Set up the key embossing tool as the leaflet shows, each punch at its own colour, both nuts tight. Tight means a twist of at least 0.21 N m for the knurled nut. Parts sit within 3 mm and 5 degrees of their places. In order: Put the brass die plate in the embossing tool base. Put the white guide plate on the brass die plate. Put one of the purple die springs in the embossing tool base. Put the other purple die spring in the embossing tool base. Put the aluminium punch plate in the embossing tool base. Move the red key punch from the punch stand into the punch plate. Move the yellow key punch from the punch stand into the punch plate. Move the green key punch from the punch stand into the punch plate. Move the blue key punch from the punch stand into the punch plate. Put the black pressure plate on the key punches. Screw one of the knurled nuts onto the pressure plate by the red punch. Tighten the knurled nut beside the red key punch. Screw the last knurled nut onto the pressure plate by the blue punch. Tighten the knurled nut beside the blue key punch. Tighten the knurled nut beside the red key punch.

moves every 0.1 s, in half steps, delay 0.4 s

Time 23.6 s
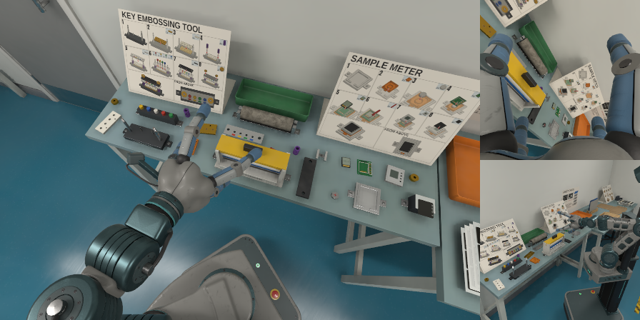C565 R487613310541537583589465471160t500407658i593500658m500593658r407500658e452580185

hold
R500494500
R500482500e500482500
R500464500e500464500
R502452501e500456500
R500450500e500460500
R500456500e500460500
R500460500e500460500
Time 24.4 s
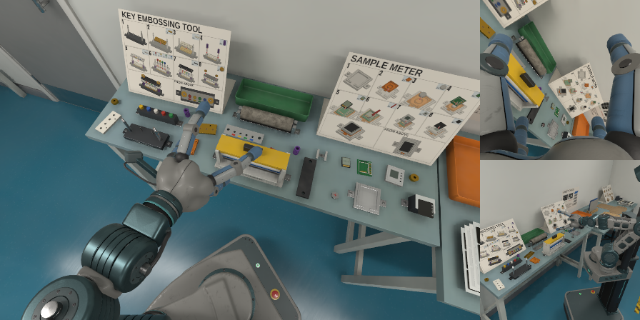C565 R487608310541537583589465471160t500407658i593500658m500593658r407500658e452576185

R500466500e499458502
R500480500e499466502
Re501484503
hold
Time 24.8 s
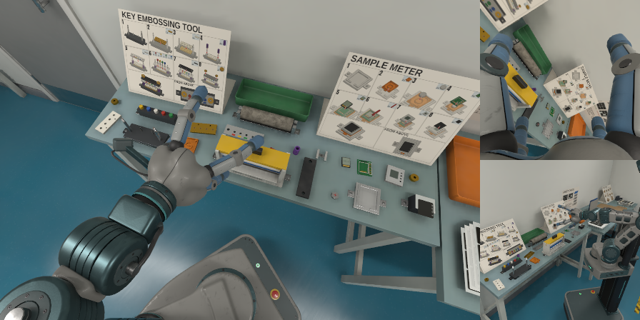C565 R487599310541537583589465471160t500407658i593500658m500593658r407500658e452567185

hold
hold
hold
hold
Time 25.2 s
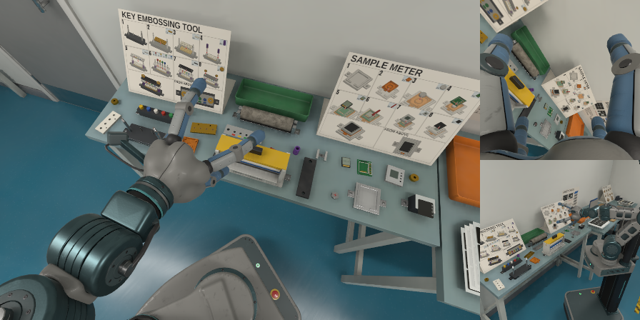C565 R487596310541537583589465471160t500407658i593500658m500593658r407500658e452563185

Re484508499
hold
hold
hold
hold
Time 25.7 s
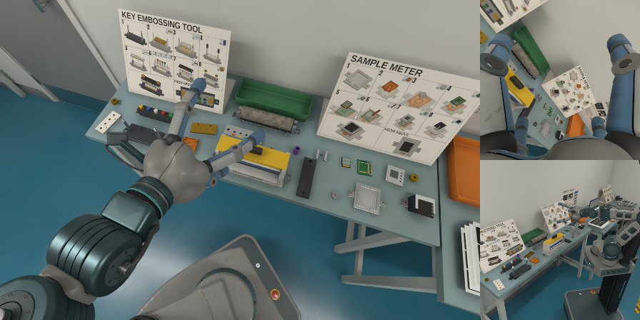C565 R487596309541537583589466471160t500407658i593500658m500593658r407500658e451564185

hold
B500500501
B502500507
B507500519
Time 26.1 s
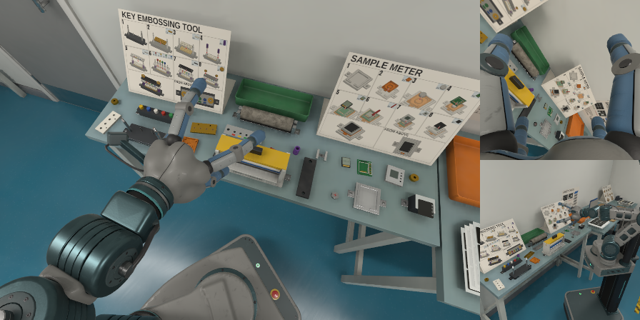C565 R487596309541537583589465471160t500407658i593500658m500593658r407500658e450564185

R499500502 B512500532
B516501544
B519501555
R498500499 B522501563
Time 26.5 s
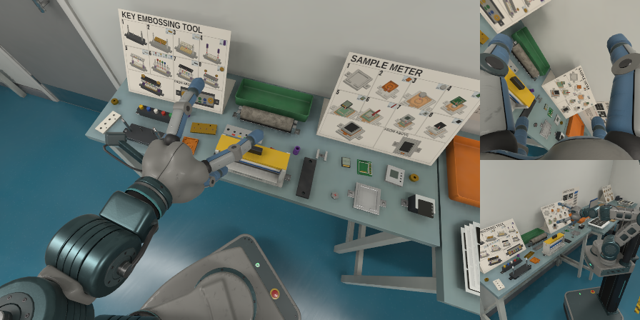C565 R484596310539537584590466473160t500407658i593500658m500593658r407500658e450564185

B525502568
B527502573
B527502573
B526502571
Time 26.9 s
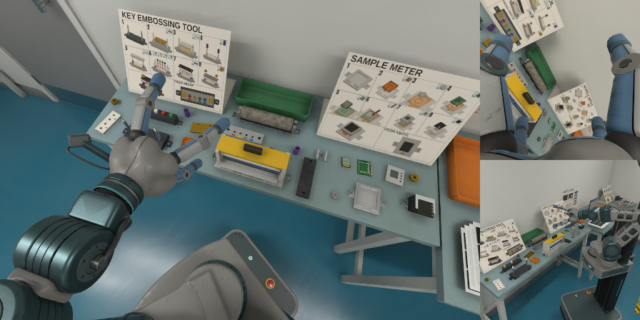C565 R465596313525537590593466488160t500407658i593500658m500593658r407500658e452564185

B525502568
B523501562
B519501553
B516501544
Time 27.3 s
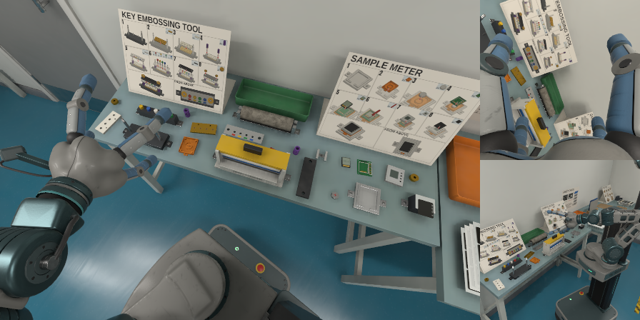C565 R437596313504537593593465509160t500407658i593500658m500593658r407500658e454564184

B512501533
B507500519
R502500501
R503500502 B503500494
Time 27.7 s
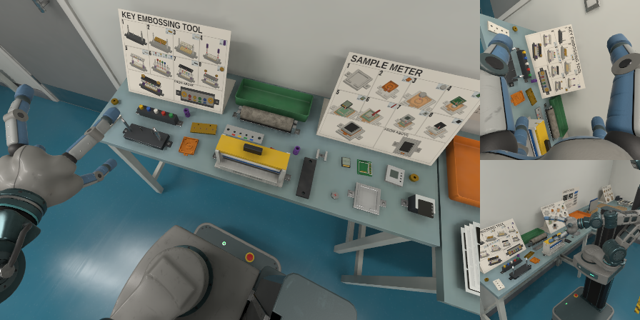C565 R417596308489537592590465525160t500407658i593500658m500593658r407500658e455564185

B506500482
R496500502 B510500469
B514500457
B518500448
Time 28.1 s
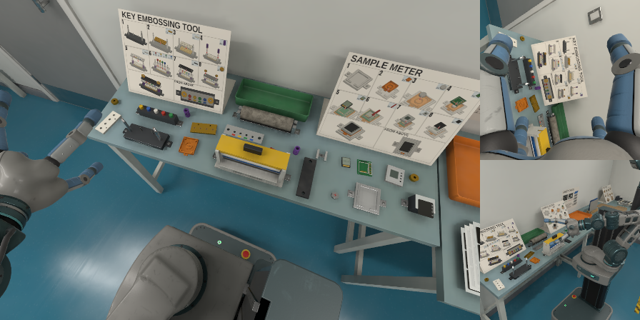C565 R414596307486537592590466527160t500407658i593500658m500593658r407500658e455564185

B520499439
R501500503 B523499432
B525499427
B526498424
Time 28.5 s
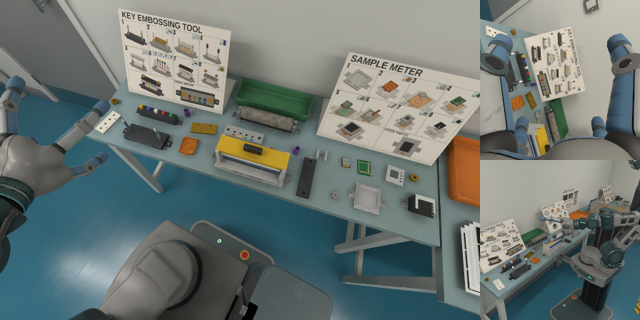C565 R416596317497537593592465517160t500407658i593500658m500593658r407500658e442564190

B526498421
B526498424
B525498427
B523498431
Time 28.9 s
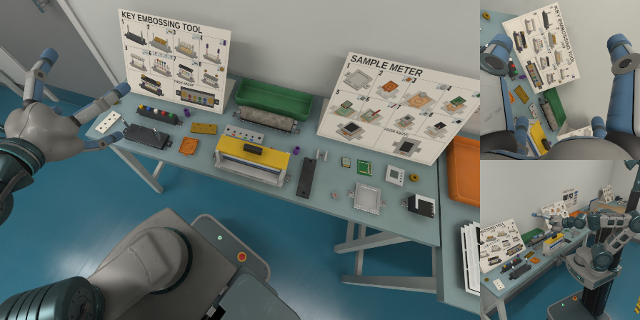C565 R424596333517537591594465497160t500407658i593500658m500593658r407500658e422564203

B521498438
B519499447
B516499457
B512499468
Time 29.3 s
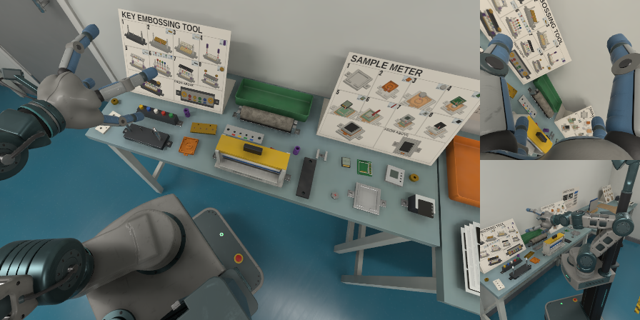C565 R437596347537537585591465476160t500407658i593500658m500593658r407500658e406564221

B507499479
R499500497 B503500491
hold
hold
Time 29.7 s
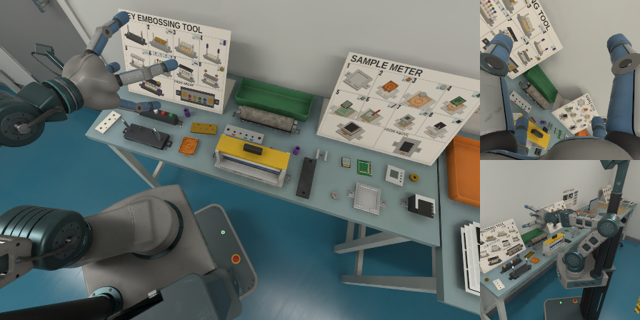C565 R446596355549537579586465463160t500407658i593500658m500593658r407500658e397564234

R499500502
hold
hold
hold
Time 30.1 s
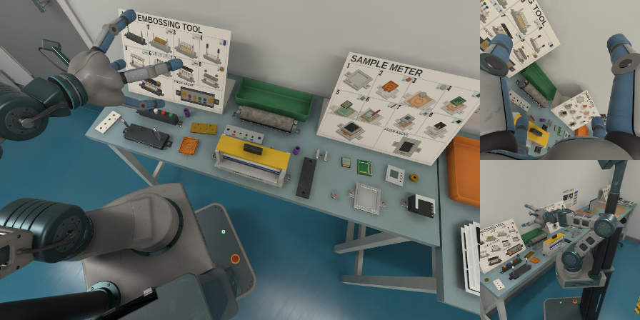C565 R447596355550537578586465462160t500407658i593500658m500593658r407500658e397564236

R501504503498500499500
R502516511488498497500
R508534524476494493500
R511554537463492490500e485478572
R516574545452488489500e487474598
R521588551444480491500e495472618
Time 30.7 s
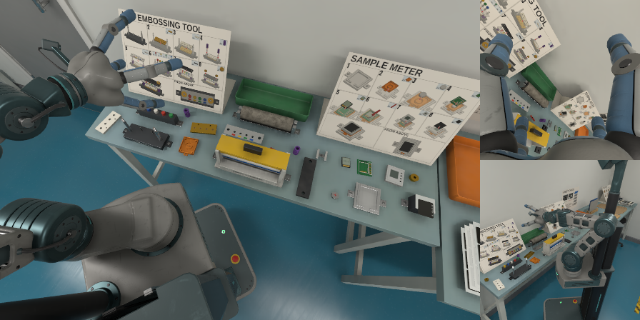C565 R447597356550538578586464462160t500407658i593500658m500593658r407500658e397563237

R528600548438474492500e505474632
R531608540437470496500
R530610535438466502500
R532606524444464508500
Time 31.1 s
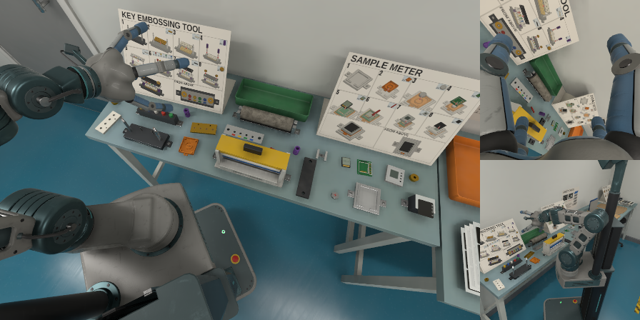C565 R449611364548557567585450483160t500407658i593500658m500593658r407500658e395558257

R530596516452466511500
R525582510461468512500
R519564503469472513500
R513544499480480511500
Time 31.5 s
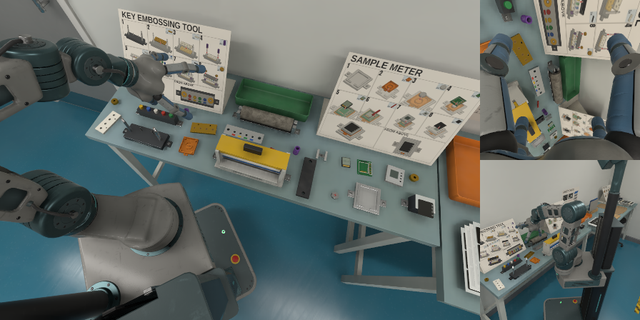C565 R456635371536583544583450527160t500407658i593500658m500593658r407500658e402555287

R508526498490490508500
hold
hold
R500500500500500500500
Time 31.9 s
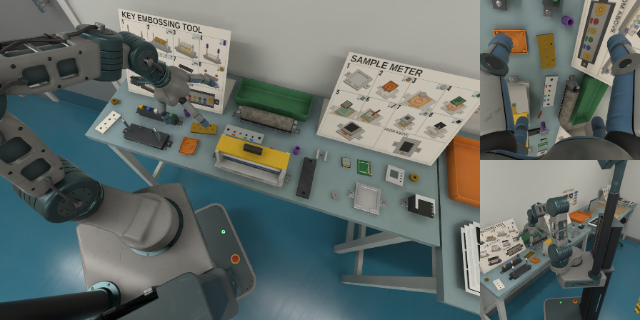C565 R460651372520595525577469556160t500407658i593500658m500593658r407500658e411556304

R500500500
R500502500t500506500i494500500m500494500r506500500
R502514501t500512500i488500500m500488500r512500500
R503532502501500498500t500511500i489500500m500489500
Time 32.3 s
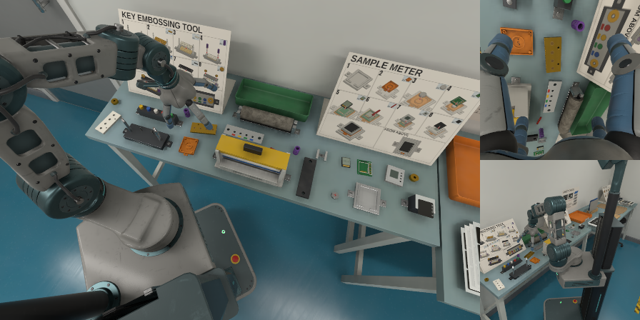C565 R461654372517596523576473559160t500407658i593500658m500593658r407500658e413556306

R505542506t500511499i489500499m500489499r511500499
R504546505501500498500t500511500i489500500m500489500r511500500
R505548503504500498500t500511500i489500500m500489500r511500500
R505550503t500512500i488500500m500488500r512500500
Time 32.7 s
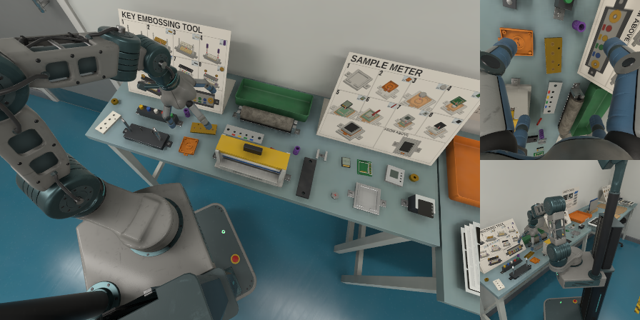C565 R461657372517596523576472559147t500417658i583500658m500583658r417500658e414557308

R503550502t500512500i489500500m500489500r511500500
R503546502t500512500i489500500m500489500r511500500
R502536501t500512500i489500500m500489500r511500500
R500526500t500511500i489500500m500489500r511500500
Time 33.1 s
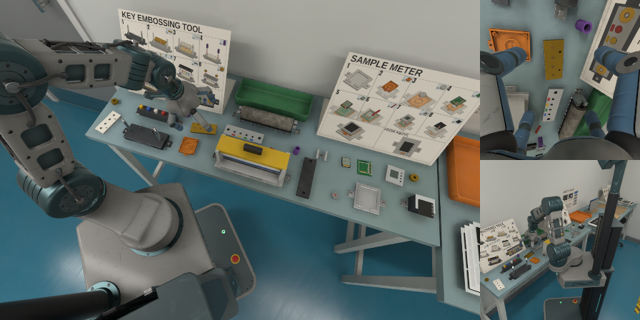C565 R462667373518595525575471559120t500431658i571500658m500571658r429500658e418559313

R498514499t500505500i489500500m500489500r511500500
Rt500504500i495500500m500495500r505500500
Ri495500500m500495500r505500500
Rt500506499i493500499m500493499r507500499
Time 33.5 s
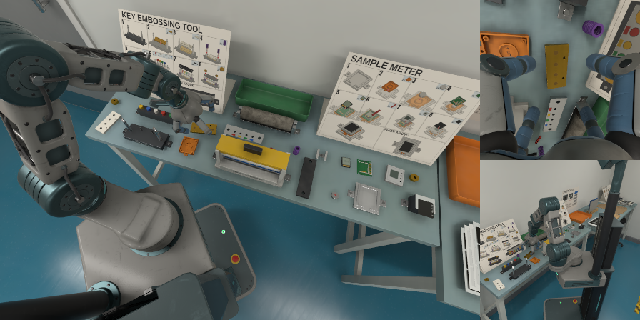C565 R463676374518595525575470559092t500446658i558500658m500558658r442500658e421561318

R502502501t500501500i498500500m500498500r502500500
R504506505492500504500
R508514510482500512500
R514526519472500520500i501500500
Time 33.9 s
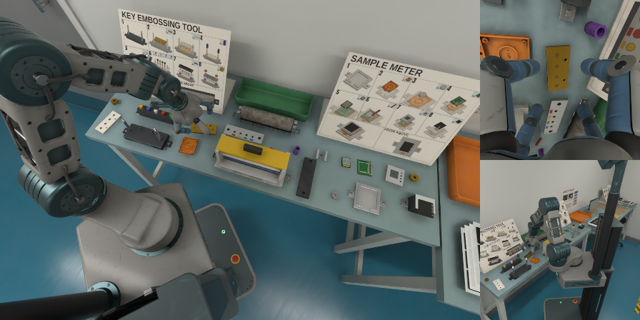C565 R462676374518595525575470559080t500451657i550500658m500550658r450500658e421562318

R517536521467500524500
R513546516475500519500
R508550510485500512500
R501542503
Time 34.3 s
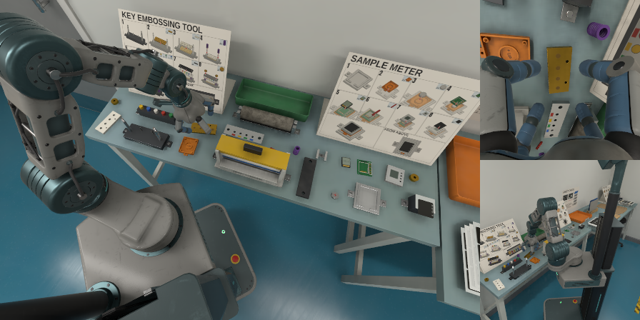C565 R464679375510599513577484562080t500451658i550500658m500550658r450500658e426564326

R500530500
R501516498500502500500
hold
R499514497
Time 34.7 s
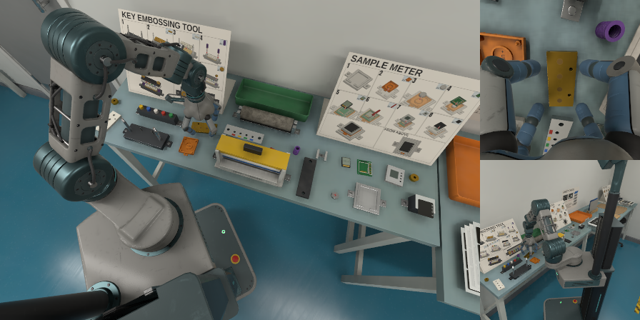C565 R465689378500600500578500563080t500451658i550500658m500550658r450500658e435572338

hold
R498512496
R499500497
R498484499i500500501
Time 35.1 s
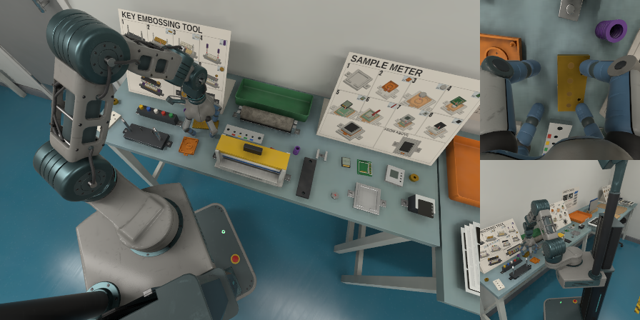C565 R466689378500600502578498562080t500451658i550500657m500549657r450500658e435572338

R499468509
R499462519
R500474524
R500490524
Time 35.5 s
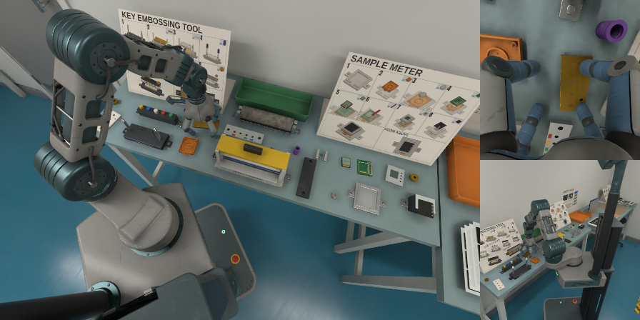C565 R465688378500600501578499562080t500451658i550500657m500550658r450500658e435571337

R500498514
hold
hold
R503508507500502500500
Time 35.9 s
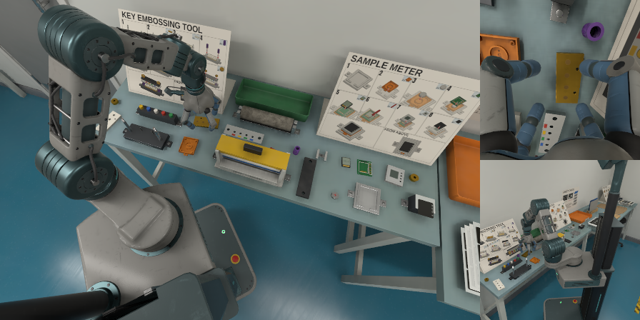C565 R465683382500600500578500562080t500451658i550500658m500550658r450500658e434570338

R503518514500504500500
R502528511500504500500
R502534504
R500530500
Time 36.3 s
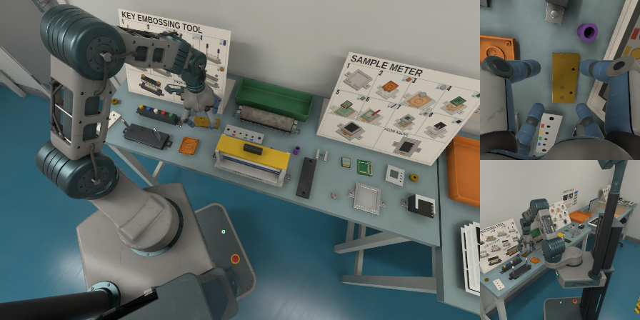C565 R466683383500600500579500562080t500451658i550500658m500550658r450500658e434571339

R500522500
R500512500
hold
hold
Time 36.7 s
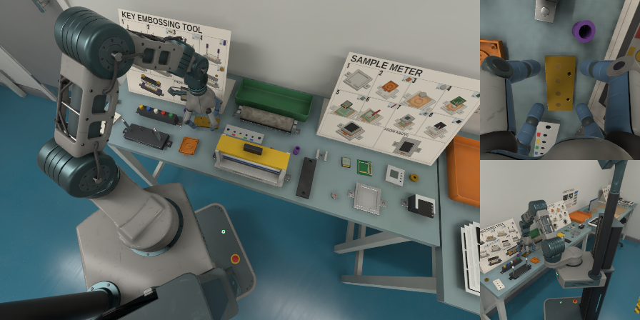C565 R466690385500600500580500560080t500451658i550500658m500550658r450500658e436574343

Rt500505500i495500500m500495500r506500500
hold
Rt500505500i494500500m500494500
Rt500505500i494500500m500494500r506500500
Rt500505500i494500500m500494500r506500500
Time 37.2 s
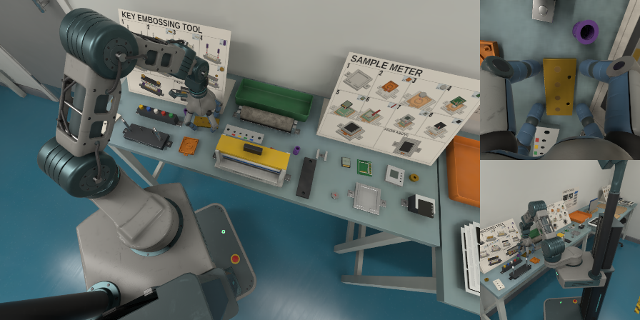C565 R466691385500600500580500560080t500451658i550500658m500550658r450500658e437575343

Rt500501500i494500500m500494500r502500500
Rt500501500i499500500m500499500r502500500
Rt500511497i484500495m500484495r516500495
Rt500521492i470500488m500470488r531500487
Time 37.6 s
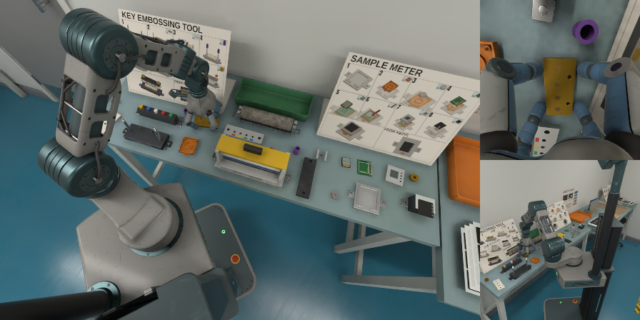C565 R466691385500600500580500560067t500457658i544500658m500543658r457500658e437574343

Rt500527489i460500481m500461481r540500481
R498502499t500521492i468500485m500468485r533500485
R498486499t500522491m500467484r534500484
R497462501i466500484m500466483r535500483
R496426499t500523490i466500483r536500482
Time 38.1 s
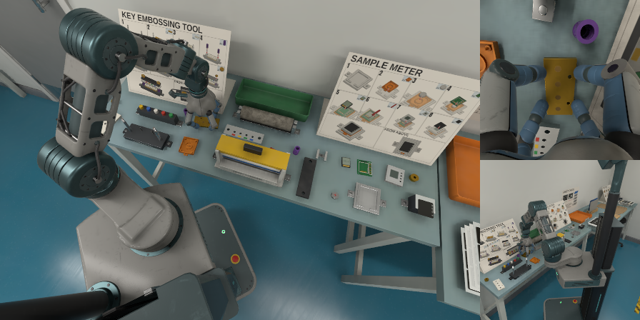C565 R466690385500600500580500560051t500465656i535500656m500535656r464500656e437574343

R489400498e464462454
R476388493504502498500
R460386487508504496500
R438398477514506493500
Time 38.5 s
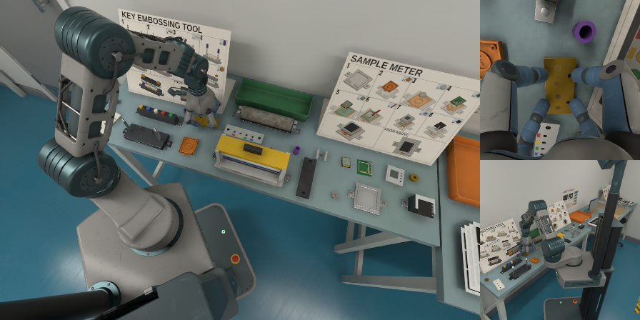C565 R466685385500600500580500560051t500465656i535500656m500535656r464500656e434570340

R418416471524508490500
R400444466530510491500
R391466462528510495500
R388484462504508505500
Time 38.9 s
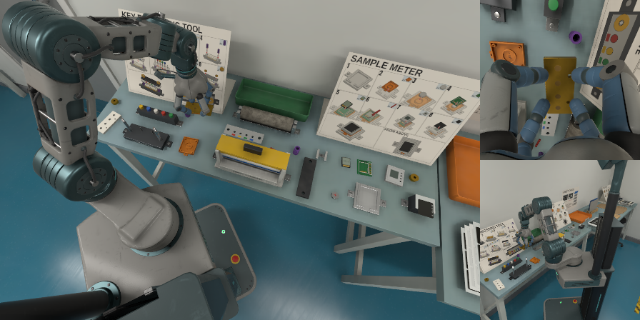C565 R459662383503600504581495558051t500465656i535500656m500535656r464500656e421561324

R387496464479508513500
R389512471468510515500
R398530472468510512500
R425564478478506507500
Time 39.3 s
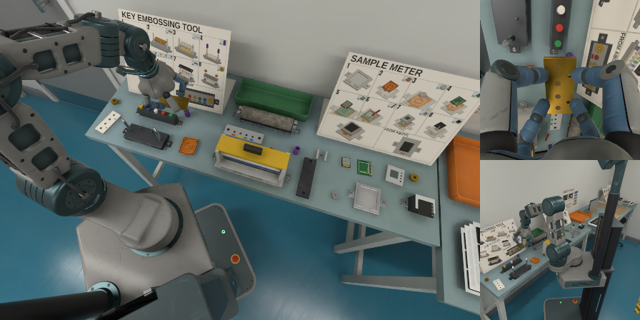C565 R437651376509597523584481550051t500465656i535500656m500535656r464500656e406556301

R457592488491504503500
R480596494496502502500
R491580496
R497558498e502520533
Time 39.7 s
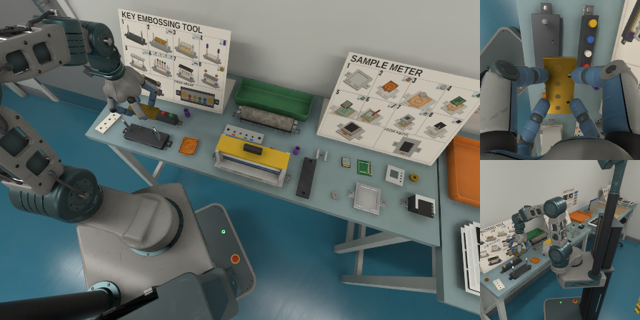C565 R415656369501600502589498546051t500465656i535500656m500535656r464500656e404557306

R500538500e501518520
R502518501
R502504501
hold
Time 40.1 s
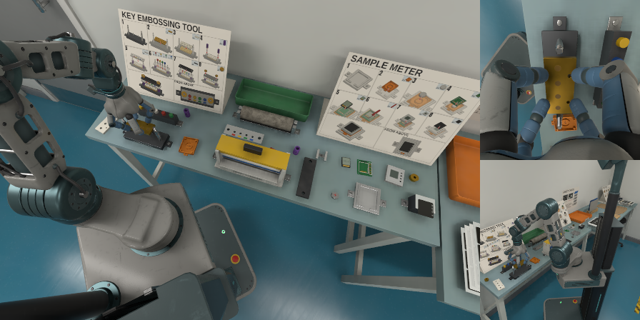C565 R410675368500600499589500545051t500465656i535500656m500535656r464500656e405561316

hold
R501504498
R501510498
R501512498
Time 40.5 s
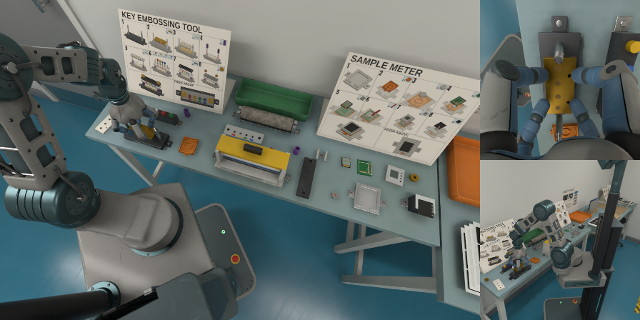C565 R410679368500600500589500545051t500465656i535500656m500535656r464500656e405562317

R501514498501498498500
R501516498
R500518500500500500500
R500516500
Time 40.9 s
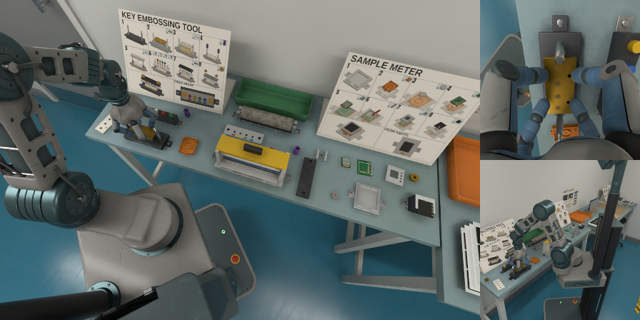C565 R410680367500600500589500545051t500465656i535500656m500535656r464500656e405563318

R500512500
hold
hold
R500502500t500522491r535500483
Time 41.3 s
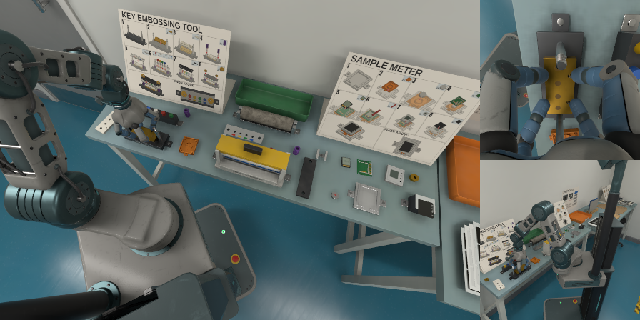C565 R410684367500600500589500545051t500465656i535500656m500535656r464500656e405564321

Rt500514495i476500490m500476490r525500490
Rt500499499i497500498m500497498r504500498
R500500500t500487501i513500501m500513501r488500501
Rt500485502i516500502m500516502r485500502
Rt500486502i518500502m500518502r483500502
Rt500495501i507500501m500508501r492500501
Rm500502500r498500500
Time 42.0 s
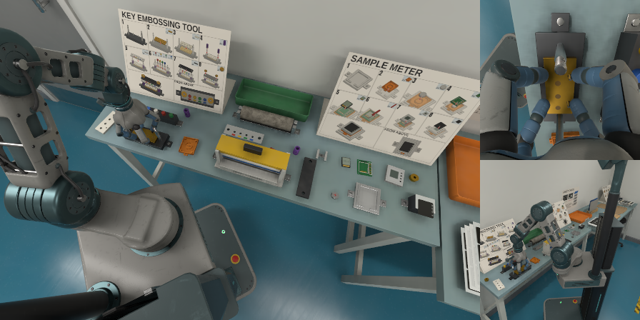C565 R410685367500600500589500545052t500464655i535500656m500535656r464500656e405565322

Rt500501500m500499500r501500500
Ri499500500
Rm500499500
R500496500
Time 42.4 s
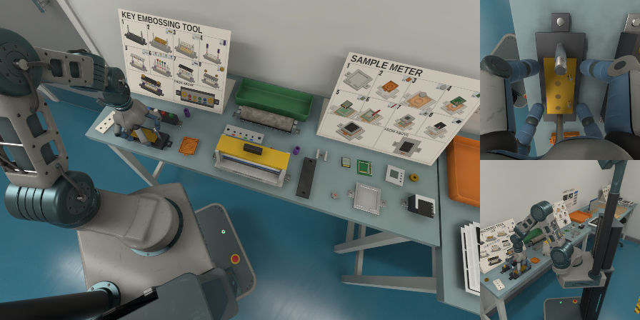C565 R410685367500600500589500545082t500450658i550500658m500551658r450500658e405565322

R500492500
R500478500
R500460500500498500500
R492436502502492501500
R482418505504482501500
R463414509512464501500
R445424513516448501500
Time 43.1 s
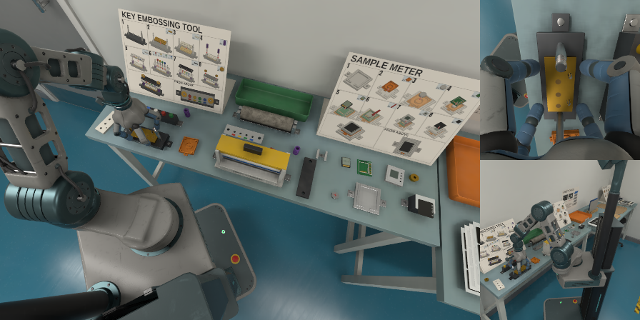C565 R410682367500600500589500546081t500450658i550500658m500550658r450500658e405563318

R435446514520438499500
R431468516521432497500
R430486518519432494500
R430498518517432492500
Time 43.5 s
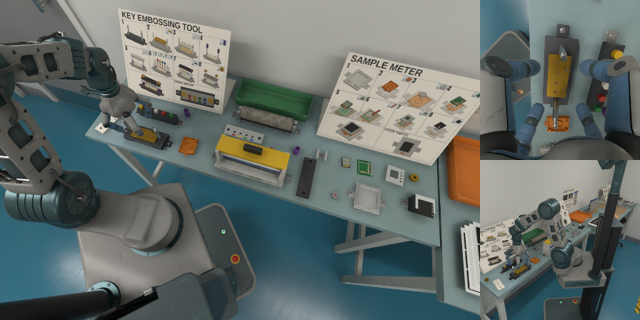C565 R405665369499600507578496562081t500450658i550500658m500550658r450500658e402558305

R430510518517432492500
R430518518518434491500
R436532517517440490500
R445544513517448490500
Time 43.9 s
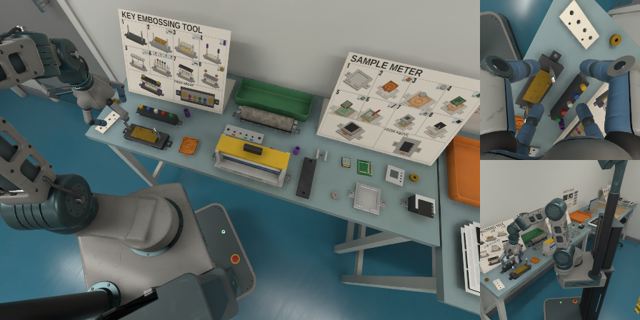C565 R390659373496598520539483591081t500450658i550500658m500550658r450500658e399557300

R462554510513462492500e478520526
R475556505508476496500e480524525
R489548502506490499500e487518523
R497534501503498499500
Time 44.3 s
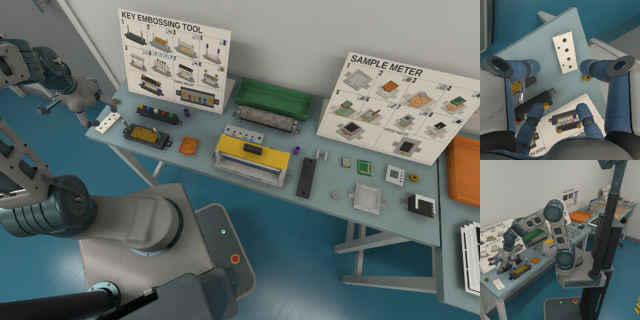C565 R375664377492596529492471595081t500450658i550500658m500550658r450500658e395559304

R502518501
hold
hold
hold
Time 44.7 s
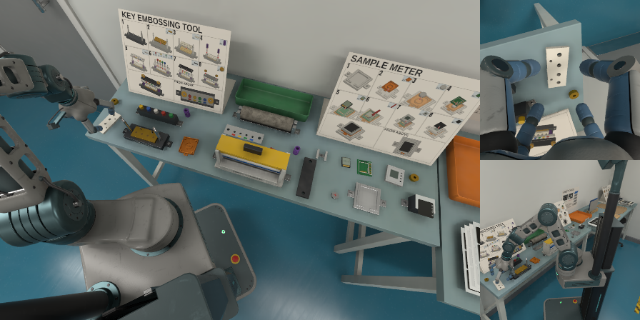C565 R370675378490594532476466591081t500450658i550500658m500550658r450500658e391563309

R498506506489500498500
R495514514478500493500
R493526524466500489500
R493536529457500488500
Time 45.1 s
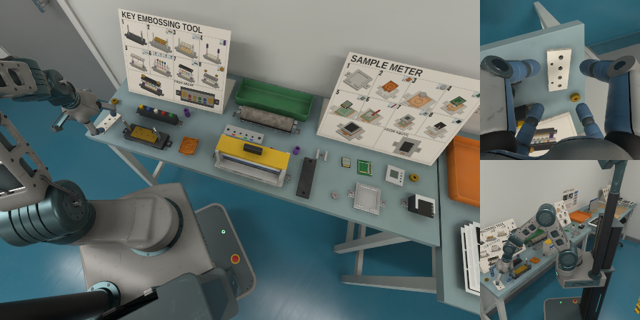C565 R371676379491594532476466591081t500450658i550500658m500550658r450500658e391563309

R494546523465500491500
R497550515480500494500
R498542503492500497500
R500530500
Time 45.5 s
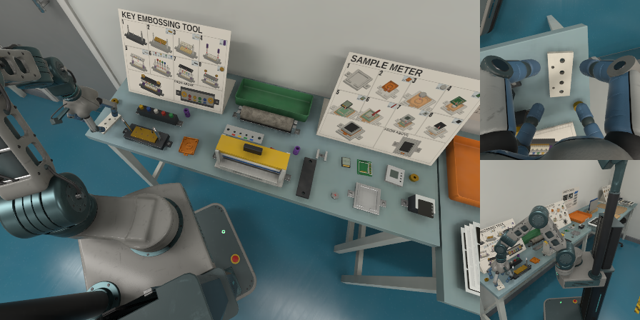C565 R369681382497599510474490596081t500450658i550500658m500550658r450500658e388569324

R500516500
hold
hold
Rt500505500i495500500m500495500r505500500
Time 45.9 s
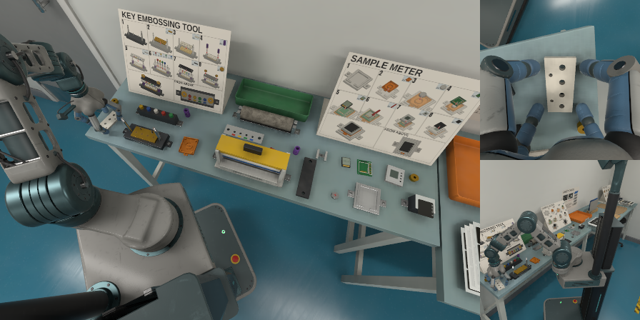C565 R369691384501600500474500597081t500450658i550500658m500550658r450500658e386576334

hold
Rt500505500i495500500m500494500r506500500
Rt500505500i495500500m500494500r506500500
Rt500505500i495500500m500494500r506500500
Rt500505500i495500500m500494500r506500500
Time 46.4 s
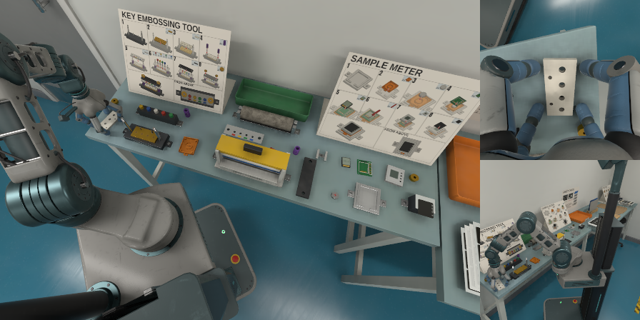C565 R369691384500600500474500597077t500452658i548500658m500548658r452500658e386576334

Rt500502500i495500500m500499500r501500500
Rt500509497i486500496m500485495r515500495
Rt500519493i471500489m500470488r530500488
Rt500526489i461500481m500460481r541500480
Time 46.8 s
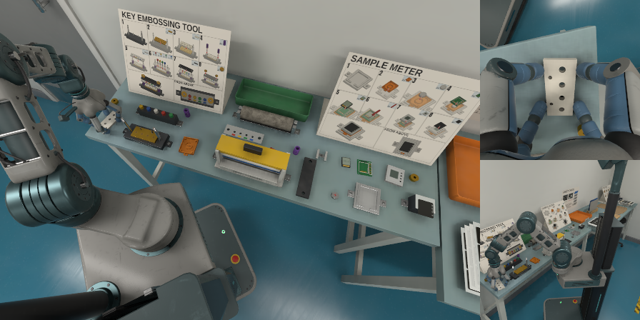C565 R369691384500600501474500597065t500458658i543500658m500542658r458500658e386576334

R501502498t500521492i468500485m500468485r533500485
R500486500t500521492i468500485m500467484r534500484
R503460499t500522491i467500484m500466483r535500483
R506424499500494500500i466500483m500465483r536500482
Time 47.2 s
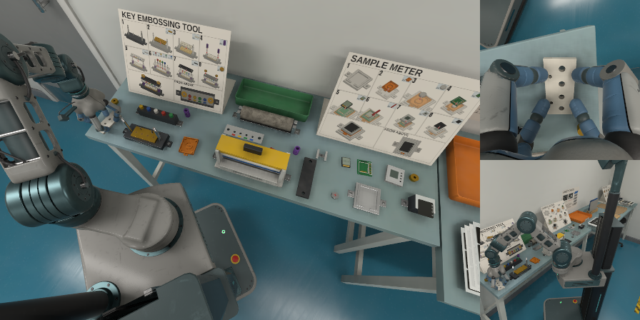C565 R369690384500600501474499597052t500464655i535500656m500535656r464500656e386576334

R509398497500488500500
R520386492500476500500
R533386486503460499500
R550402480507444500500
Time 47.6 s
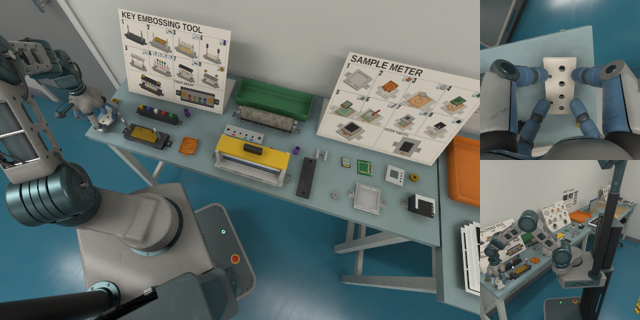C565 R370682384500600501473499596051t500464656i535500656m500535656r464500656e388571330

R561424478510432500500
R565450476512426496500
R566472475512424493500
R566486475507424490500
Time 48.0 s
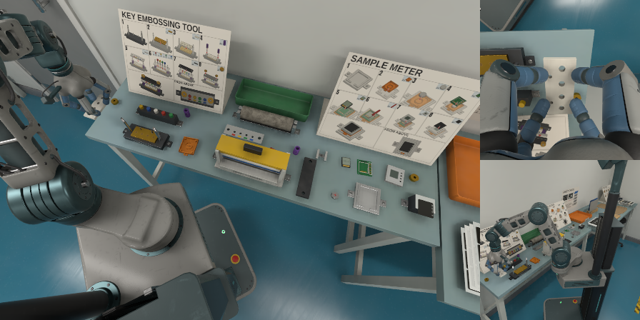C565 R376659381499600504447496585051t500464656i535500656m500535656r464500656e394561316

R565494476501424488500
R563498478493424488500e508498488
R563502478487424491500e508500503
R565510476486424493500
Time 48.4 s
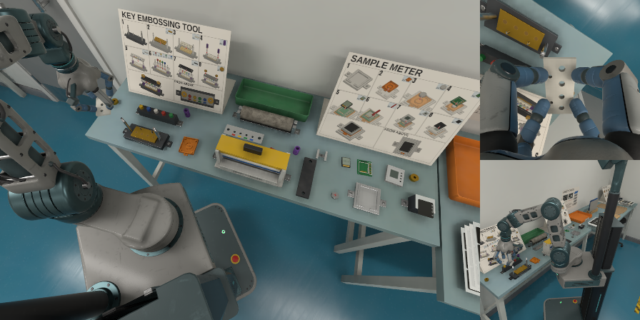C565 R390651375498599512410493543051t500464656i535500656m500535656r464500656e401556303

R562524479489428495500
R547560484492442497500
R532594488496460499500
R519600494498478499500
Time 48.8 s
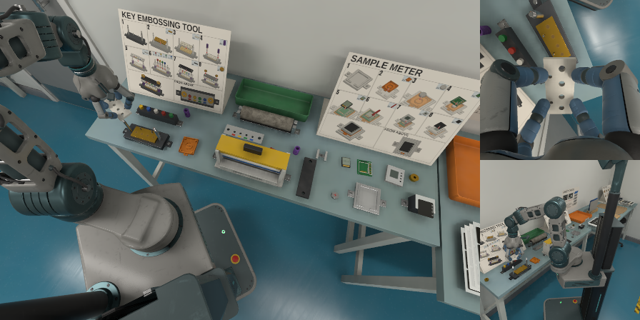C565 R404652370499600504401500487051t500464656i535500656m500535656r464500656e403555303

R509586497501490498500
R502560497501496498500
R500540500
R500520500
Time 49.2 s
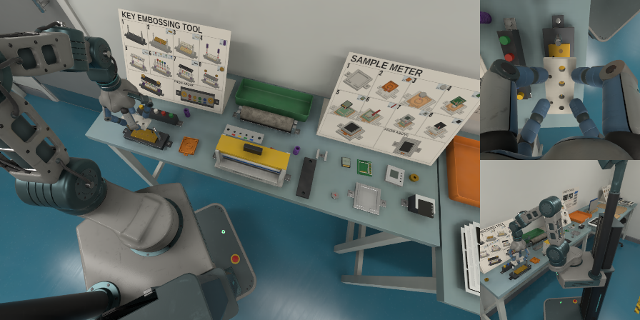C565 R412669367499600500410499456051t500464656i535500656m500535656r464500656e406557313

hold
hold
hold
R499506502
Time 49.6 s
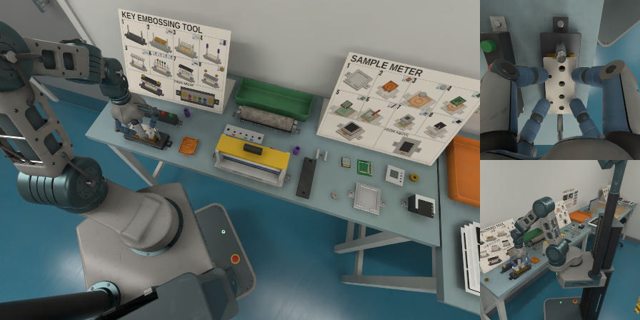C565 R412679367500600500411500455051t500464656i535500656m500535656r464500656e407559320

R497512501
R497516501
R500516500
R500516500
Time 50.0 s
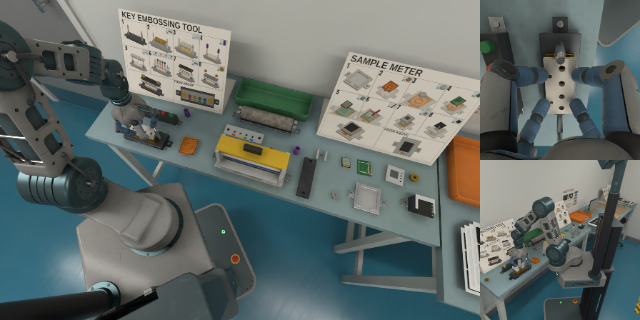C565 R412679367500600500411500455051t500464656i535500656m500535656r464500656e407559320

R500512500
R500508500
hold
R500504500500500500500
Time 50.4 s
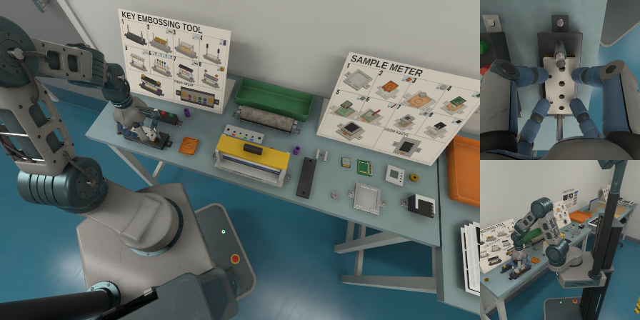C565 R412683367500600500411500455051t500464656i535500656m500535656r464500656e407561323

hold
Rr535500482
R500502500t500515495i476500490m500475489r526500489
Rt500500499i496500498m500496498r505500498
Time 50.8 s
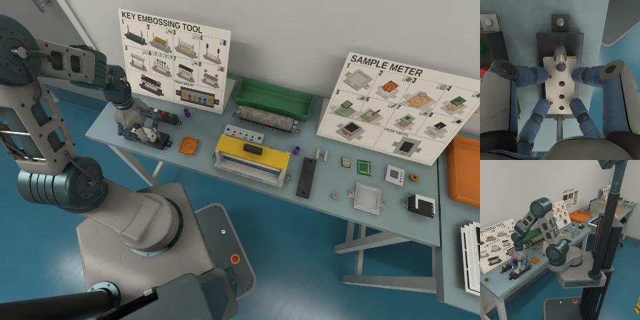C565 R412683367499600500411499455051t500464656i535500656m500535656r464500656e407561323

Rt500490502i511500501m500511501r490500501
Rt500487502i513500502m500514501r487500501
Rt500487502i515500502m500515501r486500501
R500500500t500495501i508500501m500508501r492500501
Ri502500500m500502500r498500500
Rt500501500i499500500m500499500
Rr501500500
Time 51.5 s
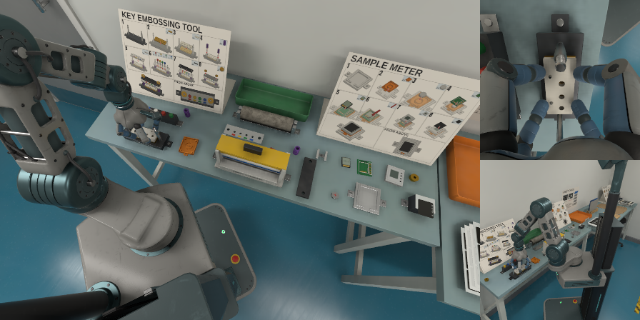C565 R412684367500600500411500455071t500454657i544500657m500544657r456500657e407561324

R500498500
R500496500t500501500
R500492500
R500476500
R502454501500502500500
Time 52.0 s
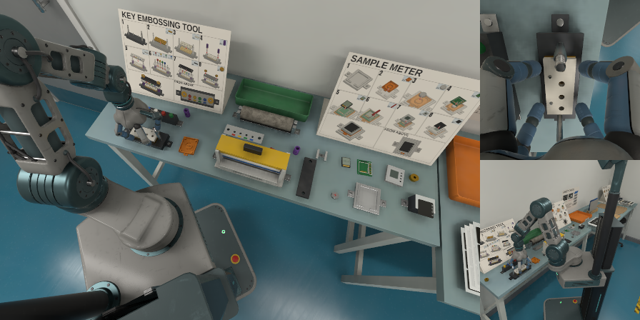C565 R412683367500600500411500455077t500452658i548500657m500548657r452500657e407561323

R510426507503506499500
R520404513506510499500
R542402526512522496500
R566416542521534495500
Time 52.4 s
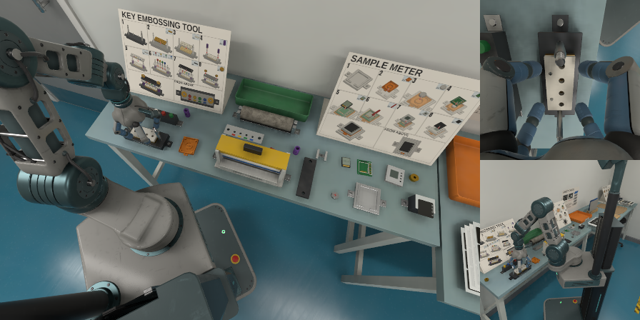C565 R412678367500600500411500455076t500453658i548500657m500548657r452500657e407559319

R585450556525544495500
R597484564527552496500
R594518564526550498500
R584540555523542501500
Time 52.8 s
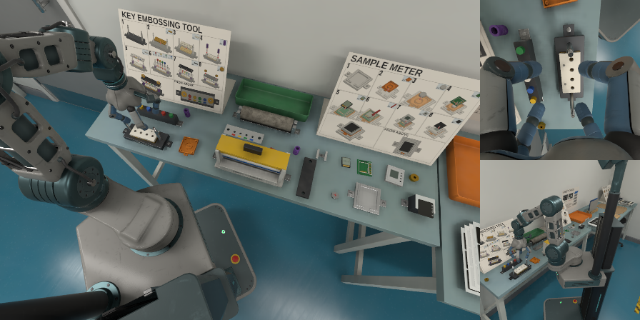C565 R420658373503599510405506470076t500453658i548500657m500548657r452500657e407555306

R559558538519530501500e527516552
R536566522513518499500e524520550
R513558509507508500500e517518536
R505542503e511510522
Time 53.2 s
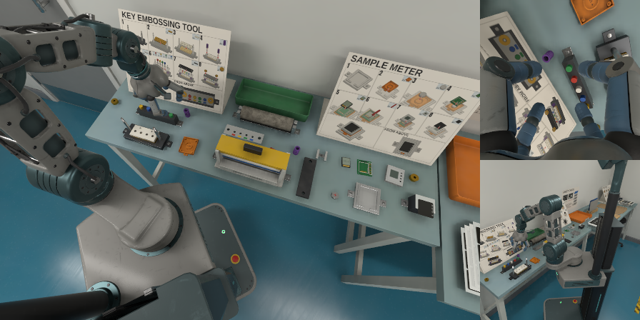C565 R440660386510596525401509506076t500453658i548500657m500548657r452500657e412556314

R500520500
R500506500501500498500
hold
hold
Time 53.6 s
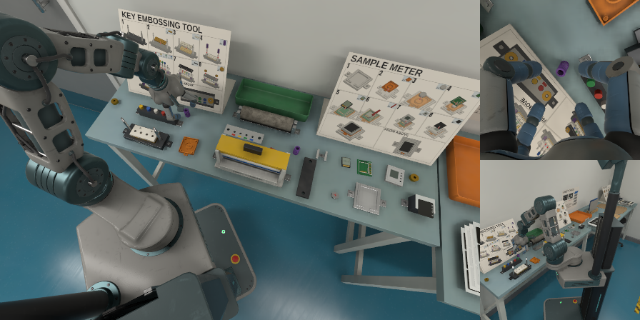C565 R445672389512595530401508515076t500453658i548500657m500548657r452500657e416559322

R505508511501500506500t500506500i494500500m500495500r506500500
R508518520500498510500t500512500i488500500m500489500r512500500
R511530522499498512500t500511500i488500500m500488500r512500500
R508536517500498510500t500506500i495500500m500495500r505500500
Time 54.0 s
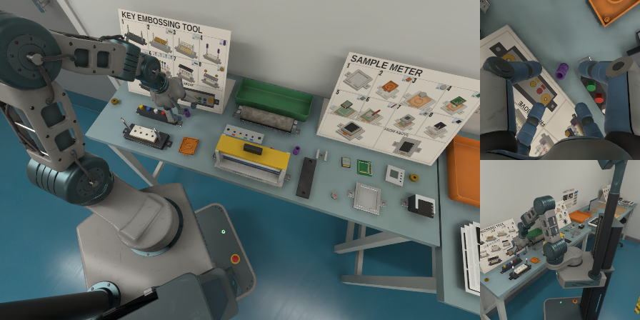C565 R445672389513594530402508515076t500453658i548500657m500548657r452500657e417560323

R503538509t500503500i496500500m500496500r504500500
R502536504501500503500t500503499i496500499m500497499r503500499
R500532500t500507497i490500497m500491497r510500497
R500526500t500499500i499500500m500498500r501500500
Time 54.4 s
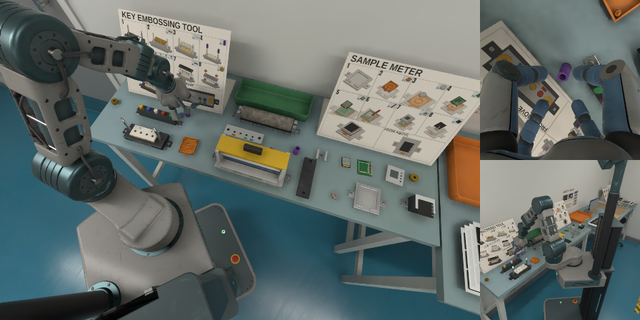C565 R447678393505595530401501514054t500464658i537500657m500537657r463500657e423562330

R498520499t500498501i502500501r499500501
R500516500
R500510500
hold
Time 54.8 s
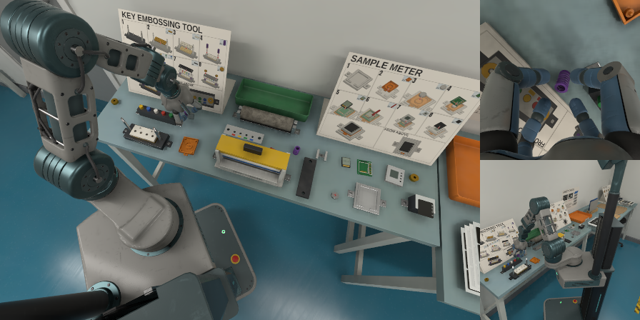C565 R447685393504595530401500514044t500469656i530500656m500532656r469500656e426565335

hold
Rt500505500i495500500m500496500r504500500
hold
Rt500505500i495500500r505500500
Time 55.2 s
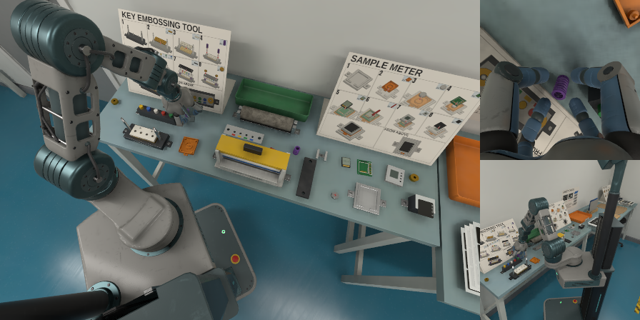C565 R447688393504595530401500514049t500466658i534500657m500534657r466500657e427566336

Rt500505500i495500500m500496500r504500500
Rt500505500i495500500r504500500
Rt500505500i495500500m500496501r504500500
Rt500505500i495500500m500496501r504500500
Rt500505500i495500500m500496500r504500500
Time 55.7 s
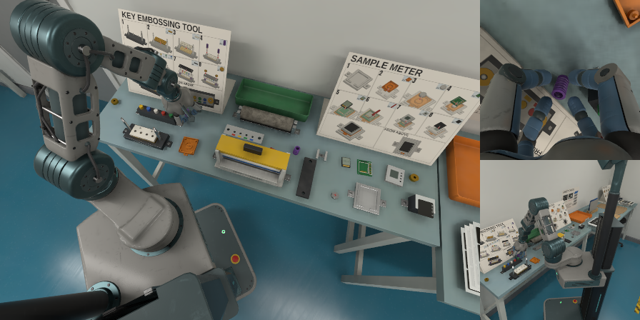C565 R447688393504595530401500514039t500472658i529500657m500530657r471500657e426566336

Rt500505500i495500500m500495500r504500500
Rt500505500i495500500m500494500r504500500
Rt500505500i495500500r504500500
Rt500505500i495500500m500495500r505500500
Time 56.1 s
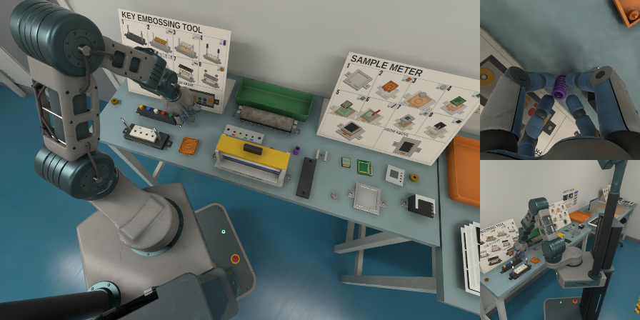C565 R447688393504595530401500514028t500478658i523500658m500525658r475500657e426566336

Rt500506500i495500500m500494500r505500500
Rt500502498i496500498m500496498r503500498
Rt500505496i492500495m500491495r507500495
Rt500508495i488500493m500487493r512500494
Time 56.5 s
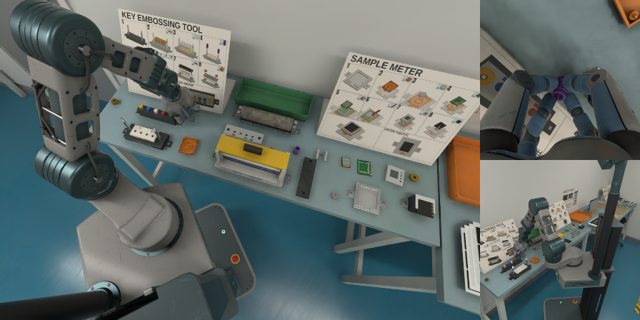C565 R447688393504595530401500514018t500484658i518500658m500520658r479500658e426566336

R500498500
R501482498r510500496
R498462499m500488494
R492436497
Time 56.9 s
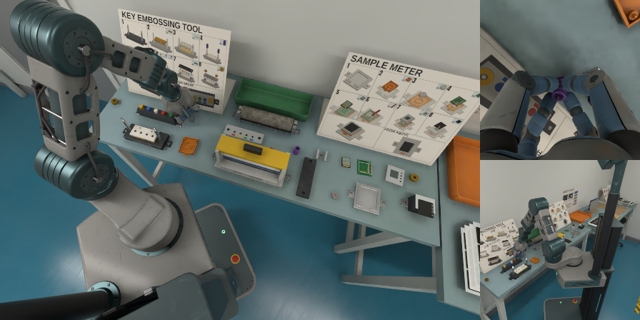C565 R447688393504595530401500514015t500485657i516500657m500519657r481500656e426566336

R483414493
R465406484501500498500
R445412475499500497500
R422430466
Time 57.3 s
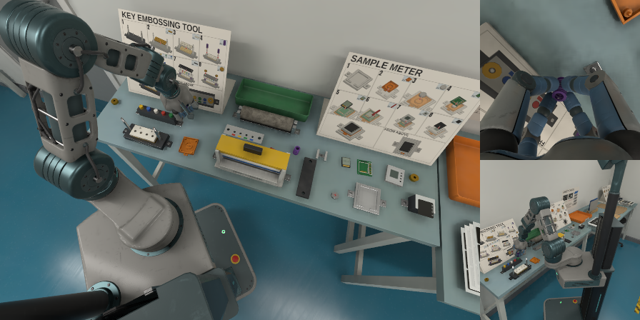C565 R446680393504595531401500514015t500485657i516500657m500518657r481500657e423563331

R406452460499500497500
R398476455500500500500
R394490452499500504500
R398498455
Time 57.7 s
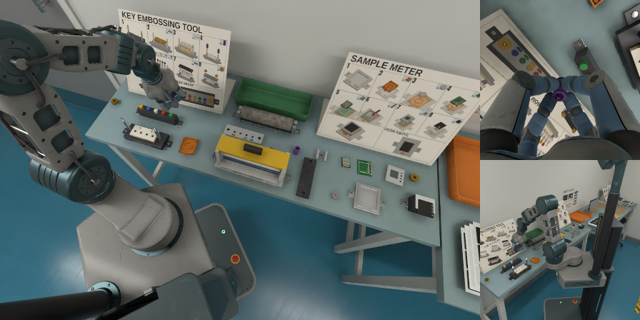C565 R435661388506595531401501514015t500485657i516500657m500518657r481500657e412556314

R403502458498500503500
R414506463
R433508471
R453510480
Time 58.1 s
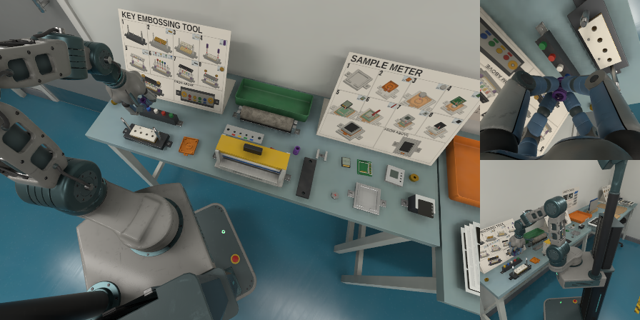C565 R413658379505595531401500515015t500485657i516500657m500518657r481500657e404555299

R470510487
R487506494
R497502498
hold
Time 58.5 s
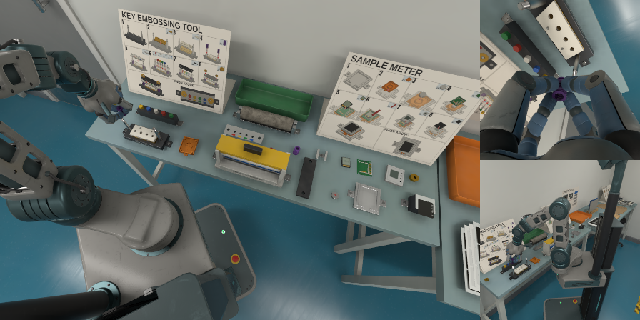C565 R398660372504595531401500515015t500485657i516500657m500518657r481500657e401555294

hold
R502504501490500500500
R503508502482500502500
R504512505483500503500
R502514501
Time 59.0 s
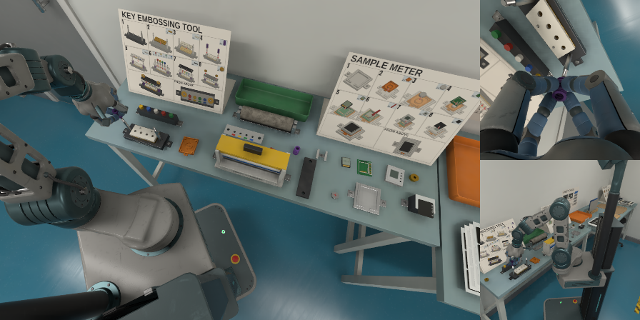C565 R396660371504595531401499514015t500485657i516500657m500518657r481500657e400555294

R501518498
R501524498
R500536500
R500544500
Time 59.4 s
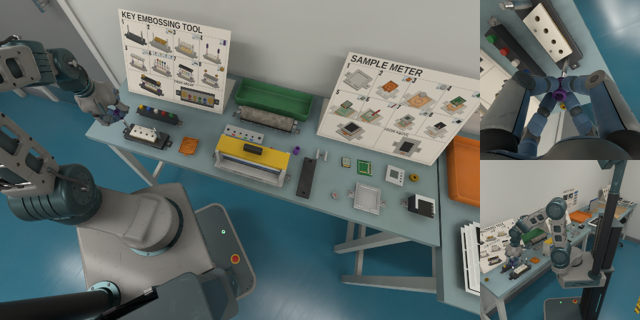C565 R396663372502598521401499515015t500485657i516500657m500518657r481500657e401556301

R500550500
R500550500e491516535
R500542500
R499534497
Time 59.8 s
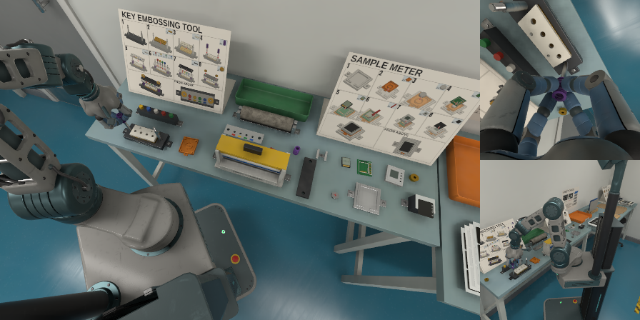C565 R396669371502598521401499514015t500485657i516500657m500518657r481500657e400557306

R502526501
R502518501
hold
R498502499
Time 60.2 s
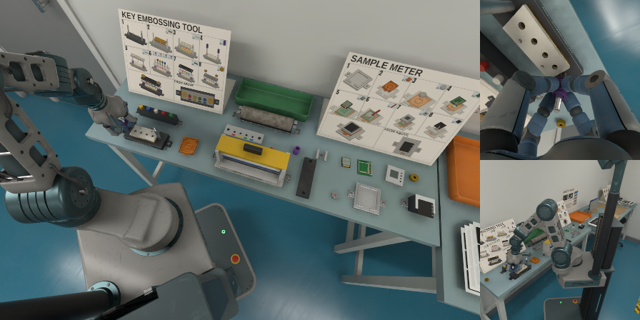C565 R396679371502598521401499514015t500485657i516500657m500518657r481500657e399560313

Rt500506498i491500496m500489495r508500497
Rt500505498i492500496m500491495r506500497
Rt500504498i494500497m500492496r505500497
Rt500501499i498500499m500497499r502500499
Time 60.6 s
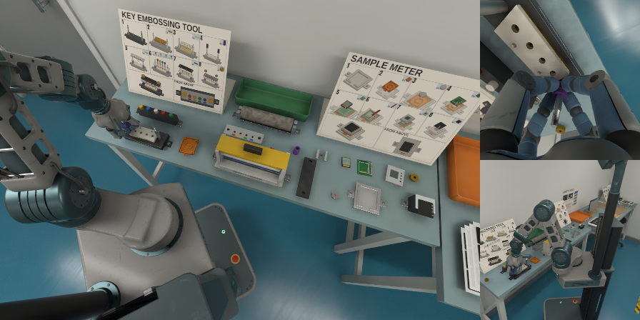C565 R396682372502598521401499515014t500485657i516500657m500518657r481500657e399561315

Rt500499500i501500500m500501500r499500500
Rt500497500i503500500m500503500r497500500
Rt500495500i505500500m500505500r495500500
Rt500481500i517500500m500517499r483500500
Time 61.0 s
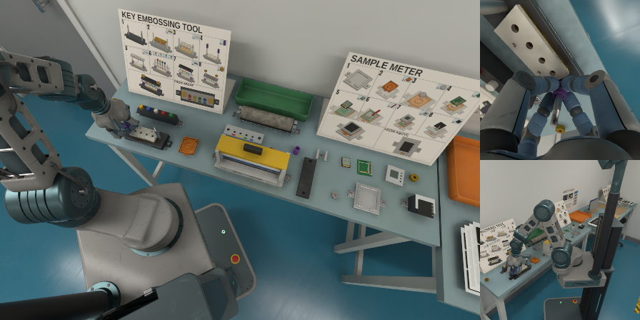C565 R396682372503598521401499515015t500485657i516500657m500519657r481500657e399561315

R501500498t500477500m500513500r487500501
Rt500479500
hold
Rt500494501
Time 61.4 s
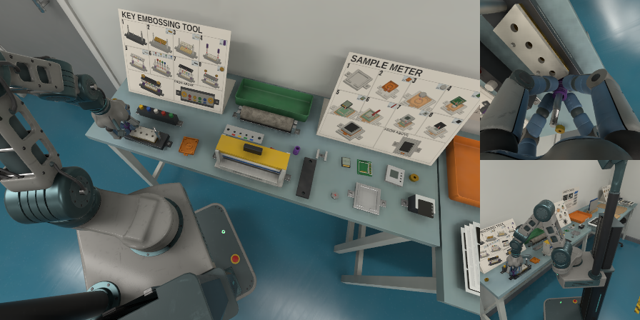C565 R396682372502598521401499514022t500482656i520500657m500523658r477500657e399561315

Rt500496502
Rt500502501
Rt500504501
Rt500505501
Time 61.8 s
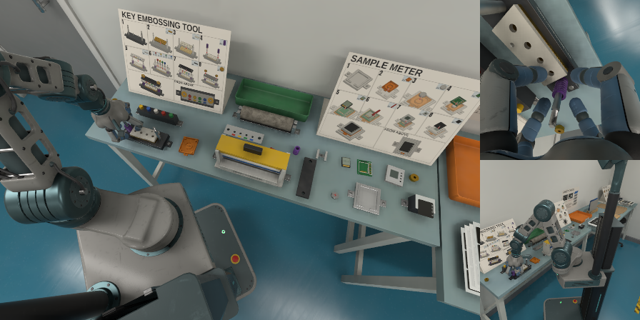C565 R396682371502598521401499514054t500461656i534500657m500535658r466500658e399561315

Rt500505501
Rt500505500
Rt500505500
R496502502t500505499
R496498502t500505499
R496482502t500506498
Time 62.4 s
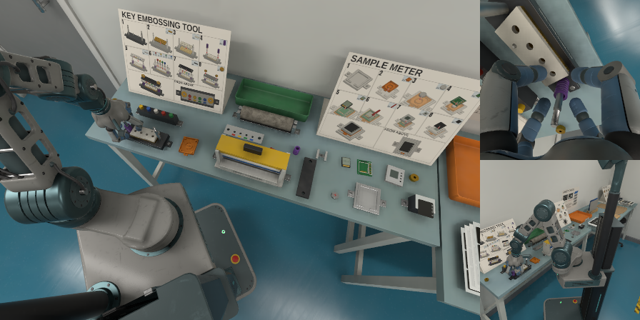C565 R397682371503598521401500515053t500463658i535500657m500535658r466500658e399560314

R499460502
R511430498499504502500t500501499
R527408496501512503500t500498500
R552404494503524502500
R576412491507534504500t500498501
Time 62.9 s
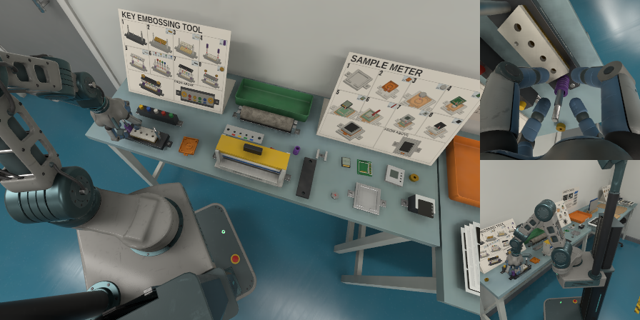C565 R396678372503598521401500515048t500468657i535500657m500535658r466500658e399559311

R596432490507544507500
R610450488506550509500
R617470488503556507500
R621484486499558504500
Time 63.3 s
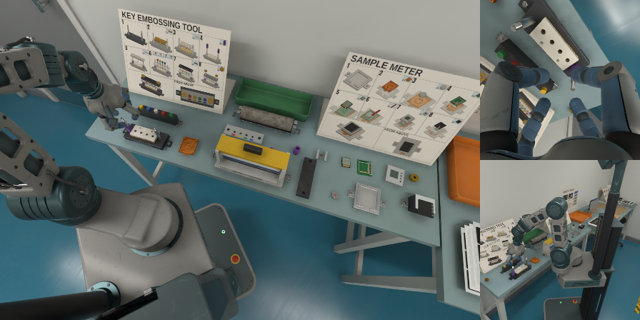C565 R407658370504597523405496530050t500466657i535500657m500535658r466500658e402555295

R623492487499556504500
R623496487499556504500
R623500487501558503500
R622500488501558503500
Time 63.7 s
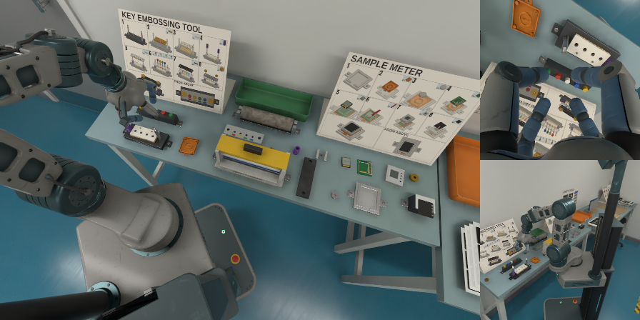C565 R431650367508597524424490565050t500465658i535500657m500535658r466500658e403555292

R623500487502556501500
R623500487504556501500
R621500486507556500500
R621500486508556498500
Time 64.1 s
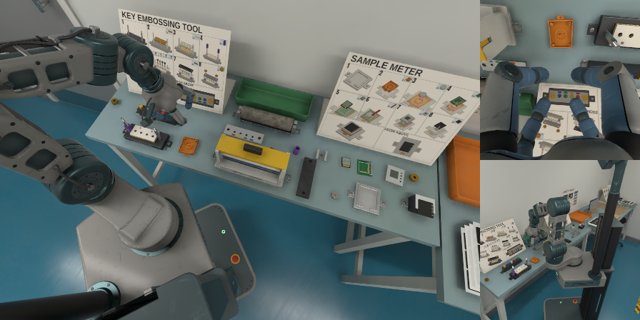C565 R458650364514597520458488590050t500465658i535500657m500535658r466500658e407555302

R621500486509556497500
R621500486511556498500
R620500487511556498500
R622500488510556500500
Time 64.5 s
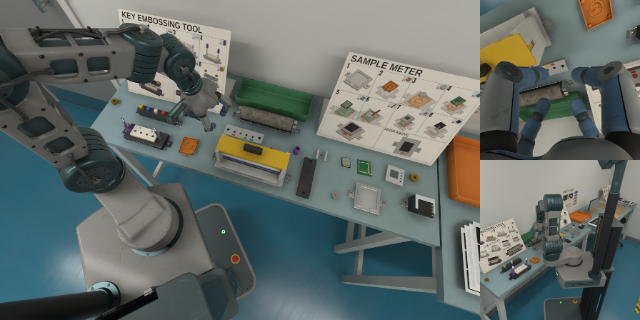C565 R484650360521596517499483599050t500465658i535500657m500535658r466500658e418555312

R623502487512556501500
R621508486513554502500e589526526
R618518486513554502500e590528525
R613528487513552502500
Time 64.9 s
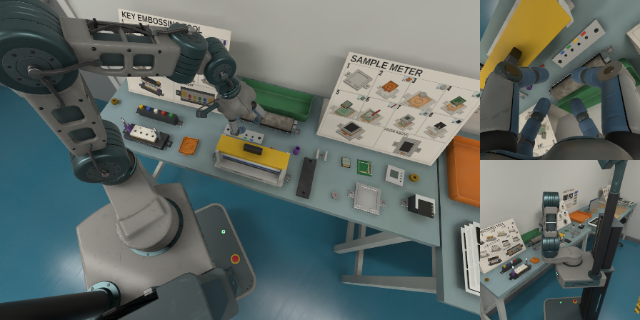C565 R511650357528595513539476589050t500465658i535500657m500535658r466500658e434556321

R606544490513546499500
R589560490513538499500
R559566492508528498500
R536566498507516497500
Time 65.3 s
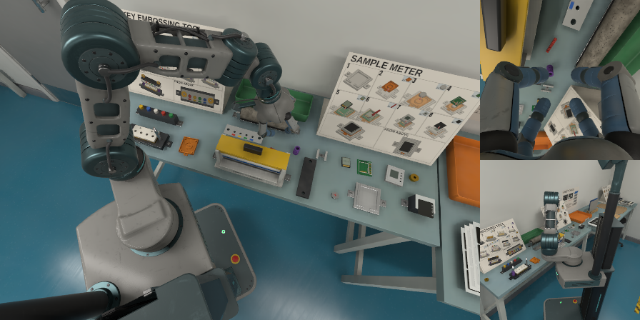C565 R537654354530595510572470563050t500465658i535500657m500535658r466500658e455562327

R516554501504506498500
R503538499501502498500
R499520502
hold
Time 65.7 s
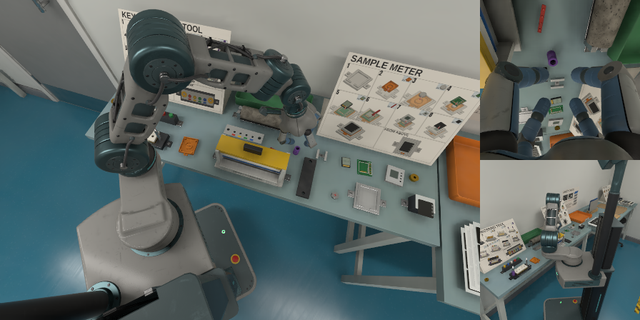C565 R551667352532594509584467543050t500465658i535500657m500535658r466500658e470569329

hold
R498500499
hold
R498506499503508502500
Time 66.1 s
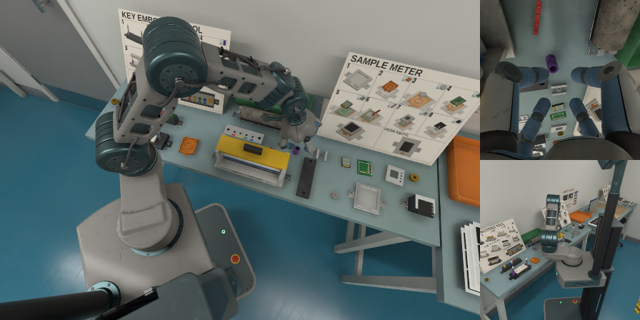C565 R552672352533594509584466542050t500465658i535500657m500535658r466500658e473571330

R498514499504516505500
R499528497505522506500
R499542497507522507500
R498550499504514505500
R500548500
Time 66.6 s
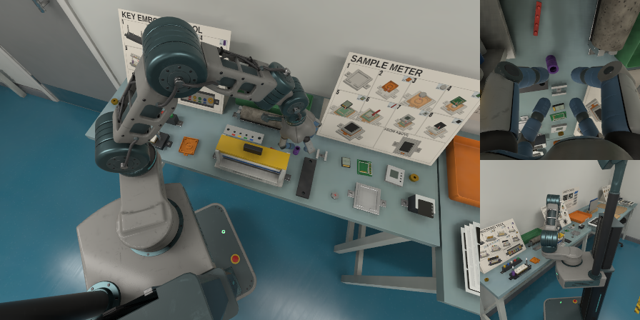C565 R552673351532594509586466538050t500465658i535500657m500535658r466500658e474571330

R499538502
R500528500
R500514500
hold
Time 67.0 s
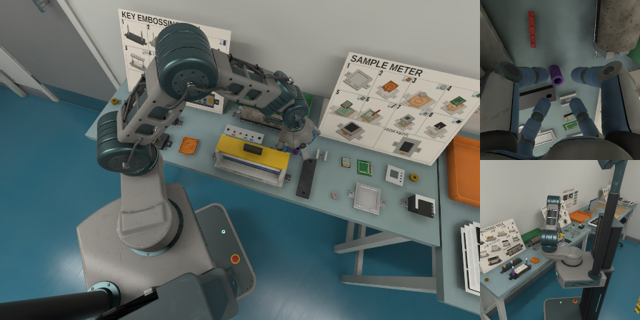C565 R552683351530595509591469526050t500465658i535500657m500535658r466500658e479576331

hold
hold
Rt500506500i495500500m500495500r505500500
hold
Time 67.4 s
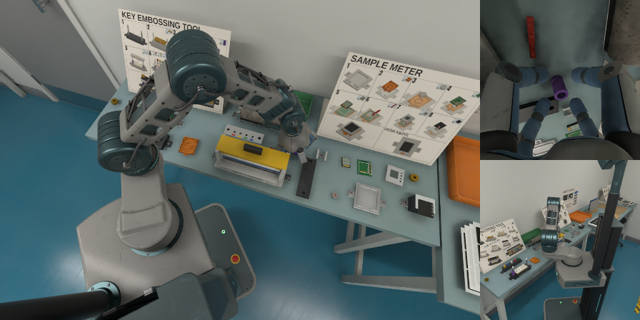C565 R552688351530595508591469527050t500465658i535500657m500535658r466500658e480577332

Rt500506500i495500500m500495500r505500500
Rt500506500i495500500m500495500r505500500
Rt500506500i495500500m500495500r505500500
Rt500506500i495500500m500495500r505500500
Rt500506500i495500500m500495500r505500500
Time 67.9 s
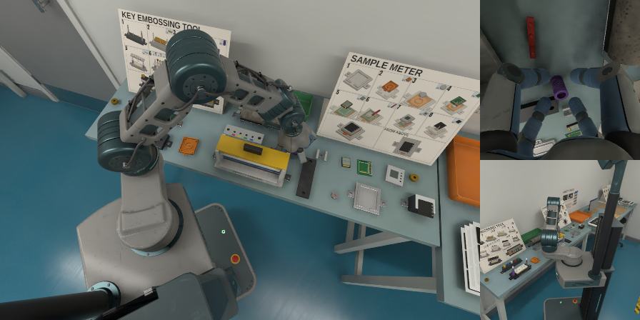C565 R552688351530595508591469527041t500470658i531500657m500531658r469500658e480577332

Rt500506500i495500500m500495500r505500500
Rt500506500i495500500m500495500r505500500
Rt500506500i495500500m500495500r505500500
Rt500502499i495500500m500499500r505500500
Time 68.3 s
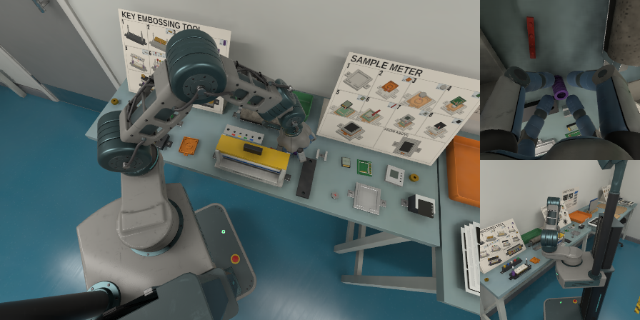C565 R552687351530595508591469527029t500478658i526500657m500525658r475500658e480577332

Rt500500499i495500500r505500500
Ri499500500r505500500
Rt500502500i498500499m500496499r502500499
Rt500505498i493500496m500491496r506500496
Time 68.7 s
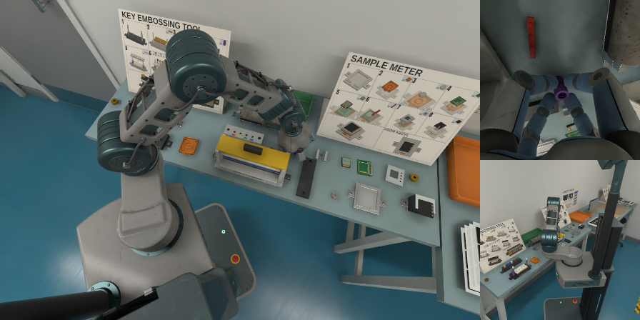C565 R552687351530595508591469527018t500484658i520500658m500521658r481500658e480577332

Rt500507497i490500495m500489495r509500495
R500498500
R500480500m500491496
R498456499
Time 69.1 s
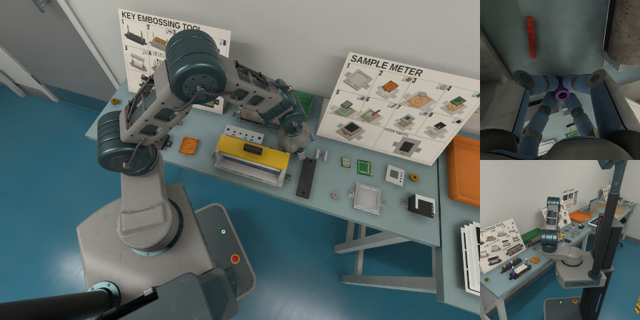C565 R552687351530595508591469527018t500484658i519500658m500521658r483500658e480577332

R490426500500498500500
R479402503500496500500
R456394508499490502500
R433400513497484501500t500507496i490500495m500490495r510500495
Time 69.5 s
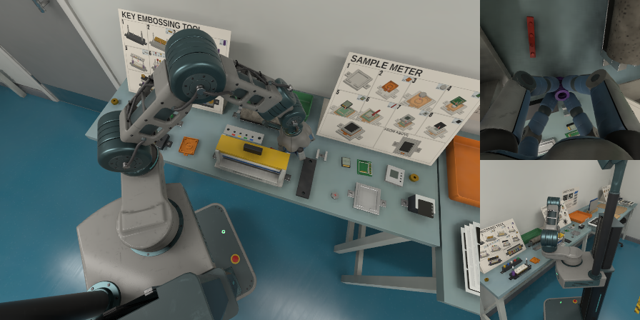C565 R552685351530595508591469527015t500485657i518500657m500520657r484500657e478575331

R412420515497480498500i489500495m500489495r511500495
R395440516497476498500t500508496i488500494m500488494r512500494
R382460517496474499500
R375476517496472499500
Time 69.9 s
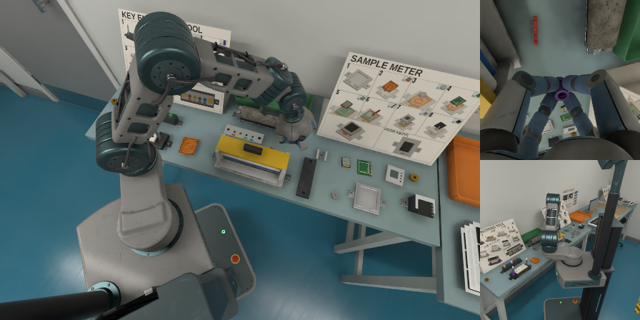C565 R545664352530595510590469531015t500485657i518500657m500520657r484500657e463564328

R373490516496470499500
R373496513496470502500
R374500511494470505500
R374502511494470508500
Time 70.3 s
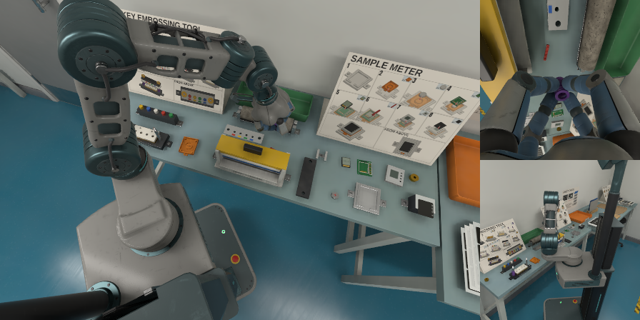C565 R522652356530595513582468548015t500486657i517500657m500519657r484500657e440558323

R374502511494470508500
R373500508496470507500
R375500507496470507500
R376500505497470508500
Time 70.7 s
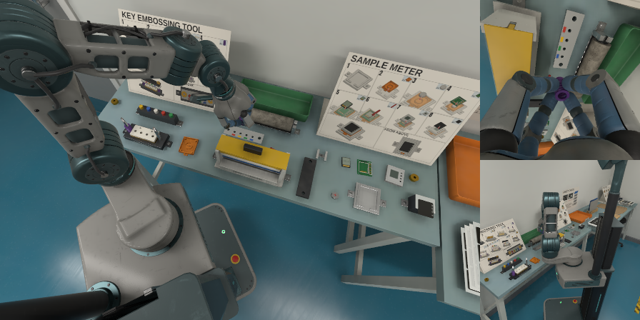C565 R495652359525595516569471566015t500486657i517500657m500519657r484500657e422555315

R376502505501470506500
R375506502502470504500t500506498i490500496m499490496r509500496
R377510499506472502500i492500496m499491496r508500496e473498436
R385516499511472502500t500505498m499492497r507500497e482498437
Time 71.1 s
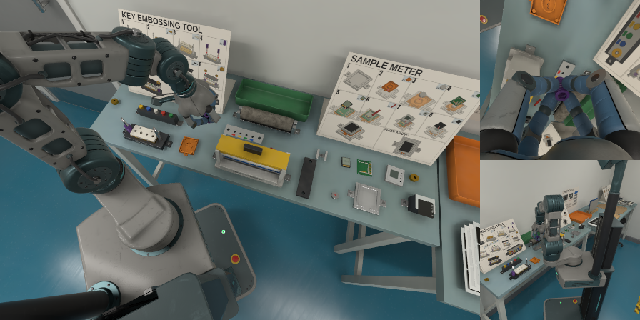C565 R467652361517597518554475580015t500486657i517500657m500519657r484500657e409555304

R402522494509476501500t500506497m499491496r508500496e494500452
R426526498507482500500t500507496i490500495m499490495r509500495e500500471
R454528500506490499500t500506497i492500496m499491496r508500496e506500492
R477526499503494499500i491500496m499490496r509500496e505502503
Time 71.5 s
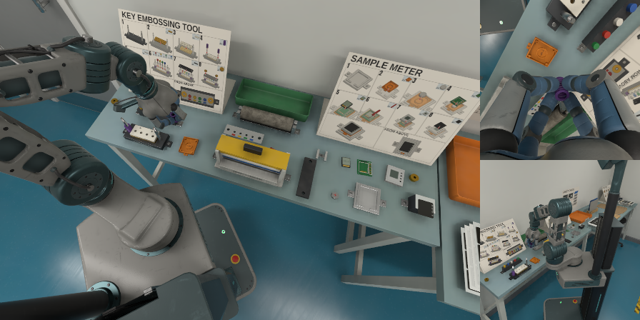C565 R441653362511596524536473589015t500485657i518500657m500520657r484500657e402555290

R490516500t500507496i490500495m499489495r510500495
R497506501t500506497i491500496m499490496r509500496
Ri492500496m499492496r507500496
Ri492500497m499491497r507500497
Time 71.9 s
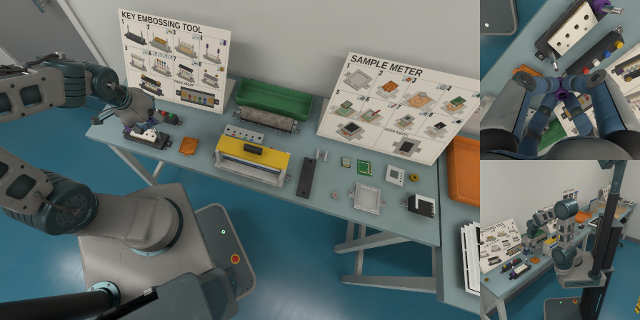C565 R426659362509595530526469592015t500486657i518500657m500520657r484500657e403555287

R500500500497500501500m499491497
R500500500491500503500m499491496
R502500501485500504500
R503500502483500503500
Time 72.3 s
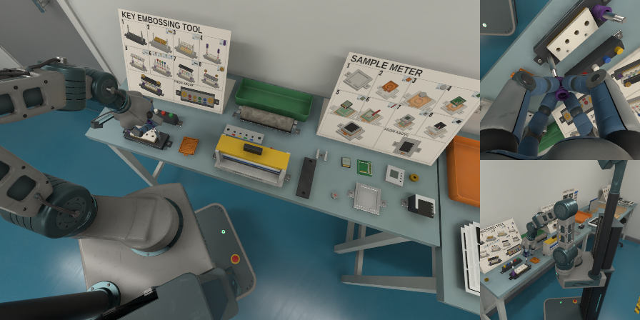C565 R426660362508595530525469592015t500486657i518500657m500520657r484500657e403555287

R500502500485500504500
Rm499491496
R500500500497500501500m499491496
Rm499491496
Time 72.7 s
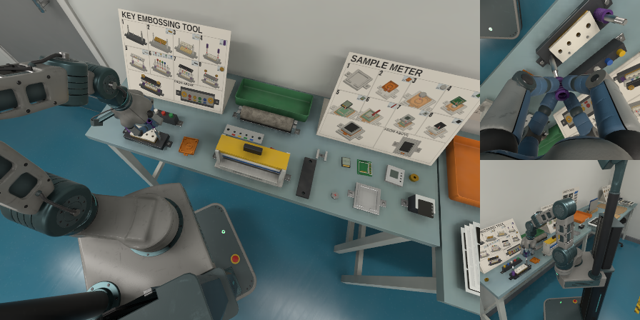C565 R426661362506597523525476594015t500486657i518500657m500520658r483500657e404555292

Rm499491496
Rm499491496
R500506500501500503500m499491496
R500512500m499491496
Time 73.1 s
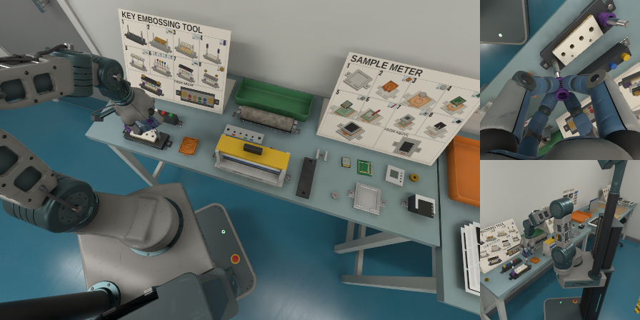C565 R426661361505598517526482595015t500486657i518500657m500520657r483500657e404555294

R502516501502500501500m499491496
R502516501m498491496
R500524500m498491496
R500534500m498491496
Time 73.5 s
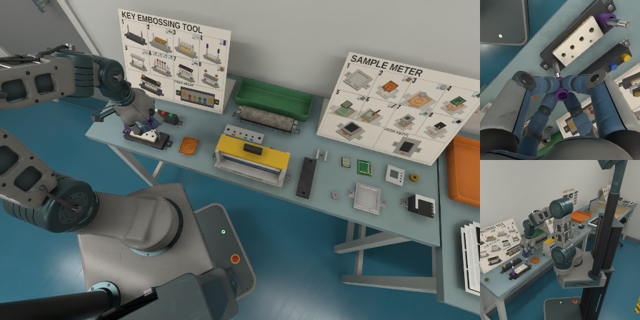C565 R426662361504598517526482595015t500486657i518500657m500520657r483500657e405555295

R500540500m498491496
R500542500m498490495r508500496
R500542500t500507497i490500495m498489495r509500496
R500542500t500508496i489500494m498488494r510500495
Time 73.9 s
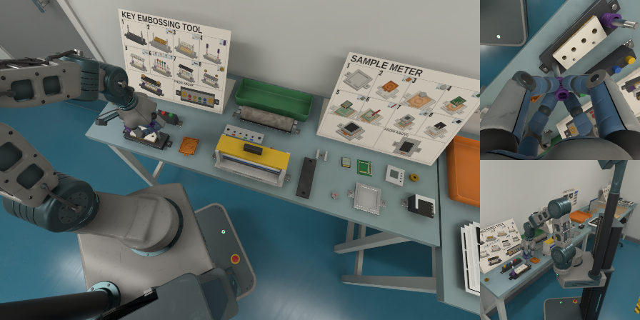C565 R426668361504598518526482595015t500486657i518500657m500520657r483500657e406556298

R500536500i488500494m498488494r511500495
R501528498m498488494
R501520498m498488494
R500514500m498488494
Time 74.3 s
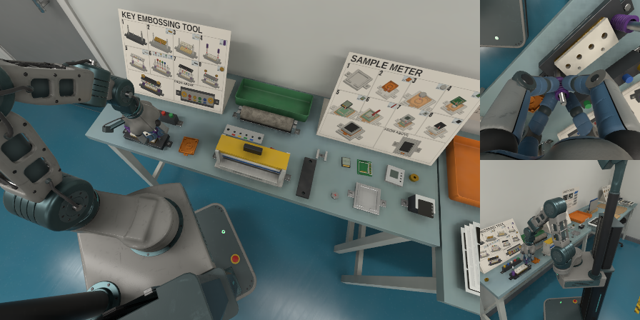C565 R426677361504598518526482595015t500486657i517500657m500519657r484500657e408558305

Rm498488494
Rm498488495
Ri489500495m498488494
Rm498488494
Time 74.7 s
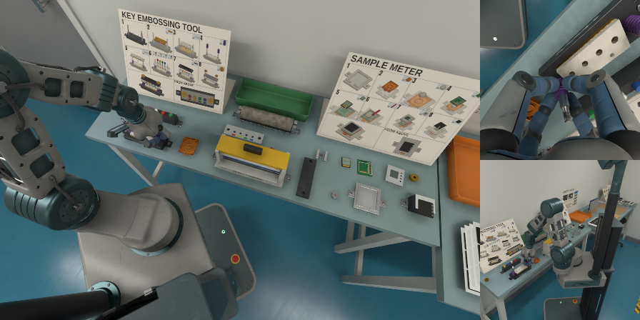C565 R426682361504598518526482595015t500486657i517500657m500519657r484500657e410559309

Rt500506497i492500496m498491496r508500496
Rt500502499i497500499m499497499r503500499
Rt500499500i501500500m500501500r499500500
Rt500497500i503500500m500503500r497500500
R500500500t500495500i505500500m500505500r495500500
Rt500482500i518500500m500517500r483500500
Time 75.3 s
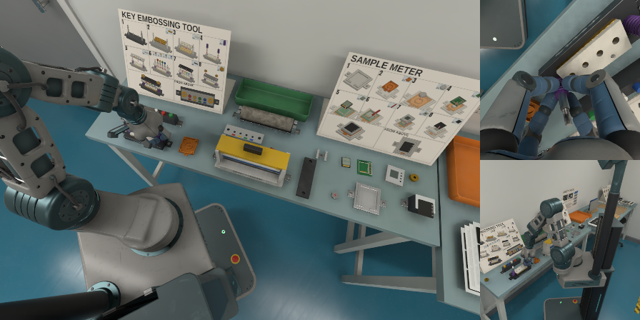C565 R426682361504598518526481595015t500486657i517500657m500520657r484500657e410559309

Rt500477500i531500499m500527500r473500500
Rt500467501i537500500m500534500r466500500
Rt500471500i529500499r472500499
Rt500481500i515500500
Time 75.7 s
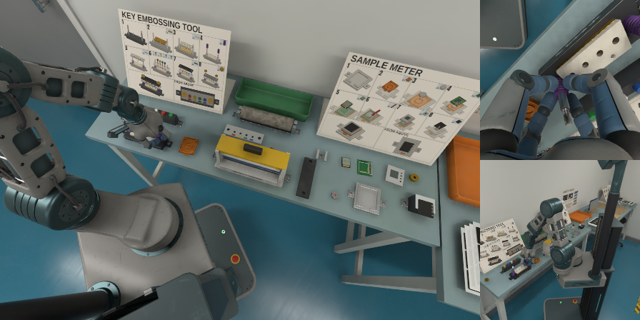C565 R426682361504598518526481595024t500481657i521500657m500524658r479500658e410559309

hold
Rr497500500
hold
hold
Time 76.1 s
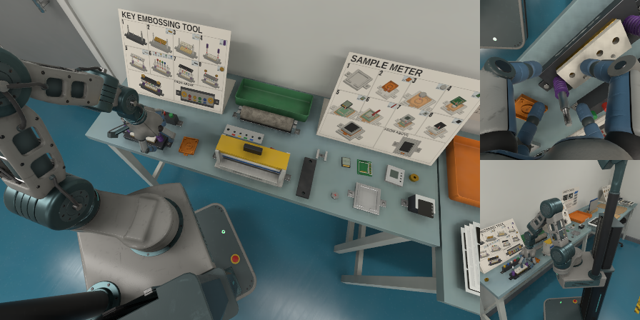C565 R426682361504598518526481595094t500444658i558500657m500557658r445500658e410559309

R500494500
R500476500
R504454501
R518428502500506500500
R535408505501512498500
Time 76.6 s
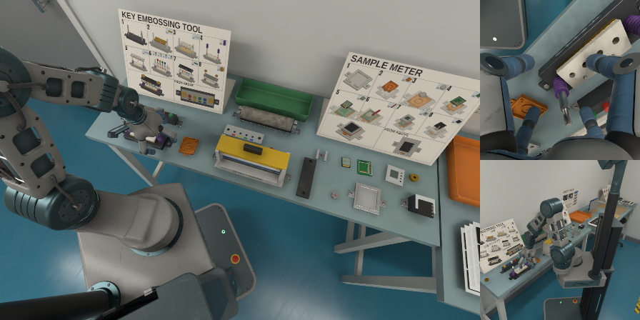C565 R426682361504598518526481595101t500440658i561500657m500560658r440500657e410559309

R563406507502520497500
R588420509502528497500
R609444514505534496500
R621464514505538496500
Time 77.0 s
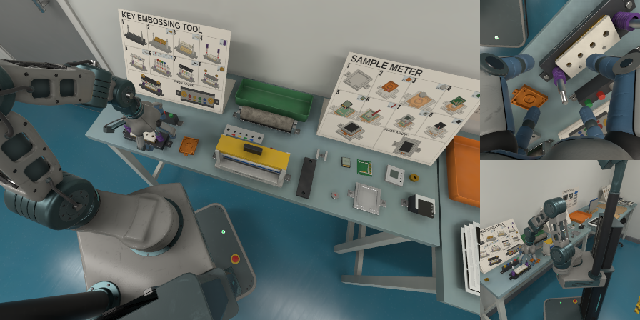C565 R428670362504598519529481594101t500440658i561500657m500560658r440500657e406556299

R626480513505540496500
R627492516505540496500
R627500516505540496500
R626506513507540497500e562514552
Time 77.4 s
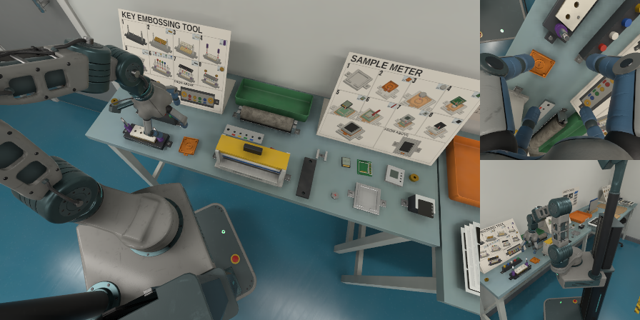C565 R448654364511597520547477585101t500440658i561500657m500560658r440500657e408555299

R622516513507540497500
R613526512507536497500
R593536512507528497500
R569542508505522496500
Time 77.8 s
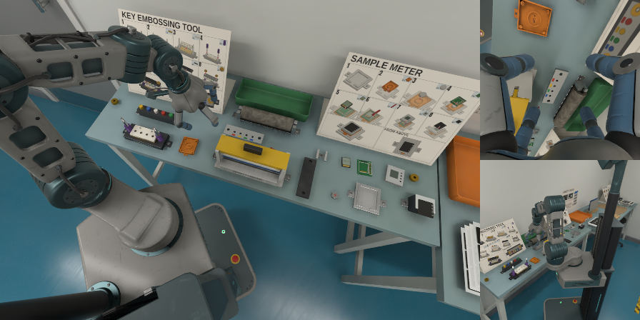C565 R476653366519596519570473566101t500440658i561500657m500560658r440500657e419557311

R538540504505512496500
R515534503502506497500
R503518499501502498500
hold
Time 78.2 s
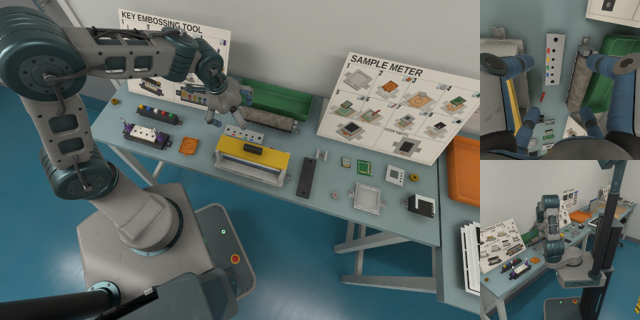C565 R499659368524595517584470546101t500440658i561500657m500560658r440500657e433561321

R497500501
hold
hold
R500500500
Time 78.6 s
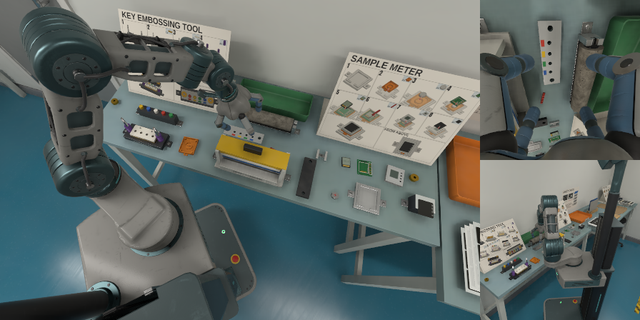C565 R502665369526595518585469542101t500440658i561500657m500560658r440500657e436563323

R500506500498500503500
R502516501494500508500
R503532502489500517500
R504548501482500526500
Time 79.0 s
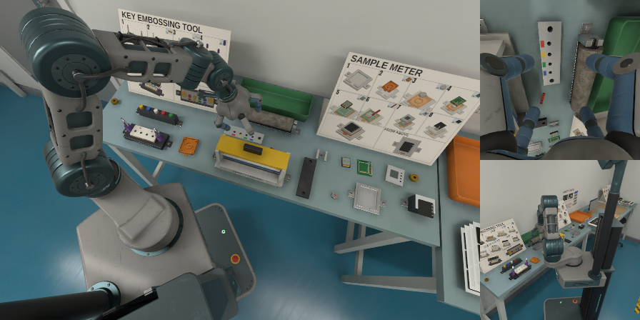C565 R502665369526595518585469542101t500440658i561500657m500560658r440500657e436563323

R503562502480500530500
R503572502482500526500
R502570501488500518500
R500560500494500508500
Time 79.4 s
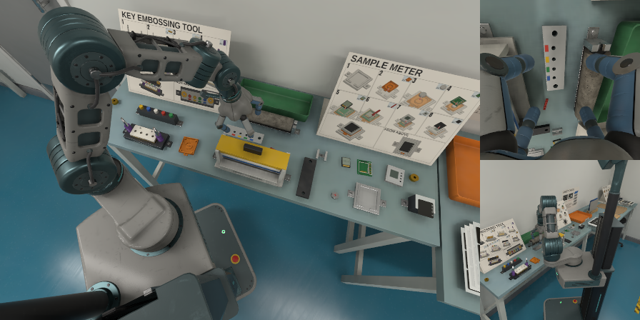C565 R502671369514598510588483544101t500440658i561500657m500560658r440500657e444566329

R500548500e520528513
R498534499500500500500e512520508
R500520500e507512504
Re503504502
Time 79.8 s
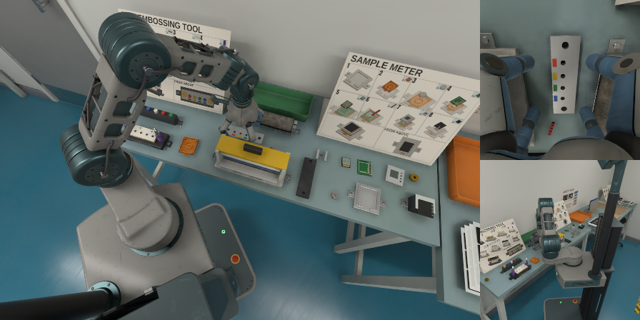C565 R502686369500600500589500545101t500440658i561500657m500560658r440500657e456575338

hold
hold
hold
Rt500505500i495500500m500495500r505500500
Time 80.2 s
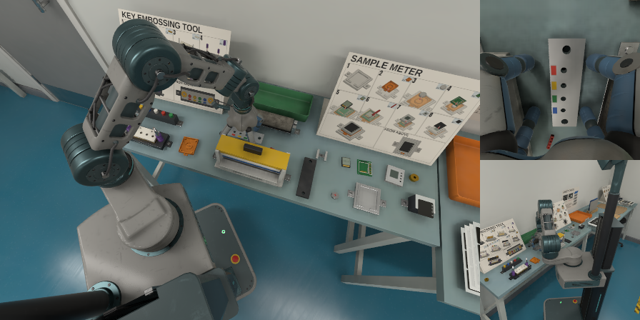C565 R502691369500600500589500545101t500440658i561500657m500560658r440500657e458577339

hold
Rt500505500i495500500r505500500
Rt500505500i495500500m500495500r505500500
Rt500505500i495500500m500495500r505500500
Rt500505500i495500500m500495500r505500500
Rt500505500i495500500m500495500r505500500
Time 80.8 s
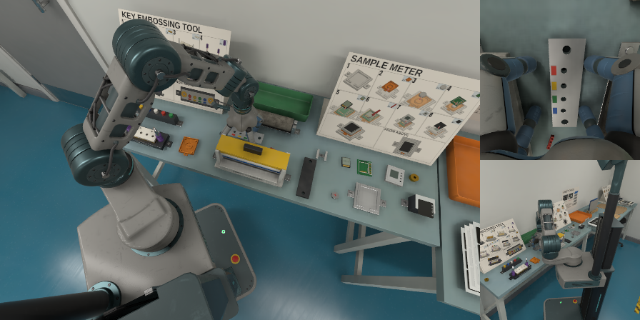C565 R502691369500600500589500545092t500445658i556500657m500556658r444500658e458577339

Rt500505500i495500500m500495500r505500500
Rt500505500i495500500m500495500r505500500
Rt500506500i495500500m500494500r505500500
Rt500506500i495500500m500494500r505500500
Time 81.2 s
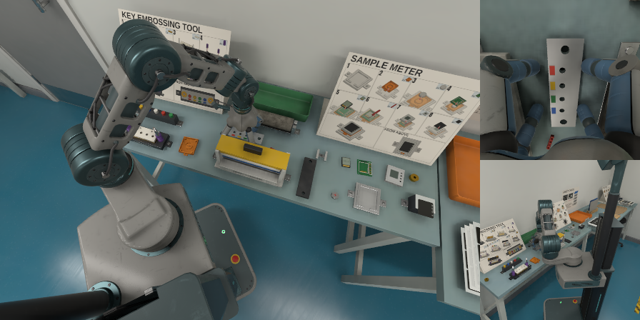C565 R502691369500600500589500545082t500451658i552500657m500552658r449500658e458577339

Rt500506500i495500500m500494500r505500500
Rt500506500i495500500m500494500r505500500
Rt500501500i499500500m500499500r505500500
R500502500r502500500
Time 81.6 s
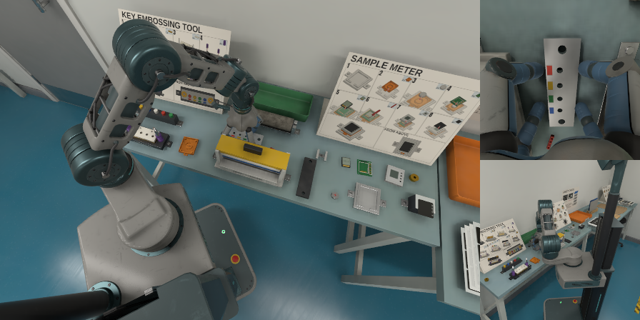C565 R502691369500600500589500545070t500457658i546500658m500546658r455500658e458577339

Rt500511496i484500496m500483495r514500496
Rt500521492i469500489m500468488r529500489
Rt500528488i459500481m500458480r539500481
R500490500i461500482m500460482
R498474499t500524491i464500484m500463483r536500483
R496448502t500521491
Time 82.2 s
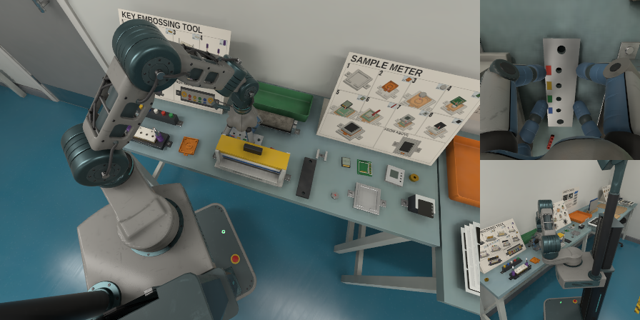C565 R502691369500600500589500545061t500462657i542500657m500542657r461500657e458577339

R490414500
R472398498502500497500
R453394497506500492500
R428404495512500486500
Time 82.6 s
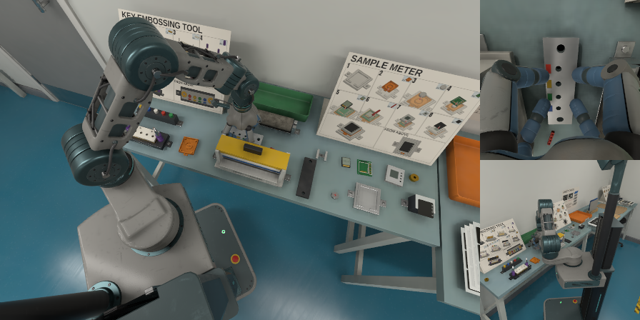C565 R502685369500600500589500545050t500466655i536500655m500535656r466500656e455574337

R408422493519500479500
R395442491523500480500
R385460492522498486500
R384478493513498495500
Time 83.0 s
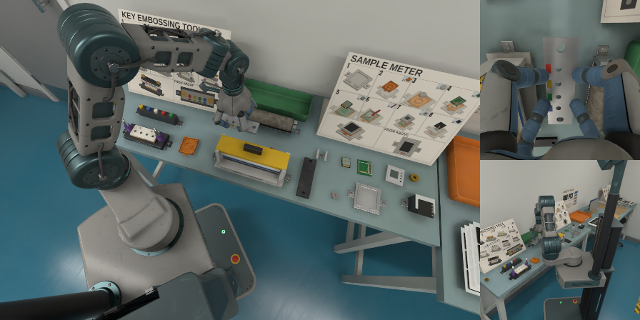C565 R492664369506600505589492545050t500466655i536500655m500535656r466500656e438563327

R381490494507500504500
R380496496503500509500
R380498496502498511500
R381500494498498511500
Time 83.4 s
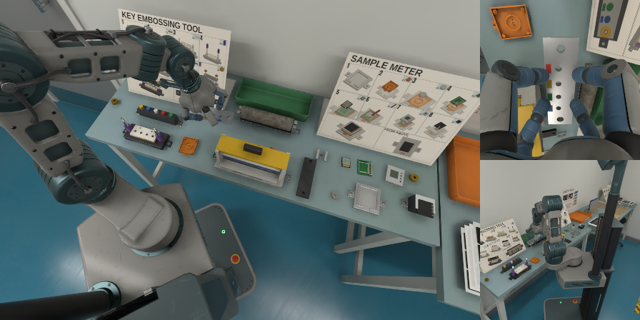C565 R468655368518596520587475543050t500466655i536500655m500535656r466500656e414557308

R380502496491498513500
R384508496482498516500
R390512498473500515500
R402518499473500511500
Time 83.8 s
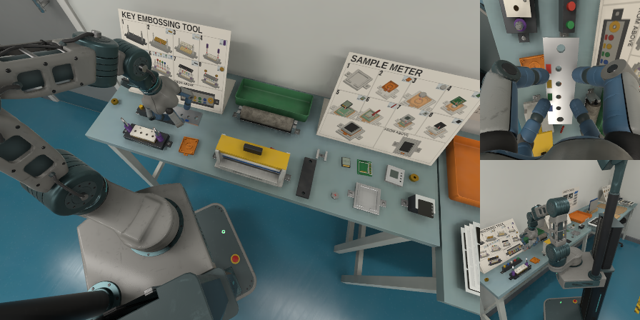C565 R442654367511597521588480542050t500466655i536500656m500535656r466500656e405556297

R418524500481498506500
R442528499488498504500
R468528500
R486522500499500502500
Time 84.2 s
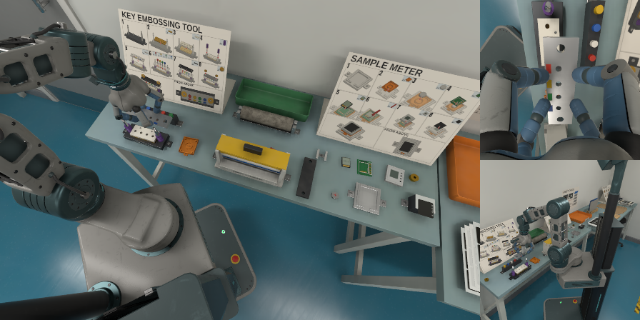C565 R418657366502600505590496544050t500466655i536500656m500535656r466500656e404556301

hold
hold
hold
hold
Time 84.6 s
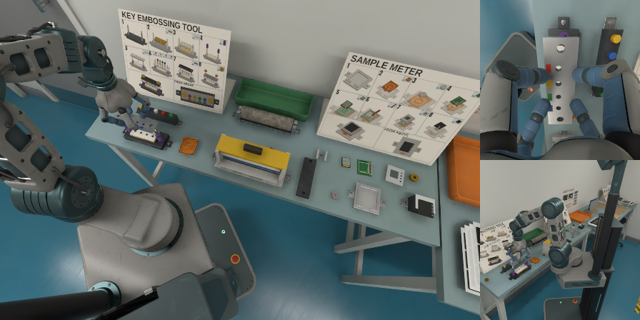C565 R410663365501600500589500545050t500466655i536500656m500535656r466500656e404557306

hold
R503500507
R505500513501500498500
R505500511
hold
R500498500
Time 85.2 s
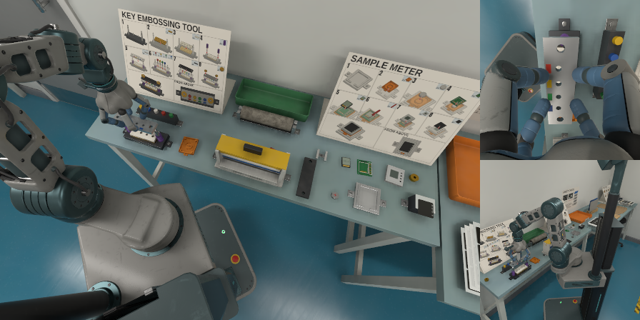C565 R409663366500600500589500545050t500466655i536500656m500535656r465500656e404557306

hold
hold
R500506500
R500512500
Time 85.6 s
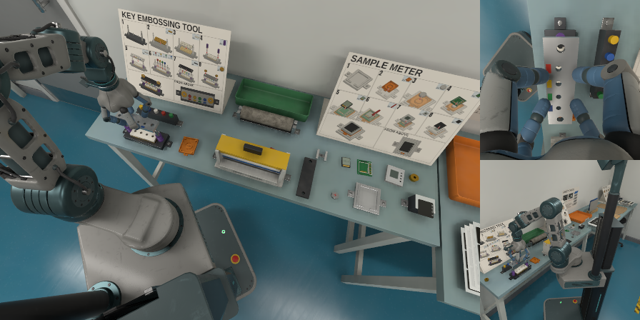C565 R410663367501600500589499545051t500466655i537500656m500536656r466500656e404558307

R500516500
R500518500
R500528500
R500538500503500499500
R500538500
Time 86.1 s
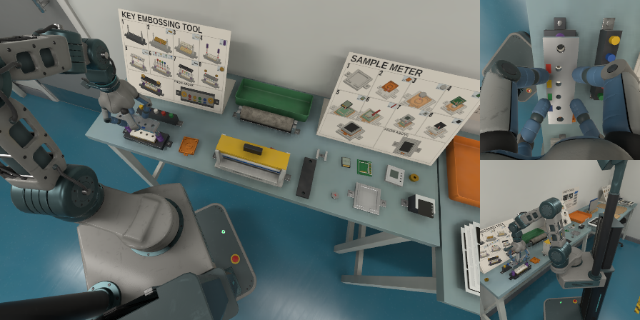C565 R410665367501600500589499545051t500466655i537500656m500536656r466500656e404558309

R500532500
R500524500500500500500
R500516500e497510508
hold
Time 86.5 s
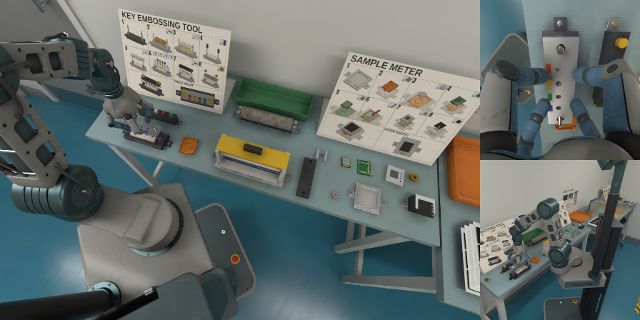C565 R410673367501600501589498545051t500466655i537500656m500536656r465500656e404559313

hold
R502502501
hold
Rt500521491r532500484
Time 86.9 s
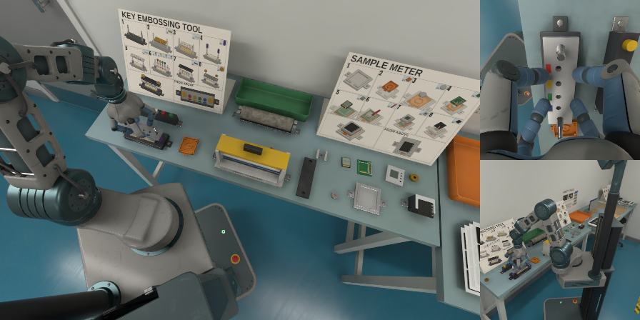C565 R410676367501600501589498545051t500466655i537500656m500536656r465500656e404561315

Rt500514495i477500491m500476490r523500490
Rt500499500i495500498m500496498r503500498
Rt500488502i509500501m500510501r489500501
Rt500485502i512500502m500513502r486500502
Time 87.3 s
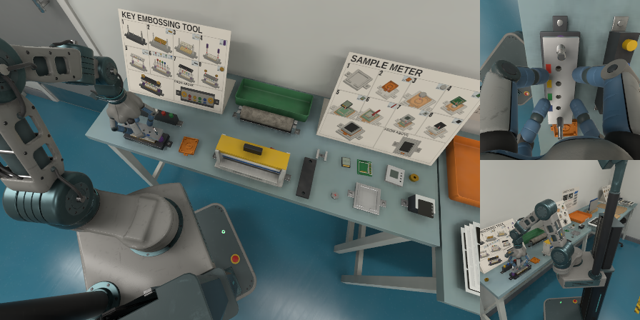C565 R410676367501600501589498545051t500466655i537500656m500536656r465500656e404561315

Rt500485502i514500502m500514502r485500502
Rt500494501i507500501m500506501r492500501
Rt500499500i502500500r498500500
Rt500502500i499500500r501500500
R500498500
hold
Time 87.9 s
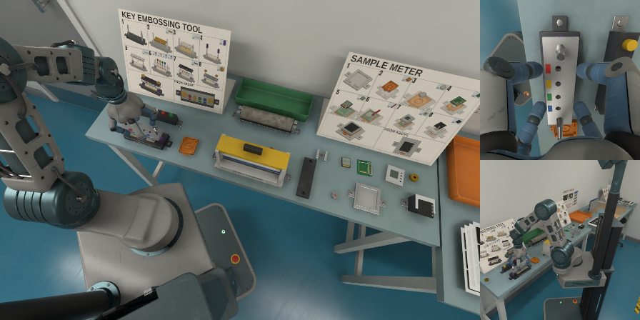C565 R410677367501600501589498545078t500451657i548500657m500548658r452500657e404561315

R500496500
R500492500
R500476500
R504458505
R519440525
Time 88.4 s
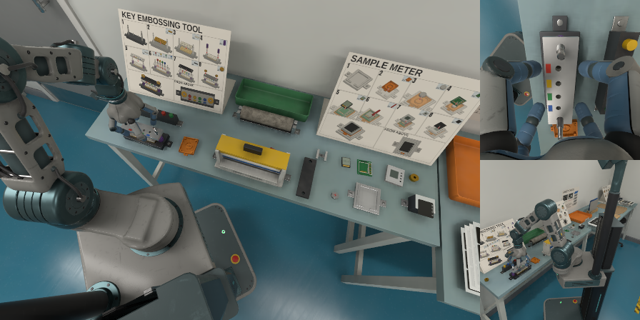C565 R410676367501600501589498545077t500452658i548500657m500548658r452500657e404561315

R537434549
R555458576497500501500
R566494588496500502500
R556532574
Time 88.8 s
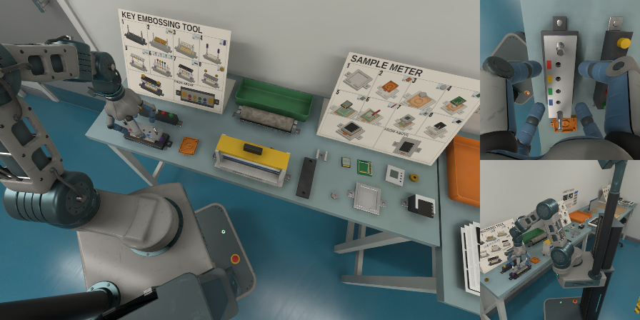C565 R411670368501600502589498545077t500452658i548500657m500548658r452500657e404559311

R540552549
R519550522
R506538509
R501520503
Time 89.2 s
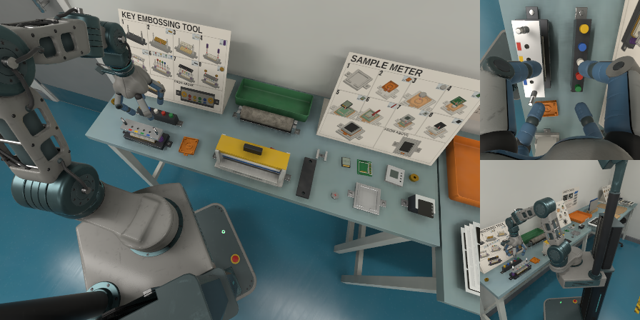C565 R423663384500600500589500545077t500452658i548500657m500548658r452500657e411562325

R500506500
hold
hold
R500508500t500506500i494500500m500494500r506500500
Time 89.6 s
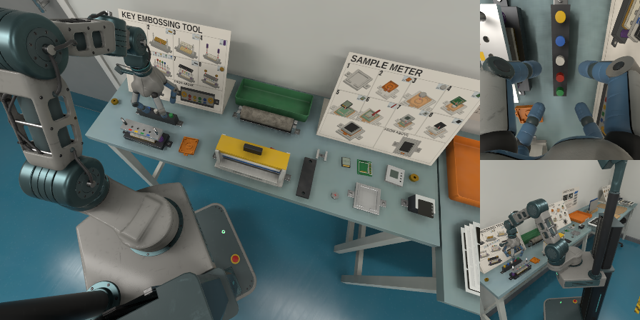C565 R426673389500600499589500545077t500452658i548500657m500548658r452500657e413565332

R500516500t500512500i488500500m500488500r512500500
R500518500t500512500i488500500m500488500r512500500
R500516500t500512500i488500500m500488500r512500500
R501514498t500512500i488500500m500488500r512500500
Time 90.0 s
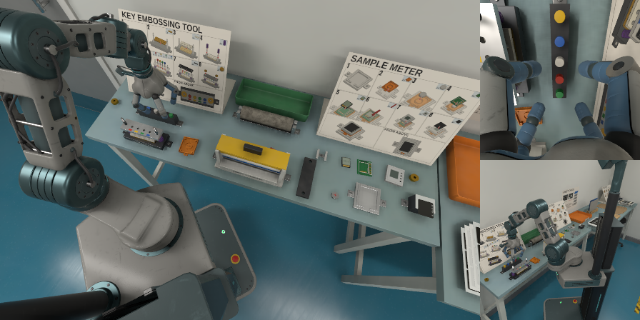C565 R426674389500600500589500545074t500454658i547500657m500547658r453500657e413565332

R500512500t500512500i488500500m500488500r512500500
R500512500t500506500i493500500m500494500r505500500
R500510500t500504500i495500500m500494500r505500500
R500510500t500503499i496500499m500496499r504500499
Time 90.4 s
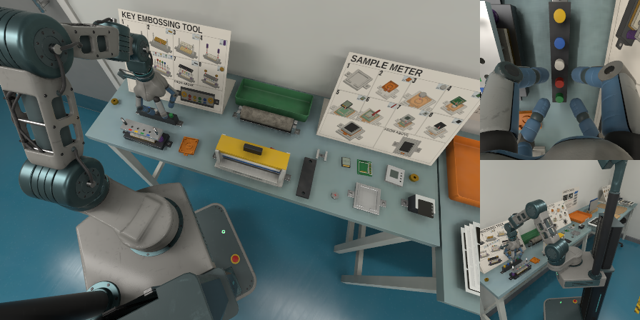C565 R426677388500600500589500545044t500470658i532500657m500532658r468500658e413567334

R500508500t500508497i490500496m500489496r511500496
R500508500t500501500i499500500m500499500r502500500
R500508500t500498501i501500501
R500508500
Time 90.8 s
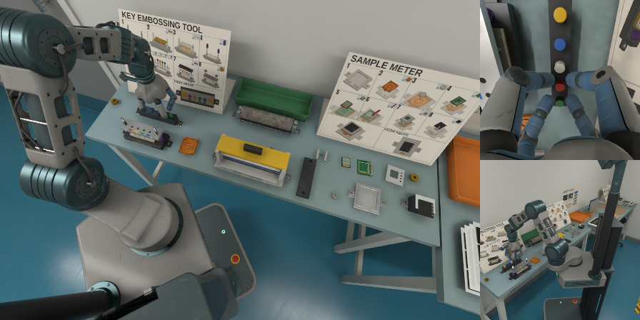C565 R426680389500600500589500545027t500477658i524500657m500524658r476500657e414568335

R500506500
hold
hold
R500502500t500505500i496500500m500495500r504500500
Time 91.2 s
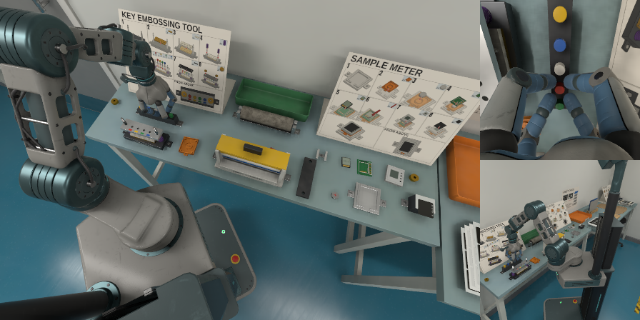C565 R426682389500600500589500545025t500478657i522500657m500522657r478500657e414568336

hold
Rt500505500i495500500m500495500r505500500
Rt500505500i495500500m500495500r505500500
Rt500505500i495500500m500495500r505500500
Rt500505500i495500500m500495500r505500500
Rt500499500i498500500m500500499r500500499
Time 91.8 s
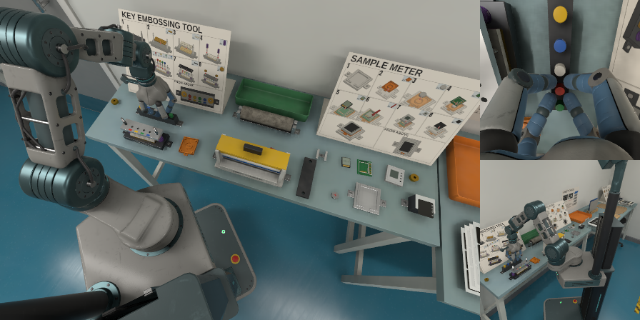C565 R426682389500600500589500545017t500482657i519500657m500518657r481500657e414568336

Rt500503498i496500497m500495497r505500497
Rt500506496i491500495m500490495r510500495
Rt500509495i488500493m500486493r513500493
R500492500t500508496i489500494m500487494r512500494
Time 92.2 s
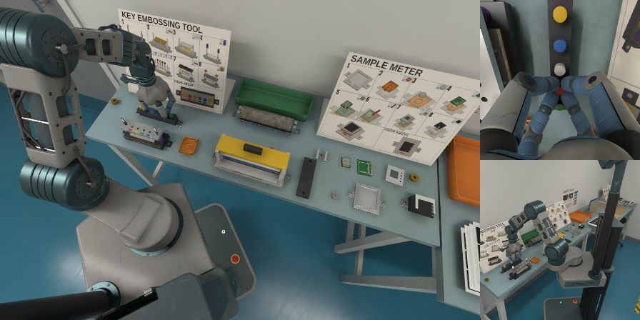C565 R426682389500600500589500545011t500485658i515500658m500516658r484500658e414568336

R500476500
R498450499
R497422498
R480414484
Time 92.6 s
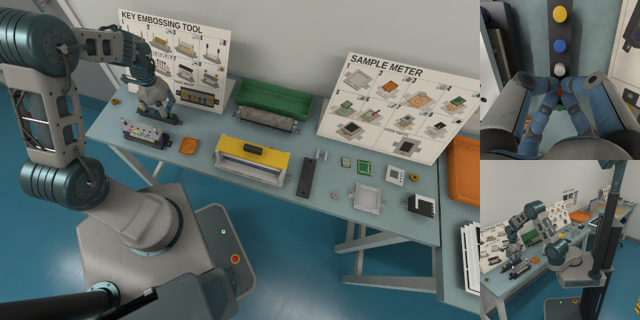C565 R426681389500600500589500545009t500486657i514500657m500515657r485500657e414568336

R454426461
R432450444500500500500
R420478436
R425500439
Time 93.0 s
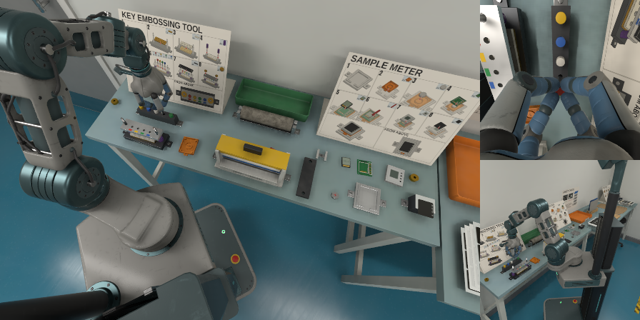C565 R425667387500600500589500545009t500486657i514500657m500515657r485500657e411563328

R437512450
R456518465e484504477
R473522479e490508493
R488518489e496506502
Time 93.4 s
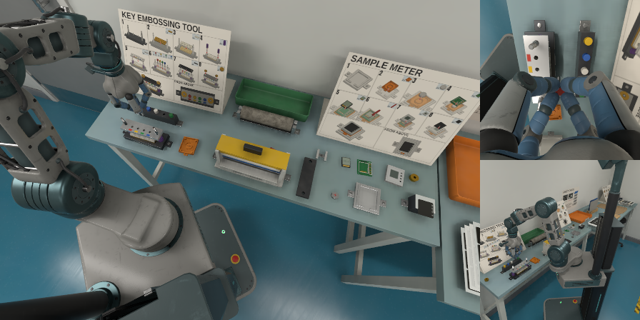C565 R409661375500600501589499545009t500486657i514500657m500515657r485500657e404558313

R497510498499500502500e499502504
hold
hold
hold
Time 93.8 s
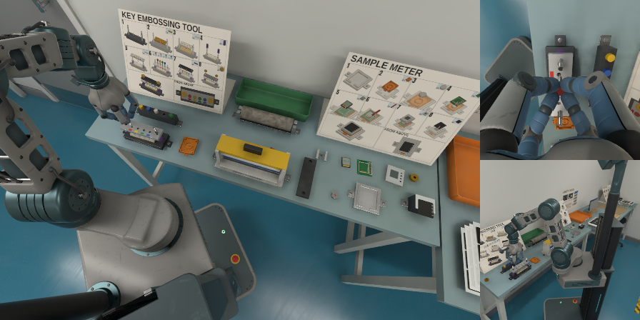C565 R402665369500600500589499545009t500486657i514500657m500515657r485500657e402559310

R500504500499500497500
R500508500502500494500
R498514499
R498516499
R500520500
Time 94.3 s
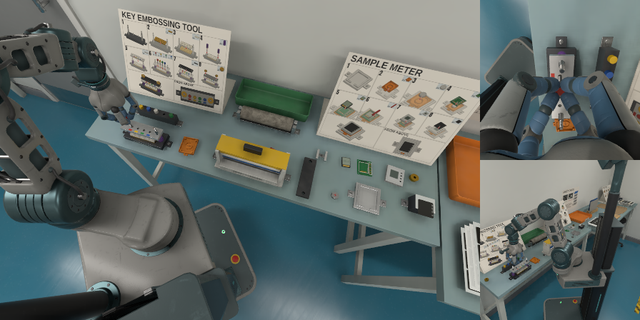C565 R402665369500600500589500545009t500486657i514500657m500515657r485500657e402559310

R502524501
R500526500
R500524500
R501518498
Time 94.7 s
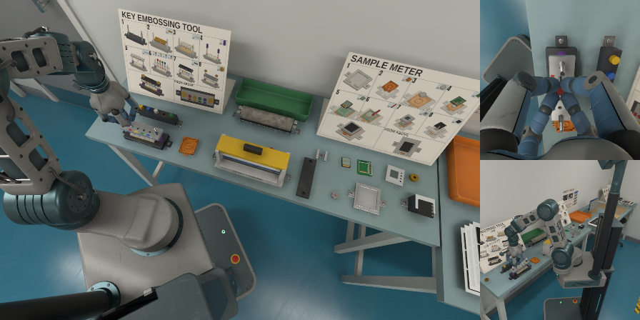C565 R402668369502600501589497545009t500486657i514500657m500515657r485500657e401560312

R500512500
R500506500
hold
hold
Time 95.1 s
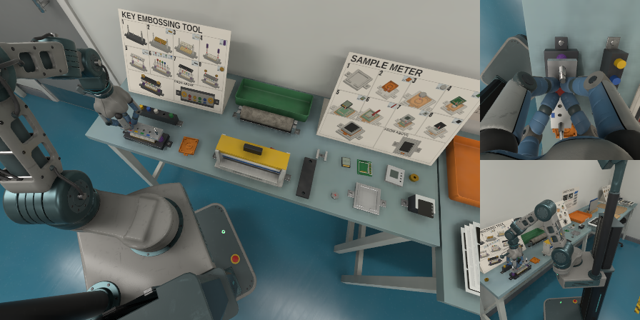C565 R402674369502600501589497545009t500486657i514500657m500515657r485500657e401561315

Rt500505498i492500496m500490495r509500496
Rt500502500i497500499m500497499r503500499
Rt500499500i501500500m500501500r499500500
Rt500497500i503500500m500503500r497500500
Rt500495499i505500499m500505499r495500499
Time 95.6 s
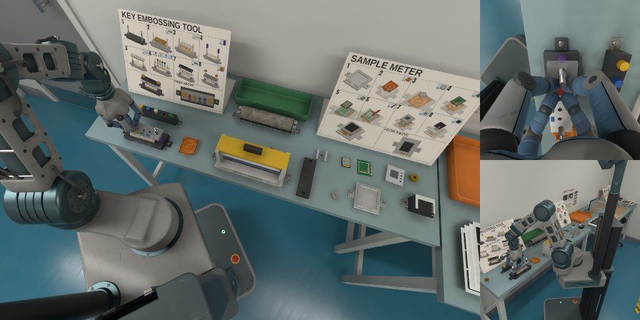C565 R402675369502600501589497545009t500486657i514500657m500515657r485500657e401561315

Rt500492500i507500500m500507500r493500500
Ri505500500m500505500r495500500
Rt500497500
Rt500499500
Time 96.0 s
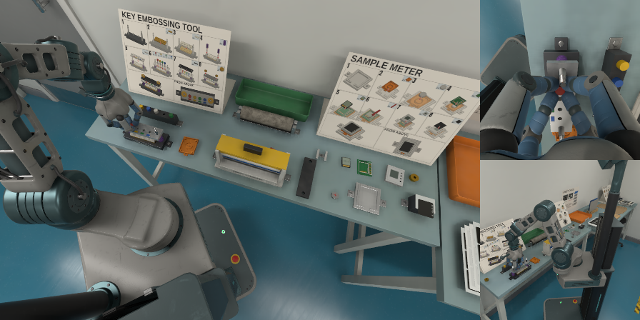C565 R402675369502600501589497545014t500484657i516500657m500517658r483500657e401561315

R500498500
R500494500
R502480501
R501460506
R503440528
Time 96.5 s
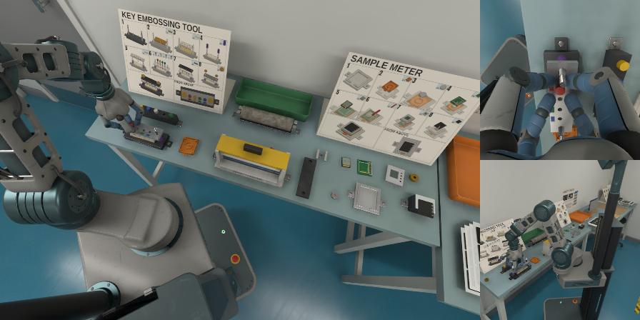C565 R402675369502600501589497545026t500478657i522500657m500523658r477500657e401561315

R503434556499500502500
R504458587
R506494605498500503500
R505542595
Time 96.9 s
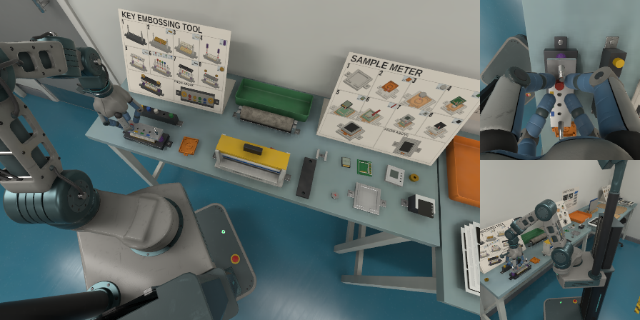C565 R402669370502600501589497545026t500477657i522500657m500523658r477500657e401560312

R504574568
R501580537
R500572514
R501554503e498526518
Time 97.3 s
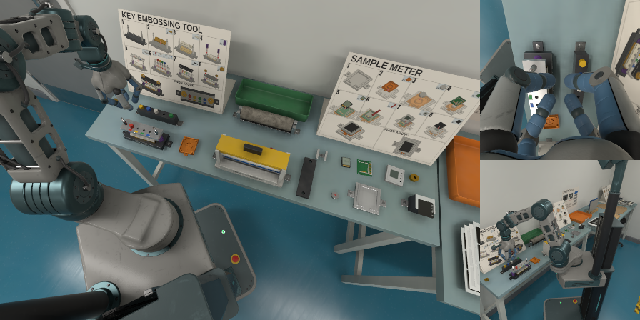C565 R403663389501600500589499545026t500477657i522500657m500523658r477500657e403564328

R500536500502500501500
R498518499
hold
hold
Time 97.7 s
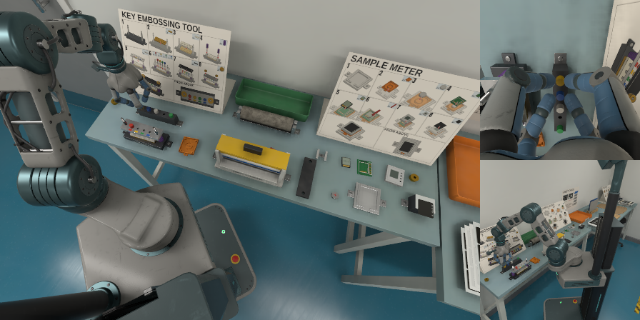C565 R404679396501600499589500545026t500477657i522500657m500523658r477500657e404571339

Rt500504500i496500500m500496500r504500500
hold
Rt500504500m500496500r504500500
Rt500499500i496500500m500496500r504500500
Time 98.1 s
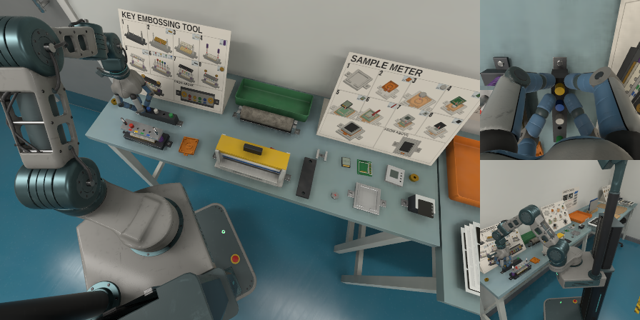C565 R404682396500600500589500545026t500477657i522500657m500522657r478500657e403573339

Rm500496500r504500500
Ri496500500m500496500r504500500
Ri496500500m500496500r504500500
Ri501500500m500501500r499500500
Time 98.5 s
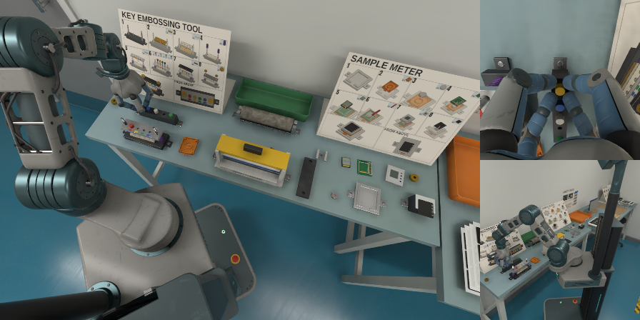C565 R403682396500600500589500545019t500481657i518500657m500519657r481500657e403573339

Rt500503499i496500498m500496498r504500498
Rt500506497i492500495m500491495r509500495
Rt500508497i489500494m500488494r512500494
hold
Rt500503499
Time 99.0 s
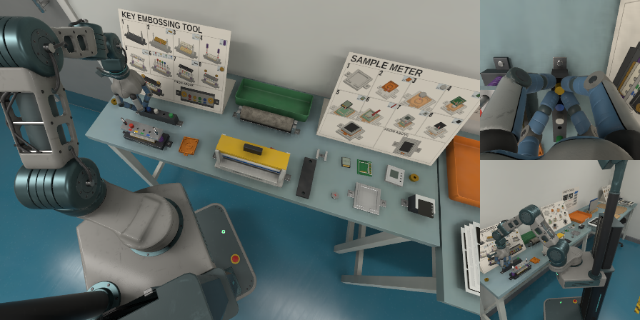C565 R404682396500600500589500545018t500479657i516500657m500516657r484500657e403572339

Ri490500495
R500498500
R500484500
R500464500
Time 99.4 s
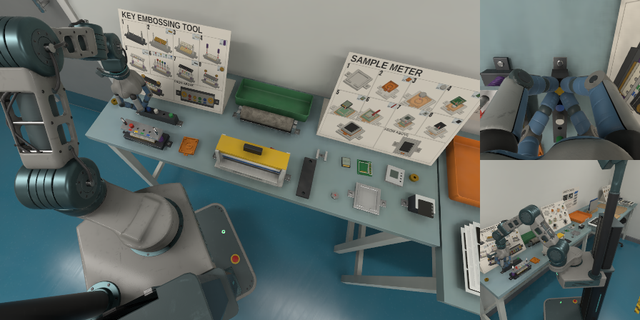C565 R404682396500600500589500545010t500484655i514500656m500514656r486500656e403573339

R501438498
R501418491
R506418463
R511434430
R516462409
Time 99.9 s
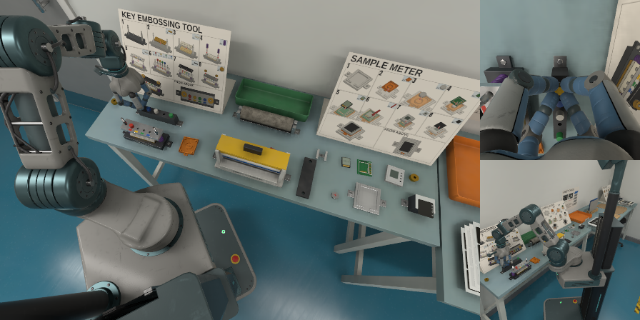C565 R404677396500600500589500545010t500484655i514500656m500514656r486500656e404569336

R516488405
R514508415
R512516433
R506522458
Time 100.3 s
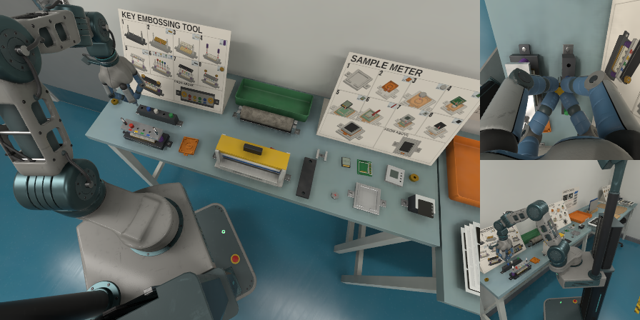C565 R405661386500600501589500545010t500484655i514500656m500514656r486500656e404561319

R503522478
R501514491
R501504498i490501495r511501495
Ri490501495r511501495
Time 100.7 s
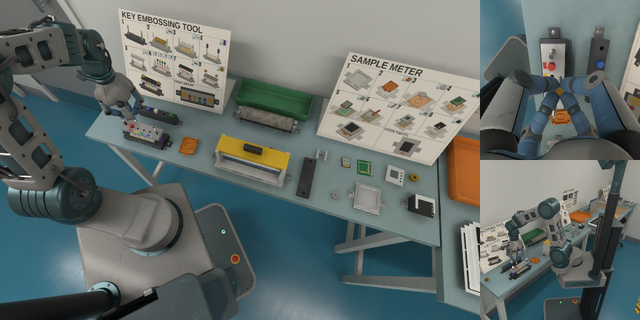C565 R408663369500600501589500545010t500484655i514500656m500514656r486500656e403558309

Ri490501495r511501495
Ri490501495
R501504503496500502500i490501495r511501494
R501510503i490501495r511501494
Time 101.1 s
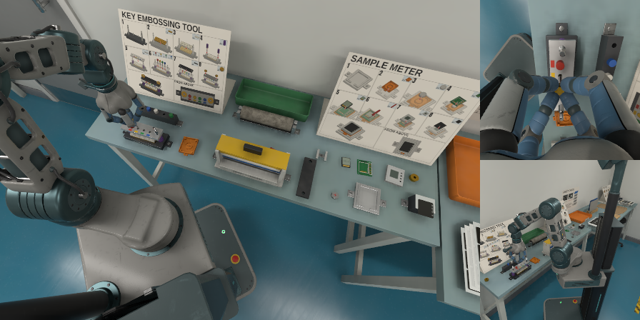C565 R408665367500600500589500545010t500484655i514500656m500514656r486500657e403558309

R501514503498500503500i490501495r511501494
R500516500499500502500i490501495r510501495
R500520500i490501495r510501495
R500524500i490501495r510501494
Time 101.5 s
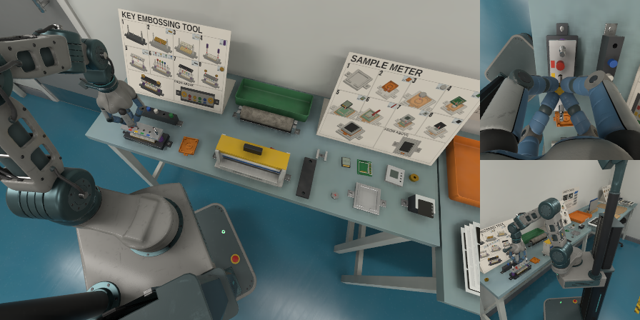C565 R408666368499600498589501545010t500484655i514500656m500514656r486500657e404558311

R500526500i490501495r511501494
R500524500i490501495r511501494
R500520500i490501495r511501495
R500514500i490501495r511501495
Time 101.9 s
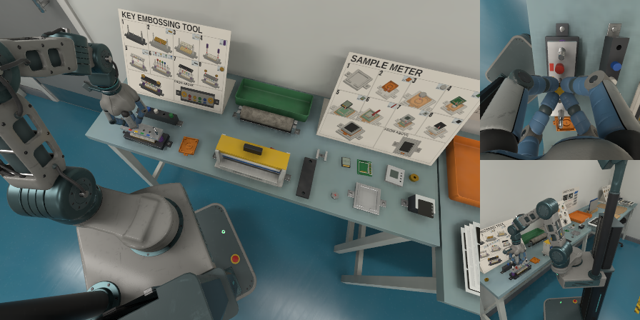C565 R408671368499600498589502545010t500484655i514500656m500514656r486500657e404560314

Ri490501495r511501495
R500502500i490501495r511501494
Ri490501495r511501494
Ri490501495r511501494
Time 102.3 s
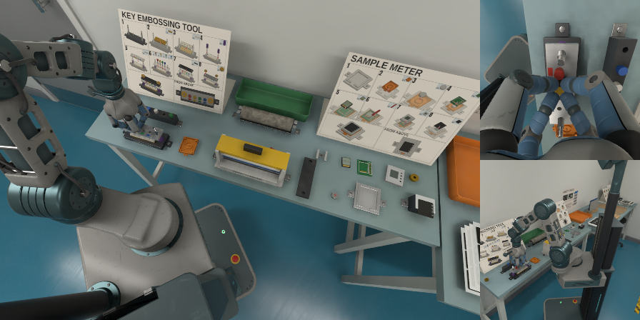C565 R408675368499600498589502545010t500484655i514500656m500514656r486500657e404561317

Rt500502499i492501496m500493496r508501496
Rt500501500i497500499m500498499r503500499
R500498500t500499500i501500500m500501500r499500500
Rt500497500i503500500m500503500r497500500
Rt500496500i503500500m500503500r497500500
Rt500497500
hold
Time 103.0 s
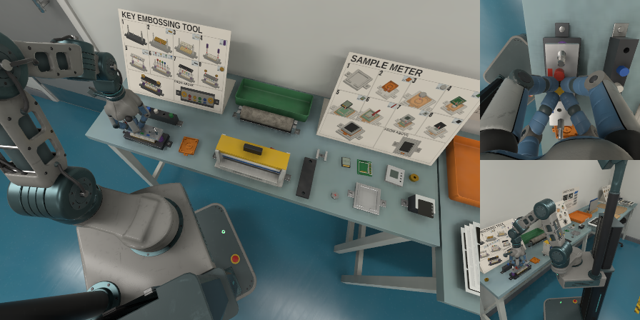C565 R408675368499600498589502545011t500484656i515500657m500514657r485500657e404561317

hold
Rt500500501i503500500m500504500r497500500
Rt500499501i504500500r496500500
R500496500t500499501
R502482501
R508468506t500499501m500501501
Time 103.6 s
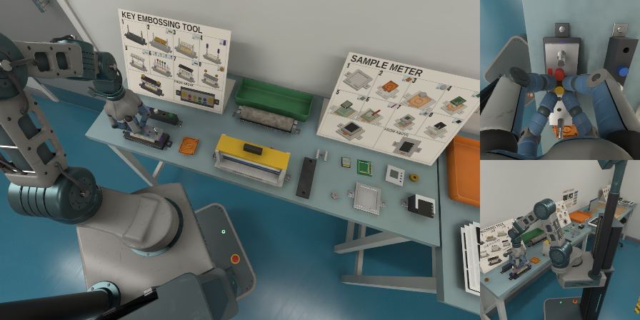C565 R408675368499600498589502545019t500480656i519500657m500518657r481500657e404561317

R532462524i501500501m500501501
R560468543503500499500
R580482560t500499500
R587500561501500498500
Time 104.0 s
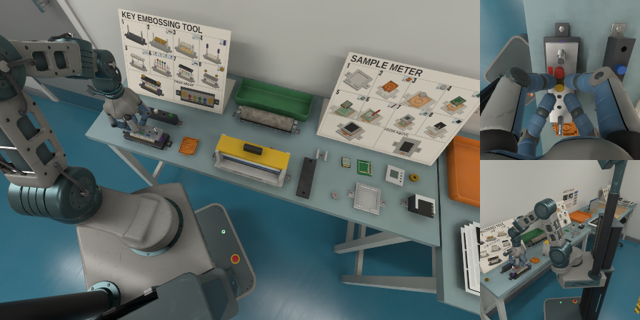C565 R409671368499600498589502545024t500479657i522500657m500521657r478500657e405560315

R580524557501500498500e536526561
R567544548
R540554527
R518556512
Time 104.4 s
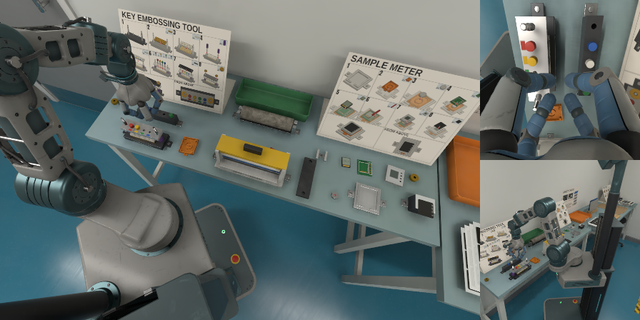C565 R424667379499600499589501545026t500478657i523500658m500522658r478500657e411561322

R505546503
R500530500
R498516499
R498504499501500498500
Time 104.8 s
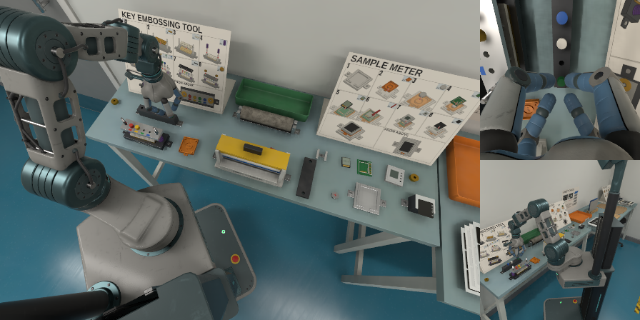C565 R434678386499600499589501545026t500477657i523500658m500522658r478500657e417567334

R499502497
hold
Rt500505500i495500500m500495500r504500500
hold
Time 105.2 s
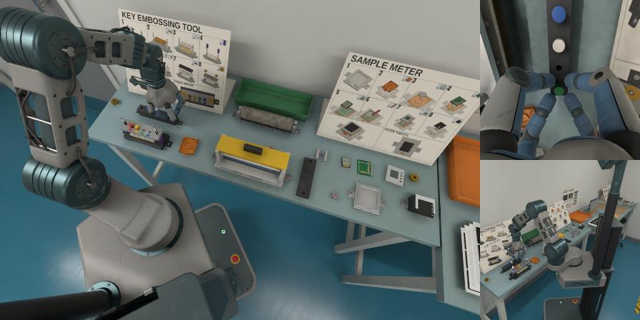C565 R434682386500600500589500545026t500477657i522500657m500522658r478500657e418568335

Rt500505500i495500500m500494500r504500500
Rt500505500i495500500m500499499r505500500
Rt500505500i495500500m500500499
Rt500505500i495500500r505500500
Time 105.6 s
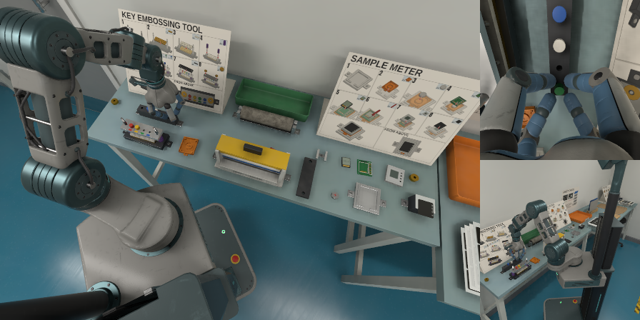C565 R434682386500600500589500545020t500481657i519500657m500520658r480500657e417568335

Rt500501500i499500500m500497499r501500500
Rt500503498i495500497m500492497r505500497
Rt500506496i491500494m500489495r510500494
Rt500508495i488500493m500488494r513500493
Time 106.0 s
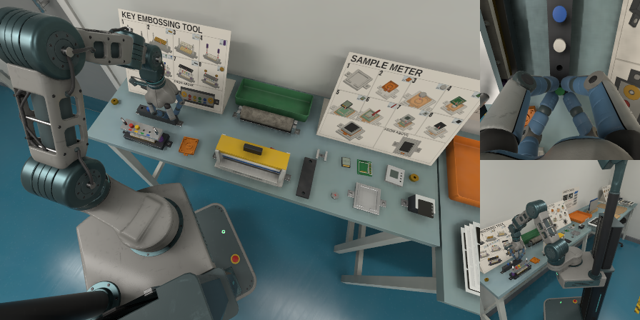C565 R434682386500600500589500545016t500486658i515500658m500520658r484500658e417568335

R500498500t500507496m500490495r512500494
R500484500
R500464500t500506497
R498438499
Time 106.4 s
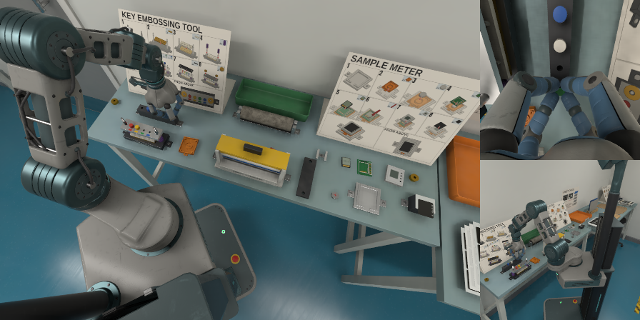C565 R434682386500600500589500545010t500487657i514500657m500516656r485500657e417568335

R493420493
R473420472
R452432450
R436460435
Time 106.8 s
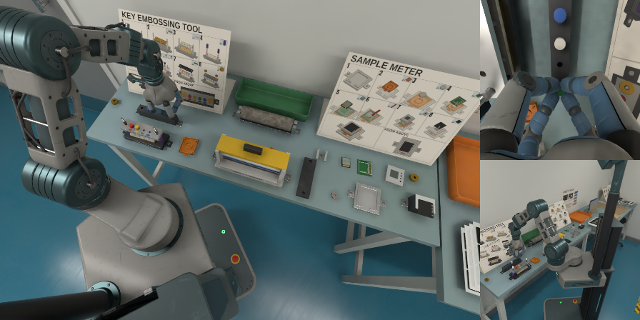C565 R434674386500600500589500545010t500487656i514500657m500515656r485500657e416565331

R432488430
R440508440
R452516453
R471520471
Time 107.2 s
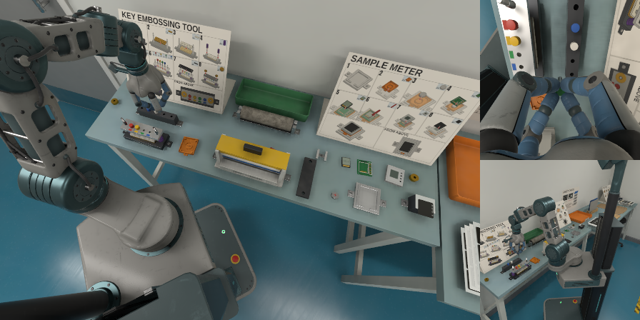C565 R425661377500600501589499545010t500487656i514500657m500515656r485500657e409559316

R486520485
R496514495
hold
hold
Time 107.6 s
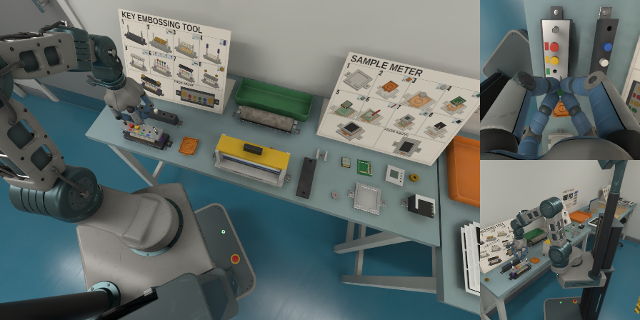C565 R414663366500600500589499545010t500487656i514500657m500515656r485500657e405557307

hold
R500504500501500503500
R499510497502500504500
R501514498
R500516500502500501500
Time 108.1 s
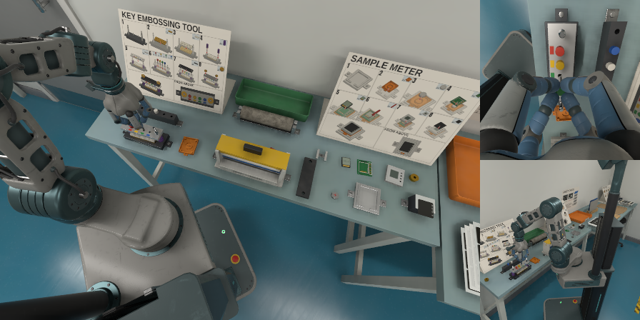C565 R414665366500600500589500545010t500487656i514500657m500515656r485500657e405557308

R500520500
R500524500
R500526500
R500524500
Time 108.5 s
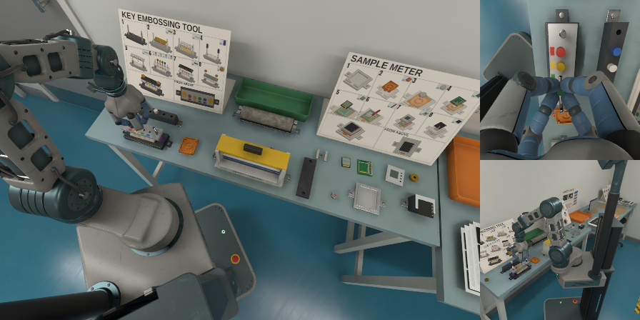C565 R414667365499600501589501545010t500487656i514500657m500515656r485500657e405558309

R500520500
R500514500
hold
hold
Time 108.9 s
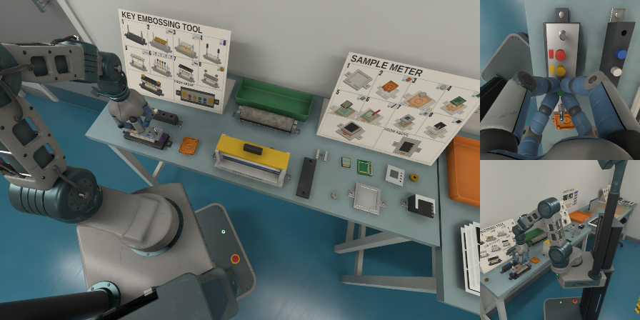C565 R414673365498600501589501545010t500487656i514500657m500515656r485500657e406559313

hold
Rt500505498i492499496m500493497r509499496
Rt500502499i497500499m500498499r503500499
Rt500499500i501500500m500501500r499500500
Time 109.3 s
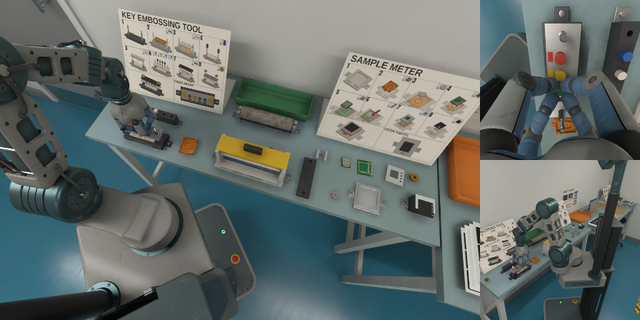C565 R414675365498600501589501545010t500487656i514500657m500515656r485500657e406559314

Rt500497500i503500500m500503500r497500500
Rt500495500i505500500m500505500r495500500
Rt500493500i507500500m500507500r493500500
Rm500504500r493500500
Rm500502501r493500501
Rm500500501
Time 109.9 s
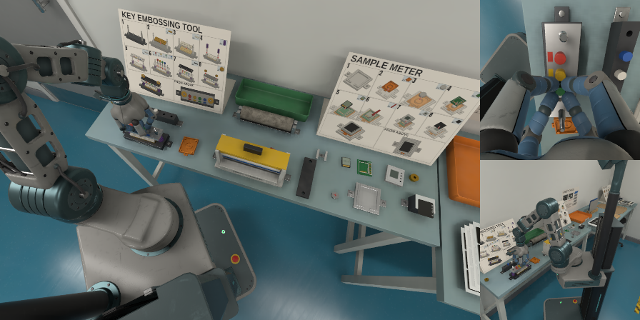C565 R414675365498600501589501545015t500484657i516500657m500518656r483500657e406559314

R500498500
R502494501
R501478506r501500500
R498462518r502500500
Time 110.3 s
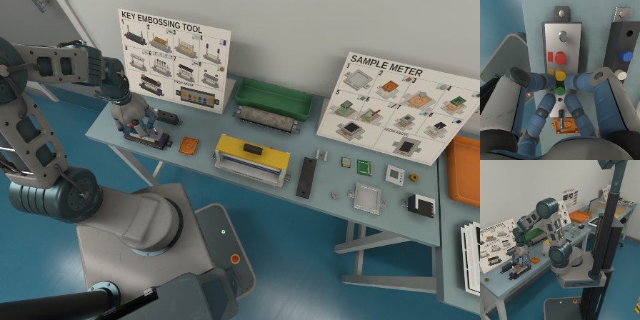C565 R414675365498600501589501545026t500478657i522500657m500523657r476500657e406559314

R495462554r503500500
R490474593498500499500
R490502614497500498500e503532589
R489528609e503544599
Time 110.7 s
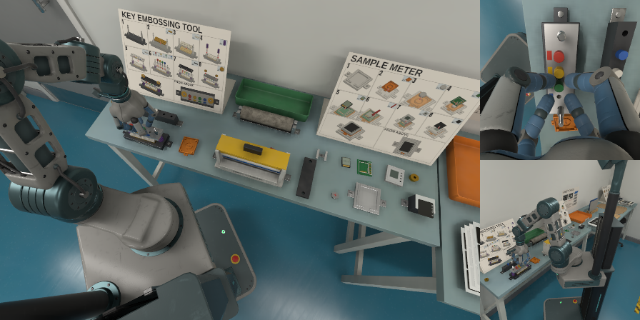C565 R413670367498600502589501545026t500478657i523500657m500522657r475500657e406558312

R492552572e504542580
R497564539e503536556
R500556514503500499500
R499540502
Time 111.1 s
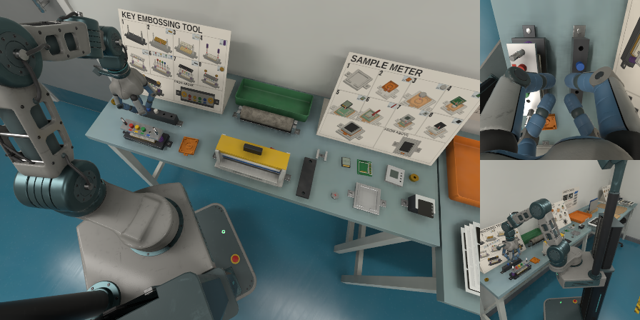C565 R412670388500600499589501545026t500478657i523500657m500522657r477500657e407565329

R499520497
R501506498
hold
hold
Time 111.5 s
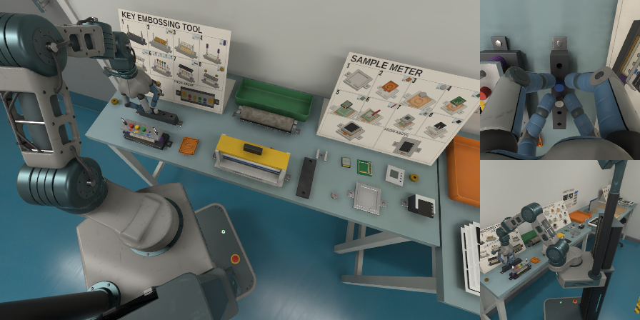C565 R411681394500600500589500545026t500478657i523500657m500522657r478500657e407571338

Rt500504500i496500500m500495500r505500500
hold
Ri496500500
Rt500504500i496500500m500495500r505500500
Ri496500500m500495500r504500500
Rt500504500i496500500r504500500
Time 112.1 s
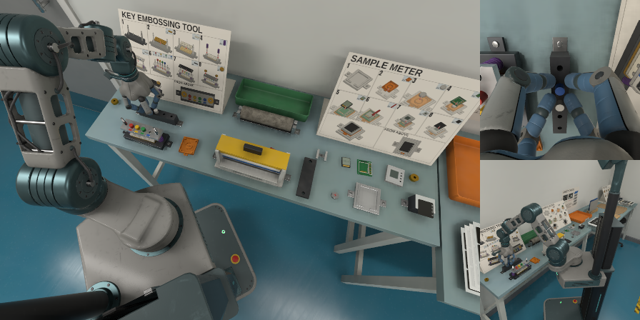C565 R411682394500600500589500545022t500480657i521500657m500520657r480500657e407571338

Rt500502500i496500500m500501500r499500500
Rt500501500i499500499m500498499r502500499
Rt500503498i495500497m500493497r507500497
Rt500506497i491500495m500488495r512500495
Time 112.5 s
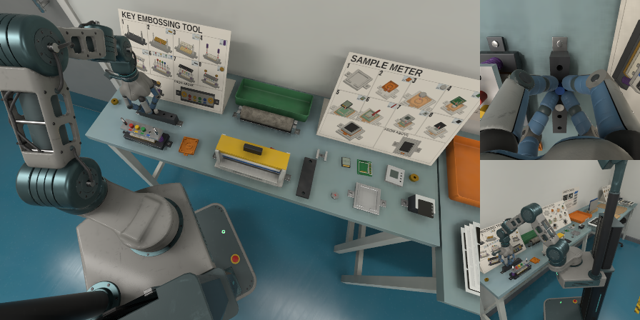C565 R411682394500600500589500545013t500484657i517500657m500515658r484500657e407571338

Rt500507496i489500494m500487494r513500494
hold
R500492500r511500494
R500476500
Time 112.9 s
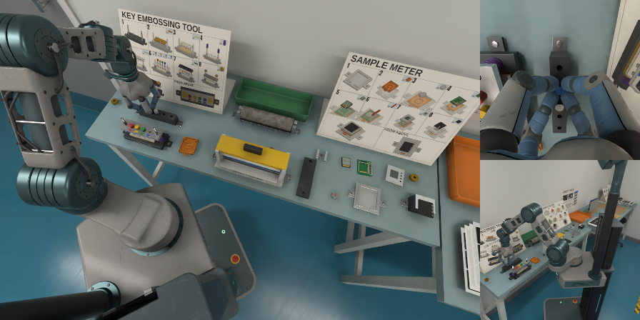C565 R411682394500600500589500545011t500485657i515500657m500515657r485500657e407571338

R501450498
R501422496
R507414476
R515426442
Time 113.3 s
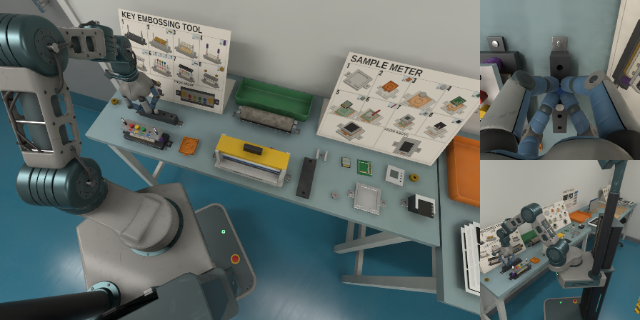C565 R411681394500600500589500545010t500485657i515500657m500514657r486500657e407570337

R524450415
R529476401
R527500407
R522514421
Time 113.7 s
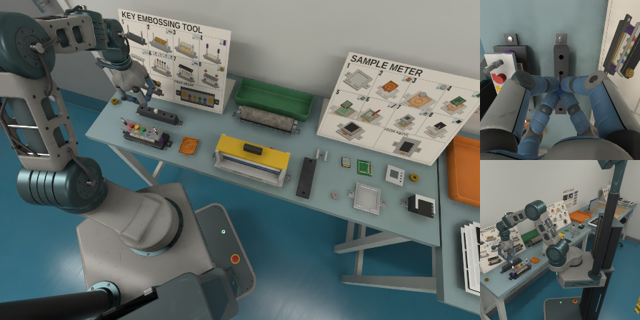C565 R412665390500600501589500545010t500485656i515500657m500514657r486500657e407562325

R517520444
R508522467
R503518485
hold
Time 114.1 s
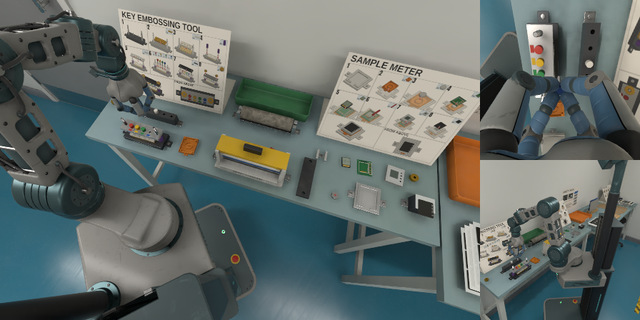C565 R418661370500600501589500545010t500485656i515500656m500514657r486500657e406557309

R501502498
hold
hold
R500504500499500497500
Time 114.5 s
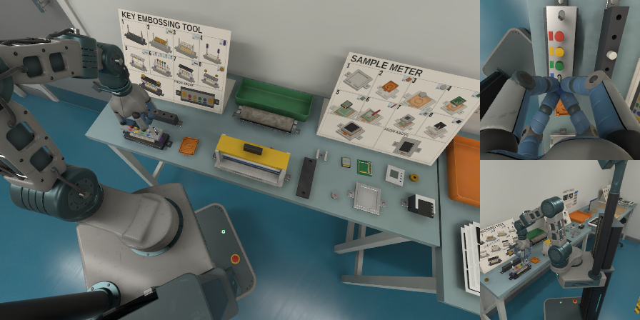C565 R419665364500600500589500545010t500485656i515500656m500514657r486500657e406557307

R500510500502500494500
R500514500
R500516500
R502520501
R501524498
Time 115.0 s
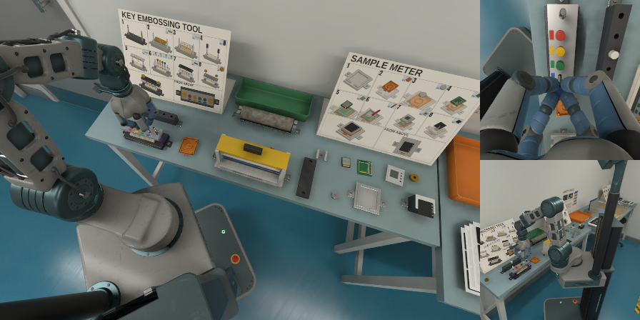C565 R419666364501600500589499545010t500485656i515500656m500514657r486500657e406557307

R499526497
R500524500
R500518500
R500514500
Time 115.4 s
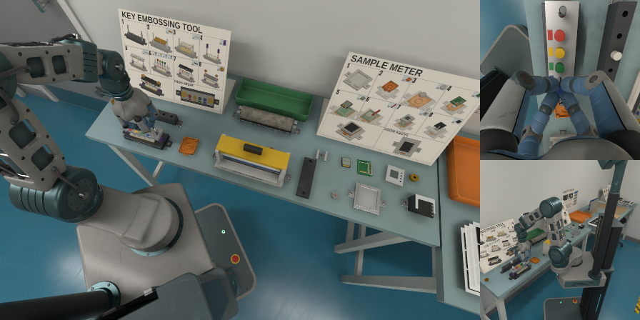C565 R419670364503600501589497545010t500485656i515500656m500514657r486500657e406558310

hold
hold
hold
Rt500505498i493500497m500491495r509500496
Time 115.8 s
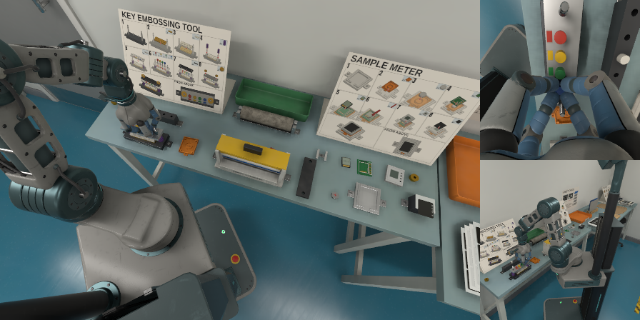C565 R419675363503600501589497545010t500485656i515500656m500514657r486500657e407559313

Rt500502500i498500499m500497499r503500499
Rt500499500i501500500m500501500r499500500
Rt500497500i503500500m500503500r497500500
R500500500t500495500i505500500m500505500r495500500
Rt500482500i517500500m500519499r481500500
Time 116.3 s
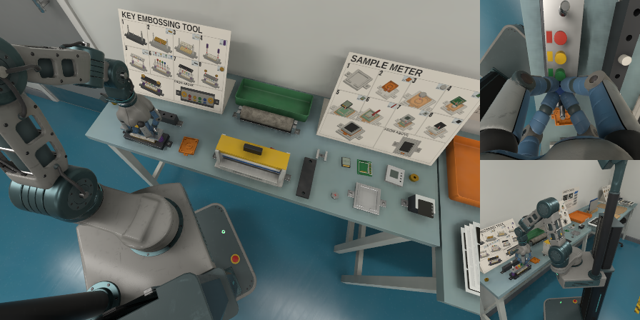C565 R419675364503600501589497545010t500485657i515500657m500514657r486500657e407559313

Rt500473500i527500500m500528499r469500499
Rt500474500i528500500m500529500r471500500
Rt500475499i519500500m500519500
Rt500490500
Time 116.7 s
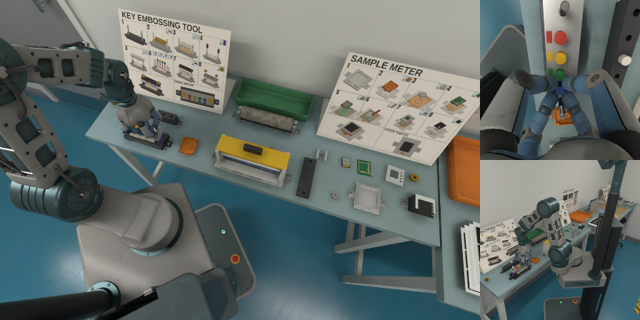C565 R419675364503600501589497545018t500481657i519500657m500518658r482500657e407559313

Rt500498500r497500500
Rt500503501
hold
hold
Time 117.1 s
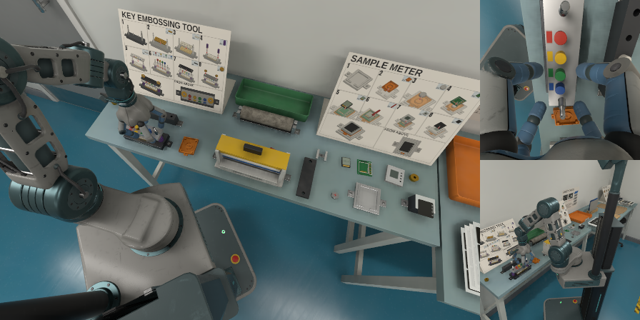C565 R419675364503600501589497545080t500448657i547500657m500548657r452500657e407559313

R500494500t500501500
R500478500
R504456501500502500500
R519428501503506499500
R537410499504512498500
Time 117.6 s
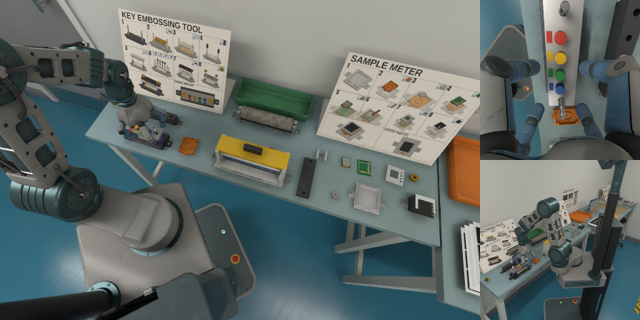C565 R419675364503600501589497545081t500450658i549500657m500550657r451500657e407559313

R565412496509520497500
R590426496518526495500
R608446494523532494500
R619464489522536493500
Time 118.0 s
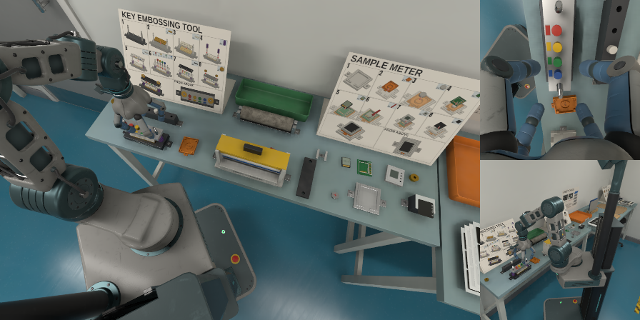C565 R423660363503600503591496541080t500450657i549500657m500550657r450500657e406556303

R622480488514538493500
R623490487506538495500
R625496483502540497500e538502543
R624498481502540497500
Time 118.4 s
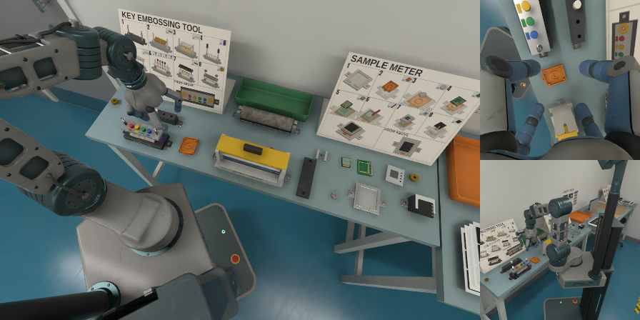C565 R445648362509598517598488518080t500450657i549500657m500550657r450500657e404555295

R622500477502538497500
R622500477501538496500
R622502474503540495500
R621500468504540493500
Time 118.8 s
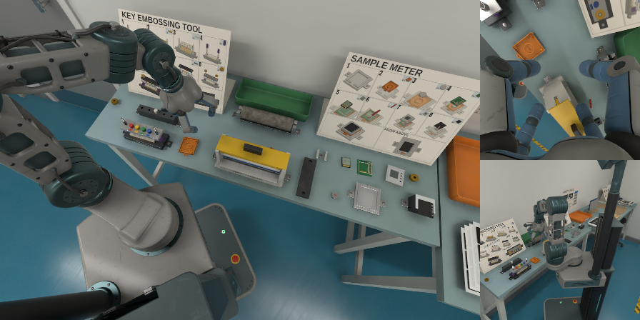C565 R472646358517597516598485489080t500450657i549500657m500550657r450500657e411555304

R620500466506538492500
R620500466506538492500
R618500462506538495500
R617502459504538498500
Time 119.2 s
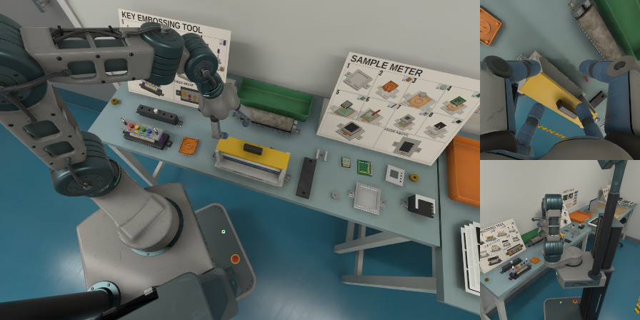C565 R499646352524596512590483461080t500450657i549500657m500550657r450500657e424556313

R617508459503538502500
R616516458503538507500
R612530456501536513500
R605546453500534517500e627550512
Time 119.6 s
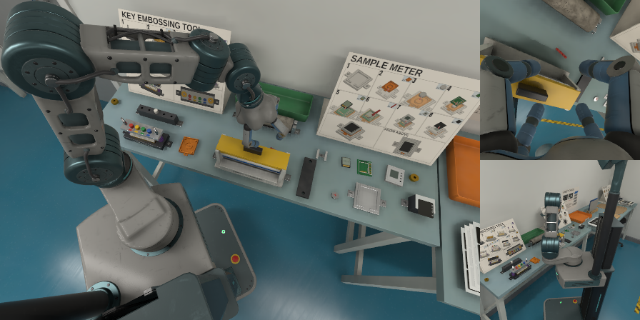C565 R525647343529595508575482436080t500450657i549500657m500550657r450500657e441559319

R590568460503528514500
R570584465503522509500
R545588477502514504500
R525580488501508498500
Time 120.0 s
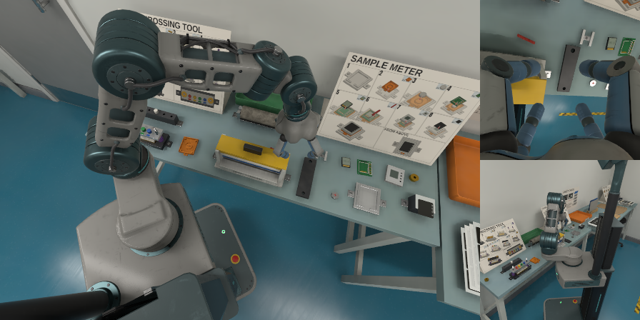C565 R549653333521598502556489418080t500450657i549500657m500550657r450500657e467567323

R508560496
R500540500
R499520502501500498500
hold
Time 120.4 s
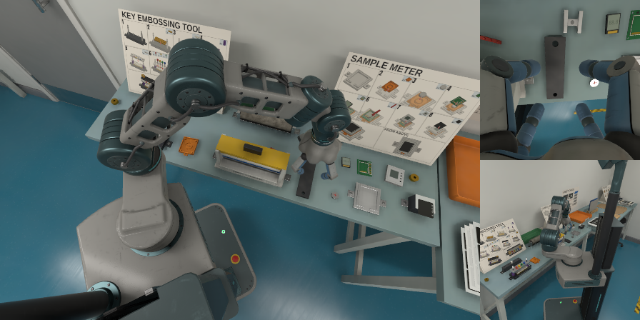C565 R560671327516599501546493411080t500450657i549500657m500550657r450500657e483577323

hold
hold
hold
R501512498499500512500
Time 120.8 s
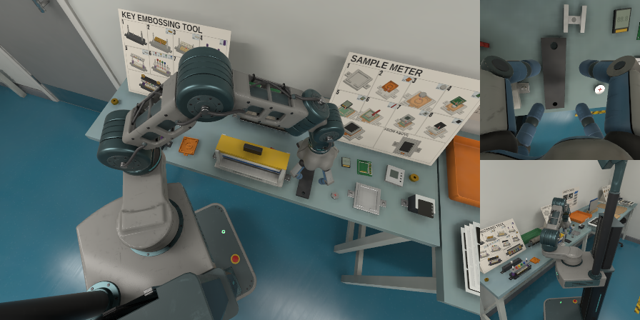C565 R560676327517599501545493411080t500450657i549500657m500550657r450500657e485579323

R501530498498500521500
R502550497499502523500
R499560497498502521500
R501554498499500512500
R500540500
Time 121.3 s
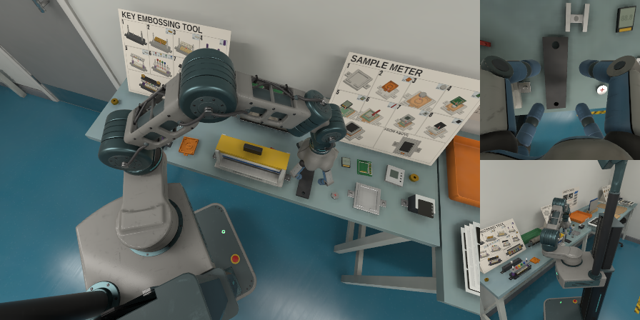C565 R560679327510600501546496411080t500450657i549500657m500550657r450500657e490581323

R498520499
hold
R500500500
hold
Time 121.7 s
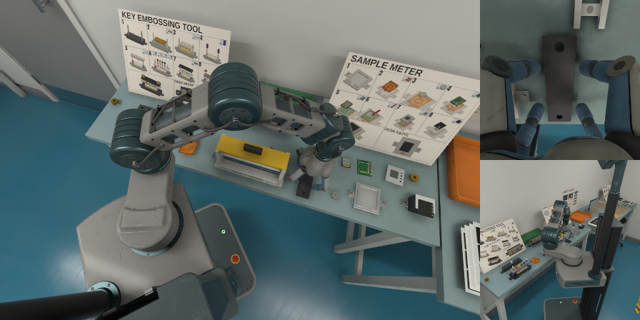C565 R560690327500600500545500411080t500450657i549500657m500550657r450500657e498588323

Rt500505500i495500500m500495500r505500500
hold
Rt500505500m500495500r505500500
Rt500505500i495500500m500495500r505500500
Rt500505500i495500500m500495500r505500500
Rt500505500i495500500m500495500r505500500
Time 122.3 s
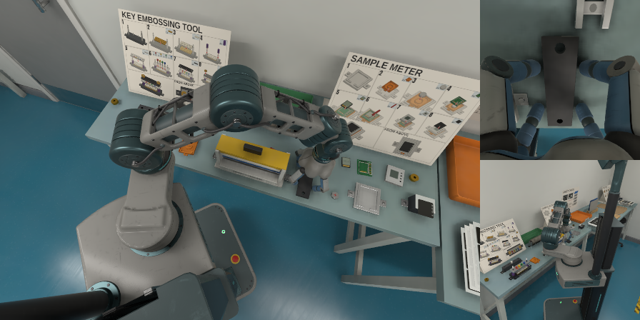C565 R559691327500600500545500411076t500453658i547500657m500548657r452500657e498588323

Rt500501500i499500500m500499500r501500500
Rt500510496i484500495m500484495r516500495
Rt500520492i469500488m500470488r530500488
Rt500527489i460500482m500461482r539500482
R500496500t500524491
R500484500t500519493i467500485m500468485r533500485
R499464502t500520492i469500485m500469485r532500485
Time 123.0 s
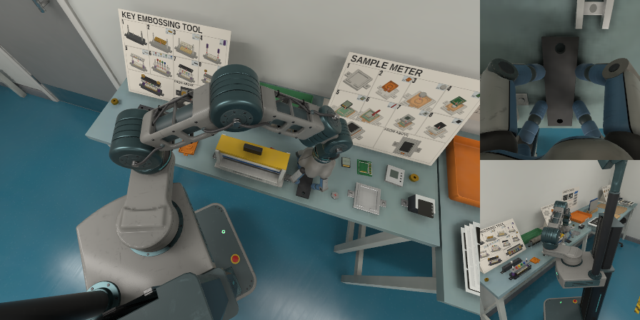C565 R559691327500600500545500411061t500460656i541500657m500540657r460500657e498588323

R496424502500496500500
R489396505500490500500e460456499
R478382511499478497500e444450503
R464380517500466493500e424446502
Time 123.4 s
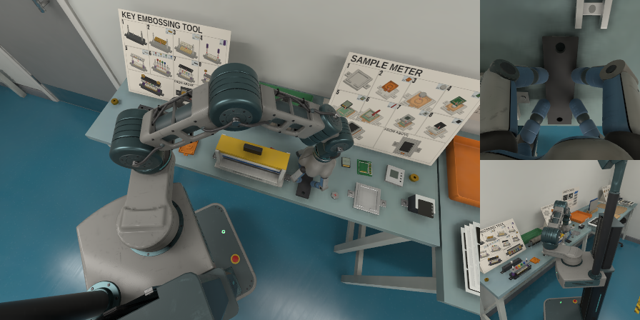C565 R559687327500600500545500411051t500465655i535500656m500534655r465500655e497586323

R447392524498452484500e401440503
R434408530497440476500
R425430532496434471500
R424446530494432469500
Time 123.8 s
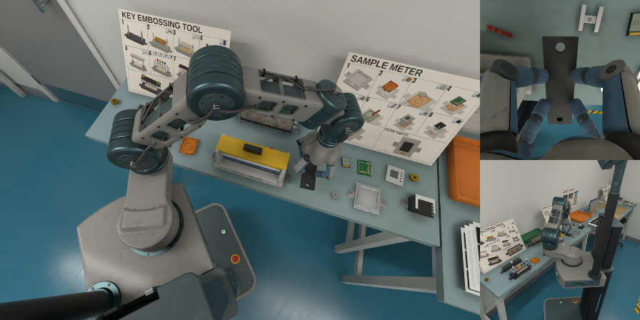C565 R555664329503600500558499419051t500465655i535500656m500534655r465500656e485576324

R422462529492432473500
R421474531487430479500
R421484531485430487500
R421488531483430493500
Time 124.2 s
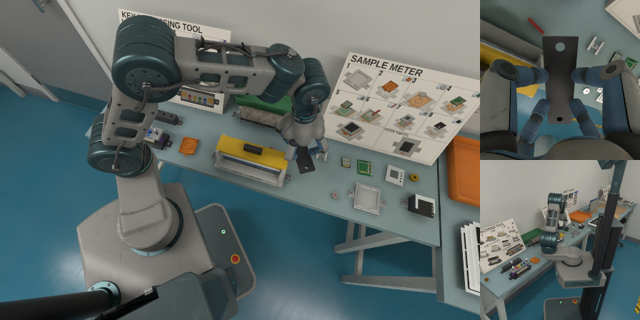C565 R540649336523597504587481455051t500465655i535500656m500534655r464500656e458564322

R419494530482428498500
R419496527481428499500
R419496527481428499500
R419496527483428500500
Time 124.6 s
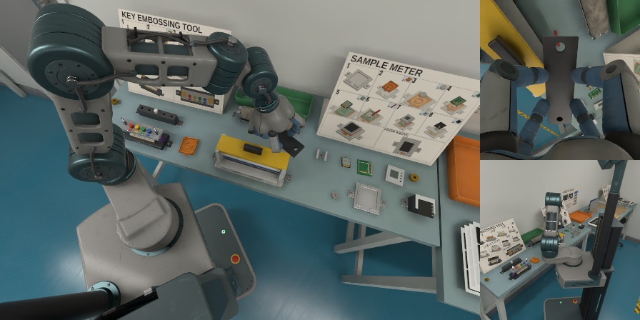C565 R524645343531595508595468507051t500465655i535500656m500534655r464500656e438559318

R419498527484428499500
R418498524484428499500
R418496521485426497500
R418496521488426497500
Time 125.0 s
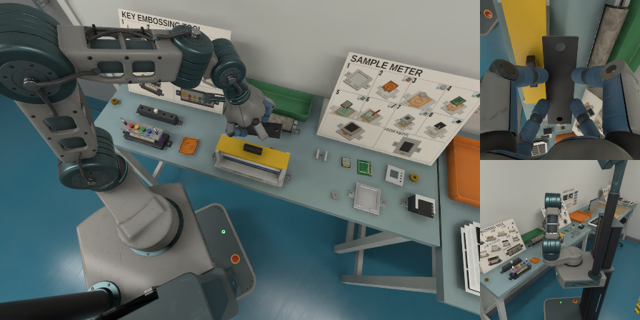C565 R506645349526596511575472559051t500465655i535500656m500535655r464500656e427557314

R419498520488428497500
R419498520488428497500
R417498519489426495500
R417496519490426493500
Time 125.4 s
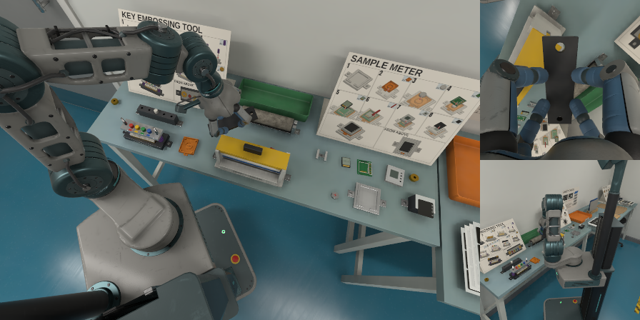C565 R488645354522597514531479593051t500465655i535500656m500535655r464500656e418556309

R417496516490426493500
R417496516493428493500e480500462
R418498514493428493500
R417498511494426491500
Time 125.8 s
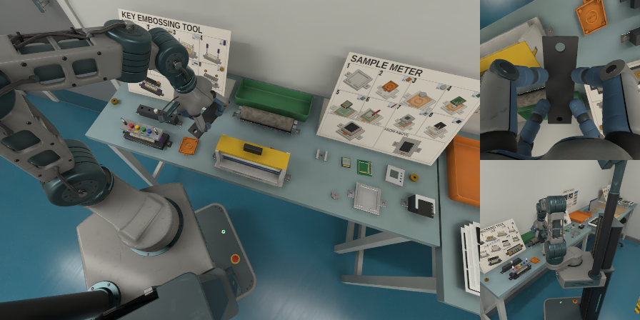C565 R470645359517597517477488596051t500465655i535500656m500535655r464500656e410555303

R416498513496426492500
R416500513496428492500
R416502510489428495500
R417506511485428497500
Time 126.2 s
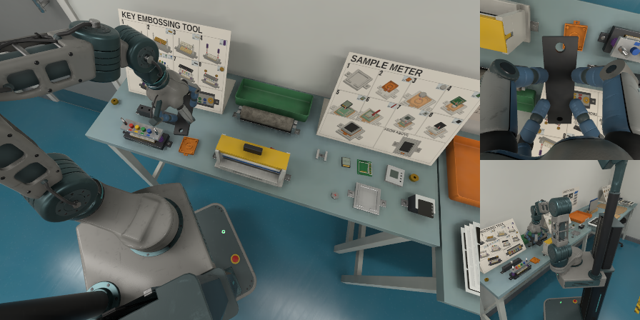C565 R452645362513597519428496570051t500465655i535500656m500535656r464500656e406555295

R420512511480428501500
R421516509477430501500
R424526509477434501500
R429536508482440502500
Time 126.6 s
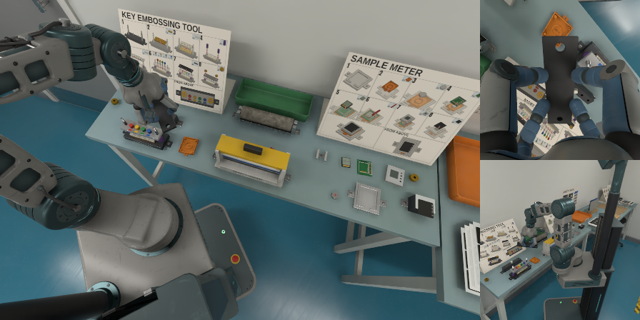C565 R434646365507598517402503522051t500465655i535500656m500535656r464500656e404555292

R444544503489452502500
R461546500496466502500
R478540500499480502500
R491530499500492500500
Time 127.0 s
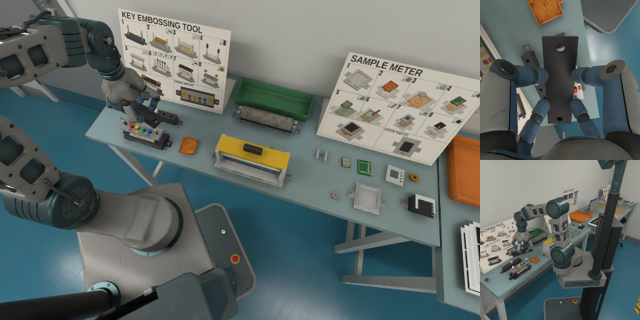C565 R417653367501600502404501472051t500465655i535500656m500535656r464500656e404556301

R497514501
R500502500
hold
hold
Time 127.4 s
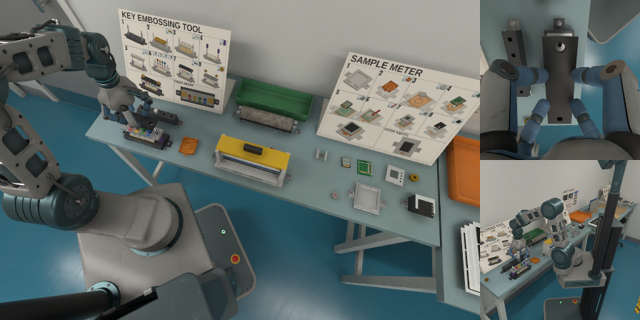C565 R411662367500600499411500455051t500465655i535500656m500535656r464500656e404558307

R501502498
R503510499500498500500
R502514501
R500514500
R500518500
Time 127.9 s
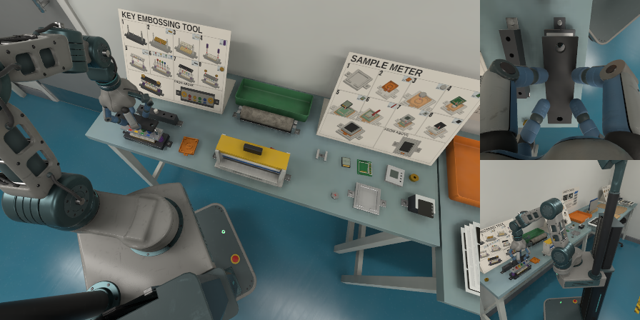C565 R411663367500600500410500455051t500465655i535500656m500535656r464500656e404558307

R500522500
R500520500e500510510
R500514500e499508504
Re499504502
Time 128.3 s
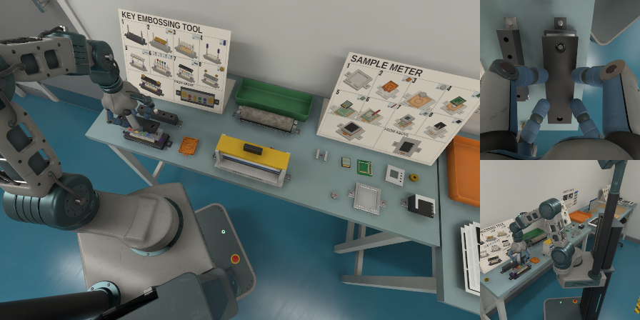C565 R412667367500600500411500455051t500465655i535500656m500535656r464500656e404559310

hold
hold
hold
R501502498t500517494i472500487m500472487r529500487
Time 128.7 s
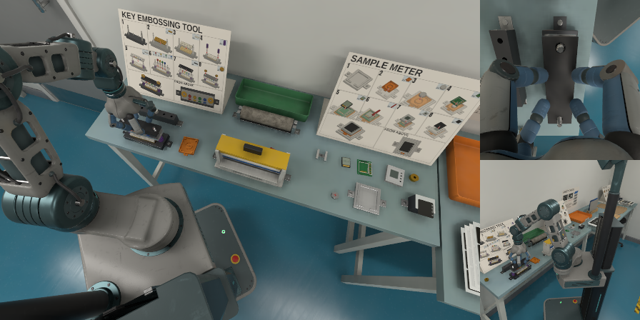C565 R411671367500600500411500455051t500465655i535500656m500535656r464500656e405561311

R501500498t500506498i487500495m500487495r514500495
Rt500493502i505500501m500506501r495500501
Rt500488503i512500502m500513502r488500502
R500500500t500486503i515500502m500515502r486500502
Rt500492501m500511501r488500501
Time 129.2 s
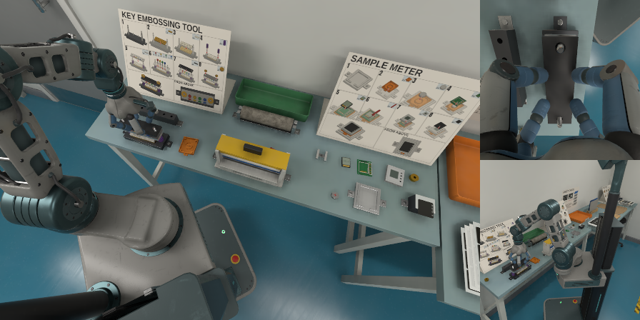C565 R412671367500600500411500455051t500464655i535500656m500535656r464500656e405560311

Rt500498499i504500500m500504500r496500500
Rt500501499m500500501
Rt500501500i499500500m500499500r502500500
hold
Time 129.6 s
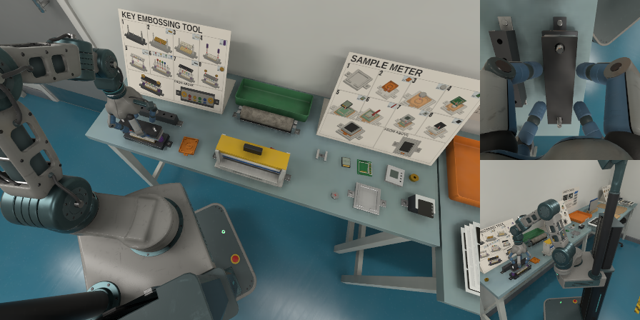C565 R412671367500600500411500455077t500451658i548500658m500548657r452500658e405561311

R500498500
R500496500
R499484502
R495466504502498501500
R482456516509488501500
R458458537519472501500
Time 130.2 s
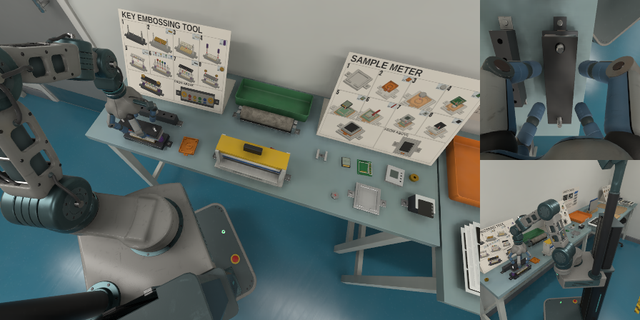C565 R412671367500600500411500455076t500452658i548500657m500548657r452500657e404560311

R433468559530458499500
R416478574539450495500
R409490581535446495500
R405500586521442495500
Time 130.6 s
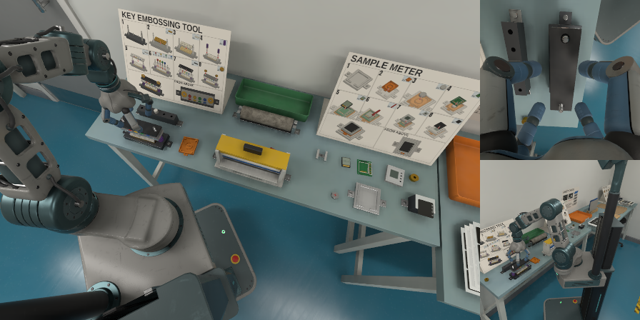C565 R407662371499600507416503446076t500452658i548500657m500548657r453500657e403559306

R411516585512444493500
R417532579512448493500e472538566
R431546562513458495500
R451560544512472496500
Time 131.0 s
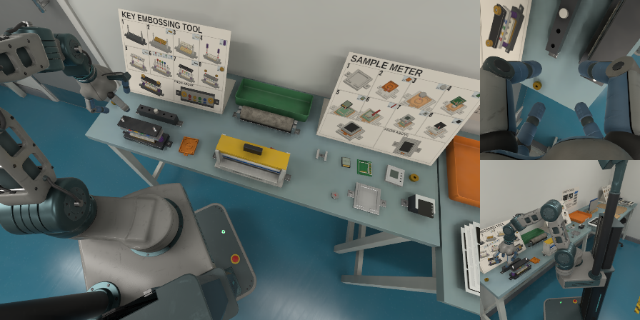C565 R388660389496596528444520420076t500452658i548500657m500548657r453500657e398560309

R472560527511484498500
R489548512507492500500
R499530502
R502514501
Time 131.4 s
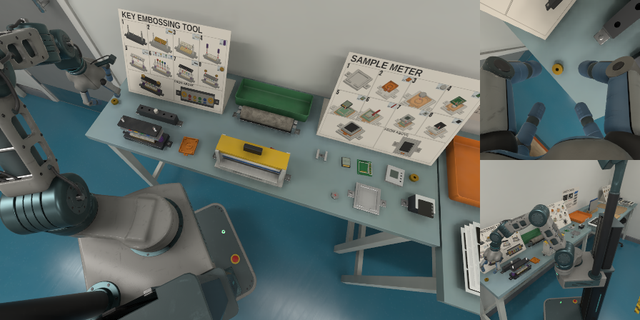C565 R373669403491594532472529408076t500452658i548500657m500548657r453500657e392568322

hold
hold
R500508507489498495500t500506500i494500500m500494500r506500500
R496516517475494490500t500512500i488500500m500488500r512500500
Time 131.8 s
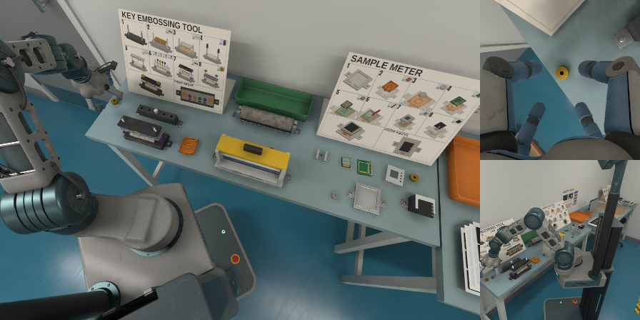C565 R372676404490593535475532408076t500452658i548500657m500548657r453500657e391571326

R494526527463490487500t500512500i488500500m500488500r512500500
R493532529457490485500t500513500i488500500m500488500r512500500
R495536521465492488500t500503499i496500499m500496499r504500499
R497538512477494494500t500511496i484500494m500484494r516500494
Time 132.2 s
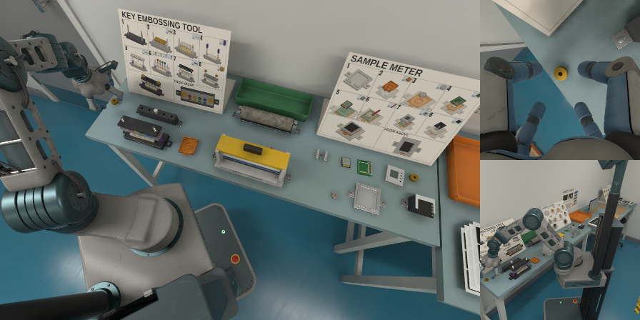C565 R371678406493596527478525406066t500458658i543500658m500543657r458500658e390574331

R499534504489496498500t500503500i495500500m500495500r505500500
R501528503i498500501m500498501r502500501
R500522500t500500501i499500500m500499500r501500500
R500518500t500512495i482500493m500483493r518500493
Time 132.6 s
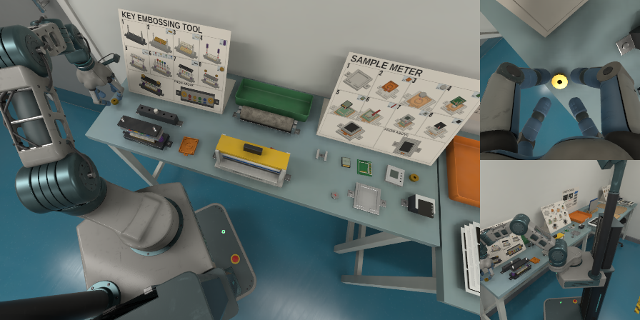C565 R371685409500600501485501401043t500469656i531500656m500531656r469500656e388585348

R500510500t500504499i495500499m500496499r505500499
Rt500507497i490500496m500490496r510500496
Rt500492503i509500504m500510504r490500504
Rt500492503i510500504m500511505r489500504
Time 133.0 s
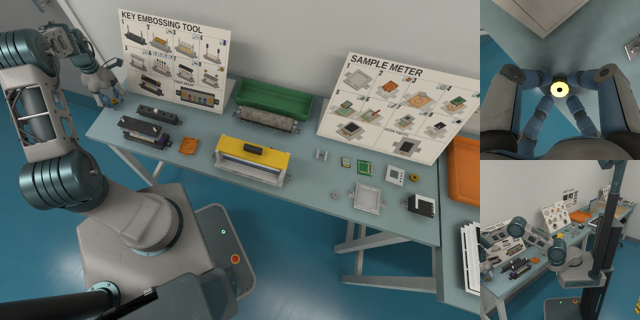C565 R371690410500600500486500401030t500475656i523500655m500523655r477500655e388588351

Rt500496502i505500502m500506503r495500502
Rt500507497i490500496m500490496r510500496
Rt500514494i479500491m500479491r522500491
Rt500503501i497500501m500497501r503500501
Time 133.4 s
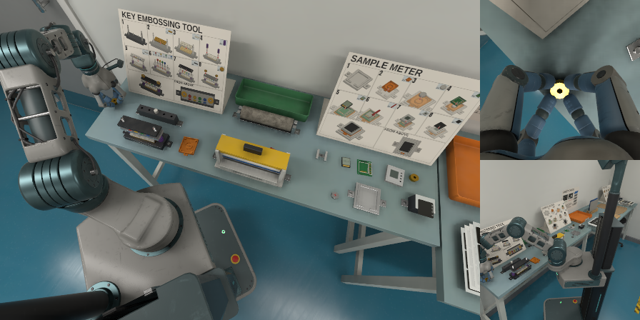C565 R371691410500600500486500401034t500473657i526500657m500526656r474500657e388588351

Rt500495502i504500502m500505502r496500502
Rt500501500i495500498m500496499r505500498
Rt500508495i485500492m500486492r515500492
Rt500514494i479500490m500480490r520500490
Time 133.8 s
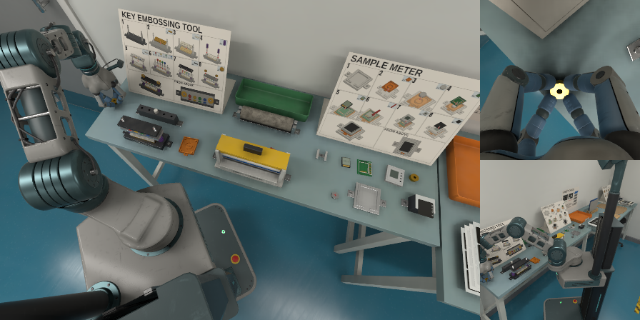C565 R370691410500600500486500401023t500478655i521500655m500520655r480500655e388588351

Ri481500491
hold
R500496500r518500491
R500480500
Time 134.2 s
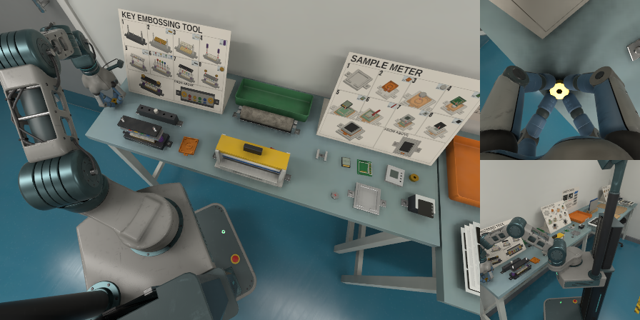C565 R370691410500600500486500401021t500479655i520500655m500519654r480500655e388588351

R501460498
R504430493500502500500e505470475
R512406486e511456459
R524398465504504501500e517438436
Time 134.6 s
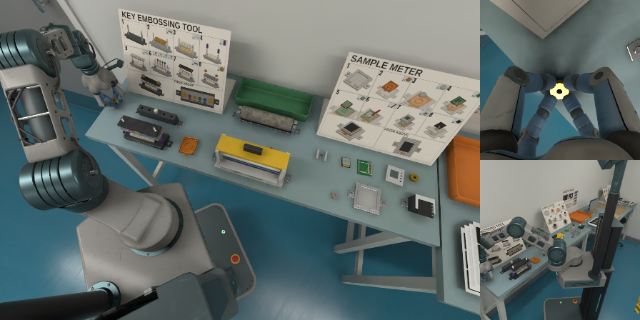C565 R370689410500600500486500401020t500479655i520500656m500519655r480500655e388587350

R537408445508506503500e524428412
R552432424514508505500
R562460409515510503500
R565484404503510499500
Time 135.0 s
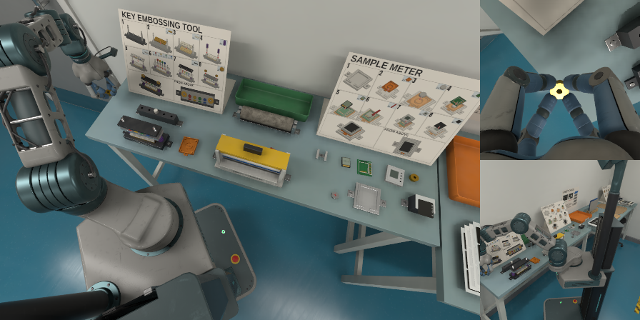C565 R373671406500600502484502401020t500479655i520500656m500519655r480500655e390577341

R563496410488510497500
R556504424483508496500
R545508437485506497500
R531510454489504498500
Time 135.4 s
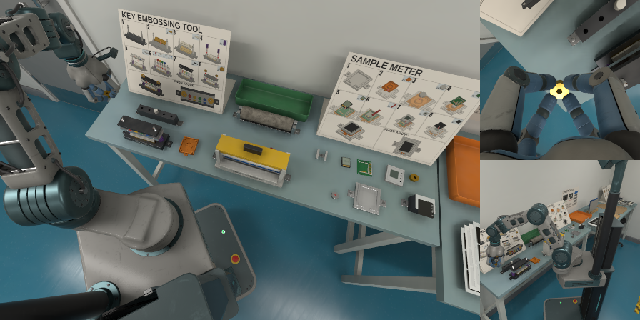C565 R385661388498599510477510403020t500479655i520500656m500519655r480500655e396563318

R519512472494504498500
R509508487
R502502497498500499500
hold
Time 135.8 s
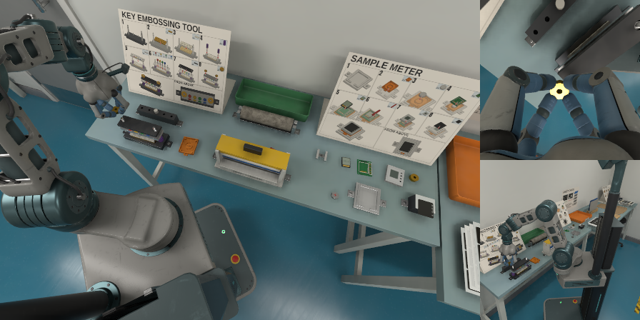C565 R395663374499600501472501404020t500479655i520500656m500519655r480500655e399560311

Rt500510496i481500490m500484492
hold
R502502501500490500500
R502506501500482500500
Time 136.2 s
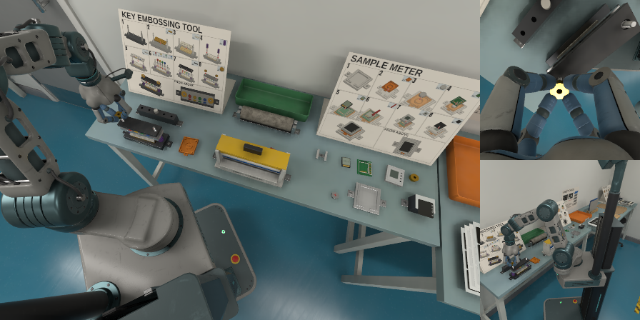C565 R396664372500600500472500404020t500479655i520500656m500519655r480500655e400560311

R500508500500482500500
R501508498500488500500
R501512498500494500500
R502514501
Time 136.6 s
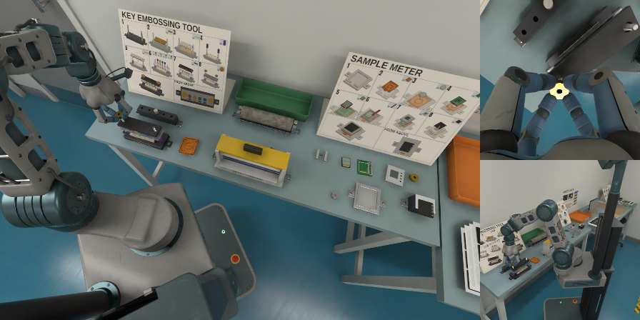C565 R396664372500600500478500402021t500479656i520500655m500519655r480500655e400560312

R499514502
R500512500
hold
R502502501
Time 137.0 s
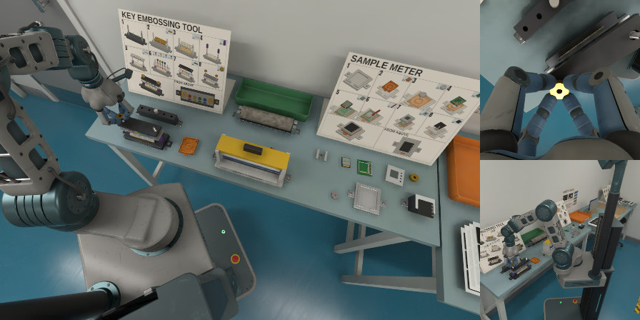C565 R396667372500600500484500401020t500479656i520500655m500519655r480500655e400561313

hold
hold
R501502503500546500500
R501502503500592500500
R502502501500612500500e498510499
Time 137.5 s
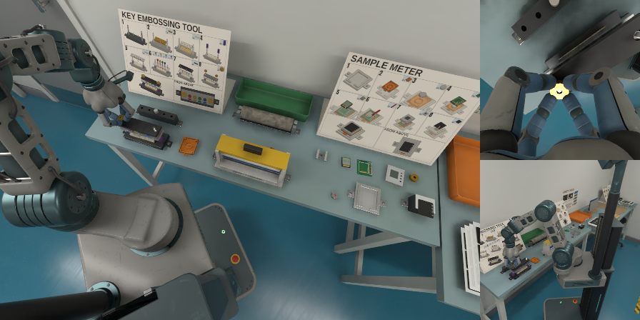C565 R396668372500600500484500401020t500479656i520500655m500519655r480500655e399561314

R502502501500614500500
R502502501500614500500
R502502501500614500500
R502502501500614500500
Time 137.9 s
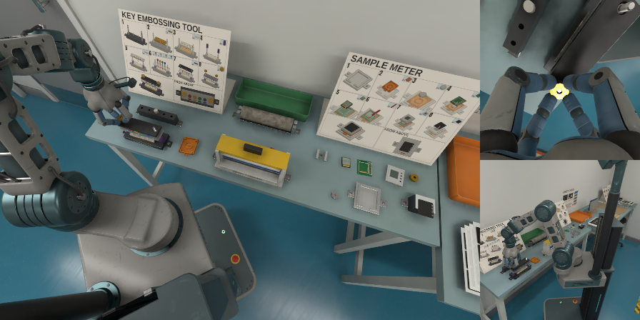C565 R396668372500600500436500423020t500479655i520500655m500519655r480500655e399562313

R502502501500614500500
R502502501500612500500i481501489r519501490
R503502499500612500500
R503502499499614502500
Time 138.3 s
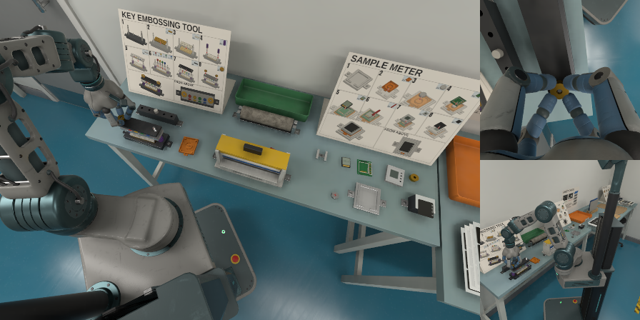C565 R396668372500600500400500496020t500479655i520500655m500519655r480500655e399562313

R503502499499614502500i481501489r519501490
R503502499500614500500i481501489r519501490e499506497
R503502499500614500500i481501489r518501490
R501500498500612500500i481501489r518501490
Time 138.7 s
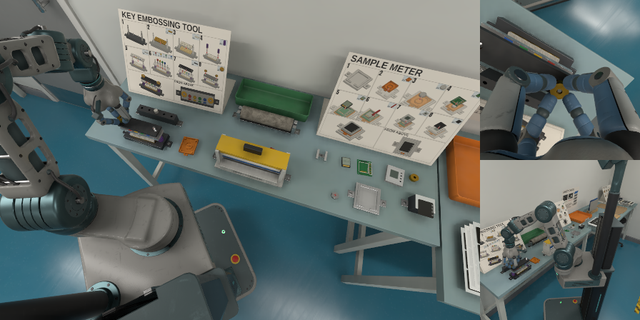C565 R396668372500600500430500572020t500479655i519500655m500519655r480500655e399562313

R501502498499612502500i481501489r518501490
R501502498500612500500i481501489r518501490
R501500498500612500500i481501490r518501491
R501500498500612500500i481502490r518502491
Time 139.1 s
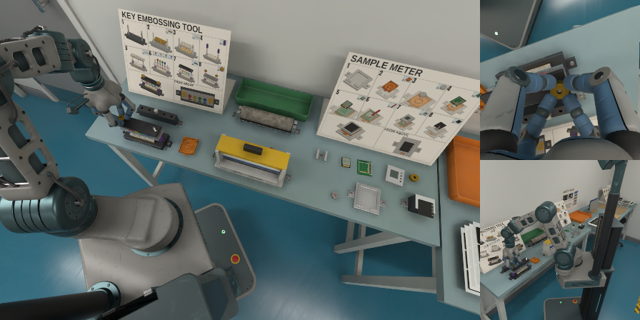C565 R396668372500600500507500600020t500479656i520500655m500519655r480500655e399562313

R501500498500612500500i481502489r518502490
R500500500500612500500i481502489r519502490
R500500500500612500500i481502489r518502490e499506494
R500500500502612501500i481502489r519502490
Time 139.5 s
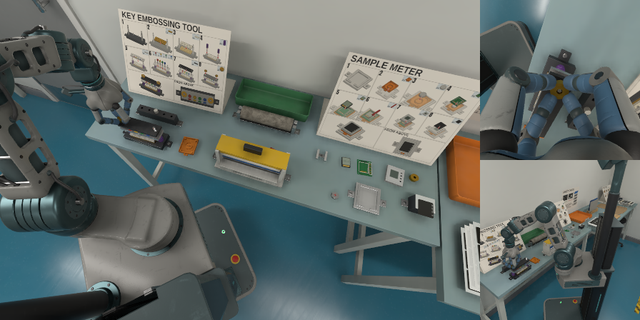C565 R396668372500600500579500562020t500479656i520500655m500519655r480500655e399562313

R500500500502612501500i481502490r519502490
R500500500500612500500i481502489r519502490
R500500500500610500500i481502490r519502490
R499500502500610500500i481502490r519502490
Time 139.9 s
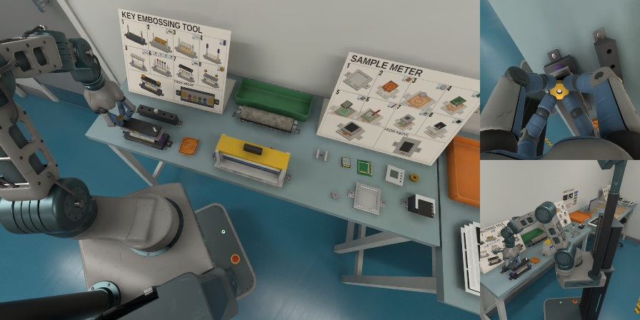C565 R396669372500600500599500483020t500479656i520500655m500519655r480500655e399563313

R499500502500604500500i481502490r519502490
R499500502500566500500i481502490r519502490
R499500502500524500500i481502490r519502490
Ri481502489r519502490
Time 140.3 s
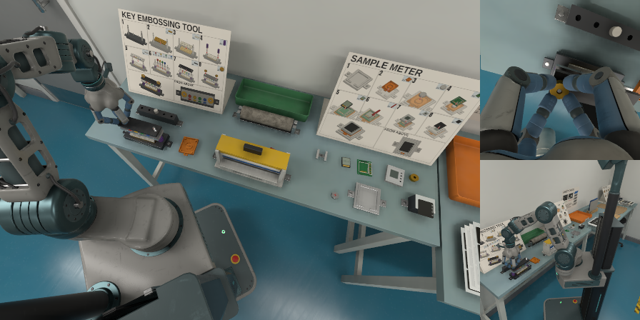C565 R396669372500600500554500416020t500479656i520500655m500519655r480500655e399563313

Ri481502489r519502490
Rt500507497i485502493m500487494r514502493
R501502503t500502499i495501498m500496498r505501498
R501502503500488500500t500499500i501500500m500501500r499500500
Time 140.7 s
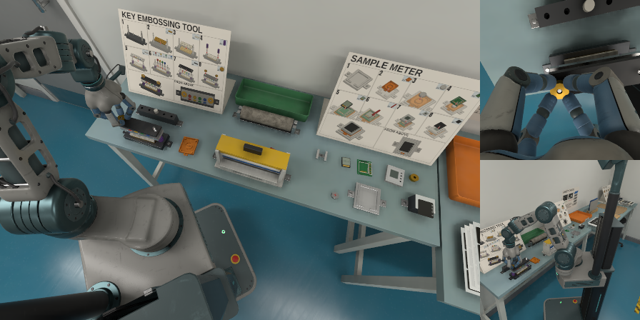C565 R396669372500600500527500404021t500479656i520500655m500519655r480500655e399563313

R501502503500450500500t500498500i502500500m500502500r498500500
R500502500500410500500
R500502500500390500500e499502494
R500500500500388500500
R500500500500388500500
R502500501500388500500
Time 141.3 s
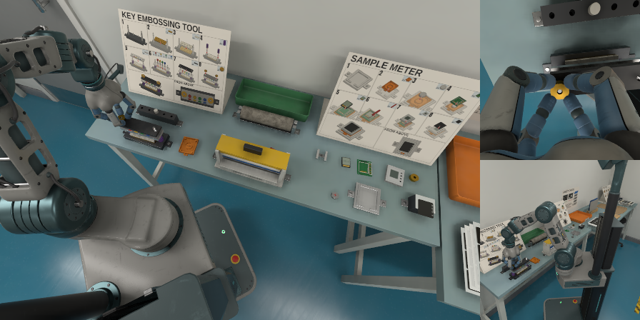C565 R396669372500600500549500413025t500478656i522500656m500522656r478500656e399562313

R500500500500388500500
R500500500500388500500
R500500500500388500500t500501500e499502497
R500500500500388500500
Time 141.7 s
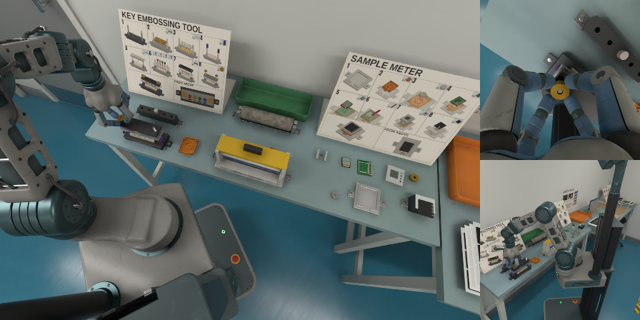C565 R396669372500600500598500479026t500477656i522500656m500522656r477500656e399563313

R501500498500388500500m500501500r499500500
R500500500500388500500
R500500500500390500500
R500500500500390500500
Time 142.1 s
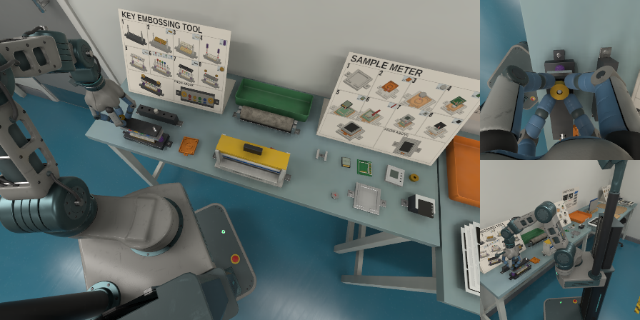C565 R396669372500600500581500558026t500477656i522500656m500522656r477500656e399563313

R502500501500388500500t500499500i501500500e500504500
R500500500500388500500
R500500500500388500500
R500500500498388499500t500499501m500501501r499500501
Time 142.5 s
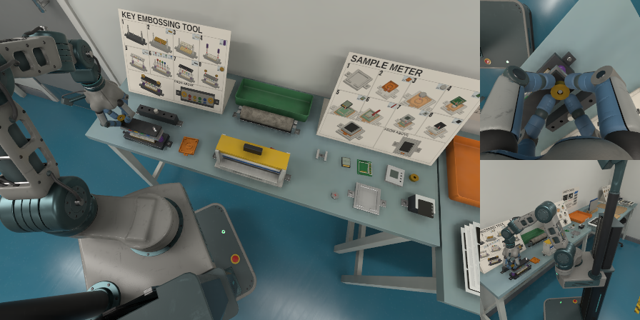C565 R396669372500600500512500599026t500478656i523500656m500523656r477500656e399562313

R500500500500388500500t500499501i501500501
R500500500500388500500
R500500500501388498500t500499500i502500500m500501500r499500500
R500500500501390498500t500498500i502500500m500502500r498500500e498502496
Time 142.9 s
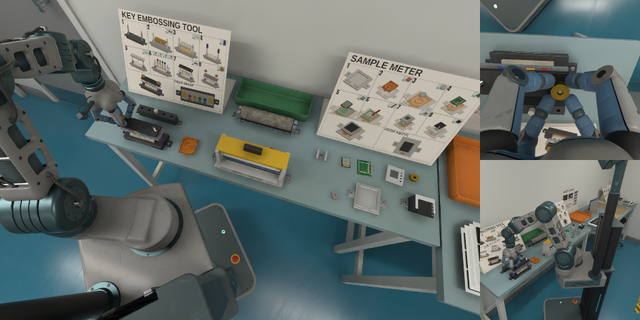C565 R396669372500600500434500575027t500477656i524500656m500523656r477500656e399562313

R500500500500390500500i502500501m500502501
R500498500500388500500t500498501m500502501r498500501
R502500501500388500500
R500500500500388500500
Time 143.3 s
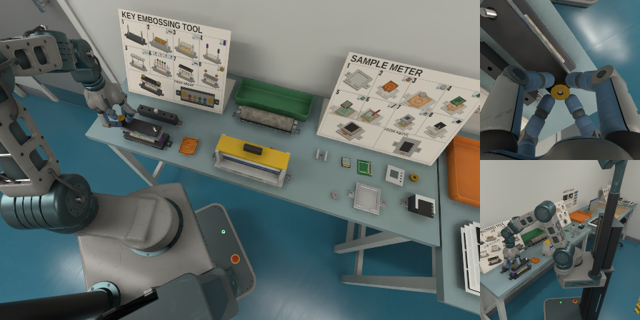C565 R396669372500600500400500501030t500475657i525500656m500524657r475500657e399562313

R500500500500388500500
R500500500500398500500e499500497
R500500500500436500500
R498500499500476500500
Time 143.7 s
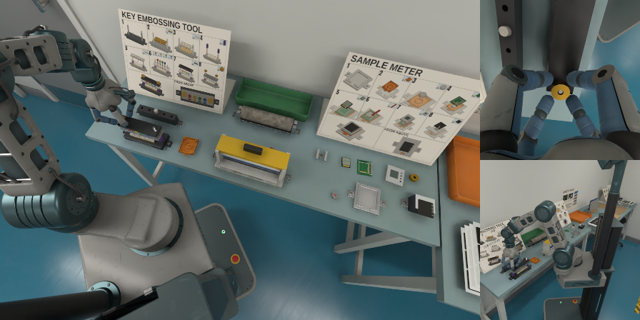C565 R396669372500600500432500427034t500473658i527500658m500526657r473500657e400561314

R502500501
hold
Rt500505500i495500500m500495500r505500500
R500500500500502500500
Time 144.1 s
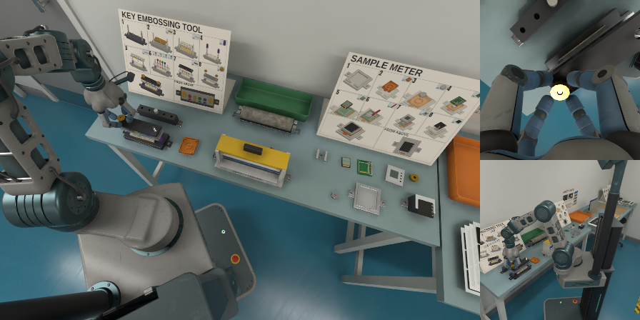C565 R396669372500600500486500401035t500473658i527500658m500526657r473500658e399562314

Rt500506500i495500500m500495500r506500500
R500500500500502500500t500506500i495500500m500495500r506500500
R500500500500504500500t500503500i495500500m500500499r501500500
R500500500500514500500t500503498i496500498m500496498r505500498
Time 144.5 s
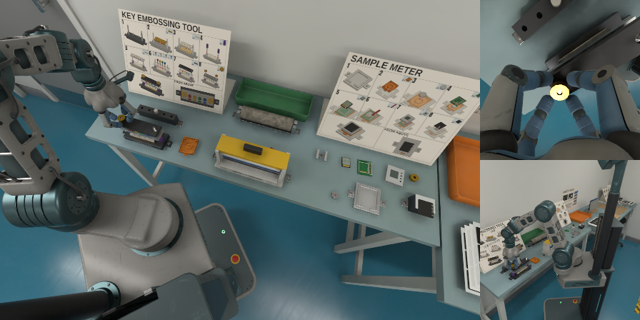C565 R396669372500600500486500401030t500475658i525500658m500524657r475500658e400561314

R500500500500530500500t500509495i488500493m500486493r514500493
R500500500500562500500t500511494i484500491m500482492r518500491
R500500500500594500500t500512494i482500491m500481491r519500490
R500498500500608500500t500513494i481500490m500480490r520500489
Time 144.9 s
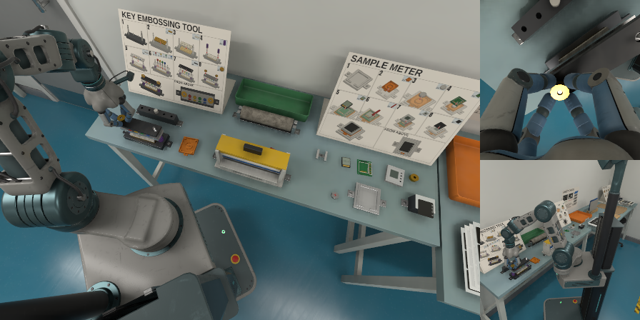C565 R396669372500600500483500402025t500479658i521500658m500523658r478500659e400561314

R500498500500612500500t500514493i479500488m500478488r522500488
R500498500500612500500
R500498500500612500500e498504492
R500498500500612500500
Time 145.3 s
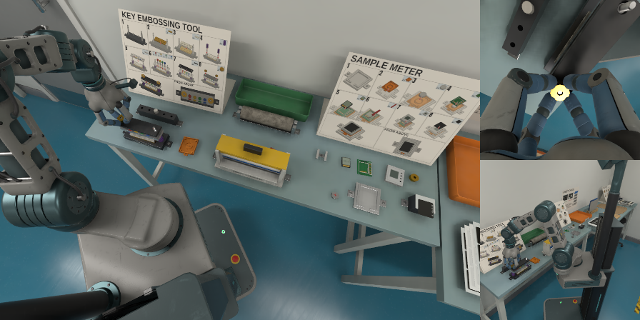C565 R396669372500600500435500424021t500481657i520500657m500520657r480500657e400561314

R500498500500612500500
R500498500500612500500
R500498500500612500500
R502498501500612500500
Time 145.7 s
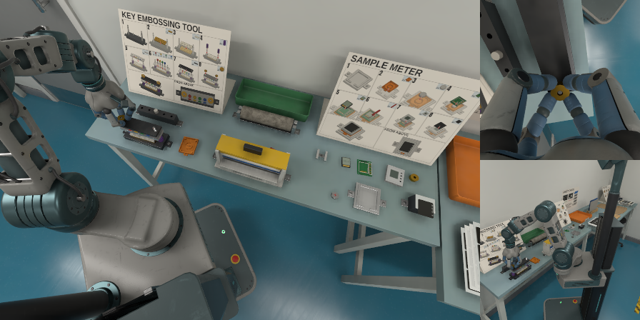C565 R396669372500600500400500497020t500481657i519500657m500520657r480500657e399562313

R502498501500612500500
R502498501500612500500
R502498501499612502500
R502498501499612502500e501506496
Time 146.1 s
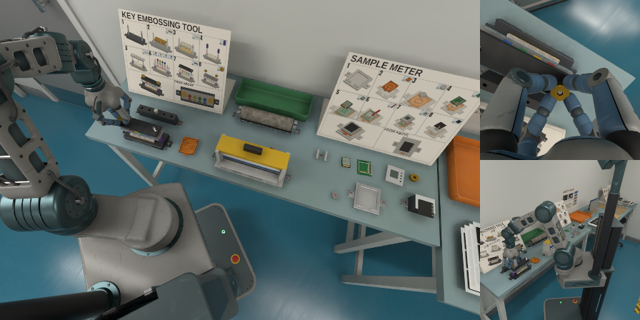C565 R396669372500600500431500572020t500481657i519500657m500520657r480500657e399562313

R502496501500612500500
R502496501500612500500
R502498501500612500500
R503496499500612500500
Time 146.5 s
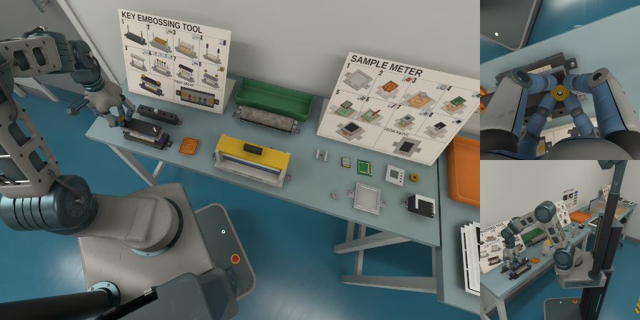C565 R396669372500600500507500600020t500481657i519500657m500520657r480500657e399563313

R503496499500612500500
R503496499500612500500
R503496499500612500500
R503496499500612500500
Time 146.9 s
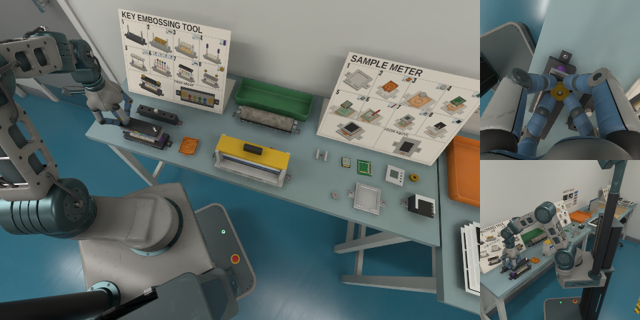C565 R396669372500600500579500561020t500481657i519500657m500520657r480500657e399563313

R501496498500612500500e500502493
R501496498501612498500
R501496498501610498500
R501496498500602500500
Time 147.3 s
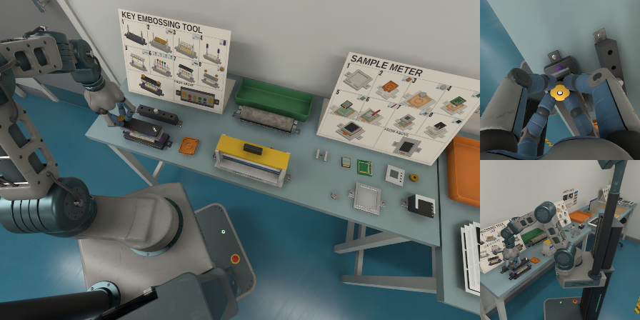C565 R396669372500600500598500483020t500481657i519500657m500520657r480500657e399563314

R501496498500586500500
R501496498500552500500
hold
hold
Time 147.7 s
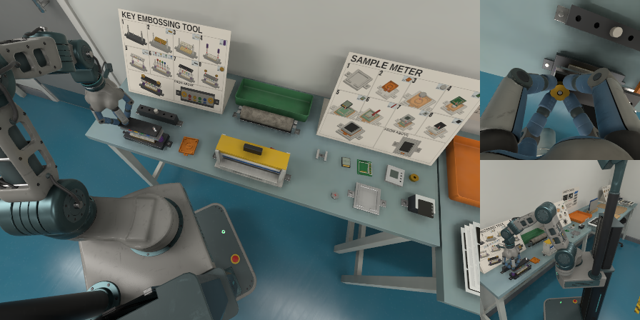C565 R396669372500600500554500416020t500481657i519500657m500520657r480500657e399563313

R500496500500500500500
hold
hold
hold
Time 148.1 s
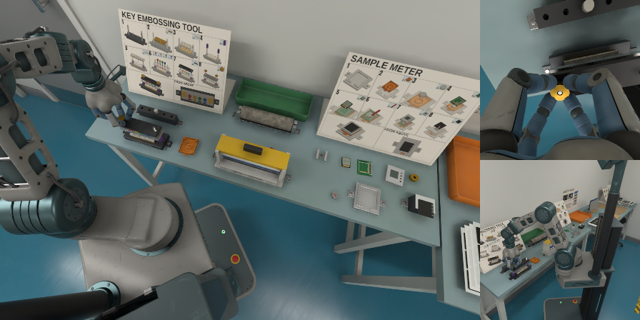C565 R396669372500600500525500403020t500481657i519500657m500520657r480500657e399563313

hold
R501494498
R501492498
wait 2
R500494500500498500500t500507497i489500495m500489495r512500495
R500494500500490500500t500499500i501500500m500499500r501500500
R501494498500452500500t500498500i502500500m500502500r498500500
R501496498500410500500t500496500i504500500m500504500r496500500
R500498500500392500500t500496499i504500499m500504499r496500499e499504494
R500502500500388500500
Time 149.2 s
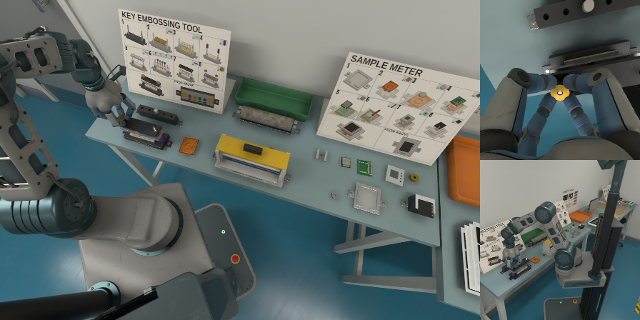C565 R396669372500600500526500404021t500480657i520500657m500521657r479500657e399563313

R501502498500388500500t500498500i502500500
R500500500500388500500r499500500
R500500500500388500500t500499501i501500501m500501501r499500500
R500500500500388500500t500499501i501500501
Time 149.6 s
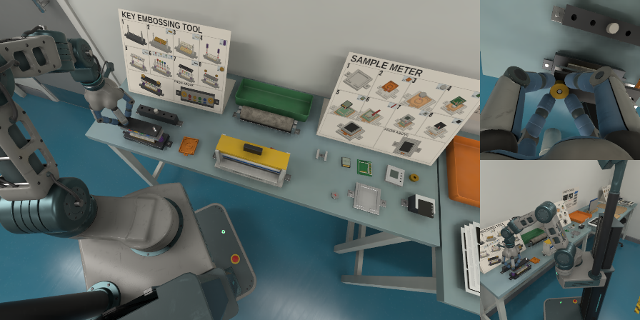C565 R396669372500600500579500439030t500476657i524500657m500525657r475500657e399563313

R500500500500388500500
R500500500500388500500i501500500
R500500500500390500500e500502500
R500500500498390499500
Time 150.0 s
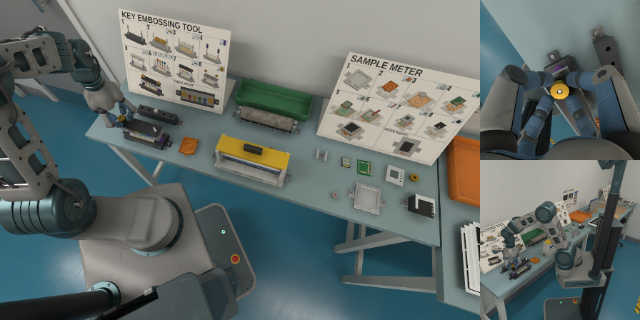C565 R396669372500600500598500518033t500474657i526500657m500526657r474500657e399562313

R500500500498388499500
R502500501500388500500
R502500501500388500500e499506497
R500498500500388500500
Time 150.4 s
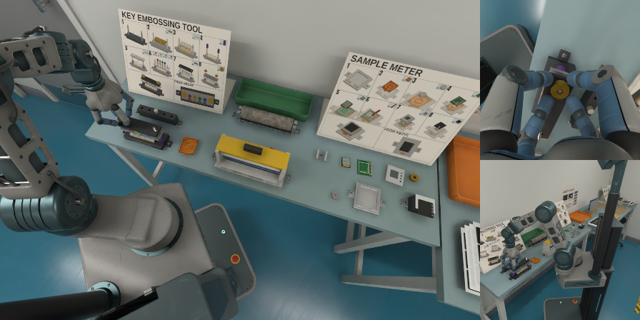C565 R396669372500600501553500585034t500473658i527500657m500527658r474500657e399562313

R498500499500388500500
R500500500500388500500
R500500500500388500500
R500500500500390500500
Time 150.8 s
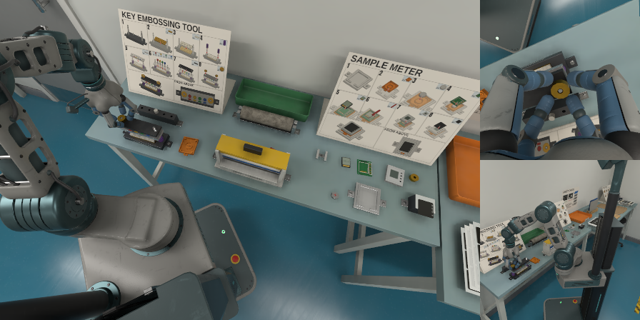C565 R396669372500600500472500596034t500473658i527500657m500527658r474500657e399563313

R500500500501390498500
R500500500501388498500
R500498500500388500500
R500500500498388499500
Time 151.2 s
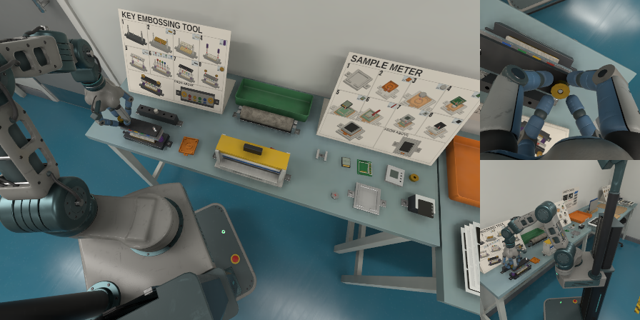C565 R396669372499600500410499543034t500473658i527500657m500527658r474500657e399562313

R500500500500388500500e498506499
R500500500500388500500
R501500498500390500500
R502500501500398500500
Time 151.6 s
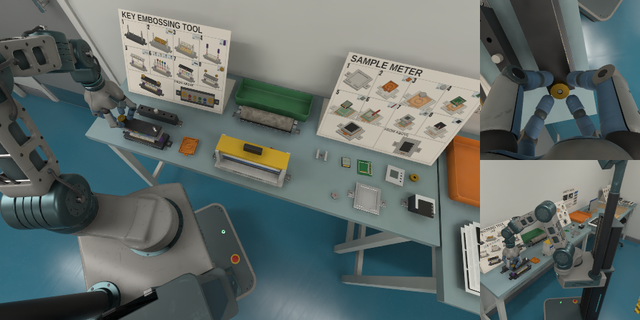C565 R396669372500600500407500462034t500473658i527500657m500527658r474500657e400561314

R500500500500434500500
hold
R500500500
hold
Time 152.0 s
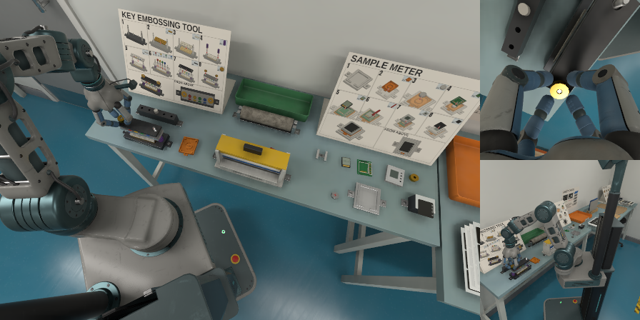C565 R396669372500600499465499406034t500473658i527500657m500527658r474500657e399562314

hold
hold
R500502500
hold
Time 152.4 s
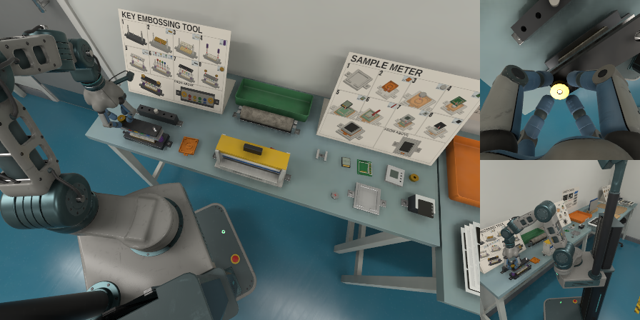C565 R396669372500600500484500401034t500473658i527500657m500527658r474500657e399562314

R500502500
hold
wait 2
Rt500506500i495500500m500495500r504500500
hold
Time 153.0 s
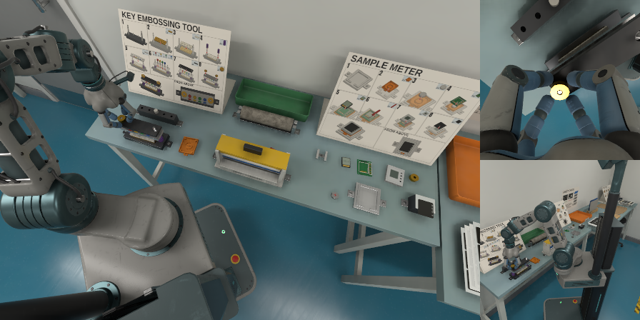C565 R396669372500600499483499401034t500473658i527500657m500527658r474500657e399562314

R500500500502502501500t500506500i495500500m500494500r504500500
R500500500502504501500t500501500i495500500m500494500r504500500
R500500500500514500500i495500500m500499499r505500500
R500500500498528499500t500505498i496500498m500494497r504500498
R502500501500562500500t500511495i488500494m500486493r512500494
R500500500500594500500t500516492i480500489m500478489r519500489
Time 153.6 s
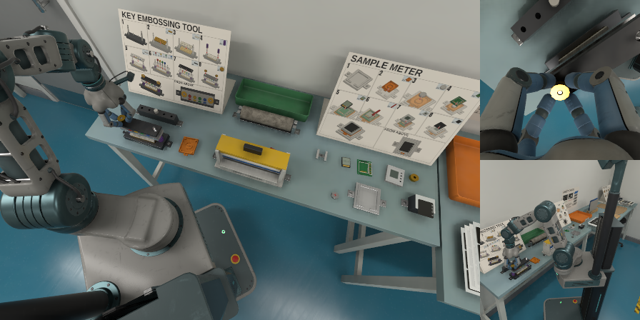C565 R396669372500600500482500402025t500478658i523500658m500523658r477500657e399562314

R500500500500608500500t500515492i479500488m500477488r521500489
R500498500500612500500r520500489
R500498500500612500500
R500498500500612500500
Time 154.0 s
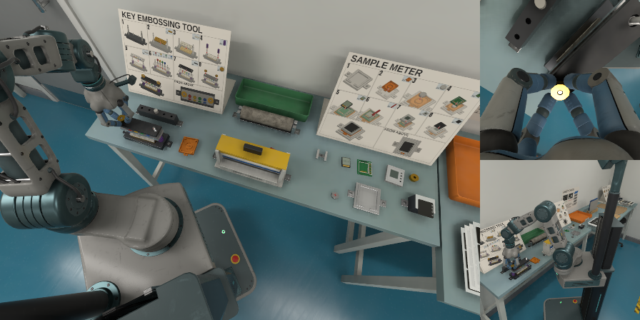C565 R396669372500600500450500413021t500480657i520500657m500521657r479500657e399562314

R500498500500612500500e499504494
R500498500500612500500
R500498500500612500500
R502498501500612500500
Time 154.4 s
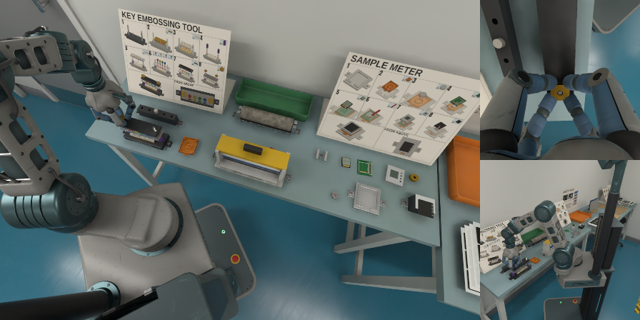C565 R396669372500600500402500478020t500481657i520500657m500520657r480500656e399562314

R502498501500612500500
R502498501500612500500
R502498501500612500500
R502498501500612500500e499506494
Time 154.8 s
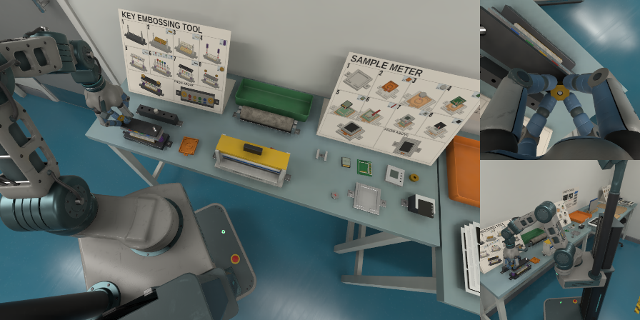C565 R396669372500600500418500558020t500481657i520500657m500520657r480500656e399562313

R502498501500612500500
R502498501500612500500
R502498501500612500500
R502496501502612501500
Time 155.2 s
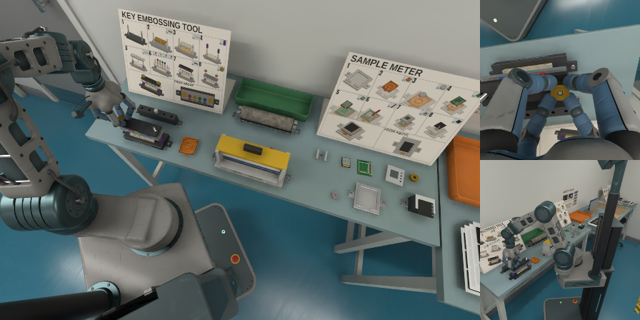C565 R396670372500600500488500599020t500481657i520500657m500520657r480500656e399563313

R502496501502612501500
R502496501500612500500
R502496501500612500500
R503496499500612500500
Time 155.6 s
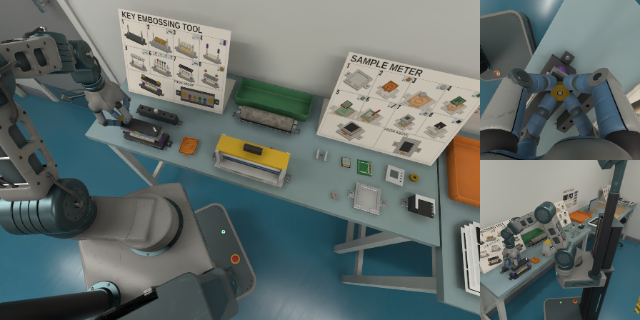C565 R396670372500600500566500575020t500481657i520500657m500520657r480500656e399563313

R503496499500612500500
R503496499500612500500e500504493
R503496499500612500500
R501496498502610501500
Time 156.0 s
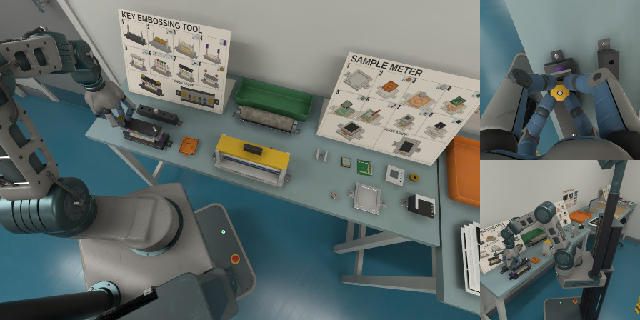C565 R396670372500600500600500502020t500481657i519500657m500520657r480500656e399563313

R501496498500600500500
R501496498500582500500
R500496500500548500500
R500496500500518500500
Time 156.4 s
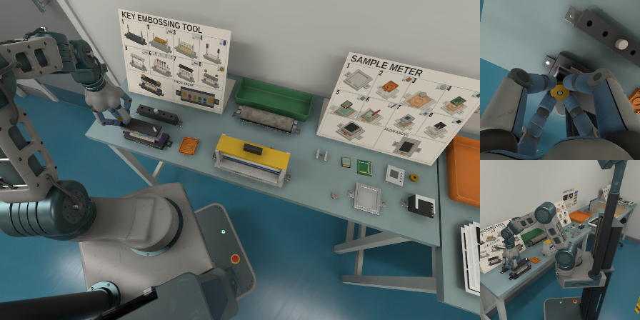C565 R396670372500600500569500427020t500481657i519500657m500520657r480500656e399563313

hold
hold
hold
hold
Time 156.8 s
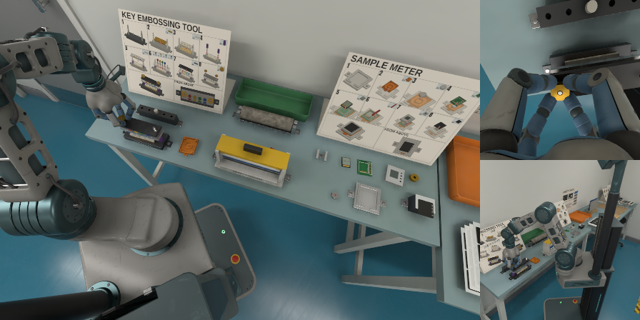C565 R396670372500600500526500403020t500481657i519500657m500520657r480500656e399563313

R501494498
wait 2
R500494500500498500500t500507497i489500495m500488495r510500495
R500494500500488500500t500501500i499500500m500501500r499500500
R501494498500450500500t500498500i502500500m500502500r498500500
R501496498500412500500t500496500i504500500m500504500r496500500
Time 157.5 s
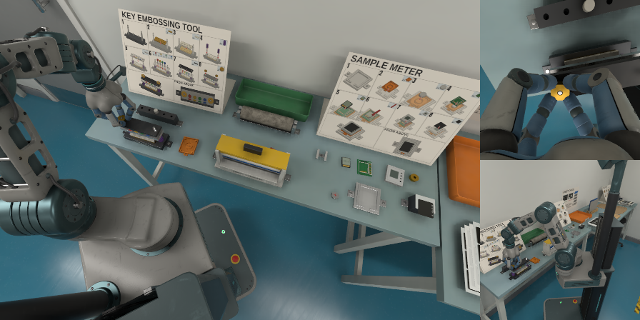C565 R396670372500600500525500403020t500481657i519500657m500520657r480500656e399563313

R501498498500392500500t500496499i504500499m500504499r496500499
R500500500500388500500e499504494
R500500500500388500500t500498500r499500500
R500500500500388500500t500498500i502500500m500501500
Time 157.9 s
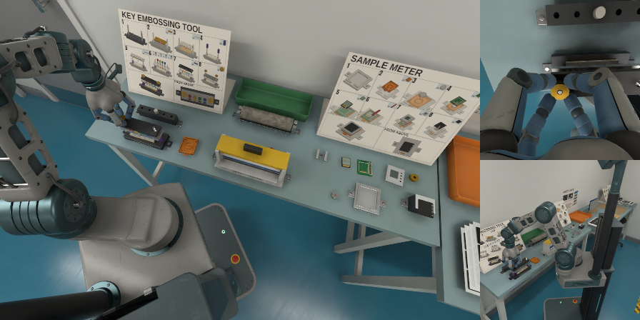C565 R396669372500600500557500418026t500478657i522500657m500523658r477500657e399563313

R502500501500388500500r499500501
R500500500500388500500i502500501
R498500499500388500500t500499501
R500500500500388500500
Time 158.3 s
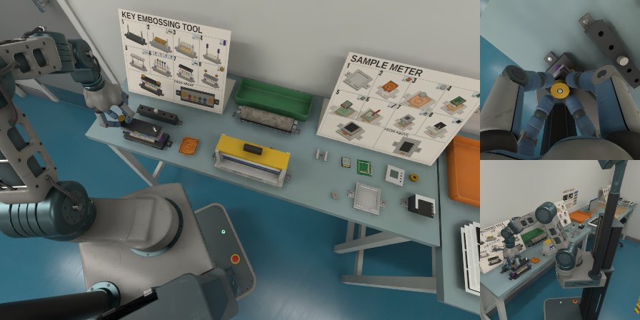C565 R396669372500600500599500488032t500475657i525500657m500526657r474500656e399563313

R502500501500390500500
R500500500500390500500e500504500
R500500500500388500500
R500500500498388499500
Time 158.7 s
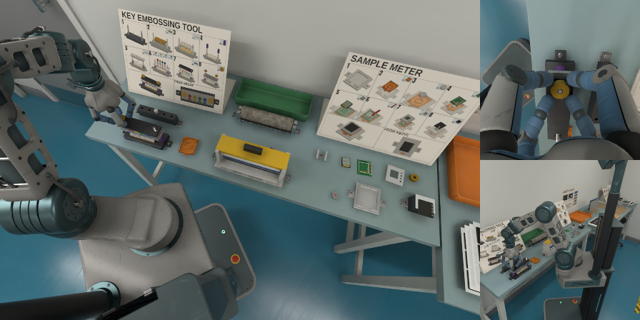C565 R396669372500600500575500566034t500473658i527500657m500526657r474500657e399562313

R500500500498388499500
R500500500500388500500
R500500500500388500500
R500500500500388500500e499504502
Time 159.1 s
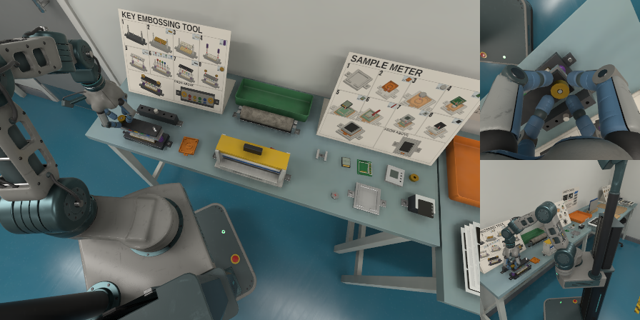C565 R396669372500600500502500600034t500473658i527500658m500526657r474500657e399562313

R500500500500390500500
R500498500500390500500
R500500500500388500500
R502500501500388500500
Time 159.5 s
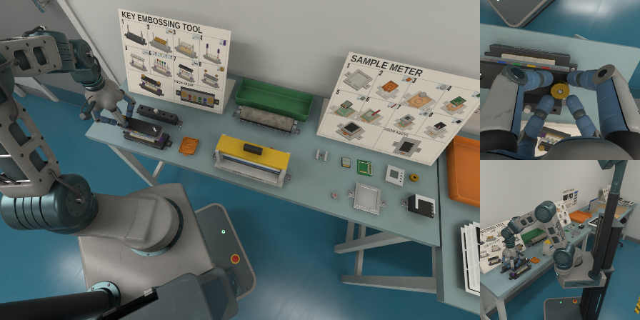C565 R396669372500600500427500568034t500473658i527500658m500526657r474500657e399562313

R500500500501388498500
R500500500501388498500e498502496
R500500500500388500500
R500500500500388500500
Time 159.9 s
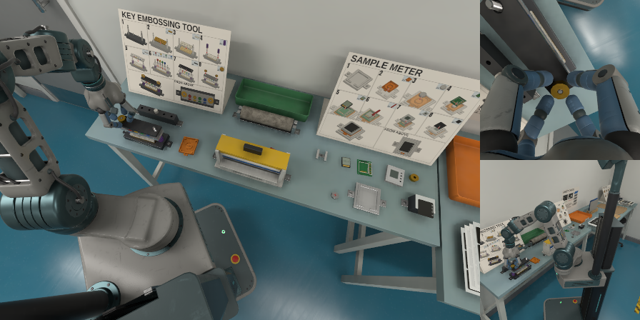C565 R396669372500600500400500492034t500473658i527500658m500526657r474500657e400562314

R500500500500390500500
R500500500500396500500
R500498500500434500500
hold
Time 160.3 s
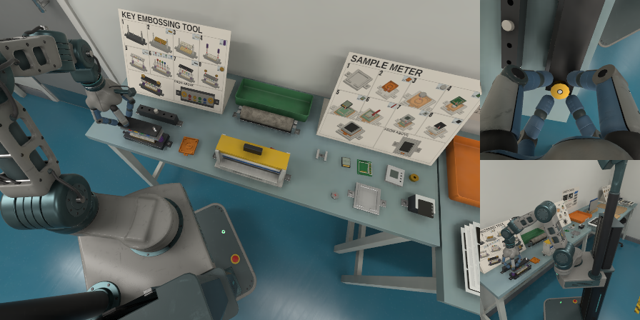C565 R396669372500600500439500420034t500473658i527500658m500526657r474500657e399562314

hold
hold
hold
R500502500500500500500
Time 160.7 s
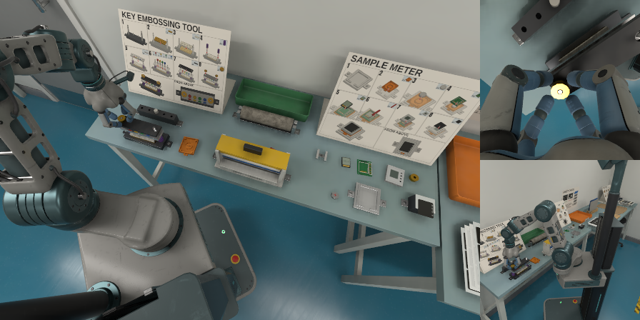C565 R396669372500600500485500401034t500473658i527500658m500526657r474500657e400561314

R500504500
hold
hold
hold
Rt500506500i495500500m500496501r504500501
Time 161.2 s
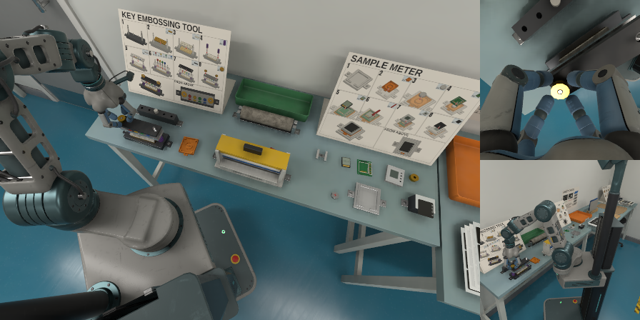C565 R396669372500600500485500401034t500473658i527500658m500526657r474500657e400561314

R502500501500502500500
Rt500506500i495500500m500495500r505500500
R500500500500504500500t500506500i495500500m500494500r506500500
R500500500500514500500t500501500i495500500m500499500r501500500
R501500498500528500500t500503499i498500499m500497499r503500499
R500502500500562500500t500508496i490500495m500488494r511500495
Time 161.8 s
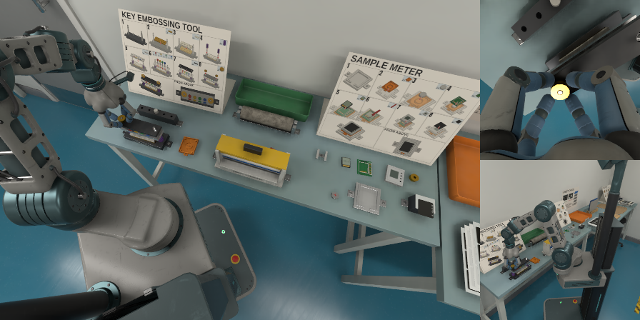C565 R396669372500600500484500401027t500478658i523500658m500523658r477500658e400561314

R500500500500594500500t500513493i483500491m500480490r520500490e498506496
R500500500500608500500t500516491i478500488m500476487r523500487
R500498500500612500500t500515492
R500498500500612500500
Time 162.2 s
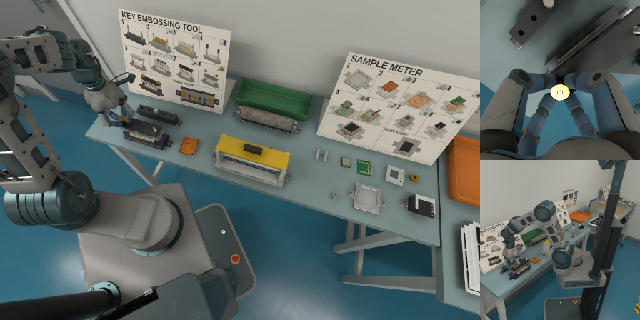C565 R396669372500600500468500405024t500480658i521500658m500522658r478500658e400561314

R500498500500612500500
R500498500500612500500m500478488
R500498500500612500500
R499498502500612500500
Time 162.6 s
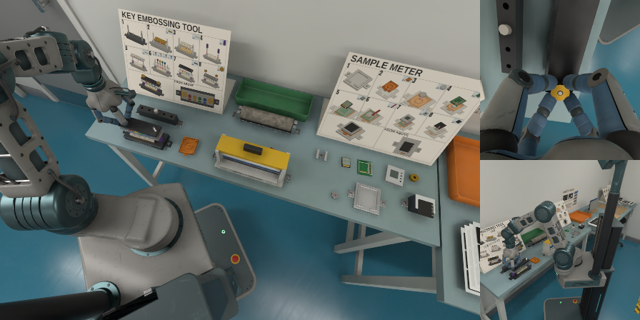C565 R396670372500600500409500458020t500481657i519500657m500520657r480500657e399562314

R499498502500612500500e498506499
R501498503500612500500
R501498503500612500500
R501498503500612500500
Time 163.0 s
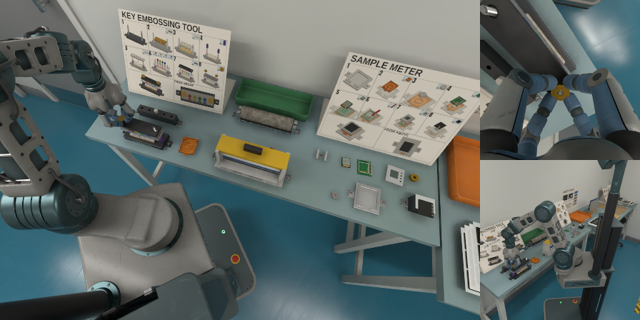C565 R396670372500600500408500539020t500481657i519500657m500520657r480500657e399562314

R502498501500612500500
R502498501500612500500
R502498501500612500500
R502498501500612500500e500504493
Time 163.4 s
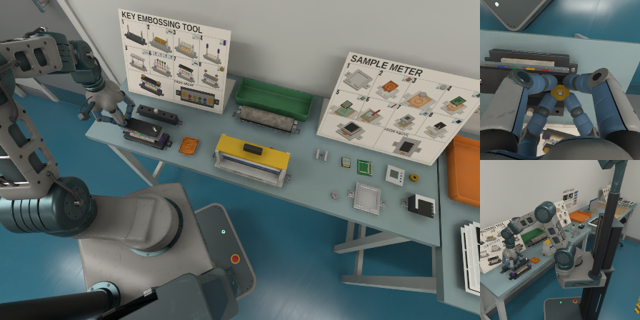C565 R396670372500600500467500594020t500481657i519500657m500520657r480500657e399562314

R502498501500612500500
R502498501500612500500
R503498502500612500500
R503498499500614500500
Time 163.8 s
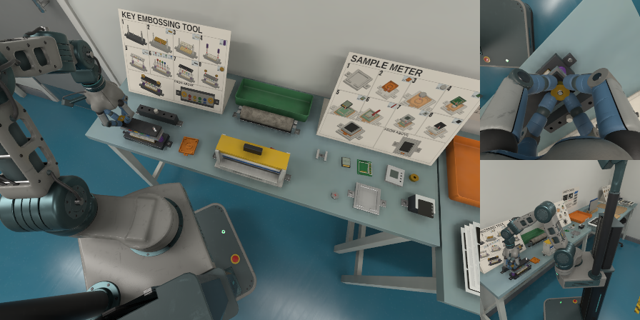C565 R396670372500600500548500588020t500481657i519500657m500520657r480500657e399563313

R503498499500614500500
R503498499500612500500
R503498499500612500500
R503498499500612500500
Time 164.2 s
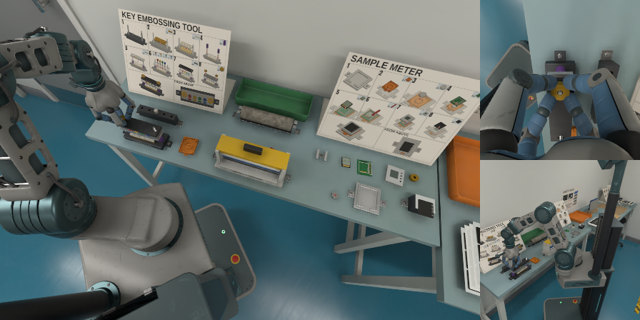C565 R396670372500600500597500524020t500481657i519500657m500520657r480500657e399563313

R503498499500610500500e500504493
R503498499500602500500
R501498498500586500500
R501498498500550500500
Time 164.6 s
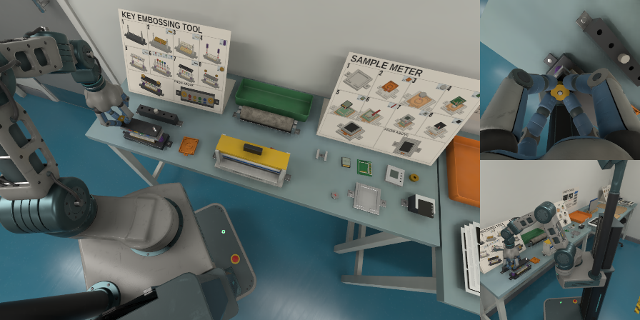C565 R396670372500600500583500444020t500481657i519500657m500520657r480500657e399563314

hold
hold
R501498498500500500500
Rt500511495i484500492m500483492r517500492
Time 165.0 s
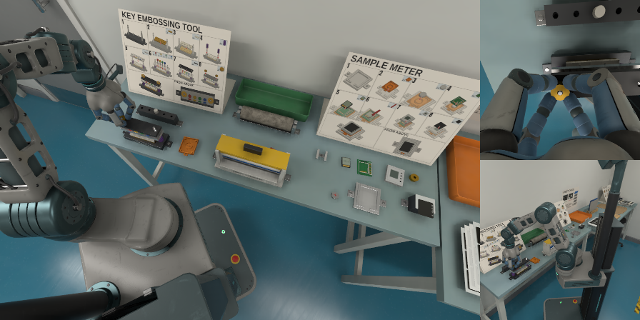C565 R396670372500600499529499404020t500481657i519500657m500520657r480500657e399563313

R501496498t500504499i495500498m500494498r506500498
Rt500499500i501500500m500501500r499500500
Rt500497500i503500500m500503500r497500500
Rt500495499i505500499m500505499r495500499
Rt500492499i508500499m500508499r493500499
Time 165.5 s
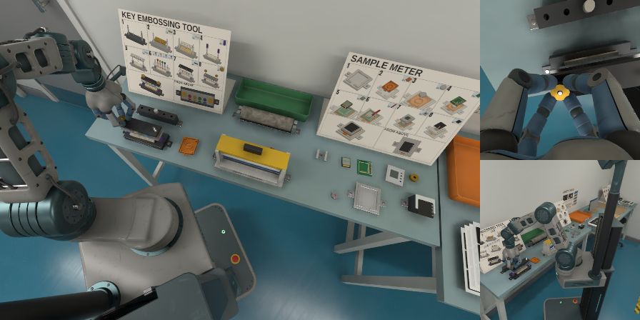C565 R396670372500600500526500403021t500481657i520500657m500521657r479500658e399563313

Ri506500500m500505500r495500500
Rt500496500
Rt500499501
R500498500
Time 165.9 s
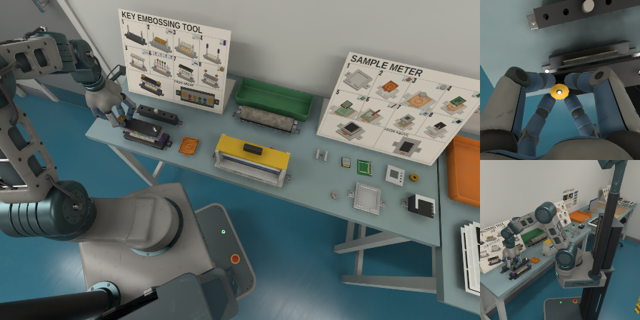C565 R396669372500600500526500403031t500475657i525500657m500526657r474500657e399563313

R500494500
R500476500
R500454500
R500422500503492499500
R501398498507482500500
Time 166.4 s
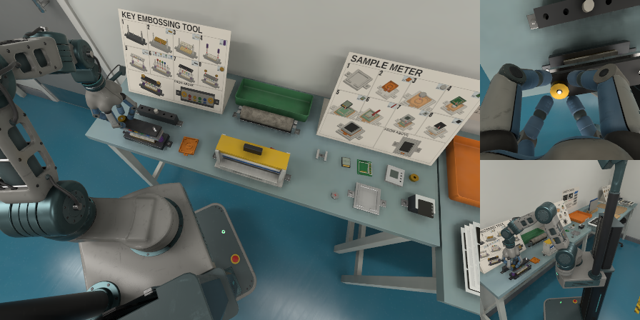C565 R396669372500600500526500403038t500471658i528500657m500528657r472500657e399563313

R504390493513464499500
R505398489518446498500
R505426489523434494500
R506456487524430490500
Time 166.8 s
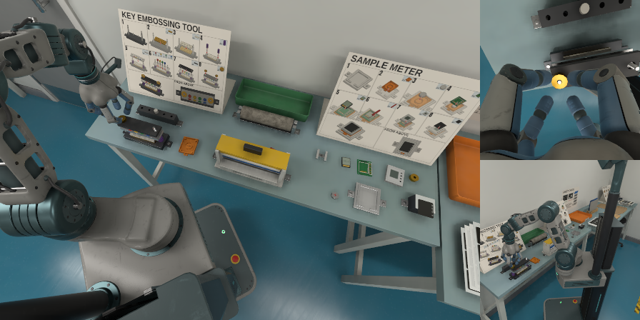C565 R396656372500600502530502405038t500471658i528500657m500528657r472500658e400559304

R505478489522436489500
R504492491521444487500
R503498492517460490500
R501500496510474492500
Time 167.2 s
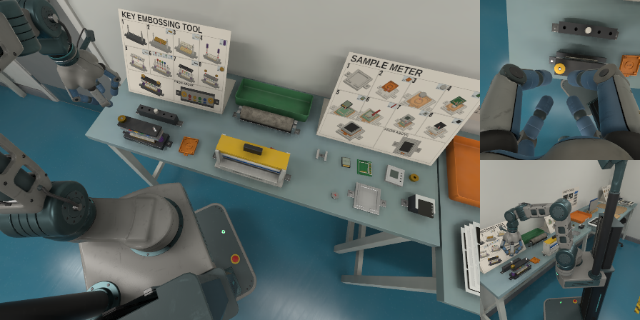C565 R397637370499599517566513426038t500471658i528500657m500528657r472500658e400555288

R501500498
R500500500501496498500
hold
hold
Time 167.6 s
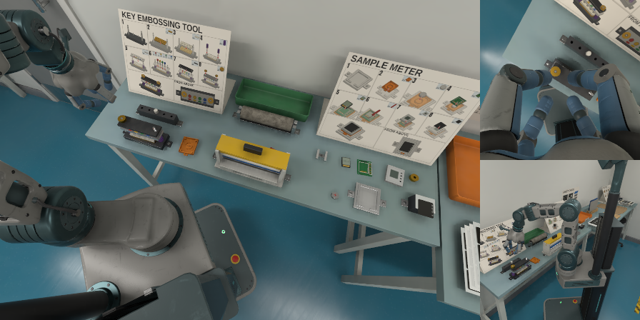C565 R398635369499595530589515457038t500471658i528500657m500528657r472500658e401555279

hold
B497500506
B490500518
B483500532
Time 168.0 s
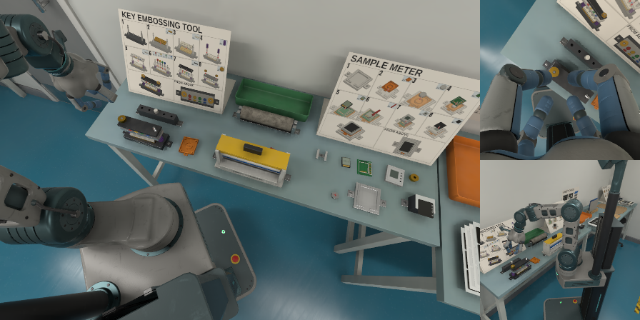C565 R398636369499595531591514460038t500471658i528500657m500528657r472500658e401555279

B477499544
B472499554
R499500497 B467498561
B463498567
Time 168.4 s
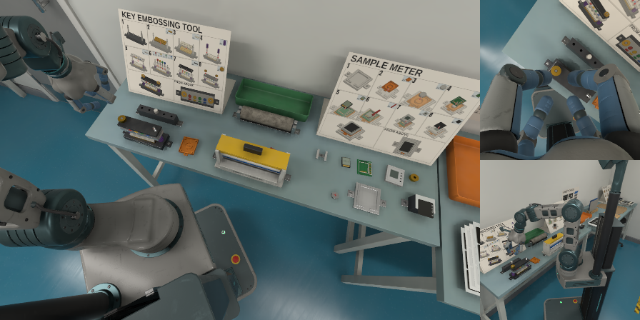C565 R396636365498595531592514463038t500471658i528500657m500528657r472500658e402555273

B461497572
B460497574
B460497574
B461497570
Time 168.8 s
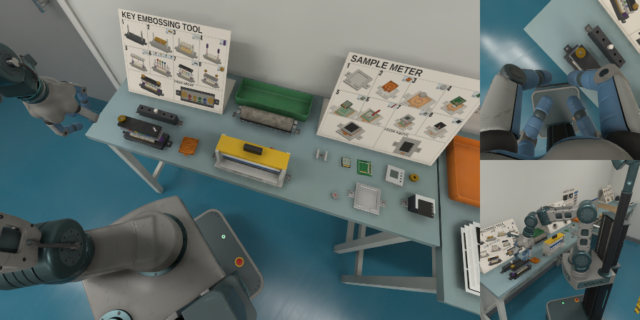C565 R386636342493595530597514479038t500471658i528500657m500528657r472500658e409555252

B463497567
B466498559
B471498551
B477499541
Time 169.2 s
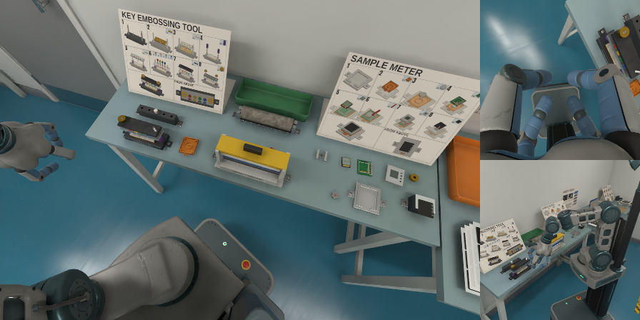C565 R379636310486595528599514502038t500471658i528500657m500528657r472500658e422555228

B483499530
R499500504 B489499518
hold
B494499492
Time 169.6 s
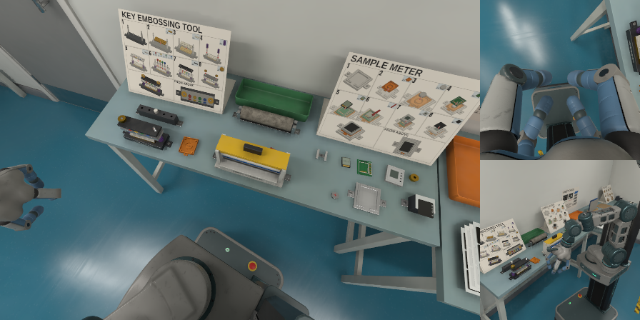C565 R380636285481595525597514520038t500471658i528500657m500528657r472500658e435555213

B485500478
R504498501 B474500463
B465501450
R502500501 B457502439
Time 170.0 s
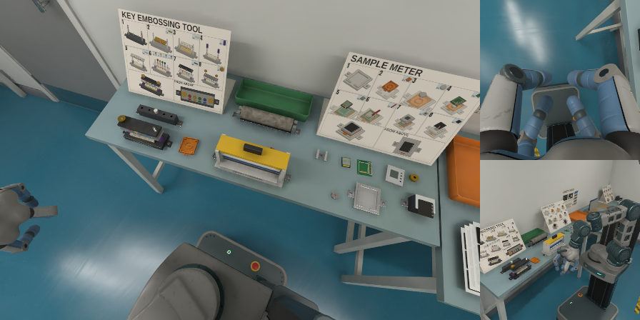C565 R381635279480595524596514524038t500471658i528500657m500528657r472500658e439555210

B452503430
B448503426
B447504425
R500500500 B447504426
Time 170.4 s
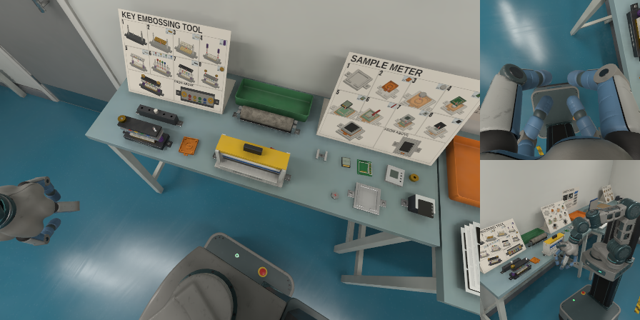C565 R399636285483595526598514513038t500471658i528500657m500528657r472500658e450555209

B450504431
B455503439
B462502450
B471502462
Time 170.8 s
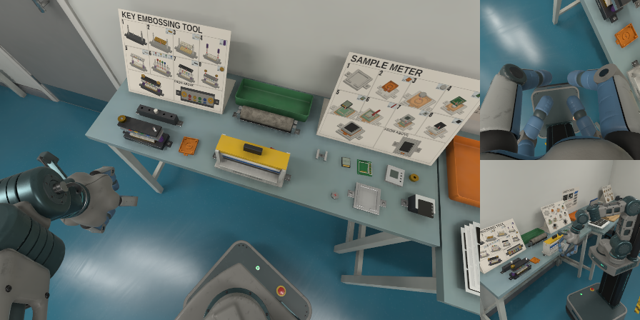C565 R433636290489595529599514491038t500471658i528500657m500528657r472500658e466555205

R498500499 B481501474
B491501489
R496500499 B503501494
B516501485
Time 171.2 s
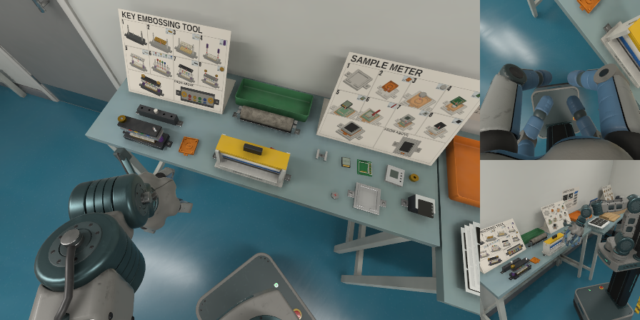C565 R461636288494595531595514474038t500471658i528500657m500528657r472500658e477555200

R498502506 B529500469
B540499454
B549498445
B556498439
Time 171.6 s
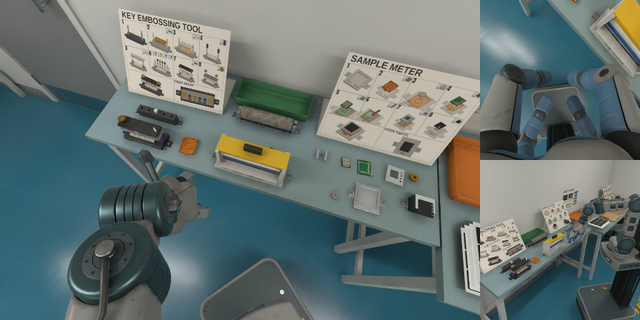C565 R465635289495595531594514470038t500471658i528500657m500528657r472500658e477555201

B561497435
B562497432
R503500502 B560496434
B555497439
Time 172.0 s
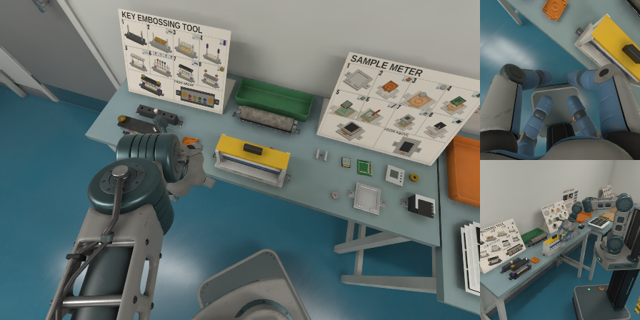C565 R471635313500595531589514457038t500471658i528500657m500528657r472500658e469555228

R501500498 B548497448
B539498458
B528499471
B515499486
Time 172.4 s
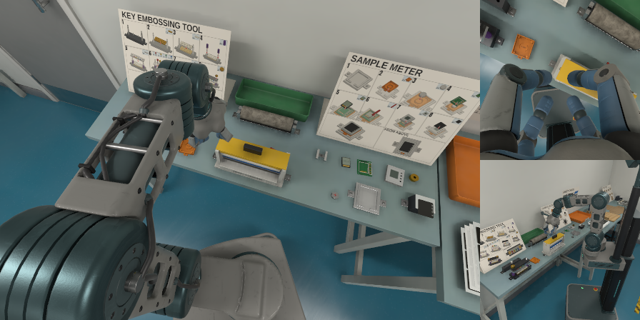C565 R485636347506595530579514440038t500471658i528500657m500528657r472500658e466555262

R498498496
hold
hold
hold
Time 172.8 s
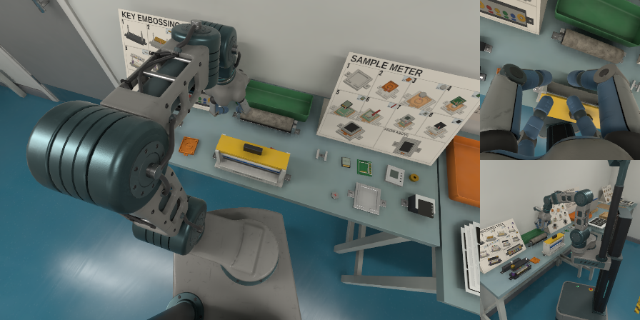C565 R495636364510595529571514431038t500471658i528500657m500528657r472500658e467555279

hold
hold
R508486498498496499500 B500500500
R521474495498490496500
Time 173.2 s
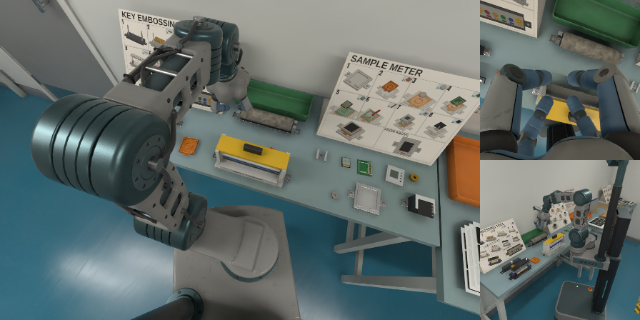C565 R495636364510595529571514431038t500471658i528500657m500528657r472500658e467555279

R549476488495476489500
R578484481491462484500
R603490476487452479500
R617492473482446476500
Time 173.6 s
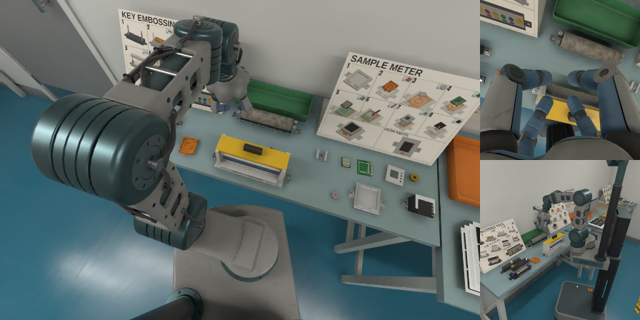C565 R496634364510595529573513433038t500471658i528500657m500528657r472500658e467555278

R621496471481442475500
R622500469481442478500
R622500469481442478500
R622500469481440478500
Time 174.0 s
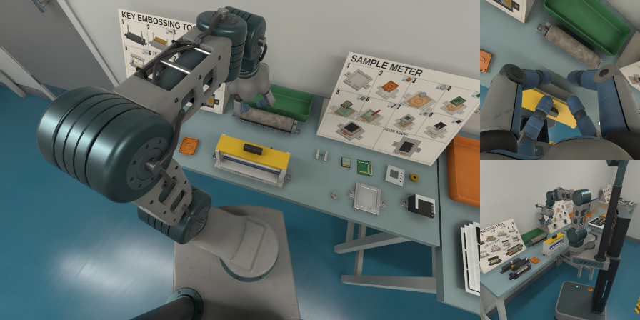C565 R514630359514596526590499457038t500471658i528500657m500528657r472500658e469555283

R621500471481440478500
R621500471481442478500
R622500469479442478500
R621500468477442480500
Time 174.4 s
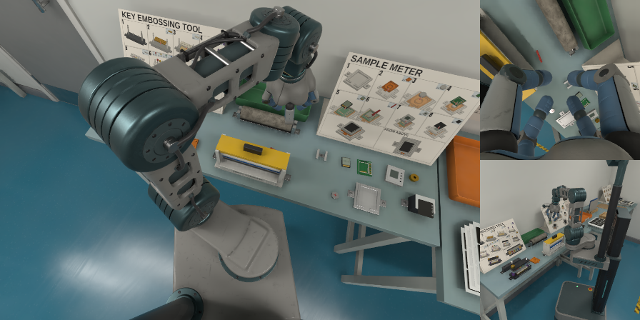C565 R541630352520596520598480500038t500471658i528500657m500528657r472500658e477555293

R621500471477442484500e575516532
R621500471477442484500e582522529
R620500470476440486500
R621500471476440486500
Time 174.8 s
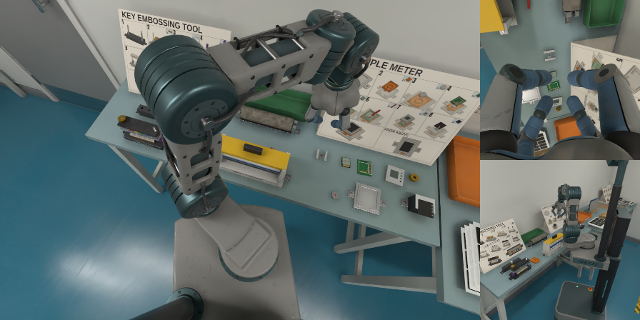C565 R567630345526595515584470545038t500471658i528500657m500528657r472500658e490556302

R623502472476442486500
R621502471477442487500
R620510470478442490500
R618522472478442490500
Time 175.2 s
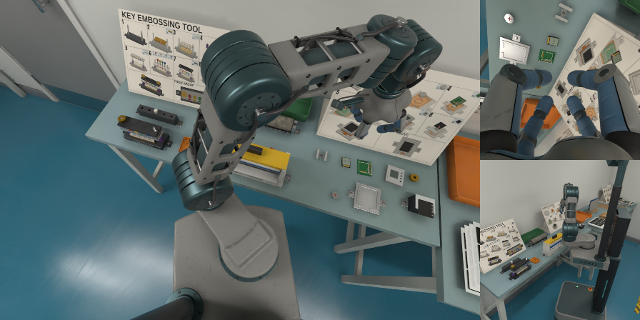C565 R593630338530595511552474581038t500471658i528500657m500528657r472500658e509561308

R613540473481446489500
R602558475485450490500
R587580479487458491500e575552496
R572598483487466491500
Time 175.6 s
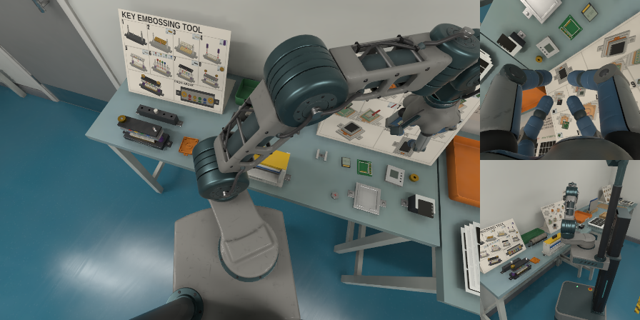C565 R620632331532594508511488599038t500471658i528500657m500528657r472500658e531567311

R550610490490474493500
R535612495495482494500
R519602496496490495500
R507586500498496496500
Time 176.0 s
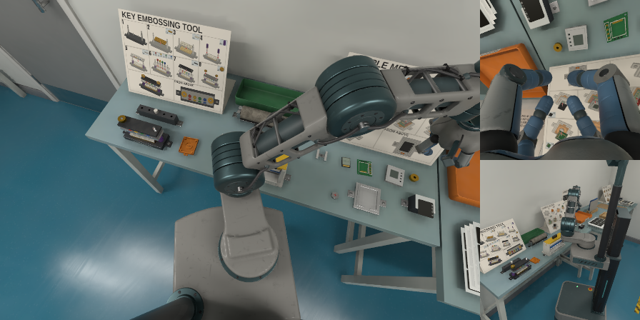C565 R641646325534594508476500597038t500471658i528500657m500528657r472500658e549578311

R501562503
R498542503
R497520501
hold
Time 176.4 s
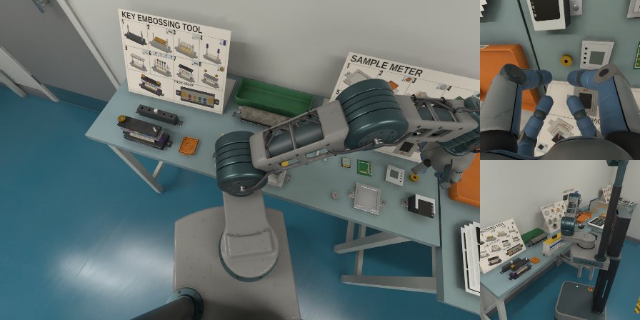C565 R648668324536593508465506593038t500471658i528500657m500528657r472500658e557586311

hold
hold
R508506503497500512500t500503499i498500499m500497499r503500499
R515514506493500524500t500507497i491500497m500491497r510500496
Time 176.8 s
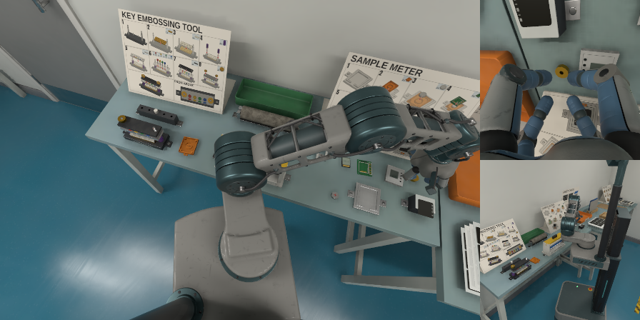C565 R648676324537593508465506593038t500471658i528500657m500528657r472500658e557589311

R526526508491500538500t500503499i497500499m500497499r504500499
R529536507490500547500t500506498i491500497m500491497r509500497
R524544504492500540500t500499501i501500501m500500501r499500501
R515552503495498525500t500497501i504500502m500504502r495500502
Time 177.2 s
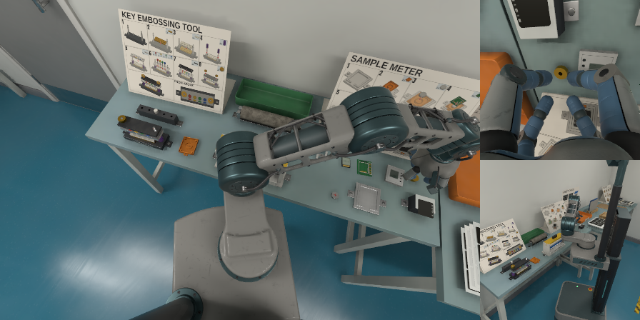C565 R649677324529596506464505593032t500474657i526500656m500525656r475500656e563591312

R505544503499498512500t500496502i506500503
R502532501501500503500
R501516498
hold
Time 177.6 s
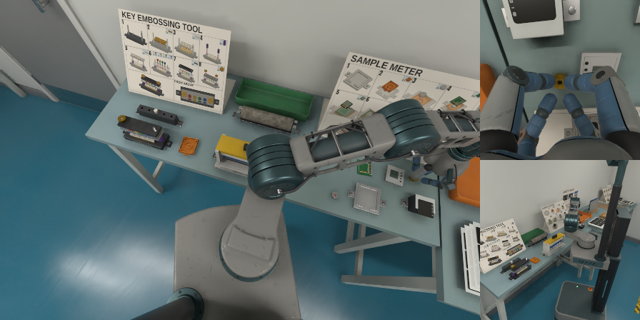C565 R653687325501600500463501593027t500476656i523500656m500522656r478500656e584602314

R499500502
hold
Rt500505500i495500500m500495500r504500500
hold
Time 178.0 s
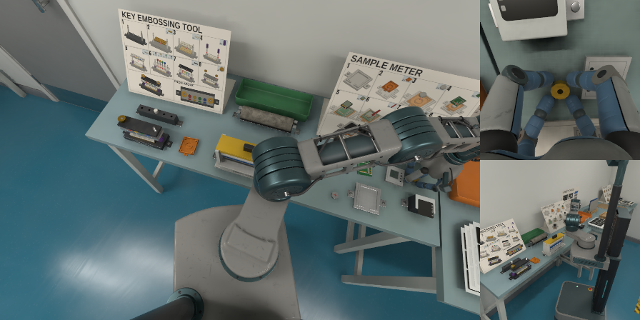C565 R653691325500600500463500593033t500474658i526500657m500526657r474500657e585605314

Rt500505500i495500500m500495500r505500500
Rt500505500i495500500m500495500r505500500
Rt500500499i499500500m500500499r505500500
Rt500504498i494500497m500494497r505500498
Rt500510495i485500493m500485493r513500493
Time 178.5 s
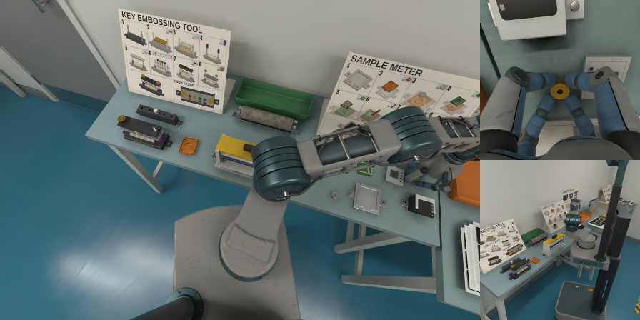C565 R653691325500600500463500593025t500478658i522500658m500522658r478500658e585605314

Rt500515493i477500488m500478489r520500489
R500496500t500515492i477500487m500477488r521500488
R500478500e497496501
R498456499t500514493i478500488e488484499
R493424500500496500500e481464499
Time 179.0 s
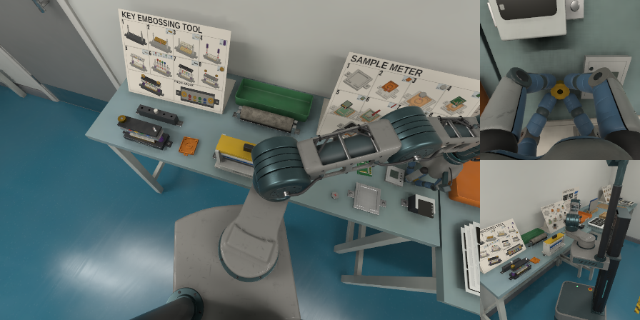C565 R653691325500600500463500593022t500480657i521500657m500521657r480500657e585605314

R482400502501494498500e471448500
R464388507502488494500
R442392511502480487500
R419408515502472472500
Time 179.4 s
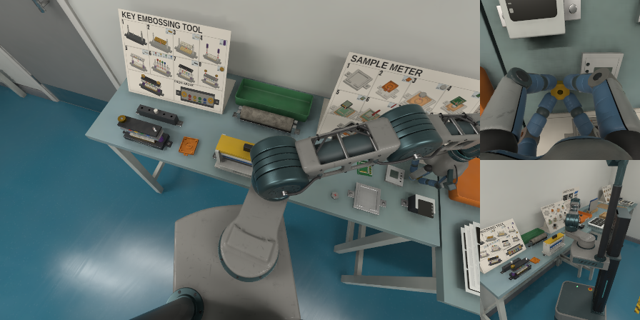C565 R653682325500600500462500593021t500480656i520500657m500520657r480500657e583601314

R401428515503468461500
R385448516500464461500
R378464516497460469500
R377482518492458483500
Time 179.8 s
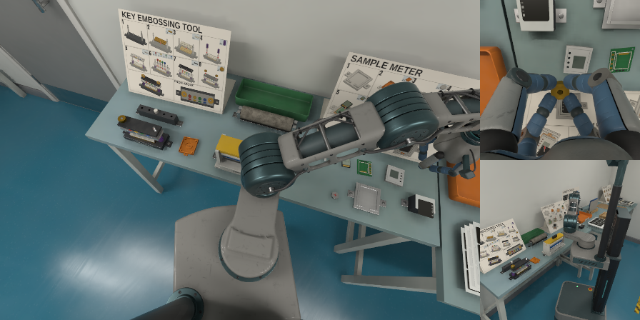C565 R642660328512599503450504587021t500480656i520500657m500520657r480500657e563584314

R376492519489458495500
R374498521487460501500
R374500521487460501500
R374500521489458502500e410478473
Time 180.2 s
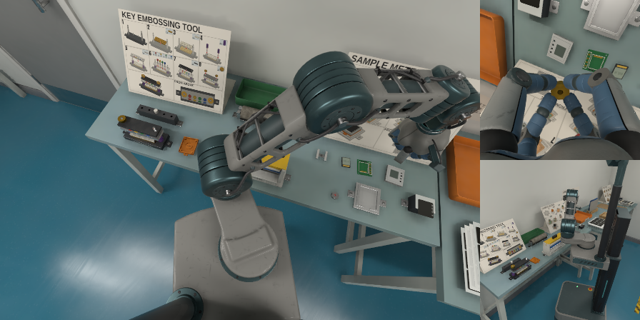C565 R617651332533594509430519568021t500480656i520500657m500520657r480500657e528569311

R376500519491456503500
R376500519491458503500
R376500519491458503500
R374500521492456504500t500513494
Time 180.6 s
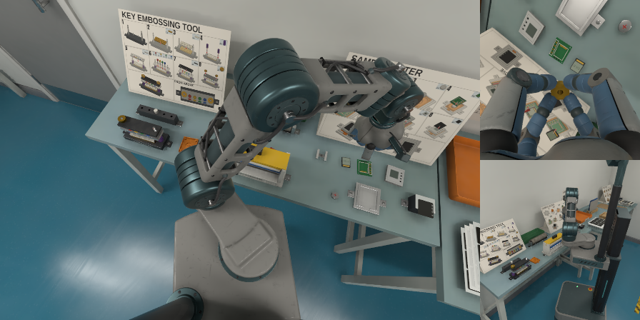C565 R590651337531594511412524542021t500480656i520500657m500520657r480500657e507563306

R376500519494456505500
R376500519493458507500
R376500519494458505500
R376500519495456504500
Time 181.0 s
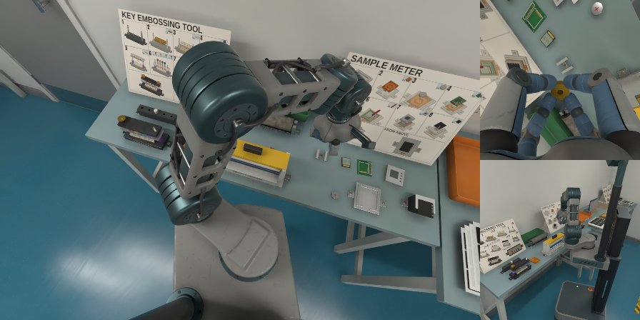C565 R563651341526595514404525510021t500480656i520500657m500520657r480500657e490558299

R376500519496456502500
R376500519496456502500
R377498518499456502500
R377498518502456501500
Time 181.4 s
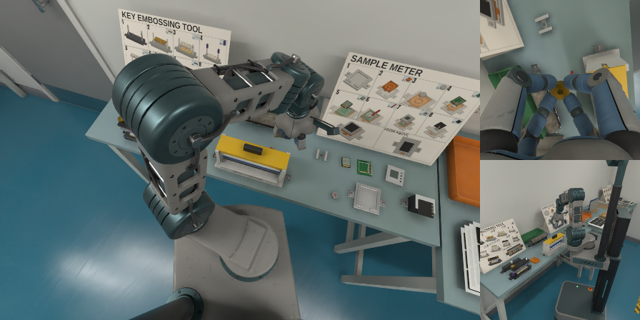C565 R536651346518597517405522478021t500480657i520500657m500520657r480500657e477556290

R377500518502456501500
R375500517503456499500
R375500517506456499500
R375500517506456499500
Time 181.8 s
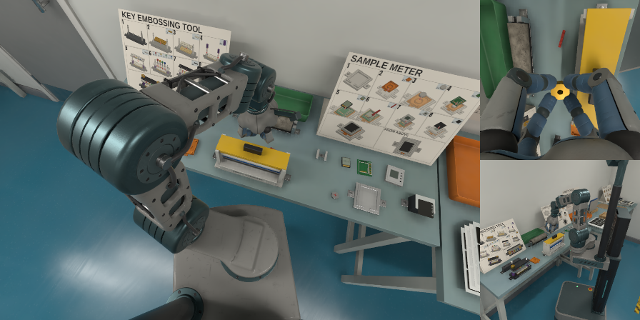C565 R508651350512597522417522448021t500480657i520500657m500520657r480500657e469555280

R377500518507456500500
R377500518507456500500
R375500517504456501500t500512494i478501488r521501488
R375504517491456499500
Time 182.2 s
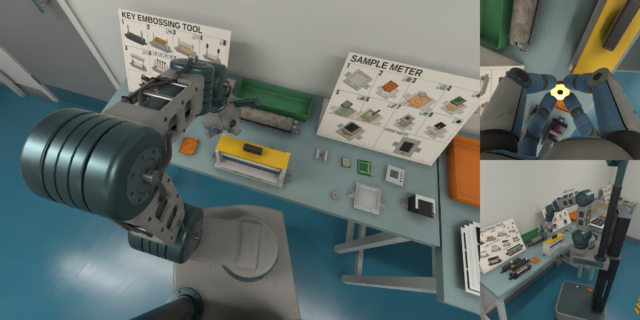C565 R481651354505596527439525424021t500480657i520500657m500520657r480500657e465555274

R377508521477458494500e471518567
R386516522467460492500e459530593
R395524516464464492500
R415532515473470494500
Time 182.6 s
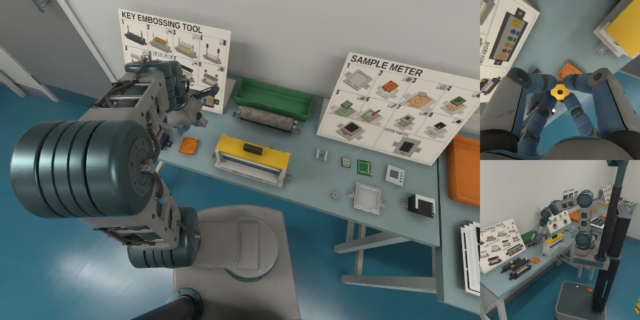C565 R454652358497596528467525409021t500480656i520500657m500520657r480500657e463555277

R436540512483476496500
R461538505492486497500
R482534505497494501500
R495520504
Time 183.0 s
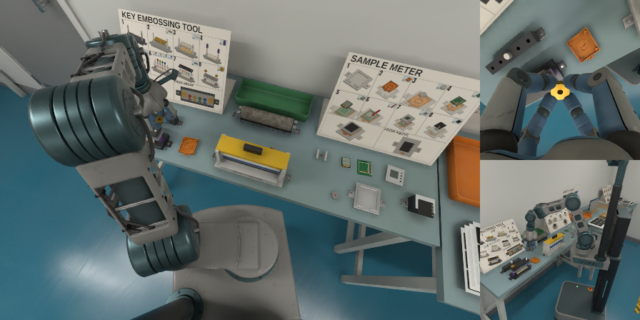C565 R432657361499600503494503400021t500480656i520500657m500520657r480500657e454562296

R500506500502500501500
hold
hold
R503502502502488501500
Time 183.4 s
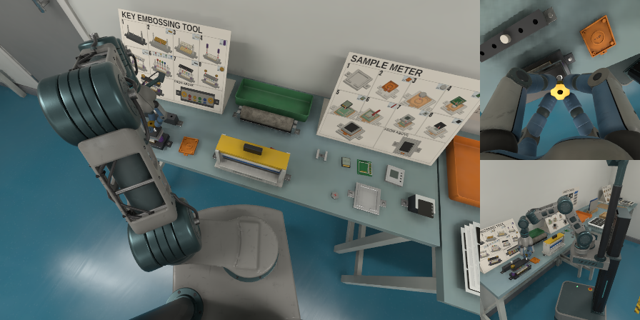C565 R426664362500600499501499400021t500480656i520500657m500520657r480500657e450566303

R503504502502478501500
R502506501500478500500
R500508500500484500500
R500512500500492500500
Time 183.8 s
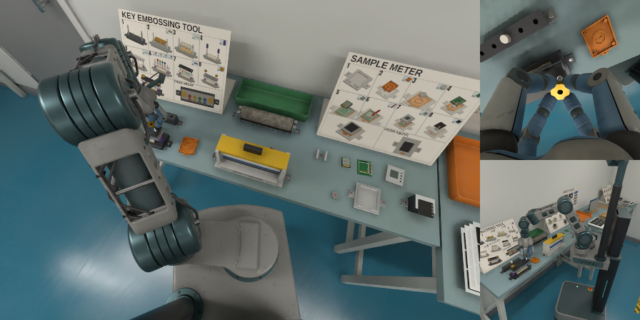C565 R426664362500600500504500400021t500480656i520500657m500520657r480500657e450566302

R500514500
R502514501
R502514501
hold
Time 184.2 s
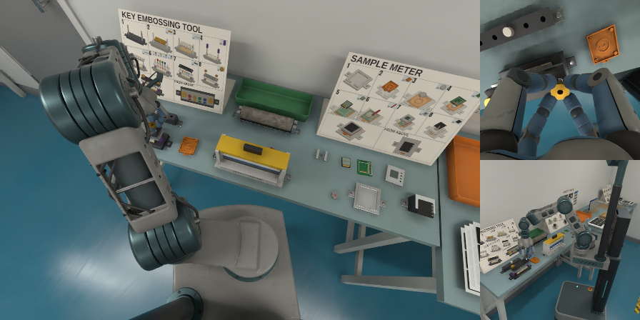C565 R426666362500600500516500401021t500480656i520500657m500520657r480500657e450566303

hold
hold
R502500501500546500500
R502500501500592500500
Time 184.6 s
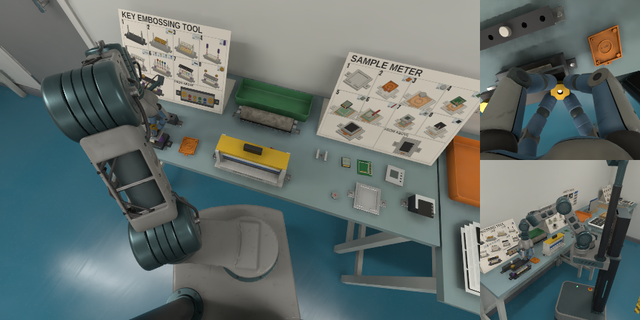C565 R426669362500600500517500401021t500480656i520500657m500520657r480500657e450567304

R500500500500610500500e498506496
R500500500500612500500t500512495i479501488r522501488
R500500500500612500500i478501488m501478488r521501488
R502500501500612500500i478501488r521501488
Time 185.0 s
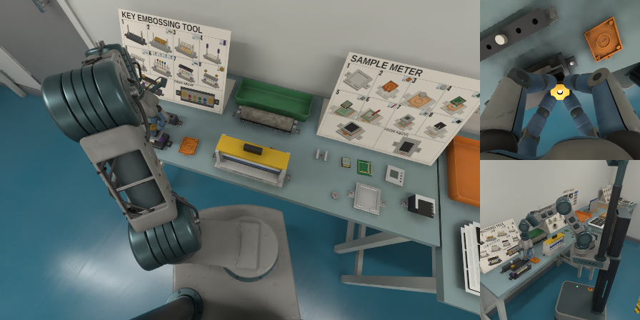C565 R426669362500600500484500401021t500480656i520500657m500520657r480500657e450567304

R502500501500612500500i478501488r521501488e499508494
R502500501500612500500i478501488r521501488
R502500501500612500500i478501488r521501488
R502500501500612500500i478501488r522501488
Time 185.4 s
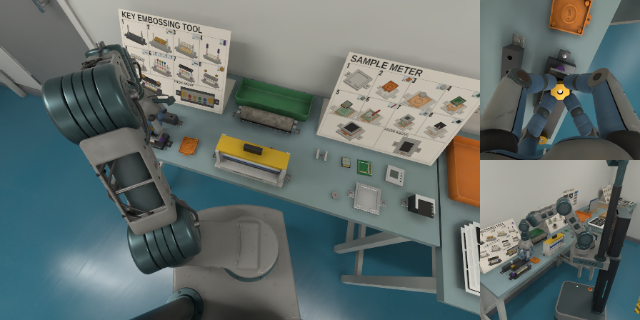C565 R426669362500600500416500446021t500480657i520500657m500520657r480500657e449568304

R502500501500612500500i478501488r521501488
R502500501500612500500i478501488r521501488
R502500501500612500500i478501488r521501488e499508494
R502500501500612500500i478501488r521501488
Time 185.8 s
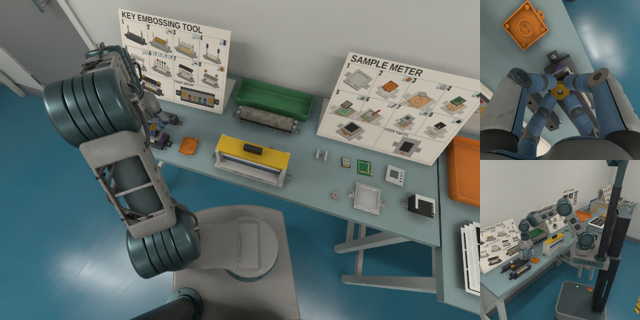C565 R426669362500600500404500526021t500480657i520500657m500520657r480500657e449569303

R502498501502612501500i478501488r521501488
R502500501500612500500i478501488r521501488
R502498501500612500500i478501488r521501488
R502498501500612500500i478501488r521501488
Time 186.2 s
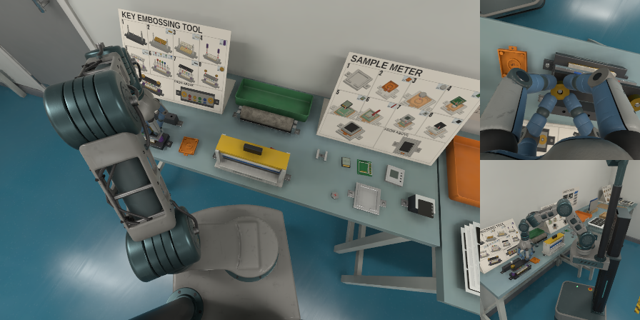C565 R426669362500600500455500589021t500480657i520500657m500520657r480500657e449570303

R502498501502612501500i478501488r521501488e499508497
R502498501502612501500i478501488r521501488
R502498501500612500500i478501488r521501488
R502498501500612500500i478501488r521501488
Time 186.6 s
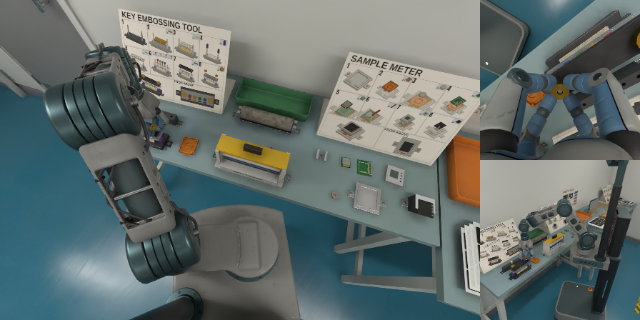C565 R426669362500600500536500593021t500480657i520500657m500520657r480500657e449570303

R502498501500612500500i478501488r521501488
R502498501502612501500i479501488r522501488e501506496
R502498501500612500500i478501488r522501488
R502498501500612500500i479501488r522501488
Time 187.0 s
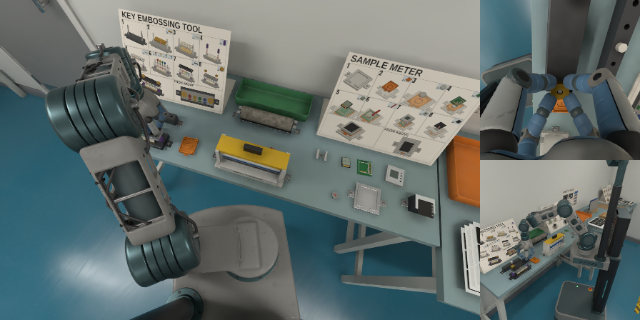C565 R426669362500600500593500536021t500480657i520500657m500520657r480500657e449571302

R502498501500612500500i478501488r522501488
R502498501502604501500i479501488r522501488
R502498501500566500500i479501488r522501487
R502498501500524500500i479501488r522501487
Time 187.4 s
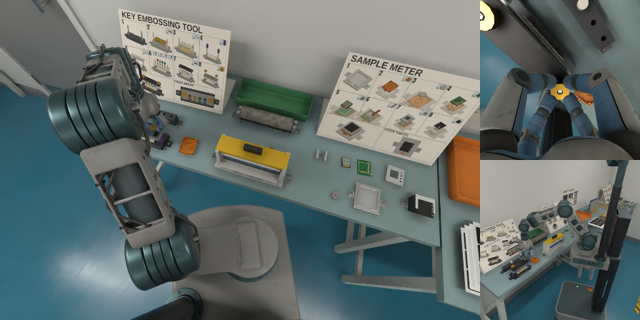C565 R426669362500600500589500455021t500480657i520500657m500520657r480500657e449572302

Ri479501488r522501487
Ri479501489r522501488
Rt500509496i484501492m500483491r517501491
R502498501500498500500t500503499i494500498m500494498r506500498
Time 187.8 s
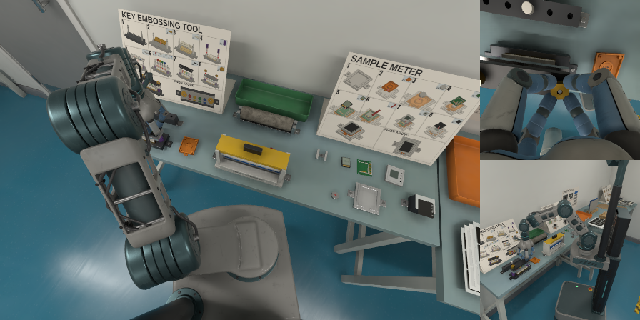C565 R426669362500600500556500417021t500480657i520500657m500520657r480500657e449572302

R502500501500488500500t500499500i501500500m500501500r499500500
R500500500500450500500t500497500i503500500m500503500r497500500e499504497
R500500500500410500500t500495500i505500500m500505500r496500500
R500500500500390500500
R500502500500388500500r498500500
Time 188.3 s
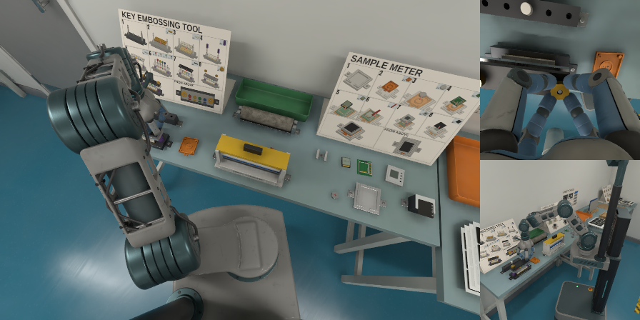C565 R426669362500600500559500419023t500479657i520500657m500521657r478500657e449571302

R500500500500388500500i502500500r499500500e501502496
R500498500500388500500t500499500i502500500m500501500r499500500
R501498498500388500500r499500500
R500502500500388500500r499500500
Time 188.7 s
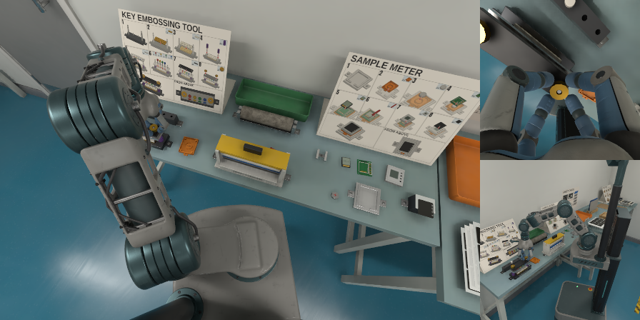C565 R426669363500600500598500479032t500474657i525500657m500526657r475500657e449571302

R500500500500388500500
R500500500500388500500
R500500500500388500500e500500500
R500500500500388500500
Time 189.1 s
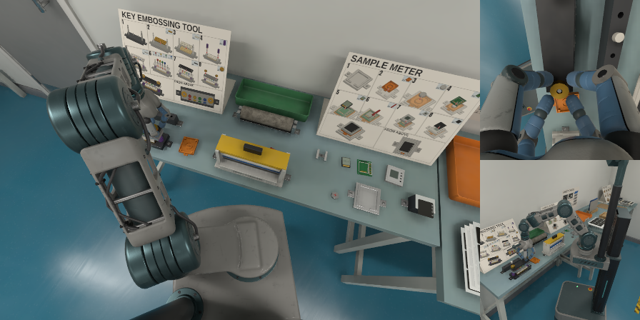C565 R426669363500600500581500559034t500473657i527500657m500526657r474500657e449571302

R501500498500388500500
R500500500500390500500
R500500500500390500500
R500498500500388500500e499502502
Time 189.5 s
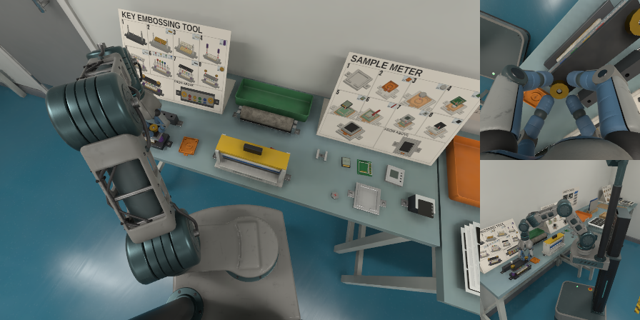C565 R426669362500600500510500600034t500473657i527500657m500527657r473500657e449570302

R502500501501388498500
R500500500501388498500
R500500500500388500500
R500500500500390500500
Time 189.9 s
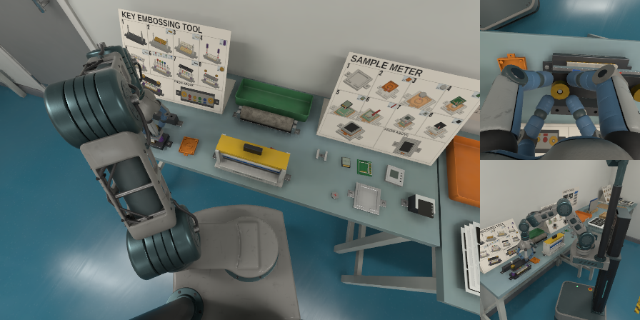C565 R426669362500600500433500574034t500473657i527500657m500527657r473500657e449570303

R500500500500388500500e499502497
R500500500500388500500
R501500498500388500500
R502500501501390498500
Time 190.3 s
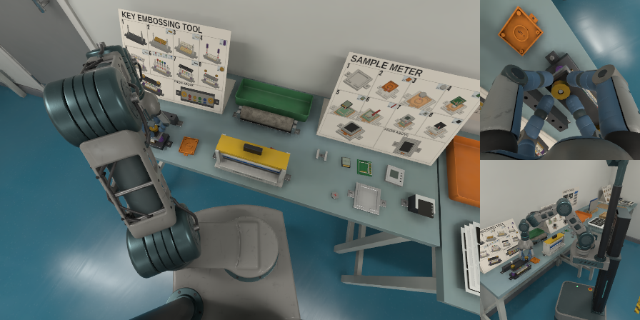C565 R426669362500600500400500500034t500473657i527500657m500527657r473500657e449569304

R500498500501390498500
R498498499500388500500
R500500500500390500500e500500500
R502500501500400500500
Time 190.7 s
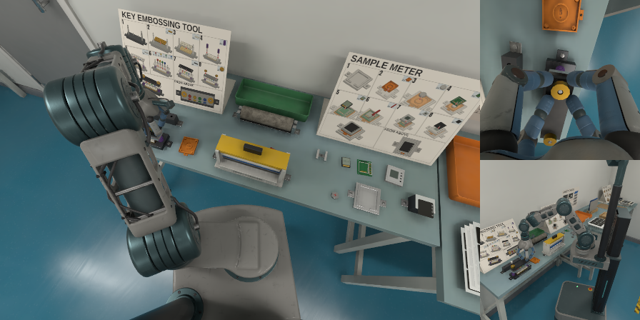C565 R426669363500600500433500426034t500473657i527500657m500527657r473500657e449568304

R500500500500438500500
R500500500500478500500
hold
hold
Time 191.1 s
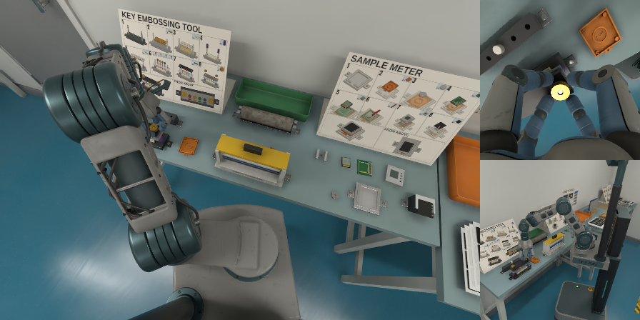C565 R426669362500600500507500400034t500473657i527500657m500527657r473500657e449568304

Rt500505500i495500500m500495500r505500500
R502500501500502500500
R502500501500504500500t500505500i495500500m500495500r505500500
R500500500500506500500t500505500i495500500m500495500r505500500
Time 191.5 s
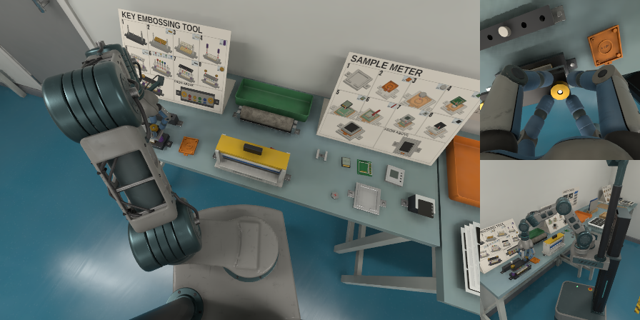C565 R426669362500600500516500401034t500473657i527500657m500527657r473500657e449568304

R500500500500512500500t500505500i495500500m500498500r501500500
R500500500500528500500t500500499i498500500m500500499
R500500500500562500500t500505497i492500496m500490496r509500496
R500500500500594500500t500511494i484500491m500481491r518500491
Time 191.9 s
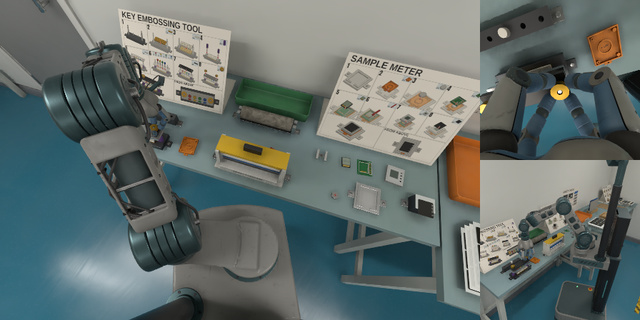C565 R426669362500600500514500401024t500479658i521500657m500522658r478500658e449568304

R500500500500608500500t500515492i478500487m500476487r524500487
R500500500500612500500t500514493e498508492
R500498500500612500500r522500488
R500498500500612500500
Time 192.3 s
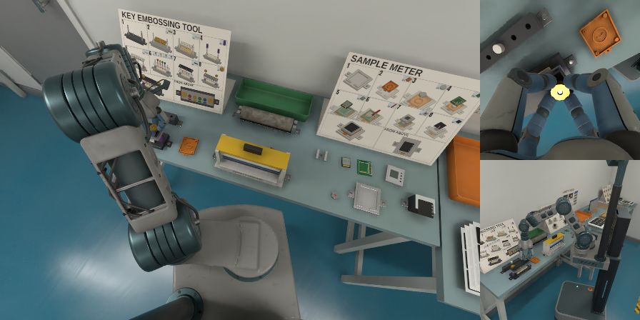C565 R426669362500600500471500404021t500481657i520500657m500521657r479500657e449568304

R499498502500612500500
R499498502500612500500
R499498502500612500500
R501498503500612500500e500506493
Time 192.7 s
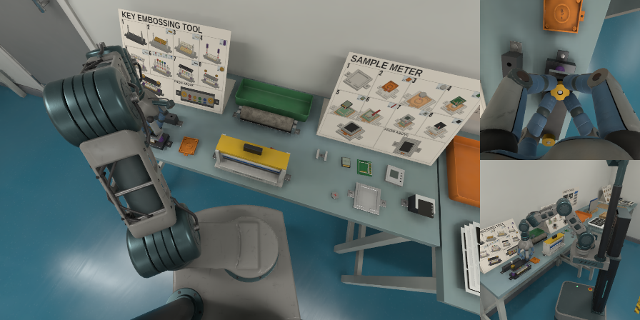C565 R426669362500600500410500457020t500481656i519500657m500520657r480500657e449569303

R501498503500612500500
R501498503500612500500
R501498503500612500500
R501498503502612501500
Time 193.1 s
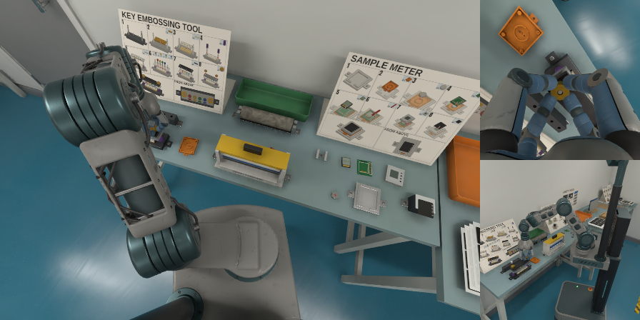C565 R426669362500600500408500538020t500481656i519500657m500520657r480500657e449570303

R501498503502612501500
R501498503500612500500e499506497
R501498503500612500500
R502498501500612500500
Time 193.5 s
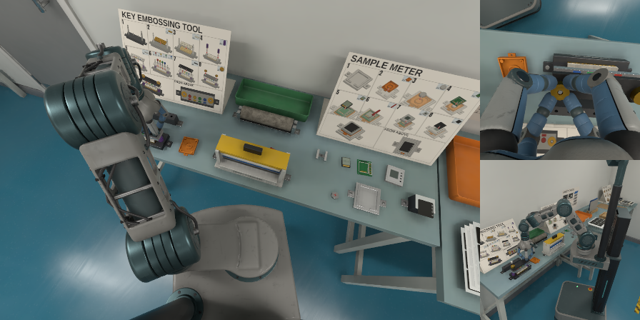C565 R426669362500600500467500594020t500481656i519500657m500520657r480500657e449570303

R502498501500612500500
R502498501500612500500e501506496
R503496502502612501500
R503496502502612501500
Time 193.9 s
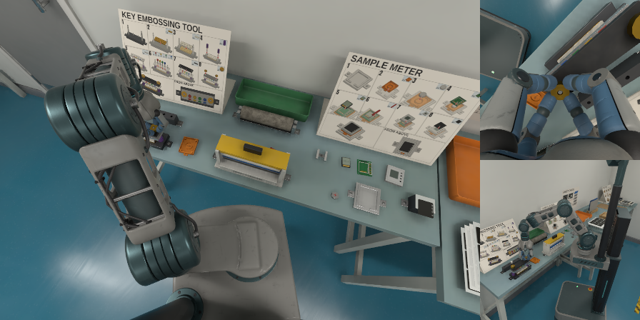C565 R426669362500600500547500588020t500481656i519500657m500520657r480500657e449571302

R502498501500612500500
R502496501500612500500
R502496501500612500500e501504496
R503496499500610500500
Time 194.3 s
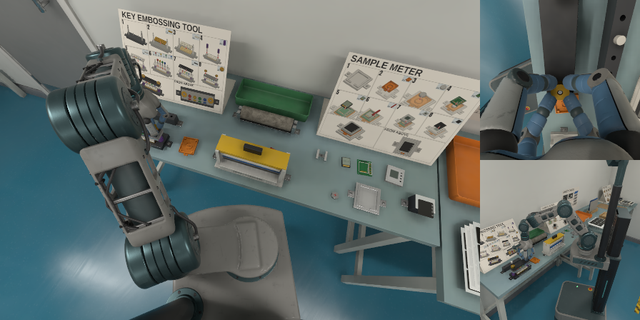C565 R426669362500600500597500524020t500481656i519500657m500520657r480500657e449571302

R503496499500600500500
R502496501500584500500
R503496499501550498500
hold
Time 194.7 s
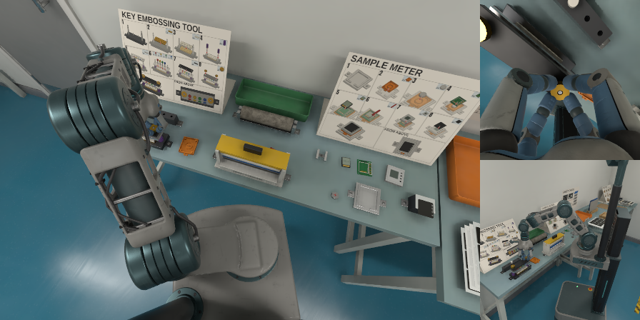C565 R426669362500600500583500444020t500481656i519500657m500520657r480500657e449572302

R500496500500502500500
hold
hold
hold
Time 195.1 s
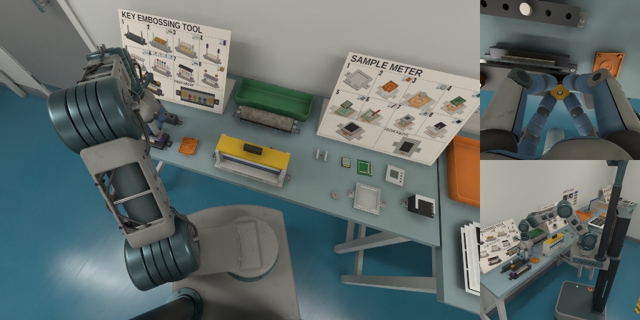C565 R426669362500600500555500416020t500481656i519500657m500520657r480500657e449572302

hold
R503494499
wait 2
Rt500506498i489500495m500488495r512500495
R500496500500490500500t500501500i501500500m500501500r499500500
R500496500500450500500t500498500i502500500m500502500r498500500
R501496498500410500500t500496500i504500500m500504500r496500500e501502496
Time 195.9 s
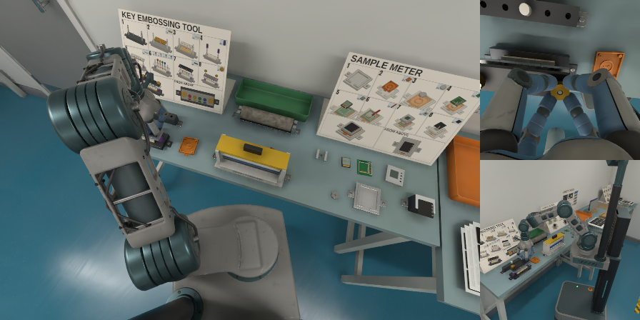C565 R426669362500600500555500416020t500481656i519500657m500520657r480500657e449572302

R501498498500392500500t500495499i504500499m500504499r496500499
R501500498500388500500
R502502501500388500500i502500500
R500500500500388500500t500499500i502500500m500501500r499500500
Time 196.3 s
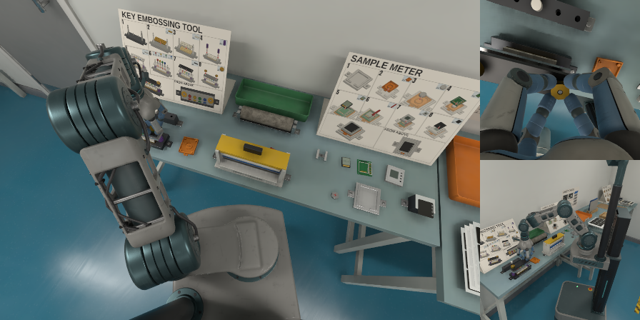C565 R426668363500600500580500440026t500478657i522500657m500523658r477500658e449572302

R500498500500388500500t500499501i502500501e500500500
R500500500500388500500t500499501
R500502500500388500500t500499501r499500501
R500500500500388500500
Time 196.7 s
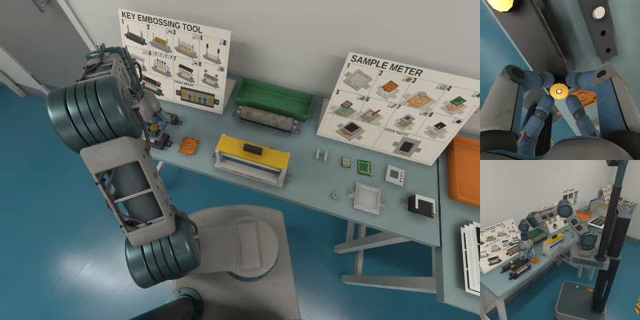C565 R426668362500600500598500519032t500475656i525500657m500526657r474500657e449571302

R500500500500390500500e500500500
R500500500500390500500
R501500498500388500500
R502500501500388500500
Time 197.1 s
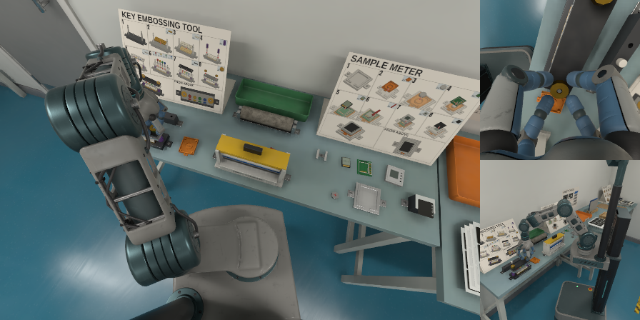C565 R426669363500600500551500586034t500473657i526500657m500526657r473500658e449570302

R500500500500388500500
R500498500501388498500e498502499
R500498500501388498500
R500500500500388500500
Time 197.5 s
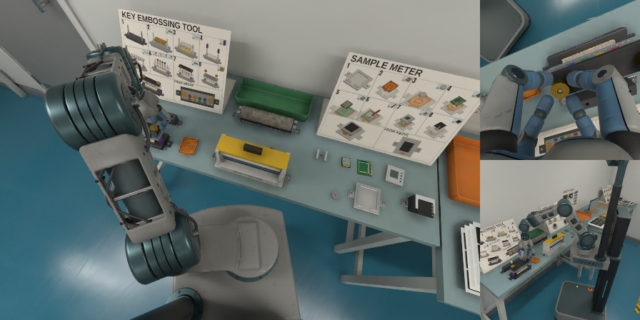C565 R426669362499600500471500596034t500473658i527500657m500526657r473500658e449570303

R500500500500388500500
R500500500501390498500
R498498499501390498500e496504499
R500500500498388499500
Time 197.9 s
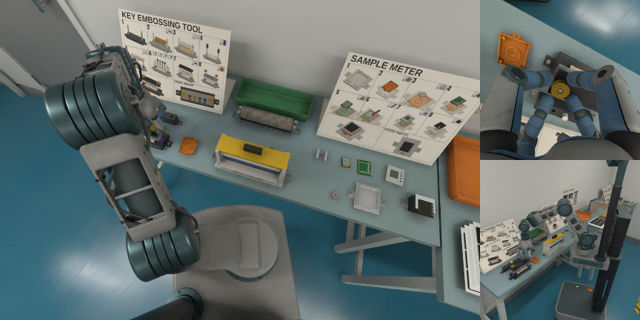C565 R426668362499600500409499542034t500473658i527500657m500526657r473500658e449569303

R503500499500388500500
R502500501500388500500
R500500500500388500500
R498500499500390500500
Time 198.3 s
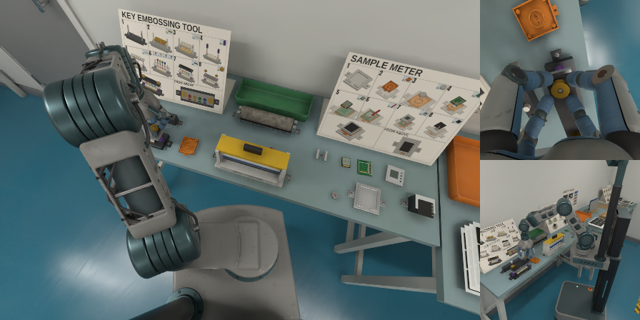C565 R426668362500600500408500461034t500473658i527500657m500526657r473500658e449569303

R502500501500390500500e501498498
R500500500500398500500
R501500498500436500500
hold
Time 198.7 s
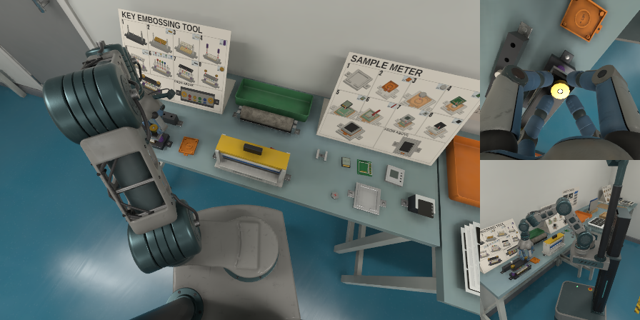C565 R426669362500600500467500406034t500473658i527500657m500526657r473500658e450568304

hold
R500498500502500501500
hold
hold
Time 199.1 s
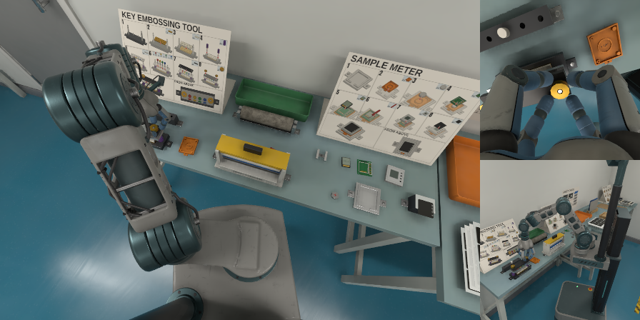C565 R426669362500600499516499401034t500473658i527500657m500526657r473500658e450568305

hold
hold
R500502500
hold
R499502502
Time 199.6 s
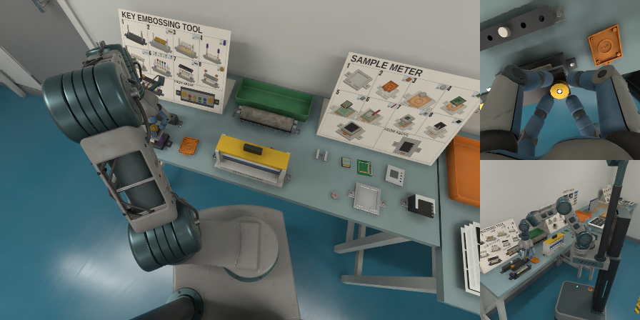C565 R426669362500600500516500401034t500473658i527500657m500526657r473500658e450567304

hold
hold
hold
R503500499500502500500t500505500i495500500m500496501r506500500
hold
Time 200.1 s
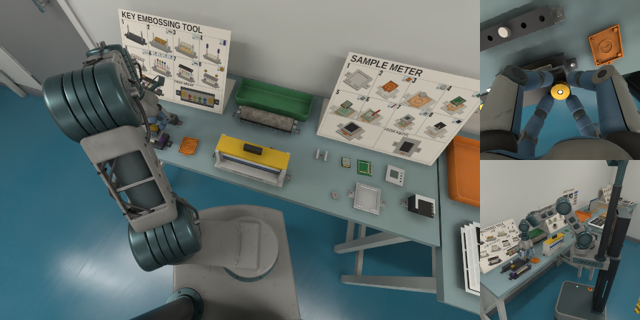C565 R426669363500600500516500401034t500473658i527500657m500526657r473500658e450568304

R500500500500502500500t500505500i495500500m500496500r506500499
R500500500500504500500t500505500i495500500m500494500
R500500500500514500500t500505500i495500500m500499500r501500500
R500500500500528500500t500503498i494500497m500494497r507500497
R500500500500562500500t500508495i487500493m500485492r516500493
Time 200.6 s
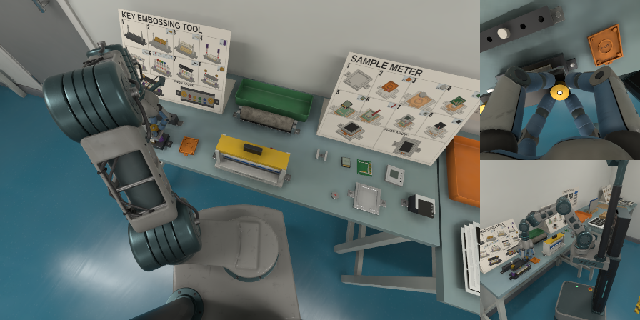C565 R426669362500600500514500401026t500478658i522500658m500523658r477500658e450568304

R500500500500594500500t500512492i480500488m500478488r522500488
R500498500500608500500t500513493i479500488m500478488r523500488
R500498500500612500500r522500488e497508493
R500498500500612500500
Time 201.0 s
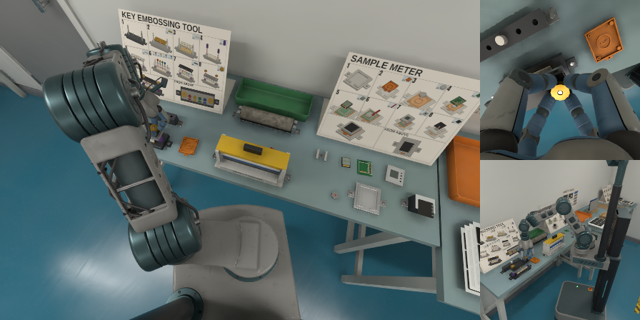C565 R426669362500600500489500401022t500480657i520500657m500521657r479500657e450568304

R500498500500612500500
R499498502500612500500
R499496502500612500500
R499496502500612500500e499506494
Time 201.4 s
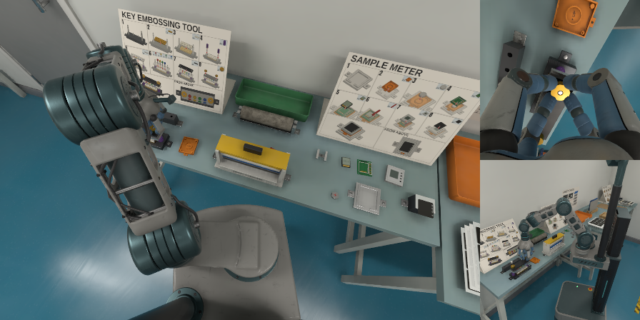C565 R426669362500600500420500440020t500481656i519500657m500521657r480500657e449569304

R499498502500612500500
R499496502500612500500
R501496503502612501500
R501496503502612501500
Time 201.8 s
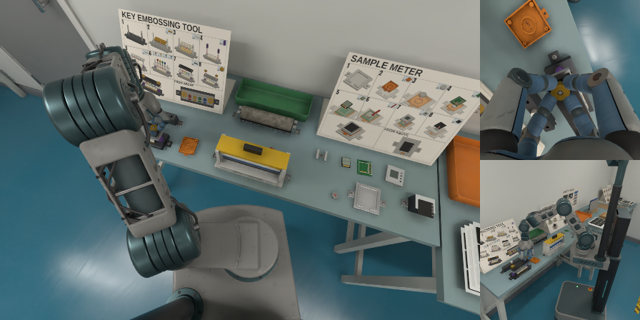C565 R426669362500600500402500519020t500481656i519500657m500521657r480500657e449569303

R501496503502612501500e499506497
R501496503499612502500
R501496503500612500500
R501496503500612500500
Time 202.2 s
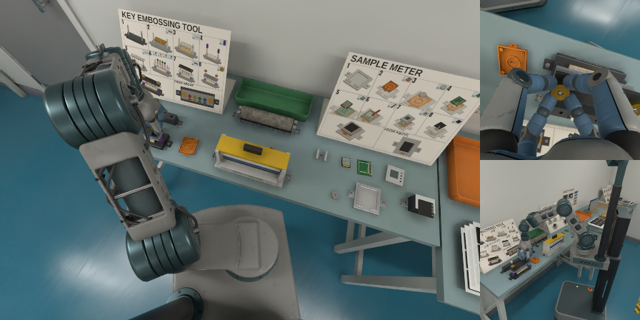C565 R426669362500600500449500586020t500481656i519500657m500521657r480500657e449570303

R502496504502612501500
R503496502502612501500e502506494
R503496502500612500500
R503496502500612500500
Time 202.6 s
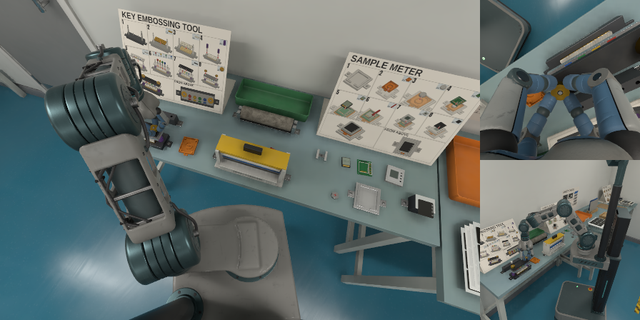C565 R426669362501600500529500596020t500481656i519500657m500520657r480500657e449571303

R503496502500612500500
R503496502502612501500
R502496501502612501500
R502496501500612500500e501506496
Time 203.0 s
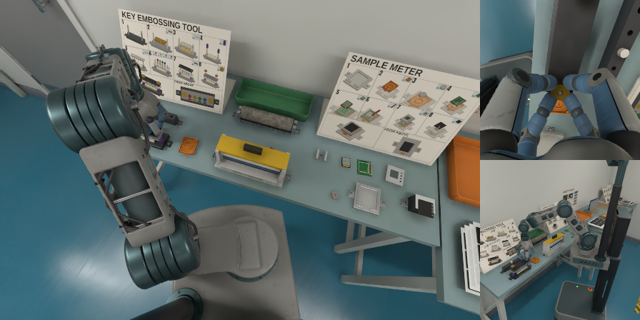C565 R426669362500600500590500543020t500481656i519500657m500520657r480500657e449572302

R502496501500610500500
R503496499500600500500
R503496499500582500500
R503496499500548500500
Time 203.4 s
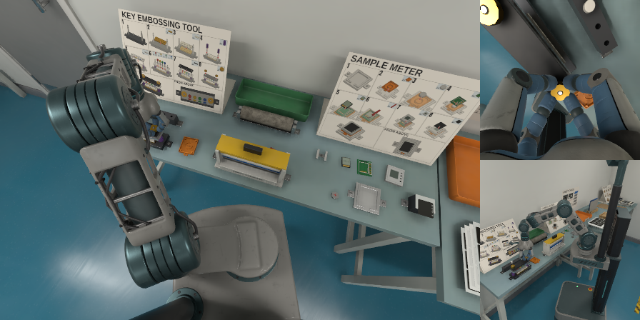C565 R426669362500600500592500462020t500481656i519500657m500521657r480500657e449572302

hold
hold
hold
R502496501501498498500t500506498i489500495m500489495r511500495
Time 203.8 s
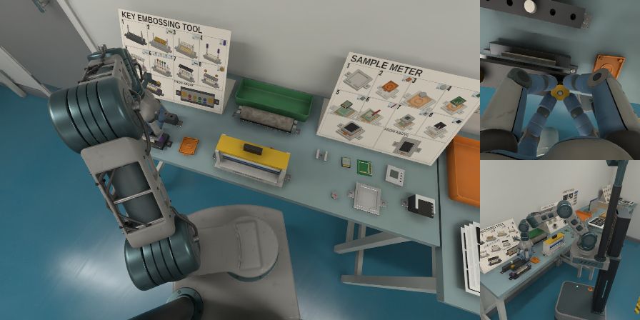C565 R426670362500600500556500417020t500481656i519500657m500520657r480500657e449572302

R502496501501488498500t500501500i499500500m500501500r499500500
R500498500500450500500t500498500i502500500m500502500r498500500
R501498498500410500500t500496500i504500500m500504500r496500500e501502496
R501498498500392500500t500496499i504500499
R501500498500388500500
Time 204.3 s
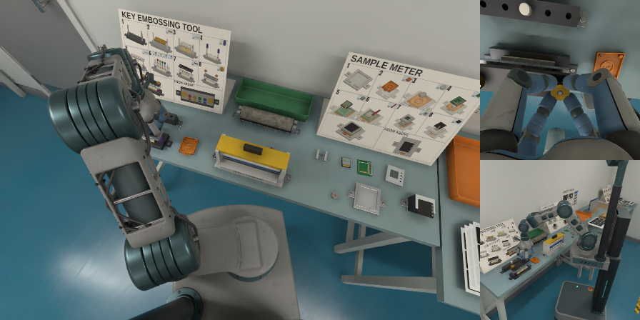C565 R426669363500600500556500417021t500481657i520500657m500521657r479500657e449572302

R502502501500388500500
R500500500500388500500t500498501i502500501m500501500r498500500
R498498499500388500500t500498501i502500501m500501500e499502502
R500500500500388500500t500498501m500501500
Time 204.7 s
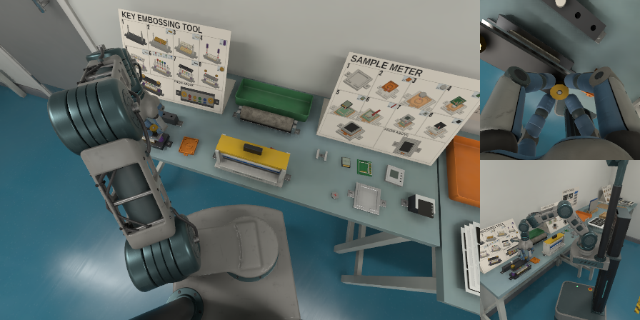C565 R426669362500600500595500468029t500476656i524500657m500525657r475500657e449572302

R500500500500388500500m500501500
R500500500500390500500i501500500
R500500500500390500500
R500500500500388500500t500499500e500502500
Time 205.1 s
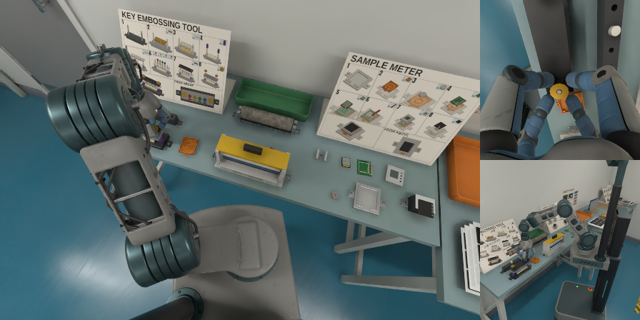C565 R426669363500600500587500549033t500474657i526500657m500526657r474500657e449571302

R500500500500388500500
R501500498501388498500
R502500501501388498500
R500500500498388499500
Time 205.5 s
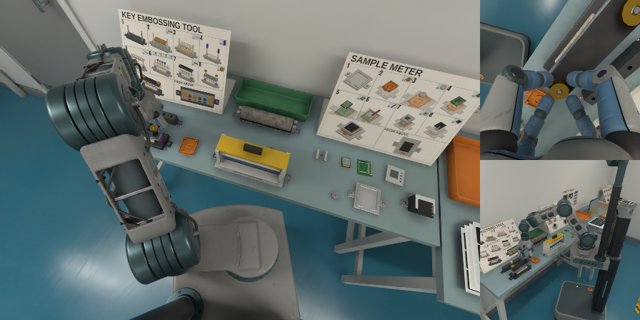C565 R426669362499600500522500598034t500474657i527500657m500527657r473500657e449571302

R500498500498390499500e499502502
R500500500500390500500
R500500500500388500500
R500500500500388500500
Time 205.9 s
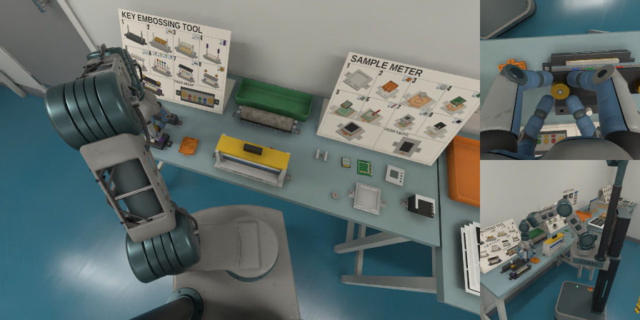C565 R426669363500600501442499582035t500473657i527500657m500527657r473500657e449570303

R502500501500388500500
R500498500500388500500e499500497
R500500500500388500500
R499500497500388500500
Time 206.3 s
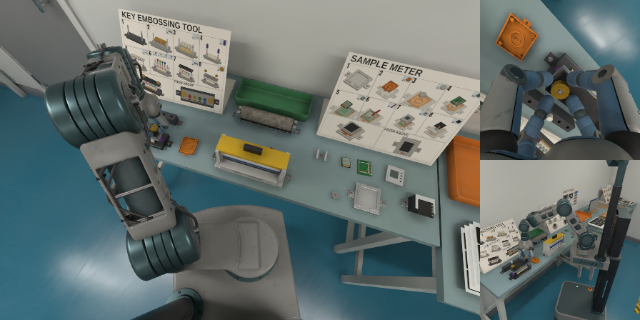C565 R426669363500600500401500512035t500473657i527500657m500527657r473500657e449569304

R500500500502390501500
R502500501502390501500
R500498500501390498500
R500500500501398498500e498500499
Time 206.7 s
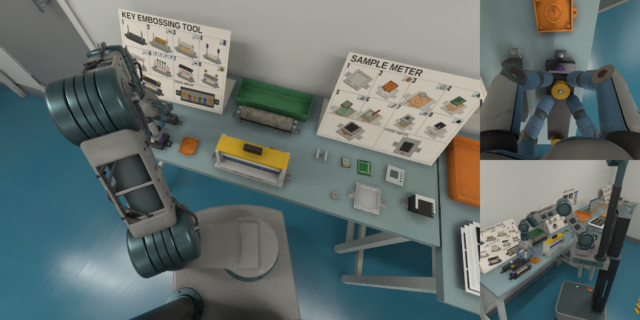C565 R426669362500600500425500434035t500473657i527500657m500527657r473500657e449569304

R500500500500436500500
R500500500500476500500
R502500501
hold
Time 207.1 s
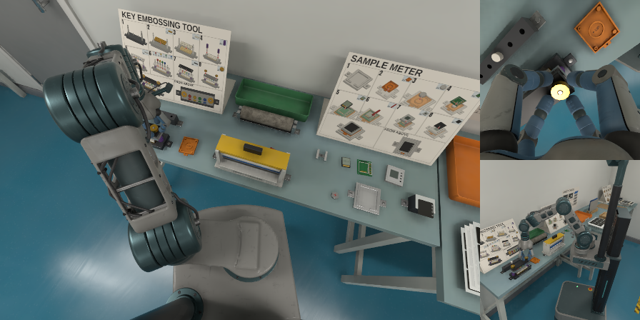C565 R426669362500600500497500400035t500473657i527500657m500527657r473500657e449568304

Rt500504500i495500500m500495500r505500500
hold
R500500500500502500500t500504500i495500500r505500500
Rt500504500i495500500m500495500r505500500
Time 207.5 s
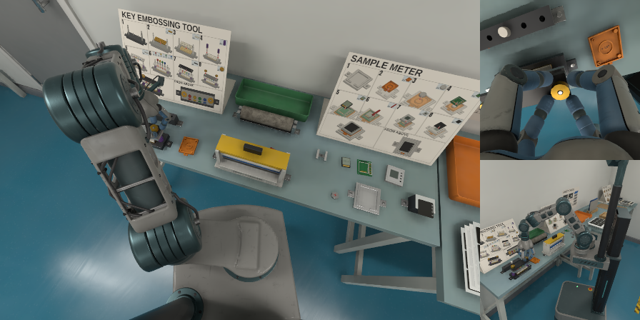C565 R426669362500600500516500401035t500473657i527500657m500527657r473500657e449568304

R500500500500504500500t500504500i495500500m500501500r500500499
R500500500500514500500t500504501i500500499m500501500
R500500500500530500500t500502499i494500497m500493497r508500497
R500500500500562500500t500506496i487500493m500485493r515500494
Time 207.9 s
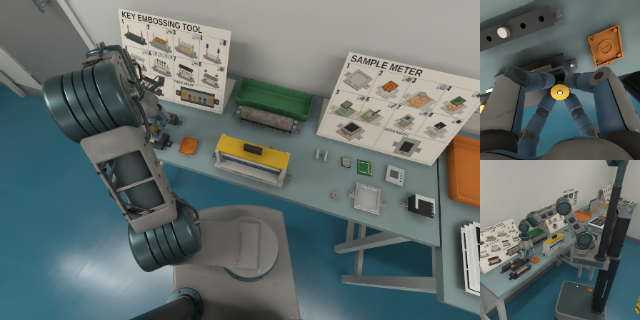C565 R426669362500600500515500401026t500478657i522500658m500523658r478500658e449568304

R500500500500594500500t500510493i481500490m500480490r520500491
R502498501500608500500t500512493i479500489m500480490r520500490
R502498501500612500500t500513494i478500488m500479489r522500489e499506494
R500498500502612501500t500512494i478500488
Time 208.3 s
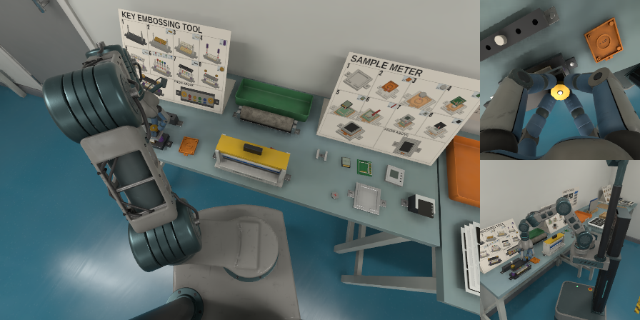C565 R426669362500600500490500401022t500480657i520500657m500521657r479500657e449568304

R500498500502612501500
R502498501500612500500
R501498503500612500500
R499498502500612500500e498508496
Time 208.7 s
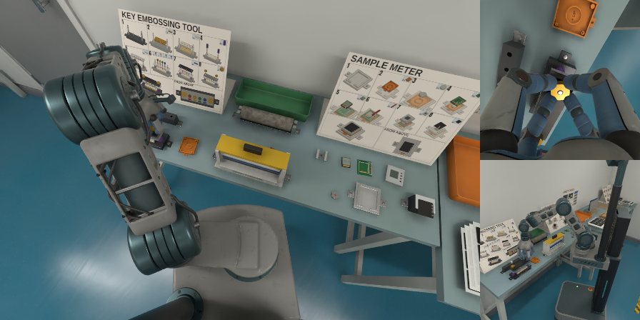C565 R426669362500600500420500440020t500481656i520500657m500520657r480500657e449569304

R501498503500612500500
R501498503500612500500
R501498503499612502500i478499488m501480490r521499488
R501498503499612502500
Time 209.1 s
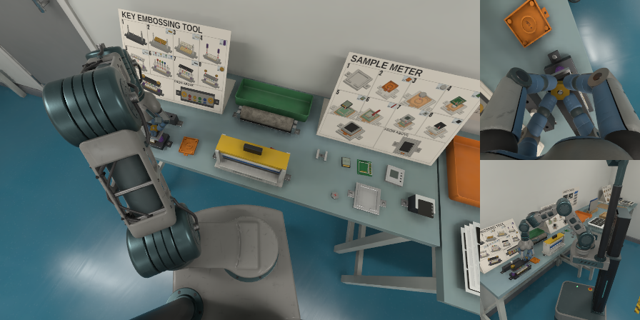C565 R426669362500600500402500519020t500481656i520500657m500520657r481500657e449569303

R501498503500612500500i478499488m501480490r522499488e500506493
R501498503500612500500i478499488m502480490r522499488
R502498501502612501500i478499488m502480490r522499488
R501498503500612500500i478499488m502480489r522499488
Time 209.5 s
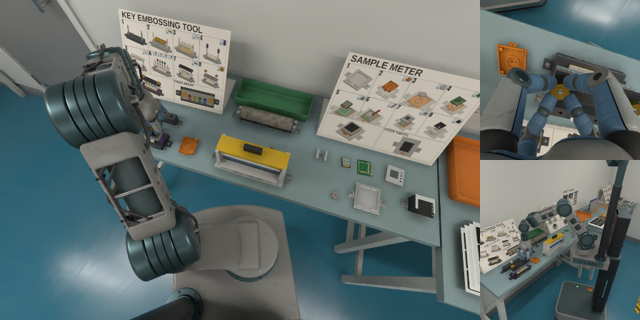C565 R426670362500600500448500585020t500481656i520500657m500520657r481500657e449570303

R501496503500612500500i478499489m502480490r522499488
R501496503500612500500i478499489m502480490r522499488
R502498501502612501500i478499489m502480490r522498488e501506496
R502498501502612501500i478499488m502480490r522498488
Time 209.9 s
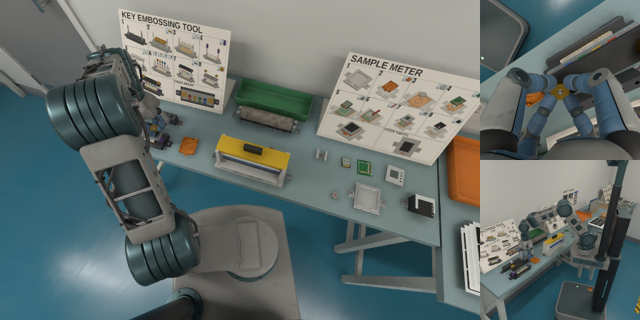C565 R426670362500600500529500596020t500481656i520500657m500520657r481500657e449571302

R502496501500612500500i478498488m502480489r522498487
R502498501500612500500i478498488m502480489r522498487
R502498501500612500500i478498488m503480489r522498487
R502496501502612501500i478498488m503480489r523498487e501506496
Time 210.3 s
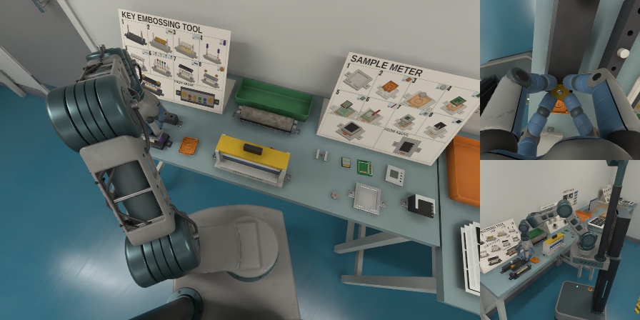C565 R426670362500600500590500543020t500481656i519500657m500520657r480500657e449572302

R502496501500610500500i478498488m503480489r522498487
R502496501502600501500i478498488m503480489r523498487
R502496501500584500500i478498488m503480489r523498487
R502496501500550500500i478498488m503480489r523498487
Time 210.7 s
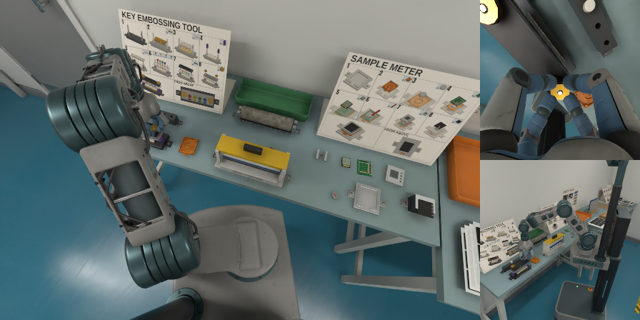C565 R426670362500600500592500462020t500481656i519500657m500520657r480500657e449572302

Ri478498488m503480489r523498487
R502496501502502501500i478498488m503480489r523498487
Ri478498488m503480489r523498487
Rt501512494i478498487m503480489r523497487
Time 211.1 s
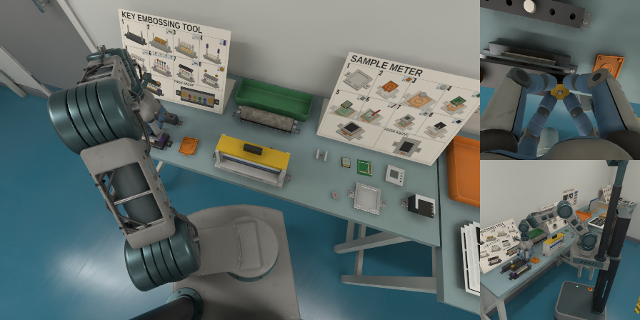C565 R426670362500600500555500417020t500481656i519500657m500520657r480500657e449572302

Rt500509496i483498491m502485493r517498491
R502496501500496500500t500503499i494499498m501495498r506499498
R502496501500488500500t500499500i501500500m500501500r499500500
R500498500500450500500t500497500i503500500m500503500r497500500
R500498500500410500500t500496499i504500499m500504499r496500499e499504497
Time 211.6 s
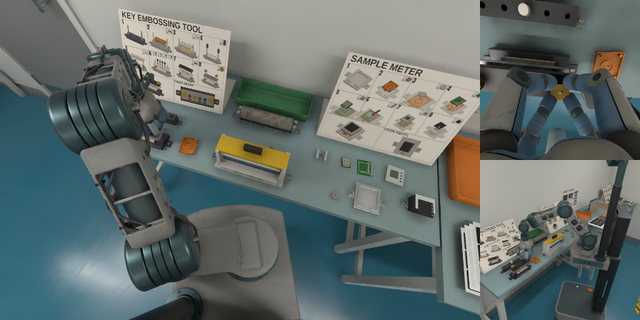C565 R426670362500600500554500416021t500481656i519500657m500520657r480500657e449572302

R500500500500392500500
R501500498500388500500t500499500
R500500500500388500500t500499501i503500500m500502500r499500500
R500500500500388500500t500498501r499500500
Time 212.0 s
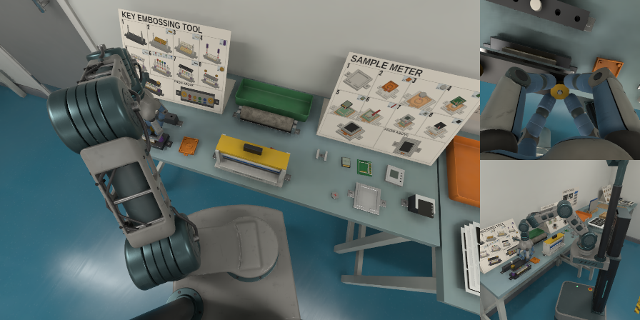C565 R426669363500600500580500440027t500477656i522500657m500524658r476500658e449572302

R500500500500388500500i502500501r498500501
R501500498500388500500t500498501e500500500
R501500498500388500500
R500500500500388500500i501500500
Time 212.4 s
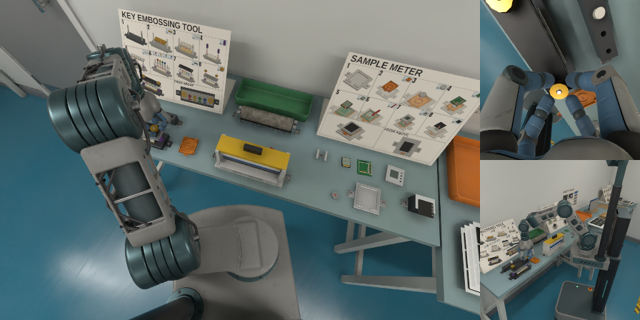C565 R426669363500600500598500519032t500475657i525500657m500526657r475500657e449571302

R500500500500390500500
R500500500500390500500e500502500
R500500500500388500500
R500500500500388500500
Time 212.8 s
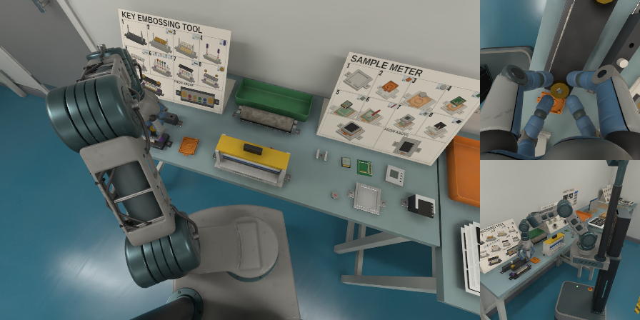C565 R426669362500600500551500586034t500473658i527500658m500526657r473500658e449571302

R502500501501388498500
R500500500501388498500
R500498500500388500500e499502504
R500500500498388499500
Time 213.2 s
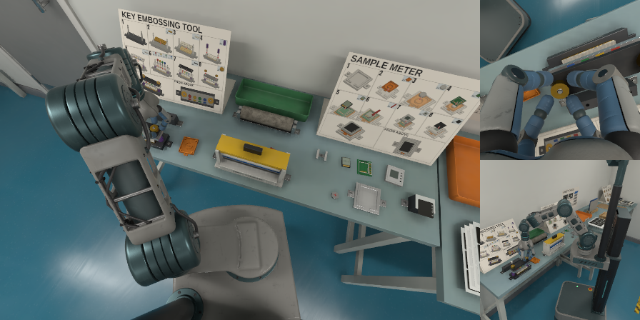C565 R426669363499600500471500596034t500473658i527500657m500527657r473500658e449570303

R500500500501388498500
R500498500500390500500
R501500498500390500500
R500500500500388500500e499502497
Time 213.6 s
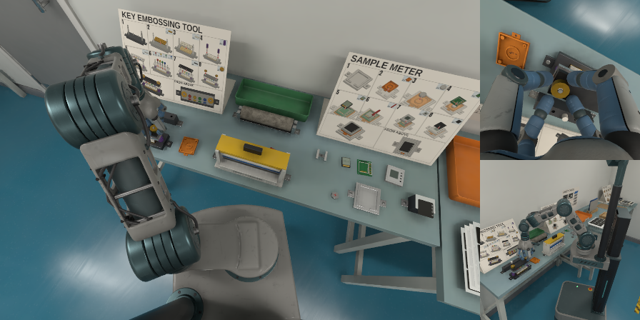C565 R426669362500600500409500542034t500473658i527500657m500527657r473500658e449570303

R500500500501388498500
R501500498501388498500
R502500501500388500500
R502500501500390500500
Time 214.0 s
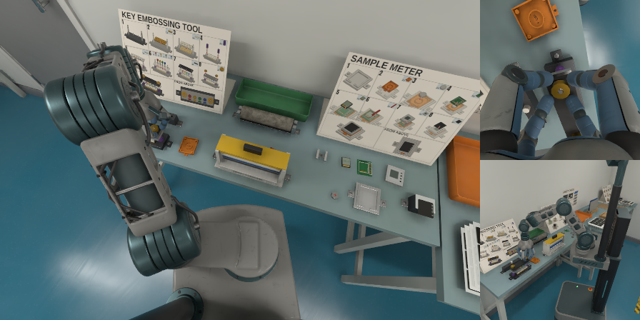C565 R426669363500600500408500461034t500473658i527500657m500527657r473500658e449569304

R500498500500390500500
R500500500500396500500e500500500
R500500500500434500500
hold
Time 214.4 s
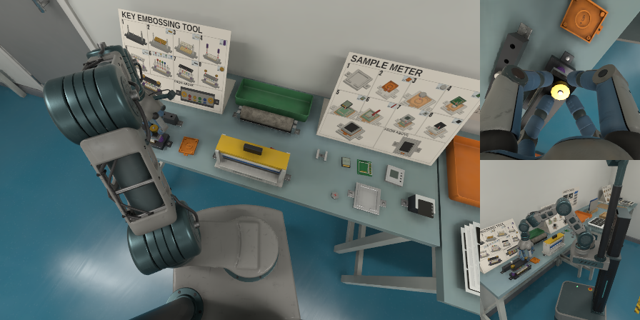C565 R426669363500600500467500406034t500473658i527500657m500527657r473500658e449568304

hold
R500500500500500500500
R500500500
hold
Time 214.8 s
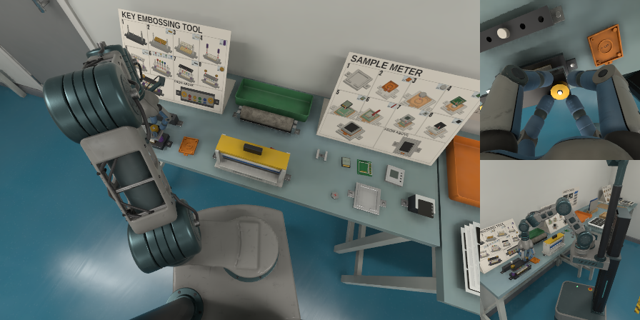C565 R426669362500600500516500401034t500473658i527500657m500527657r473500658e449568304

Rt500505500i495500500m500496501r506500500
R500500500500502500500
Rt500505500i495500500m500496500r506500500
R500500500500502500500t500505500i495500500m500494500
R502500501500504500500t500501500i495500500m500499500r500500499
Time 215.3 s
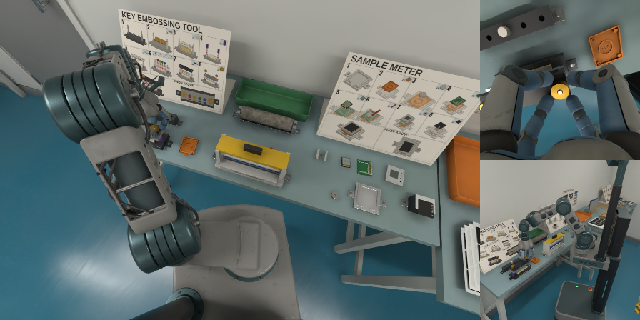C565 R426669362500600500516500401033t500474658i526500657m500526657r474500658e449568304

R502500501500514500500t500505498i493500497m500492497r509500496
R500500500500528500500t500514492i480500489m500479488r523500488
R500500500500562500500t500518490i474500484m500472483r530500483
R500498500500594500500
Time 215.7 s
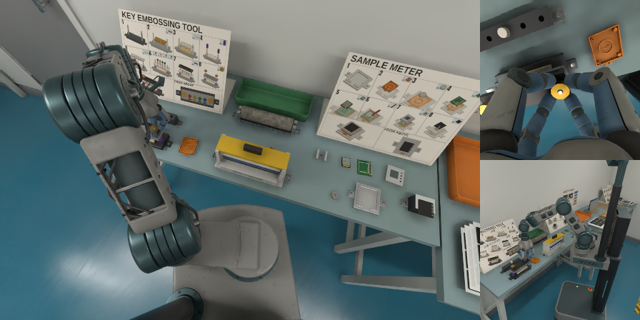C565 R426669362500600500514500401025t500479658i522500658m500523658r477500658e449568304

R500498500500608500500t500518490i472500483m500470482r531500482
R500498500500612500500t500520488i469500479m500468479r533500478
R500498500500612500500t500523486i466500476m500465476r536500475e499506494
R500498500500612500500
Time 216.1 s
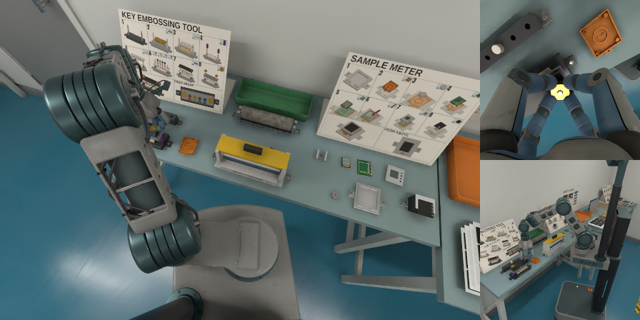C565 R426669362500600500471500404021t500481656i520500657m500521657r480500657e449568304

R500496500500612500500t500522487
R499496502500612500500
R499496502500612500500e499506494
R499496502500612500500
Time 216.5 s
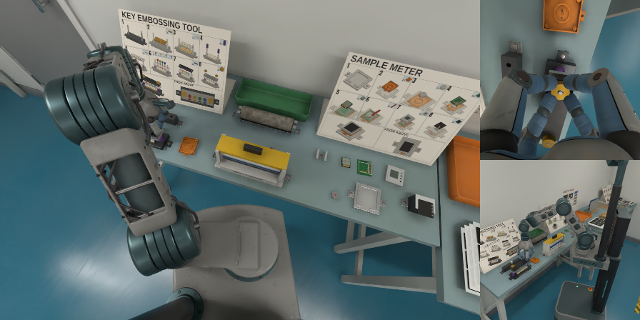C565 R426670362500600500410500457020t500482656i519500657m500520657r481500657e449569304

R499496502500612500500
R501496503500612500500
R501496503500612500500
R501496503502612501500e499506497
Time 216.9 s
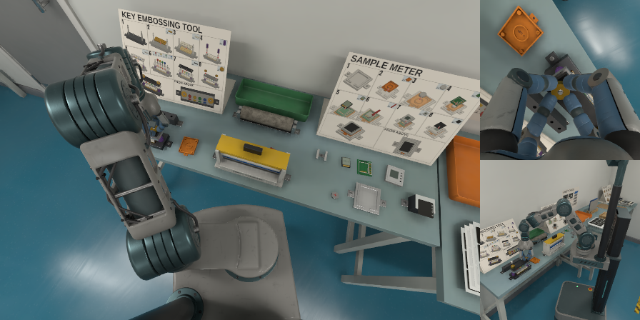C565 R426670362500600500408500539020t500482656i519500657m500520657r481500657e449570303

R501496503502612501500
R501496503500612500500
R501496503500612500500
R501496503500612500500
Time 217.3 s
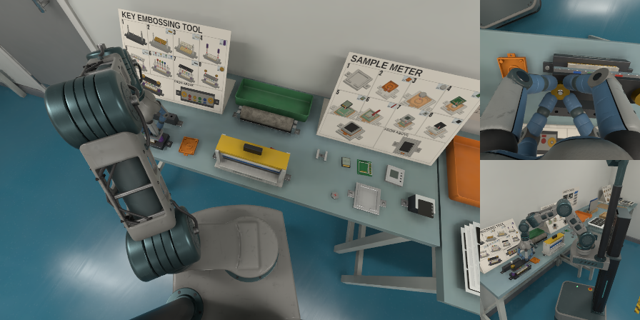C565 R426670362500600500467500594020t500481656i519500657m500520656r481500657e449570303

R501496503502614501500e501506496
R502496501502614501500
R502496501502614501500
R503496502500612500500t500519489i469500480m500469480r533500479
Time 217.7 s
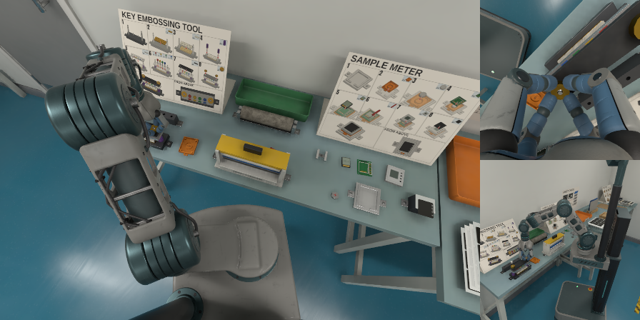C565 R426670362500600500547500588019t500482656i519500656m500520656r481500657e449571303

R503496502500612500500t500520488i468500478m499467478r534500477
R502496501500614500500t500522487i467500477m499466477r535500476e501504496
R502496501500610500500
R502496501500598500500
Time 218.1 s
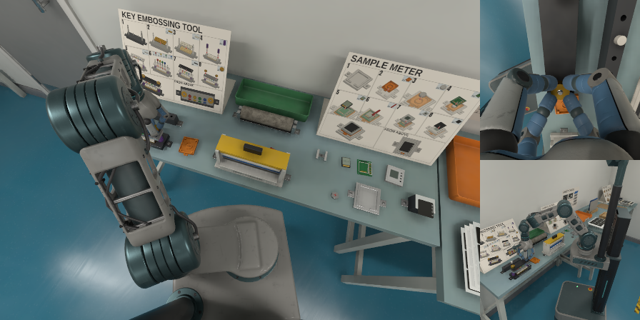C565 R426670362500600500597500524019t500481656i519500656m500520656r481500657e449571302

R502496501500562500500
R502496501502526501500
hold
hold
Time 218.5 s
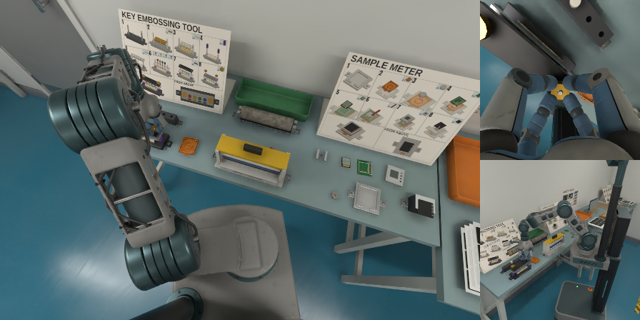C565 R426670362500600500586500449019t500482656i519500656m500520656r481500657e449572302

R502496501500530500500
R502496501500552500500
R502496501500540500500
R502496501500518500500
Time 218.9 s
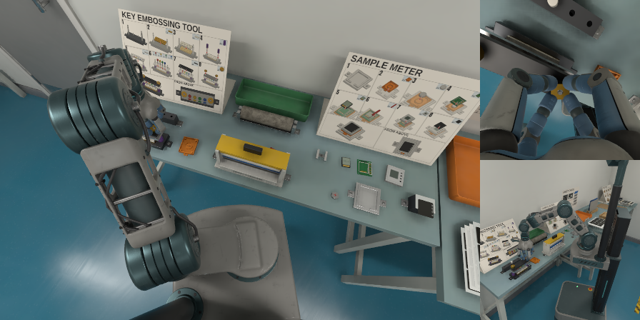C565 R426670362500600500581501441019t500482656i519500656m500520656r481500657e449572302

hold
hold
Rt500516491i473500483m499473484r528500483
Rt500506497i490500495m500490495r510500495
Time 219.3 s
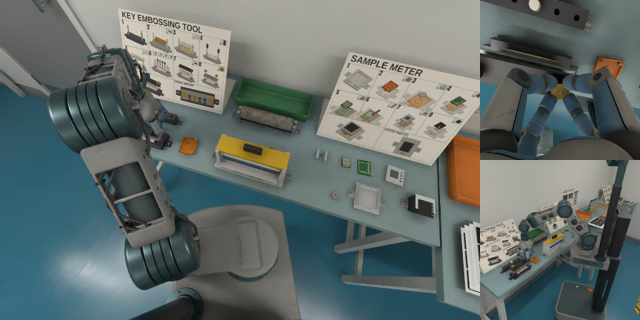C565 R426670362500600500565500424020t500481656i519500656m500520656r480500657e449572302

R502498501500502500500t500499500i501500500m500501500r499500500
R502498501500494500500t500497500i503500500m500503500r497500500
R500498500500456500500t500496500i505500500m500504500r496500500e499504497
R501500498500414500500
R499500497501394498500r499500499
R500500500501390498500t500498500i502500500r498500499
R500500500500392500500t500498501i502500501m500501500r498500500e500502500
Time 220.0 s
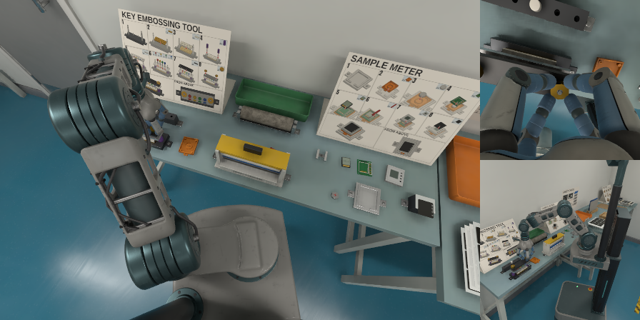C565 R426669363500600500575500433027t500478656i522500656m500523657r476500658e449572302

R501500498500404500500t500498501
R499500497500442500500t500498501m500501501
R500500500498480499500i501500500
Rm500501500
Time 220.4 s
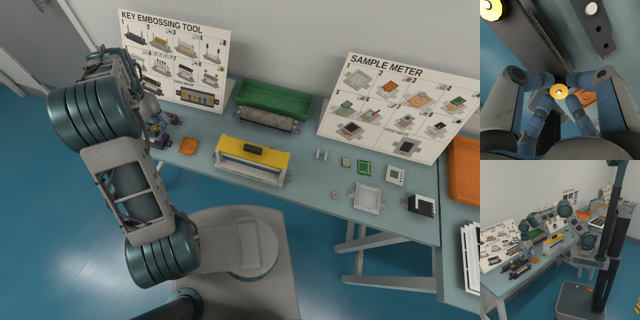C565 R426669363500600500600500507031t500475657i525500657m500525657r474500657e449572302

R500500500500500500500
hold
Rt500505500i496500500m500495500r504500500
R502500501500502500500m500496500
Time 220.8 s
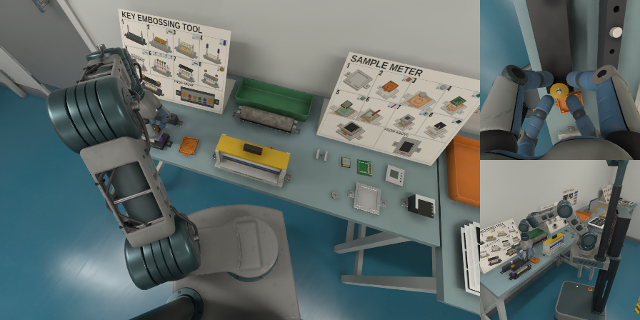C565 R426669363500600500594500533034t500473657i527500657m500526658r473500657e449572302

Rt500505500i496500500m500496500r505500500
R500500500500502500500t500505500i495500500m500495500r505500500
R500500500500504500500t500500499r505500500
R500500500500514500500t500500499i495500500m500498500r499500500
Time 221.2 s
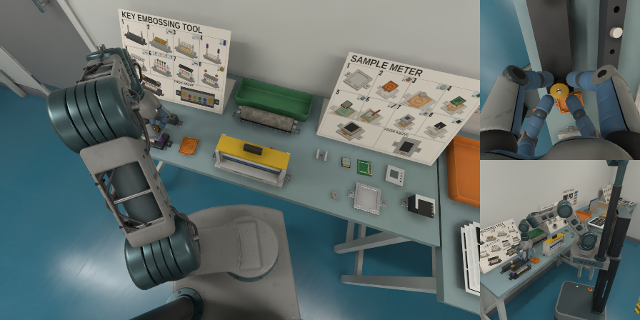C565 R426669362500600500595500533028t500477658i524500657m500524657r476500657e449572302

R502500501500526500500t500507497i493500496m500493496r508500496
R500500500500548500500t500517493i480500489m500479489r522500488
R500500500500564500500t500524488i470500480m500469480r534500479
R502498501500546500500t500518491i476500486m500474485r526500485
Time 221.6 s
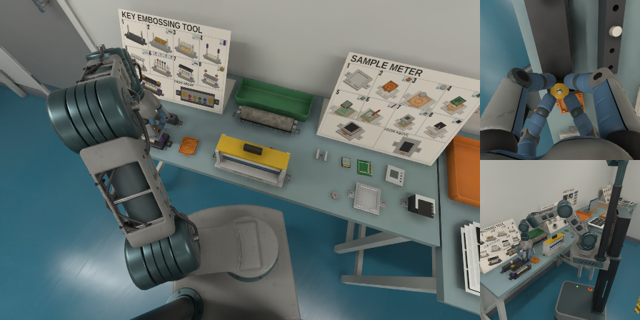C565 R426669362500600500596500528025t500478657i521500658m500521658r478500658e449572302

Rt500519490i472500483m500471482r529500483
Rt500522488i469500480m500467479r532500480
Rt500524486i466500476m500464475r535500476
R502498501502508501500
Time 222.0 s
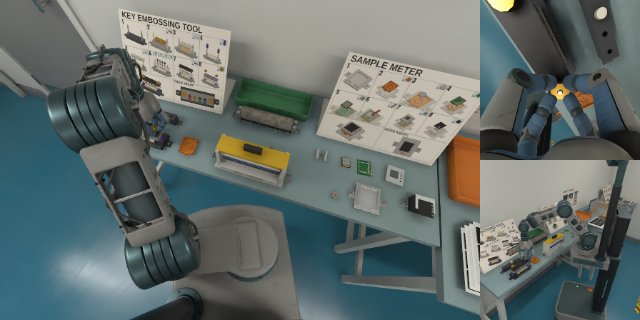C565 R426669362500600500600500493020t500481657i519500657m500520657r480500657e449572302

R502498501502532501500
R502498501500552500500
R502498501500540500500
hold
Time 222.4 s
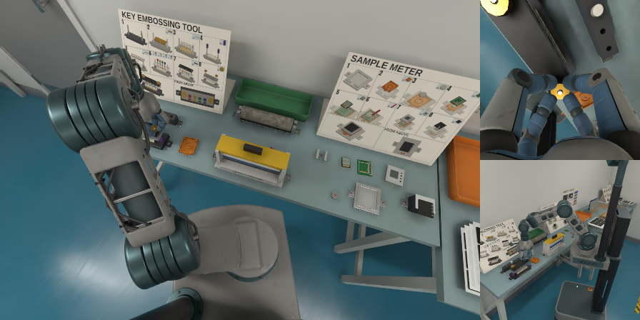C565 R426669362500600500600500492020t500481657i519500656m500520657r480500657e449572302

Rt500521488i470500479r538500475
hold
Rt500515491i477500485m499470482r530500482
Rt500505497i492500496m500489495r511500495
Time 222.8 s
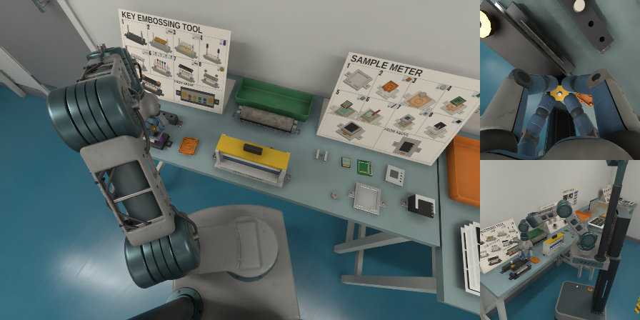C565 R426669363500600501595500469019t500483656i516500656m500522657r477500658e449572302

Rt500499500i501500500m500501500r499500500
R504498493498502499500t500497500i503500500m500503500r497500500
Rt500496500i505500500m500505500r496500500
Rt500493500i508500500m500506500r495500499
R499500497t500492501i508500501m500504500r497500500
Rt500493501m500501500r499500500
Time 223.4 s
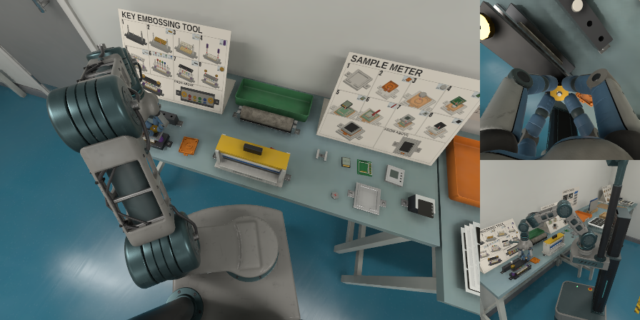C565 R426669363500600501595500468023t500481656i518500656m500523658r475500658e449572302

Rt500498501i502500501r501500500
R500498500
R500494500
R497480501500494500500t500501500
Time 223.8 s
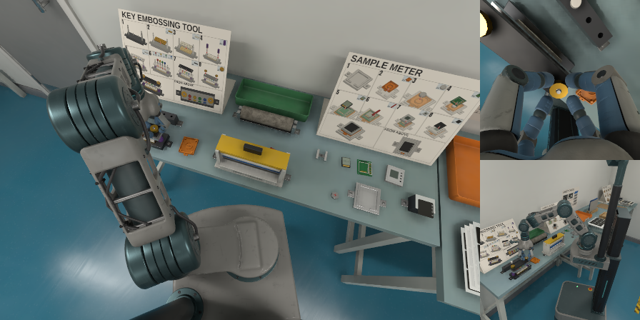C565 R426669362500600500595500467037t500472657i526500657m500528658r471500658e449571302

R496466502500484500500
R491464503500462500500e500498490
R485470504500440500500
R479478505500426500500
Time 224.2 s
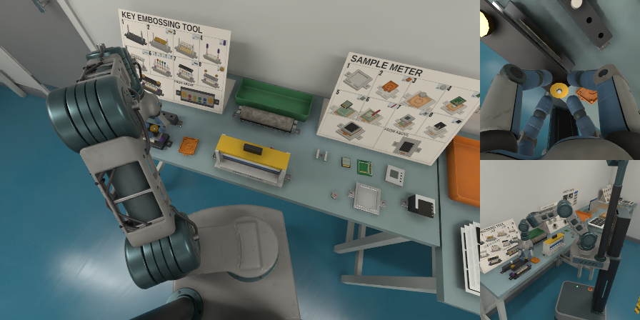C565 R426668362500600500595500468037t500472658i528500657m500528658r472500658e449571302

R480484508500422500500
R478490507500420500500
R479492505500420500500
R479494505500420500500
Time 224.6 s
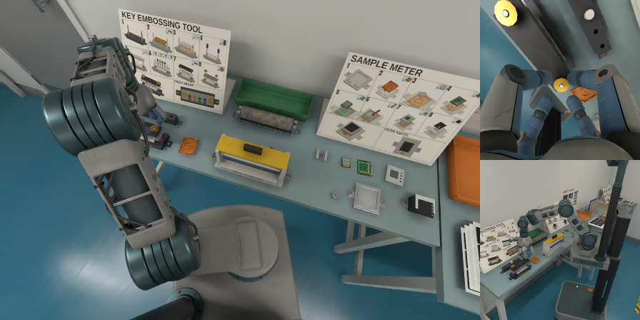C565 R423661363500600500600500501037t500472658i527500657m500528658r472500658e448570301

R480494508500422500500
R478496507500422500500e489512505
R478498507500422500500e491508506
R479498505500420500500e492504509
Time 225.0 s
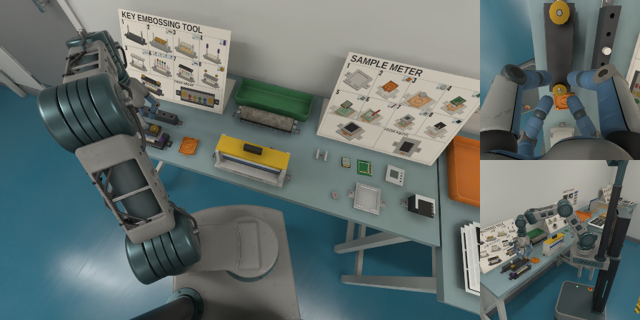C565 R419659365500600500582500557037t500472658i527500657m500528658r472500658e447570302

R482498509500420500500e493502510
R479500505500420500500e492506509
R479500505500422500500
R478500507500422500500
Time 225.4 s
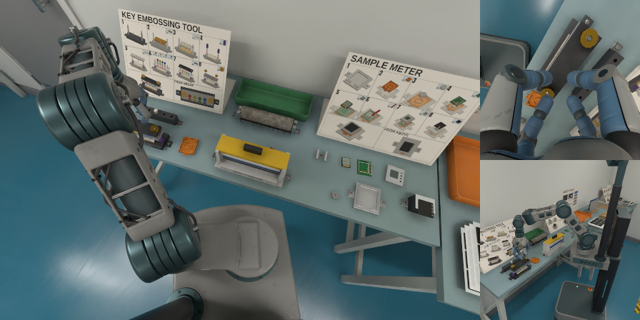C565 R414658366500600501536499593037t500472658i527500657m500528658r472500658e444571304

R480500508500420500500
R481502506500420500500
R479502505500422500500
R479502505500422500500
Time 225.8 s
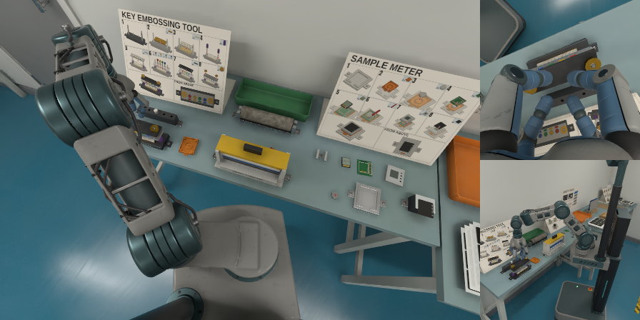C565 R410658368500600501477499597037t500472658i527500657m500528658r472500658e443573307

R480502508500420500500e489512509
R480502508500420500500
R479504505500422500500
R479506505500422500500
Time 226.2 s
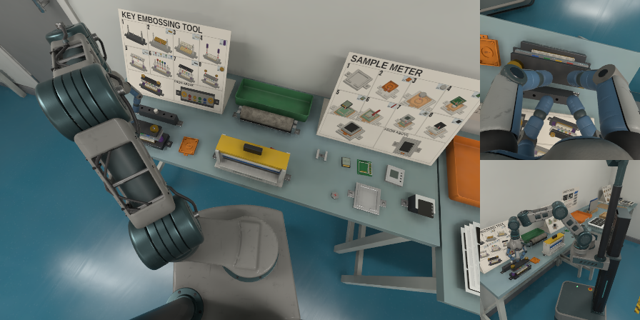C565 R405658369500600500426500568037t500472658i527500657m500528658r472500658e441573310

R478508507500422500500
R479510505500424500500
R482516505502430501500
R489526505502450501500
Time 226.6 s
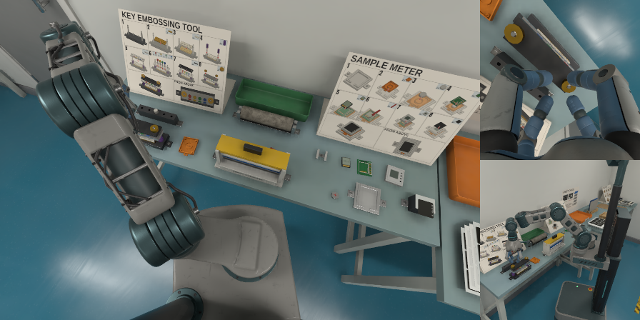C565 R401659371500600500401500515037t500472658i527500657m500528658r472500658e438575313

R493534503500470500500
R496534502500486500500
R499530502
R501516498
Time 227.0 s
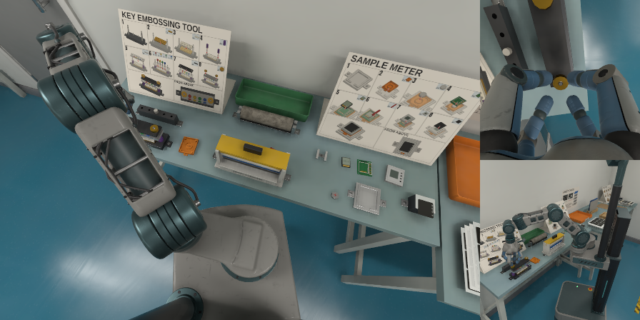C565 R397662372500600500408500462037t500472658i527500657m500528658r472500658e437577315

hold
hold
R500500500
Rt500505500i495500500m500495500r505500500
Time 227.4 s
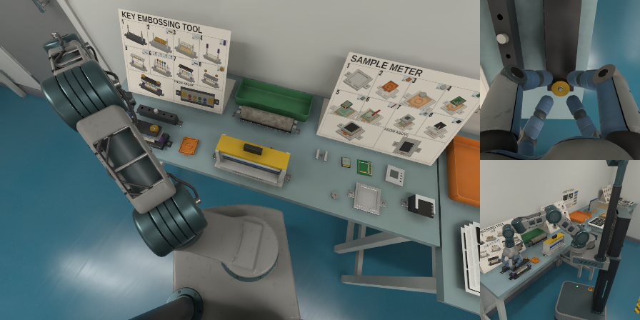C565 R396669372500600500412500453037t500472658i527500657m500528658r472500658e436579317

R500500500500502500500
Rt500506500i495500500m500495500r505500500e498506496
R500500500500502500500t500506500i495500500m500495500r505500500
R500500500500504500500t500506500i495500500m500495500r505500500
R500500500500514500500t500500499i500500499m500499500r505500500
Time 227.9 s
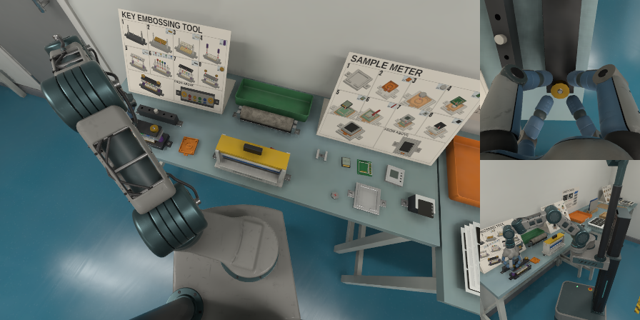C565 R396669372500600500411500454032t500475658i525500657m500526658r474500658e436579317

R500500500500528500500t500506497i491500496m500491496r508500496
R500500500500562500500t500516492i477500488m500477487r522500488
R500500500500594500500t500524486i466500478m500466477r533500477
R500498500500608500500t500525485i464500476m500464476r535500476
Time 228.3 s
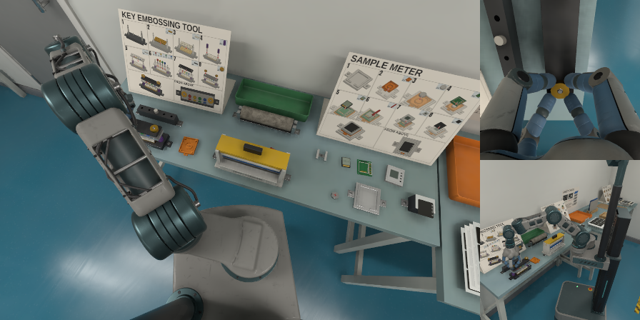C565 R396669372500600500410500457024t500479659i522500658m500522658r478500658e435580316

R500498500500612500500i465500476m500465476r534500476e497510493
R500498500500612500500
R500496500500612500500
R500496500500612500500t500522487i468500479m500468479r531500479
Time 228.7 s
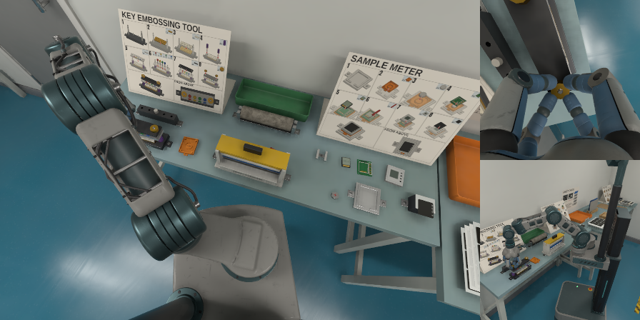C565 R396669372500600500400500508019t500481657i519500657m500519657r481500657e435581316

R500496500502614501500i467500478m500467478r532500478
R500496500502614501500t500518490i474500484m500473484r526500484e497510493
R499496502500612500500t500517491i475500485m500475485r524500485
R499496502500612500500
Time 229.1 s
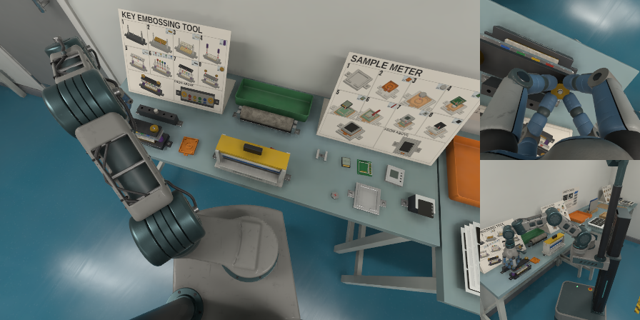C565 R396669372500600500438501579019t500481657i519500657m500519657r481500657e434582315

R499498502502614501500
R502496501502614501500t500519489i472500482m500471482r528500482
R502496501500610500500t500522488i469500480m500468479r532500479e501506496
R502496501500594500500t500524486i466500477m500465476r534500476
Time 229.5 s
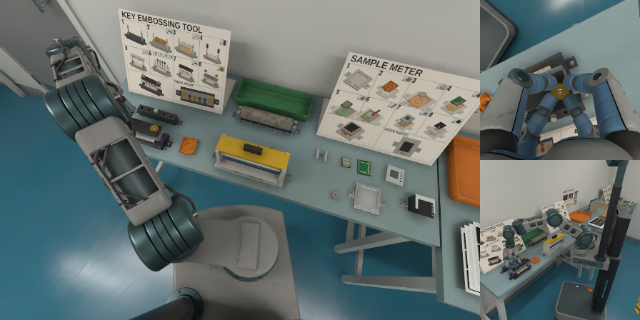C565 R396669372500600500517500599020t500481657i519500657m500520657r481500657e434584314

R502496501502574501500
R502498501500542500500
R502498501500518500500t500524486r535500476
R502498501
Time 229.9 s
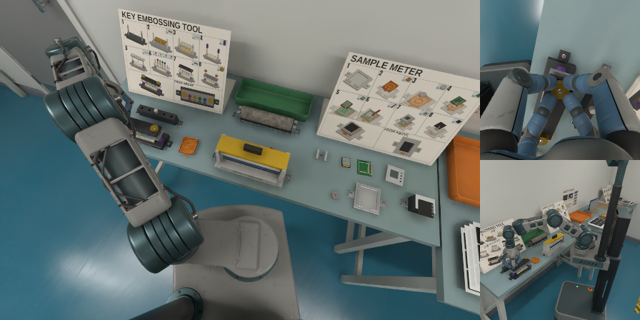C565 R396669372500600500583500556019t500481657i519500656m500520657r481500657e434585314

hold
R502498501500510500500
R502498501500532500500
R502498501500554500500
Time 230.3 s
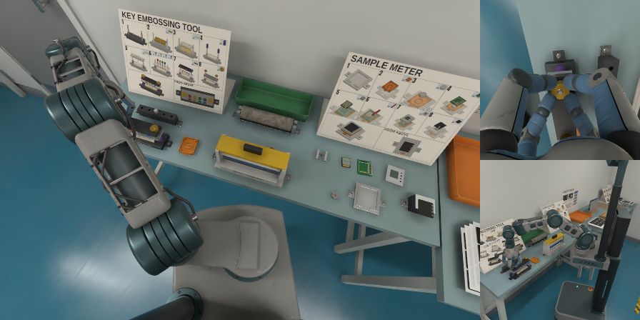C565 R396669372500600500594500534021t500481657i519500657m500521657r480500657e434585314

R504498501500542500500
Rt500519489m500461474r537500475
R506500495500506500500i470501479r538501474
hold
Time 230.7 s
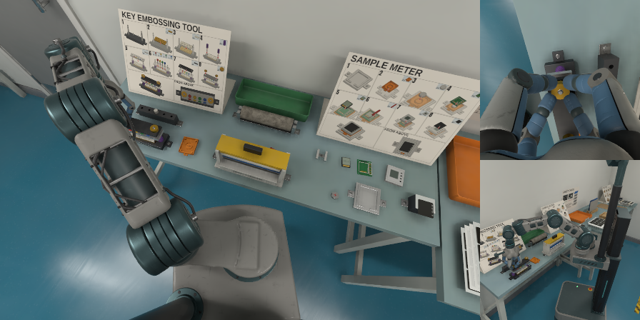C565 R395669372500600500598500522021t500483656i518500656m500522658r479500657e434585314

hold
Ri470501480m499461473r538501474
Ri470501480m499461473r539501473e502492501
Rt500516492i476501485m499467480r532501480e503484507
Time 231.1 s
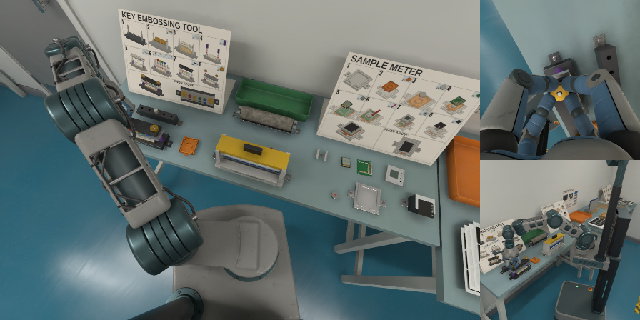C565 R395669373500600501600500509019t500484655i516500656m500522658r478500658e434585314

Rt500506497i490501495m500487494r513501494
R505500496t500499500i501500500m500501500r499500500
Rt500497500i503500500m500503500r497500500
R503500495t500496500i504500500m500505500r495500500
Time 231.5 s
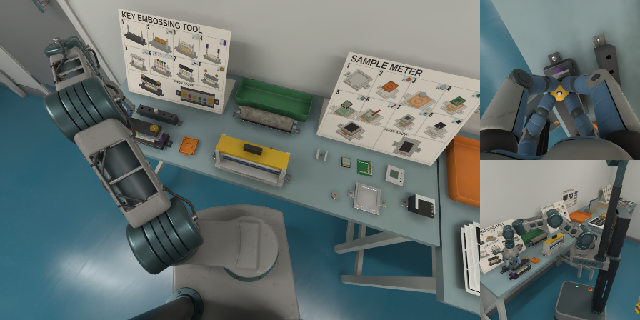C565 R395669373500600501600500509019t500484656i517500656m500522658r478500658e434583314

Rt500486500i515500500m500514499r487500499
Rt500484501i516500501m500510500r490500500
Ri512500501r494500500
R500500500t500496501i505500501r499500500
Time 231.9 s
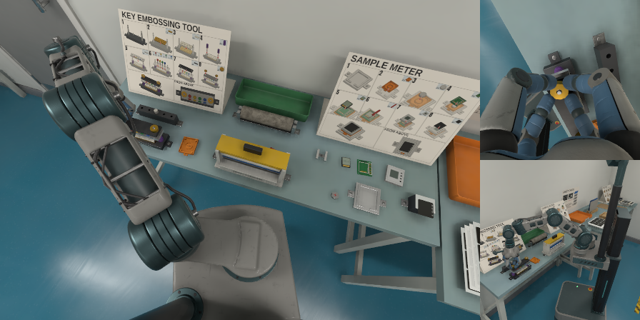C565 R396669373500600501600500508027t500479656i520500656m500525658r474500658e434583314

Rt500501500
hold
hold
R500496500
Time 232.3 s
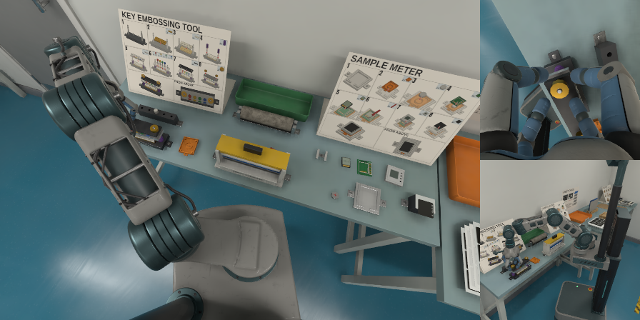C565 R396669372500600501600500508050t500465657i535500657m500534658r465500658e434583314

R500480500
R501460498
R505432496503500502500
R510408492507500504500
R522400479515500510500
R532408466524500514500
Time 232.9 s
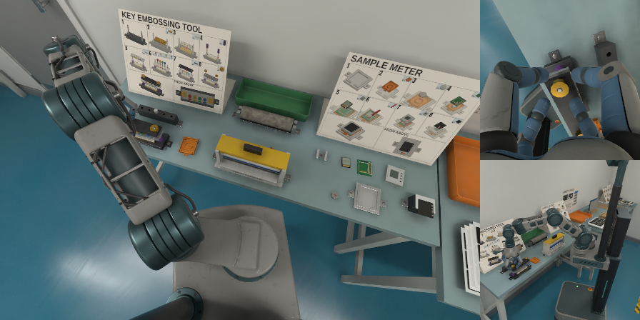C565 R396666372500600500600500509050t500466657i535500657m500534658r465500658e435581314

R537436460529500517500
R539466461529500517500
R532488471523500513500
R522496479517500507500
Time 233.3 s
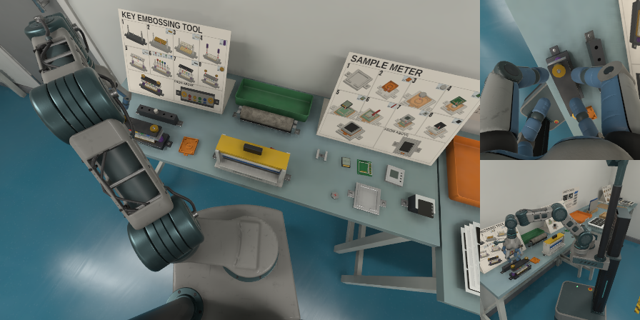C565 R399647370494599509600505509050t500466657i535500657m500534658r465500658e442569300

R510502490
R503502495502500501500
hold
hold
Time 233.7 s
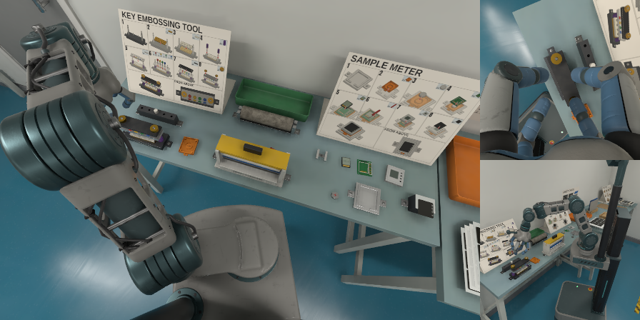C565 R406640363483594528598514511050t500466657i535500657m500534658r465500658e451561282

hold
hold
hold
hold
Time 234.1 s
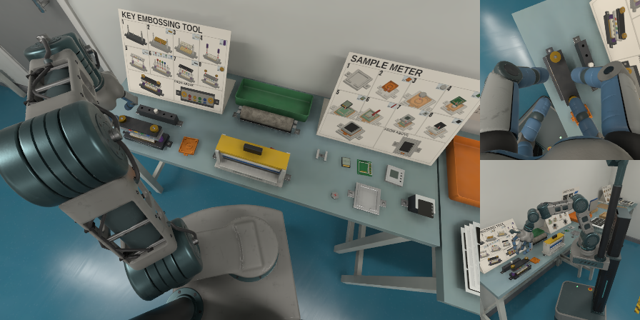C565 R407640362482594530598515511050t500466657i535500657m500534658r465500658e452560281

hold
hold
hold
hold
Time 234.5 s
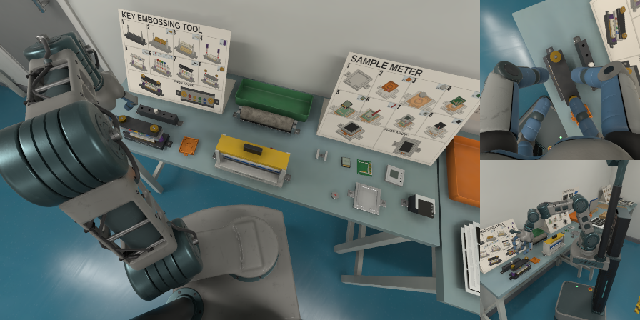C565 R407640362482594530598515511050t500466657i535500657m500534658r465500658e452560281

hold
hold
hold
hold
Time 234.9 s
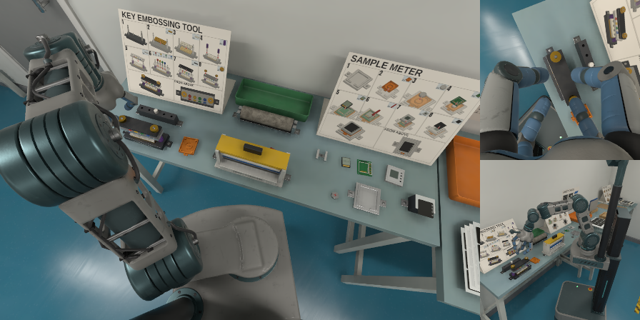C565 R407640362482594530598515511050t500466657i535500657m500534658r465500658e452560281

done
